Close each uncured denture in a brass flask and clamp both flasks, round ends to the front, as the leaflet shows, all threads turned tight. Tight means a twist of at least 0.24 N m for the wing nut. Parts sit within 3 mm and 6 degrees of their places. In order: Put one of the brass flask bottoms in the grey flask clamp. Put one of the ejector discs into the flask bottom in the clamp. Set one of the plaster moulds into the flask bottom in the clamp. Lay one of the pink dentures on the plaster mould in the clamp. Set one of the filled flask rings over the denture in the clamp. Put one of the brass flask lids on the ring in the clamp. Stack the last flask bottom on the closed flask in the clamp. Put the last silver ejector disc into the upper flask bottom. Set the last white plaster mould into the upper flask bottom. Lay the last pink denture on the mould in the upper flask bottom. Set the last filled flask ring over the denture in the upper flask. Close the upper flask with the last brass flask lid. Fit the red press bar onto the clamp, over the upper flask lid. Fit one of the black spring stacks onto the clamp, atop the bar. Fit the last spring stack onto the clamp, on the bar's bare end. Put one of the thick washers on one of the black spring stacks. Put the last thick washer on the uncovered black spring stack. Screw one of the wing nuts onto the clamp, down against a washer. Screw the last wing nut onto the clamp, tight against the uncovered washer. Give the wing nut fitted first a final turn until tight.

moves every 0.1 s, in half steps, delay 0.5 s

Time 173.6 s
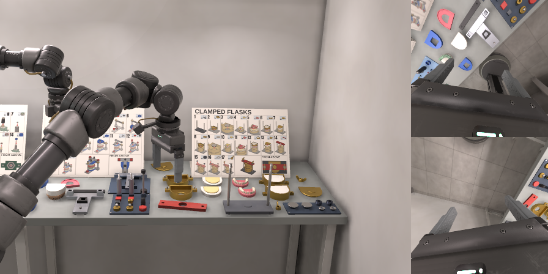C519 R480644583500600500444500583110e437585531 L383649661500600500556500417110e322577649

hold
R500496500 L500496500
R500484500e500484500 L500484500e500484500
R500468500e501466498 L500468500e499468502
R499454497e500456500 L499454497e500456500
R499448497e496454500 L499448497e500454496
R500448500e497452498 L500448500e500452496
R500454500e498454499 L500454500e501456498
R500458500e500458500 L500458500e500458500
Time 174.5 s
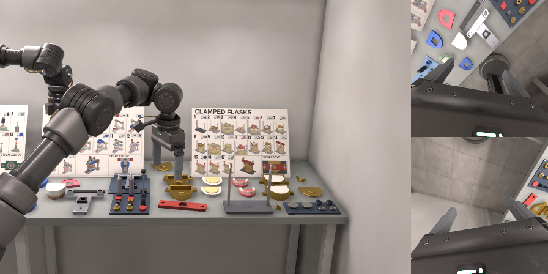C519 R480641583500600500444500583110e437584532 L383646661500600500556500417110e322576648

R500456500e500458500 L500456500e500458500
R500454500e499454497 L500454500e501456498
R500456500e500456500 L500456500e500456500
R501464498e503462502 L498464499e498460503
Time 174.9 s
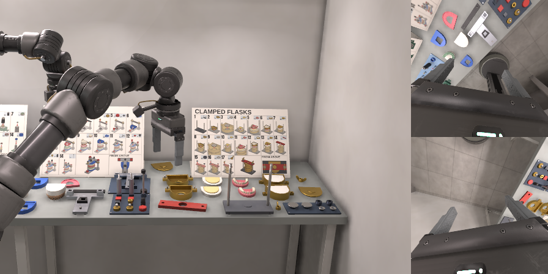C519 R480630583500600500444500583110e436573531 L383635661500600500556500417110e322566648

R500480500e506474501 L500480500e499474506
hold
hold
hold
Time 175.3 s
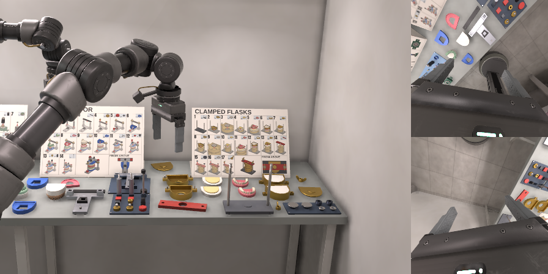C519 R480621583500600500444500583110e436563531 L383625661500600500556500417110e322556648

hold
hold
B502500499
B508500496
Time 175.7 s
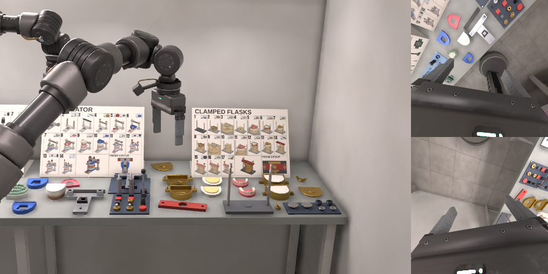C519 R480617583500600500444500583110e437558532 L383622661500600500556500417110e322550649

B517500491
B527500485
B536499480
B544499476
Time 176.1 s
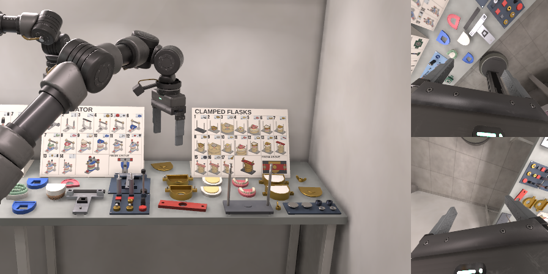C519 R480617583500600500444500583110e437558532 L383622661500600500556500417110e322550649

R508502498 L507502500 B550499474
B556499471
B562498467
B565498465
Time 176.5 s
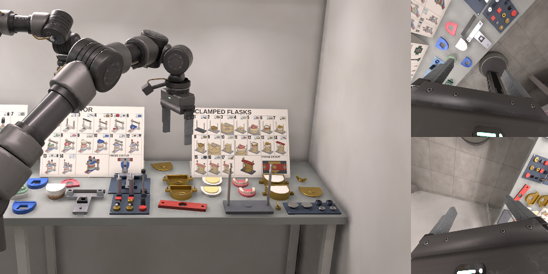C519 R489616583501600500447500585110e443558533 L395621664501600500553500415110e331550653

B566498465
L505500499 B566498465
B566498464
B563498467
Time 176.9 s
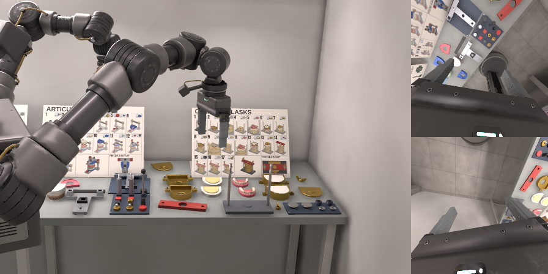C519 R514616582500600500454500589110e463558536 L427622671500600500546500411110e361550665

B559498469
L497498498 B554498471
B548498475
B541499480
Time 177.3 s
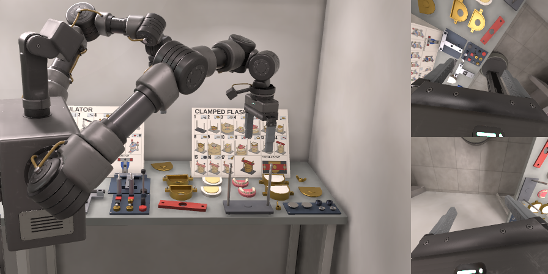C519 R547617577500600500464500593110e489558537 L471622676500600500536500407110e403550677

B532499485
R492496502 L490496501 B523499488
B513499493
B505500499
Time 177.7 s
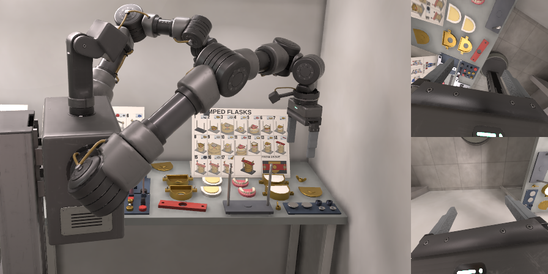C519 R574617570500600500474500596110e513558536 L507622676500600500526500404110e441550683

B502500506
B503500513
B505500522
B508500531
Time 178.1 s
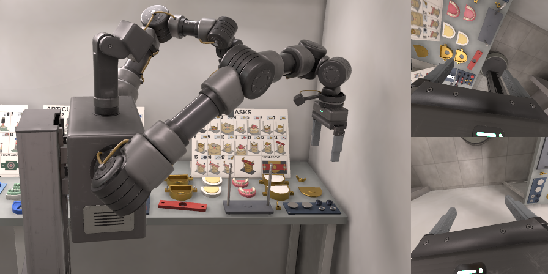C519 R587617566500600500478500598110e527558534 L525622675500600500522500402110e462550685

R502502504 L501502503 B510500539
B512500547
R496498502 L496500502 B514500554
R496498502 B515500560
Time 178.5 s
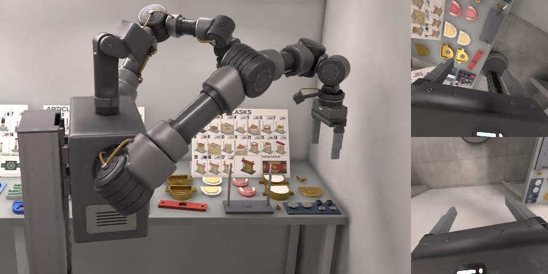C519 R587616571500600500475500597110e529558537 L522621677500600500525500403110e462550686

B517501566
B518501572
L499500502 B519501574
B520501578
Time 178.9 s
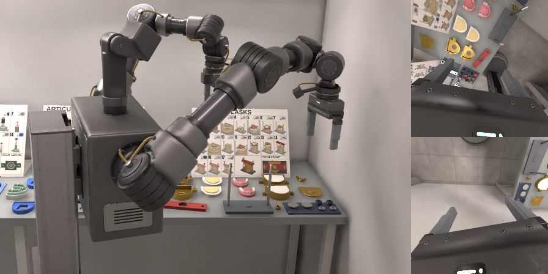C519 R589617592500600500463500593110e534558549 L511622689500600500537500407110e450550690

R497498501 B521501582
B521501584
B521502584
R498500499 B521502584
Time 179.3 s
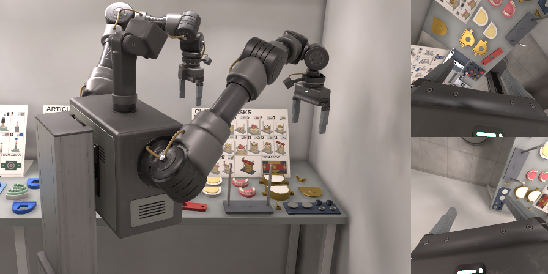C519 R585617626500600500445500584110e540558572 L489622705500600500555500416110e430550694

B521501580
B520501578
B519501576
B518501572
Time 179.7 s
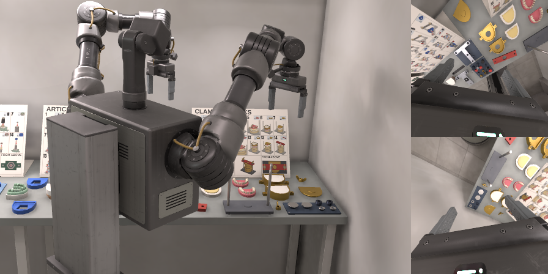C519 R572617664500600500427500568110e541558601 L459622718500600500573500432110e406550693

B517501566
B516501559
B514501552
R504498498 B511501545
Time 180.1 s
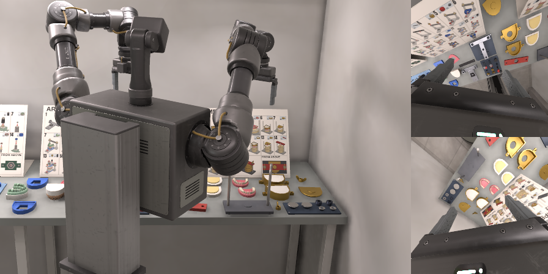C519 R550617697500600500413500548110e536558629 L428622723500600500587500451110e382550686

R504498498 L504498498 B509501537
B508500528
R504500498 B506500519
L503500502 B503500511
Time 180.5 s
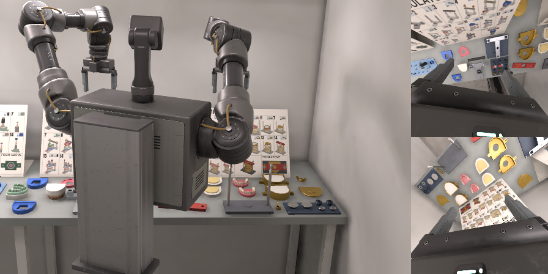C519 R527617720500600500405500531110e526558651 L402622722500600500595500469110e363550676

R505500499
L504498498
L502498497
hold
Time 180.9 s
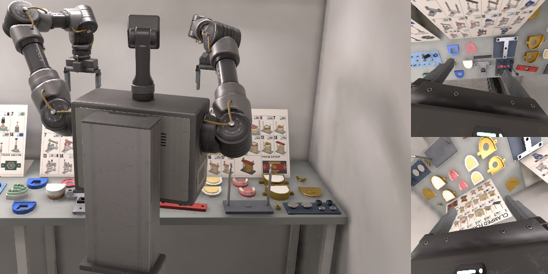C519 R513617730500600500402500521110e518558662 L389622719500600500598500479110e354550668

hold
hold
hold
hold
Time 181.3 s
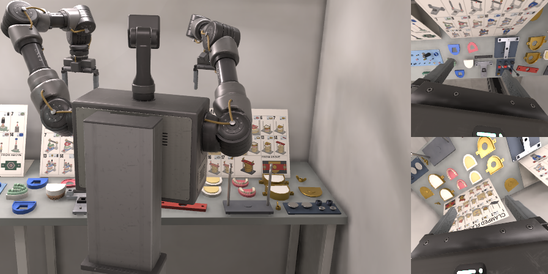C519 R512617731500600500402500519110e517558664 L388622718500600500598500481110e353550667

R493520489500478500500
R485542477500454500500e553482489
R479558469500434500500e565480488
R473568463500420500500e561490492
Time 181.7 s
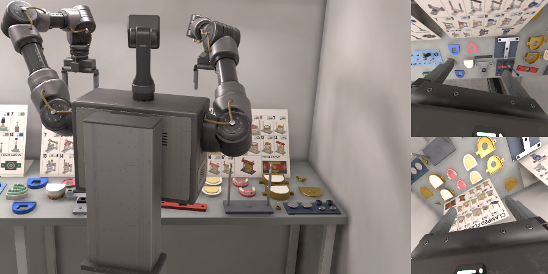C519 R512617731500600500402500519110e517558664 L388622719500600500598500480110e353550667

R468574460502412501500e549496496
R468574460499414502500
R468574460499414502500
R468576460499414502500
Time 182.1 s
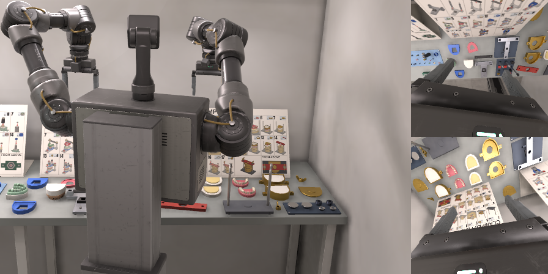C519 R510623728500600500400500497110e523556663 L388622719500600500598500480110e353550667

R470574461500416500500
R469576458500414500500
R469576458499412502500e502528520
R470574461499414502500e500534523
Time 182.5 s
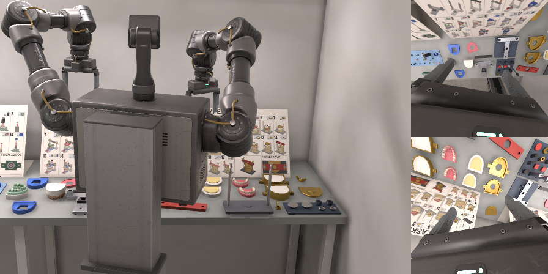C519 R503640719500600500423500436110e533555662 L388622718500600500598500480110e353550667

R471576462500414500500
R471580462500414500500e487540525
R472580465500414500500e486546527
R476582467500414500500e485552529
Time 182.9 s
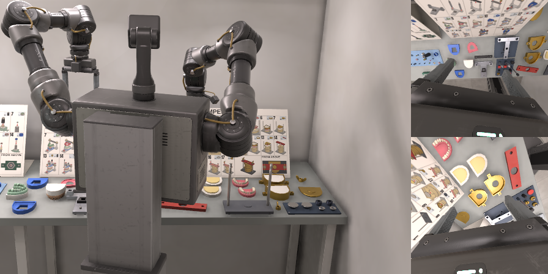C519 R496657710500600500479500402110e534558665 L388622718500600500598500480110e353550667

R481584473500416500500e487558530
R484584479502424501500e495570532
R489572487502454501500e501568526
R495556492500484500500e502560520
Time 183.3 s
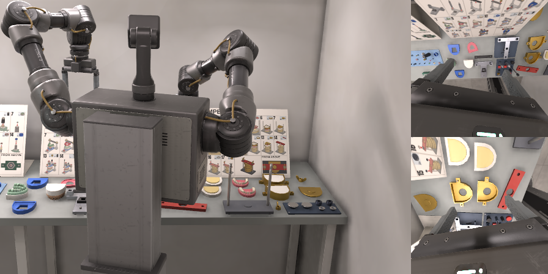C519 R490674702500600500543500410110e532566670 L388622719500600500598500480110e353550667

R499530497
hold
hold
hold
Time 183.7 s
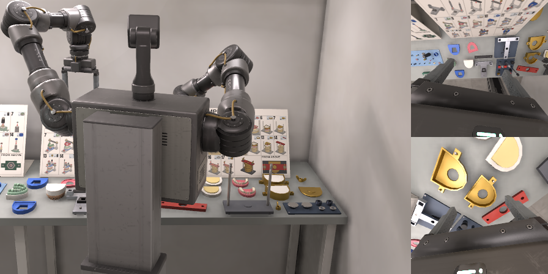C519 R486692696500600500586500449110e530580677 L388622719500600500598500480110e353550667

R498518499
R498538499499502502500
R498548499
R500546500e501546510
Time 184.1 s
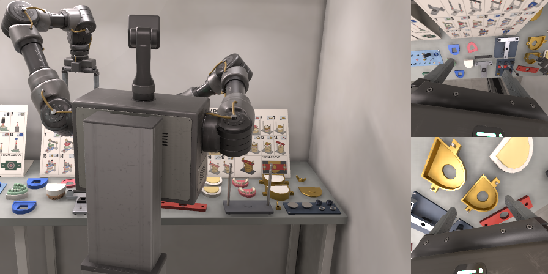C519 R485698696500600500587500451110e530588679 L388622719500600500598500480110e353550667

R500540500e507546509
R499534497e503540507
R500524500
R500514500
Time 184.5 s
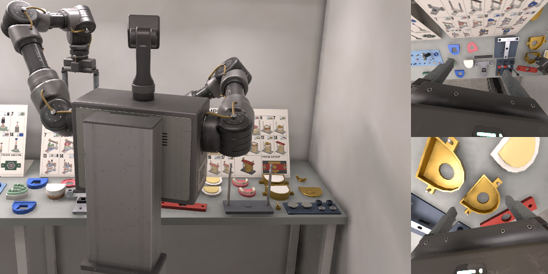C519 R485703696500600500587500450110e530591680 L388622718500600500598500480110e353550667

hold
hold
hold
R500500500500500500460
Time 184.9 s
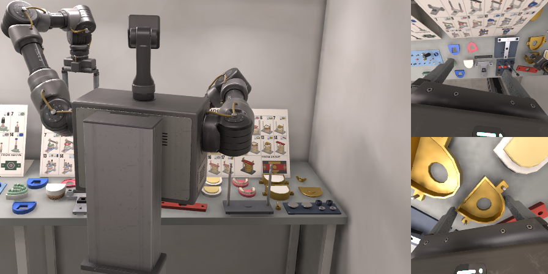C519 R485711696500600499587500450110e530600682 L388622719500600500598500480110e353550667

R500500500500500500460
R500500500500500500460
R500500500500500500490
R500486500500500500490
R501462498500500500490
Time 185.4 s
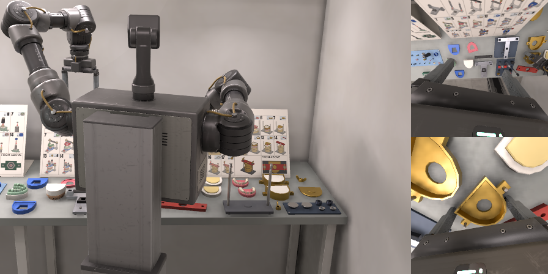C519 R485712696500600500587500450110e530602682 L388622719500600500598500480110e353550667

R512436495
R531414486
R552408480
R564410475e566422467
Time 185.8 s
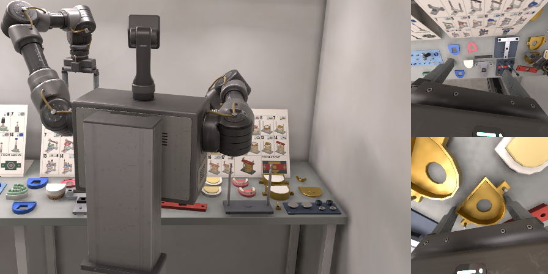C519 R485712696500600499587500450103e530602682 L388622719500600500598500480110e353550667

R570414472e570424460
R575416472e574430453
R576418471e576434447
R574420469e572438441
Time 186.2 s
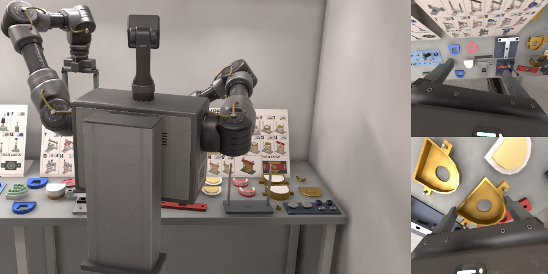C519 R489698694499600500587500450103e535593680 L388622719500600500598500480110e353550667

R576418471e572440433
R577420469e572446426
R579426468e572454422
R588436466e572464417
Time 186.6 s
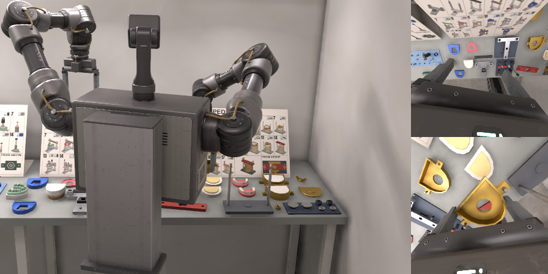C519 R505680689499600500587501450103e551577672 L388622719500600500598500480110e353550667

R593454465e573478420
R597478462e582510428
R585506467e576536450
R564530475
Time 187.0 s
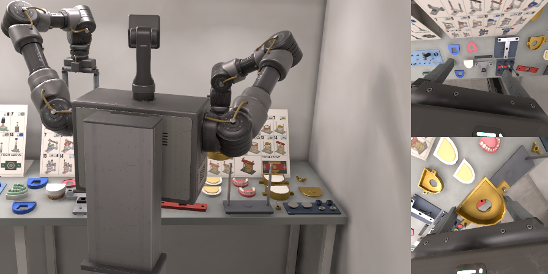C519 R521663682499600500587501450103e567564658 L388622719500600500598500480110e353550667

R535556488
R512580495e524570530
R500594500
R497604501
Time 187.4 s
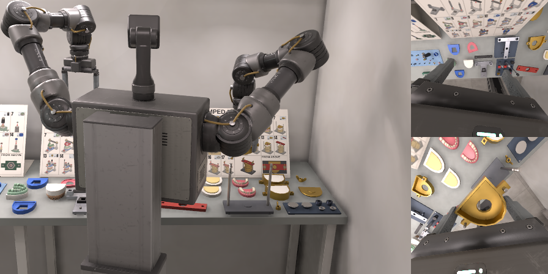C519 R541656675499600500587501450103e585561641 L388622718500600500598500480110e353550667

R498608499
R499608497e505596535
R499594497
R499576497
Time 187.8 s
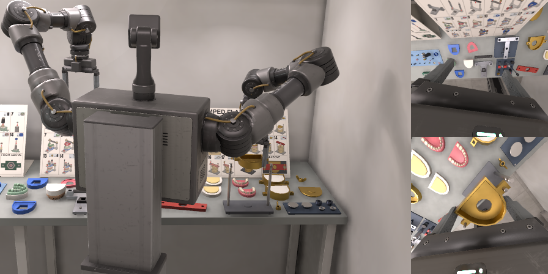C519 R548671672499600499587500450103e594573641 L388622719500600500598500480110e353550667

R498546499
R498518499
hold
hold
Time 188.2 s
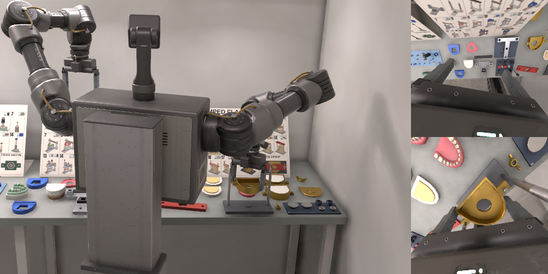C519 R548695672499600499587500450103e595592650 L388622719500600500598500480110e353550667

hold
R501498498497498501500
R499502497496498502500
R499506497496498502500
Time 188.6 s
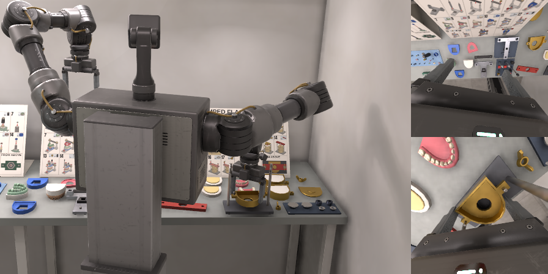C519 R548704672499600499587500450103e595601652 L388622719500600500598500480110e353550667

R499506497496498502500
R498506499
R500508500
R500508500
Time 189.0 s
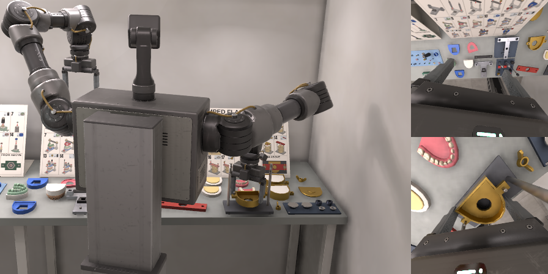C519 R548704672499600498587500451103e595602652 L388622719500600500598500480110e353550667

R498506499
hold
hold
R500500500
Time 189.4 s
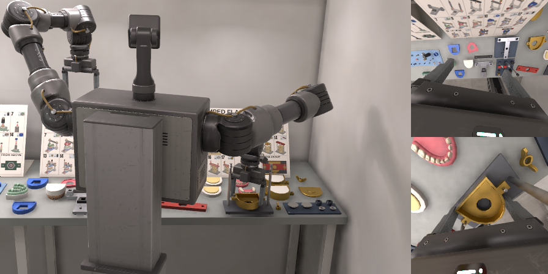C519 R548706672497600496588500452103e596603652 L388622719500600500598500480110e353550667

hold
hold
R500498500
R500500500500500500510
hold
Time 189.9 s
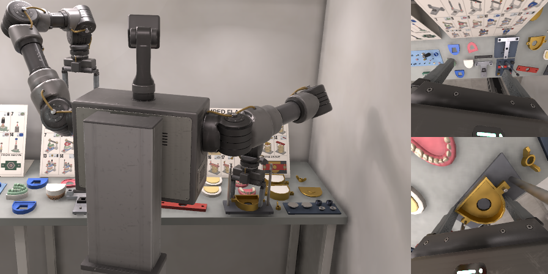C519 R548707672498600496588500452103e595605653 L388622718500600500598500480110e353550667

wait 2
R500496500
R500474500
R500446500
R499420497
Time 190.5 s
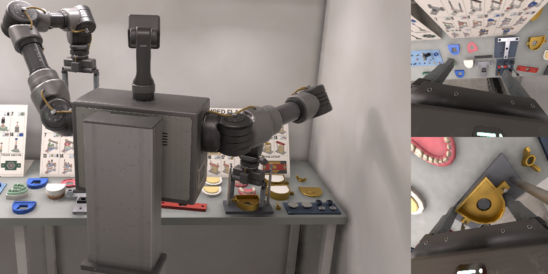C519 R548707672498600496588500452110e595605653 L388622718500600500598500480110e353550667

R501404498e503428476
R501396498e501420470
R501396498498500499496
R504396500
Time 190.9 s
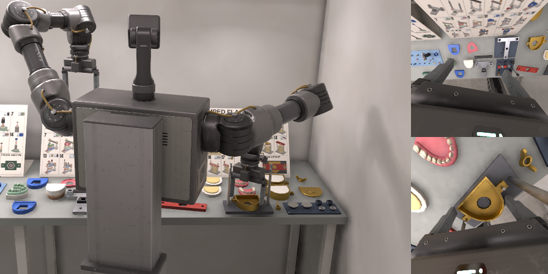C519 R548704672498600496588500452110e596603652 L388622719500600500598500480110e353550667

R513400501500502500489
R525420501500504500500
R539446500500506500491
R559480502500508500500e526496457
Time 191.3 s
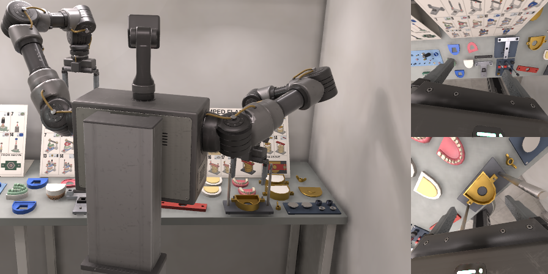C519 R548683672498600497588500452110e597589647 L388622718500600500598500480110e353550667

R577510504500508500488e532514458
R586534504501508498500
R589548504501510498489
R587560503502510497500
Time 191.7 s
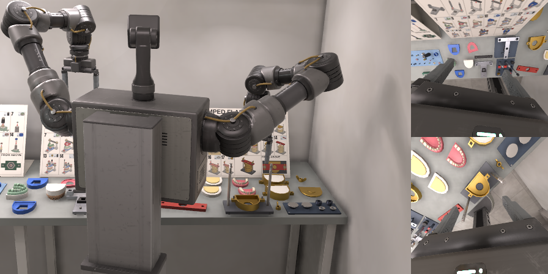C519 R552663672498600497587500450092e598576638 L388622718500600500598500480110e353550667

R582566502502510497488
R573574502502508497500
R563582503504508498493e516544489
R547588503504508498500e511544497
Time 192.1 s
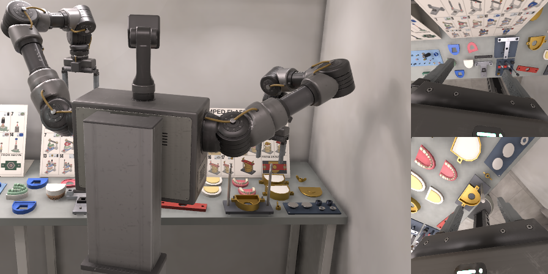C519 R568667673498600498583501445071e605579629 L388622719500600500598500480110e353550667

R534592502503508499500e513564501
R519578500501504498500e508556507
R509560501e502540508
R501530503e504526500
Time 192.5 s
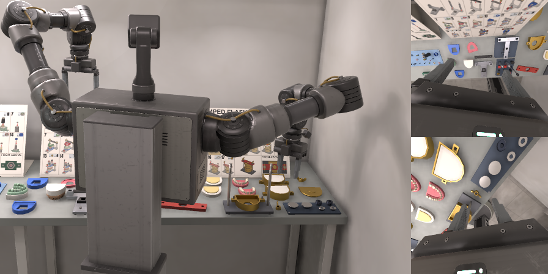C519 R585682673499600499579500439049e611590624 L388622718500600500598500480110e353550667

R497508501e505512496
Re501500498
hold
hold
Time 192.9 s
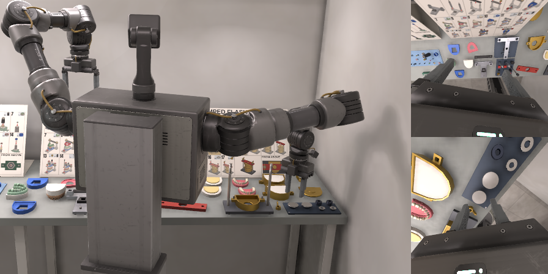C519 R592700674500600499577500436048e613601624 L388622719500600500598500480110e353550667

hold
hold
R498522499
R498540499
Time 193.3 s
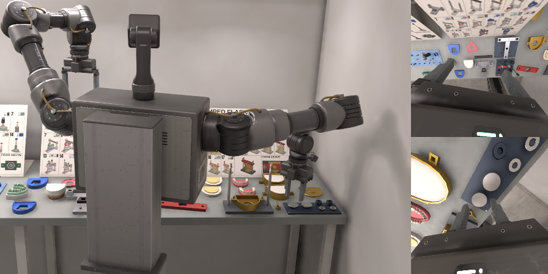C519 R592702674500600500577500436048e614605625 L388622718500600500598500480110e353550667

R500536500e504530500
R500522500
hold
hold
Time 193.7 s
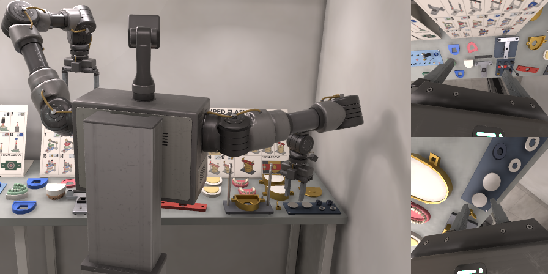C519 R592702674500600500577500436048e614605624 L388622719500600500598500480110e353550667

hold
R500500500
R500500500500500500460
R500500500500500500460
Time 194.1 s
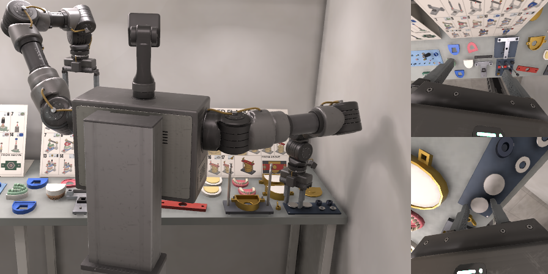C519 R592709674500600500577500436048e614610626 L388622719500600500598500480110e352550667

R500500500502500501460
R500500500500500500460
R500500500500500500490
R500500500500500500490
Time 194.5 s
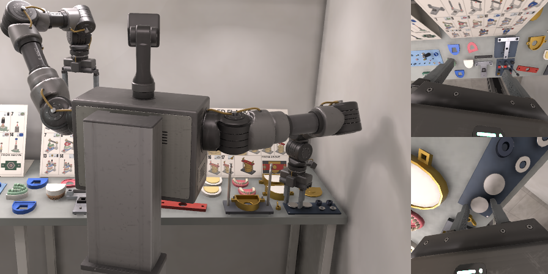C519 R592709674500600500577500436048e614610626 L388622719500600500598500480110e352550667

R500496500500500500490
R500474500
R500446500
R498418499
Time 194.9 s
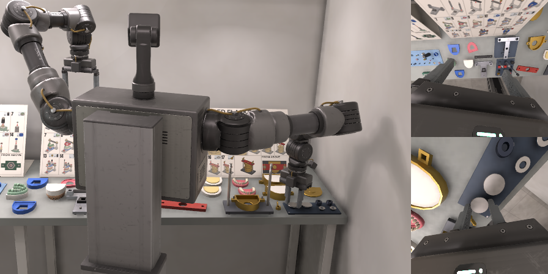C519 R592709674500600500577500436039e614610625 L388622718500600500598500480110e352550667

R495400497500496500500
R488394497500484500500e495436488
R480396498497470501500e489424496
R470398499498462499500e483422501
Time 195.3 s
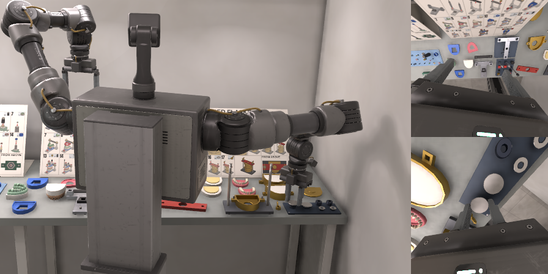C519 R592706674500600500577500436039e614609625 L388622719500600500598500480110e352550667

R457402498498462499500e479426504
R440416495498464499500e473424510
R422430493499462502500e468432518
R409454493499462502500e467450529
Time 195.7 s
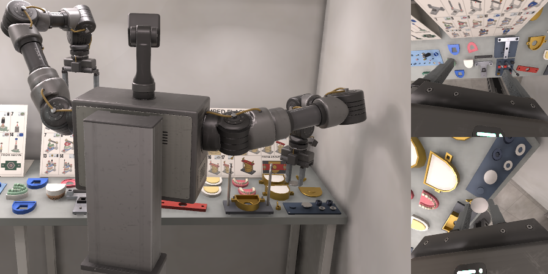C519 R590684673500600501582501442039e615599621 L388622718500600500598500480110e352550667

R400478492500462500500e464464541
R402504493500464500500
R409528493497466501500
R429558495499470502500
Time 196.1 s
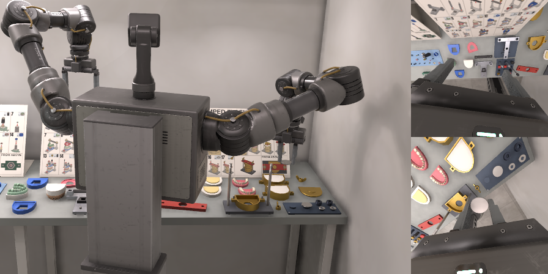C519 R579665673500600501594500467039e610583621 L388622718500600500598500480110e352550667

R449580495501476503500
R472598497501486503500
R491604499
R498606499
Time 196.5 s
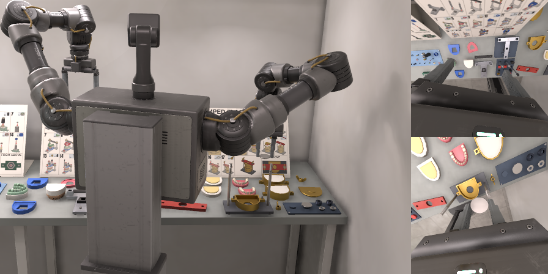C519 R559662671501600501600499494039e602574630 L388622718500600500598500480110e353550667

R498602499
R500584500
R501560498
R501532498
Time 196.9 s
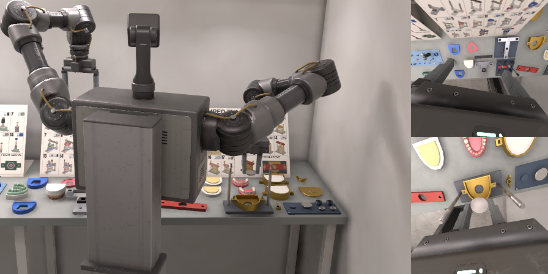C519 R549680670500600500600500509039e598582643 L388622719500600500598500480110e352550667

R500510500
hold
hold
hold
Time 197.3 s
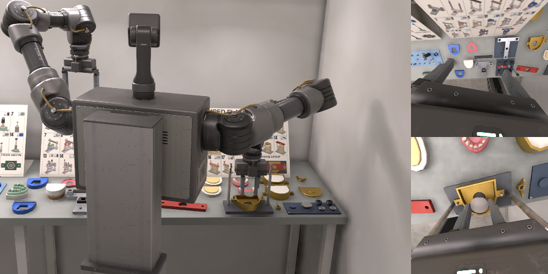C519 R549700670500600500600500509039e598598649 L388622719500600500598500480110e352550667

hold
R500512500
R498524499
R498524499
R500516500
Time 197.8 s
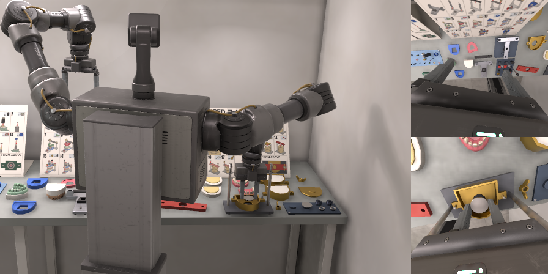C519 R549702670500600500600500509039e598602650 L388622718500600500598500480110e352550667

R500512500
R501510498e495504504
R500506500e495500504
hold
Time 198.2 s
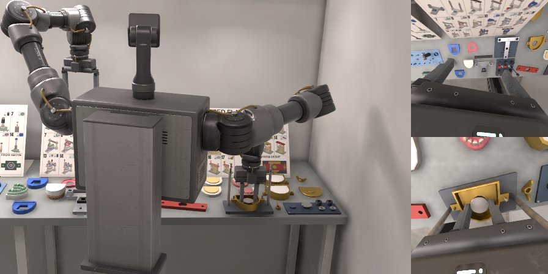C519 R549706670500600500600500509039e597604650 L388622718500600500598500480110e352550667

hold
R500502500500500500500
R500500500500500500510
hold
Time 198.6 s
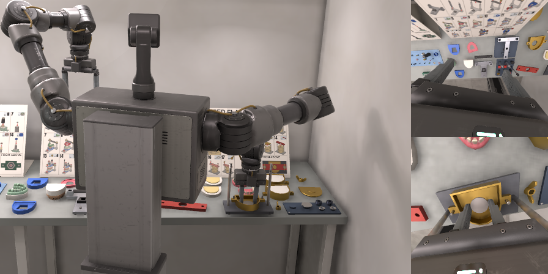C519 R549708670500600500600500509039e597605651 L388622718500600500598500480110e352550667

hold
hold
R501496498
R501474498
R500448500
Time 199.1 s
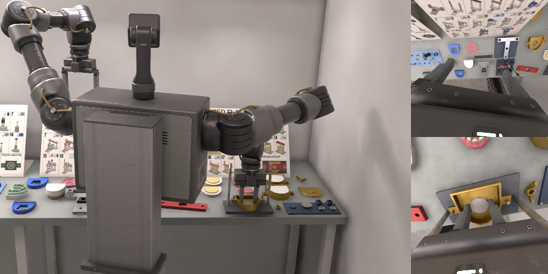C519 R549708670500600500600500509041e597605651 L388622719500600500598500480110e353550667

R496422502
R491408507500500500504
R485414514e483434497
R474434524498500499507e471444513
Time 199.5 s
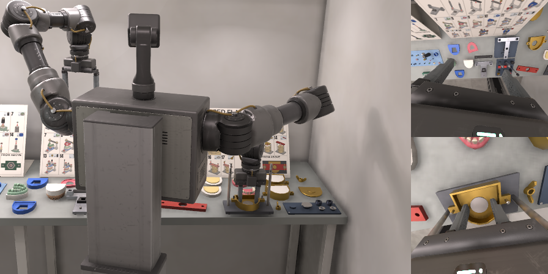C519 R549707670500600500600500509049e597605651 L388622719500600500598500480110e353550667

R459464538e459468534
R448492548500500500504e448490548
R437512558
R431522566499500502505
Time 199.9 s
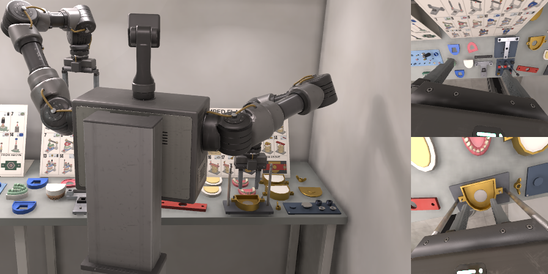C519 R548690671500600501600500509049e597594648 L388622718500600500598500480110e353550667

R428530567
R429536565500500500504
R434546561
R443554552
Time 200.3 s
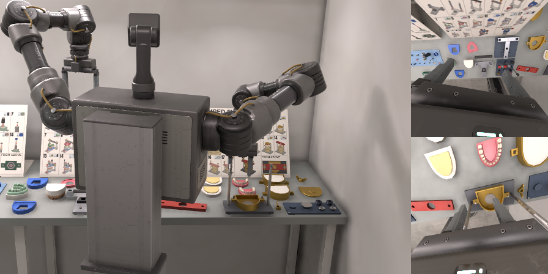C519 R539684680500600500600500509060e589586654 L388622718500600500598500480110e352550667

R462554536e452536530
R483548518
R494528506
hold
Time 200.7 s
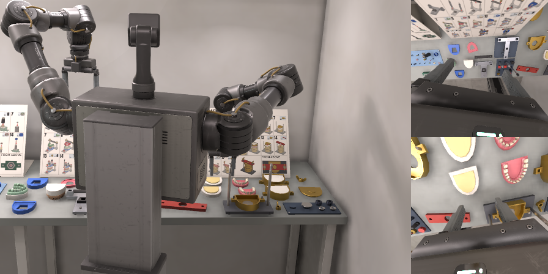C519 R523691694500600499600500509069e573592668 L388622719500600500598500480110e352550667

hold
hold
R502516501
R504530500
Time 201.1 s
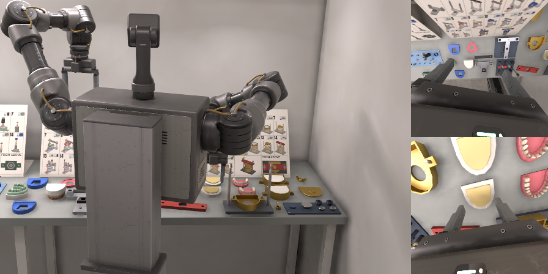C519 R516702700500600499600500509069e562600675 L388622719500600500598500480110e353550667

R503534499
R500528500
R500518500
R501510498
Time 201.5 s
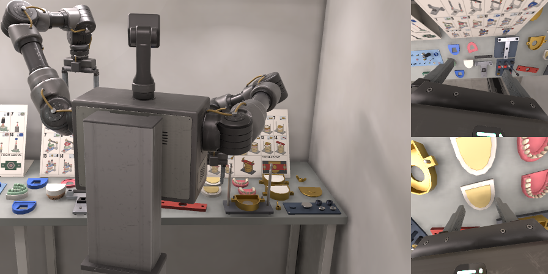C519 R516702701500600500600500509069e562601675 L388622718500600500598500480110e353550667

hold
hold
R500500500
hold
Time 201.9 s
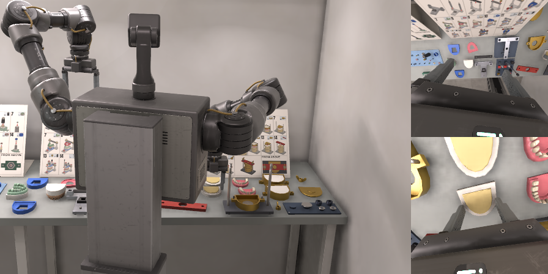C519 R516709700500600499600500509069e561606676 L388622719500600500598500480110e353550667

R500500500500498500460
R500500500500498500460
R500500500500500500460
R500500500500500500490
R500496500500500500490
R500476500500500500490
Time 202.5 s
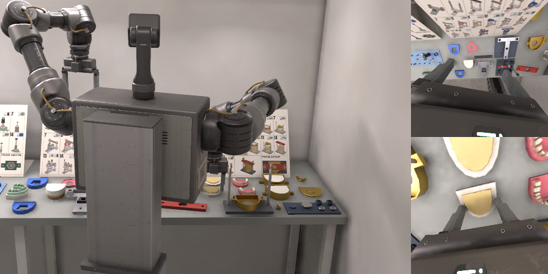C519 R516710700500600500600500509069e561607676 L388622719500600500598500480110e353550667

R504452500
R521438501
R539436500
R564442498500502500500
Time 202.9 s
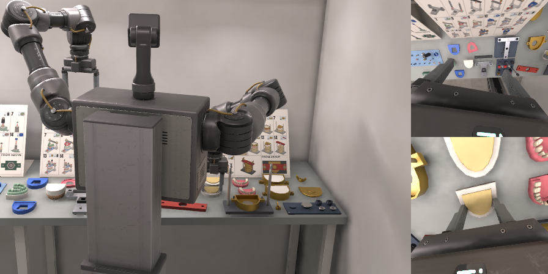C519 R516710700500600500600500510060e561607676 L388622719500600500598500480110e353550667

R580452494e558458460
R579458473
R572460450
R559464428
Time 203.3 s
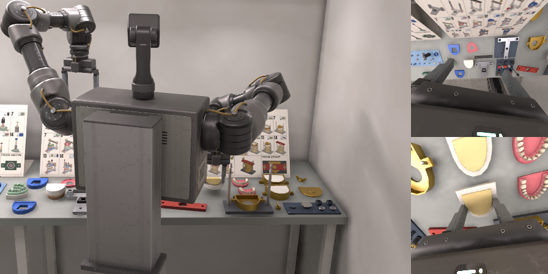C519 R519700701500600500600500510060e564601674 L388622719500600500598500480110e353550667

R548468415
R538476409
R534486411e551486442
R530500427
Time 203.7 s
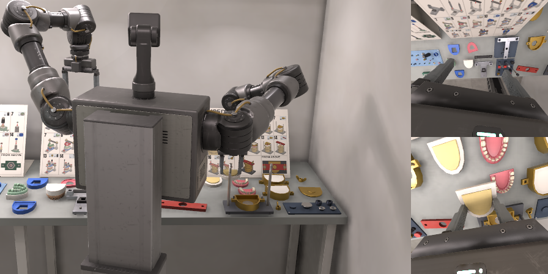C519 R535689697500600500600500509060e577592666 L388622719500600500598500480110e352550667

R519516448
R509540473
R502558492
R500560500
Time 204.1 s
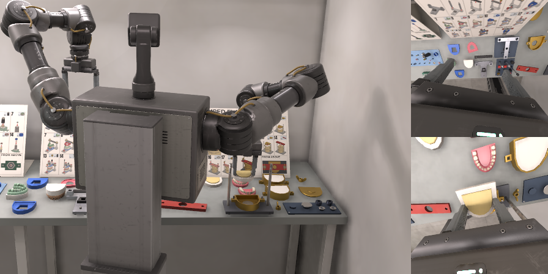C519 R546683679500600501600500509060e592587652 L388622718500600500598500480110e352550667

R500550500
R501528498
hold
R498500499
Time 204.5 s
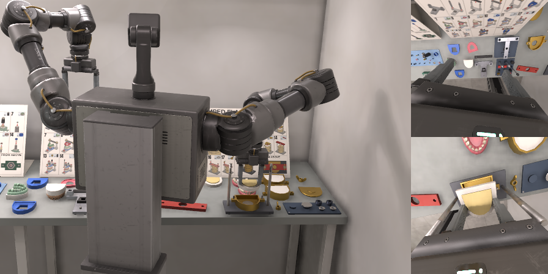C519 R549689669500600500600500509060e598590646 L388622718500600500598500480110e352550667

hold
hold
R500504500
R498510499497500501500
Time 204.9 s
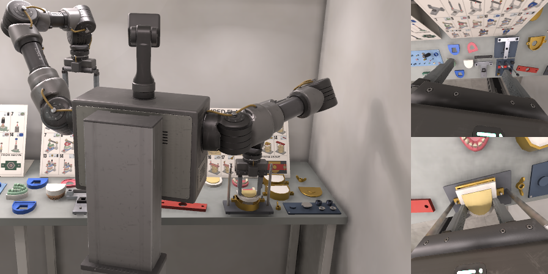C519 R550698669500600500600500509060e598598649 L388622719500600500598500480110e352550667

R498510499
R500510500
R500514500e494506506
R500516500e497506505
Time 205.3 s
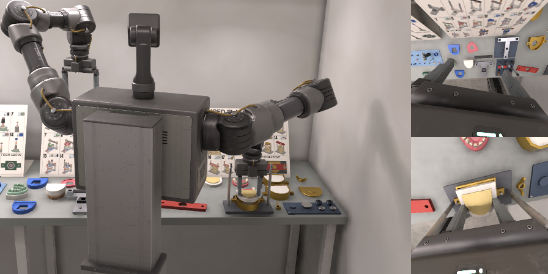C519 R549698669500600500600500509060e598598649 L388622719500600500598500480110e352550667

R500514500
R500510500
R500506500
hold
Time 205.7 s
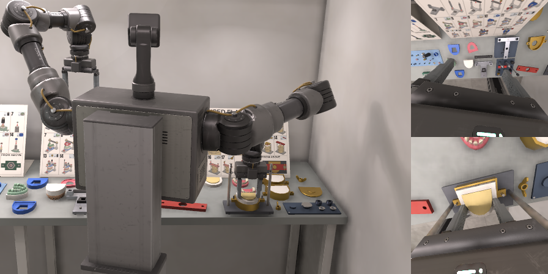C519 R549701669499600499600501509060e598600650 L388622719500600500598500480110e352550667

hold
hold
R500500500
R500500500500500500510
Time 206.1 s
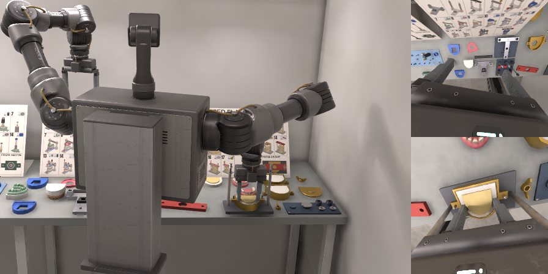C519 R549704669500600499600500509060e597601651 L388622718500600500598500480110e352550667

hold
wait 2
R501496498
R501474498
R499450502
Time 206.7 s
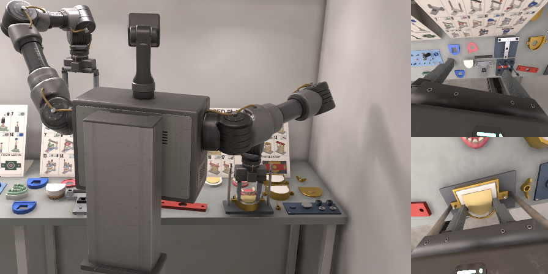C519 R549704669500600499600500509060e597602651 L388622718500600500598500480110e352550667

R500426507
R502414513
R501430522e493446489
R503460534500498500503e488466500
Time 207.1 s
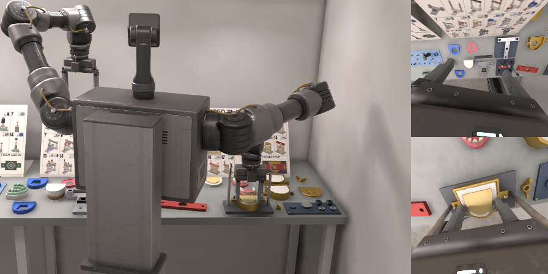C519 R549703669500600499600500509070e597601651 L388622719500600500598500480110e352550667

R506488557e481488517
R506510576500500500505
R507528586500500500500
R507540590
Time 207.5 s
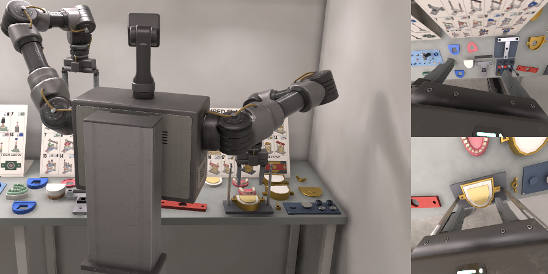C519 R549687671500600499600500509070e598591647 L388622718500600500598500480110e352550667

R508552584503498499500
R506562571
R506560545
R503550523503500499503
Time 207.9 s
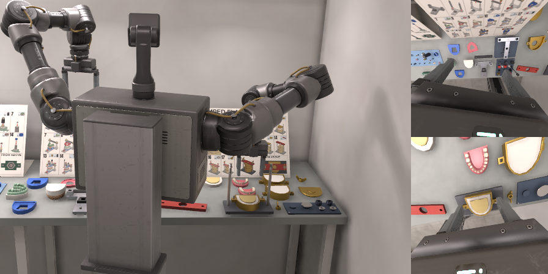C519 R550685684500600499600500509075e594587650 L388622718500600500598500480110e352550667

R500530507
R500510500
hold
hold
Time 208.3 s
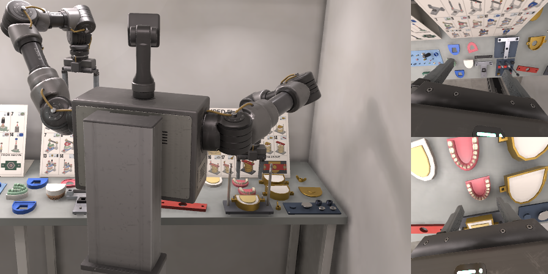C519 R552697701500600499599500510075e587596660 L388622719500600500598500480110e352550667

hold
hold
R500520500
R501540498
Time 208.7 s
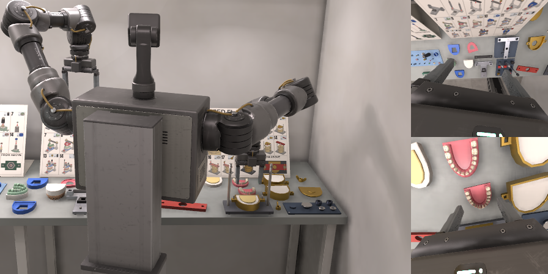C519 R552702703500600500599500510078e585601662 L388622718500600500598500480110e352550667

R501546498e492526509
R500540500
R500528500500500500500
R499516497
R500506500
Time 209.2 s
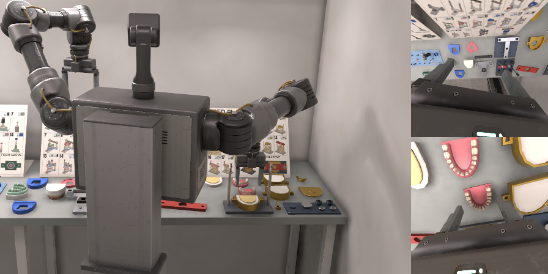C519 R552705703500600500599500510078e585602662 L388622718500600500598500480110e352550667

hold
hold
R500500500500500500460
R500500500500500500460
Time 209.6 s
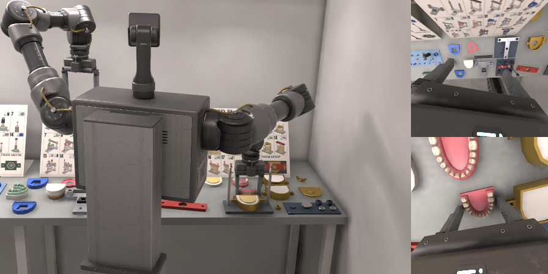C519 R552713703500600500599500510078e584607664 L388622719500600500598500480110e352550667

R501498498500500500460
R501498498500500500490
R500496500500500500490
R499474497500500500490
R498448487
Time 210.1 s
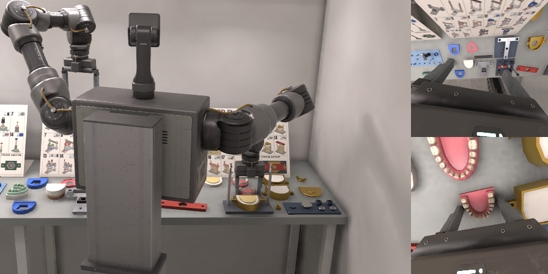C519 R552713703500600500599500510072e583608664 L388622719500600500598500480110e352550667

R497426470
R495416450
R495418434498502499500
R494428424e531444456
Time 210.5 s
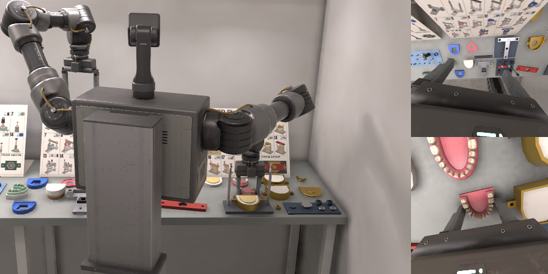C519 R552713703500600500599500510067e584608664 L388622719500600500598500480110e352550667

R493438417e529452455
R492450416e528460456
R495474427499502502500
R495502441
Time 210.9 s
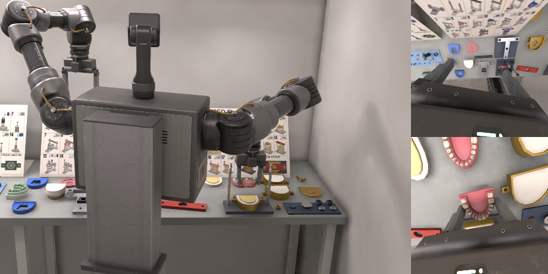C519 R551698697500600501599500510067e588598658 L388622719500600500598500480110e352550667

R496542460
R496570475
R499572486
R501558494
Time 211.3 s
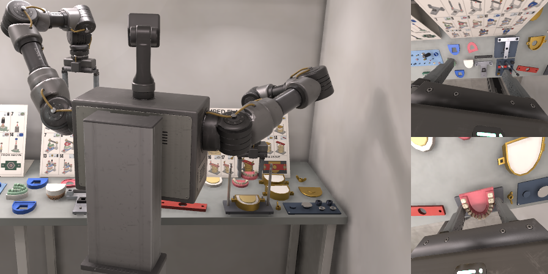C519 R550684680500600501600500509067e595588649 L388622719500600500598500480110e352550667

R499532497
hold
hold
hold
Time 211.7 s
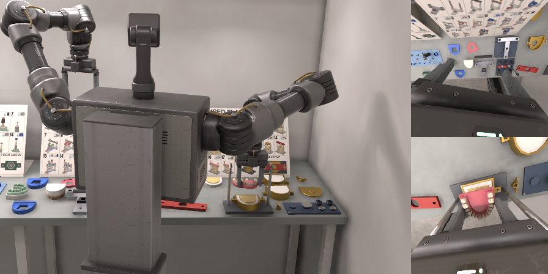C519 R549692670500600500600500508067e598593648 L388622718500600500598500480110e352550667

hold
hold
R502506501498500499500
R502514501
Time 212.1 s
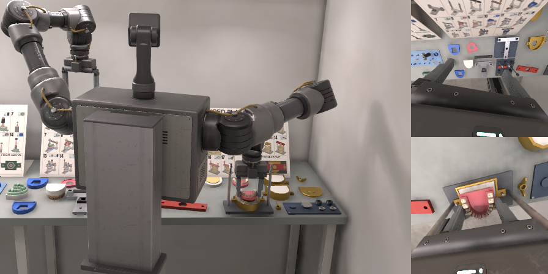C519 R549700669499600500600501508067e598599649 L388622719500600500598500480110e352550667

R500514500
R500512500
R500510500
R501510498
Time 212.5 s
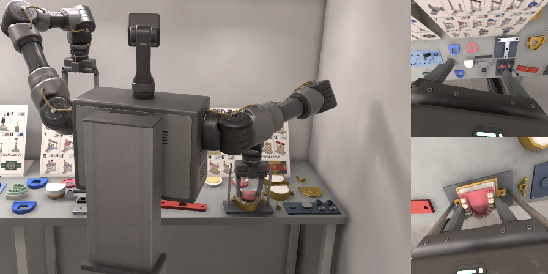C519 R549700669500600500600500508067e598599649 L388622719500600500598500480110e352550667

hold
hold
hold
R500502500
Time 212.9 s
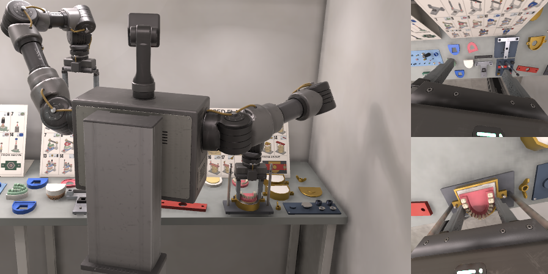C519 R549702670500600499600500509067e597601650 L388622719500600500598500480110e352550667

R500500500500500500510e496496502
Re496492502
hold
hold
R500496500
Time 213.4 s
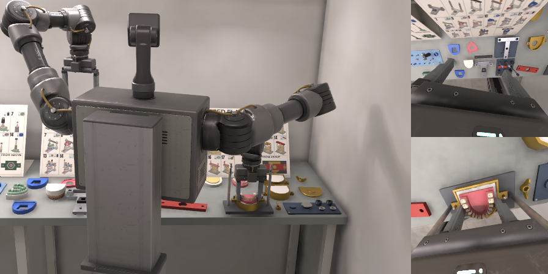C519 R550703669500600500600500509067e598602650 L388622718500600500598500480110e352550667

R500474500
R500448500
R500424500
R499406497
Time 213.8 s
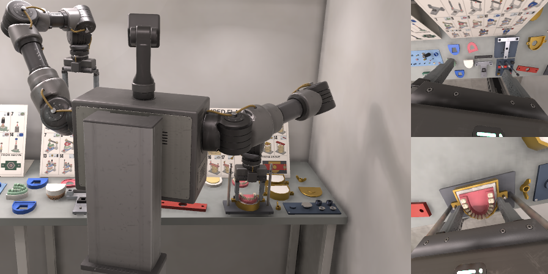C519 R549703670500600500600500509077e597601650 L388622719500600500598500480110e353550667

R500398500
R502398501498500499503e498426468
R508402507e497430466
R513408513499500502505e496440463
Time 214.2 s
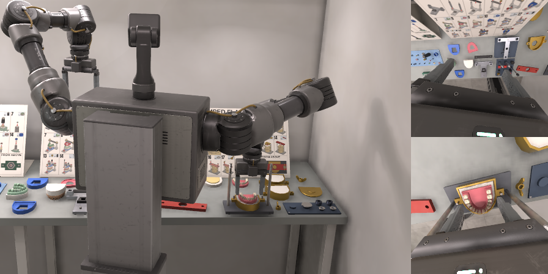C519 R550696670500600500600500509077e598597649 L388622719500600500598500480110e353550667

R523432523499498502500e501462470
R534462532498498499503
R550496546
R560520556500498500504
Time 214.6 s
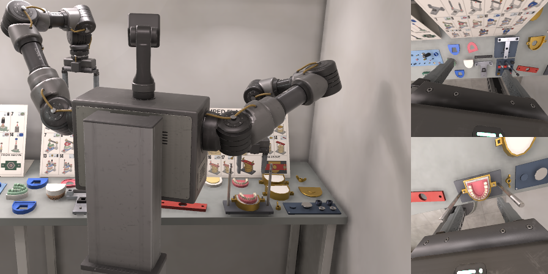C519 R550674670500600500600500509077e598583642 L388622718500600500598500480110e353550667

R565540559
R565552559501498498504
R561560557501498498500
R558566555503498499504
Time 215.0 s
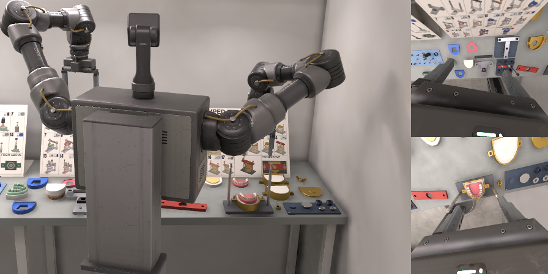C519 R556661675500600499600500510085e599574636 L388622718500600500598500480110e352550667

R552574550503498499500e494542529
R547582542501498498500e493550531
R536590533501496498500e497564528
R523592523e501574522
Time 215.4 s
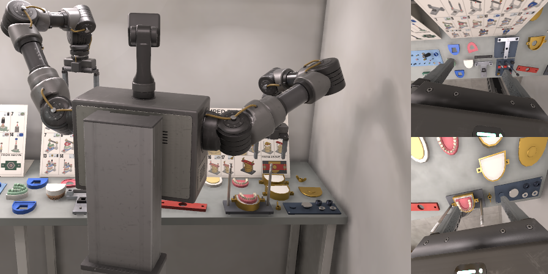C519 R569670688500600499599500511093e600580639 L388622719500600500598500480110e352550667

R513578513e501562514
R504558505503500499503
R502532501
hold
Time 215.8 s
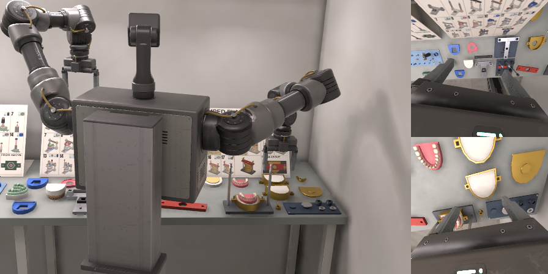C519 R580687698500600499599500513097e599590646 L388622719500600500598500480110e352550667

R498500499
hold
hold
hold
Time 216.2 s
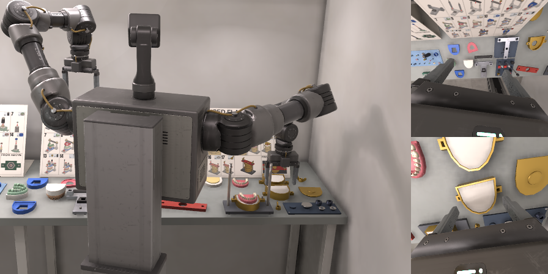C519 R583702701500600499599500514100e598603649 L388622719500600500598500480110e352550667

R500514500
R501530498
R501532498
R500526500
R500518500
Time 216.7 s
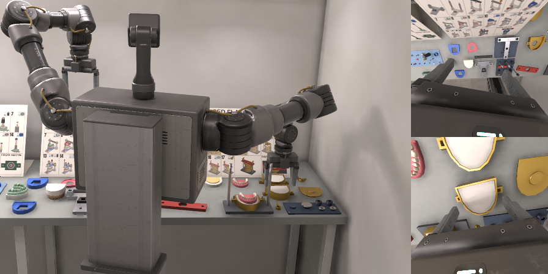C519 R583702701500600500599500514100e598603649 L388622719500600500598500480110e352550667

R498512499
hold
hold
hold
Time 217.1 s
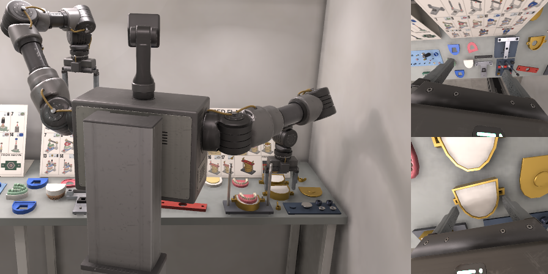C519 R583707701500600500599500514100e598606650 L388622719500600500598500480110e352550667

R500500500500500500460
R500500500500500500460
R500500500500500500460
R500498500500500500460
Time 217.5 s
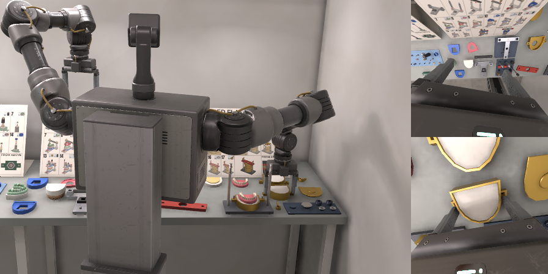C519 R583710701500600500599500514100e598608651 L388622719500600500598500480110e352550667

R500498500500500500490
R500498500500500500490
R500484500500500500490
R498456499
R494426494
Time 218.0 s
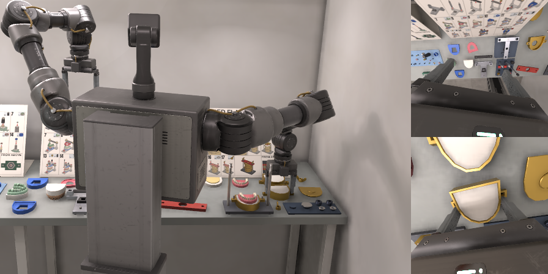C519 R583710701500600500599500514089e598608651 L388622719500600500598500480110e352550667

R487402487500502500500
R476390478
R467392469e507436472
R461400460499502502500e506440471
R454408456e501434470
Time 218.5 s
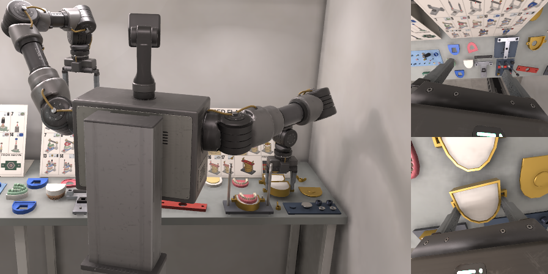C519 R583704701500600500599500514089e598606650 L388622719500600500598500480110e353550667

R450412452500502500500e494430471
R448412450e487426471
R444414446498502499500e485426470
R439422443497504501500e486436473
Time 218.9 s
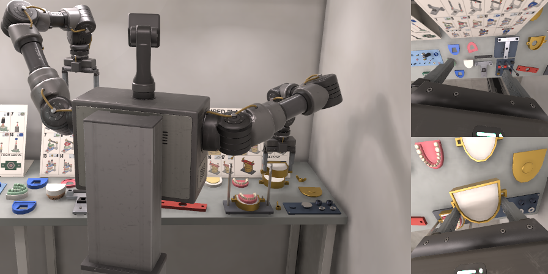C519 R577682695500600500599500513089e601593644 L388622719500600500598500480110e353550667

R439442443e490456478
R446472447e491474488
R454512456500502500500
R464552467
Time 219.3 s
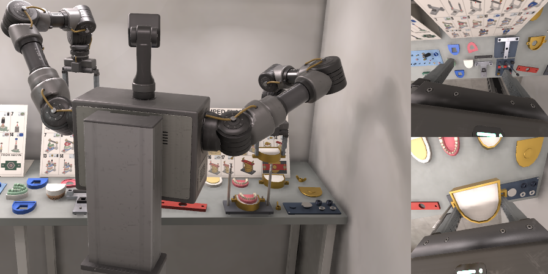C519 R566663685500600501599500511089e600579637 L388622719500600500598500480110e353550667

R476582478
R487598490
R496606495
R499608497
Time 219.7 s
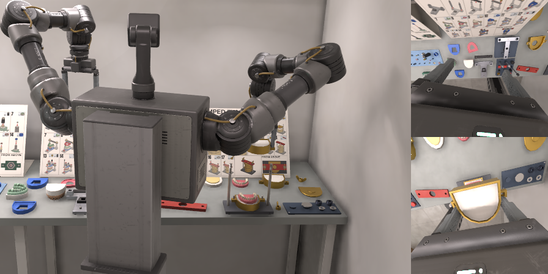C519 R554653673501600500600499509089e598569633 L388622718500600500598500480110e352550667

R499594497
R498574499
R500546500
R500518500
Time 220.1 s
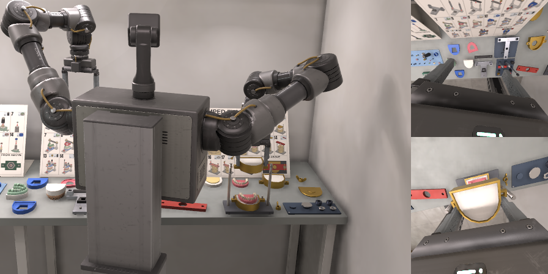C519 R550673669500600500600500509089e598577640 L388622719500600500598500480110e352550667

hold
hold
hold
hold
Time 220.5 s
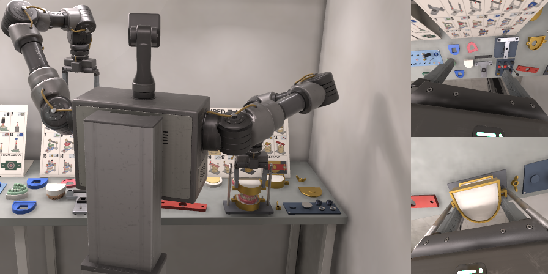C519 R550692669500600500600500509089e598593647 L388622719500600500598500480110e352550667

R500508500
R498518499499500502500
R498518499
R500512500
R500512500
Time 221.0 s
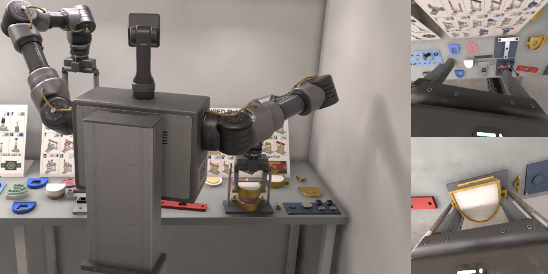C519 R550693669500600500600500509089e598595647 L388622719500600500598500480110e352550667

R498514499
R498514499
R500510500
hold
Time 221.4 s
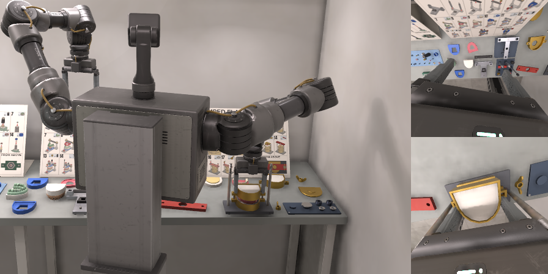C519 R550696669499600499600501509089e598597648 L388622719500600500598500480110e352550667

R500500500500500500500
hold
hold
hold
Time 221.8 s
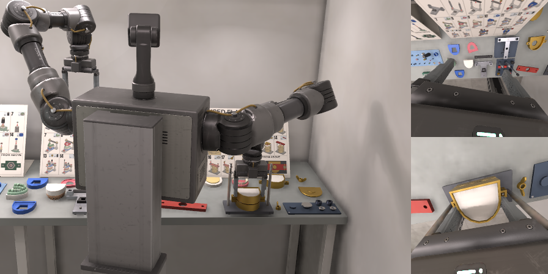C519 R550700669500600499600500509089e598600649 L388622719500600500598500480110e352550667

R500500500500500500510
hold
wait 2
R498494499
R498474499
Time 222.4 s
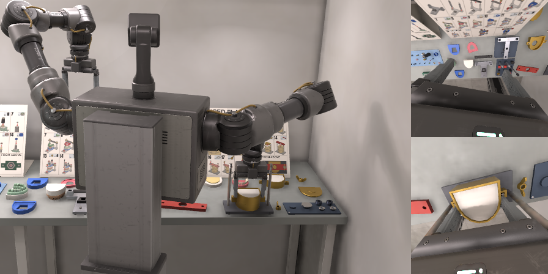C519 R550700669500600499600500509089e598600649 L388622718500600500598500480110e352550667

R500448500e500456488
R501422498e501436479
R501404498
R500398500
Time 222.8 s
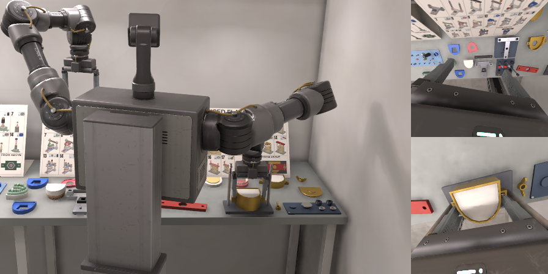C519 R550700669500600499600500508099e598600649 L388622719500600500598500480110e352550667

R500400500
R505416503
R512434507
R534452520e506472471
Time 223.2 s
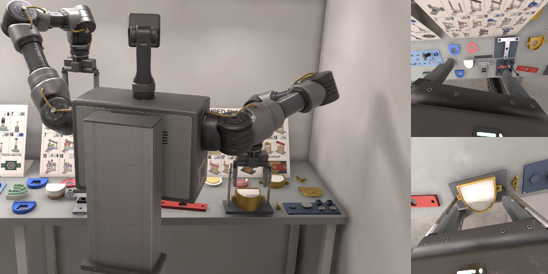C519 R550687669500600500600500509099e598592646 L388622719500600500598500480110e352550667

R558470535
R577488546500502500500
R588504552500504500500
R588520552
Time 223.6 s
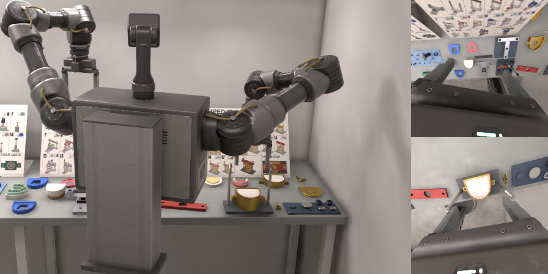C519 R550667669500600500600500509099e599578639 L388622718500600500598500480110e352550667

R584532550501502498500
R581542548501502498500e506526510
R577550546501502498500e500528519
R577554546501502498500e497530524
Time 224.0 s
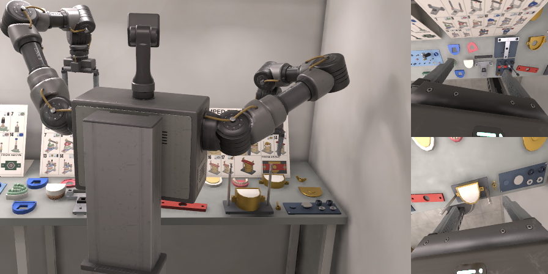C519 R563661678499600499600501508099e601576633 L388622718500600500598500480110e352550667

R577554546501502498500e493530528
R577556546501502498500
R576556545501502498500e490550536
R576556545503502499500e488558539
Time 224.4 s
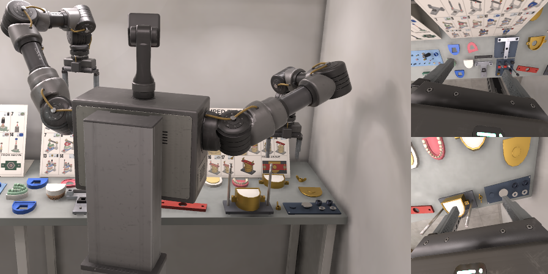C519 R582669688499600499600501506099e604582634 L388622718500600500598500480110e352550667

R574560544503502499500
R566564542501502498500e473564549
R556566535e466572554
R536564521501502498500e473564538
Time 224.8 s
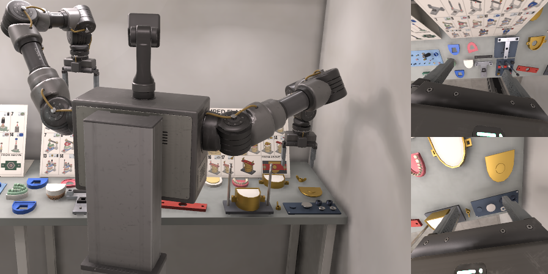C519 R599680698499600499600501504099e602588640 L388622719500600500598500480110e352550667

R513550510e489550519
R503530502e493528503
Re500508500
hold
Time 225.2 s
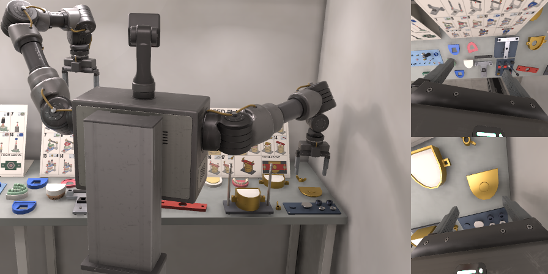C519 R614693707499600499600501503099e597601650 L388622718500600500598500480110e352550667

hold
hold
hold
R497520501
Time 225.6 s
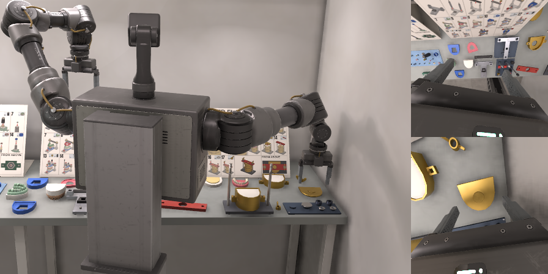C519 R617702709499600500600501502099e593612656 L388622719500600500598500480110e352550667

R496540500
R498544499
R500538500
R500526500
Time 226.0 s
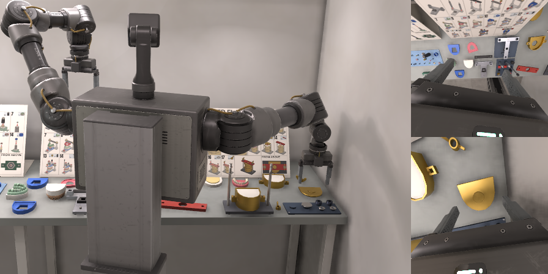C519 R617702710499600500600501502099e593612656 L388622719500600500598500480110e352550667

R500514500
R500504500501500498500
hold
R500500500
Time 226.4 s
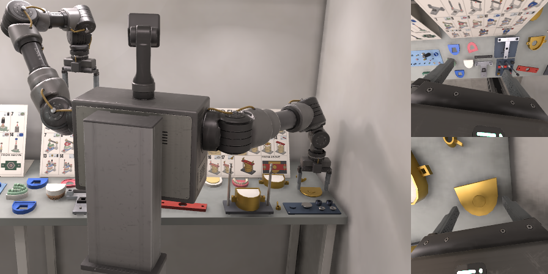C519 R617710709499600500600501502099e592616657 L388622719500600500598500480110e352550667

hold
R500500500500500500460
R500500500500500500460
R500500500500500500460
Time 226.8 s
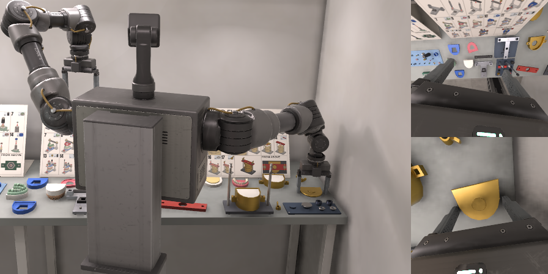C519 R617713709500600500600500502099e591619657 L388622719500600500598500480110e352550667

hold
R500500500500500500490
R500500500500500500490
R498496499500500500490
R495474497
R490446494
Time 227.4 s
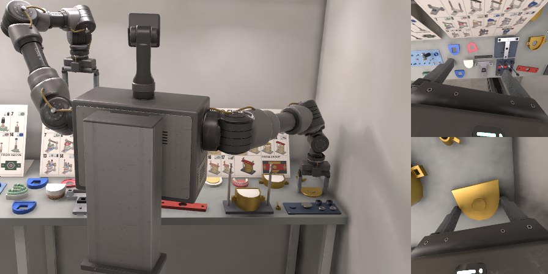C519 R617713710500600500600500502089e591619657 L388622719500600500598500480110e352550667

R474422485
R457408474500498500500
R445410467
R438418463499498502500
R435426461499498502500e524446456
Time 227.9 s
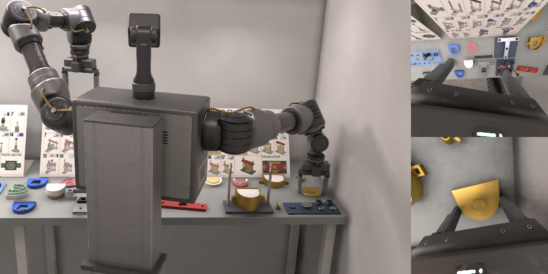C519 R616711709500600500600500502089e592618656 L388622719500600500598500480110e352550667

R431426459e516442461
R430428458500498500500e508440467
R430428458e501438470
R430428458499498502500e494434475
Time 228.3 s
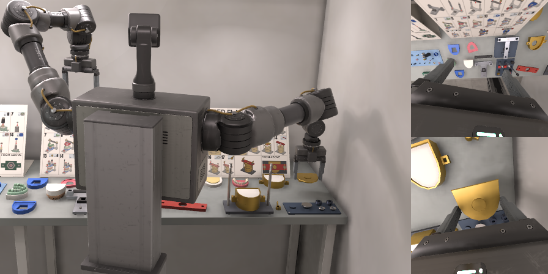C519 R608694705501600500600499503089e600604647 L388622718500600500598500480110e352550667

R428428457e493440477
R427432459499498502500e489442479
R425436458499496502500e485442482
R419446452e485452486
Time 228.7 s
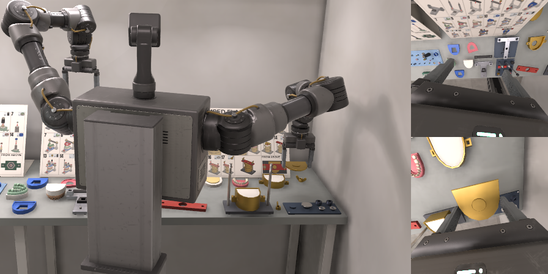C519 R594678696501600500600499504089e604592638 L388622719500600500598500480110e352550667

R416458450500498500500e482462494
R416478450e485474502
R418500454499498502500e485486514
R433532460e486506527
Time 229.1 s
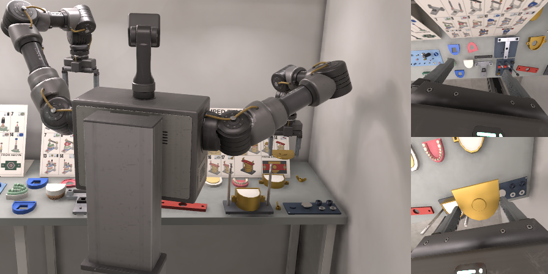C519 R579664687500600500600500505089e603579633 L388622719500600500598500480110e352550667

R448560469499498502500e490524536
R467582481e493542543
R485594491e500566544
R493600496
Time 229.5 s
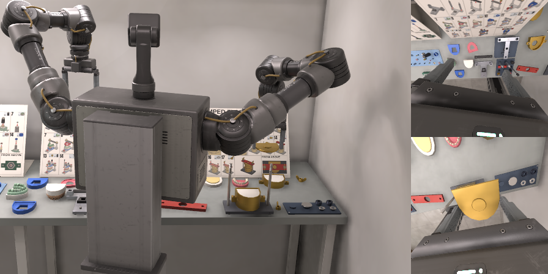C519 R562656676501600501600499507089e600571631 L388622718500600500598500480110e352550667

R498596499
R498578499
R499558497
R498528499
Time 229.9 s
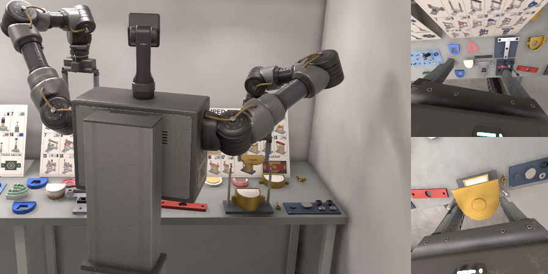C519 R550668670501600500600499509089e598575638 L388622719500600500598500480110e352550667

R498506499
hold
hold
R500506500
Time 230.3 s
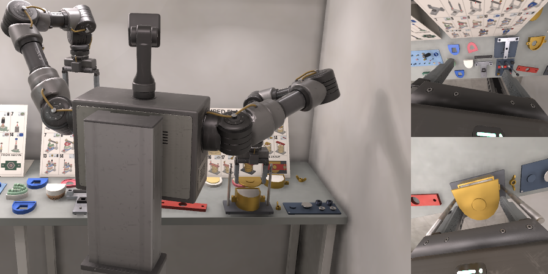C519 R550688669500600500600500509089e598591646 L388622719500600500598500480110e352550667

R500514500
R500514500
R500510500
R499506497
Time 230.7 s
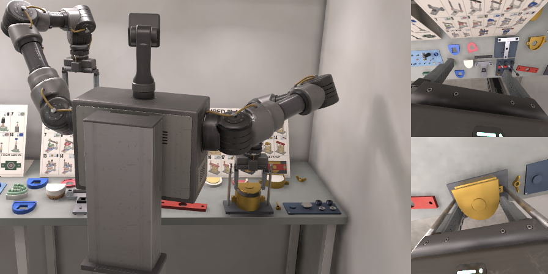C519 R550692669500600500600500509089e598594647 L388622719500600500598500480110e352550667

R499504497
R500502500
hold
hold
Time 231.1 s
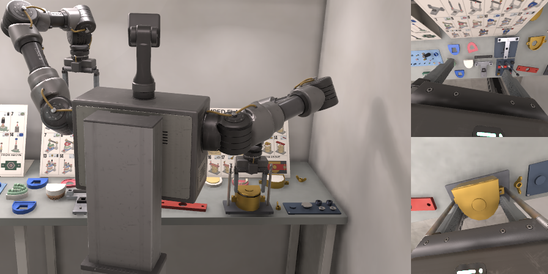C519 R550695669500600500600500509089e598596648 L388622719500600500598500480110e352550667

hold
R500498500
R500500500499500502510
hold
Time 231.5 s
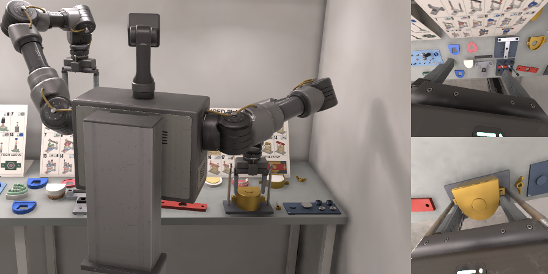C519 R550696669501600500600499509089e598597648 L388622718500600500598500480110e352550667

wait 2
R500496500
R500472500e496472495
R500442500
R499416497
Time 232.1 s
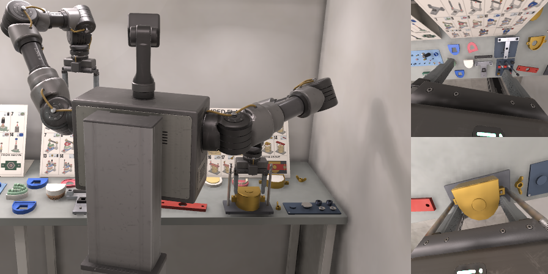C519 R550696669500600500600500508093e598597648 L388622718500600500598500480110e352550667

R498398499
R495394504
R488400509
R473424521498506499500e469440500
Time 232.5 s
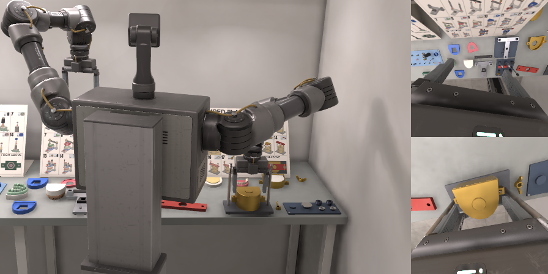C519 R550694669500600500600500508099e598595648 L388622719500600500598500480110e352550667

R456454534498510499503
R436488548500514500500
R422514561500516500504
R420534564500518500500
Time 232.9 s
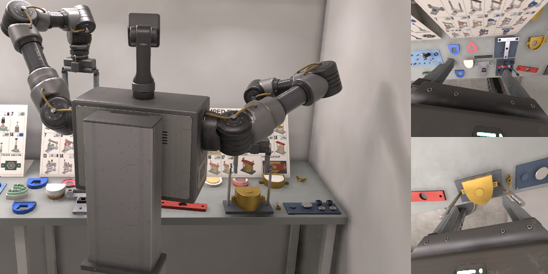C519 R549674669500600500600500509099e599581641 L388622718500600500598500480110e352550667

R421540562500518500500
R422544561500518500500e420526571
R420544560502518501503e418528563
R420542560502518501500
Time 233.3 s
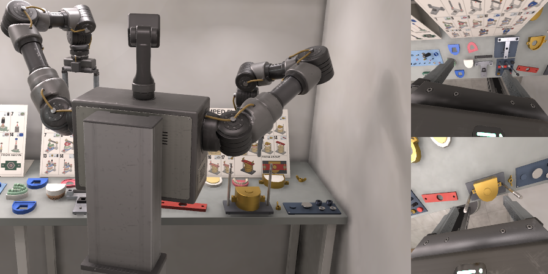C519 R540663676500600500600500502102e590573646 L388622718500600500598500480110e353550667

R419544561502518501500
R420544564502518501500
R421544562502518501500
R421544562503520499500
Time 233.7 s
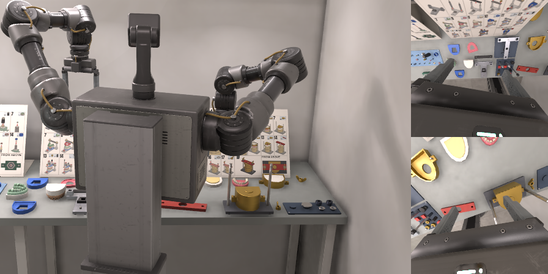C519 R523671690500600499599500488103e572577664 L388622719500600500598500480110e352550667

R421546562503518499504
R425552560502518501500
R433558553502518501500
R453558540503512499500
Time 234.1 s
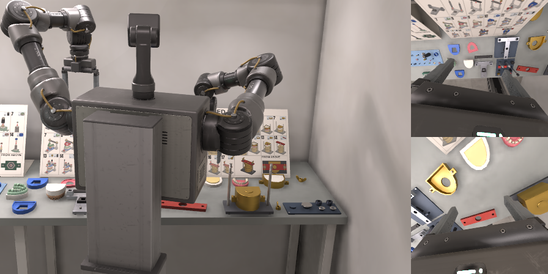C519 R505680703500600499597500474106e554586675 L388622719500600500598500480110e352550667

R475550522503506499500
R492530509
hold
hold
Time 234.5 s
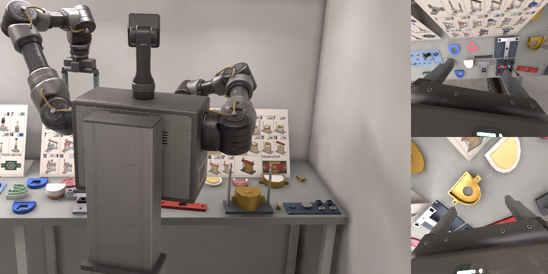C519 R488690716500600499592500461110e532597681 L388622719500600500598500480110e352550667

hold
R499520502
R498540503500502500500
R499548502
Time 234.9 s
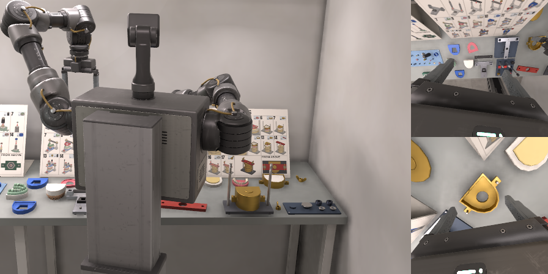C519 R480701722500600500590500455110e521606683 L388622719500600500598500480110e352550667

R500546500
R500532500
R500516500
hold
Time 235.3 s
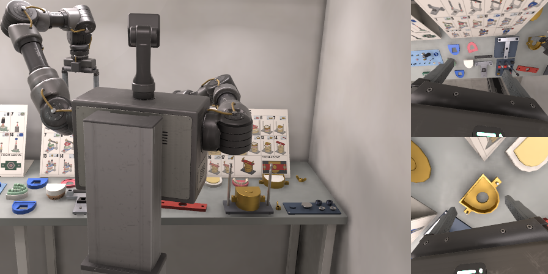C519 R481702722500600500590500456110e521607683 L388622718500600500598500480110e352550667

R500502500
hold
hold
R501500498500500500460
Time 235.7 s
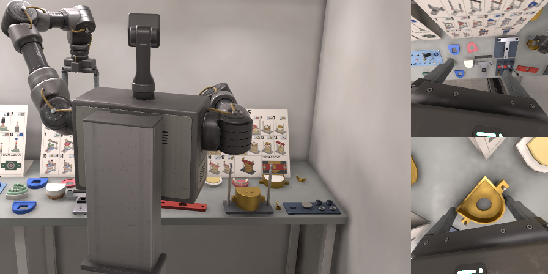C519 R480711722500600500589500455110e519614683 L388622719500600500598500480110e352550667

R501500498500500500460
R500498500500500500460
R500498500500500500460e497494501
R500494500500500500490e497488501
R500472500500500500490
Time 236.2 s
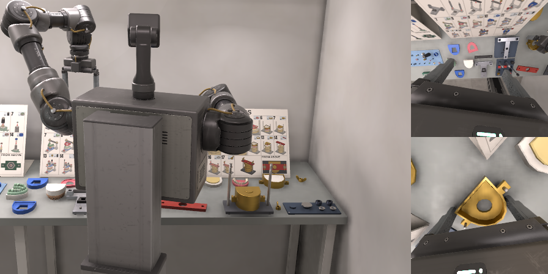C519 R480712722500600500589500455110e519615683 L388622719500600500598500480110e352550667

R500444500500500500490
R503426499
R506418494
R520424482
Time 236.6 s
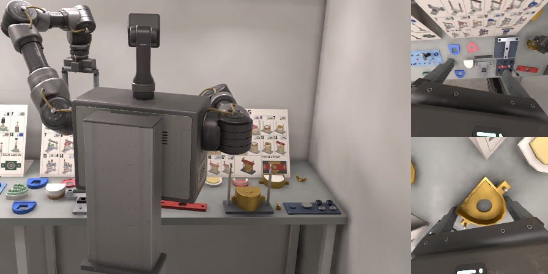C519 R480712722500600500589500455103e519614683 L388622719500600500598500480110e352550667

R542432469
R562440455500502500500
R574444446
R577450441
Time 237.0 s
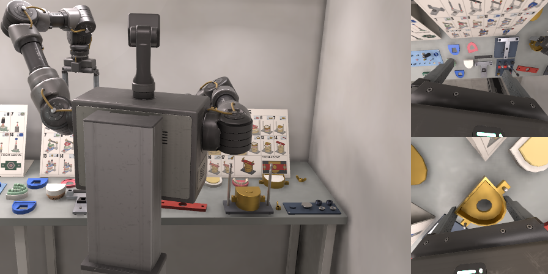C519 R481703722500600500589500455103e521607683 L388622719500600500598500480110e352550667

R578452439497502501500e593456469
R578454439e589460464
R577454441498502499500e587464459
R580454440e584462452
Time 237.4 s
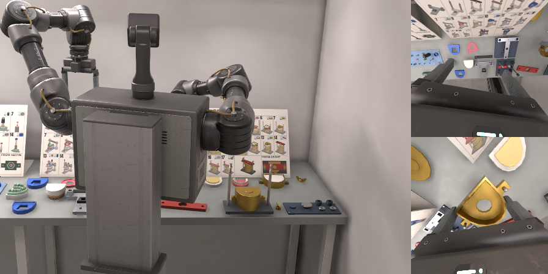C519 R488688716500600501589500454103e534595681 L388622719500600500598500480110e352550667

R581454439500502500500e583466447
R578454439e576456438
R578456439498502499500e566448432
R578454439498502499500e566456428
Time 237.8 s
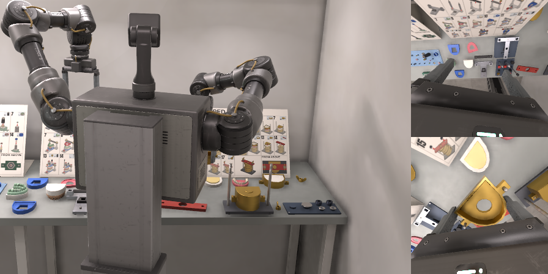C519 R505678704499600500588501453103e555587675 L388622719500600500598500480110e352550667

R578456439498502499500e571470424
R577464441498502499500e568482424
R573474443e563492426
R553494457500502500500e546504446
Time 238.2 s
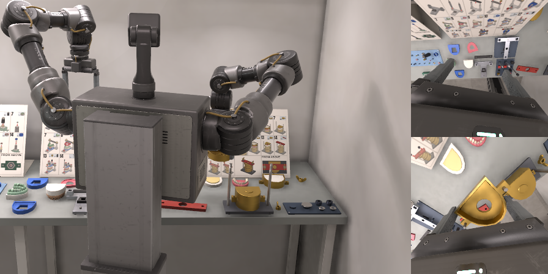C519 R523669691500600501588501452103e573578663 L388622719500600500598500480110e352550667

R531518474e529516475
R513548489e513532505
R503574499e505548526
R500592500e504560533
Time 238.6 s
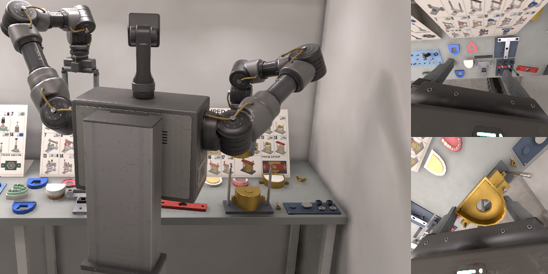C519 R539661678500600500587500451103e589572647 L388622719500600500598500480110e352550667

R500594500e501564533
R499578497e504564525
R499558497e500548519
R499528497
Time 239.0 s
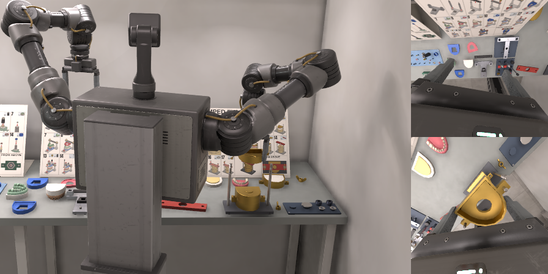C519 R548665672500600500587500450103e596575641 L388621718500600500598500480110e352550667

hold
hold
hold
R499498497497498501500
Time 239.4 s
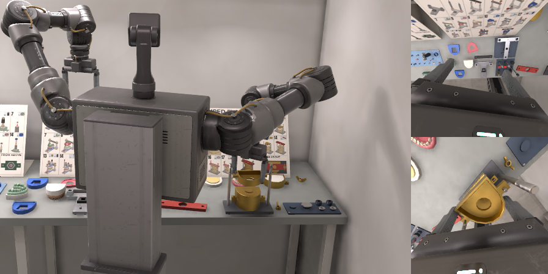C519 R548685672500600500587500450103e597589648 L388622719500600500598500480110e352550667

R499500497493496503500
R498502499493494503500
R498504499496494502500
R498508499
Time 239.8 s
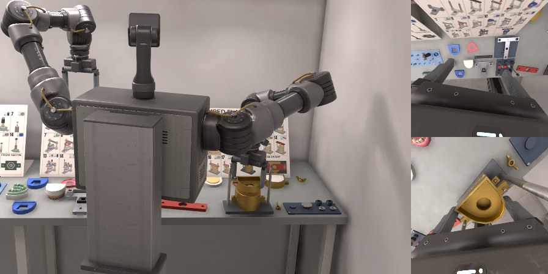C519 R548689672500600500587500450103e597593648 L388622719500600500598500480110e352550667

R499508497
R501508498
R500508500
hold
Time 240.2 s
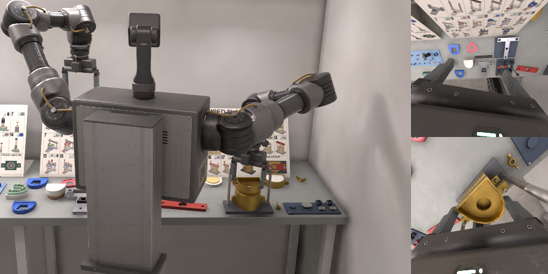C519 R548690672498600497588500452103e597593649 L388622719500600500598500480110e352550667

R498498499
hold
hold
hold
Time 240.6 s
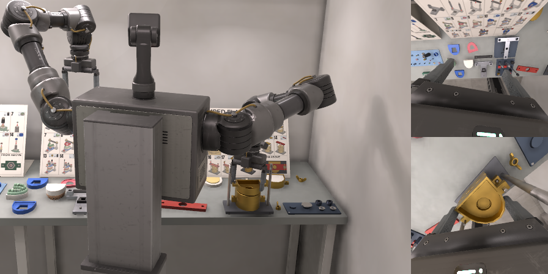C519 R548692672498600496589500454103e597595649 L388622719500600500598500480110e352550667

R500500500500500500510
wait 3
R500494500
R500472500
R503446499500502500494
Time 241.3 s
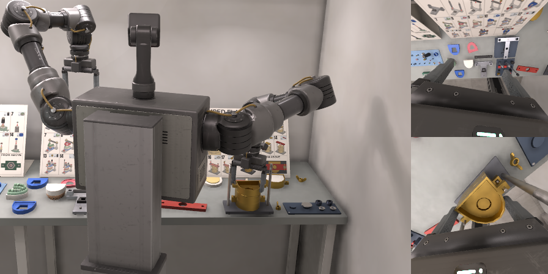C519 R548693672498600496589500454103e597596649 L388622718500600500598500480110e352550667

R510424499500506500500
R522414499500508500487
R539430500500512500500e520456451
R557460501498514499490
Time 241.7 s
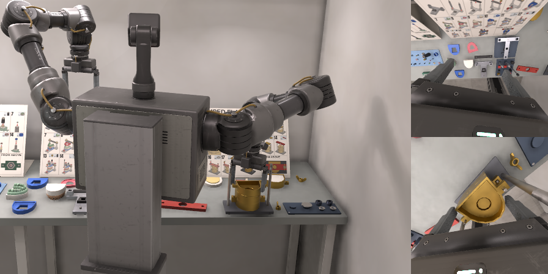C519 R548692672498600496589500454110e597596649 L388622719500600500598500480110e352550667

R579486505501518498500
R594504507501520498489
R602518505501520498500
R605526504502522497490e531524451
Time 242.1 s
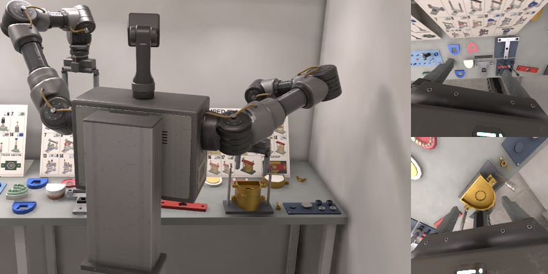C519 R551675672497600497586501449097e599586643 L388622718500600500598500480110e352550667

R602530505502522497500
R599534505502522497489
R595546505502522497500
R589558504502522497493
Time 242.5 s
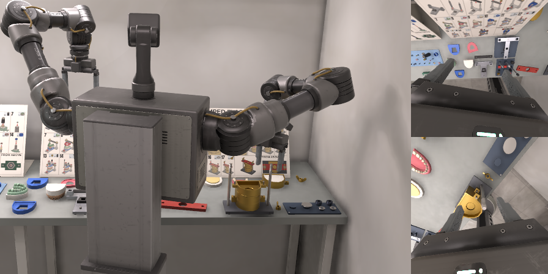C519 R569673673497600497579500438076e606585631 L388622719500600500598500480110e352550667

R571574502502518497500
R550584502501514498500
R527578502501508498500
R511560502
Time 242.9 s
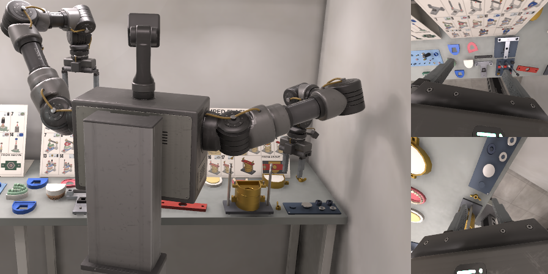C519 R591680674498600499567500426055e612592622 L388622718500600500598500480110e352550667

R502532501
hold
hold
hold
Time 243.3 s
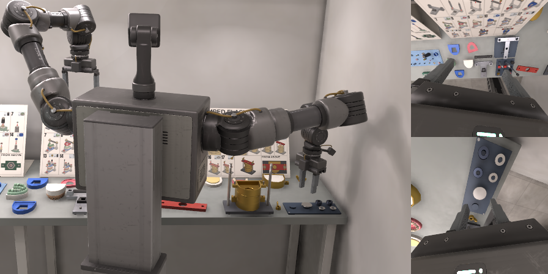C519 R604696675499600499557500418048e615600620 L388622718500600500598500480110e352550667

R500524500
R500542500
R500538500
R500520500
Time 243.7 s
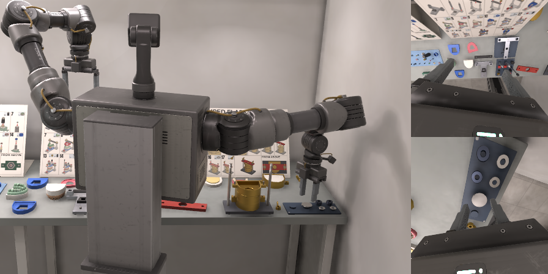C519 R605702675500600500557500418048e615604622 L388622719500600500598500480110e352550667

R498508499
hold
hold
R500500500
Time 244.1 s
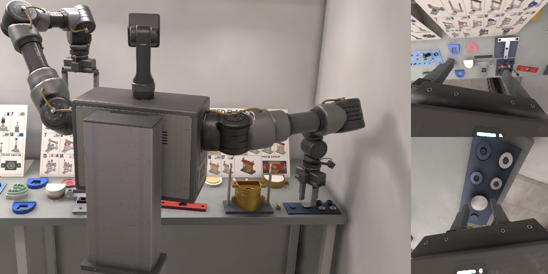C519 R605707675500600500557500418048e615607623 L388622719500600500598500480110e352550667

R500500500500500500460
R500500500500500500460
R500500500500500500460
R500500500500500500460
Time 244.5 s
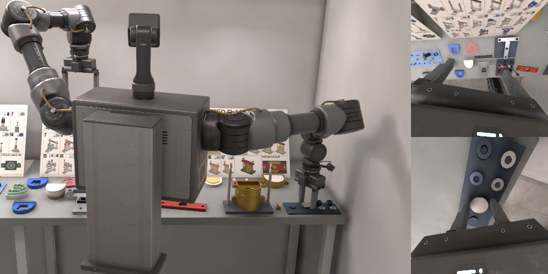C519 R605709675500600500557500418048e614608623 L388622718500600500598500480110e352550667

R500500500500500500490
R500500500500500500490
R500496500500500500490
R498472499
R494444499500498500500
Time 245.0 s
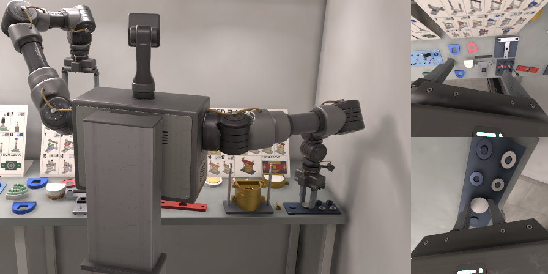C519 R605709675500600500557500418038e614608623 L388622718500600500598500480110e352550667

R482418499500484500500
R472404497500470500500
R458402496500464500500
R446406496498460499500
R439412496498458499500e483434509
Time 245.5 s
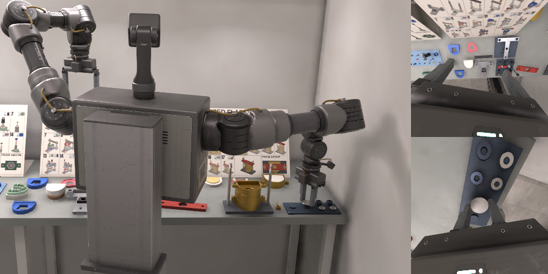C519 R605705675500600500557500418038e615607623 L388622719500600500598500480110e352550667

R433416495497458501500e479430511
R424420494497458501500e477436515
R417428495499458502500e471432518
R409444493499458502500e467440524
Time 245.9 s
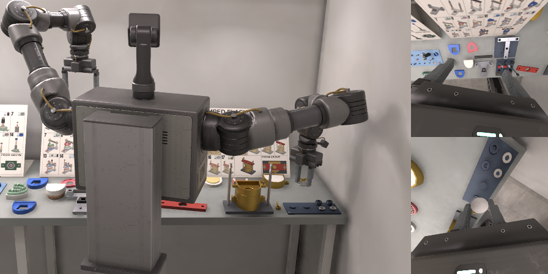C519 R597685674500600501574501433038e615599619 L388622718500600500598500480110e352550667

R400462492499458502500e465454535
R400486492497460501500
R400510492499460502500
R415540494499462502500
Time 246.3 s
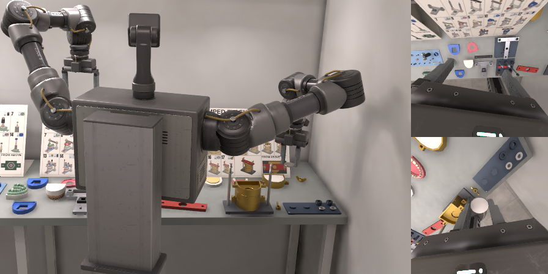C519 R582667673501600500591500459038e611585621 L388622719500600500598500480110e352550667

R438568495499466502500
R463590496499480502500
R482598499
R494586499502498501500
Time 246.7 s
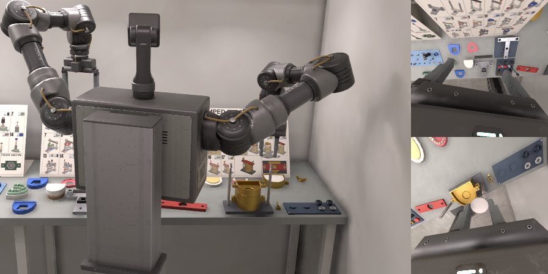C519 R561661671501600500599499488038e604575628 L388622718500600500598500480110e352550667

R498564499
R498532499
hold
R498500499
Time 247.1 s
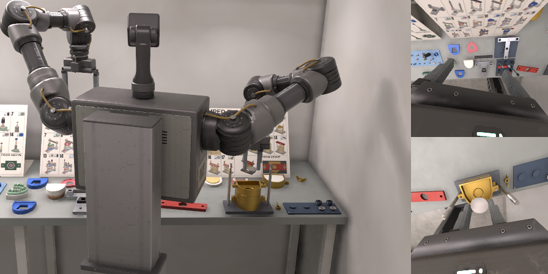C519 R550676670501600499600500508038e598580642 L388622719500600500598500480110e352550667

hold
R502502501
R502514501
R500524500
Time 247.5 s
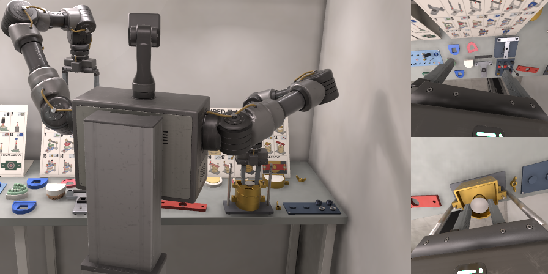C519 R549688670500600500600500509038e598590647 L388622719500600500598500480110e352550667

R498522499
R500516500
R501512498
R501510498
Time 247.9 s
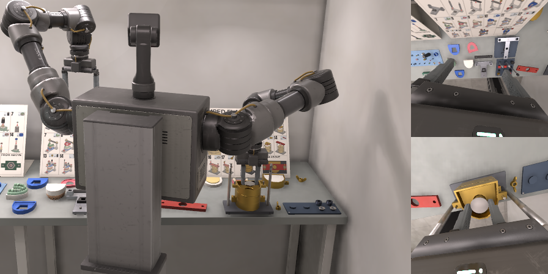C519 R549688670500600500600500509038e598591647 L388622719500600500598500480110e352550667

R500506500
hold
hold
R500502500
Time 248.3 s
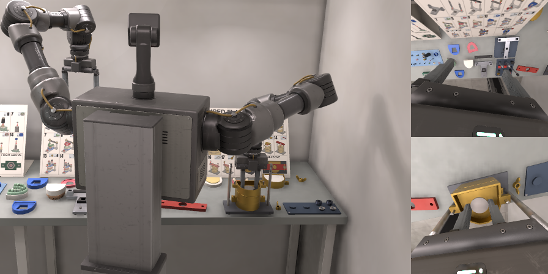C519 R549693670500600500600500509038e598594648 L388622719500600500598500480110e352550667

R500500500500500500510
hold
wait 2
R500496500
R498476503
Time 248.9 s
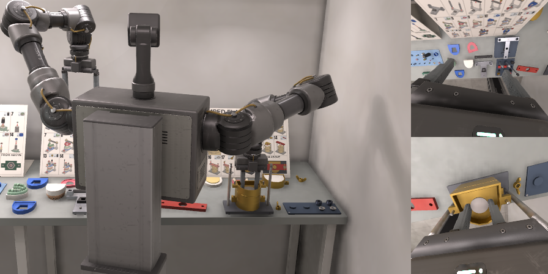C519 R549693670500600500600500509038e598595648 L388622718500600500598500480110e352550667

R494456510500500500503
R484452528
R470460547500500500504
R460480567e450478545
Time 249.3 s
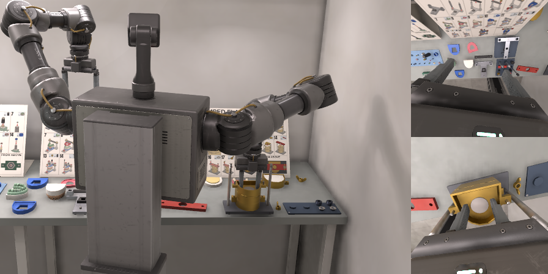C519 R549693670500600500600500509048e598595648 L388622718500600500598500480110e352550667

R454496582500500500503
R448508588
R448516588500500500504
R449522586
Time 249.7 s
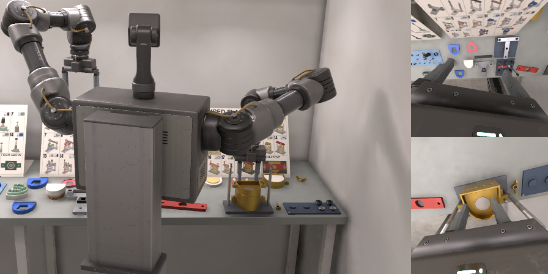C519 R547685674500600500600500509055e596590648 L388621718500600500598500480110e352550667

R449524586502500501503
R450526584
R450530584500500500504
R454538577
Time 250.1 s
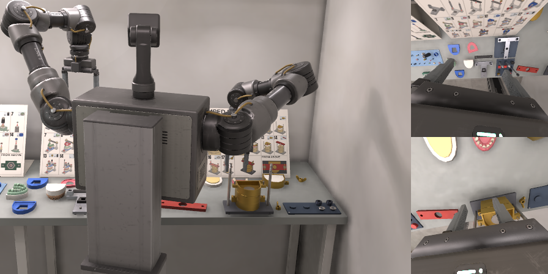C519 R536684692500600500600500509062e584588660 L388622719500600500598500480110e352550667

R459548569
R474550547
R487546525
R497528510
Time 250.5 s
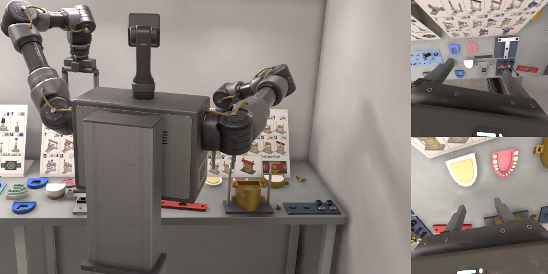C519 R525690711500600499600500508069e567593671 L388622718500600500598500480110e352550667

hold
hold
hold
R503514499502500501500
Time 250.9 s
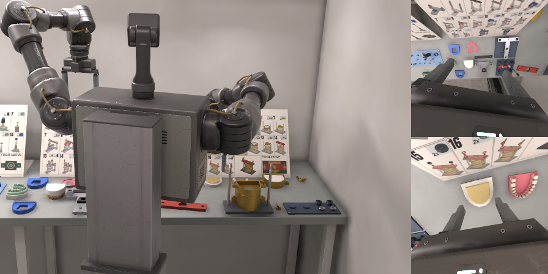C519 R517700723500600499600500508069e551602679 L388622719500600500598500480110e352550667

R504530498e504512500
R505534496
R503526499
R500518500
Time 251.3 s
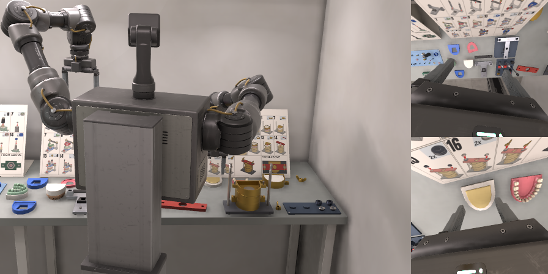C519 R517702724500600499600500508069e550605680 L388622718500600500598500480110e352550667

R498510499
R500504500
hold
hold
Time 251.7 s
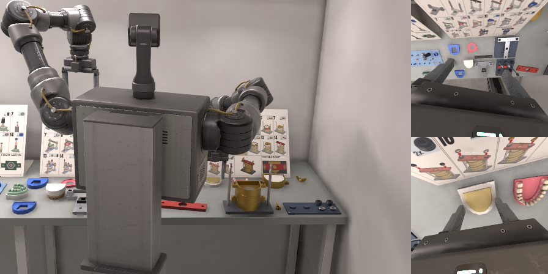C519 R518708724499600500600501508069e550607680 L388622719500600500598500480110e352550667

hold
R500500500500500500460
R500500500500500500460
R500500500500500500460
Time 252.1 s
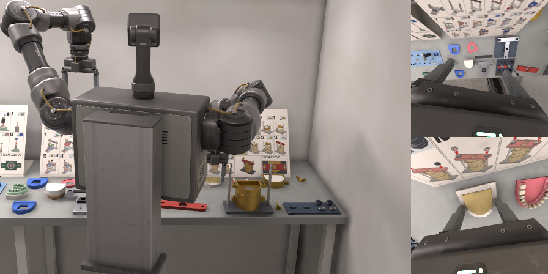C519 R518710724500600500600500508069e549609680 L388622719500600500598500480110e352550667

R500500500500500500460
R500500500500500500490
R500500500500500500490
R501484498500500500490
R501456498
R506428490
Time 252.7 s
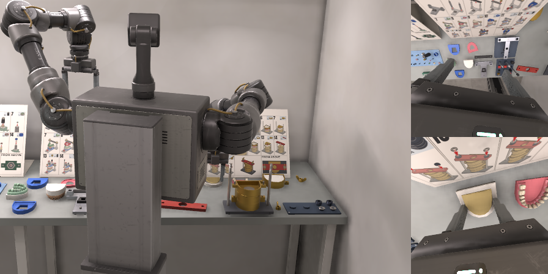C519 R518710724500600500600500508060e549609680 L388622719500600500598500480110e352550667

R514408473
R524406456
R535414442
R543428428
R548438419
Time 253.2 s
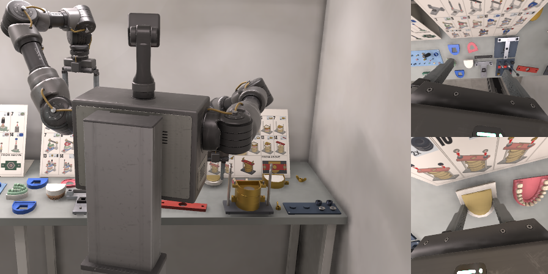C519 R518706724499600500600501508060e550606680 L388622719500600500598500480110e352550667

R548448415e573454443
R549452413e569456439
R551454410
R552460408
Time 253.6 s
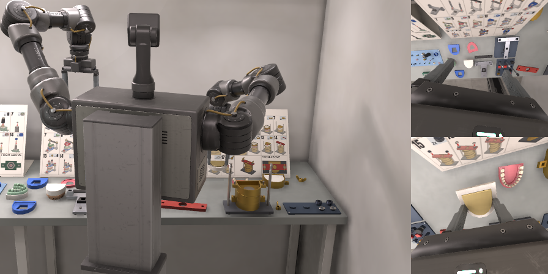C519 R523687715500600501600500509060e562592674 L388622718500600500598500480110e352550667

R551474410
R550492411
R543518423
R534550443
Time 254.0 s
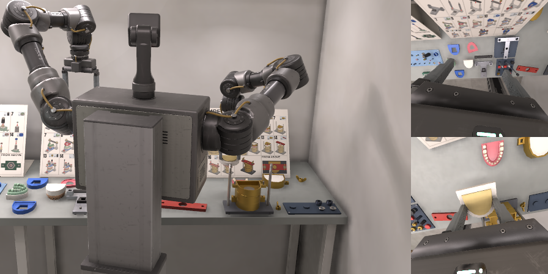C519 R533674697500600501600500509060e578582662 L388622719500600500598500480110e352550667

R520566466e522542494
R509564485e513538505
R501544494e504528509
R500520496
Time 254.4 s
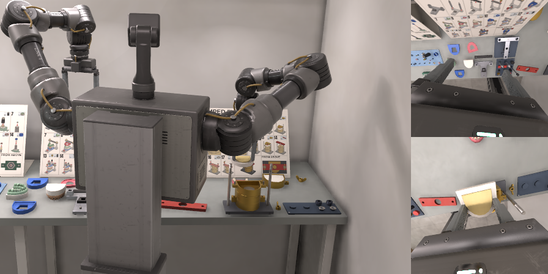C519 R544669678499600501600501509060e593579646 L388622718500600500598500480110e352550667

hold
hold
hold
R500506500
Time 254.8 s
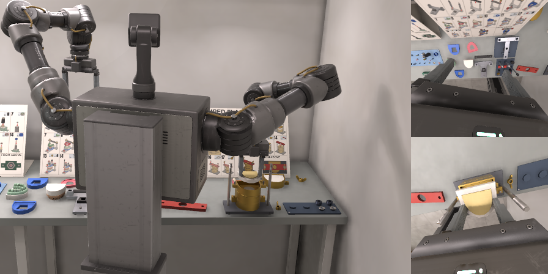C519 R549681670499600500600501508060e599587644 L388622719500600500598500480110e352550667

R500514500
R500520500498500499500
R500520500
R500518500
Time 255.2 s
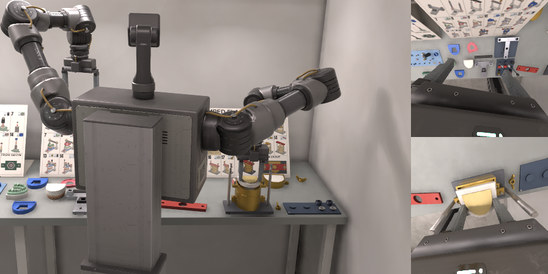C519 R549684669500600500600500508060e599589644 L388622718500600500598500480110e352550667

R500514500
hold
hold
hold
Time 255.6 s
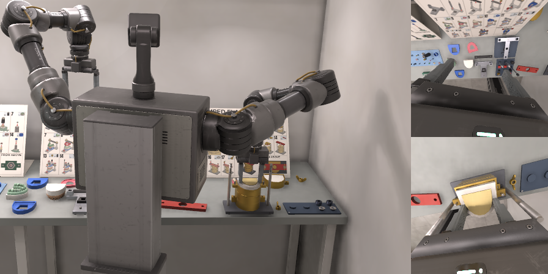C519 R550686669500600499600500508060e599591646 L388622719500600500598500480110e352550667

hold
R501500498500500500510
hold
hold
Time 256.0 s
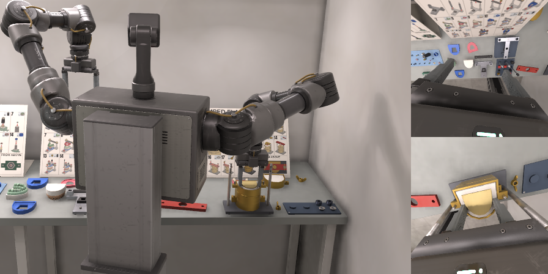C519 R549689669500600499600500508060e599593646 L388622718500600500598500480110e352550667

R500500500
R499496502
R499482509
R498468522500502500500
R495470551
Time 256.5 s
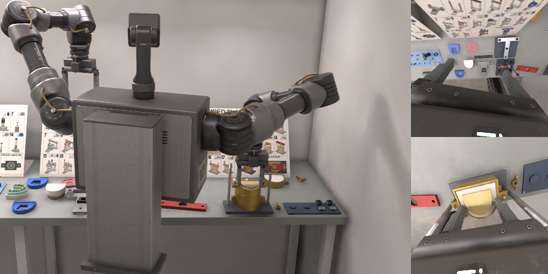C519 R550689669500600499600500508069e599593646 L388622719500600500598500480110e352550667

R496482577500504500503e472484528
R496498593500504500500e462496540
R495510599500504500504e458508547
R494520601502504501500e454516550
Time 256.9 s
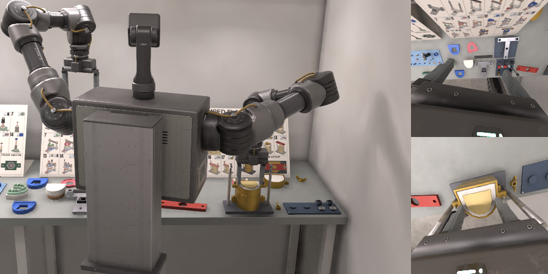C519 R550687671500600499600500508070e598592646 L388622719500600500598500480110e352550667

R495524599503504499500e449520551
R496528597503504499500e443524552
R494532596503506499503
R495542590
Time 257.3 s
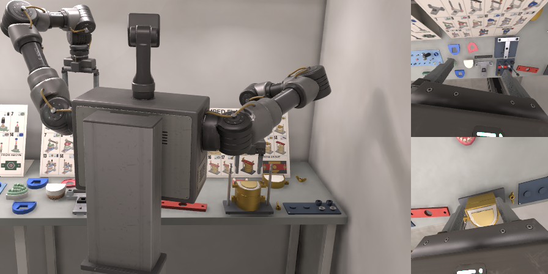C519 R548684688500600499600500506074e593589652 L388622718500600500598500480110e352550667

R496552581501504498500
R497554556
R499546530
R501528510
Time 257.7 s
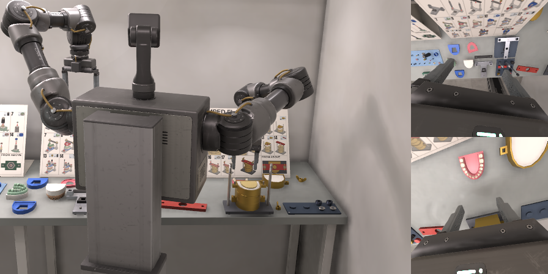C519 R547689709499600499600501502077e581593663 L388622718500600500598500480110e352550667

hold
hold
hold
R500520500502502501500
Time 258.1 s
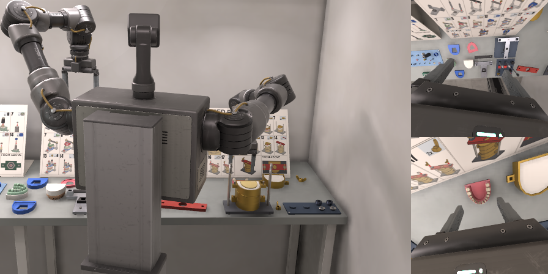C519 R546700724500600499600500500077e568602673 L388622719500600500598500480110e352550667

R501540498
R502546497
R502540501
R500528500
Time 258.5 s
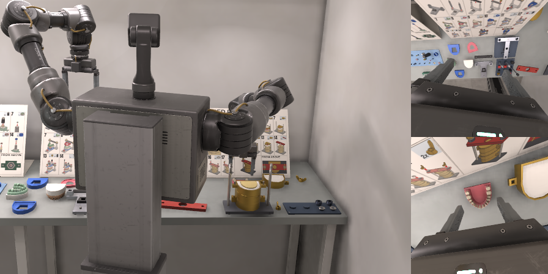C519 R546702725500600500600500500077e567605674 L388622718500600500598500480110e352550667

R500516500
hold
hold
hold
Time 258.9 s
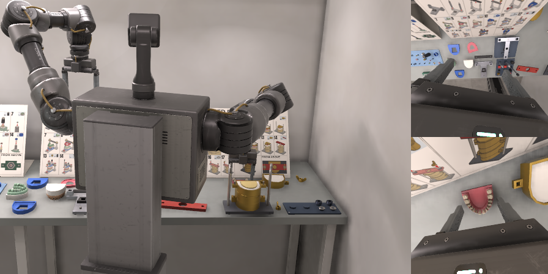C519 R546710725500600500600500499077e567609674 L388622719500600500598500480110e352550667

R500500500500500500460
R500500500500500500460
R498500499500500500460
R501500498500500500490
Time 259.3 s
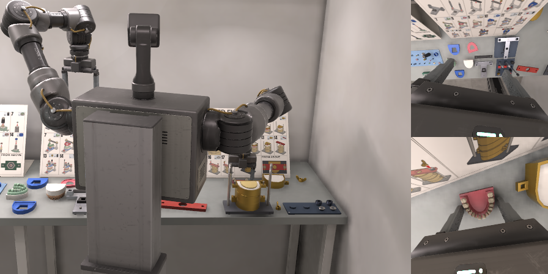C519 R546713725500600500600500499077e566613674 L388622719500600500598500480110e352550667

R500486496500500500490
R501462491500500500490
R501440475500498500500
R502428450
R503430432500496500500e553438462
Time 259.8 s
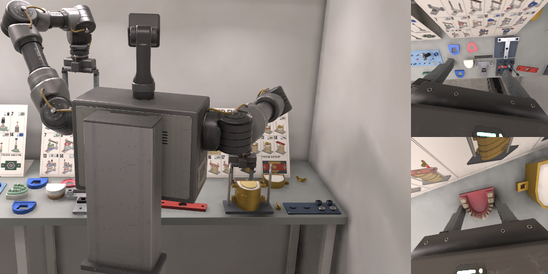C519 R546713725500600500600500499067e566613674 L388622719500600500598500480110e352550667

R504436419
R505444413497496501500
R505448410497494501500
R505452410
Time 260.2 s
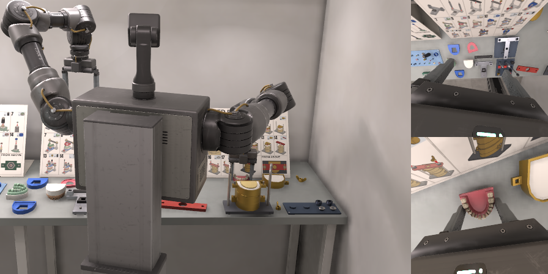C519 R546706722500600501600500499067e570607672 L388622719500600500598500480110e352550667

R504452407497496501500
R506454408497496501500
R505460405499496502500e537468445
R505478413498496499500
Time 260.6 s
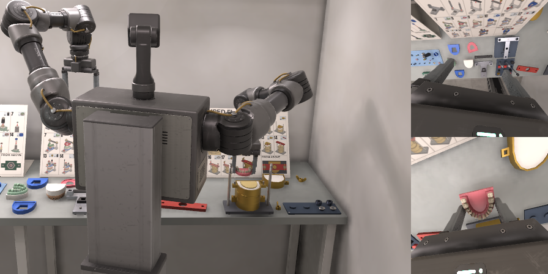C519 R547692706500600501600500502067e582595663 L388622718500600500598500480110e352550667

R504502430498496499500
R503524453
R501538475
R500534488
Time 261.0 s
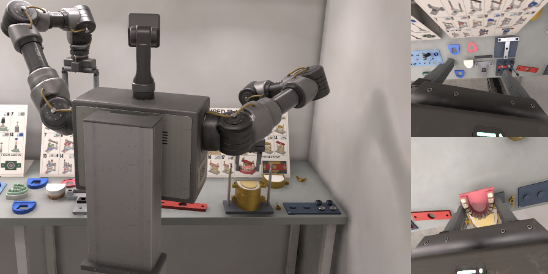C519 R548681686500600501600500506067e593588651 L388622719500600500598500480110e352550667

R500516496
R499504497
hold
hold
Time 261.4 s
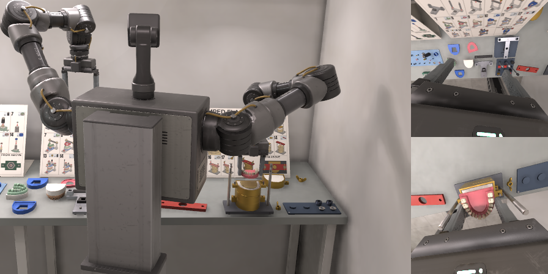C519 R549680671500600501600500508067e599587644 L388622718500600500598500480110e352550667

R500506500
R500514500
R500514500
R500512500
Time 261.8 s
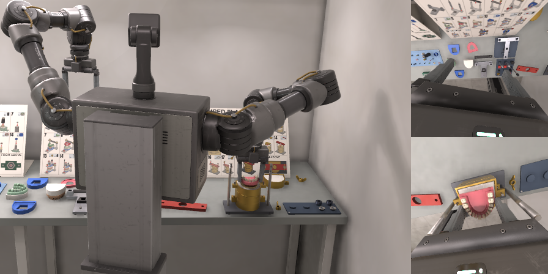C519 R549685669500600501600500508067e599590645 L388622719500600500598500480110e352550667

R500510500
R500508500
R500506500
hold
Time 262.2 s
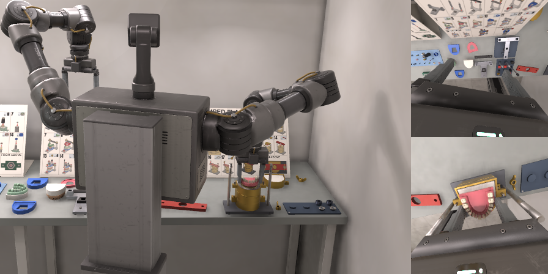C519 R549687669500600501600500508067e599591645 L388622719500600500598500480110e352550667

hold
R500502500
R500500500499500502510
hold
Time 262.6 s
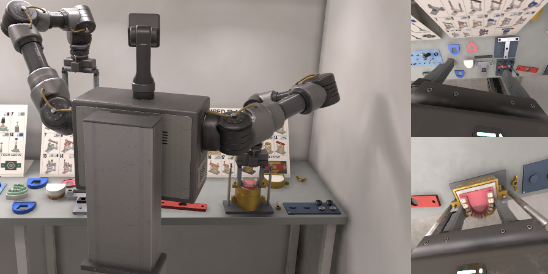C519 R549689669500600501600500508067e599593646 L388622718500600500598500480110e352550667

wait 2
R500496500
R500474500
R500448500
R502426504e496444479
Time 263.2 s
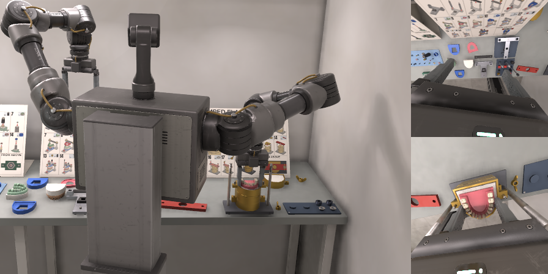C519 R549689669499600500600501508067e599593646 L388622719500600500598500480110e352550667

R506414510499500497503
R512428523
R521456538500500500505
R534486560499502502500
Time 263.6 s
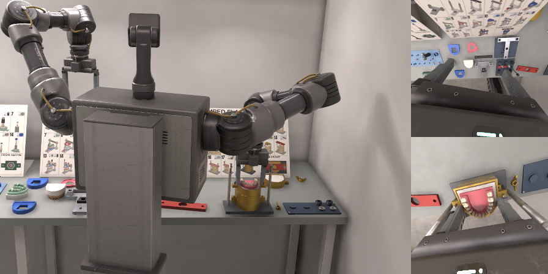C519 R549686669499600500600501508077e600592645 L388622719500600500598500480110e352550667

R544512575500502500504
R547532581500502500500e488520528
R545542580500502500503e481522535
R545544580501502498500
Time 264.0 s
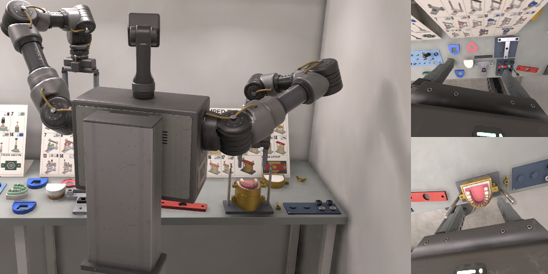C519 R551670672500600500600500508079e599580640 L388622718500600500598500480110e352550667

R545544580501502498503
R546546583501502498500
R544548582503502499504
R544548579503502499500
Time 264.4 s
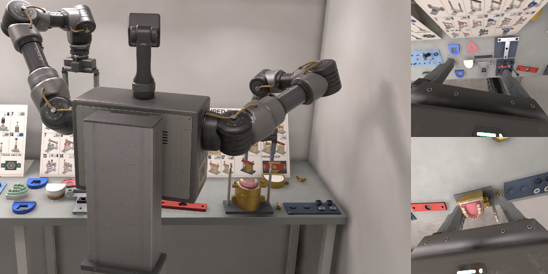C519 R559671687499600500600501507086e598582643 L388622719500600500598500480110e352550667

R544550579501502498503
R540558573501502498500
R534564564
R524562542501502498500e461564538
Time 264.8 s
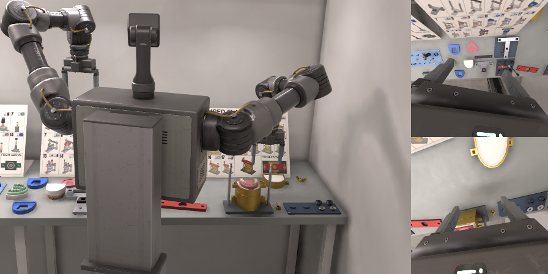C519 R569681705499600499600501505092e592589653 L388622718500600500598500480110e352550667

R513550522e475556522
R505530508
R501510503
hold
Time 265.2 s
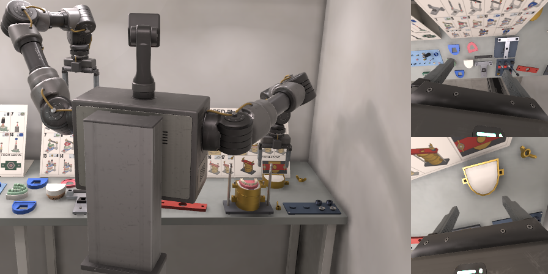C519 R578692722499600499600501504099e582599664 L388622718500600500598500480110e352550667

hold
R499516502503500499500
R499530502
R500532500
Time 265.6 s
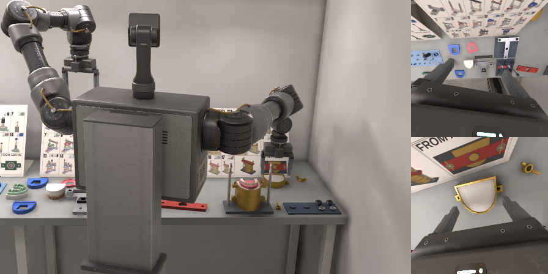C519 R582702728499600499600501503099e575610670 L388622719500600500598500480110e352550667

R500526500
R500518500
R501510498
R500504500
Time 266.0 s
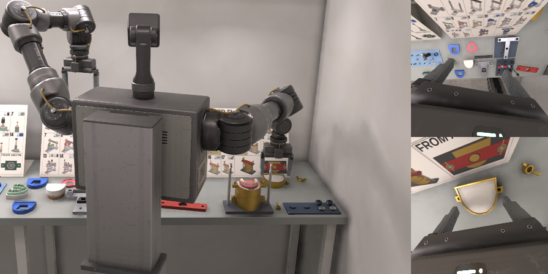C519 R581703728500600500600500503099e575611670 L388622719500600500598500480110e352550667

hold
hold
hold
R500500500500500500460
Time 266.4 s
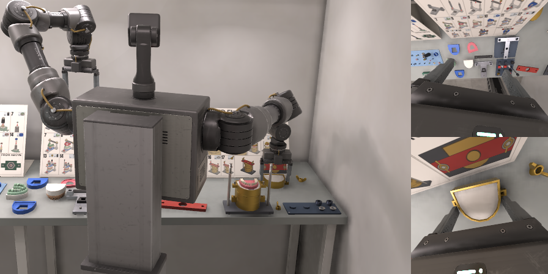C519 R581709728500600501600500503099e574615670 L388622719500600500598500480110e352550667

R501500498500500500460
R501500498500500500460
R500498500500500500460
R500498500500500500490
R500498500500500500490
R498484499500500500490
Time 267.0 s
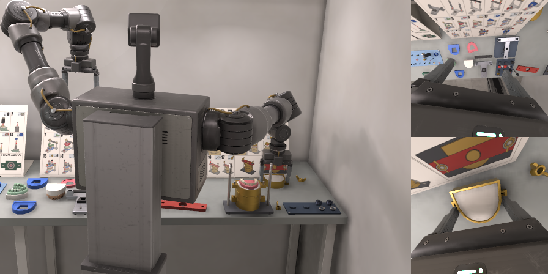C519 R581710728500600501600500503099e574616670 L388622719500600500598500480110e352550667

R498456499
R495426492
R489404479
R482398464
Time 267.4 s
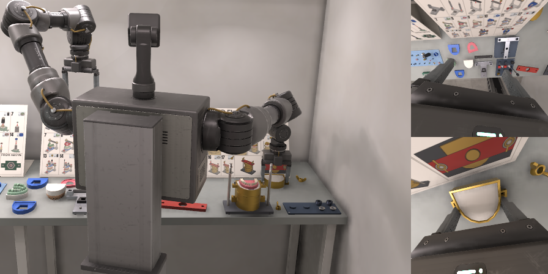C519 R581710728500600501600500503089e574616670 L388622719500600500598500480110e352550667

R473400451500498500500
R468412441
R463420434499498502500e540438449
R460426427499498502500e532430447
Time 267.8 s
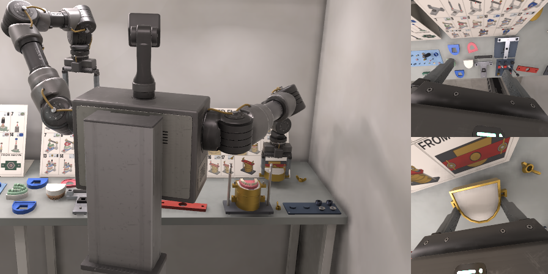C519 R581699727500600501600500503089e576609669 L388622719500600500598500480110e352550667

R457428423499498502500e524430447
R456428421499498502500e520434447
R458430422e514440450
R456436421498498499500e509440450
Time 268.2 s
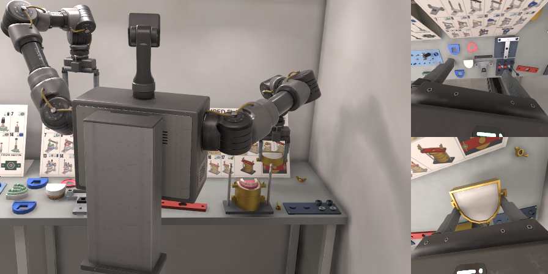C519 R575679716500600501600500504089e586594659 L388622719500600500598500480110e352550667

R454442417e510446448
R452458413499498502500e510464455
R452478413499498502500e513480463
R457508423499498502500e510496480
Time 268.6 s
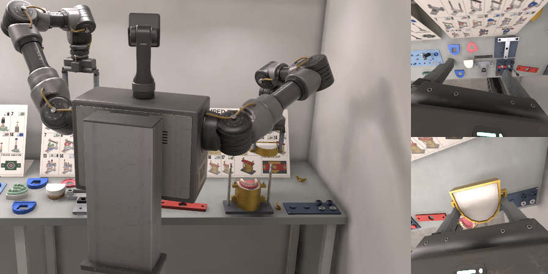C519 R566664700500600501600500505089e593579647 L388622719500600500598500480110e352550667

R467542438499498502500
R478572459
R487592478
R493592491
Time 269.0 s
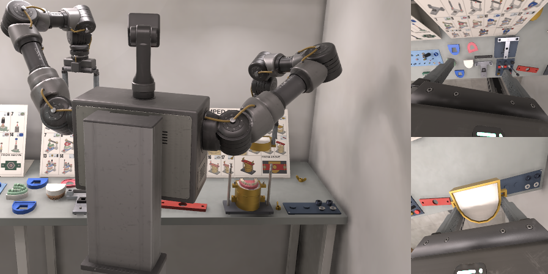C519 R556653681500600502600500507089e595569637 L388622719500600500598500480110e352550667

R498574496
R498546496
hold
R498500499
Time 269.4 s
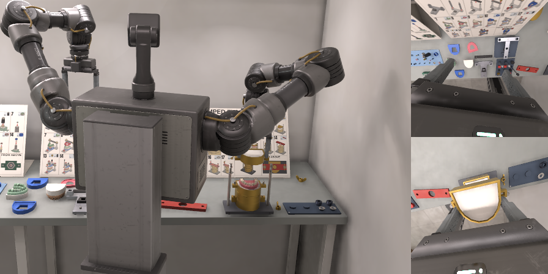C519 R550664670500600501600500508089e598572636 L388622718500600500598500480110e352550667

hold
R500498500
R501504498498498499500
R501512498
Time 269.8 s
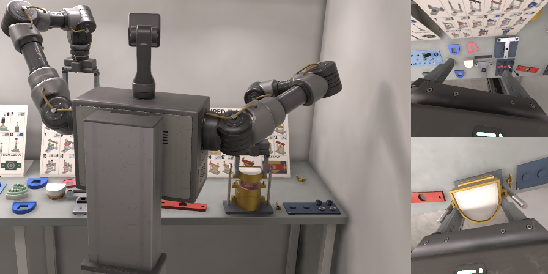C519 R549679669499600501600501508089e598583642 L388622719500600500598500480110e352550667

R500516500
R500514500
R500512500
R500514500
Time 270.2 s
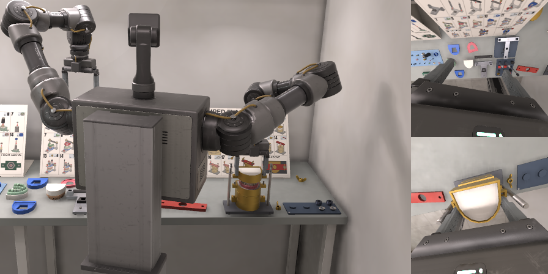C519 R549679669500600501600500508089e598584643 L388622719500600500598500480110e352550667

R500514500
R498512499
R498506499
hold
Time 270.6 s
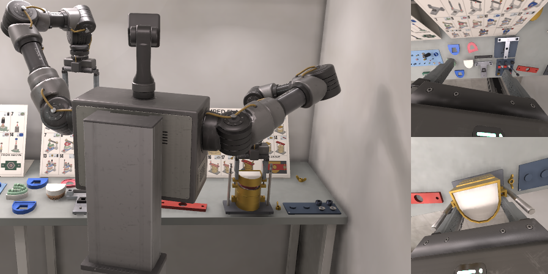C519 R550683669500600500600500509089e598586644 L388622719500600500598500480110e352550667

hold
hold
R500500500500500500510
hold
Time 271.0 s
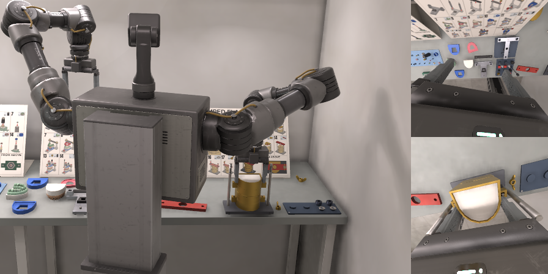C519 R549686669500600500600500509089e598588645 L388622719500600500598500480110e352550667

hold
hold
R500496500
R499472502500502500500
R499446506500510500500
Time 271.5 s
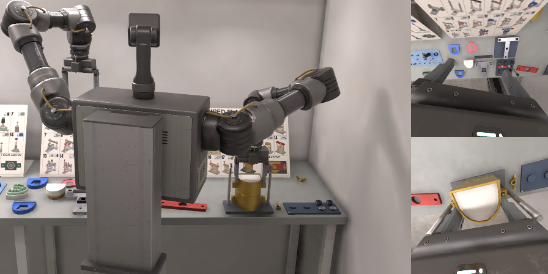C519 R549686669500600500600500509096e598589645 L388622719500600500598500480110e352550667

R496436514500540500500
R494438522498572499500
R491442534498586499500e480460502
R490448545500590500500e474462508
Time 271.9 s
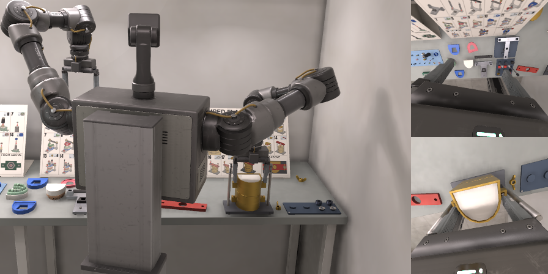C519 R549685669500600500600500508099e598588645 L388622719500600500598500480110e352550667

R487456553500590500500e472472516
R485464556500590500500e470482524
R485472561500590500500e465488531
R484478562500590500500e457482533
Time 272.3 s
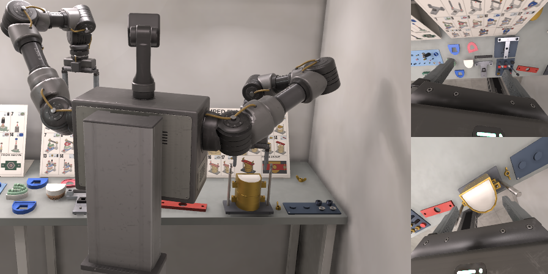C519 R548671673500600500596500471099e597581643 L388622718500600500598500480110e352550667

R483486567500590500500e453480532
R483490567500588500500e456492534
R483494567500588500500e459504538
R483498567500588500500
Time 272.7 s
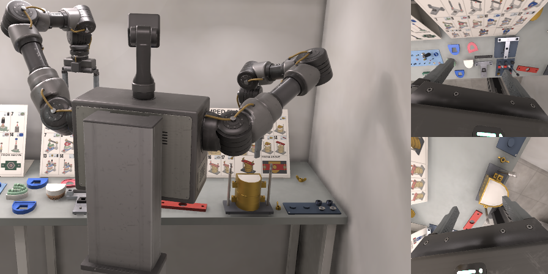C519 R545662685500600500556500417099e591574646 L388622718500600500598500480110e352550667

R482500566500590500500e451506539
R483502567501590498500e448504537
R483502567501590498500e447512538
R482502566501588498500e447520538
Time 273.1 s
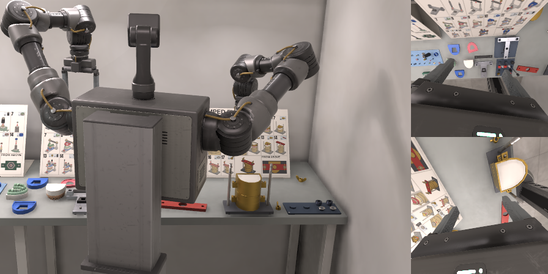C519 R542659699500600500491500400099e581571653 L388622719500600500598500480110e352550667

R483500567503588499500e441514537
R485502565502586501500e437516535
R487502553500572500500
R489502538500552500500
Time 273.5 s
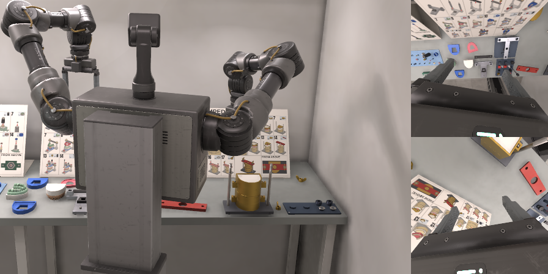C519 R538659714500600499430500429099e571573662 L388622719500600500598500480110e352550667

R495498520503528499500e480504509
Re495494501
hold
hold
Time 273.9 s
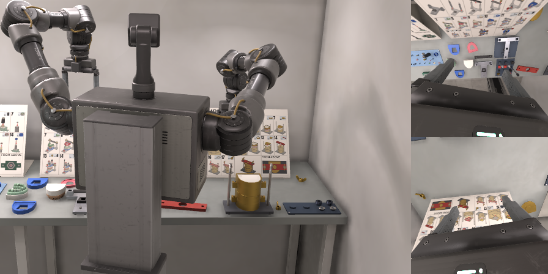C519 R534659728500600500401500486099e558577670 L388622719500600500598500480110e352550667

R500500500 B500500501
B501500509
B502500523
R497500501 L497500498 B502500539
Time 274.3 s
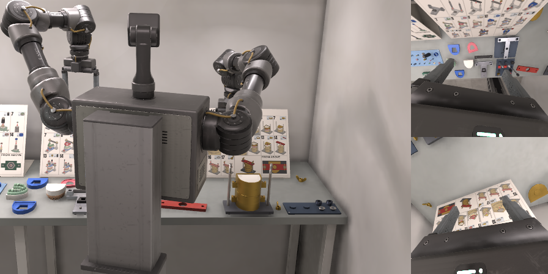C519 R533659732500600500400500504099e552579673 L388622719500600500598500480110e352550667

R493500500 B503500551
B504500561
R496498500 L496500500 B504500566
L498500499 B504500567
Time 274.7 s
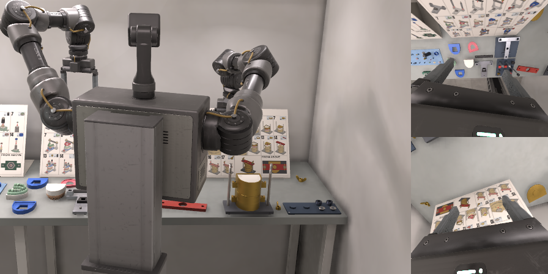C519 R531659734500600500400500502099e551578674 L386622717500600500598500482110e352550666

B505500565
B504500558
B503500547
B502500533
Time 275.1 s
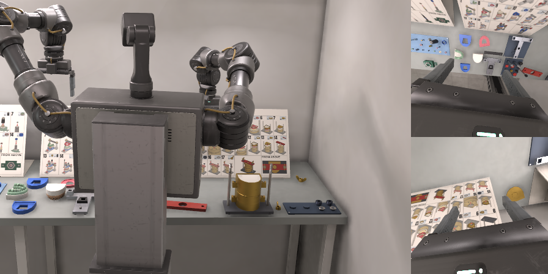C519 R504659745500600500401500485099e537579688 L364622705500600500600500499110e341550651

R504500500 L506498501 B501500517
R509500501 L507498504
hold
hold
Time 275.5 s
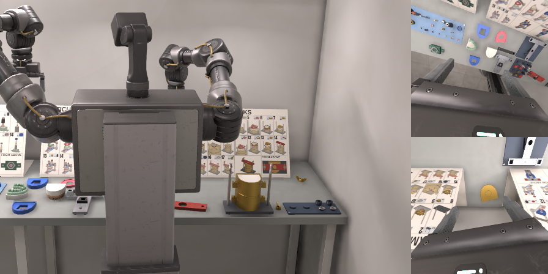C519 R474659752500600500406500467099e515579703 L343622686500600500598500517110e330550628

hold
hold
hold
R500500500
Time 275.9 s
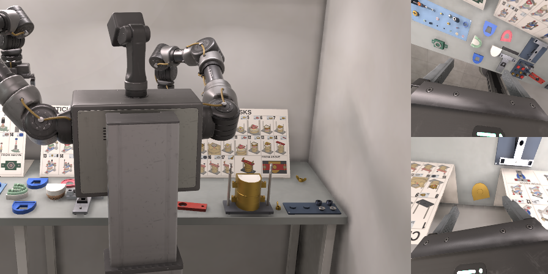C519 R467659753500600500407500463099e507579707 L339622682500600500598500522110e327550620

hold
hold
R500504500
R497522505
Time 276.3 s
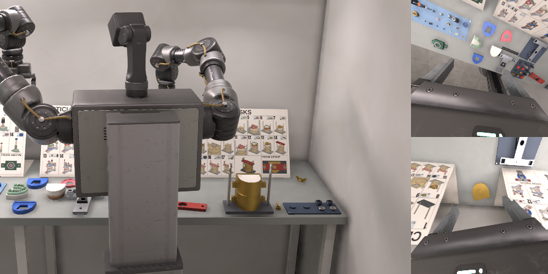C519 R467659753500600500407500463099e508579707 L339622682500600500598500522110e328550621

R496546514
R496570523
R495586525
R496594523
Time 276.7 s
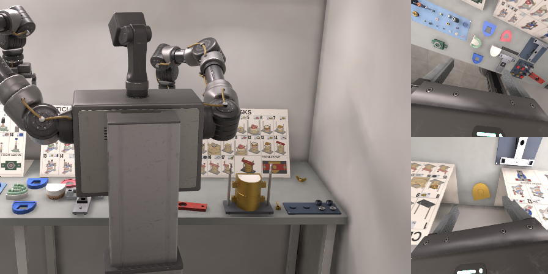C519 R467659753500600500407500463099e508579707 L339622682500600500598500522110e328550621

R496598519500500500500
R497596512
R498592508
R499574506
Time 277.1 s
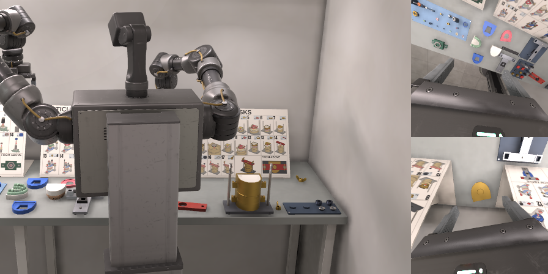C519 R466671756500600500407500463099e505585709 L339622682500600500598500522110e328550621

R499554502
R500526500
hold
R500498500
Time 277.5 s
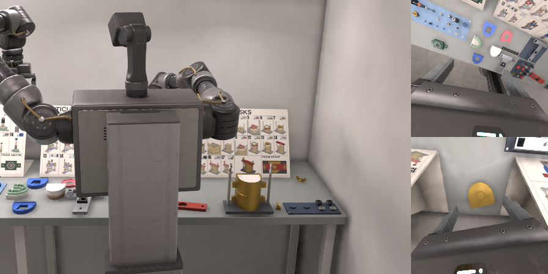C519 R465692760500600499407500463099e500601711 L339622682500600500598500522110e328550621

hold
R500504500
R499520502
R498536503
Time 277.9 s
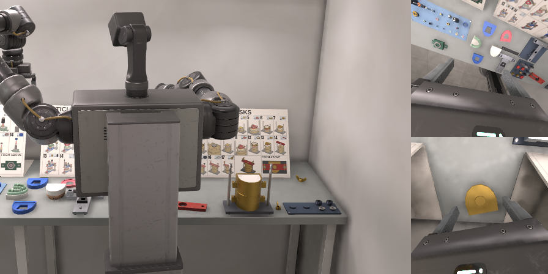C519 R465702761500600500407500463099e497611711 L339622682500600500598500522110e328550621

R498542503
R499538502
R498526499
R500514500
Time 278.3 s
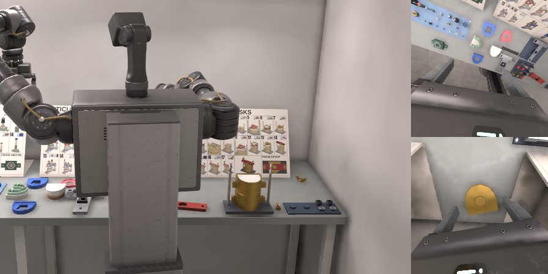C519 R465703761500600500407500463099e497611711 L339622682500600500598500522110e328550621

hold
hold
hold
R500500500500500500460
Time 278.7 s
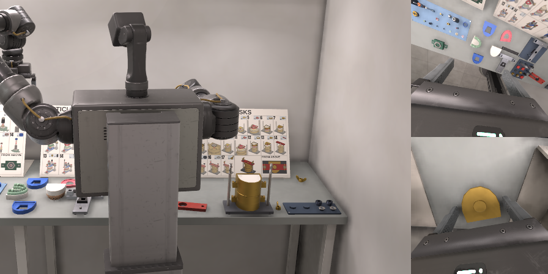C519 R464711761500600500407500463099e494618710 L339622682500600500598500522110e328550621

R501500498500500500460
R501500498500500500460
R500498500500500500460
R500498500500500500490
R500498500500500500490
R501486498500500500490
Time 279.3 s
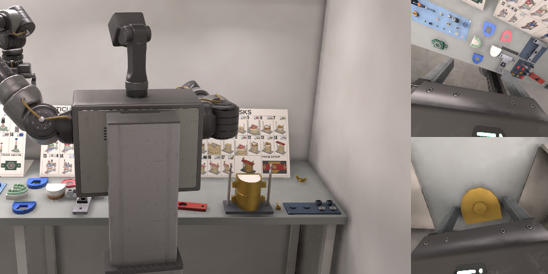C519 R464712761500600500407500463099e493619710 L339622682500600500598500522110e328550621

R506462494
R514438485
R525420466500496500500
R535416449
R543424439500496500500e601428502
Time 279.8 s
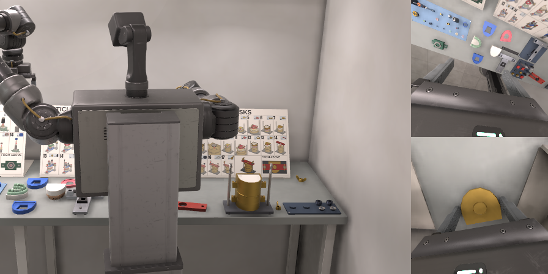C519 R464712761500600500407500463089e494619710 L339622682500600500598500522110e328550621

R549436434500494500500e594438495
R551440430e592448490
R549442429497496501500e588456485
R551442430497494501500e579456480
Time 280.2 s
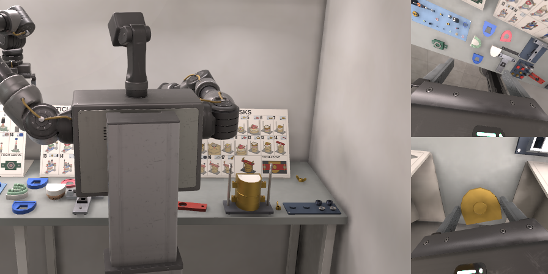C519 R468699756500600500408500461089e504609713 L339622682500600500598500522110e328550621

R551442430e575454475
R552442428500496500500e567448470
R550442427500494500500e564440463
R550444427e560448461
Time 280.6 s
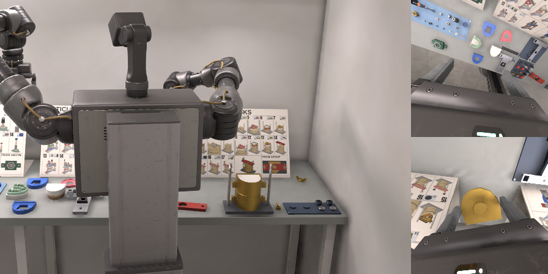C519 R479686742500600501409500459089e525596712 L339622682500600500598500522110e328550621

R551444430498496499500e563460461
R550444432498494499500e557454455
R544450438e546450453
R534462450498498499500e539464462
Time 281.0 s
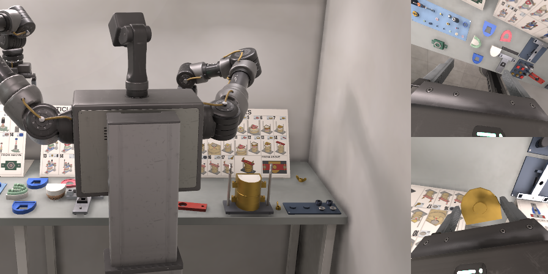C519 R490674727500600501411500455089e542585707 L339622682500600500598500522110e328550621

R521476468e523480477
R507488488e511492490
R501496498e501498498
Re501498498
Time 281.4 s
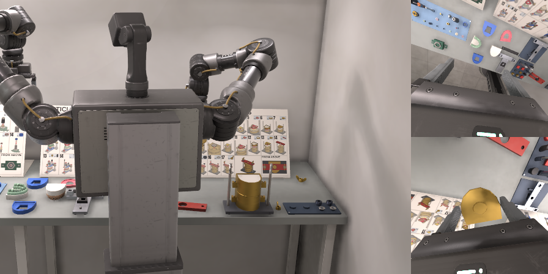C519 R501662712500600501412500452089e556575698 L339622682500600500598500522110e328550621

hold
hold
hold
hold
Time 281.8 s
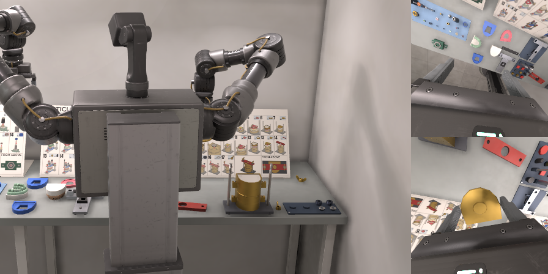C519 R505658707500600500413500451089e561570692 L339622682500600500598500522110e328550621

R498496499
hold
hold
hold
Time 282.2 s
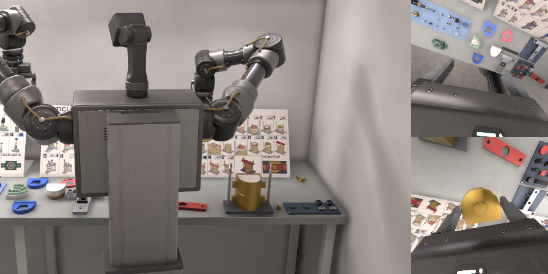C519 R505658707500600500413500451089e561570692 L339622682500600500598500522110e328550621

R501496498 B500500496
B499500485
B498500469
L504498500 B497500454
R505496499 B496500442
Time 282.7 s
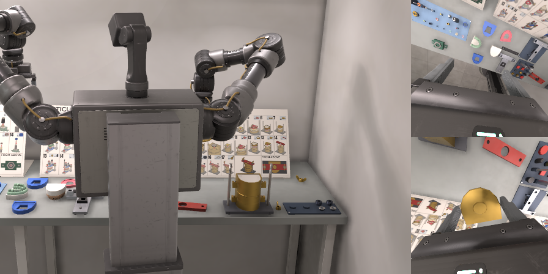C519 R504658707500600500413500451089e561570692 L339622682500600500598500522110e328550621

L506498501 B495500435
R504496498 B495500432
B495500433
B496500437
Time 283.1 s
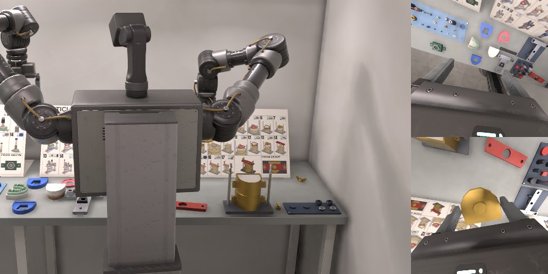C519 R510658704501600500411501455089e566570687 L343622687500600500598500517110e329550626

R497496498 B497500446
B497500458
L497500498 B498500472
R495496501 L495500497 B499500488
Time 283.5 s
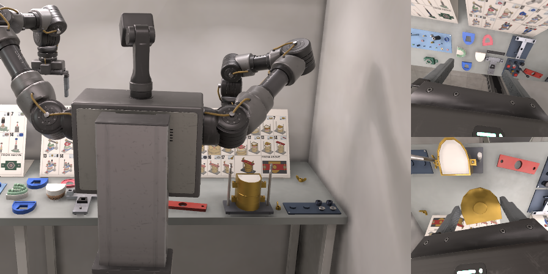C519 R532658690500600500404500473089e583570663 L366622706500600500600500498110e340550649

L492500498
hold
R497496501
hold
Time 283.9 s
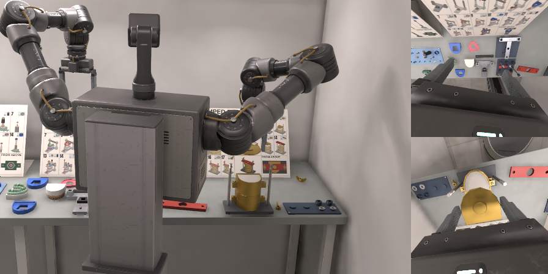C519 R549658675500600500401500490089e595570639 L387622718500600500598500481110e352550666

hold
hold
hold
hold
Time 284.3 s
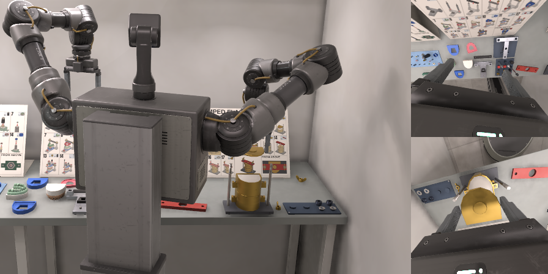C519 R550658673500600500400500492089e595570636 L389622719500600500598500479110e353550668

R497514489
R496538479
R498562480
R498574487499500502500
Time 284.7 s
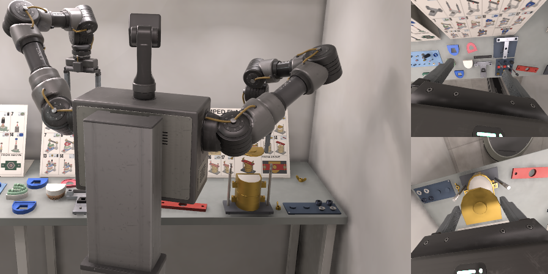C519 R550658673500600500400500492089e595570636 L390622719500600500598500479110e353550668

R497566493
R498546496
R499520497
R499502497
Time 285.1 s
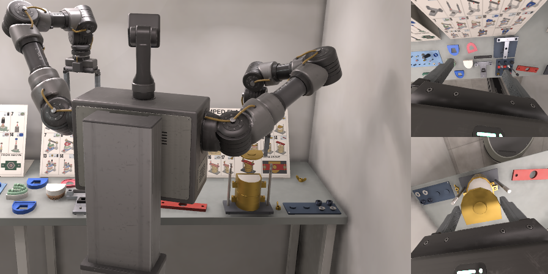C519 R549662671501600500400501492089e596573637 L389622719500600500598500479110e353550668

Re496492500
hold
hold
R501506498
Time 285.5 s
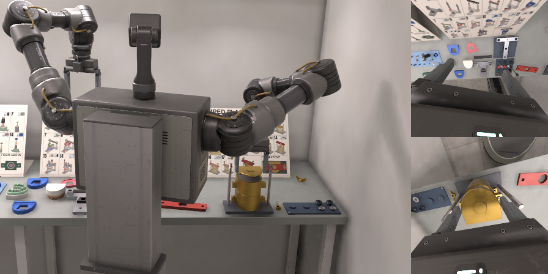C519 R549677669500600499400500492089e597582642 L389622719500600500598500479110e353550668

R502512497502500501500
R502512497
R501508498
R498508499
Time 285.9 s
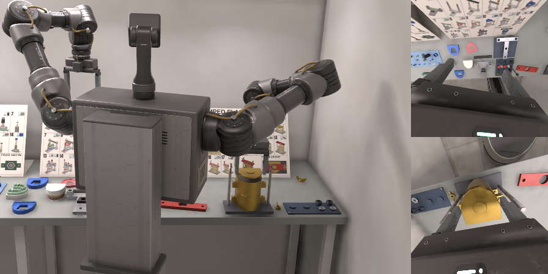C519 R549678669500600499400500492089e597582642 L389622719500600500598500479110e353550668

R497506501
R500504500
hold
hold
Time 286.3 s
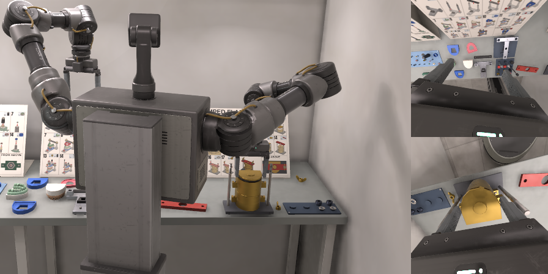C519 R550680669499600500400499492089e598584642 L389622719500600500598500479110e353550668

R501498498500500500500
R500500500500500500510
hold
hold
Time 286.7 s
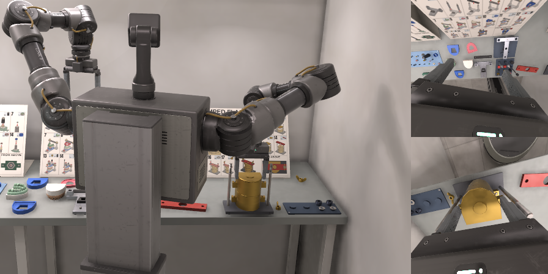C519 R549682669500600500400500492089e598585643 L389622719500600500598500479110e353550668

hold
R500496500
R501474498
R499450497
R498430499
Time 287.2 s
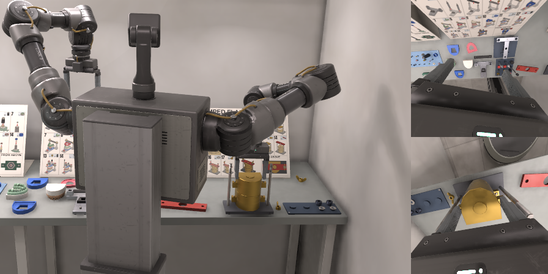C519 R550682669500600500400500492095e598586643 L389622719500600500598500479110e353550668

R496420500500498500497e490442473
R479432499500488500500
R458456501498476499492
R432480501498462499500
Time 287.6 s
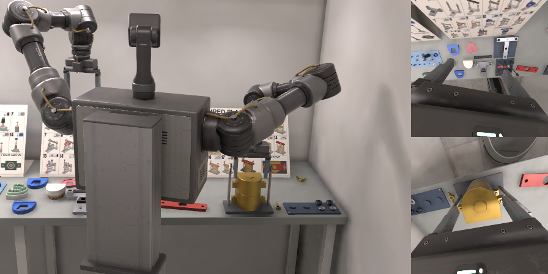C519 R550680669500600500400500492099e598584642 L389622719500600500598500479110e353550668

R412500503500450500493
R405522504500444500500
R406540502500444500494e421510579
R414552500499444502500e418524575
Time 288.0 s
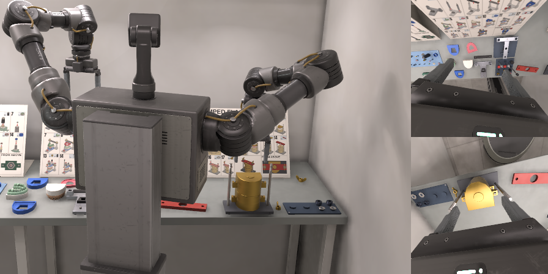C519 R548664669499600501401500488096e596573638 L389622719500600500598500479110e353550668

R418560500499444502493
R418562500500444500500
R420562501502446501493
R422564502502446501500
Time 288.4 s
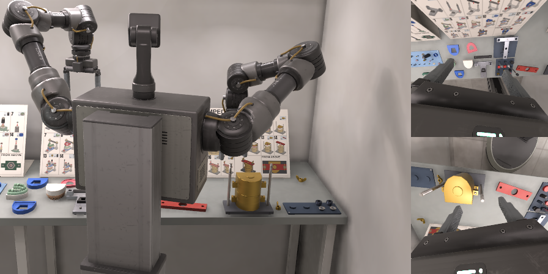C519 R530664669500600500411500454083e583570650 L389622719500600500598500479110e353550668

R423566501502444501494
R430568500500446500500e421556539
R442570500499452502500e432556529
R465564500501470503500
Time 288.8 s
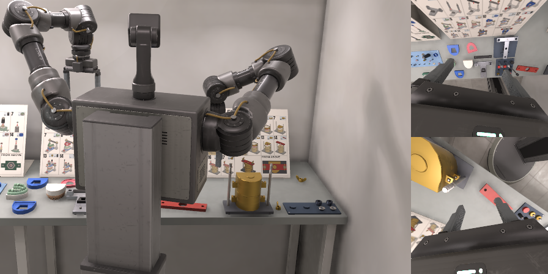C519 R511676669501600500438500421070e564577666 L389622719500600500598500479110e353550668

R486548501502490501500
R498526499
R501508498
hold
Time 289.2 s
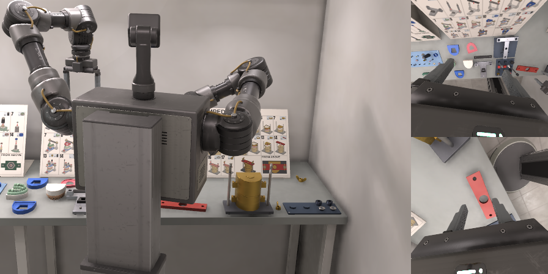C519 R495691669501600500476500403057e546590677 L389622719500600500598500479110e353550668

hold
R500520500
R498540499
R499546497
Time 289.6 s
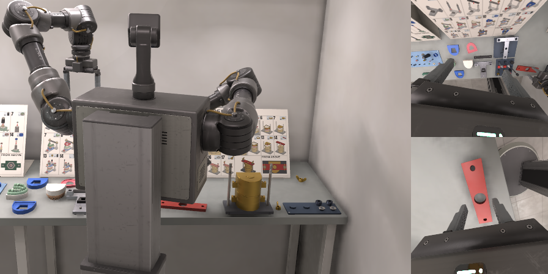C519 R490702669500600500489500401057e540599680 L389622719500600500598500479110e353550668

R500540500
R500528500
R500514500
R501506498
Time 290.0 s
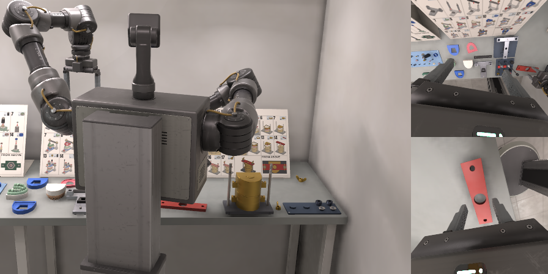C519 R490704669500600500489500401057e539601680 L389622719500600500598500479110e353550668

hold
hold
hold
hold
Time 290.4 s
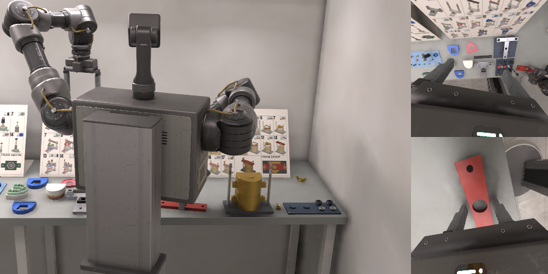C519 R489712669500600500489500401057e539609681 L389622719500600500598500479110e353550668

R500500500500500500460
R500500500500500500460
R500500500500500500460
R500498500500500500460
R500494500500500500490
R500470500500500500490
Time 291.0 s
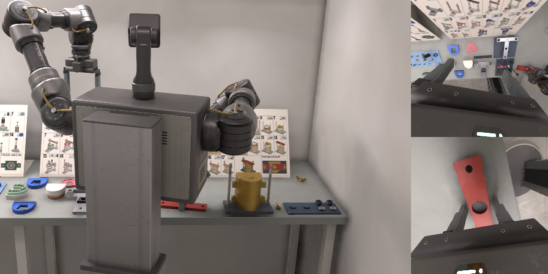C519 R490713669500600500489500401057e539609681 L389622719500600500598500479110e353550668

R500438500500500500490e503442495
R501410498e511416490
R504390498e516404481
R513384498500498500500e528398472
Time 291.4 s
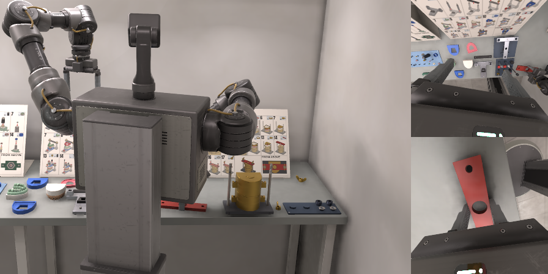C519 R490713669500600500489500401044e539609681 L389622719500600500598500479110e353550668

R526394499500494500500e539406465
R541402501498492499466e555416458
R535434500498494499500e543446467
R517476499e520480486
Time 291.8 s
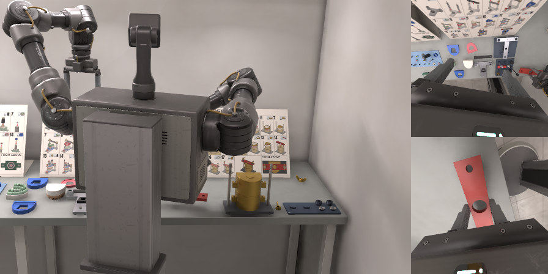C519 R490698669500600500489500401045e540599680 L389622719500600500598500479110e353550668

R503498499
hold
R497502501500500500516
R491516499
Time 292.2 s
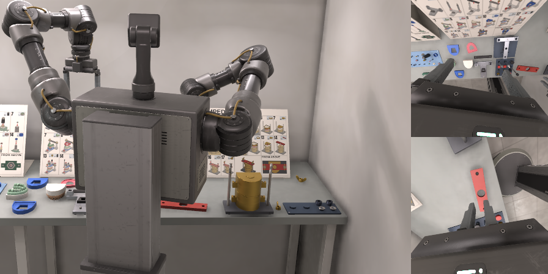C519 R496676669500600501493501400012e548578673 L389622719500600500598500479110e353550668

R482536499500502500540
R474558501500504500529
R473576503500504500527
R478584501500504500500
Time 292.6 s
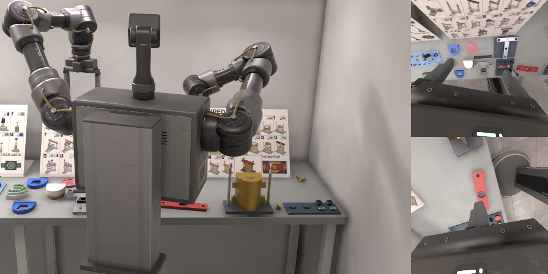C519 R497675669500600500494500400000e551576671 L389622719500600500598500479110e353550668

R488580500
R496564500e483552513
R499546497500500500500
R501522498
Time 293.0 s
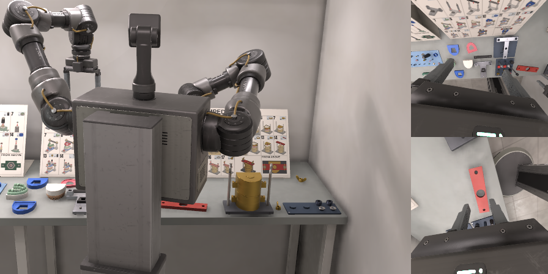C519 R493684669500600500492500400051e546582675 L389622719500600500598500479110e353550668

hold
hold
R500500500
hold
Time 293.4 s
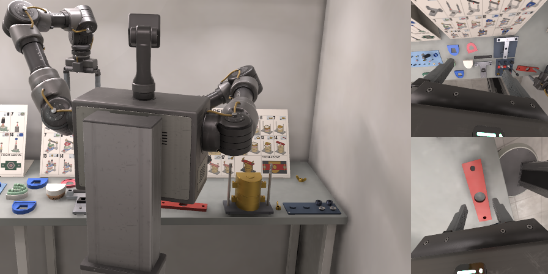C519 R490700669500600500490500400057e540597680 L389622719500600500598500479110e353550668

hold
hold
R502500501
hold
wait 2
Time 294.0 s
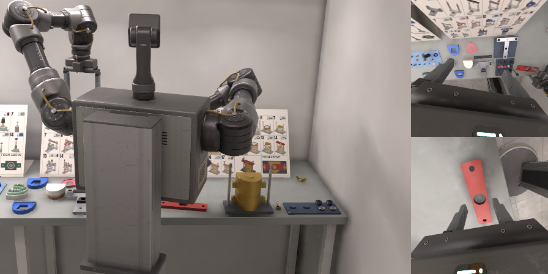C519 R490702669500600500490500400057e540599680 L389622719500600500598500479110e353550668

R498520499
R497540498
R498546499
R500540500
R501528498
R499514497
hold
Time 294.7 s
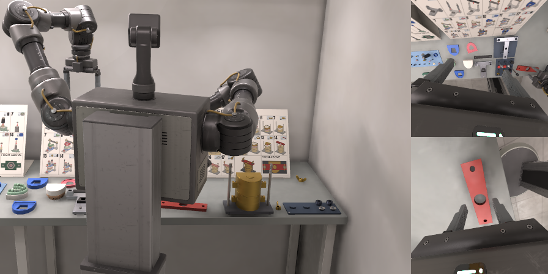C519 R490704669500600500490500400057e540601680 L389622719500600500598500479110e353550668

R500500500
hold
hold
R500500500501502503460
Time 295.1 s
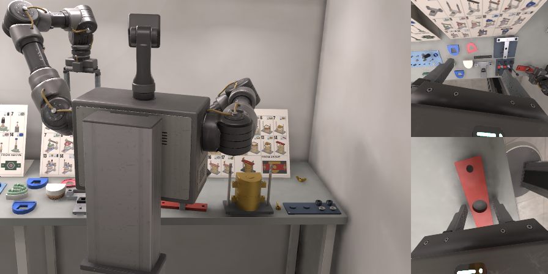C519 R490712669500600500490500400057e539609681 L389622719500600500598500479110e353550668

R500500500501502503460
R500500500500500500460
R500500500500500500460
R500500500500500500460
R500500500500500500490
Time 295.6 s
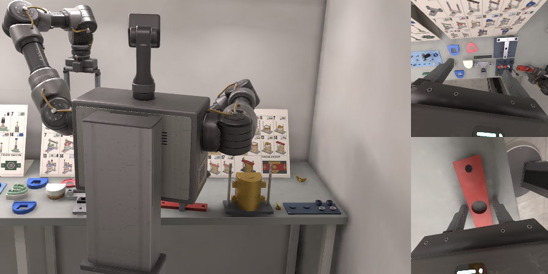C519 R490713669500600500490500400057e539609681 L389622719500600500598500479110e353550668

R500486500500500500490
R500462500500500500490
R500432500e501436494
R499406497
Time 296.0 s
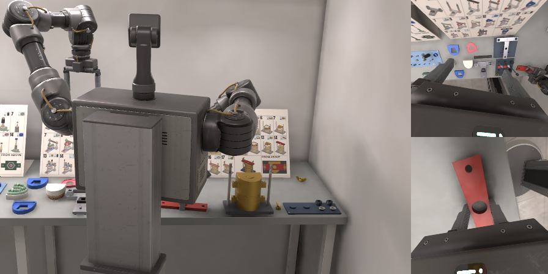C519 R490713669499600500489500401044e540610681 L389622719500600500598500479110e353550668

R499394497
R503396499
R512398500500498500500
R523400500500496500500e534414462
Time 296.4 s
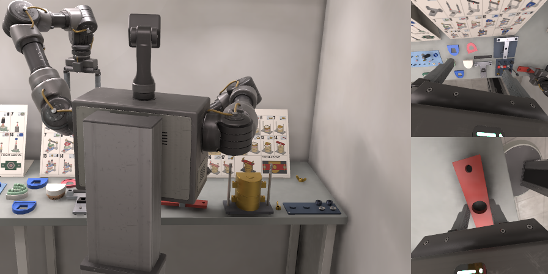C519 R490708669499600500489500401044e540607681 L389622719500600500598500479110e353550668

R541410501500494500500e550422455
R561422499500492500500e572438450
R580436499500492500500e587456444
R591452500500492500500e590470442
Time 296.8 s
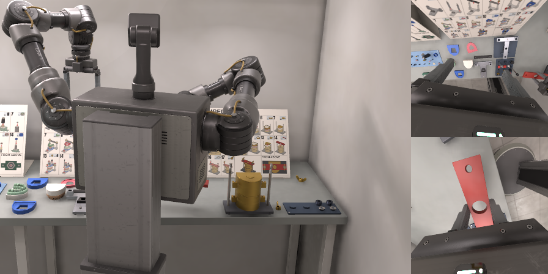C519 R490686669499600500490500401044e542588677 L389622719500600500598500479110e353550668

R597464502498492499500e590482442
R597474502498492499500e589492441
R598482500500492500500e584500436
R600488499501492498500e585508434
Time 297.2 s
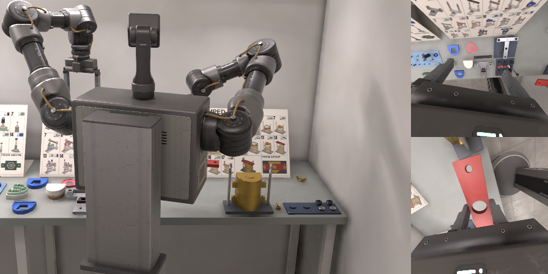C519 R501668669500600500495500400044e554572668 L389622719500600500598500479110e353550668

R600494499501492498500e575514437
R599502501501494498500e571520440
R583510501500494500500e557524450
R557518499e535522469
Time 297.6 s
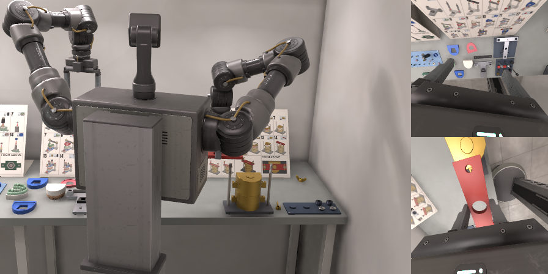C519 R522662670500600499501499400044e574568656 L389622719500600500598500479110e353550668

R531516500
R509506501501500498500
hold
hold
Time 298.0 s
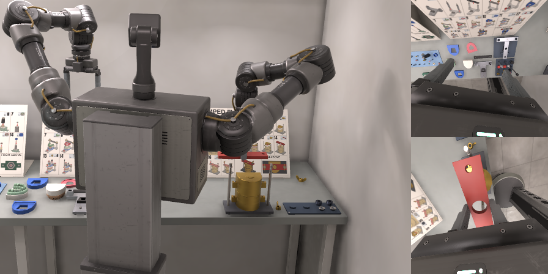C519 R544662670500600500507500400044e592571642 L389622719500600500598500479110e353550668

hold
hold
R500500500501500503500
R500502500500500504500
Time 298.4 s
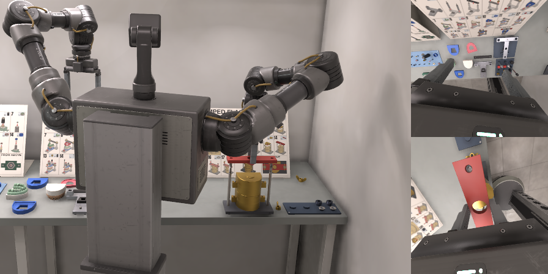C519 R550665670500600500508500400044e597575638 L389622719500600500598500479110e353550668

R500504500
R500506500
R498508499
R498506499
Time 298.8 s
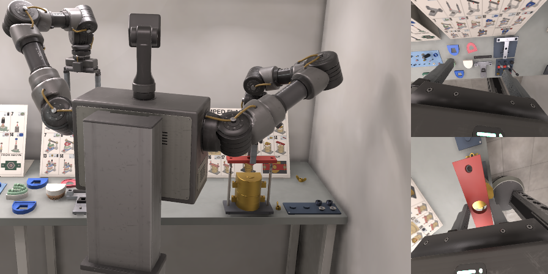C519 R550665670500600500508500400044e597575638 L389622719500600500598500479110e353550668

hold
hold
hold
hold
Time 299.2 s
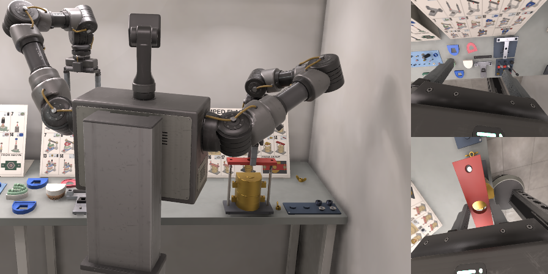C519 R550667670498600500508500400044e598577638 L389622719500600500598500479110e353550668

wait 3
R498510496
R497526498
R499536497
R499538497
R499530497
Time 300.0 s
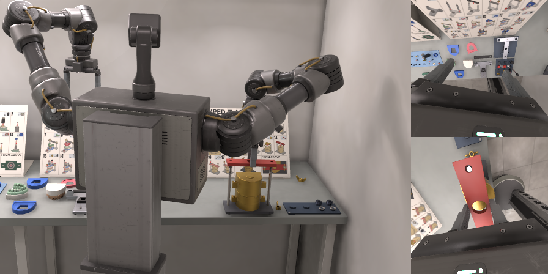C519 R550668670498600500508500400044e598578638 L389622719500600500598500479110e353550668

R499520497
R499514497
R499508497
hold
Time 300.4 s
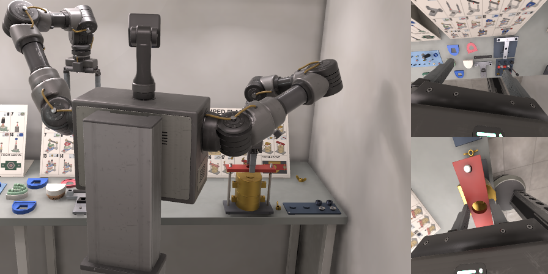C519 R549675670498600500508500400044e599582640 L389622719500600500598500479110e353550668

hold
hold
hold
R499500497500500500513
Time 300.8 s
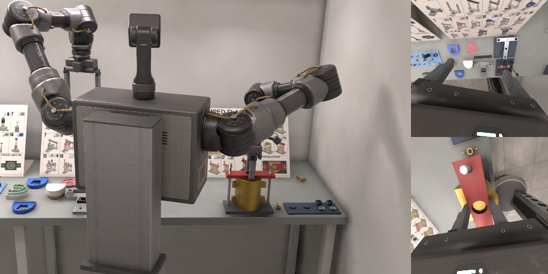C519 R549680670498600500508500400044e599586642 L389622719500600500598500479110e353550668

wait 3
R502496501
R508476502500502500500e501478487
R521458503500506500496
R550458506500516500500
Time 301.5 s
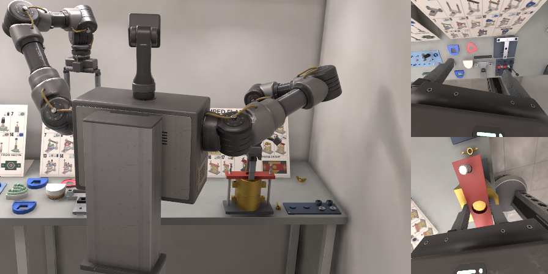C519 R549680670498600500508500400051e599586642 L389622719500600500598500479110e353550668

R577472511500526500493
R596494515500530500500
R608512518498532499496
R606528517499532497500e526524464
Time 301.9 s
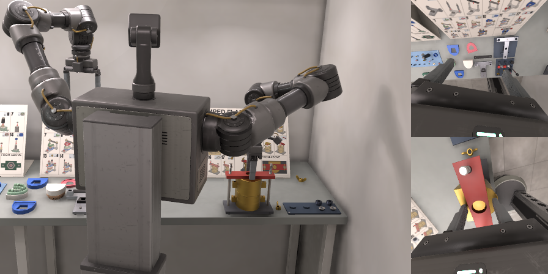C519 R550678670498600500507500400057e599585641 L389622719500600500598500479110e353550668

R604538517501534498495e522526471
R599542517501532498500
R600546515499532497496
R600548515499534497500
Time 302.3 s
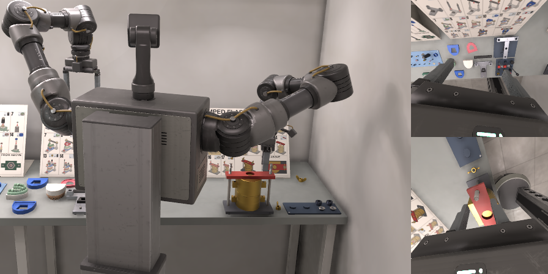C519 R565672672498600500490500400049e606584630 L389622719500600500598500479110e353550668

R599552514501534498496
R591558515501532498500
R582566514499530497500
R558564511499522497500
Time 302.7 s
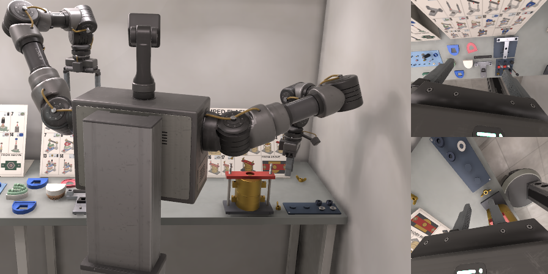C519 R588679676498600500466499406040e611590623 L389622719500600500598500479110e353550668

R531554507501510498500
R512532503
R503510499501502498500
hold
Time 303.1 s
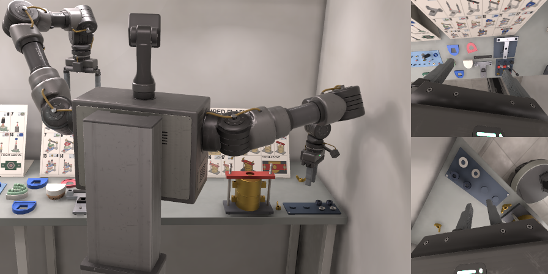C519 R609691680498600500444499417032e613598623 L389622719500600500598500479110e353550668

hold
R498516499e506520494
R498530499e505536496
R498534499501500498500e504528498
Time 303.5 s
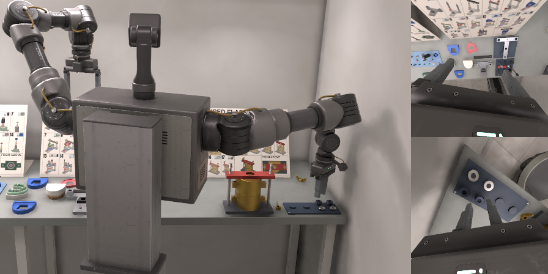C519 R618702681499600499436499423032e612605627 L389622719500600500598500479110e353550668

R500526500e498514503
R498516499
R497510501
hold
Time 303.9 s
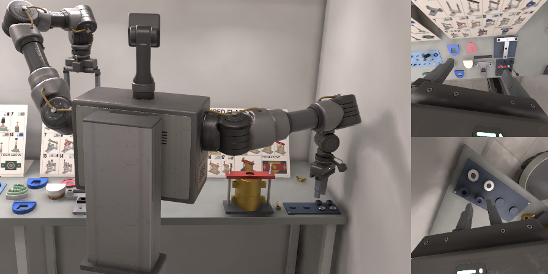C519 R617703681500600500435500424032e613606627 L389622719500600500598500479110e353550668

R500502500
hold
hold
R500498500500500500468
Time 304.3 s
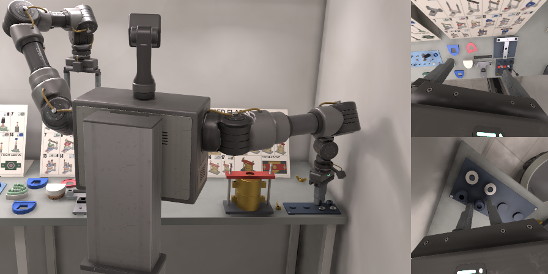C519 R617709681500600500435500424032e613611627 L389622719500600500598500479110e353550668

hold
hold
hold
R498496499
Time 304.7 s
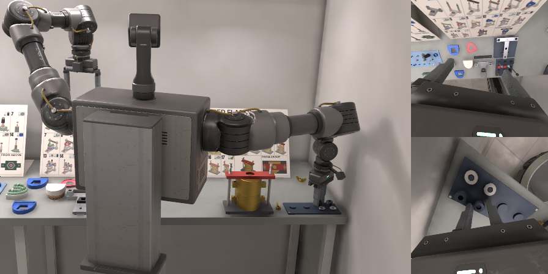C519 R617710681500600500435500424032e613611627 L389622719500600500598500479110e353550668

R497472498
R489442498500496500500
R473418495500484500500
R457406491500472500500
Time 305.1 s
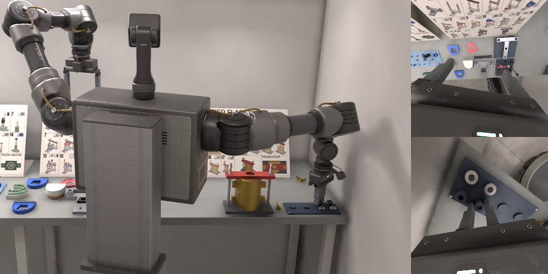C519 R617710681500600500435500424023e613611627 L389622719500600500598500479110e353550668

R440410488499466502500
R428420485499464502500e497454489
R418426486500460500500e490442497
R411432485498460499500e486442503
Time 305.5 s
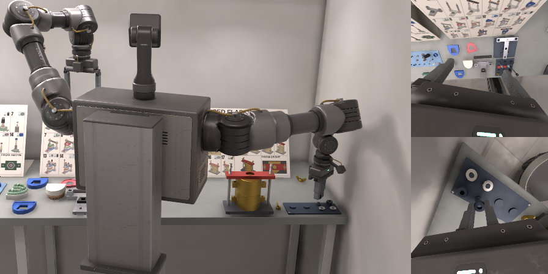C519 R616701681500600500438501422023e613608625 L390622719500600500598500479110e353550668

R408436483497462501500e480440509
R406436482497462501500e479440511
R406436482499462502500e476444513
R412442483499464502500e470438515
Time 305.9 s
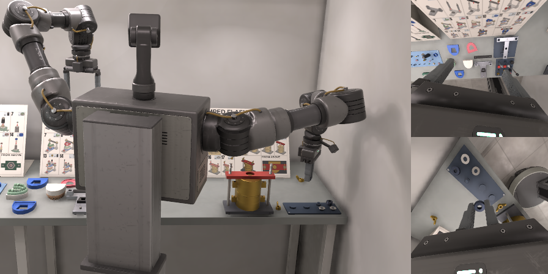C519 R602683678500600501460501409023e614598621 L389622719500600500598500479110e353550668

R425450486499470502500e469442514
R446462489499478502500
R471480494499486502500
hold
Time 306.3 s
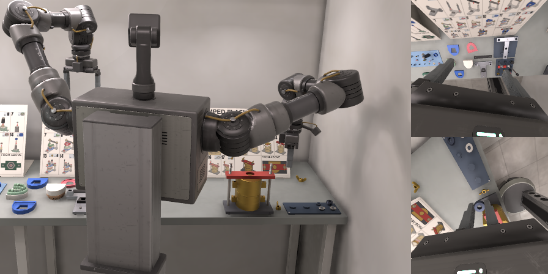C519 R582668674501600501487501401023e610585622 L389622719500600500598500479110e353550668

hold
hold
hold
hold
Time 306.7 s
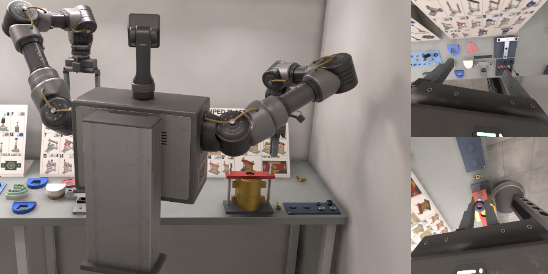C519 R568659671500600501507501400023e605574624 L389622719500600500598500479110e353550668

R497500501
hold
hold
hold
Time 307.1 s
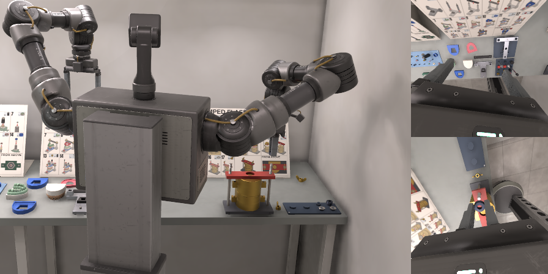C519 R568659671500600501509501400023e605574624 L389622719500600500598500479110e353550668

hold
R502520501
R502540501498500499500
R502540501
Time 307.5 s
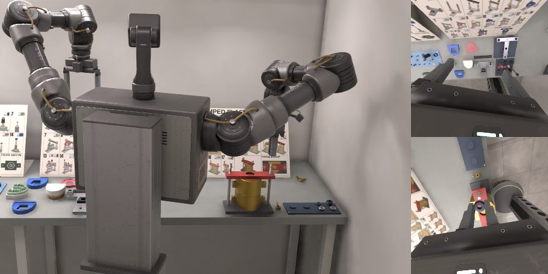C519 R568659671500600501509501400023e604574624 L389622719500600500598500479110e353550668

R501528503
R500518500
R501512498
R500506500
R500502500
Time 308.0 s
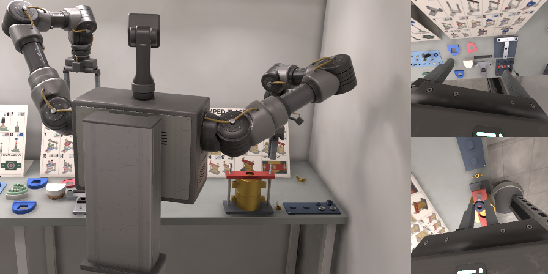C519 R568663671500600500509500400023e605576626 L389622719500600500598500479110e353550668

hold
hold
hold
hold
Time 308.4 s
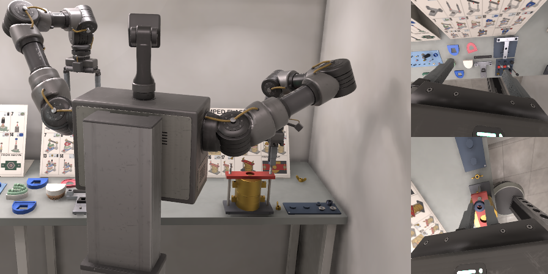C519 R568668672500600500509500400023e605579628 L389622719500600500598500479110e353550668

hold
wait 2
R501516498
R501534498
R500538500
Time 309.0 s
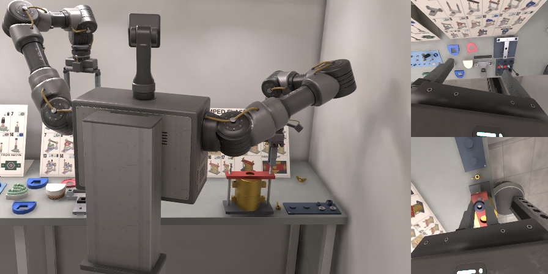C519 R568668672500600500509500400023e605579628 L389622719500600500598500479110e353550668

R500532500
R500522500e499506506
R500514500
hold
hold
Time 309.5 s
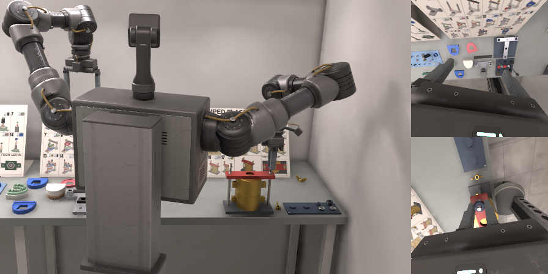C519 R568673672500600500509500400023e606581629 L389622719500600500598500479110e353550668

hold
hold
hold
R500502500
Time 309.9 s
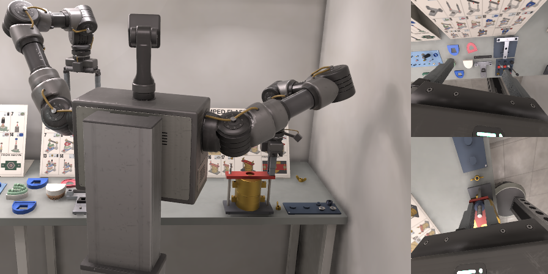C519 R568677672500600500509500400023e606584630 L389622719500600500598500479110e353550668

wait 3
R500500500500500500510
R500500500500500500508
hold
hold
R503498499
R512490503502490501500
R525482505501478503500
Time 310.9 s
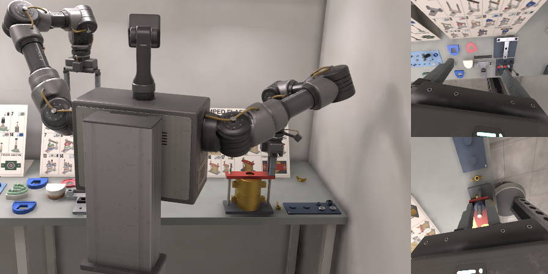C519 R568677672500600500509500400033e606584630 L389622719500600500598500479110e353550668

R541486510498452503500
R555496514497428505500
R562504516496416507500e508502486
R565510515496412507500e502498497
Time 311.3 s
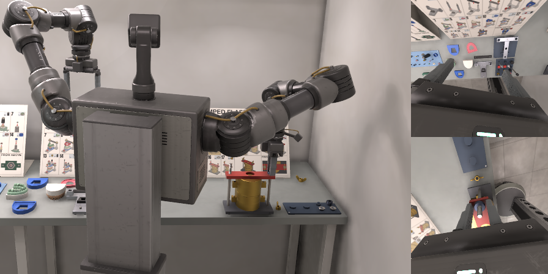C519 R569677672500600500510500400031e606584630 L389622719500600500598500479110e353550668

R564512514494412506500e495496509
R565512513493412503500e493508519
R566512514493410503500e492514525
R564512514493410503500
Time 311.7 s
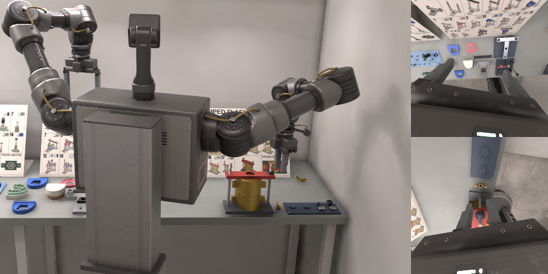C519 R579675674497600498549500413031e608584626 L389622719500600500598500479110e353550668

R566514514493410500500
R568516515492410498500e483510536
R566520514493412496500
R565526513493412496500e492522525
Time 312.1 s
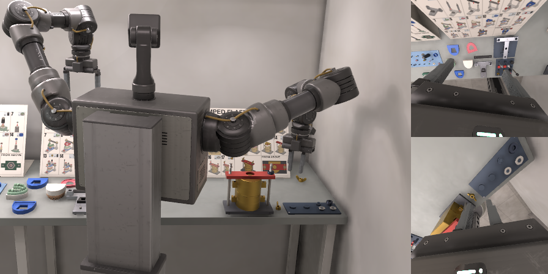C519 R593677678496599491592500462031e607585628 L389622719500600500598500479110e353550668

R561534511494410494500e500530516
R558544509494412494500e510542503
R551556505497428493500e515550498
R544564500499444495500e515548495
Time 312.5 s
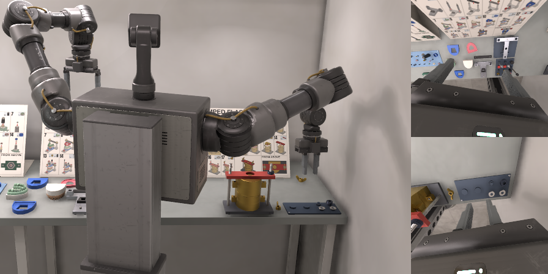C519 R607681681504599485596500528031e604586635 L389622719500600500598500479110e353550668

R532564498499468497500e512550495
R518554497e509546496
R508532498501498498500e505532499
Re503512499
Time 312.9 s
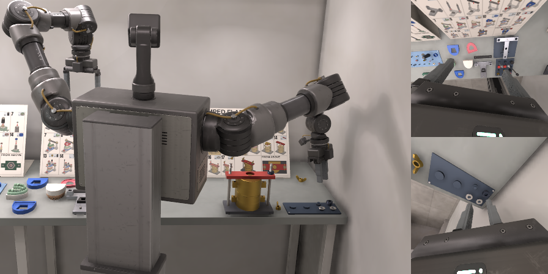C519 R620689683517598487560501580031e604593638 L389622719500600500598500479110e353550668

hold
hold
hold
hold
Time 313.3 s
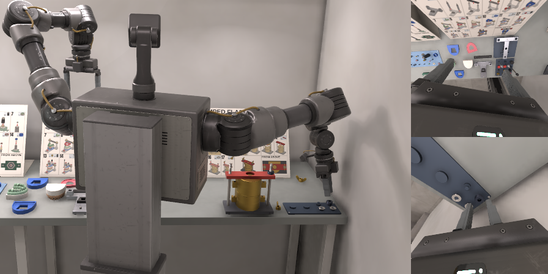C519 R627702683521597489543501590031e606603638 L389622719500600500598500479110e353550668

R501514498
R503528495
R505530496
R505524499
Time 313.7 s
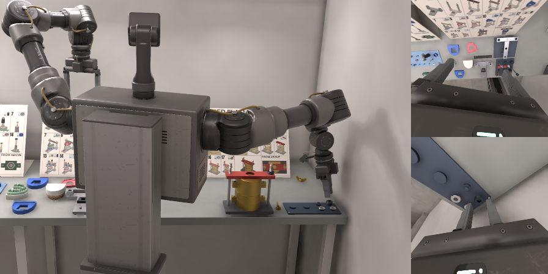C519 R626702683522597490542500591031e607605637 L389622719500600500598500479110e353550668

R504516498e500518500
R501510498e502516497
Re502508497
R500500500
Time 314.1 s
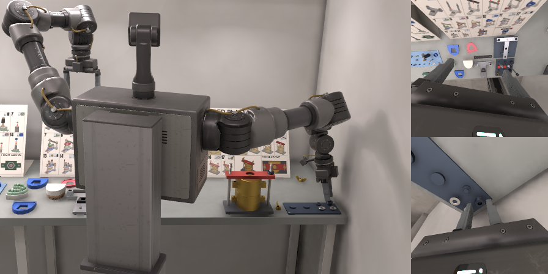C519 R627706682522597490542500591031e607607638 L389622719500600500598500479110e353550668

hold
hold
R500500500500500500469
hold
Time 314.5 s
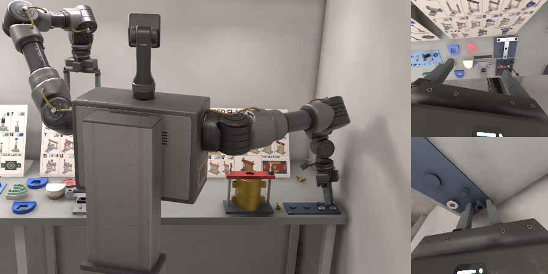C519 R628709682522597490542500591031e607610638 L389622719500600500598500479110e353550668

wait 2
R495486501
R486460503
R475436504500502500500
R460418502500504500500
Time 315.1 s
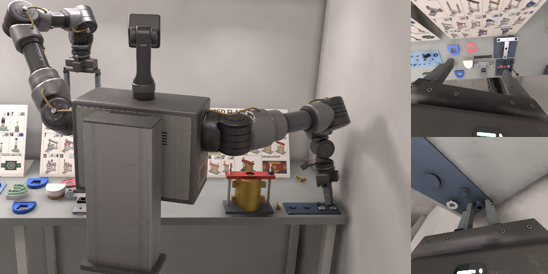C519 R628709682522597490542500591024e607610637 L389622719500600500598500479110e353550668

R443414499500506500500
R430418496500508500500e491440499
R424426490497508501500e480426507
R419432487497508501500e476428509
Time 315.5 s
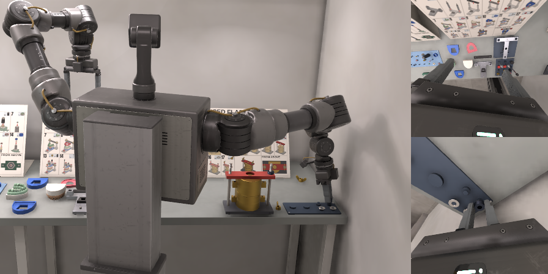C519 R626706682522597490542500591023e607608637 L390622719500600500598500479110e353550668

R413436486497508501500e473430507
R411440485499508502500e466428510
R410442484499508502500e466438510
R409444485499508502500e462442513
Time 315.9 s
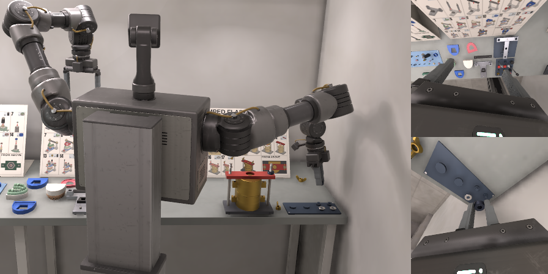C519 R615688682522597490546499589023e607597635 L389622719500600500598500479110e353550668

R406452486497508501500e457442518
R401462483497508501500e456452523
R396474483499508502500
R395484484499508502500
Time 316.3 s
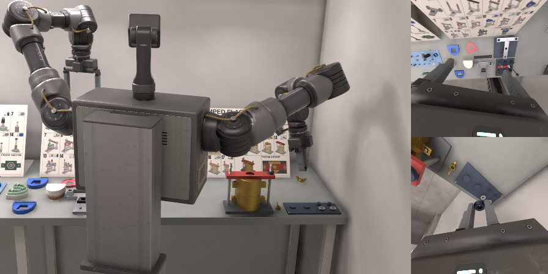C519 R597674679521597489551499586023e601581636 L389622719500600500598500479110e353550668

R395492484499508502500
R392500482499508502500
R390504481499506502500e438488545
R392504482499506502500e434488545
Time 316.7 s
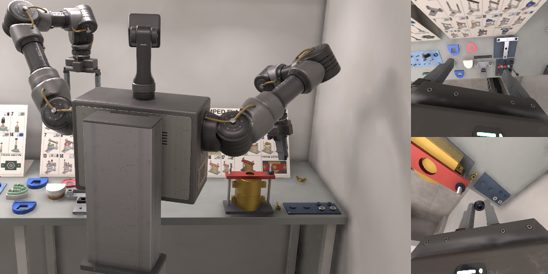C519 R576663676521597487556499583023e592569639 L389622719500600500598500479110e353550668

R404502485499506502500
R424502487499506502500
R451502492
R481502496
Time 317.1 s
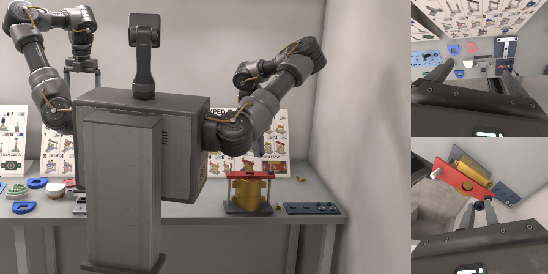C519 R554661672520597486560499580023e583566647 L389622719500600500598500479110e353550668

hold
hold
hold
R497514501
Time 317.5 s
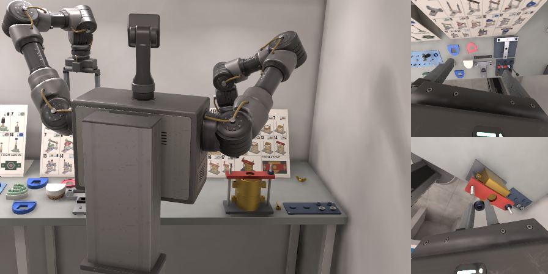C519 R534661669519597485564499577023e570564656 L389622719500600500598500479110e353550668

R496526502
R498524503
R499516502
R500512500
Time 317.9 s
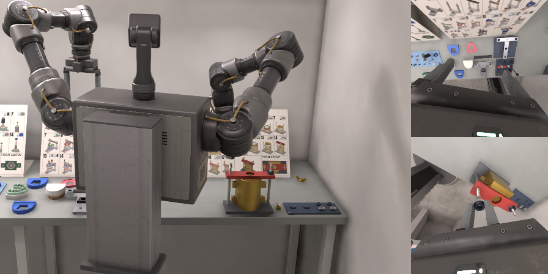C519 R531662668518597485564500577023e568564657 L389622719500600500598500479110e353550668

R499510497
hold
R500502500
hold
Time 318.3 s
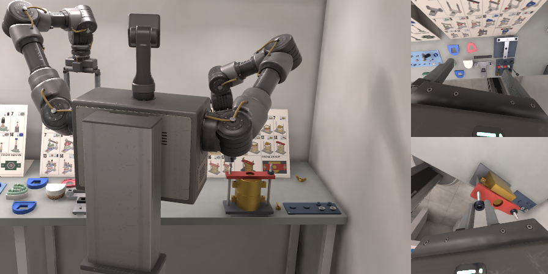C519 R531666669518597485564500577023e568567659 L389622719500600500598500479110e353550668

hold
R500516500
R500534500
R500538500
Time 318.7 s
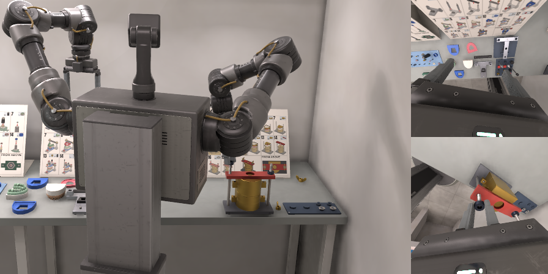C519 R531668668518597485564500577023e568569660 L389622719500600500598500479110e353550668

R500532500
R500522500e495512509
R500512500
R500504500
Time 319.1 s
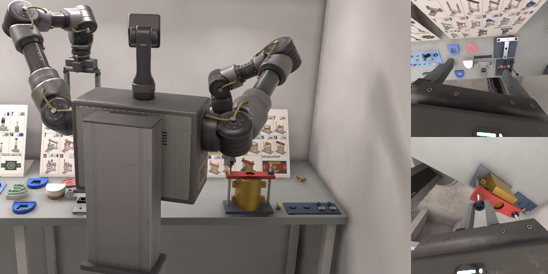C519 R531669669518597485564500577023e568570661 L389622719500600500598500479110e353550668

R500502500
hold
hold
hold
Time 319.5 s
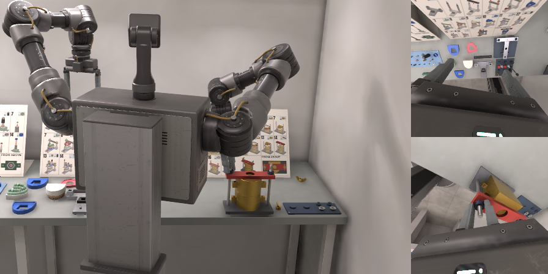C519 R531676669518597485564500577023e567575664 L389622719500600500598500479110e353550668

R500500500500500500510
R500500500500500500508
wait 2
R500494500
R501472498
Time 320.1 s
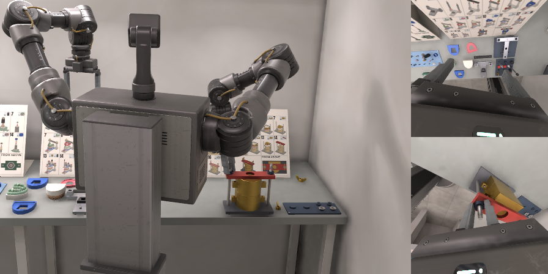C519 R531677669518597485564500577023e567575664 L389622719500600500598500479110e353550668

R504444498
R516422500
R532414501
R556430500502500501500e544454438
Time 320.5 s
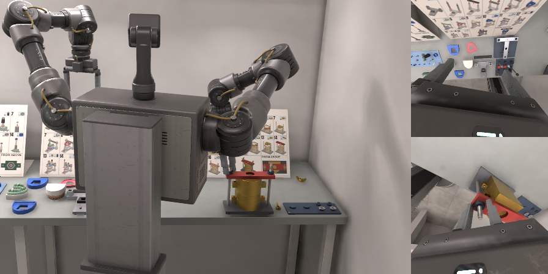C519 R531677669518597485564500577031e567575664 L389622719500600500598500479110e353550668

R578456502e558474437
R596486503501502503500e567500442
R606510505501502503500e571518447
R606528505502500501500
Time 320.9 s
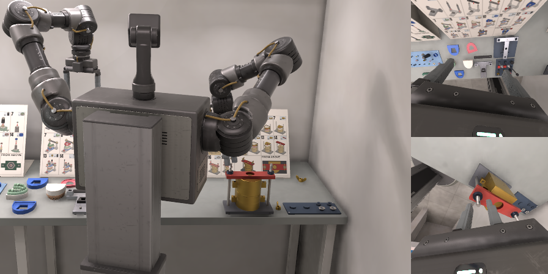C519 R532666669518597485564500577031e569567659 L389622719500600500598500479110e353550668

R601538502502500501500
R597548502503500502500
R594556502
R593560504502500501500e544546473
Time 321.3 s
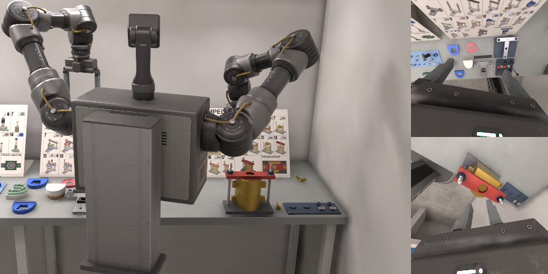C519 R548656669517598486564500576031e581562645 L389622719500600500598500479110e353550668

R593560504502500501500e540544472
R593560504503500502500e539546470
R591560503e531544474
R591560503504500500500e530552476
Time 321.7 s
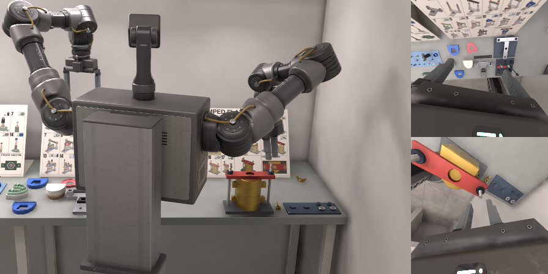C519 R570663670514598487565501576031e596570636 L389622719500600500598500479110e353550668

R590562505e530558476
R587570503503500502500e526566483
R573574502e521566489
R552570498e514562497
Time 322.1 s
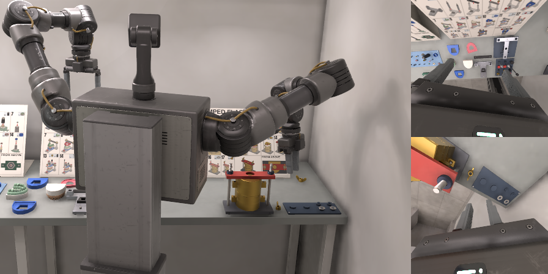C519 R590676671512599488565501576031e605581630 L389622719500600500598500479110e353550668

R529554499e508546498
R510530499
R502510501
hold
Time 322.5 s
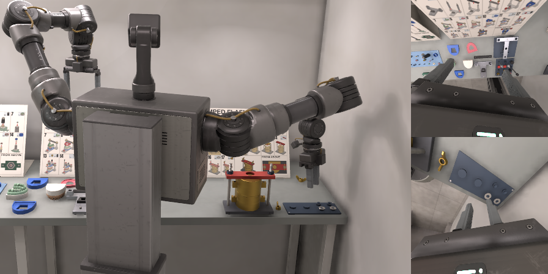C519 R610690672510599490565501576031e611593626 L389622719500600500598500479110e353550668

hold
hold
hold
R498516499
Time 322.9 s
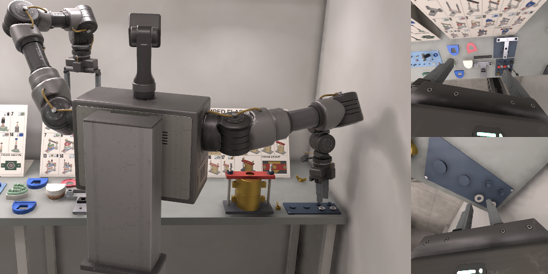C519 R618702671510599490565501576031e613603625 L389622719500600500598500479110e353550668

R499530497502500501500
R502534497e503528499
R504528498e502528497
R502520497e501518498 Le501502498
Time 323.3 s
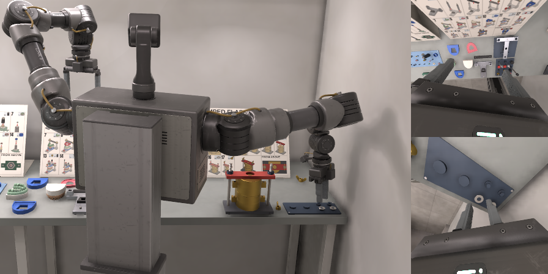C519 R618702671511599491565500576031e613603625 L389622719500600500598500479110e353550668

R501508498
R500502500
hold
hold
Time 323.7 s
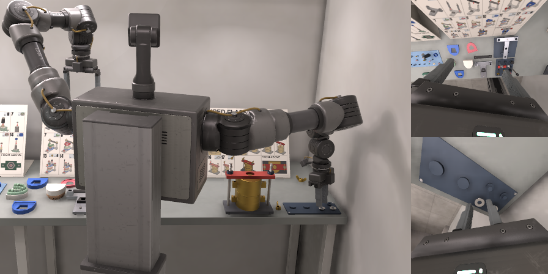C519 R618707671510599491565500576031e613606625 L389622719500600500598500479110e353550668

hold
R500500500500500500469
hold
hold
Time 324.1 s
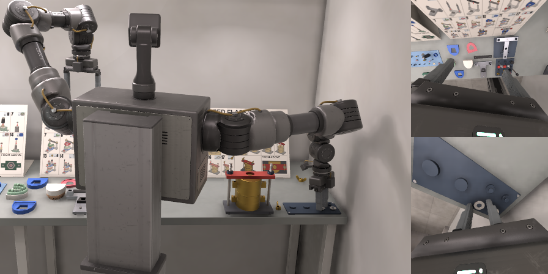C519 R618710671510599491565500576031e613609625 L389622719500600500598500479110e353550668

hold
R500496500
R495472501
R486446503500496500500
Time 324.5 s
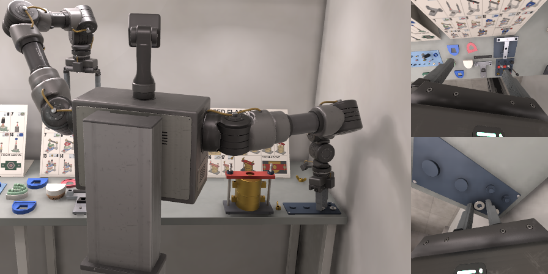C519 R618710671510599491565500576024e613609625 L389622719500600500598500479110e353550668

R471422506500480500500
R453410505500464500500
R437412504498454499500
R426422503498450499500e489444503
R417430502499448502500e483438509
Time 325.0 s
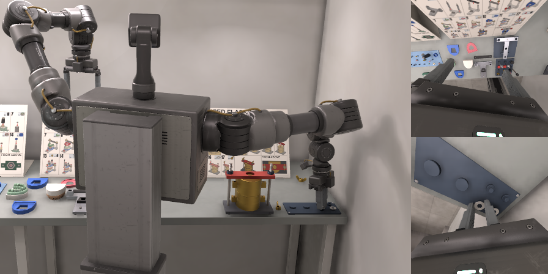C519 R618708671510599491565500576023e613608625 L389622719500600500598500479110e353550668

R412436499499448502500e482446510
R408438499497448501500e472434520
R408440499497450501500e468434523
R408440499499448502500e469444521
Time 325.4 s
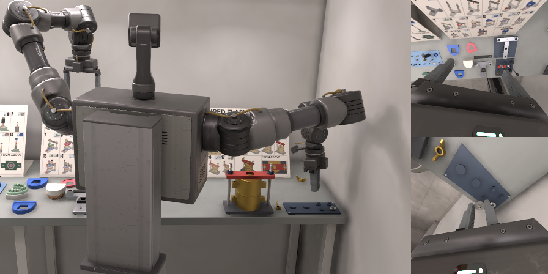C519 R608690672512599495546499589023e614599622 L389622719500600500598500479110e353550668

R410444498499450502500
R427454498499460502500
R447466499499470502500
R470482499499484502500
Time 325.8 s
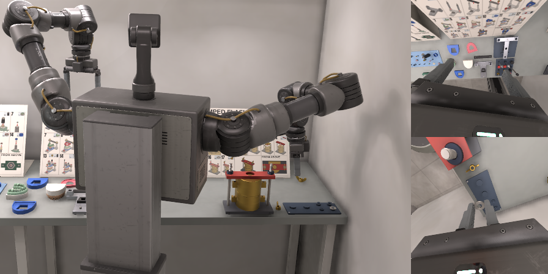C519 R590675672514599500508499600023e609585624 L389622719500600500598500479110e353550668

hold
hold
R500500500500500500500
R500502500
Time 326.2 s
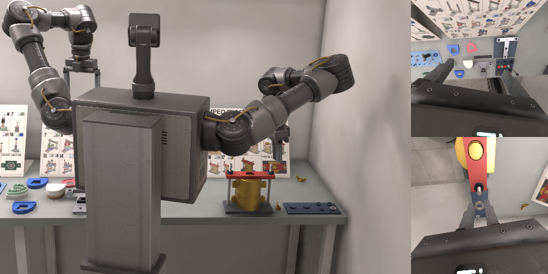C519 R572663672513599504473499596023e603575628 L389622719500600500598500479110e353550668

R497516501
R498530499
R500530500
R502522501
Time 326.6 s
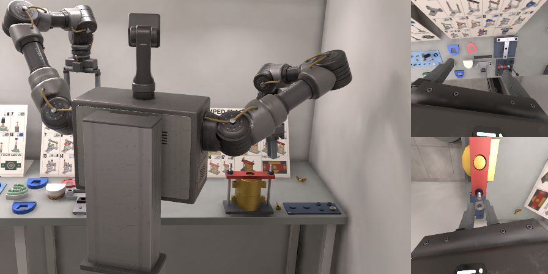C519 R568661671512599505467500594023e602573629 L389622719500600500598500479110e353550668

R500514500
R498510499
hold
R500502500
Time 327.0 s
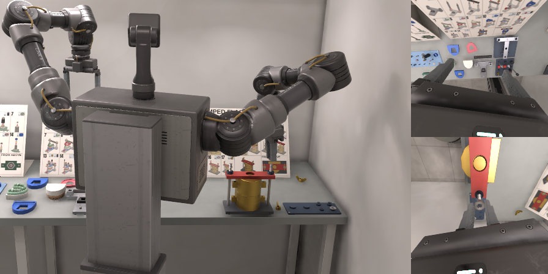C519 R568664671513599505467500594023e602575631 L389622719500600500598500479110e353550668

hold
hold
R501514498
R501526498
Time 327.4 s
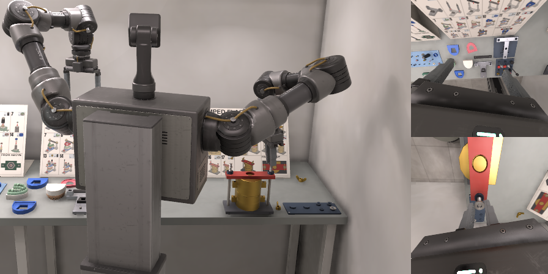C519 R568668671512599505467500594023e602577632 L389622719500600500598500479110e353550668

R500526500
R500522500e498506508
R500516500
R498508499
R498504499
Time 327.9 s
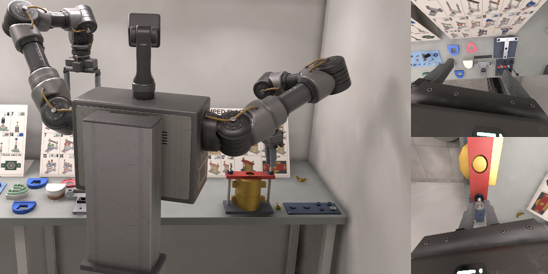C519 R568670671512599505466500594023e602578633 L389622719500600500598500479110e353550668

hold
hold
R500500500
R500500500499500502510
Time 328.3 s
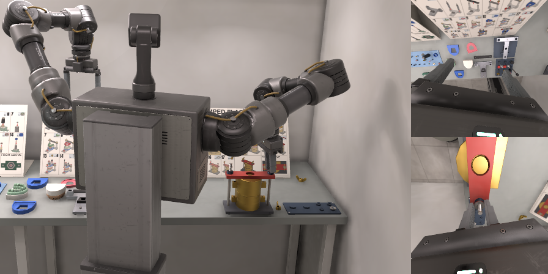C519 R568675672512599505467500594023e602580634 L389622719500600500598500479110e353550668

R501500498499500502508
R501500498500500500500
hold
R500494500
R506474501
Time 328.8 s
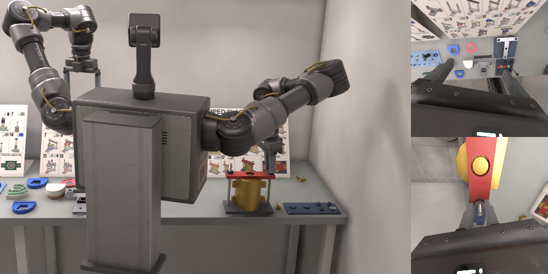C519 R568675672512599505466500594023e602580635 L389622719500600500598500479110e353550668

R515456502500502500500
R537456501501510498500
R562472502500522496500
R583498505500532496500
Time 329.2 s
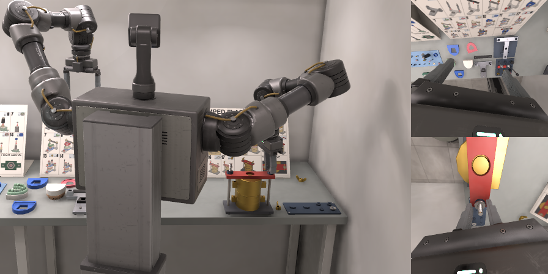C519 R568675671512599504467500594031e602581634 L389622719500600500598500479110e353550668

R598522507500536496500e524522472
R606536505501538494500e519528479
R606540505500540493500
R600540504500540493500
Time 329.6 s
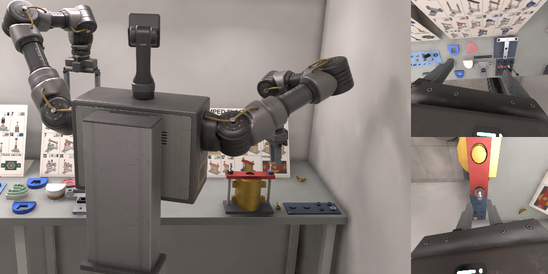C519 R574667672513599504472500596031e604577629 L389622719500600500598500479110e353550668

R598544503500538493500
R594554502500538493500
R586566500500538493500
R574580497500532493500
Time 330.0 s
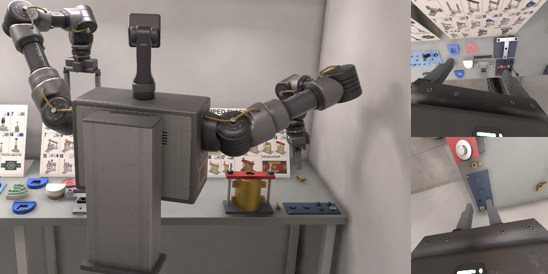C519 R595672673517599500499500600031e608582623 L389622719500600500598500479110e353550668

R557586494499524495500
R536576494500514496500
R519558495e504542505
R507530497
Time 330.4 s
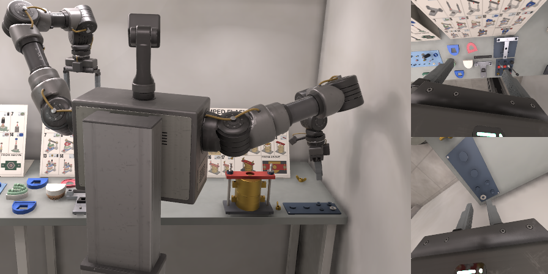C519 R616682674520598493528501596031e611590624 L389622719500600500598500479110e353550668

R503510499
hold
hold
hold
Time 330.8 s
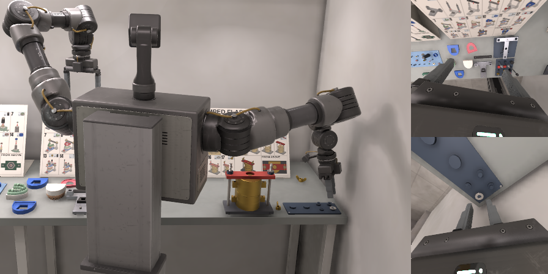C519 R627699673522597489543501590031e611600628 L389622719500600500598500479110e353550668

hold
R499516497
R502530497e505530496
R504534498
R505528496
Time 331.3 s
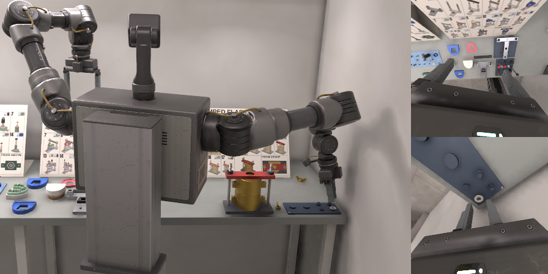C519 R628702672522597490543500590031e612603628 L389622719500600500598500479110e353550668

R504518498
R503510499
R500504500
hold
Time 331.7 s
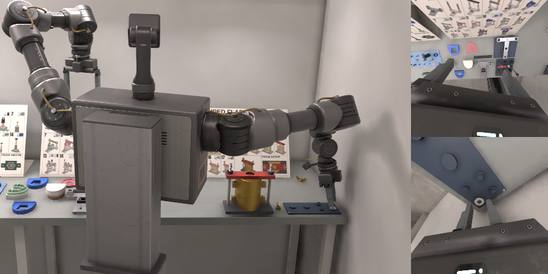C519 R628706672522597490543500590031e612606628 L389622719500600500598500479110e353550668

hold
hold
R500500500500500500469
hold
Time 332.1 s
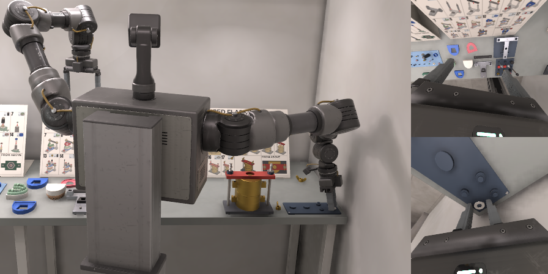C519 R629710672522597490543500590031e612609628 L389622719500600500598500479110e353550668

hold
hold
hold
hold
R496486500
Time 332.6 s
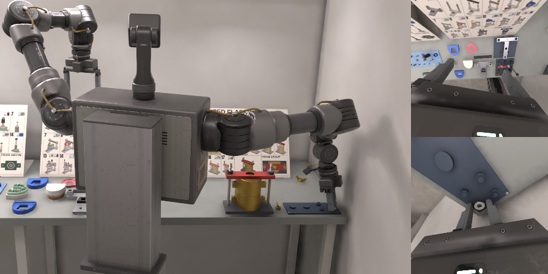C519 R629710672522597490543500590028e612609628 L389622719500600500598500479110e353550668

R489460503
R475436506
R457418505499504502500
R443414501499506502500
R433418502500508500500e487438506
R424428499498508499500e479430516
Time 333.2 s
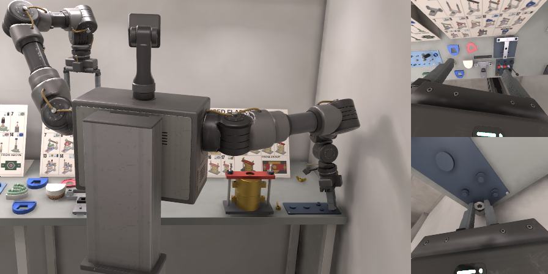C519 R628709672522597490543500590022e612609628 L389622719500600500598500479110e353550668

R416432497497508501500e474432520
R411438496497508501500e469430521
R410440495499508502500e462428524
R408442494499508502500e458430524
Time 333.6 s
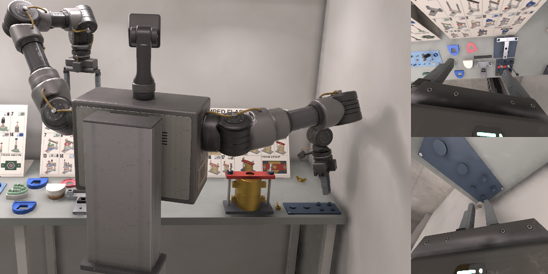C519 R620693673521597490544499590022e612601626 L389622719500600500598500479110e353550668

R408446494499508502500
R404454494497508501500e455448529
R399462494497508501500e445444535
R396472494500508500500e443454538
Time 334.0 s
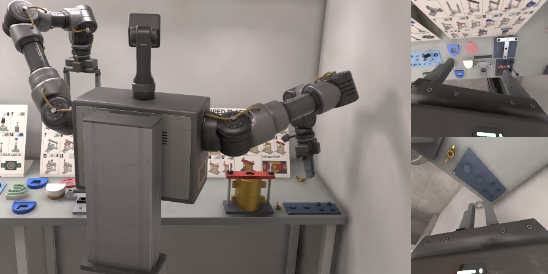C519 R602678672521597489549499587022e607586629 L389622719500600500598500479110e353550668

R392484494499508502500e447470543
R390494493499508502500
R392500494499508502500
R391504496499508502500
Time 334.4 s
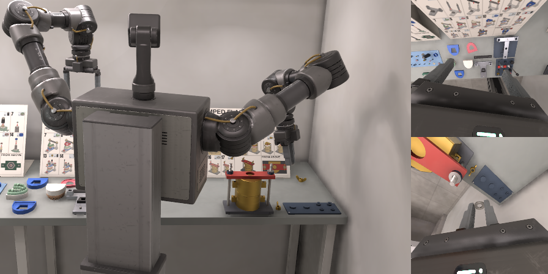C519 R582666671521597487554499584022e598572634 L389622719500600500598500479110e353550668

R391504496499506502500
R404502494499506502500e432492544
R424502494499506502500
R451502496
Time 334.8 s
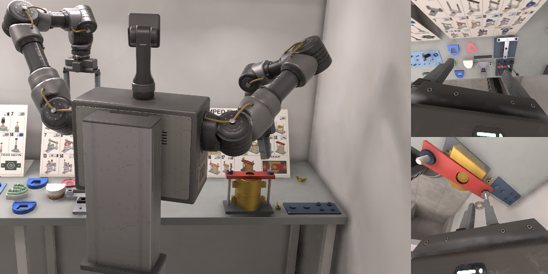C519 R560662670520597486559499581022e586565644 L389622719500600500598500479110e353550668

R480502498
hold
hold
R500500500
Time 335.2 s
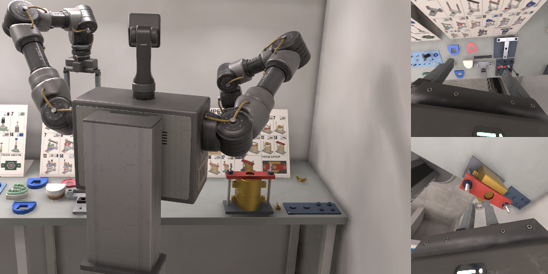C519 R537662669520597485563499578022e571563654 L389622719500600500598500479110e353550668

R499508502
R498520503
R500526504
R501520503
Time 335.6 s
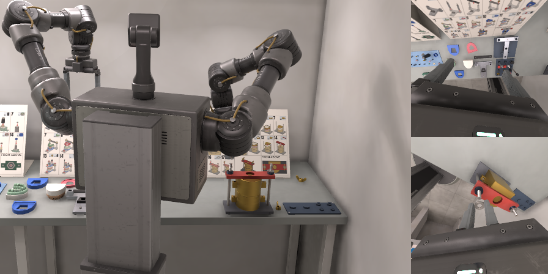C519 R531662668519597484564500577022e567563657 L389622719500600500598500479110e353550668

R500514500
R499510497
R499508497
hold
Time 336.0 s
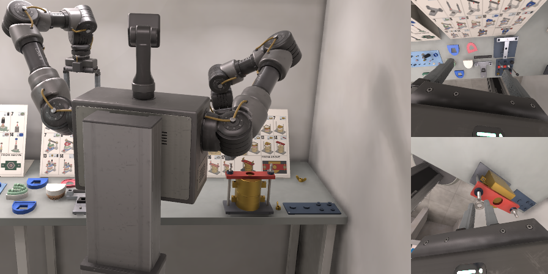C519 R531664668519597484564500577022e567565658 L389622719500600500598500479110e353550668

hold
hold
R500512500
R500526500
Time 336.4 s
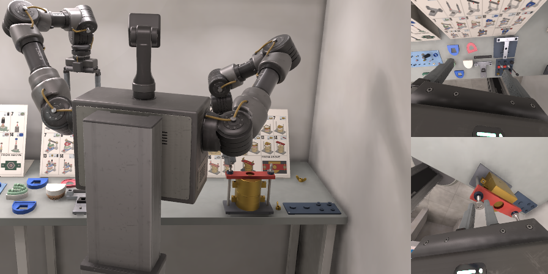C519 R531668669519597484564500577022e566567660 L389622719500600500598500479110e353550668

R500528500
R502522501
R500514500
R500510500
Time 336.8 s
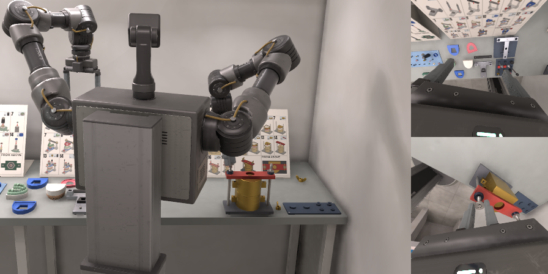C519 R531669669519597484564500577022e567568660 L389622719500600500598500479110e353550668

hold
hold
hold
R500502500
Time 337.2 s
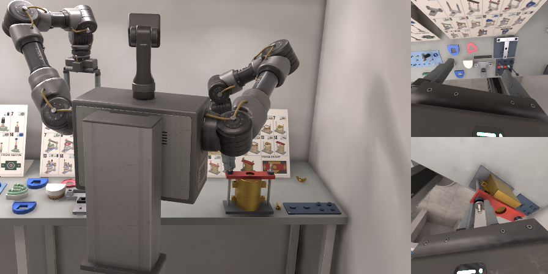C519 R531674669519597484564500577022e566572663 L389622719500600500598500479110e353550668

R500500500500500500510
R500500500500500500509
hold
hold
R501494498
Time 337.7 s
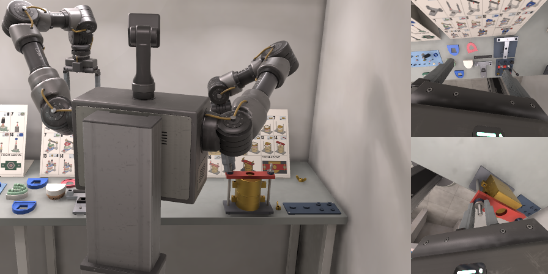C519 R531675669519597484564500577022e566573663 L389622719500600500598500479110e353550668

R501472498
R504446500500504500503e503456472
R513426498500526500500e518446455
R524420498500550500505
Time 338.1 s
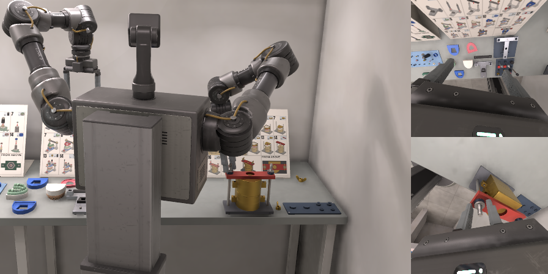C519 R531675669519597484564500577031e566573663 L389622719500600500598500479110e353550668

R543438498498564499500
R561464499498572499503
R574490504498580499500
R583508505497584501504e576530450
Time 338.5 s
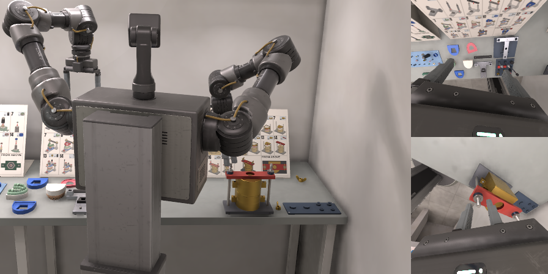C519 R532667669518597484567500574034e567568660 L389622719500600500598500479110e353550668

R584520503497586501500e575536449
R584524503498588499503
R581528504498588499500
R580532506500586500504
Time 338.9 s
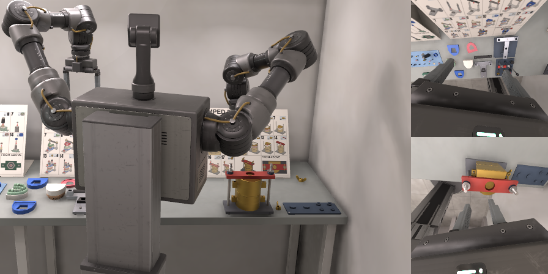C519 R542655669508597477594500533040e578562649 L389622719500600500598500479110e353550668

R581536509500586500500
R578540509498586499503e548546447
R569548509498586499500e542548448
R560562508500584500500e540556449
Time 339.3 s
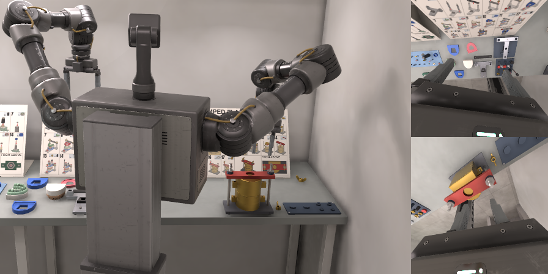C519 R560660670491596475595500467047e595570638 L389622719500600500598500479110e353550668

R541578506500570500500e535570460
R519588504501552498500e525570478
R496598502501528498500e513568498
R478598501503508499503e505566512
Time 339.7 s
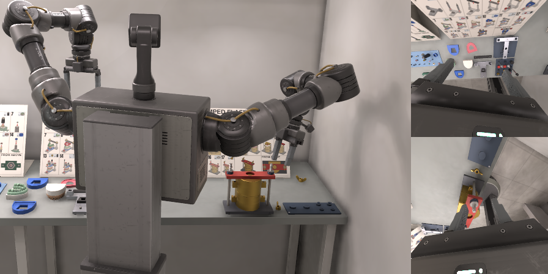C519 R578668672477596485554500416054e607582626 L389622719500600500598500479110e353550668

R475580499
R479558499
R487530499
hold
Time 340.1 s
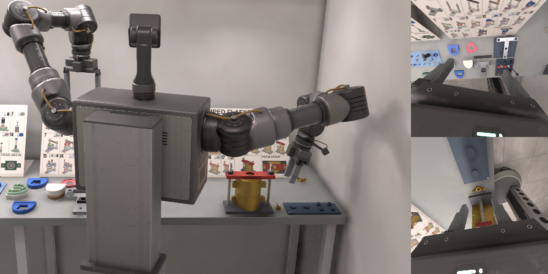C519 R585686673472596497509499400054e615596618 L389622719500600500598500479110e353550668

R500500500500500500500
R500500500
hold
hold
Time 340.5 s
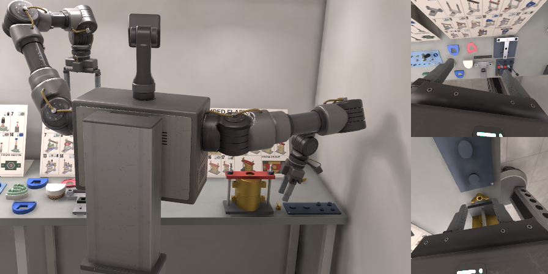C519 R581702673473596498508500400057e615606621 L389622719500600500598500479110e353550668

hold
R494514499
R489530498
R489536498
R491530499
R495520501
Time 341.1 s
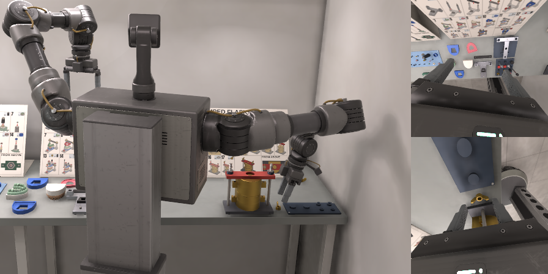C519 R581702673472596498508500400057e615607621 L389622719500600500598500479110e353550668

R497512501
R498504499
hold
hold
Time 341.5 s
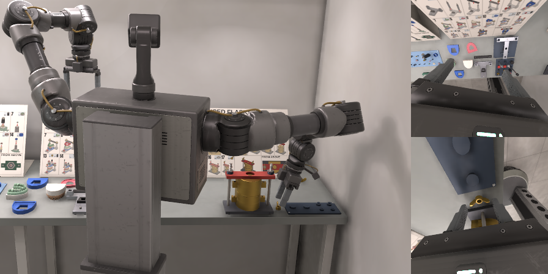C519 R579707672472596498508500400057e614610623 L389622719500600500598500479110e353550668

R500500500
R500500500500498500460
R500500500500498500460
R500500500500500500460
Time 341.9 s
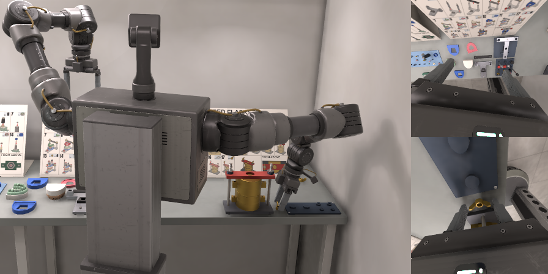C519 R578710672473596498508500400057e614611624 L389622719500600500598500479110e353550668

R500500500500502500460
R500500500500500500490
R500500500500500500490
R501496498500500500490
R507474500
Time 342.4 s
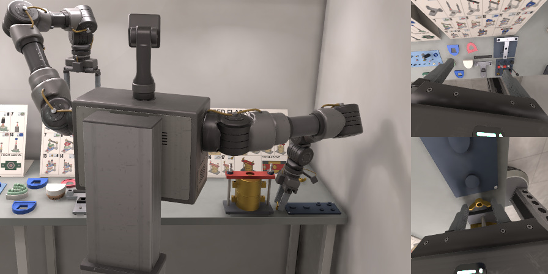C519 R578710673473596498509500400048e614611624 L389622719500600500598500479110e353550668

R513448501
R521424501
R523412500500496500500e501454482
R521414501500478500500
R515426498498456499500
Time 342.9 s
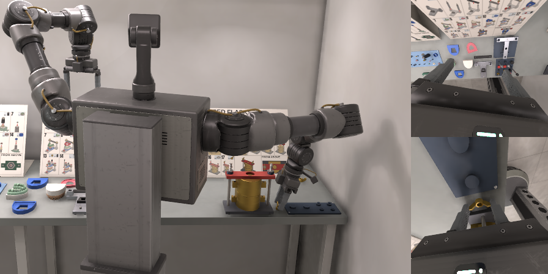C519 R578710672473596498508500400047e614611623 L389622719500600500598500479110e353550668

R511438497498436499500
R507448497498422499500
R502452497498414499500
R502452497500414500500e462440547
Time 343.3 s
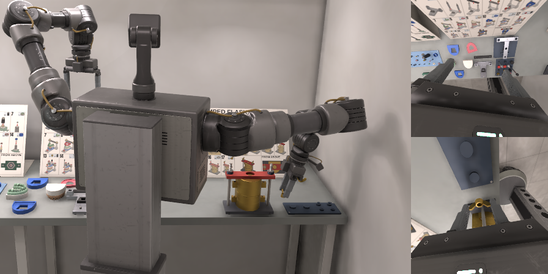C519 R582695673472596498510501400047e615604619 L389622719500600500598500479110e353550668

R499454495500416500500e457428542
R495452497500414500500
R490454497498414499500
R485456498498414499500e460446525
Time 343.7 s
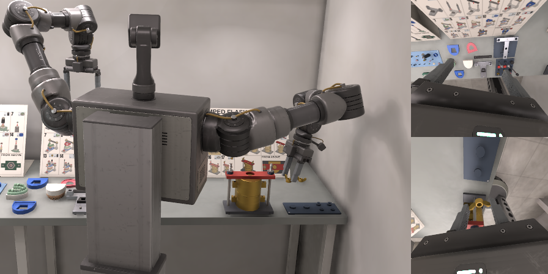C519 R585681672476596486551501414047e612595624 L389622719500600500598500479110e353550668

R478462498500416500500e454436519
R470468499500416500500e456442516
R465476500500416500500e461456514
R461482503500416500500
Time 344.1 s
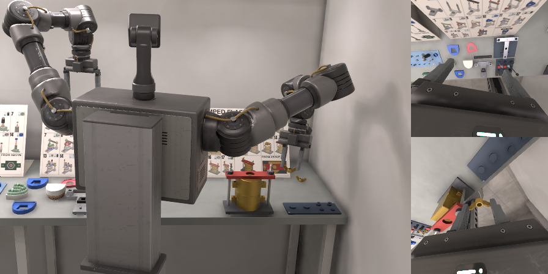C519 R585670671489596475593501463047e604581632 L389622719500600500598500479110e353550668

R460490502499418502500
R459494503499420502500
R466498503500434500500
R474500501502452501500
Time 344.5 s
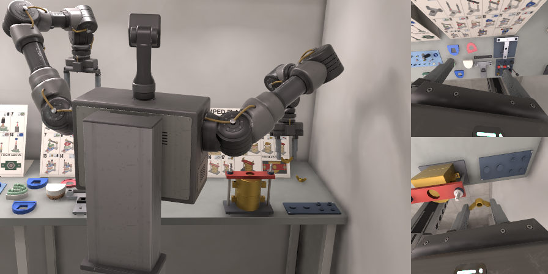C519 R580662671508596474596500527047e594569637 L389622719500600500598500479110e353550668

R487500499501476503500
hold
R502500501500500500500
hold
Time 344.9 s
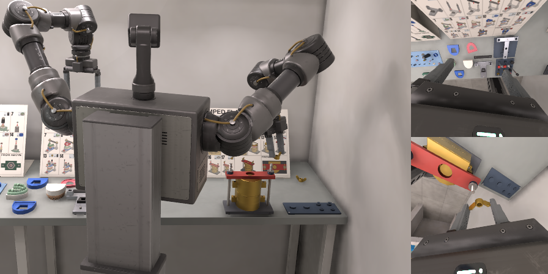C519 R571660671522596483562500579047e588563640 L389622719500600500598500479110e353550668

R500502500
R497512501
R499524502498500499500e494508515
R500524500
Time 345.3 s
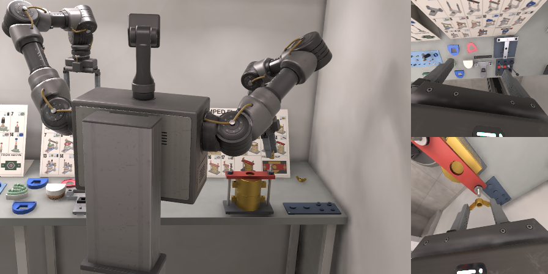C519 R568659671524596488543500590047e586562640 L389622719500600500598500479110e353550668

R500516500
R500510500
R501508498
R501506498
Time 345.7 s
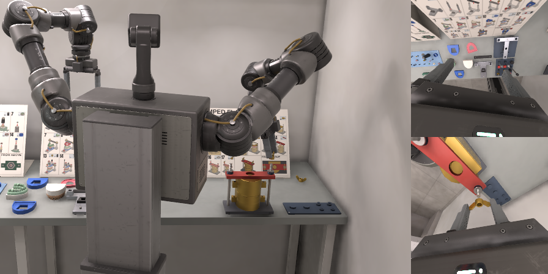C519 R568661672524596488543500590047e586562641 L389622719500600500598500479110e353550668

hold
hold
hold
R498512499
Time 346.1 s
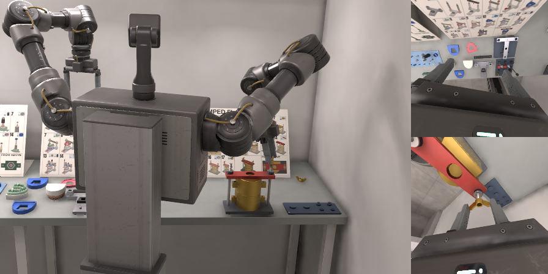C519 R568665672525596488543501590047e585564643 L389622719500600500598500479110e353550668

R498522499
R500522500
R500514500
R500506500
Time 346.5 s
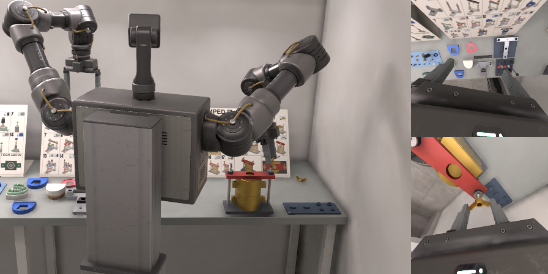C519 R568666672525596488543501590047e586565643 L389622719500600500598500479110e353550668

hold
hold
hold
R499500502500522500500
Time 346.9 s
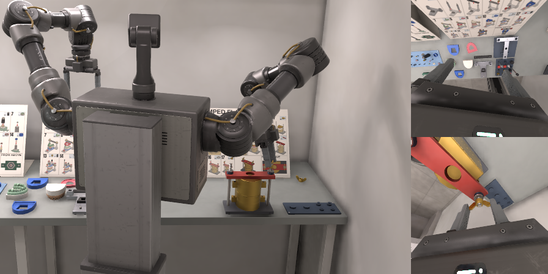C519 R568669672525596488543501590047e586567645 L389622719500600500598500479110e353550668

R499500502500546500500
R499500502501554498500
R499500502501556498500
R499500502502556501500e508508498
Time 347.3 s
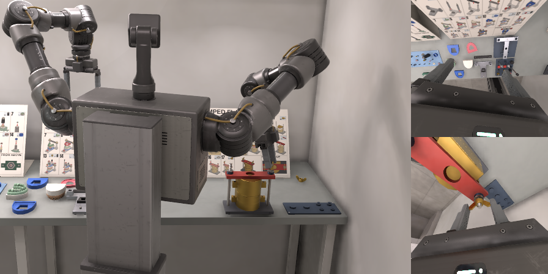C519 R568670672525596487543501590047e586568645 L389622719500600500598500479110e353550668

R501500503502552501510
R501500503501532498509
R502500501501512498500
hold
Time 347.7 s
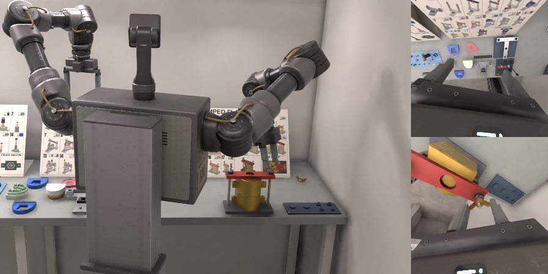C519 R568670672520596480569501572047e587569646 L389622719500600500598500479110e353550668

R498500499503500502500
R498500499521498512500
R501500498537496520500e585530411
R503500495535496519500
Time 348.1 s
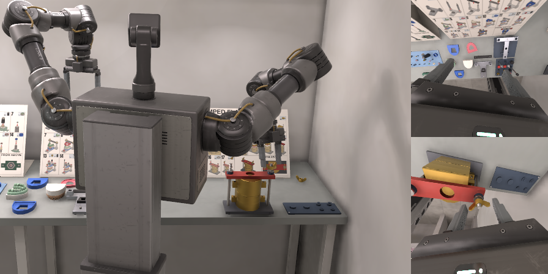C519 R568670672514596475587500548056e588571645 L389622719500600500598500479110e353550668

R503502495522498513500
R500500500510498506500
hold
hold
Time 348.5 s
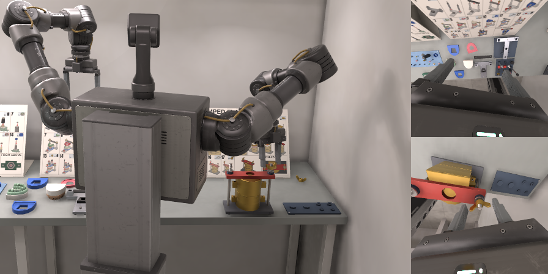C519 R568670672508599485587500549056e593571641 L389622719500600500598500479110e353550668

hold
hold
hold
hold
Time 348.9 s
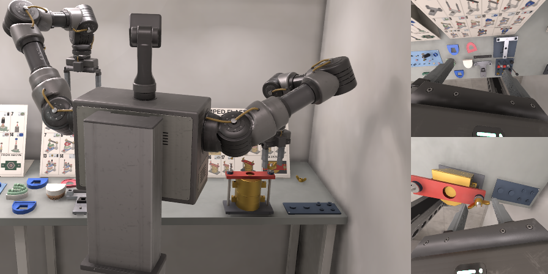C519 R568670671500600500586500550056e604577628 L390621719500600500598500479110e353550668

R500500500
hold
R501500498
hold
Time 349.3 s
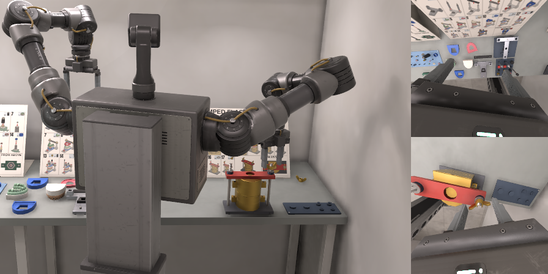C519 R568670671500600500586500550056e604577628 L389622719500600500598500479110e353550668

hold
R500500500500500500460
R500500500500500500460
R500500500500500500460
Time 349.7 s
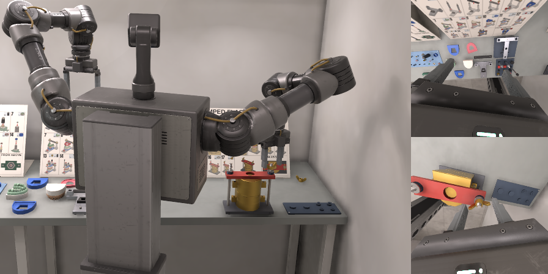C519 R568670671500600500586500550056e604577628 L389622719500600500598500479110e353550668

R502500501500500500460
R502500501500500500490
R502500501500500500490
R502500501500526500490
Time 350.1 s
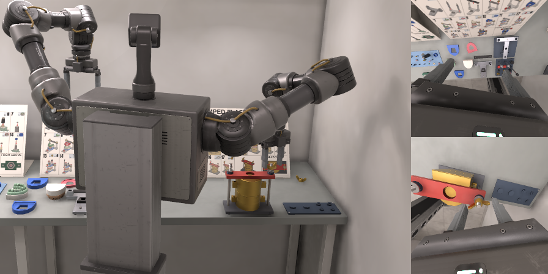C519 R568670671500600500586500550053e604577628 L389622719500600500598500479110e353550668

R500500500500570500500
R502500501500598500500
R502500501500608500500
R502500501500610500500e500500500
R503500502500610500500
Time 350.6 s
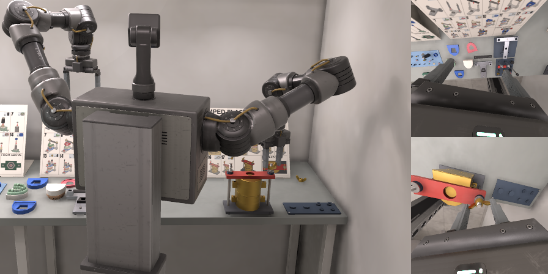C519 R568670671500600500588500548047e604577628 L389622719500600500598500479110e353550668

R503500502500610500500
R503500502500610500500e500502500
R503500502500610500500
R506500501500610500500
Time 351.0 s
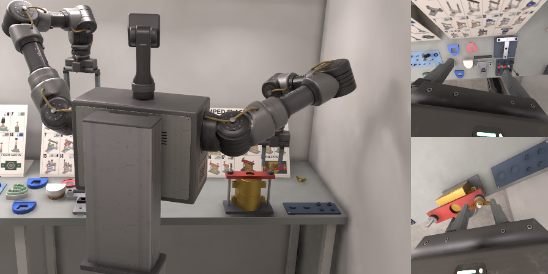C519 R568670671500600500598500478047e605579628 L389622719500600500598500479110e353550668

R506500501500610500500e500502500
R507500500499610497500
R507500500499610497500
R507500500498610499500
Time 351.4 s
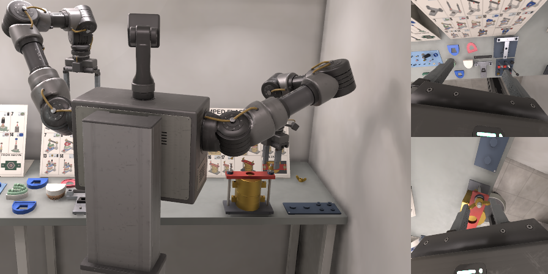C519 R567670671500600500550500414047e605579628 L389622719500600500598500479110e353550668

R507500497498612499500e500500500
R507500497498612499500
R507500497498610499500
R505500496498610499500e500500500
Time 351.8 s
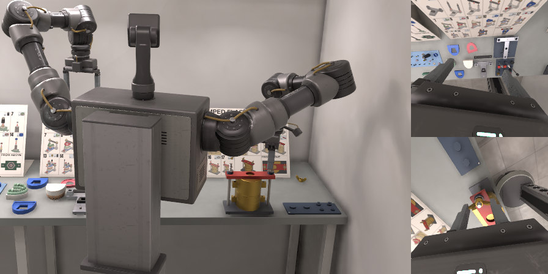C519 R567670672499600500471500404047e605580628 L389622719500600500598500479110e353550668

R505500496498584499510
R505500496498542499509
hold
hold
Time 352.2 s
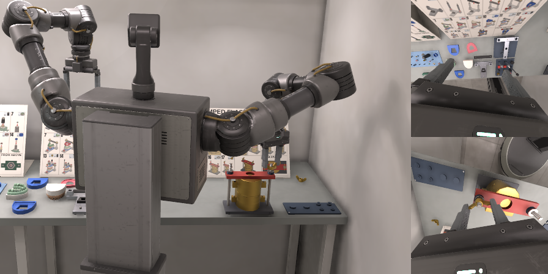C519 R568670672500600501410500457047e606581628 L389622719500600500598500479110e353550668

R498500499500476500500
R498498499500434500500
R500498500500404500500e498494499
R500500500500392500500
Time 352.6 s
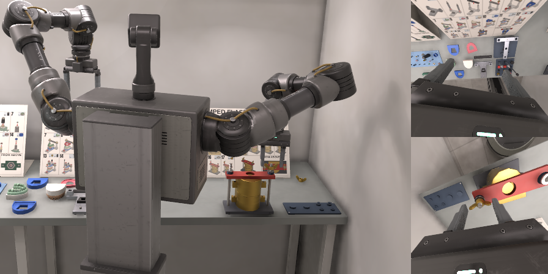C519 R568670672500600500400500505057e606581628 L389622719500600500598500479110e353550668

R500500500500392500500
R500500500500392500500e497494501
R500500500500394500500
R498498499500392500500
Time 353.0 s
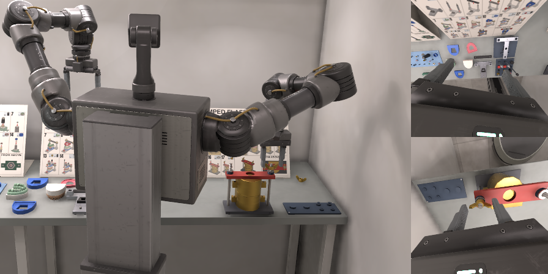C519 R568670672500600500404500472056e606581628 L389622719500600500598500479110e353550668

R499500497500392500500e495494501
R501500498500392500500
R500498500500392500500
R500498500500392500500
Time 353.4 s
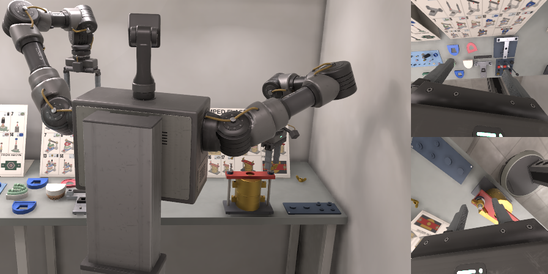C519 R568670672500600500455500411056e606580628 L389622719500600500598500479110e353550668

R500500500500394500500e497494501
R500500500500394500500
R500498500502392501500
R500500500502392501500e499496497
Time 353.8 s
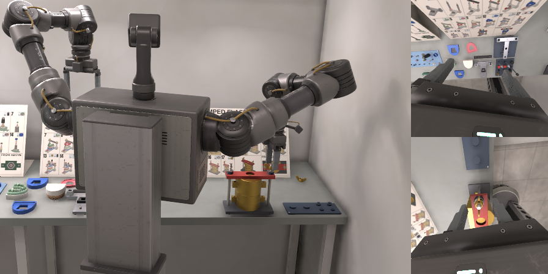C519 R568670671500600500534500406056e605579628 L389622719500600500598500479110e353550668

R500500500500416500500
R500500500500460500500
R500500500500490500500
hold
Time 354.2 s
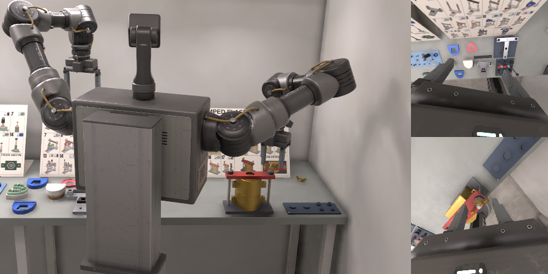C519 R568670672500600500591500459056e605579628 L389622719500600500598500479110e353550668

hold
hold
hold
R497498501
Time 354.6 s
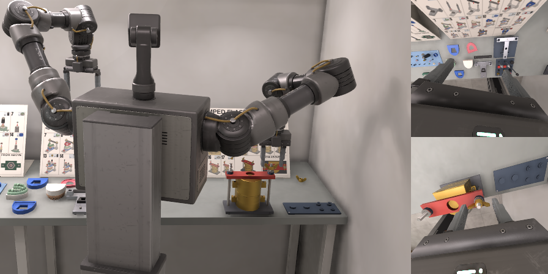C519 R568670672500600500600500507056e605578628 L389622719500600500598500479110e353550668

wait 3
R500500500500500500460
R500500500500500500460
R500500500500500500460
R500500500500500500460
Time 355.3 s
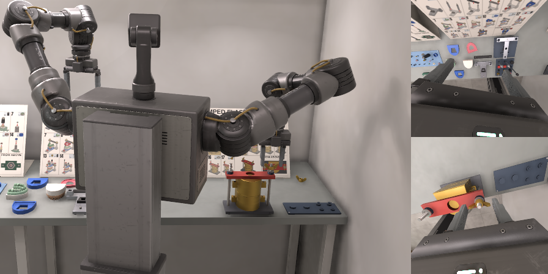C519 R568670672500600500600500507056e604578628 L389622719500600500598500479110e353550668

R500500500500500500490
R500500500500500500490
R500500500500526500490
R500500500500574500500
R500500500500608500500e500500500
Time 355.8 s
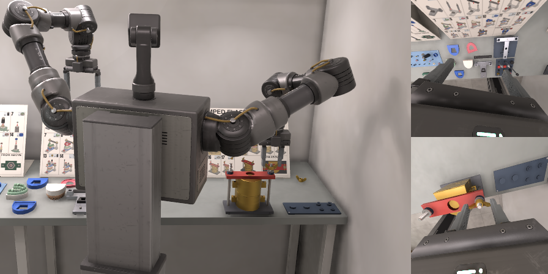C519 R568670672500600500600500507047e604578628 L389622719500600500598500479110e353550668

R500500500500616500500
R500500500500618500500
R500500500500618500500e499504502
R499500502500618500500
R499500502500618500500
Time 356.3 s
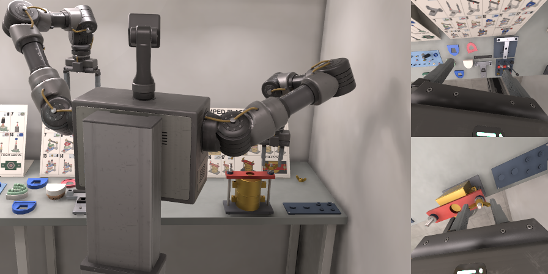C519 R568670672500600500598500481047e605579628 L389622719500600500598500479110e353550668

R499500502500618500500e502504501
R499500502500618500500
R499500502500616500500e499500502
R499500502500618500500
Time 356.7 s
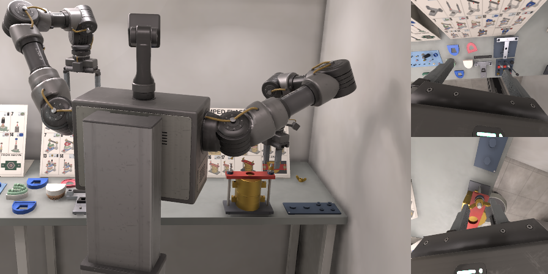C519 R568670672500600500547500412047e605579628 L389622719500600500598500479110e353550668

R499500502500618500500
R501500503500616500500e502504501
R501500503500592500510
R501500503500546500509
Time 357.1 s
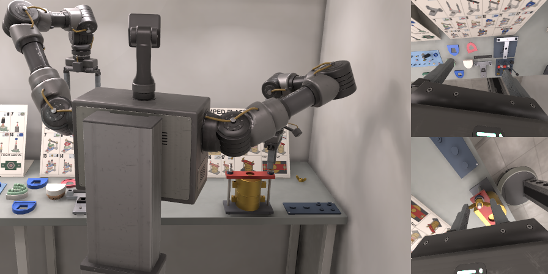C519 R568670672500600500461500408047e605580628 L389622719500600500598500479110e353550668

hold
hold
R499500497500476500500
R499500497500434500500e498494499
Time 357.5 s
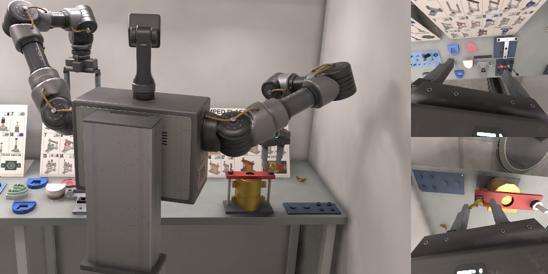C519 R568670672500600500404500472047e606581628 L389622719500600500598500479110e353550668

R500500500500404500500
R500500500500398500500
R500500500500398500500e498494499
R500500500500398500500
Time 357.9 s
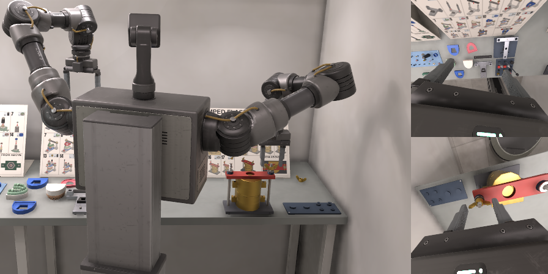C519 R568670672500600500400500492056e606581629 L389622719500600500598500479110e353550668

R500498500500396500500
R500500500500394500500e498496499
R500500500500396500500
R500498500500398500500
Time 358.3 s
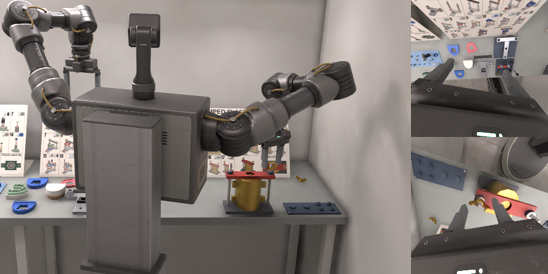C519 R568670672500600500424500435056e606581628 L389622719500600500598500479110e353550668

R500498500500398500500e498494499
R501500498500398500500
R498500499500396500500
R498500499500394500500e497492501
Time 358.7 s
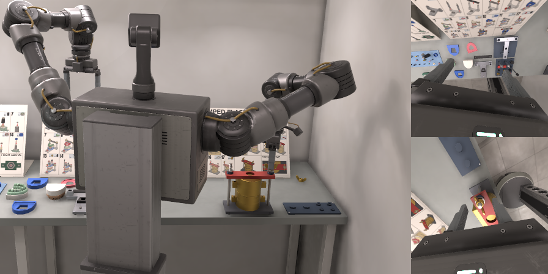C519 R568670672500600500492500400056e605580628 L389622719500600500598500479110e353550668

R500500500500396500500
R500500500502396501500
R500500500500420500500
R501500498500460500500
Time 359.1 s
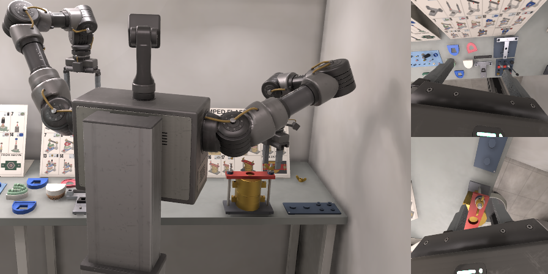C519 R568670672500600500564500423056e605579628 L389622719500600500598500479110e353550668

hold
R500500500
hold
R500500500500500500460
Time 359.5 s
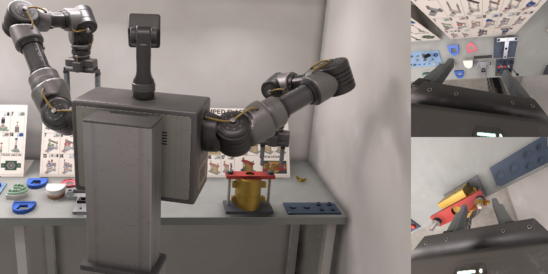C519 R568670672500600500600500491056e605578628 L389622719500600500598500479110e353550668

R500500500500500500460
R500500500500500500460
R500500500500502500490
R500500500500528500490e498494499
R500500500500574500490
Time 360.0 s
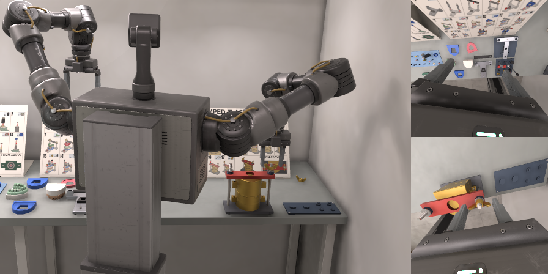C519 R568670672500600500600500509056e605578628 L389622719500600500598500479110e353550668

R500500500500606500500
R500500500500616500500e503504499
R500500500500618500500
R500500500500618500500
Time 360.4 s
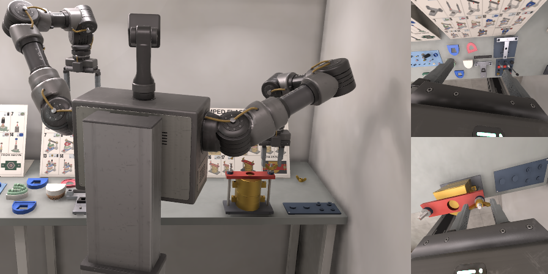C519 R568670672500600500600500506047e605578628 L389622719500600500598500479110e353550668

R500500500500616500500e500500500
R500500500500618500500
R500500500500618500500
R500500500500616500500e500502500
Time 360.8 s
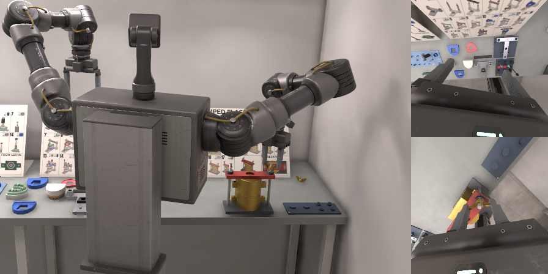C519 R568670672500600500575500433047e605579628 L389622719500600500598500479110e353550668

R499500502500618500500
R499500502500618500500
R499500502500618500500e502502501
R499500502500618500500
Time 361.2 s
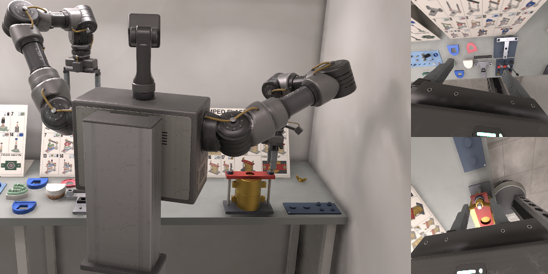C519 R568670672500600500495500400047e605580628 L389622719500600500598500479110e353550668

R499500502500592500510
R501500503500544500509
hold
hold
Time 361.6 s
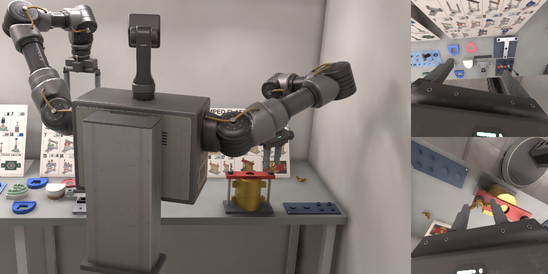C519 R568670672500600500420500441047e606581628 L389622719500600500598500479110e353550668

R499500497500476500500
R499498497500434500500e498494499
R500498500500406500500
R500500500500396500500
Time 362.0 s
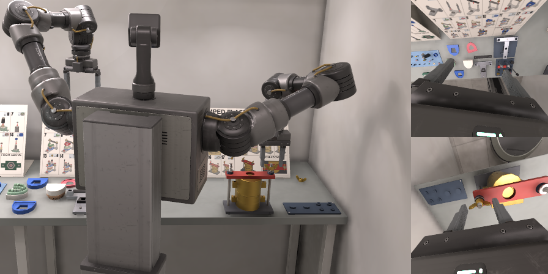C519 R568670672500600500401500490056e606581629 L389622719500600500598500479110e353550668

R500500500500394500500e498494499
R500500500500394500500
R500500500500394500500
R500500500500394500500e498494499
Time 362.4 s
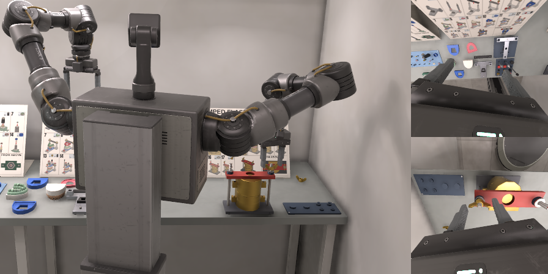C519 R568670672500600500409500459056e606581628 L389622719500600500598500479110e353550668

R500500500500396500500
R500498500500396500500
R500500500500396500500e498494499
R500500500500394500500
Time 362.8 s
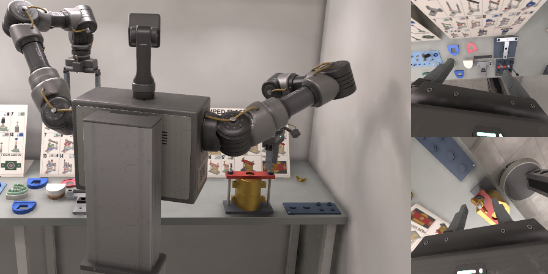C519 R568670672500600500466500406056e605580628 L389622719500600500598500479110e353550668

R500500500500394500500
R500500500500394500500e498494499
R500500500500396500500
R500498500500396500500
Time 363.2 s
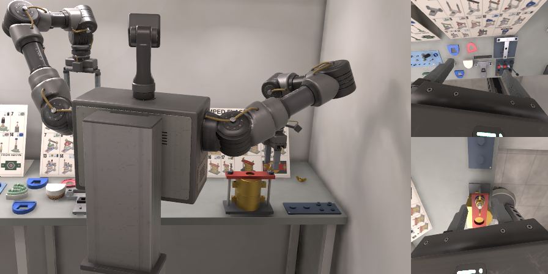C519 R568670672500600500543500410056e605580628 L389622719500600500598500479110e353550668

R498500499500420500500
R501500498500462500500
R501500498500490500500
hold
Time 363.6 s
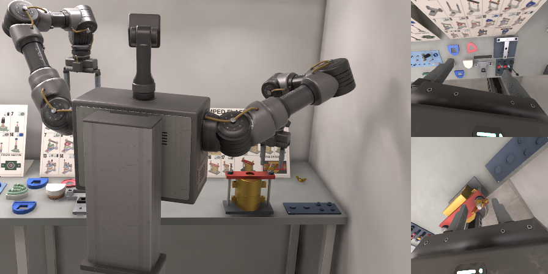C519 R568670672500600500595500468056e605578629 L389622719500600500598500479110e353550668

hold
R500500500500500500460
R500500500500500500460
R500500500500500500460
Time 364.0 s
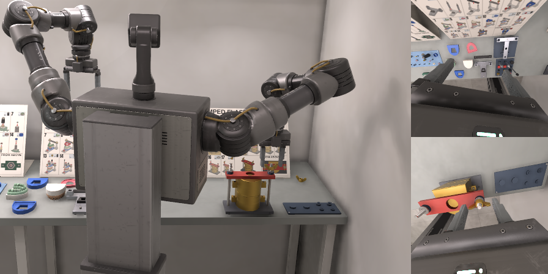C519 R568670672500600500599500514056e604578629 L389622719500600500598500479110e353550668

R500500500500500500460
R500500500502500501490
R500500500502500501490
R500500500500528500490e497494501
R500500500500574500500
R500500500500606500500
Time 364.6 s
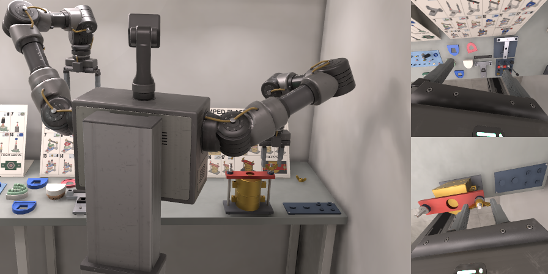C519 R568670672500600500599500515047e604578629 L389622719500600500598500479110e353550668

R500500500500616500500e502504501
R500500500500618500500
R500500500500618500500e500502500
R500500500500618500500
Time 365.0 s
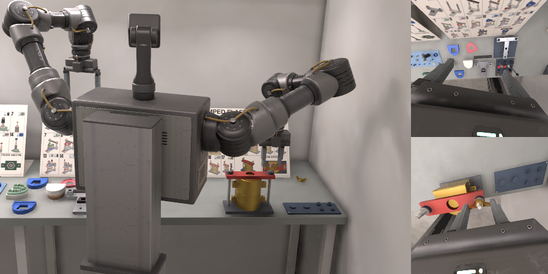C519 R568670672500600500600500506047e604578628 L389622719500600500598500479110e353550668

R500500500500618500500
R500500500500616500500e502502501
R500500500500618500500
R500500500500620500500e500500500
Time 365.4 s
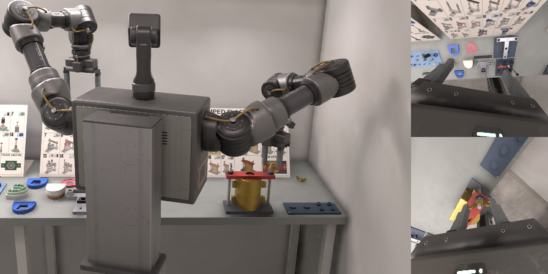C519 R568670672500600500571500430047e605579629 L389622719500600500598500479110e353550668

R499500502500618500500
R499500502500618500500
R499500502500618500500e503504499
R499500502500590500510
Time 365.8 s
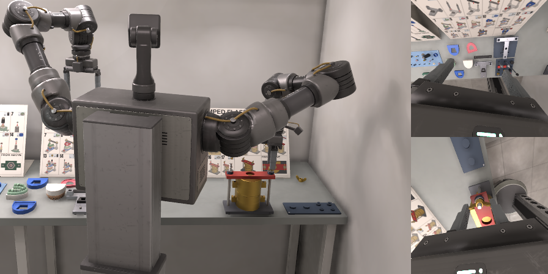C519 R568670672500600500491500400047e605580628 L389622719500600500598500479110e353550668

R499500502500544500509
hold
R500500500
R501500498500476500500
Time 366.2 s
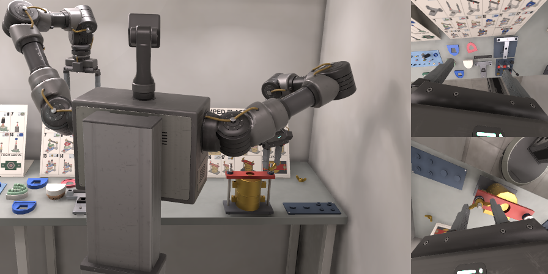C519 R568670672500600500416500446047e606581629 L389622719500600500598500479110e353550668

R501500498500434500500
R500500500500406500500e497494501
R500500500500396500500
R500498500500396500500
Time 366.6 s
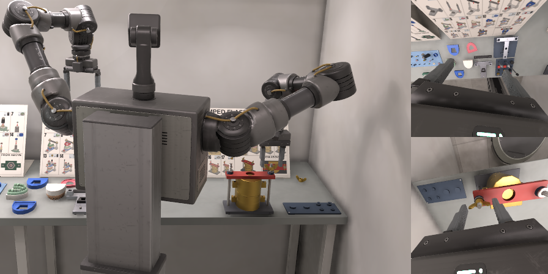C519 R568670672500600500401500484056e606581629 L389622719500600500598500479110e353550668

R500498500500394500500e498494499
R500500500500394500500
R498500499502394501500
R500500500500396500500e497492501
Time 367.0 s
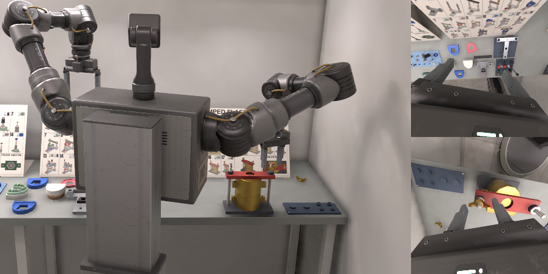C519 R568671672500600500416500445056e606581629 L389622719500600500598500479110e353550668

R500500500500398500500
R500500500500394500500
R500500500500394500500e498494499
R500500500500396500500
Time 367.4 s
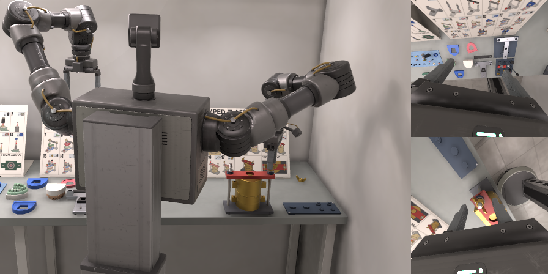C519 R568670672500600500480500402056e605580629 L389622719500600500598500479110e353550668

R500500500502396501500
R501500498502396501500e499496497
R501500498500396500500
R500498500500418500500
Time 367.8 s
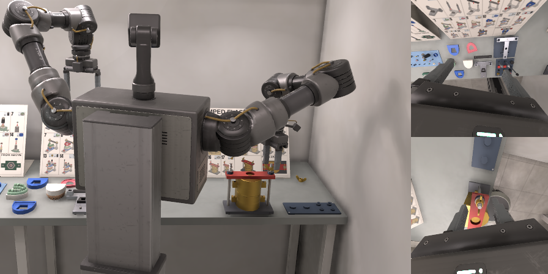C519 R568670672500600500556500417056e605579629 L389622719500600500598500479110e353550668

R499500502500462500500
R500500500
hold
hold
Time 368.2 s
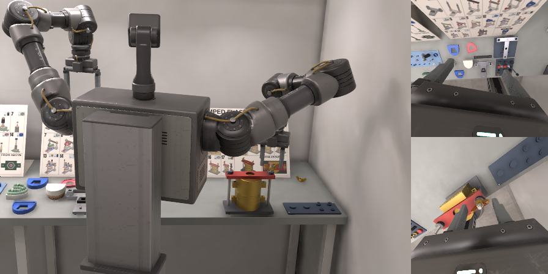C519 R568671672500600500598500481056e605578628 L389622719500600500598500479110e353550668

R500500500500502500460
R500500500500500500460
R500500500500500500460
R500498500500500500490
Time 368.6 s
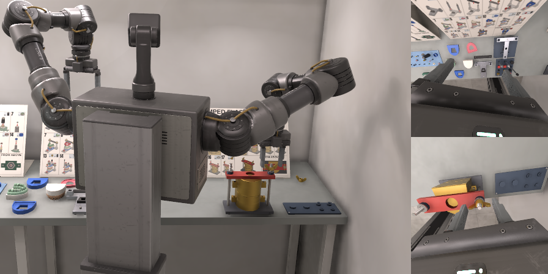C519 R568671672500600500598500519056e604578629 L389622719500600500598500479110e353550668

R500498500500526500490
R500500500500574500490e500500500
R500500500500608500500
R500500500500616500500
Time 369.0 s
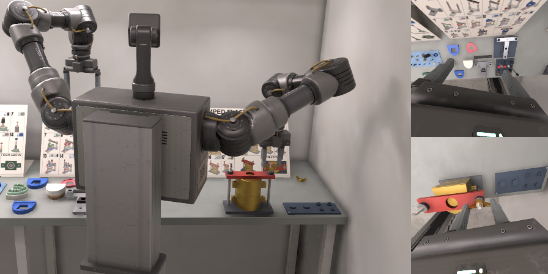C519 R568671672500600500598500519047e604578629 L389622719500600500598500479110e353550668

R500500500500616500500e500502500
R500500500500618500500
R500500500500620500500
R500500500500618500500e500502500
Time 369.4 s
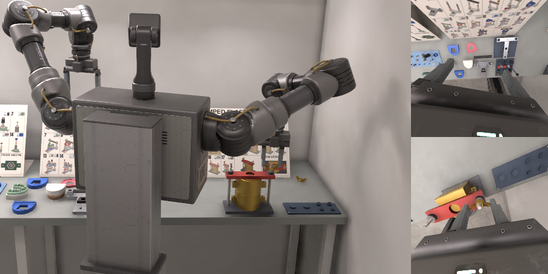C519 R568671672500600500598500482047e605578628 L389622719500600500598500479110e353550668

R500500500500618500500
R500500500500618500500
R500500500500618500500e503504499
R500500500500618500500
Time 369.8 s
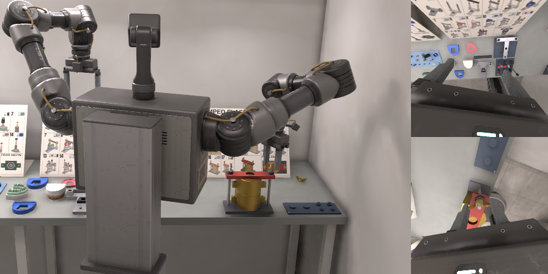C519 R568671672500600500548500412047e605579628 L389622719500600500598500479110e353550668

R500500500500618500500e499500502
R500500500500616500500
R500500500500590500510
R500500500500544500509
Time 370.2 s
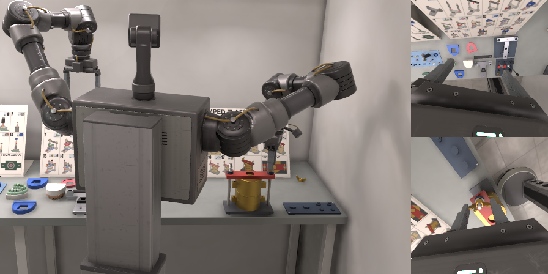C519 R568671672500600500462500408047e606581628 L389622719500600500598500479110e353550668

hold
hold
hold
hold
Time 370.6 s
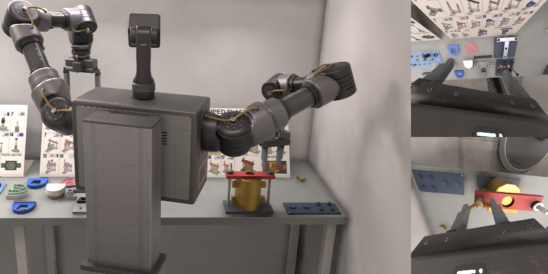C519 R568671672500600500405500469047e606581628 L389622719500600500598500479110e353550668

R500498500500476500500
R500498500500434500500e497494501
R500500500500408500500
R500500500500400500500
R500500500500398500500e498496499
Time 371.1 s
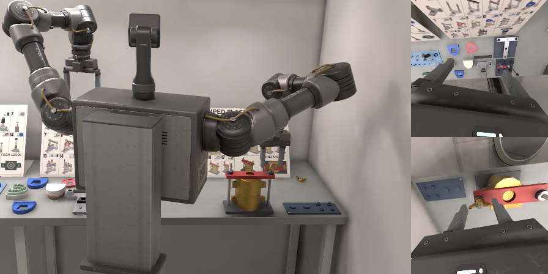C519 R568671672500600500402500480056e606582628 L389622719500600500598500479110e353550668

R500500500500396500500
R500500500500396500500e498494499
R500500500500398500500
R500498500500398500500
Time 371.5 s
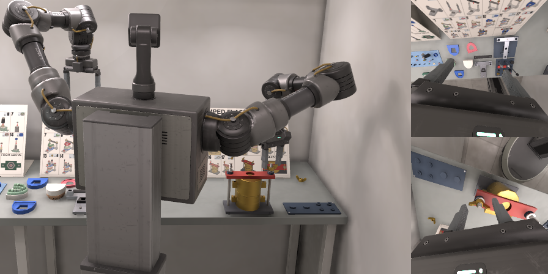C519 R568671672500600500425500434056e606581628 L389622719500600500598500479110e353550668

R500500500500398500500e497494501
R500500500500396500500
R500500500500398500500
R500500500500398500500e498494499
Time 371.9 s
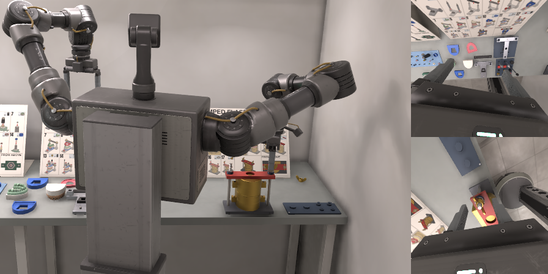C519 R568671672500600500493500400056e605580628 L389622719500600500598500479110e353550668

R500500500500398500500
R500498500502396501500
R500500500502396501500e499494497
R501500498500420500500
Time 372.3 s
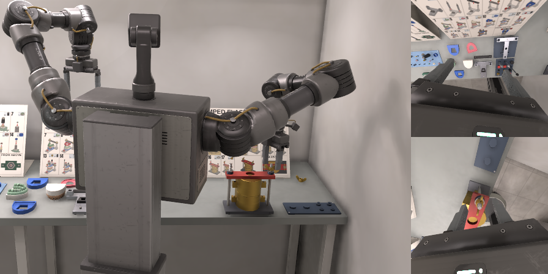C519 R568671672500600500566500425056e605579629 L389622719500600500598500479110e353550668

R500500500500462500500
hold
R500500500
hold
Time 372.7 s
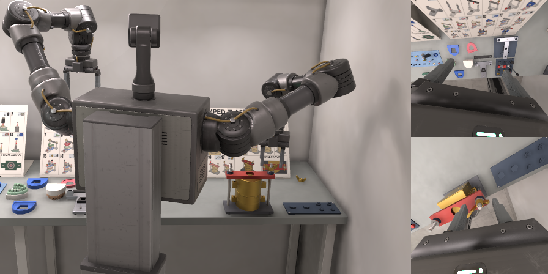C519 R568671672500600500600500492056e605579628 L389622719500600500598500479110e353550668

R500500500500500500460
R498500499500500500460
R498500499500500500460
R500498500500500500460
R500498500500500500490
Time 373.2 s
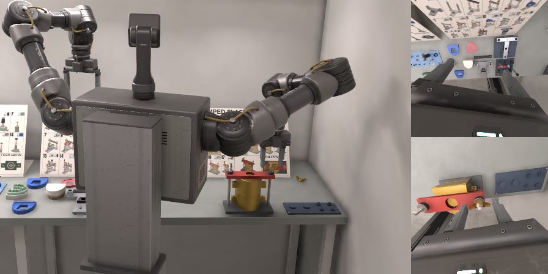C519 R568671672500600500598500519056e604578628 L389622719500600500598500479110e353550668

R500498500500500500490
R500498500500528500490
R500498500500574500500
R500500500500606500500e500502500
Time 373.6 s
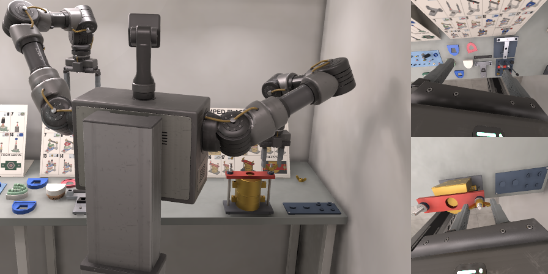C519 R568671672500600500598500519047e604578628 L389622719500600500598500479110e353550668

R500500500500616500500
R500500500500618500500
R500500500500616500500e499502502
R500500500500618500500
R500500500500620500500
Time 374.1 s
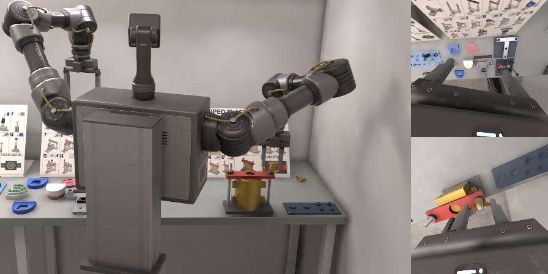C519 R568671672500600500599500483047e605579628 L389622719500600500598500479110e353550668

R500498500500618500500
R499498502500616500500e498500503
R499498502500618500500
R499498502500618500500
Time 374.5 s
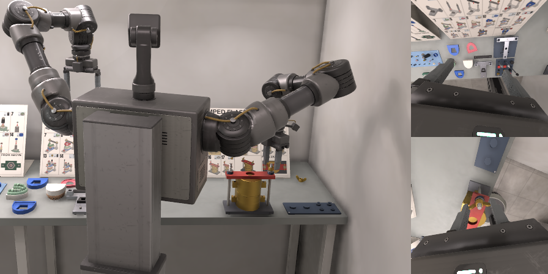C519 R568671672500600500549500413047e605579628 L389622719500600500598500479110e353550668

R499500502500620500500e499500502
R499500502500620500500
R499500502500590500510
R499498502500544500509
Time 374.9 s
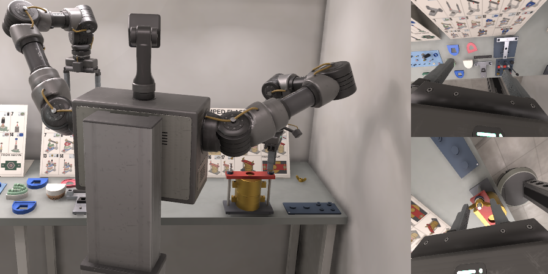C519 R568671672500600500463500407047e606581628 L389622719500600500598500479110e353550668

hold
hold
R500500500499476502500
R501500498499434502500e498494499
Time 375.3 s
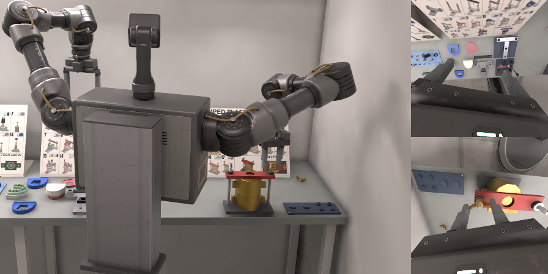C519 R568671672500600500405500469047e606581629 L389622719500600500598500479110e353550668

R501500498500406500500
R500500500500396500500
R500500500500398500500e498496499
R500500500500396500500
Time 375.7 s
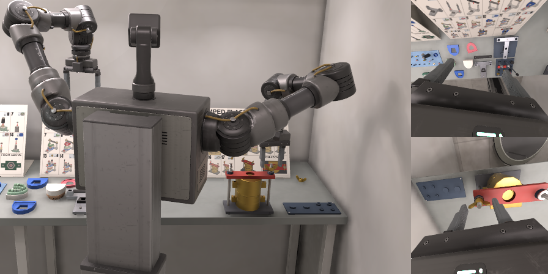C519 R568671672500600500403500478056e606582629 L389622719500600500598500479110e353550668

R500500500500396500500
R500500500500396500500e497492501
R500500500502398501500
R500500500502398501500
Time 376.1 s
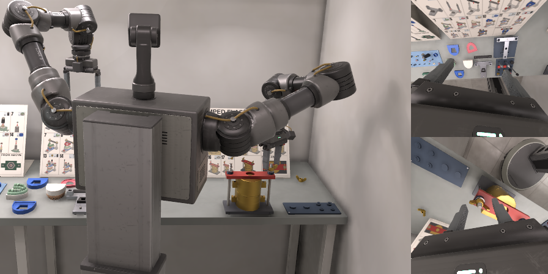C519 R568671672500600500439500420056e606581629 L389622719500600500598500479110e353550668

R500500500500398500500
R500500500501396498500e497494501
R498500499500396500500
R498498499500398500500e498492499
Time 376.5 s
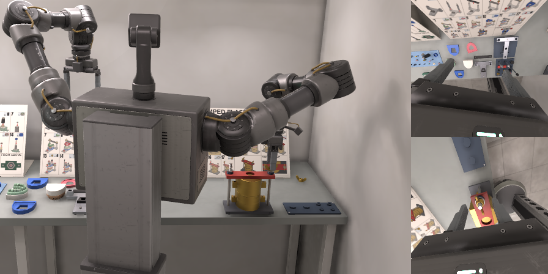C519 R568671672500600500513500401056e605580629 L389622719500600500598500479110e353550668

R501498498500398500500
R501500498500396500500
R500500500500420500500e498496499
R502500501500462500500
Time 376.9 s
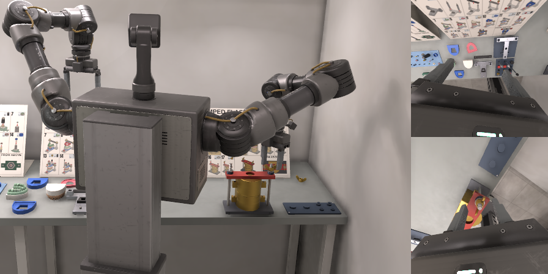C519 R568671672500600500580500439056e605579629 L389622719500600500598500479110e353550668

hold
hold
R498500499500500500460
R498500499500500500460
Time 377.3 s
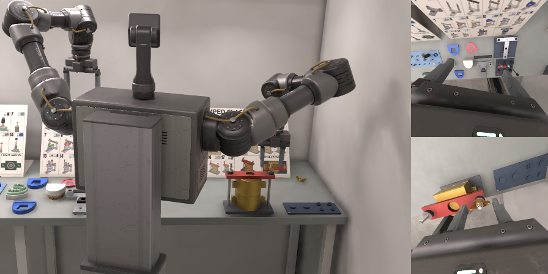C519 R568671672500600500599500511056e605579629 L389622719500600500598500479110e353550668

R500500500500500500460
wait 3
R500500500500500500460
R500500500500500500490
R500500500500508500490
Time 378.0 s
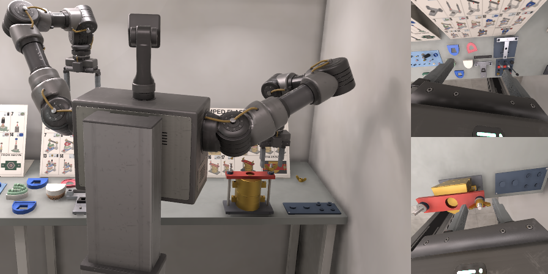C519 R568671672500600500598500520056e604578629 L389622719500600500598500479110e353550668

R500500500500550500490
R500500500500594500500e503502499
R500500500500614500500
R500500500500618500500
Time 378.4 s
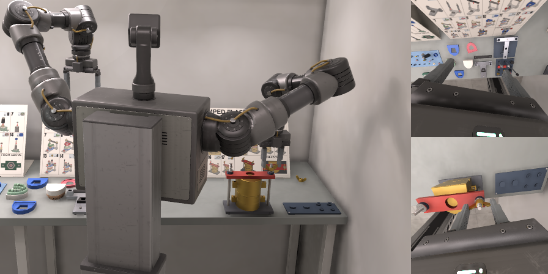C519 R568671672500600500598500520047e604578629 L389622719500600500598500479110e353550668

R500500500500618500500e501502498
R500500500500618500500
R500500500500618500500
R499500502500618500500e498502503
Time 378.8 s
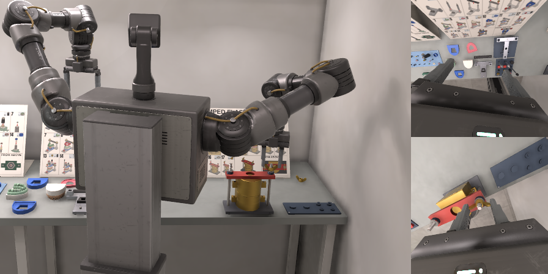C519 R568671672500600500596500473047e604579629 L389622719500600500598500479110e353550668

R499500502500616500500
R499500502500616500500
R499500502500618500500e499502502
R499500502500618500500
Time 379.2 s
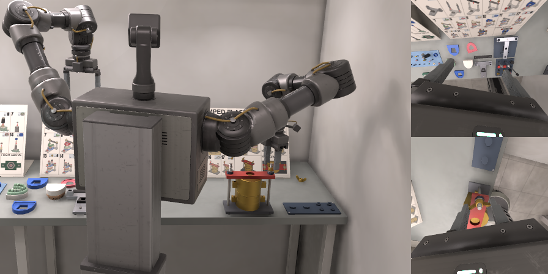C519 R568671672500600500539500408047e605580628 L389622719500600500598500479110e353550668

R499500502500618500500
R499500502500608500510
R499500502500568500509e499500502
hold
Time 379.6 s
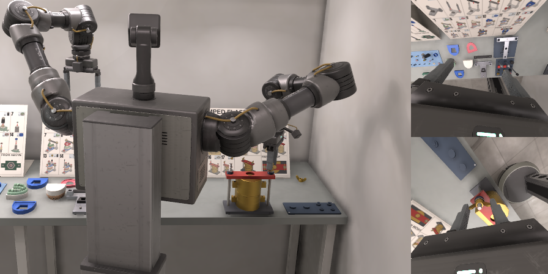C519 R568671672500600500453500412047e606581628 L389622719500600500598500479110e353550668

hold
R500500500500492500500
R500500500500456500500
R500500500500418500500e497494501
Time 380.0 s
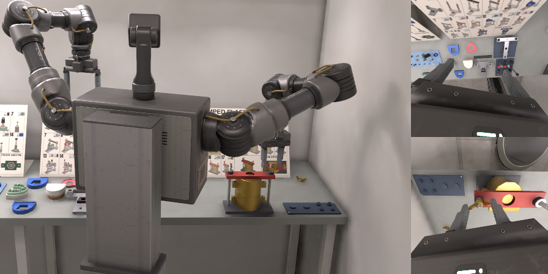C519 R568671672500600501403500474056e606582628 L389622719500600500598500479110e353550668

R500500500500400500500
R500500500500398500500
R501498498500398500500e495494501
R501498498500396500500
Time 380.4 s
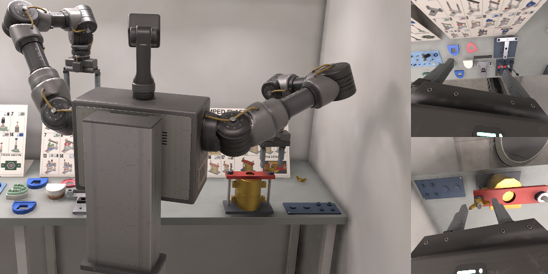C519 R568671672500600500404500472056e606582629 L389622719500600500598500479110e353550668

R500500500500396500500
R500502500500398500500
R500500500500398500500e497492501
R500498500500396500500
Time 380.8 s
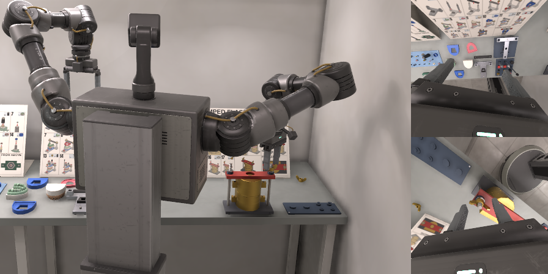C519 R568671672500600500448500415056e606581629 L389622719500600500598500479110e353550668

R500498500501396498500
R500500500500398500500e498496499
R498500499500396500500
R500500500502396501500
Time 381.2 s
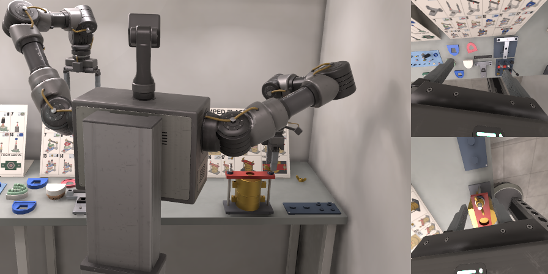C519 R568671672500600500523500403056e605581629 L389622719500600500598500479110e353550668

R500500500500396500500e501494498
R501500498500406500500
R500500500500440500500
hold
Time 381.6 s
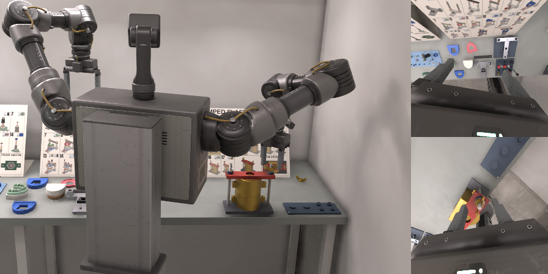C519 R568671672500600500585500447056e605579629 L389622719500600500598500479110e353550668

hold
R500498500500500500500
hold
R500500500500498500500
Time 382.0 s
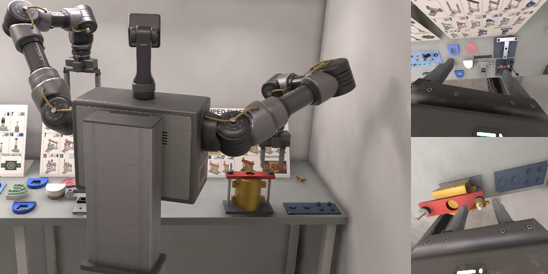C519 R568671672500600500599500517056e604578629 L389622719500600500598500479110e353550668

R500500500500488500500
R500500500500480500460
R501500498500484500460
R501500498500494500460
R500500500500500500460
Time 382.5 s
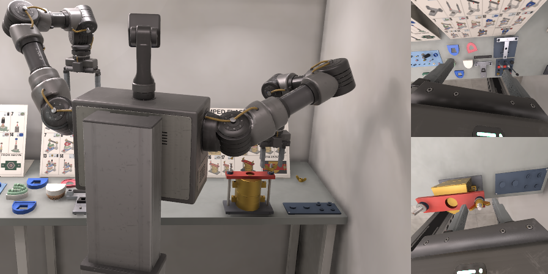C519 R568671672500600500598500521056e604578629 L389622719500600500598500479110e353550668

R500500500500508500490
R500500500500548500490e498496499
R500500500500590500490
R500500500500608500500
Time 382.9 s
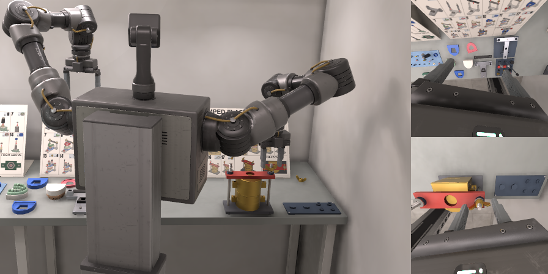C519 R568671672500600500595500531048e605579629 L389622719500600500598500479110e353550668

R500500500500612500500e502502501
R500500500500614500500
R498500499500616500500
R498500499500614500500e500502500
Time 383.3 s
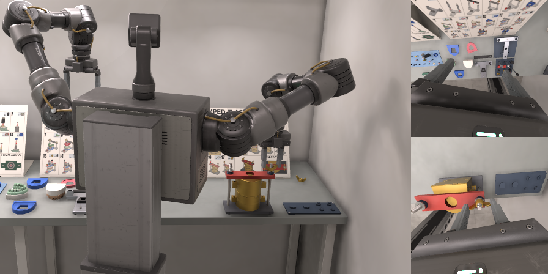C519 R568671672500600500599500516047e604578629 L389622719500600500598500479110e353550668

R498500499500606500510
R498500499500568500509
hold
hold
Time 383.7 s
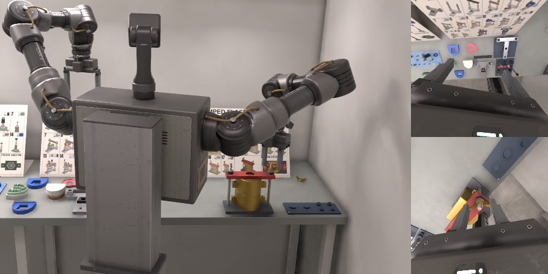C519 R568671672500600500578500437047e605579629 L389622719500600500598500479110e353550668

R500500500
hold
hold
R502478501
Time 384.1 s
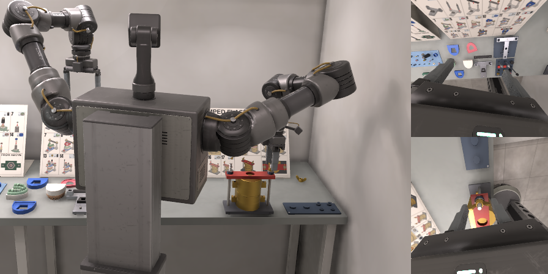C519 R568671672500600500517500402056e605580628 L389622719500600500598500479110e353550668

R504462505500504500500
R511466521499518502500
R521480538500534504500
R535498558500558507500e495506513
R545514573502578508500e495516520
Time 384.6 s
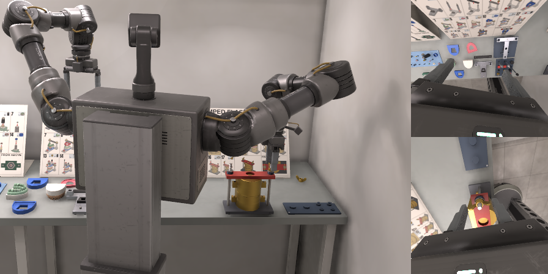C519 R568671672500600500516500401056e605580629 L389622719500600500598500479110e353550668

R548522580504586509500e496526526
R546526579504586509500
R546526579507588509500
R546526579509588505500
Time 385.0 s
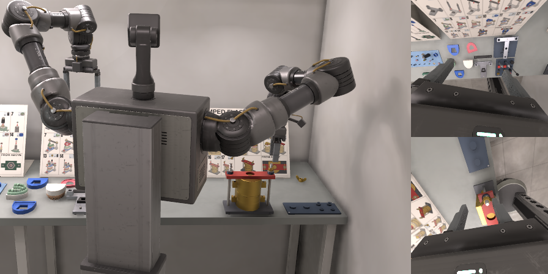C519 R571664678497600500497500400056e605578628 L389622719500600500598500479110e353550668

R550528581510588503500
R550528581511588504500e488534535
R550528581512588503500e482530538
R552528580512588500500e475534546
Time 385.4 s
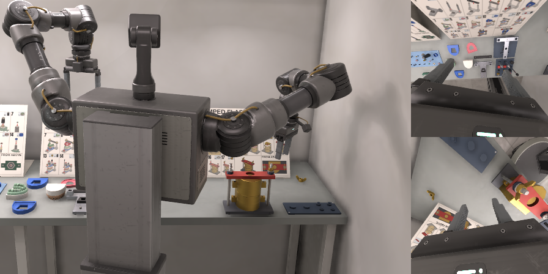C519 R581669695492600505438499422056e604583633 L389622719500600500598500479110e353550668

R552530577511586497500e467538552
R550534576512586495500e457542561
R545542566510576494500e449544563
R539550556508562495500
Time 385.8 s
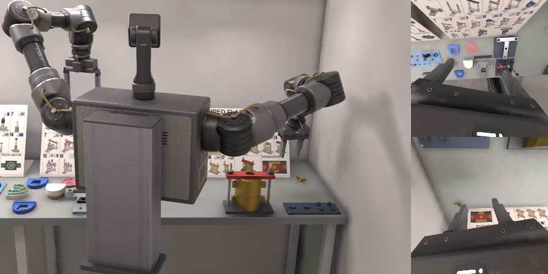C519 R592675712495599516403499477056e602591641 L389622719500600500598500479110e353550668

R529562541505536496500
R520570526
R513568517
R509556512
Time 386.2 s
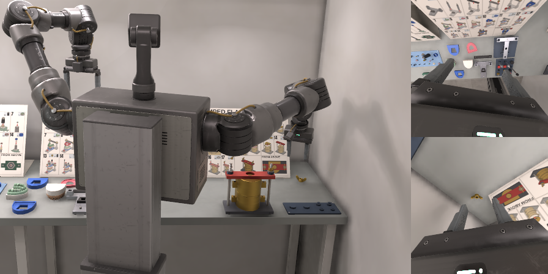C519 R603682729509597522408500540056e594599652 L389622719500600500598500479110e353550668

R505530508
R501508503
hold
hold
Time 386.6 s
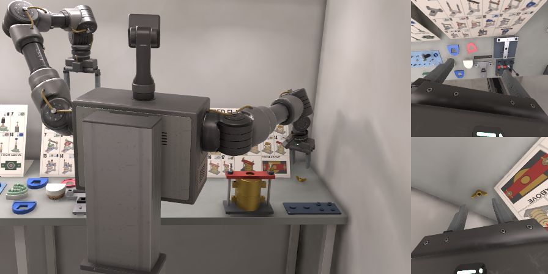C519 R609696737516596521420500560056e583611663 L389622719500600500598500479110e353550668

R503518502502502501500
R508534507502504501500
R508538507
R506532506
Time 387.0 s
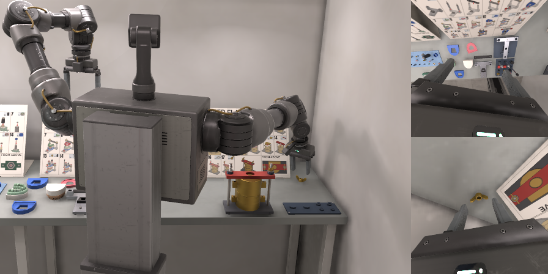C519 R610702738516596522420500559056e579618666 L389622719500600500598500479110e353550668

R502520504
R502510504
R502504501
hold
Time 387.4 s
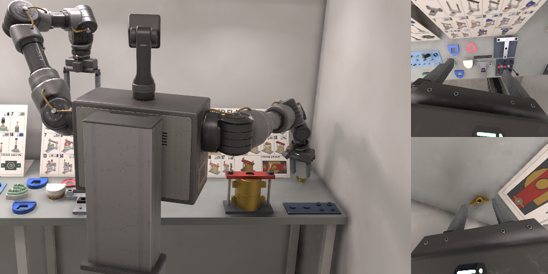C519 R611706739516596522421499561056e576621668 L389622719500600500598500479110e353550668

hold
R500500500500500500460
R500498500500500500460
R500498500501500498460
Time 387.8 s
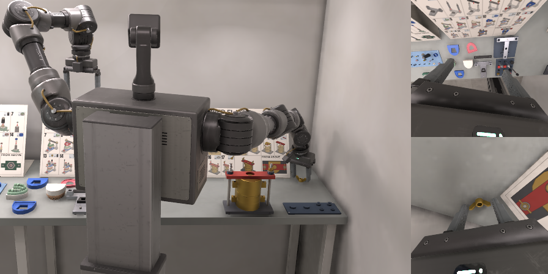C519 R611710740516596522421499561056e570628670 L389622719500600500598500479110e353550668

hold
R500500500500500500490
R500500500499500502490
R499496497500500500490
R495474492500500500500
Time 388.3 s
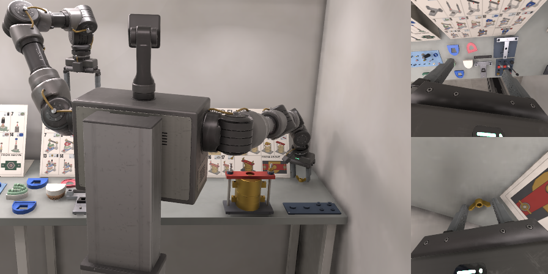C519 R611710740516596522421499561056e570628670 L389622719500600500598500479110e353550668

R489448484500496500500
R478430475499476502500
R466424471499452502500
R459434467500428500500
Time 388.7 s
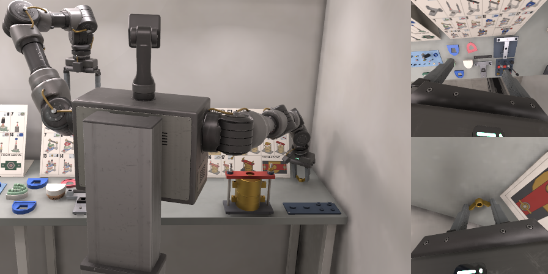C519 R611710740516596522421499561047e570628670 L389622719500600500598500479110e353550668

R453448465500414500500
R450458463499408502500
R446466458497406501500e530458462
R443474455497408501500e520460470
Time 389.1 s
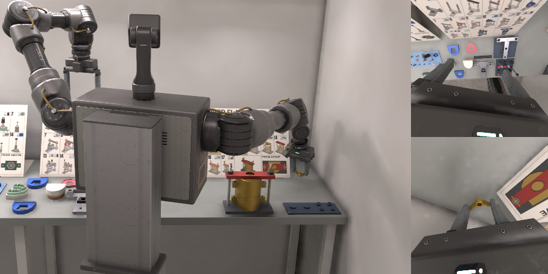C519 R609701737515596524416500555047e583617663 L389622719500600500598500479110e353550668

R440476453499408502500e513466478
R441478451499408502500
R441480451497406501500
R444482450497408501500
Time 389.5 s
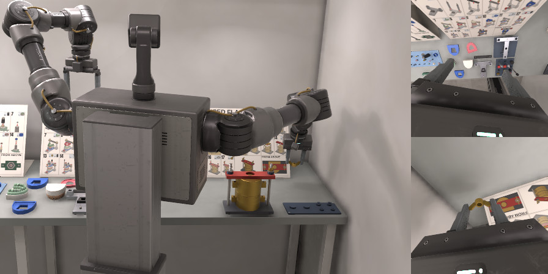C519 R599688730500596529400501498047e597606650 L389622719500600500598500479110e353550668

R442480449499406502500
R442480449497406501500
R445480448497408501500
R445480448497406501500e474474520
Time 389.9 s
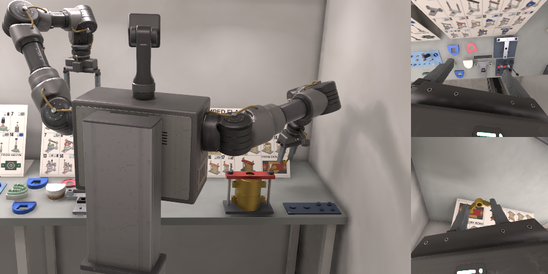C519 R587683720482596522425501434047e601598644 L389622719500600500598500479110e353550668

R446480449500408500500e476482521
R449480449498408499500e471474522
R451480450497408501500e461458523
R452480451497408501500e456456523
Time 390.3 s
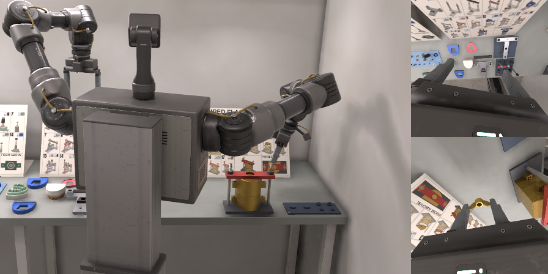C519 R575678709473596505484501401047e598592645 L389622719500600500598500479110e353550668

R451478453498408499500e455456520
R451478453500410500500e455456517
R453478454500408500500
R454478456500408500500
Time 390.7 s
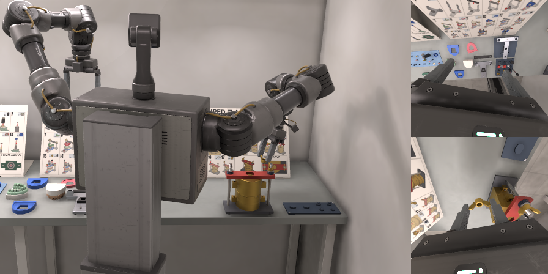C519 R563674698477596486552500414047e593586649 L389622719500600500598500479110e353550668

R453480458498410499500
R453480458497410501500
R454478461499410502500e448456506
R454478461500412500500e448454502
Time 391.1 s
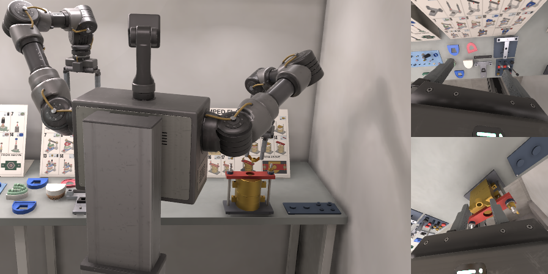C519 R553669687492596474595500467047e584576653 L389622719500600500598500479110e353550668

R454480461500414500500e449458500
R461484468500428500500
R471488478500448500500
R486494489499472502500
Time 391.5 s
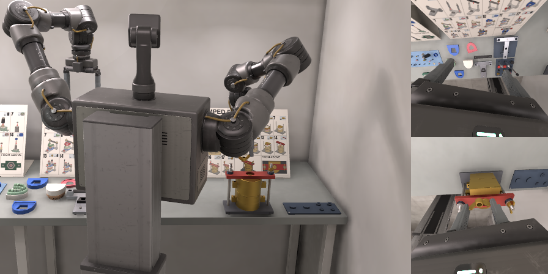C519 R542665678511596475593499537047e573567656 L389622719500600500598500479110e353550668

hold
hold
hold
R500510500498500499500
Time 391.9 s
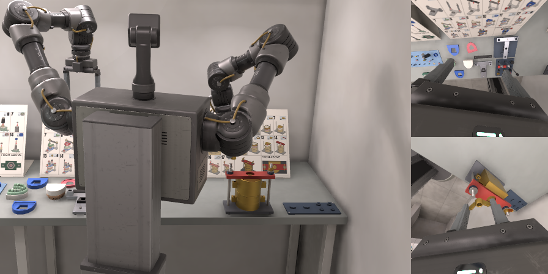C519 R533661670524596486553499584047e562558656 L389622719500600500598500479110e353550668

R500522500499500497500
R500522500499500497500
R502516501
R502512501
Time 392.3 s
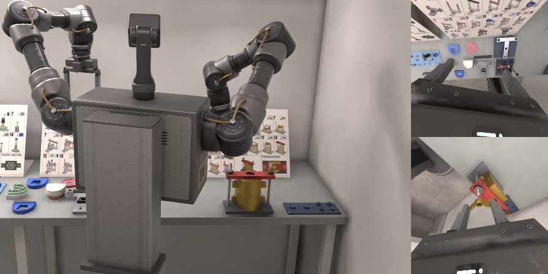C519 R531660668525596489542499591047e560557656 L389622719500600500598500479110e353550668

R501508498
R499504497
R498502499
hold
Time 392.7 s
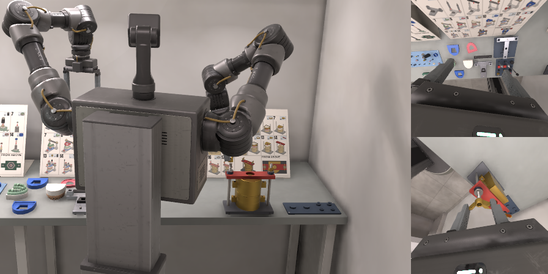C519 R531663668526596488542499591047e559560658 L389622719500600500598500479110e353550668

hold
R500512500
R500524500
R500522500
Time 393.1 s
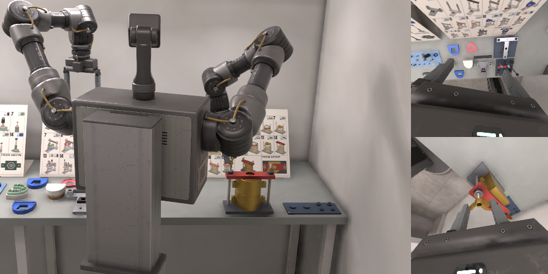C519 R531665668526596488542499591047e559561659 L389622719500600500598500479110e353550668

R500512500
R500506500
hold
hold
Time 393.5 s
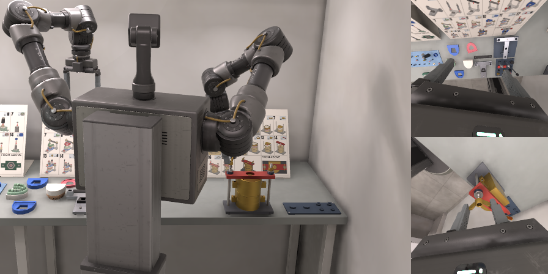C519 R531666668526596488542499591047e559562660 L389622719500600500598500479110e353550668

hold
R500500500500522500500
R500500500500546500500e514504497
R500500500500556500500
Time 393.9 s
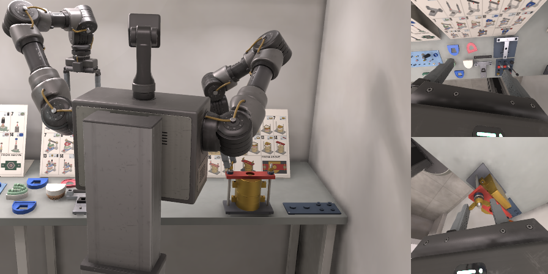C519 R531670668526596488543499591047e559565662 L389622719500600500598500479110e353550668

R500500500500556500500
R500500500502554501500
R500500500500550500510
R500500500500532500509
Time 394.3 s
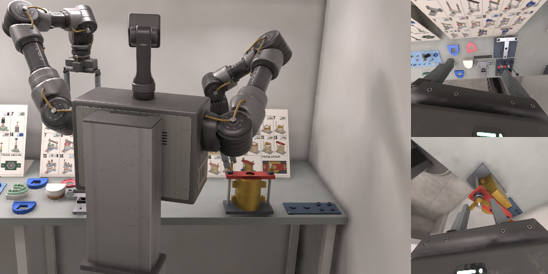C519 R531670668525596487548500588047e560565662 L389622719500600500598500479110e353550668

hold
hold
R500500500503498502500
R500500500521498512500
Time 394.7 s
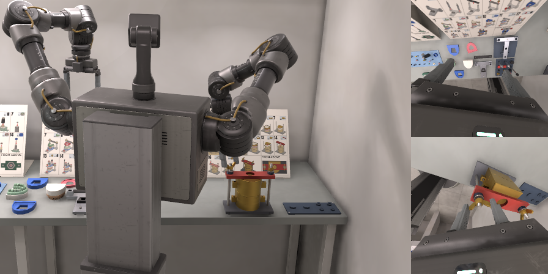C519 R531670668517596478580500560047e565567661 L389622719500600500598500479110e353550668

R500500500538496522500e569494450
R502500497534494520500
R502500497522496513500
R499500502510498506500
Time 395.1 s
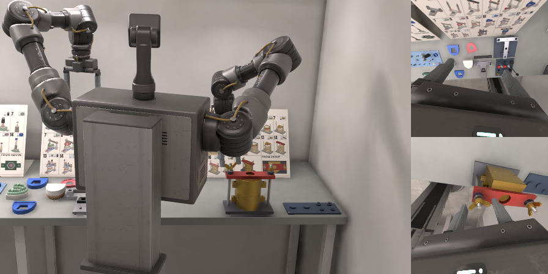C519 R531670668514596475588500548056e567568660 L389622719500600500598500479110e353550668

R496500502
hold
hold
hold
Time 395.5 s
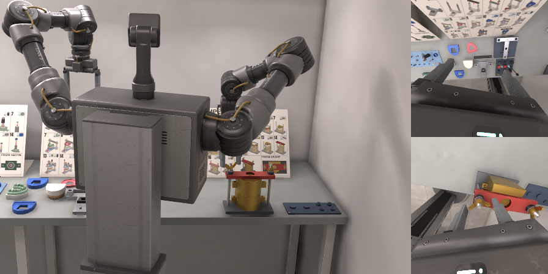C519 R531670668503600495586500551056e578568653 L389622719500600500598500479110e353550668

hold
hold
R502500501
hold
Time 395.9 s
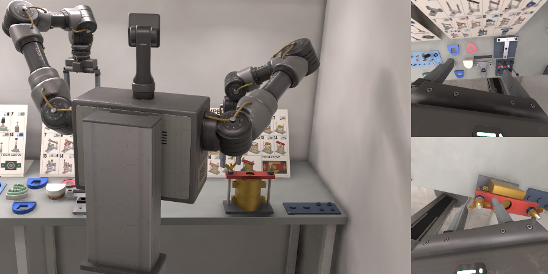C519 R531670669500600500586500551056e581568651 L389622719500600500598500479110e353550668

R501500498
hold
hold
R500500500500500500460
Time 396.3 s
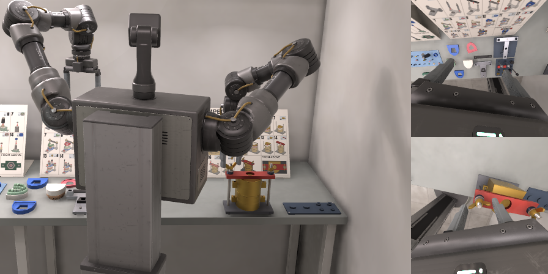C519 R531670668500600500586500551056e581568651 L389622719500600500598500479110e353550668

R500500500500500500460
R500500500500500500460
R500500500500500500490
R500500500500526500490
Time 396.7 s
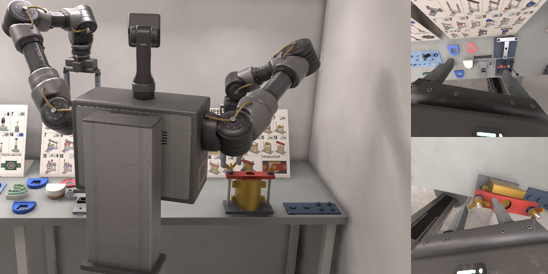C519 R531670668500600500586500551056e581568651 L389622719500600500598500479110e353550668

R500500500500574500490
R500500500500608500500e497496498
R502500501500616500500
R502500501500618500500
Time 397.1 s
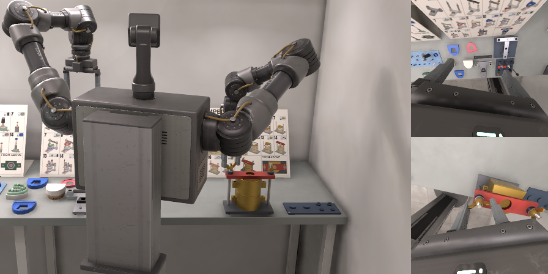C519 R531670668500600500586500551047e581568651 L389622719500600500598500479110e353550668

R502500501500616500500e496496500
R502500501500618500500
R502500501500618500500
R504500500500618500500e494496499
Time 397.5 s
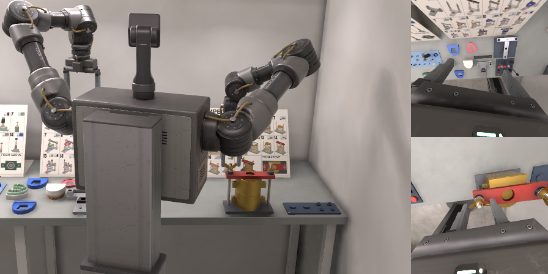C519 R531670668500600500600500507047e581568651 L389622719500600500598500479110e353550668

R504500500500618500500
R504500500500618500500
R504500500498618499500e497496501
R505500499498618499500
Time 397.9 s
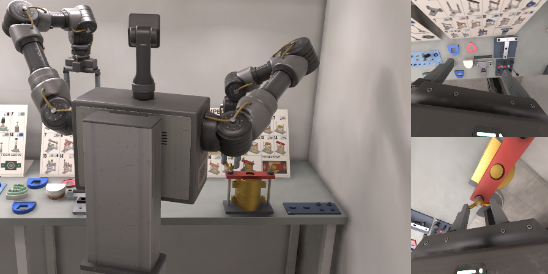C519 R531670668500600500568500426047e580568651 L389622719500600500598500479110e353550668

R504500498500618500500
R504500498498592499510e497496498
R504500498498542499509
hold
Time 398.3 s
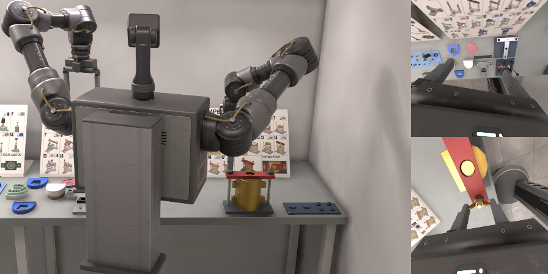C519 R531670669500600500485500401047e580568651 L389622719500600500598500479110e353550668

hold
R500500500500476500500
R500500500500434500500
R500500500500404500500
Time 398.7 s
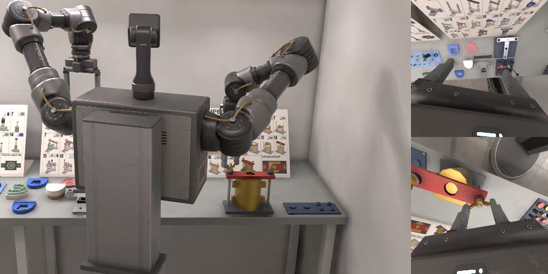C519 R531670669500600500418500443047e580567651 L389622719500600500598500479110e353550668

R501500498500396500500e500498500
R501500498500396500500
R498498499500396500500
R498498499500396500500e500502500
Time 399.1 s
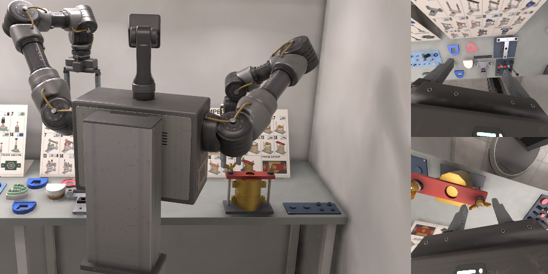C519 R531670669500600500419500441056e579567651 L389622719500600500598500479110e353550668

R500500500500396500500
R500500500500396500500e500500500
R500500500500396500500
R500500500500396500500
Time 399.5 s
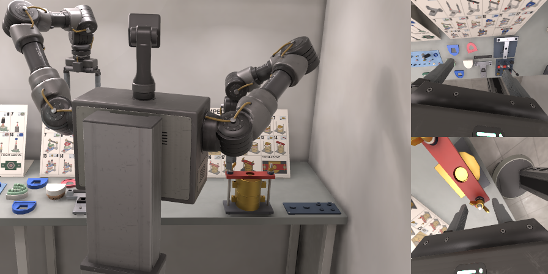C519 R531670668500600500481500402056e580567651 L389622719500600500598500479110e353550668

R500500500500396500500e500500500
R500500500500396500500
R501498498500396500500
R501498498500396500500e503502499
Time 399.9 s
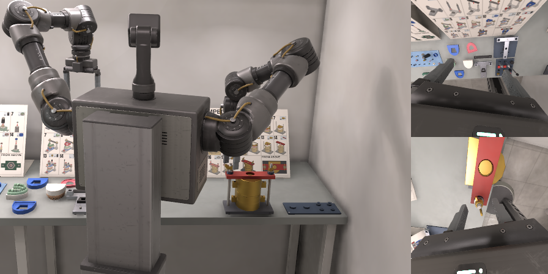C519 R531670668500600500556500417056e580568651 L389622719500600500598500479110e353550668

R500500500500396500500
R500500500500418500500
R500500500500460500500
hold
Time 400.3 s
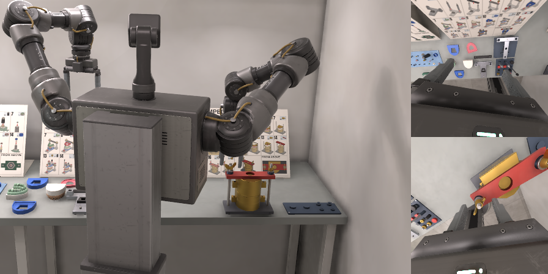C519 R531670668500600500598500483056e580568651 L389622719500600500598500479110e353550668

hold
hold
hold
hold
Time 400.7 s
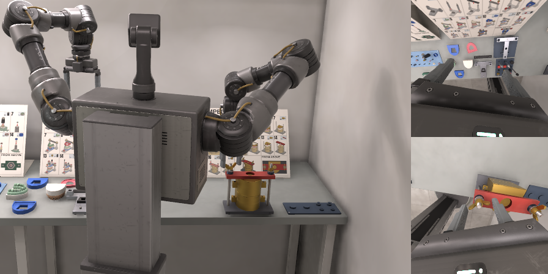C519 R531670668500600500585500552056e581569651 L389622719500600500598500479110e353550668

R499500502
hold
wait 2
R500500500500500500460
R500500500500500500460
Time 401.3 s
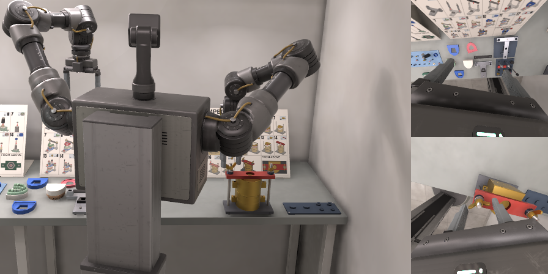C519 R531670668500600500583500555056e581569651 L389622719500600500598500479110e353550668

R500500500500500500460
R500498500500500500490
R500498500500526500490e497492498
R500500500502574501490
R500500500500606500500e498496499
R500500500500616500500
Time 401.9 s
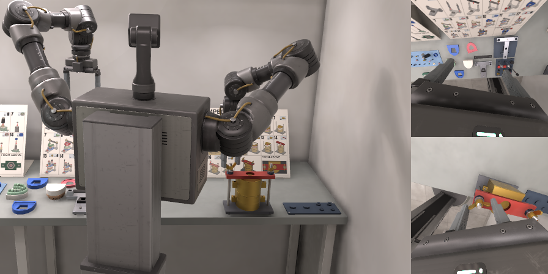C519 R531670669500600500583500555048e581569651 L389622719500600500598500479110e353550668

R500500500500618500500
R500500500500618500500e498494499
R500500500500620500500
R500500500500618500500
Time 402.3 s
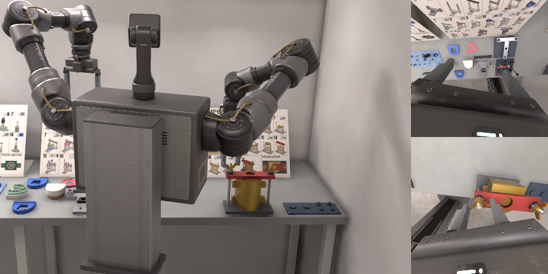C519 R531670669500600500595500533047e581569651 L389622719500600500598500479110e353550668

R500500500500618500500e497496498
R500500500500618500500
R499500502500618500500
R499500502500618500500e497496501
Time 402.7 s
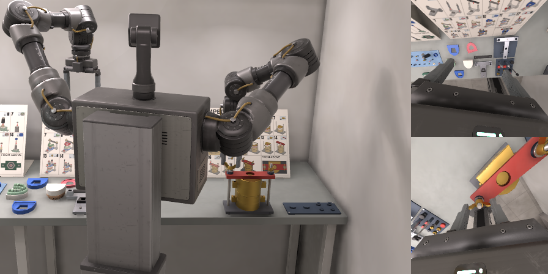C519 R531670669500600500585500447047e580568651 L389622719500600500598500479110e353550668

R499500502500618500500
R499500502500618500500
R499500502500592500510e498496499
R499500502500544500509
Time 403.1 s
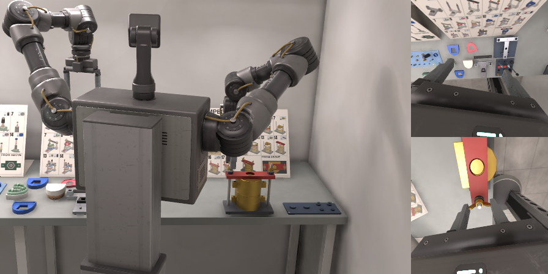C519 R531670669500600500512500401047e580567651 L389622719500600500598500479110e353550668

R499500502500510500500
hold
R501498498500476500500
R501498498500434500500
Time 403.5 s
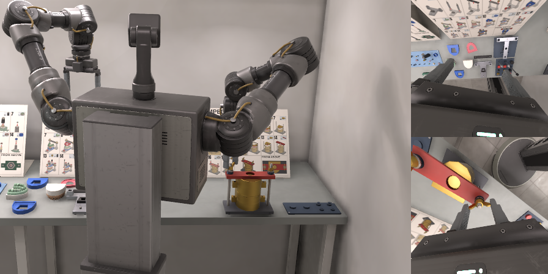C519 R531670669500600500431500428047e580567651 L389622719500600500598500479110e353550668

R501500498500406500500
R500500500500398500500e500500500
R500500500500398500500
R500500500500396500500
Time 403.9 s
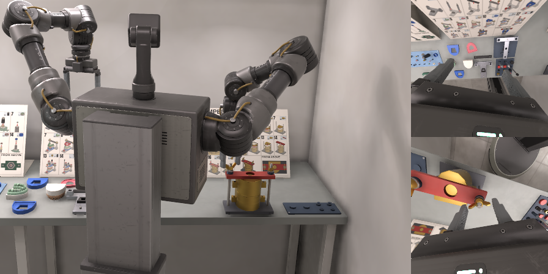C519 R531670669500600500418500443056e579567651 L389622719500600500598500479110e353550668

R500500500500396500500e500500500
R500500500500396500500
R500500500500396500500
R500500500500398500500e502500501
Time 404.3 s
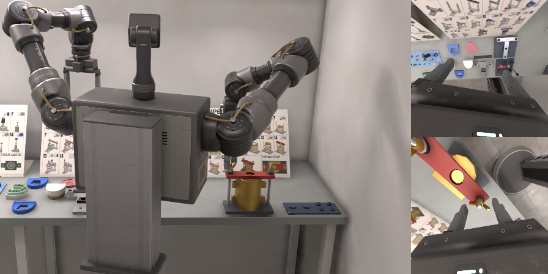C519 R531670669500600500466500406056e580567651 L389622719500600500598500479110e353550668

R501500498500398500500
R500500500502396501500
R500500500502396501500e501500498
R501500498500398500500
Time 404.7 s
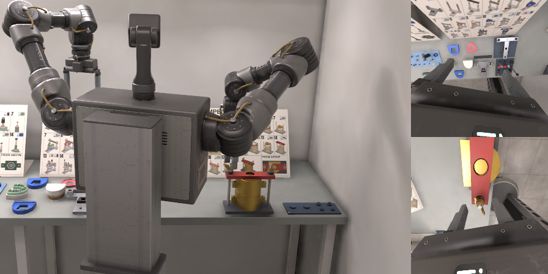C519 R531670669500600500543500410056e580568651 L389622719500600500598500479110e353550668

R501498498500396500500
R500500500500398500500e500500500
R500500500500420500500
R500498500500462500500
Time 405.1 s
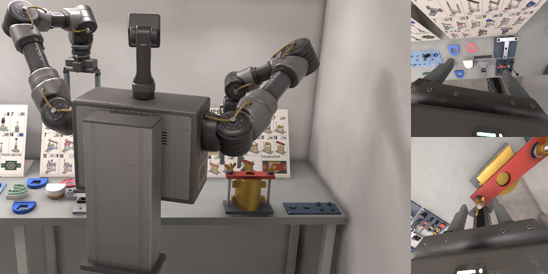C519 R531670669500600500594500467056e581569651 L389622719500600500598500479110e353550668

R500500500500490500500
R500500500
hold
R500500500500500500460
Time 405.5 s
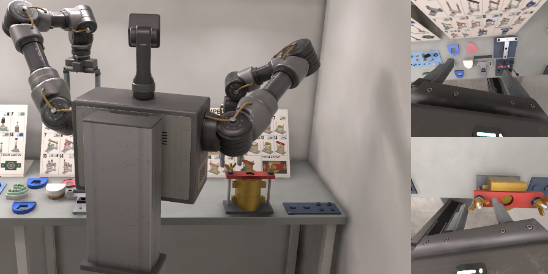C519 R531670669500600500591500542056e581568651 L389622719500600500598500479110e353550668

R500500500500500500460
R500500500500500500460
R500500500500500500460
R500500500500500500490
R500500500500500500490
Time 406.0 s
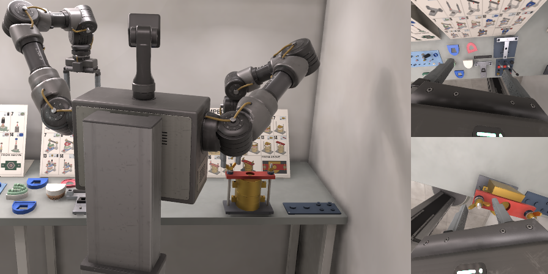C519 R531670669500600500582500557056e581568651 L389622719500600500598500479110e353550668

R500500500500528500490
R500500500500574500500
R500500500500606500500e498496499
R500500500500616500500
R500500500500618500500
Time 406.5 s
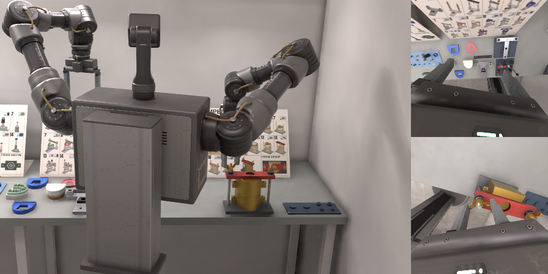C519 R531670669500600500582500557047e581568651 L389622719500600500598500479110e353550668

R500500500500618500500e496496500
R500500500500618500500
R500500500500618500500
R500500500500618500500e496496500
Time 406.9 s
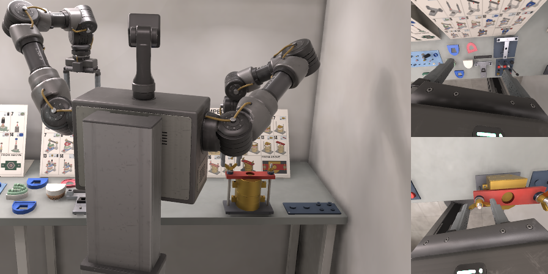C519 R531670669500600500599500513047e581568651 L389622719500600500598500479110e353550668

R499500502500620500500
R499500502500618500500
R499500502500618500500e496496500
R499500502500620500500
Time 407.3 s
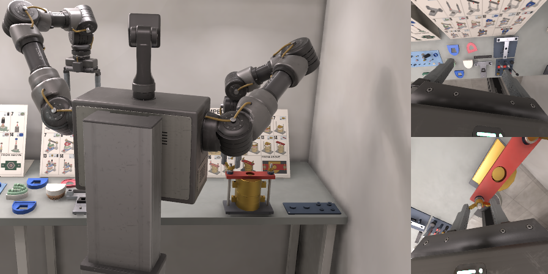C519 R531670669500600500573500431047e580568651 L389622719500600500598500479110e353550668

R499500502500618500500
R499500502500592500510
R499500502500544500509
hold
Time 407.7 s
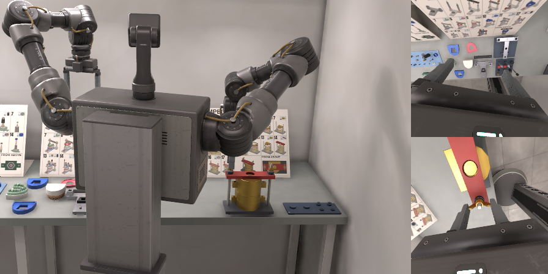C519 R531670669500600500492500400047e580568651 L389622719500600500598500479110e353550668

hold
R500500500500476500500e497494498
R501500498500434500500
R501498498500406500500
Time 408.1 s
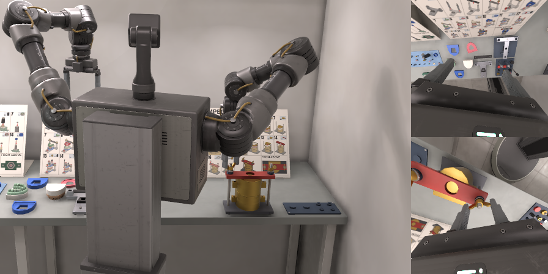C519 R531670668500600500422500438047e580567651 L389622719500600500598500479110e353550668

R500500500500398500500e502500501
R500500500500396500500
R500500500500396500500
R500500500500396500500e500500500
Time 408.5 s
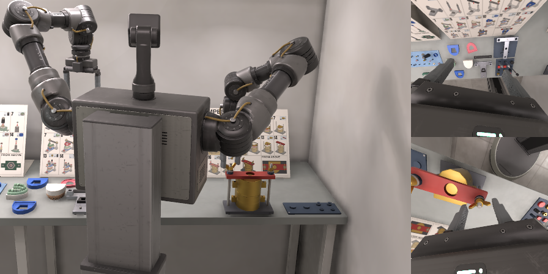C519 R531670669500600500423500436056e579567651 L389622719500600500598500479110e353550668

R500500500500396500500
R500500500500396500500
R500500500500396500500e500502500
R500500500500398500500
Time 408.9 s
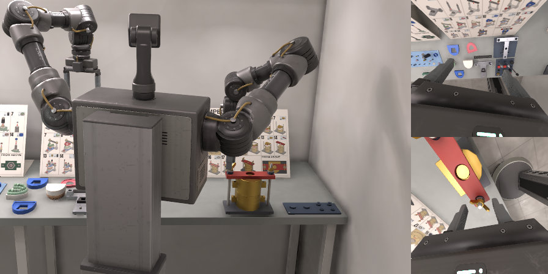C519 R531670669500600500487500401056e580567651 L389622719500600500598500479110e353550668

R501500498500396500500
R501500498500396500500e503500499
R500500500500398500500
R500498500500396500500
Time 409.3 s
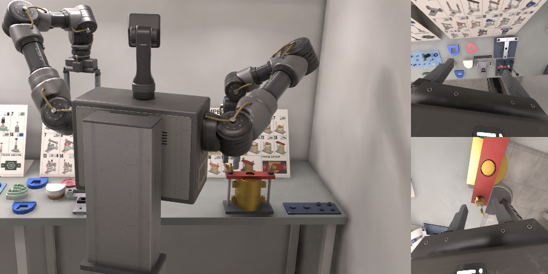C519 R531670669500600500561500421056e580568651 L389622719500600500598500479110e353550668

R500500500500396500500e503500499
R500500500502422501500
R500500500500462500500
R500500500500490500500
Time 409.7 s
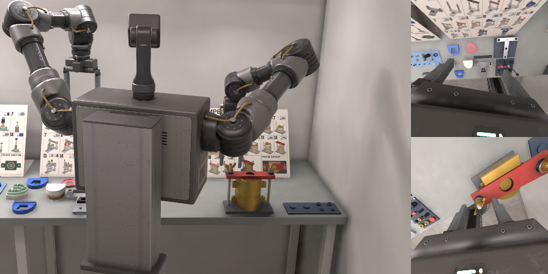C519 R531670669500600500599500486056e580568651 L389622719500600500598500479110e353550668

hold
hold
R501500498500502500460
R501500498500500500460
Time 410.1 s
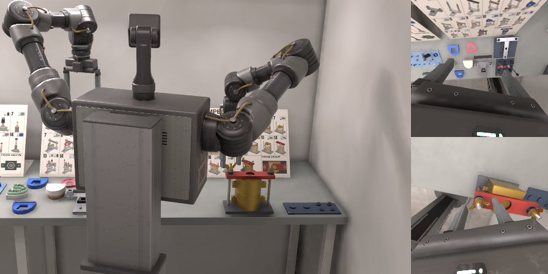C519 R531670669500600500584500555056e581569651 L389622719500600500598500479110e353550668

R500498500500500500460
R500498500500500500460
R500498500500500500490
R500498500500500500490
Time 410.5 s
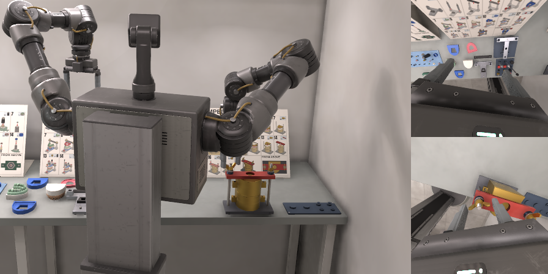C519 R531670669500600500581500558056e581569651 L389622719500600500598500479110e353550668

R500498500500528500490
R500500500500574500500e497496501
R500500500500606500500
R502500501500618500500
R502500501500618500500e497496498
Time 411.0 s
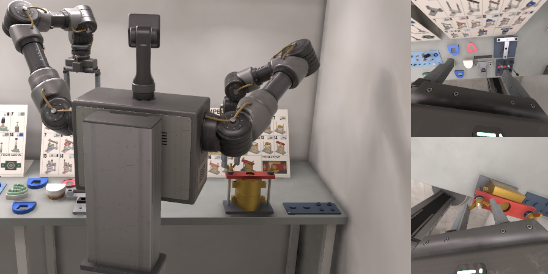C519 R531670669500600500581500558047e581569651 L389622719500600500598500479110e353550668

R502500501500618500500
R500500500500616500500
R500500500500618500500e497496501
R502500501500618500500
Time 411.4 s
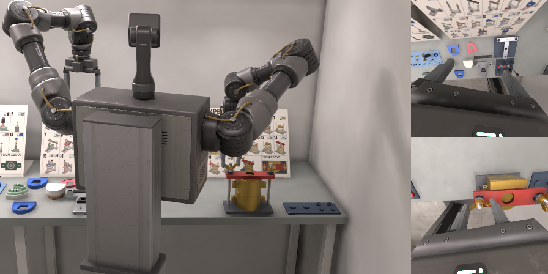C519 R531670669500600500599500515047e581569651 L389622719500600500598500479110e353550668

R500500500500620500500
R502500501500616500500e497494498
R502500501500616500500
R500500500500618500500
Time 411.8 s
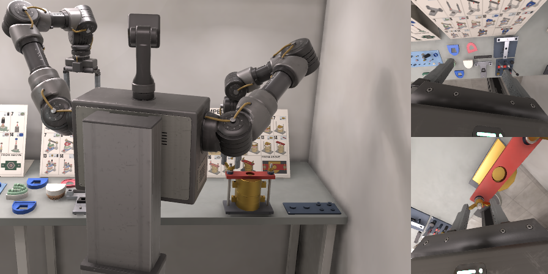C519 R531670669500600500573500432047e580568651 L389622719500600500598500479110e353550668

R500500500500618500500e498496499
R500500500500592500510
R500500500500544500509
hold
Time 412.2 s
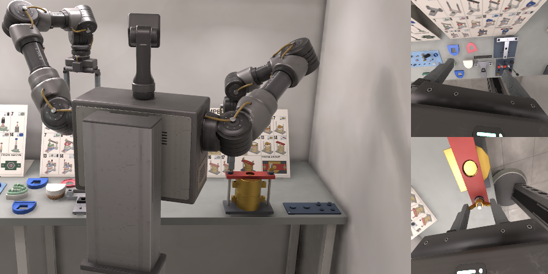C519 R531671669500600500493500400047e580567651 L389622719500600500598500479110e353550668

hold
R502500501500476500500
R500498500500434500500
R500498500500404500500e500500500
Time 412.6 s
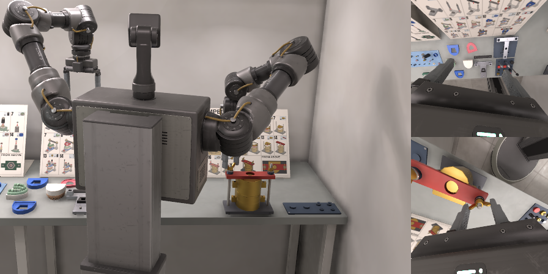C519 R531671669500600500423500437047e579567651 L389622719500600500598500479110e353550668

R501500498500394500500
R500500500500394500500
R498500499500394500500e497500501
R500500500500396500500
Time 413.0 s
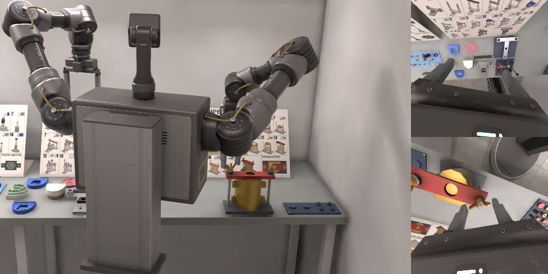C519 R531671669500600500424500435056e580567651 L389622719500600500598500479110e353550668

R500500500500396500500
R500500500500396500500e500500500
R500500500500396500500
R500500500500396500500
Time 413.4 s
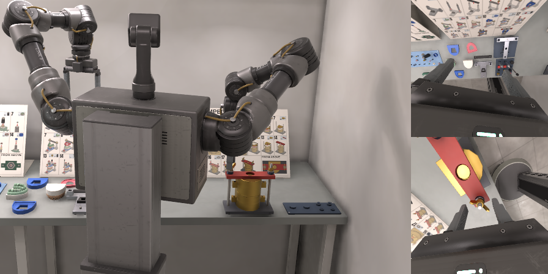C519 R531670669500600500489500401056e580568651 L389622719500600500598500479110e353550668

R500500500502394501500e503502499
R500500500502394501500
R501498498500396500500
R501500498500396500500e500500500
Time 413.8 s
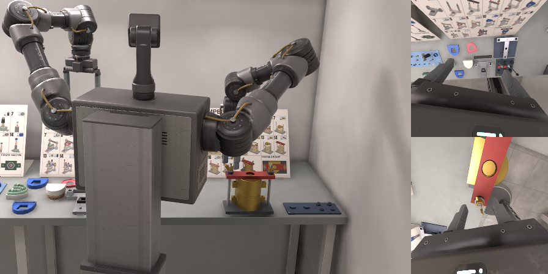C519 R531671669500600500563500422056e580568651 L389622719500600500598500479110e353550668

R500500500500394500500
R500500500500420500500
R500500500500462500500
hold
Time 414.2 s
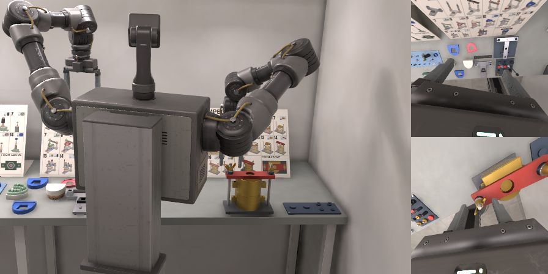C519 R531670669500600500600500491056e581569651 L389622719500600500598500479110e353550668

hold
R500500500500500500460
R500500500500500500460
R500500500500500500460
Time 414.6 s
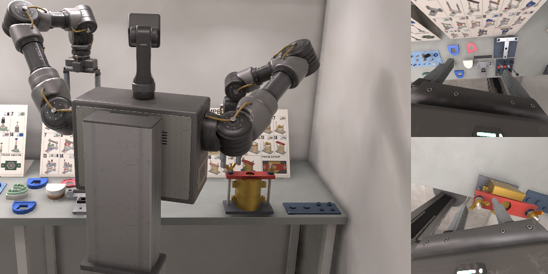C519 R531671669500600500581500559056e581569651 L389622719500600500598500479110e353550668

R502498501500500500490
R502500501500508500490
R502500501500550500490e494494499
R502500501500594500500
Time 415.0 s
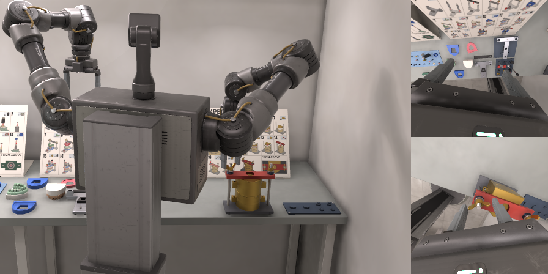C519 R531671669500600500578500562049e581569651 L389622719500600500598500479110e353550668

R500500500501616498500
R500500500501618498500e497496501
R500500500500618500500
R500500500500616500500e496494500
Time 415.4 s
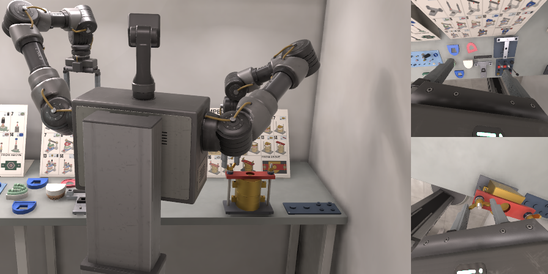C519 R531671669500600500582500557047e581569651 L389622719500600500598500479110e353550668

R500500500500618500500
R500500500500618500500
R500500500500618500500e496496500
R500500500498618499500
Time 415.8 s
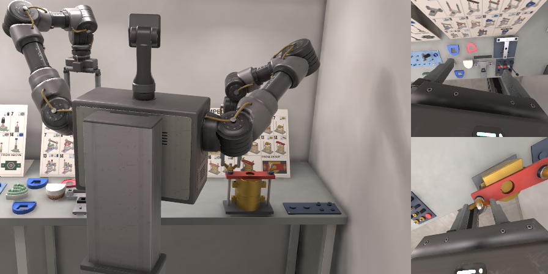C519 R531671669500600500597500475047e581569651 L389622719500600500598500479110e353550668

R500500500498618499500
R500500500500618500500e497496501
R500500500500618500500
R500500500500610500510
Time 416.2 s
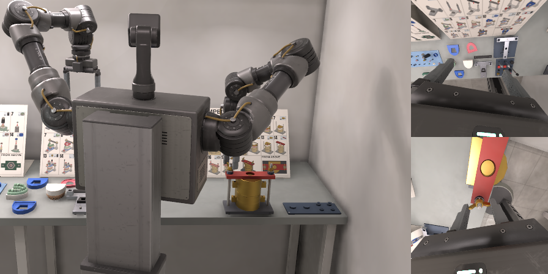C519 R531671669500600500542500409047e581568651 L389622719500600500598500479110e353550668

R499500502500568500509
R499500502500524500500
hold
R501498498500492500500
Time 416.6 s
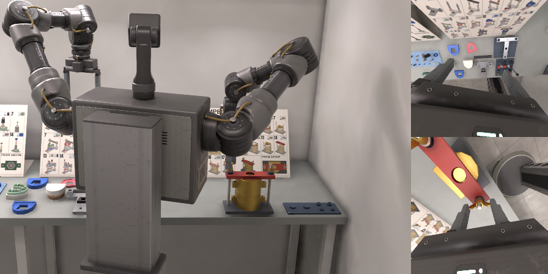C519 R531671669500600500455500411047e580567651 L389622719500600500598500479110e353550668

R501498498500456500500e499496497
R500500500500418500500
R500500500500400500500e498500499
R500500500500396500500
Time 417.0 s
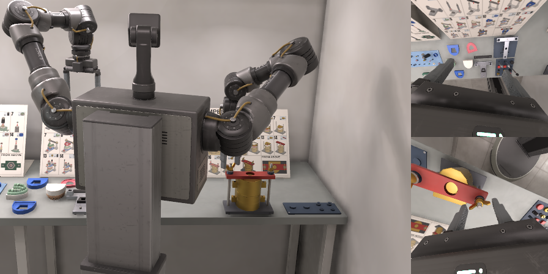C519 R531671669500600500423500437056e580568651 L389622719500600500598500479110e353550668

R500500500500396500500
R501500498500398500500e500500500
R501500498500396500500
R500500500500396500500
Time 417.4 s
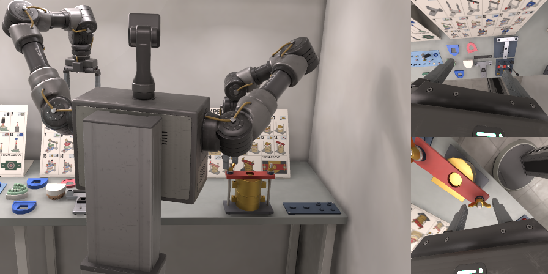C519 R531671669500600500455500411056e580567651 L389622719500600500598500479110e353550668

R500500500500396500500e500502500
R500500500500396500500
R500500500500398500500
R500500500500398500500e499500502
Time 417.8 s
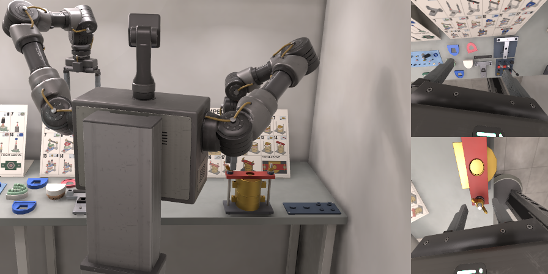C519 R531671669500600500532500405056e580568651 L389622719500600500598500479110e353550668

R500498500500396500500
R500498500500396500500
R500500500500396500500e500502500
R500500500502402501500
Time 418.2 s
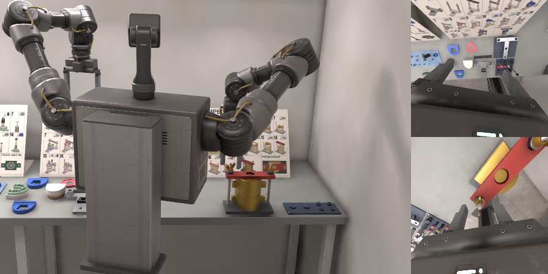C519 R531671669500600500589500455056e580568651 L389622719500600500598500479110e353550668

R500500500502440501500
R501500498500478500500
hold
hold
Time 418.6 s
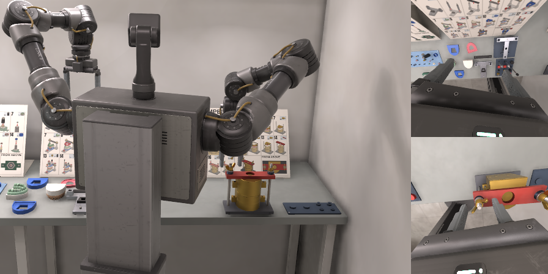C519 R531671669500600499595500532056e581569651 L389622719500600500598500479110e353550668

R500500500500502500460
R500500500500502500460
R500500500500500500460
R500500500500500500490
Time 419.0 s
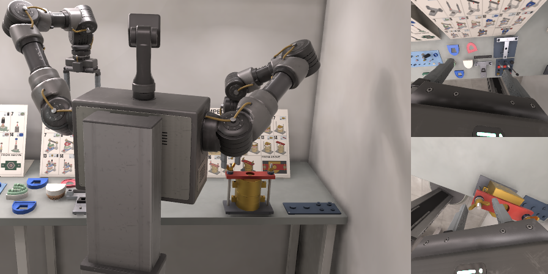C519 R531671669500600500577500564056e581569651 L389622719500600500598500479110e353550668

R500500500500508500490
R500500500500550500490
R500500500500594500500e496494500
R500500500500612500500
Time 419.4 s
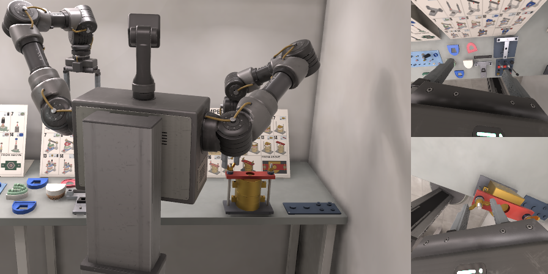C519 R531671669500600500577500564047e581569651 L389622719500600500598500479110e353550668

R500500500500618500500
R500500500500618500500e496496500
R500500500500618500500
R500500500500618500500
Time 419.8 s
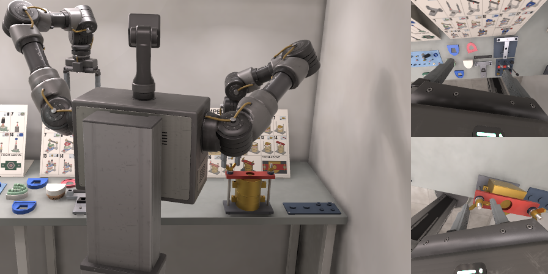C519 R531671669500600500591500542047e581569651 L389622719500600500598500479110e353550668

R500500500500618500500e496496500
R500500500500616500500
R500500500500620500500
R500500500500618500500e496496500
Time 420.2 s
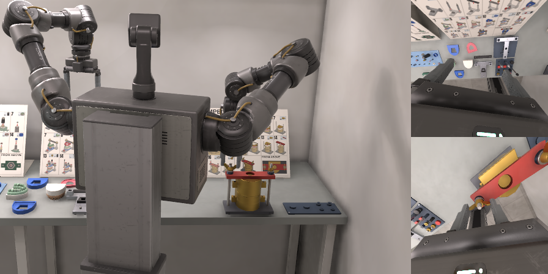C519 R531671669500600500590500456047e581568651 L389622719500600500598500479110e353550668

R500500500500618500500
R500500500500618500500
R500500500500608500510e497496501
R500500500500568500509
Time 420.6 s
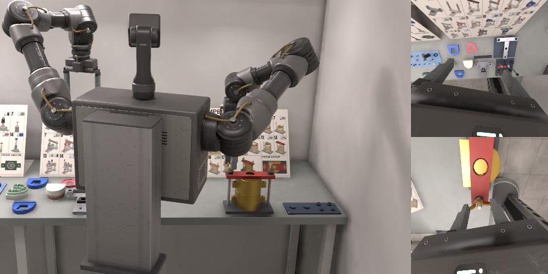C519 R531671669500600500522500403047e580568651 L389622719500600500598500479110e353550668

hold
R500500500500504500500
R500500500500492500500
R500500500500454500500
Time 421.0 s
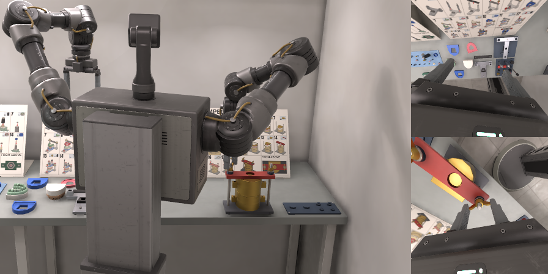C519 R531671669500600500439500421047e580568651 L389622719500600500598500479110e353550668

R500500500500416500500
R500500500500398500500e501500498
R500500500500394500500
R500498500500392500500
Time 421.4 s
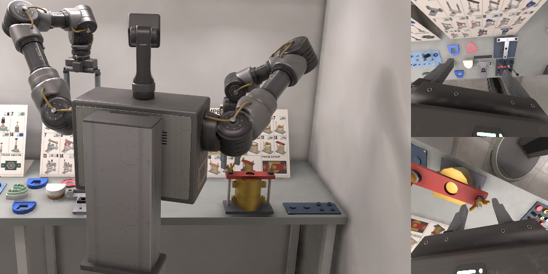C519 R531671669500600500424500435056e579567651 L389622719500600500598500479110e353550668

R501500498500392500500e500500500
R501500498500392500500
R500500500500392500500
R500500500500392500500e497502501
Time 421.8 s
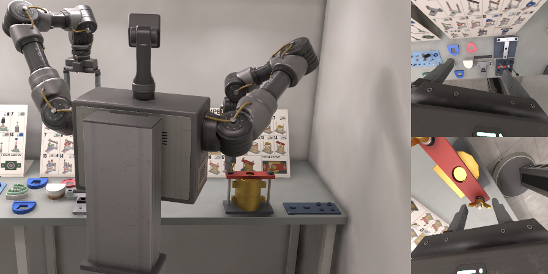C519 R531671669500600500477500403056e580568651 L389622719500600500598500479110e353550668

R500500500500392500500
R500498500500392500500
R500500500500392500500e502502501
R500500500500392500500
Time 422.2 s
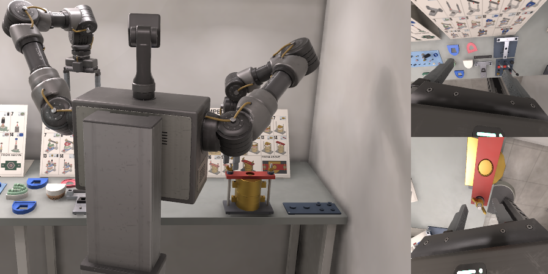C519 R531671669500600500555500416056e580568651 L389622719500600500598500479110e353550668

R500500500500394500500
R500500500500394500500e500500500
R500500500502400501500
R500498500502438501500
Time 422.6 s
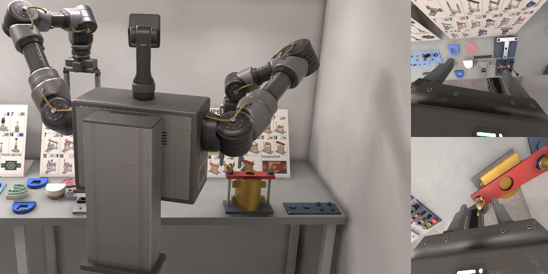C519 R531671669500600500598500483056e581569651 L389622719500600500598500479110e353550668

R501500498500480500500
hold
R500500500
R500500500500500500460
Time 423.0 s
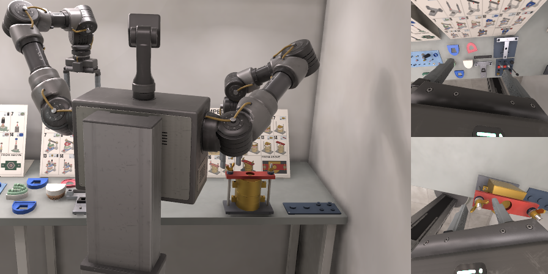C519 R531671669500600500581500559056e581569652 L389622719500600500598500479110e353550668

R500500500500500500460
R500500500500500500460
R500498500500500500490
R500498500500508500490
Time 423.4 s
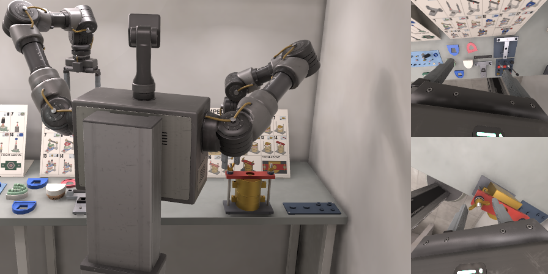C519 R531671669500600500569500573056e581570651 L389622719500600500598500479110e353550668

R500500500500548500490
R500500500500590500500e496494500
R500500500500610500500
R500500500500612500500
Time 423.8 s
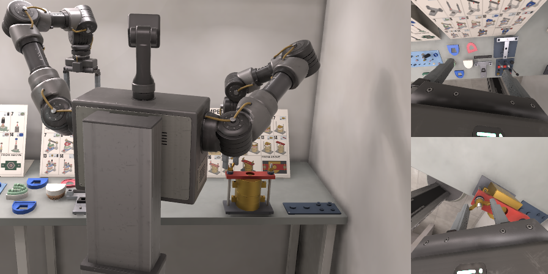C519 R531671669500600500569500573047e581570651 L389622719500600500598500479110e353550668

R500500500500614500500e496496500
R500500500500616500500
R500500500500614500500
R500500500500614500500e497496501
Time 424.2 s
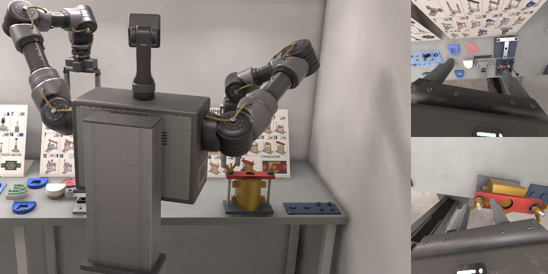C519 R531671669500600500594500535047e581569651 L389622719500600500598500479110e353550668

R500500500500614500500
R500500500500612500500
R500500500500612500500e497496498
R500500500500614500500
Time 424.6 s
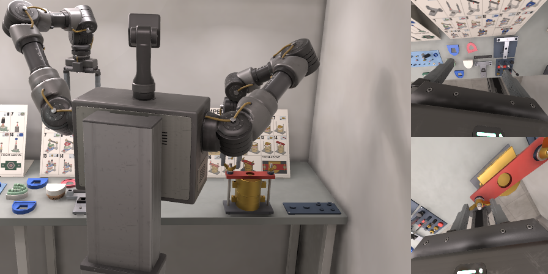C519 R531671669500600500587500451047e580569651 L389622719500600500598500479110e353550668

R500500500500614500500
R500500500500614500500e497496501
R500500500500612500500
R500500500500606500510
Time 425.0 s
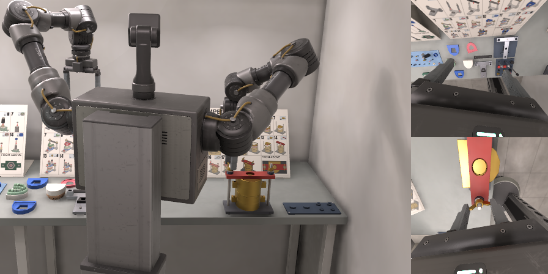C519 R531671669500600500520500402047e580568651 L389622719500600500598500479110e353550668

R500500500500568500509
R500498500500524500500
hold
R500500500500492500500e497494498
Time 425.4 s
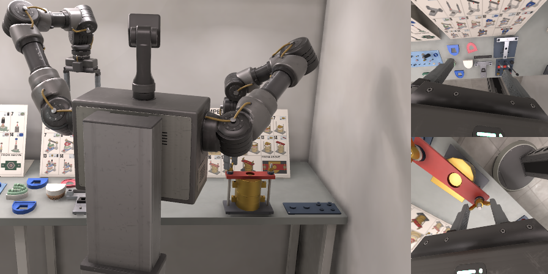C519 R531671669500600500439500421047e580568651 L389622719500600500598500479110e353550668

R500502500500452500500e498496499
R500500500500410500500
R500500500500392500500
R500500500500390500500e502502501
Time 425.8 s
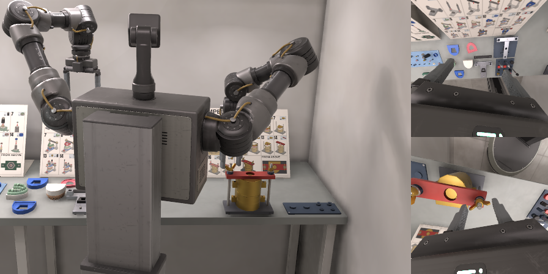C519 R531671669500600500412500452056e580568651 L389622719500600500598500479110e353550668

R500500500500390500500
R500500500500390500500e500500500
R500502500500388500500
R500500500500388500500
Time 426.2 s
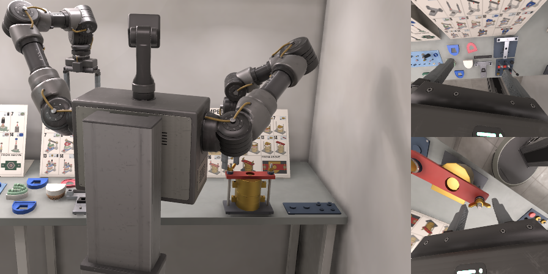C519 R531671669500600500443500418056e580567651 L389622719500600500598500479110e353550668

R500500500500388500500e499500502
R501500498500388500500
R501500498500390500500
R500500500500390500500e500502500
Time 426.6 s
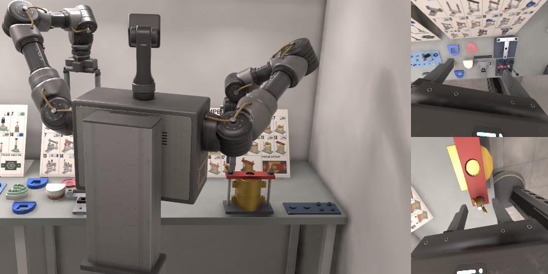C519 R531671669500600500522500402056e580568651 L389622719500600500598500479110e353550668

R500502500500390500500
R500502500500390500500e500500500
R500500500502390501500
R500500500502390501500
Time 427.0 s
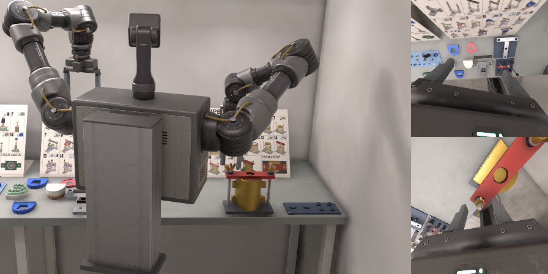C519 R531671669500600500588500452056e580569652 L389622719500600500598500479110e353550668

R500500500500390500500e499500502
R500500500500390500500
R500500500500390500500
R500502500500396500500e500502500
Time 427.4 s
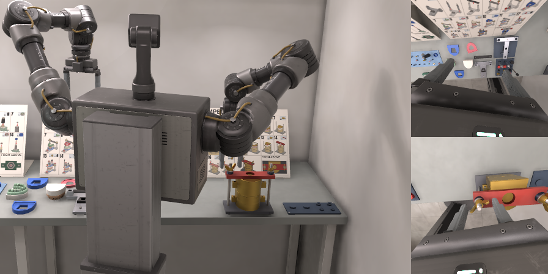C519 R531672669500600500594500534056e580569652 L389622719500600500598500479110e353550668

R500500500500436500500
R500500500500478500500
hold
hold
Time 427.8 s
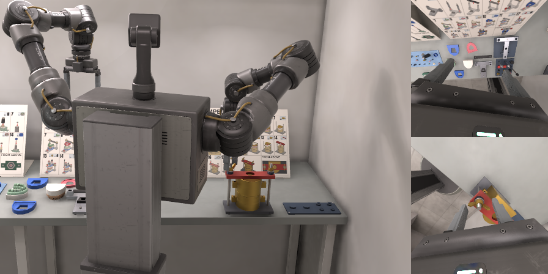C519 R531672669500600500538500592056e581570652 L389622719500600500598500479110e353550668

R499500497500506500474
R499500497500520500500
R498500499500554500500
R500500500500588500500
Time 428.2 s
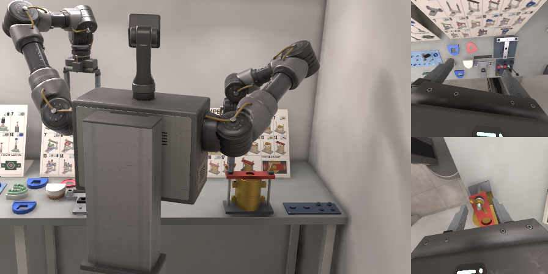C519 R531672669500600500500500600056e581570652 L389622719500600500598500479110e353550668

R500500500500604500500e497494501
R500500500500608500500
R500498500500610500500
R500500500500610500500e498496499
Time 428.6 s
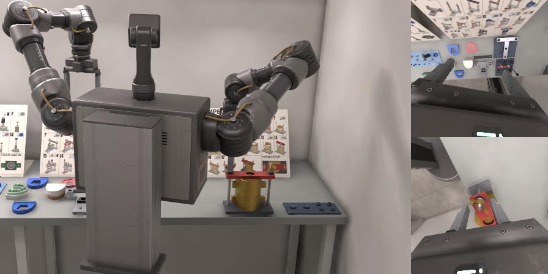C519 R531672668500600500512500599042e581570652 L389622719500600500598500479110e353550668

R500500500500608500500
R501500498500608500500
R501500498500606500500e497496498
R501500498500608500500
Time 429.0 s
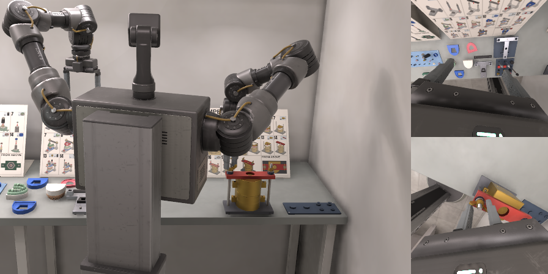C519 R531672669500600500578500562030e581570652 L389622719500600500598500479110e353550668

R500498500500608500500
R500498500500608500500e496496500
R500500500500608500500
R500500500500600500500
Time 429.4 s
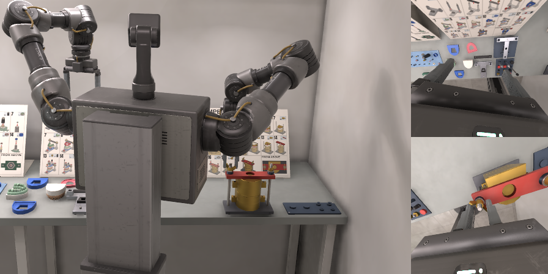C519 R531672669500600500599500485030e581570652 L389622719500600500598500479110e353550668

R500500500500564500500
hold
R500498500500504500500
hold
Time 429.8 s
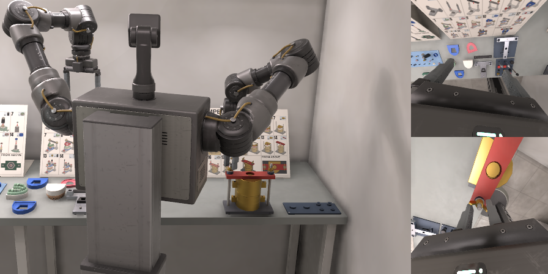C519 R531672668500600500557500418030e580569652 L389622719500600500598500479110e353550668

hold
R500500500500522500500
R500500500500546500500e496494500
R500500500500554500500
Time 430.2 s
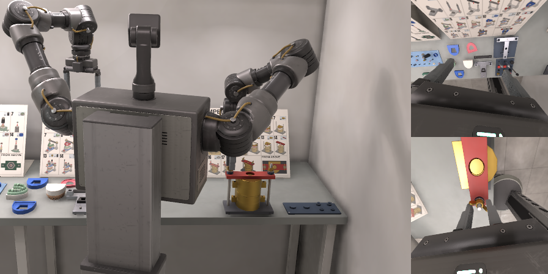C519 R531672668500600500523500403030e580569652 L389622719500600500598500479110e353550668

R500500500500554500500
R500498500500554500500
R500498500500550500500
R500498500500530500500
hold
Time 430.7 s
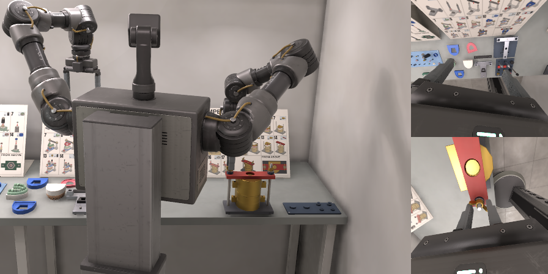C519 R531672669500600500506500400030e580569652 L389622719500600500598500479110e353550668

hold
R500498500500524500500
R500498500500546500500e497494498
R500498500500552500500
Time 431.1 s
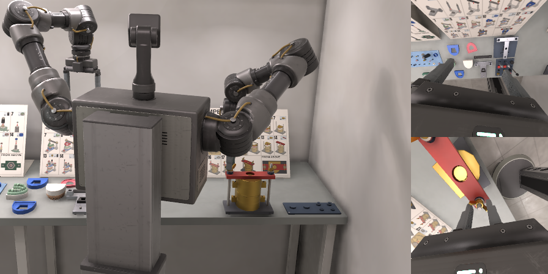C519 R531672669500600500467500405030e580568652 L389622719500600500598500479110e353550668

R500498500500548500500
R500498500500530500500
R500498500500512500500
hold
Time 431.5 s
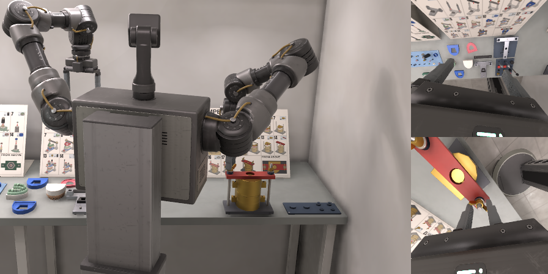C519 R531672669500600500457500410030e580569652 L389622719500600500598500479110e353550668

hold
hold
hold
hold
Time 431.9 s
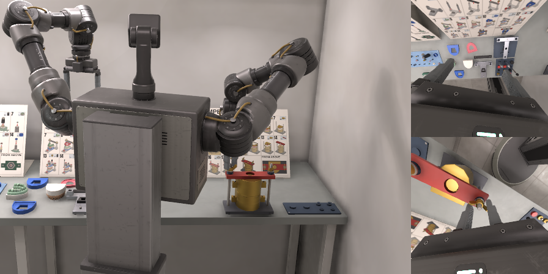C519 R531672669500600500431500428030e579568652 L389622719500600500598500479110e353550668

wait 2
R500498500500522500500
R500498500500544500500e498494499
R500498500500554500500
R500498500500550500500
R500498500500530500500
R500498500500512500500
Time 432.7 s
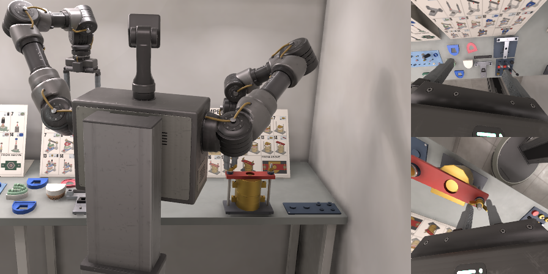C519 R531672669500600500430500428030e579568652 L389622719500600500598500479110e353550668

hold
hold
R500496500502500501526
hold
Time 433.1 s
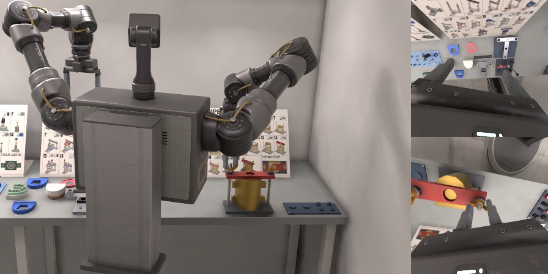C519 R531672669500600500410500456030e579568652 L389622719500600500598500479110e353550668

R500498500500502500500
hold
hold
hold
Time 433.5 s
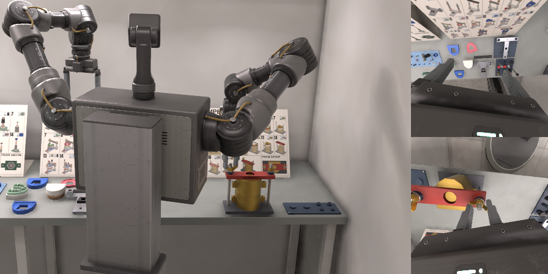C519 R531672669500600500408500460030e579568652 L389622719500600500598500479110e353550668

R500500500500492500500
R498500499500452500500e498496499
R498500499500410500500
R501498498500392500500
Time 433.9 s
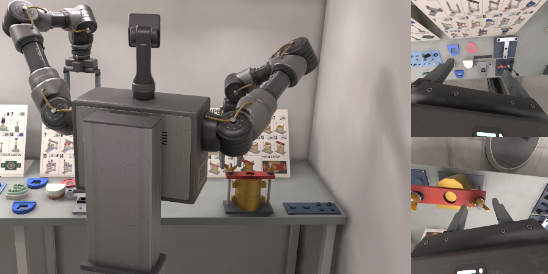C519 R531672669500600500408500461056e579568652 L389622719500600500598500479110e353550668

R501500498500390500500e502500501
R500502500500388500500
R500500500500388500500
R500500500500390500500e501500498
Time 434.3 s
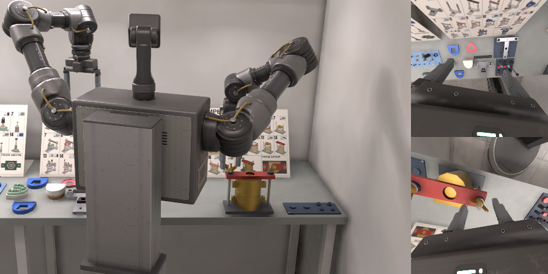C519 R531672669500600500421500439056e579568652 L389622719500600500598500479110e353550668

R500500500500390500500
R500498500500390500500
R500500500500390500500e502500501
R500500500500388500500
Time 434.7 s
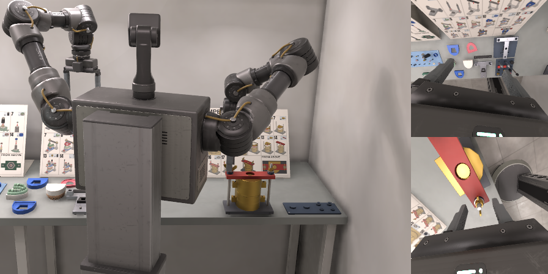C519 R531672668500600500493500400056e580568652 L389622719500600500598500479110e353550668

R500500500500388500500
R500500500500390500500e503502499
R500500500502388501500
R500500500500388500500e500498500
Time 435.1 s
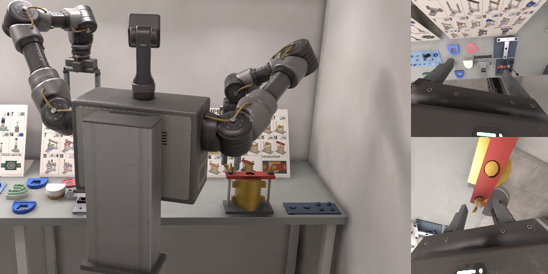C519 R531672668500600500569500428056e580569652 L389622719500600500598500479110e353550668

R501500498500396500500
R500500500500436500500
R500500500500478500500
hold
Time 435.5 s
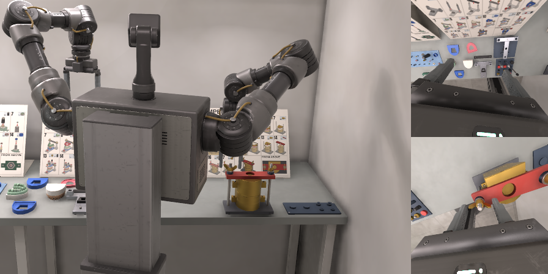C519 R531672669500600500600500504056e580569652 L389622719500600500598500479110e353550668

hold
hold
hold
R500502500
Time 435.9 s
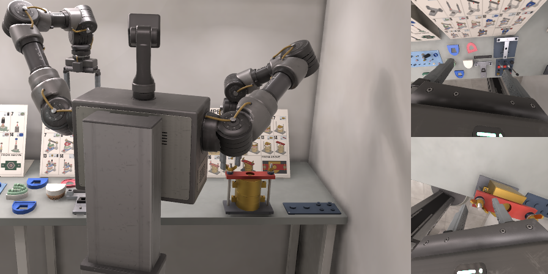C519 R531672669500600500580500560056e580570652 L389622719500600500598500479110e353550668

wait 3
R500500500500500500474
R500500500500504500500
R500500500500526500500
R500500500500550500500
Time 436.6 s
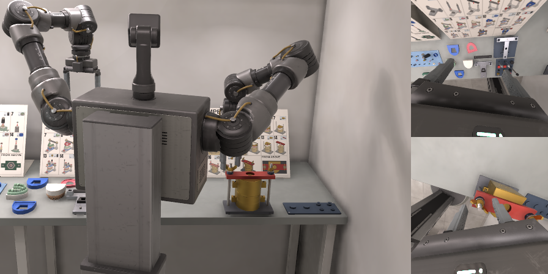C519 R531672669500600500580500560056e580570652 L389622719500600500598500479110e353550668

R500500500500562500500e501494498
R500500500500562500500
R502500501500562500497
R502500501500560500509
R500500500500538500500
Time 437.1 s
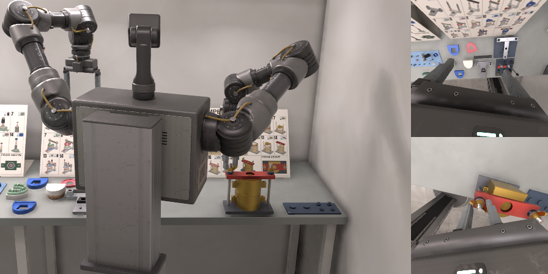C519 R531672669500600500587500549030e580570652 L389622719500600500598500479110e353550668

hold
R500498500500504500500
hold
hold
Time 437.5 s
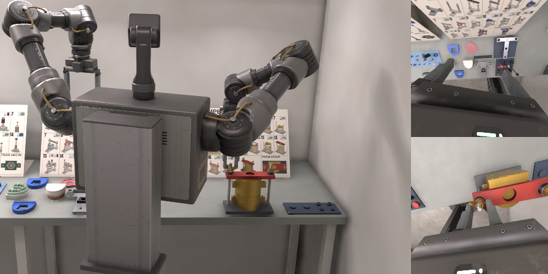C519 R531672669500600500600500504030e580570652 L389622719500600500598500479110e353550668

hold
hold
hold
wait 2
R500498500500520500500
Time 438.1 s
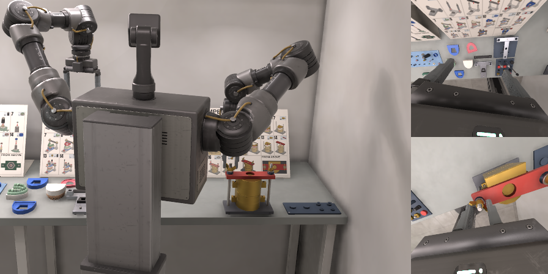C519 R531672669500600500600500493031e581570652 L389622719500600500598500479110e353550668

R500498500500536500500e497492498
R500498500500528500500
R500498500501512498500
hold
R500498500500502500500
R500498500500506500500
R500498500500528500500
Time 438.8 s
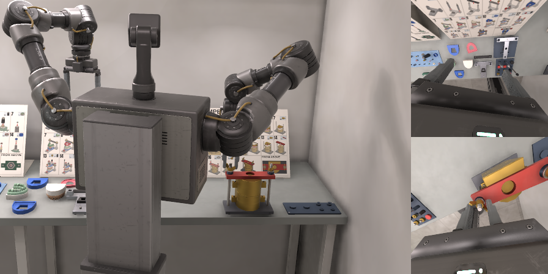C519 R531672669500600500598500481031e580570652 L389622719500600500598500479110e353550668

R500498500500548500500
R500498500500538500500
hold
hold
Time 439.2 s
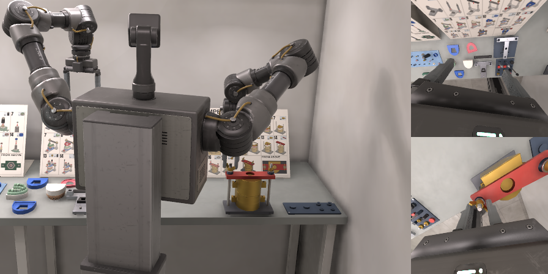C519 R531672669500600500597500476031e580569652 L389622719500600500598500479110e353550668

hold
R500498500500522500500
R500498500500538500500
R500498500500528500500
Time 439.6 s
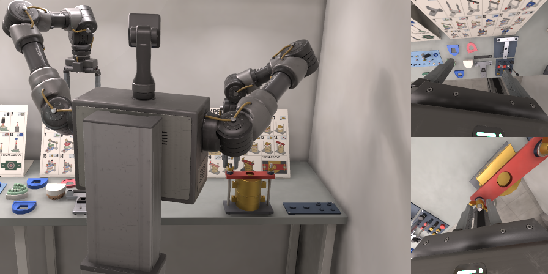C519 R531672669500600500589500455031e580570652 L389622719500600500598500479110e353550668

R500498500500512500500
hold
hold
R500498500500502500515
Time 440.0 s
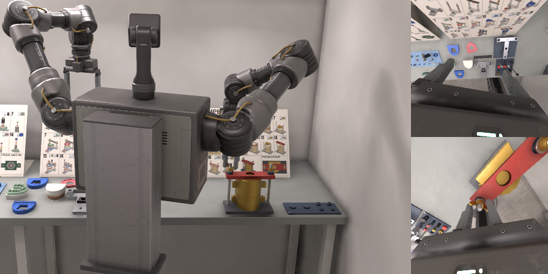C519 R531672669500600500586500449031e580570652 L389622719500600500598500479110e353550668

hold
hold
hold
hold
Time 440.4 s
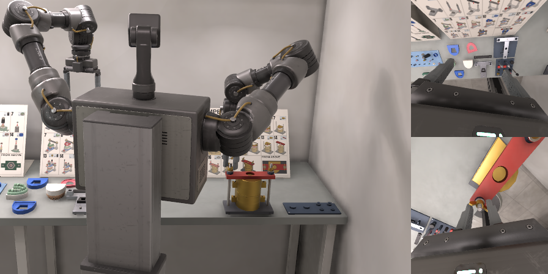C519 R531672669500600500580500439031e580570652 L389622719500600500598500479110e353550668

hold
R500488500
R501468498e498472480
R505460499
R514464499500496500500
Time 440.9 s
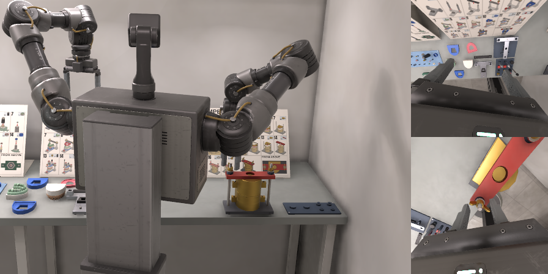C519 R531672669500600500579500439046e580570652 L389622719500600500598500479110e353550668

R536474503500492500495
R567486505500488500500
R589494506500484500493
R597498509500484500500e569536446
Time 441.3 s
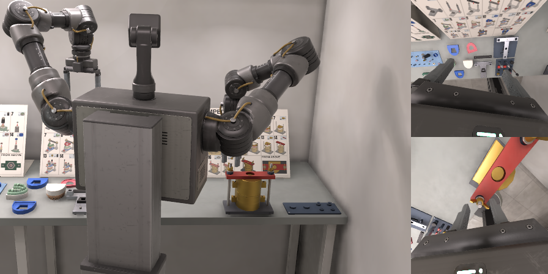C519 R531668669500600500579500439046e580567650 L389622719500600500598500479110e353550668

R598500507500484500496
R595502505500482500500
R580506506501484498500
R554512504501490498500
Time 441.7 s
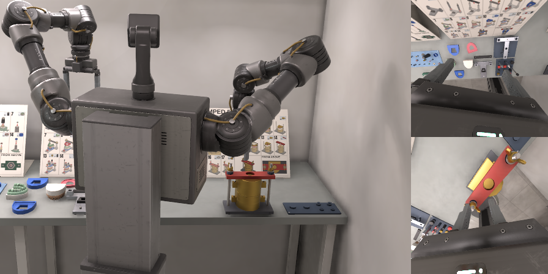C519 R541663670500600500583500445036e587565642 L389622719500600500598500479110e353550668

R530510501499494497500
R511504502
R502502501501500498497
R500500500500500500497
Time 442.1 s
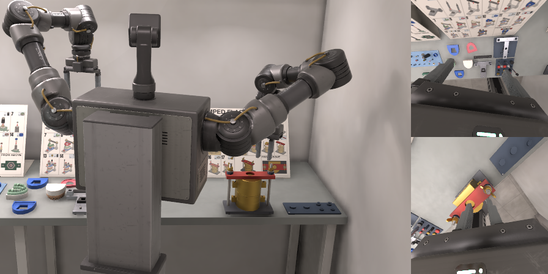C519 R563663671499600500590501456032e601572630 L389622719500600500598500479110e353550668

R500500500500500500500
hold
hold
hold
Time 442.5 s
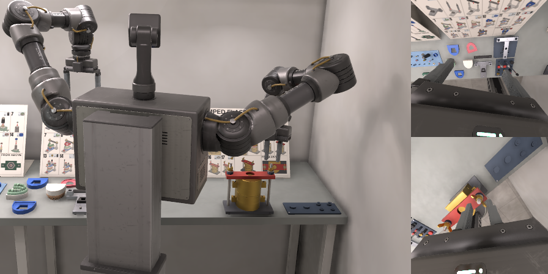C519 R568665672500600500591500460032e604575626 L389622719500600500598500479110e353550668

R500514500
R499528502
R499532502
R500528500500504500500e500510507
R500516500500526500500e501504503
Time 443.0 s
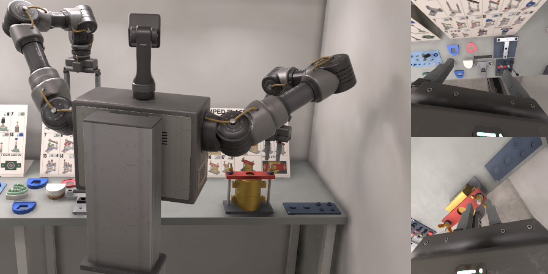C519 R568665672500600500591500459029e604575627 L389622719500600500598500479110e353550668

R500504500500548500500e502502501
R498500499500560500500
R502500501500562500500
R502500501500562500500
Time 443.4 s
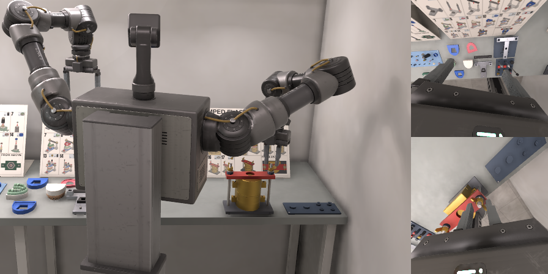C519 R568670672500600500591500459029e604578628 L389622719500600500598500479110e353550668

R502500501500558500500
R502500501500536500500
R502500501501514498500
R502500501501504498500
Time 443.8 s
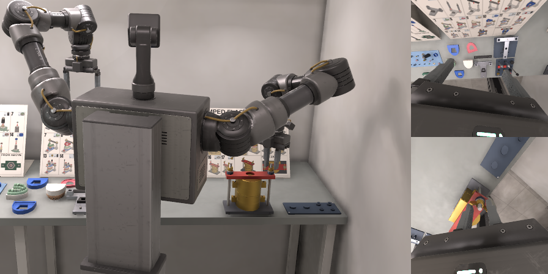C519 R568672672500600500575500434030e604579629 L389622719500600500598500479110e353550668

hold
R502500501500504500500e499494497
R502500501500520500500e499494497
R502500501500536500500
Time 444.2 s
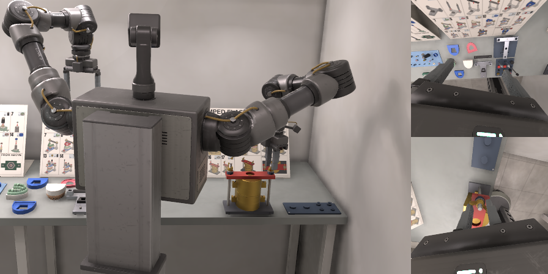C519 R568672672500600500546500411030e605580629 L389622719500600500598500479110e353550668

R500500500500528500500
hold
hold
hold
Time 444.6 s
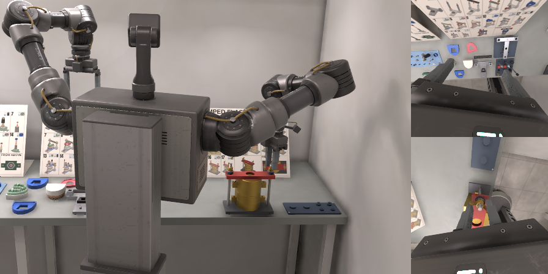C519 R568672672500600500544500410030e605579629 L389622719500600500598500479110e353550668

hold
hold
hold
R500502500
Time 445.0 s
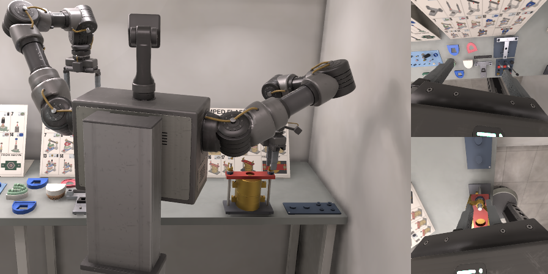C519 R568672672500600500528500404030e605579629 L389622719500600500598500479110e353550668

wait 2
R500502500500526500500
R500502500500552500500
R500502500500562500500
R500502500500558500500e500498500
R500502500500536500500
R500502500500514500500
hold
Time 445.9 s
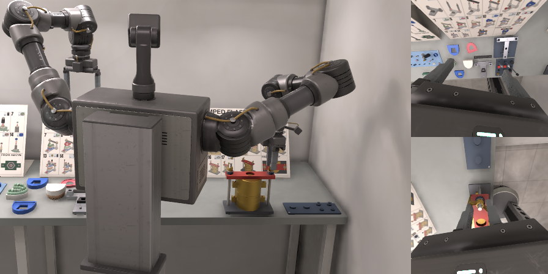C519 R568672672500600500521500402030e605580629 L389622719500600500598500479110e353550668

hold
R500502500500522500500
R500502500500538500500
R500502500500528500500
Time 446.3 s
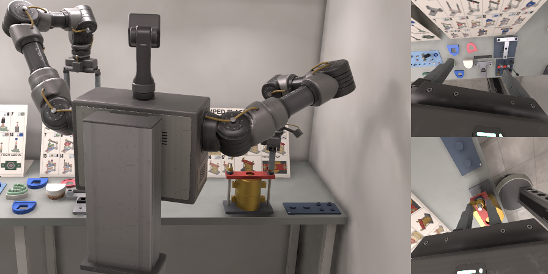C519 R568672672500600500485500401030e605580629 L389622719500600500598500479110e353550668

hold
hold
R499500502500504500516
hold
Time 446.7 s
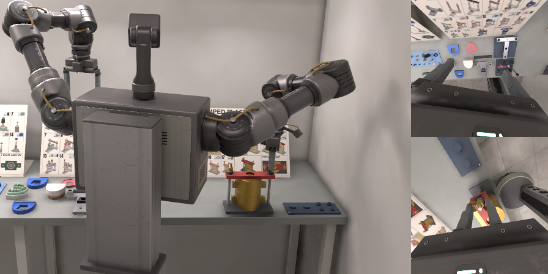C519 R568672672500600500478500402030e605580629 L389622719500600500598500479110e353550668

hold
hold
R500496500
R501478498
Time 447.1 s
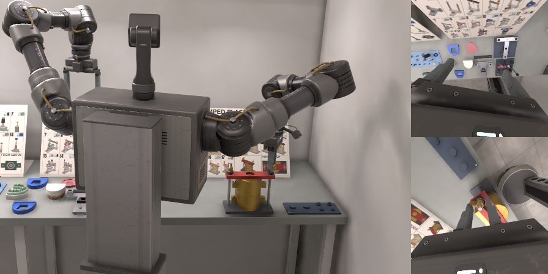C519 R568672672500600500467500406030e605580629 L389622719500600500598500479110e353550668

R499454497502500501509
R499434490
R496424479500500500510e493456468
R494416471e490450462
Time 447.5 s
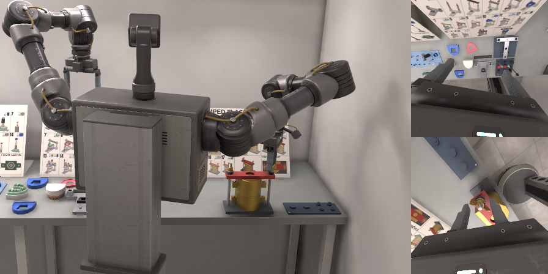C519 R568672672500600500466500406046e605580629 L389622719500600500598500479110e353550668

R492414467498500499505e489448456
R492428470e489456461
R494448478e488462470
R499474490e491476483
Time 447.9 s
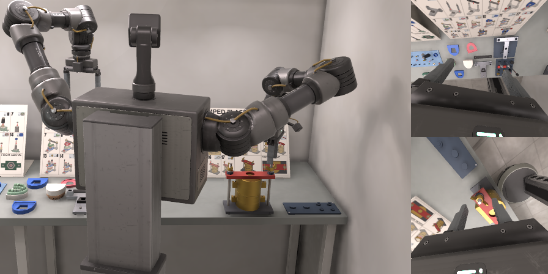C519 R568663671500600501466500406055e605576625 L389622719500600500598500479110e353550668

hold
hold
hold
hold
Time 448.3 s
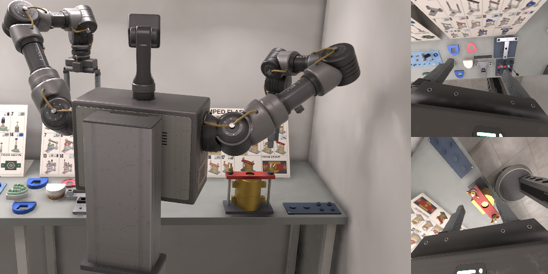C519 R566645665500600501466501406070e603565616 L389622719500600500598500479110e353550668

hold
hold
hold
R500500500
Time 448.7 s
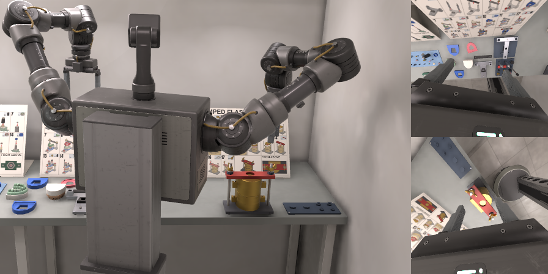C519 R566642663500600500466500406070e602562614 L389622719500600500598500479110e353550668

hold
hold
hold
hold
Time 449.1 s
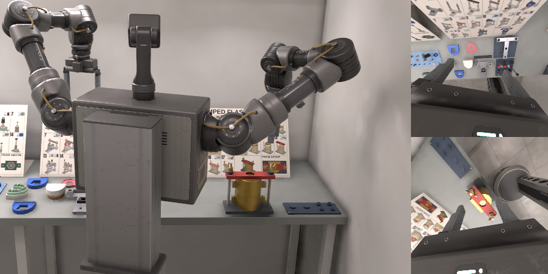C519 R566642663500600500466500406070e602562614 L389622719500600500598500479110e353550668

hold
hold
hold
hold
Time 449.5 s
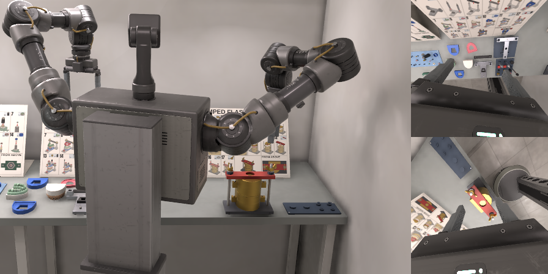C519 R566642663500600500466500406070e602562614 L389622719500600500598500479110e353550668

hold
hold
hold
hold
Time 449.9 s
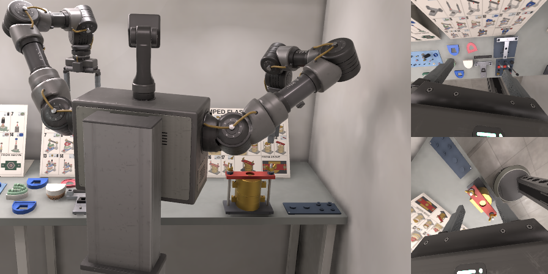C519 R566642663500600500466500406070e602562614 L389622719500600500598500479110e353550668

done
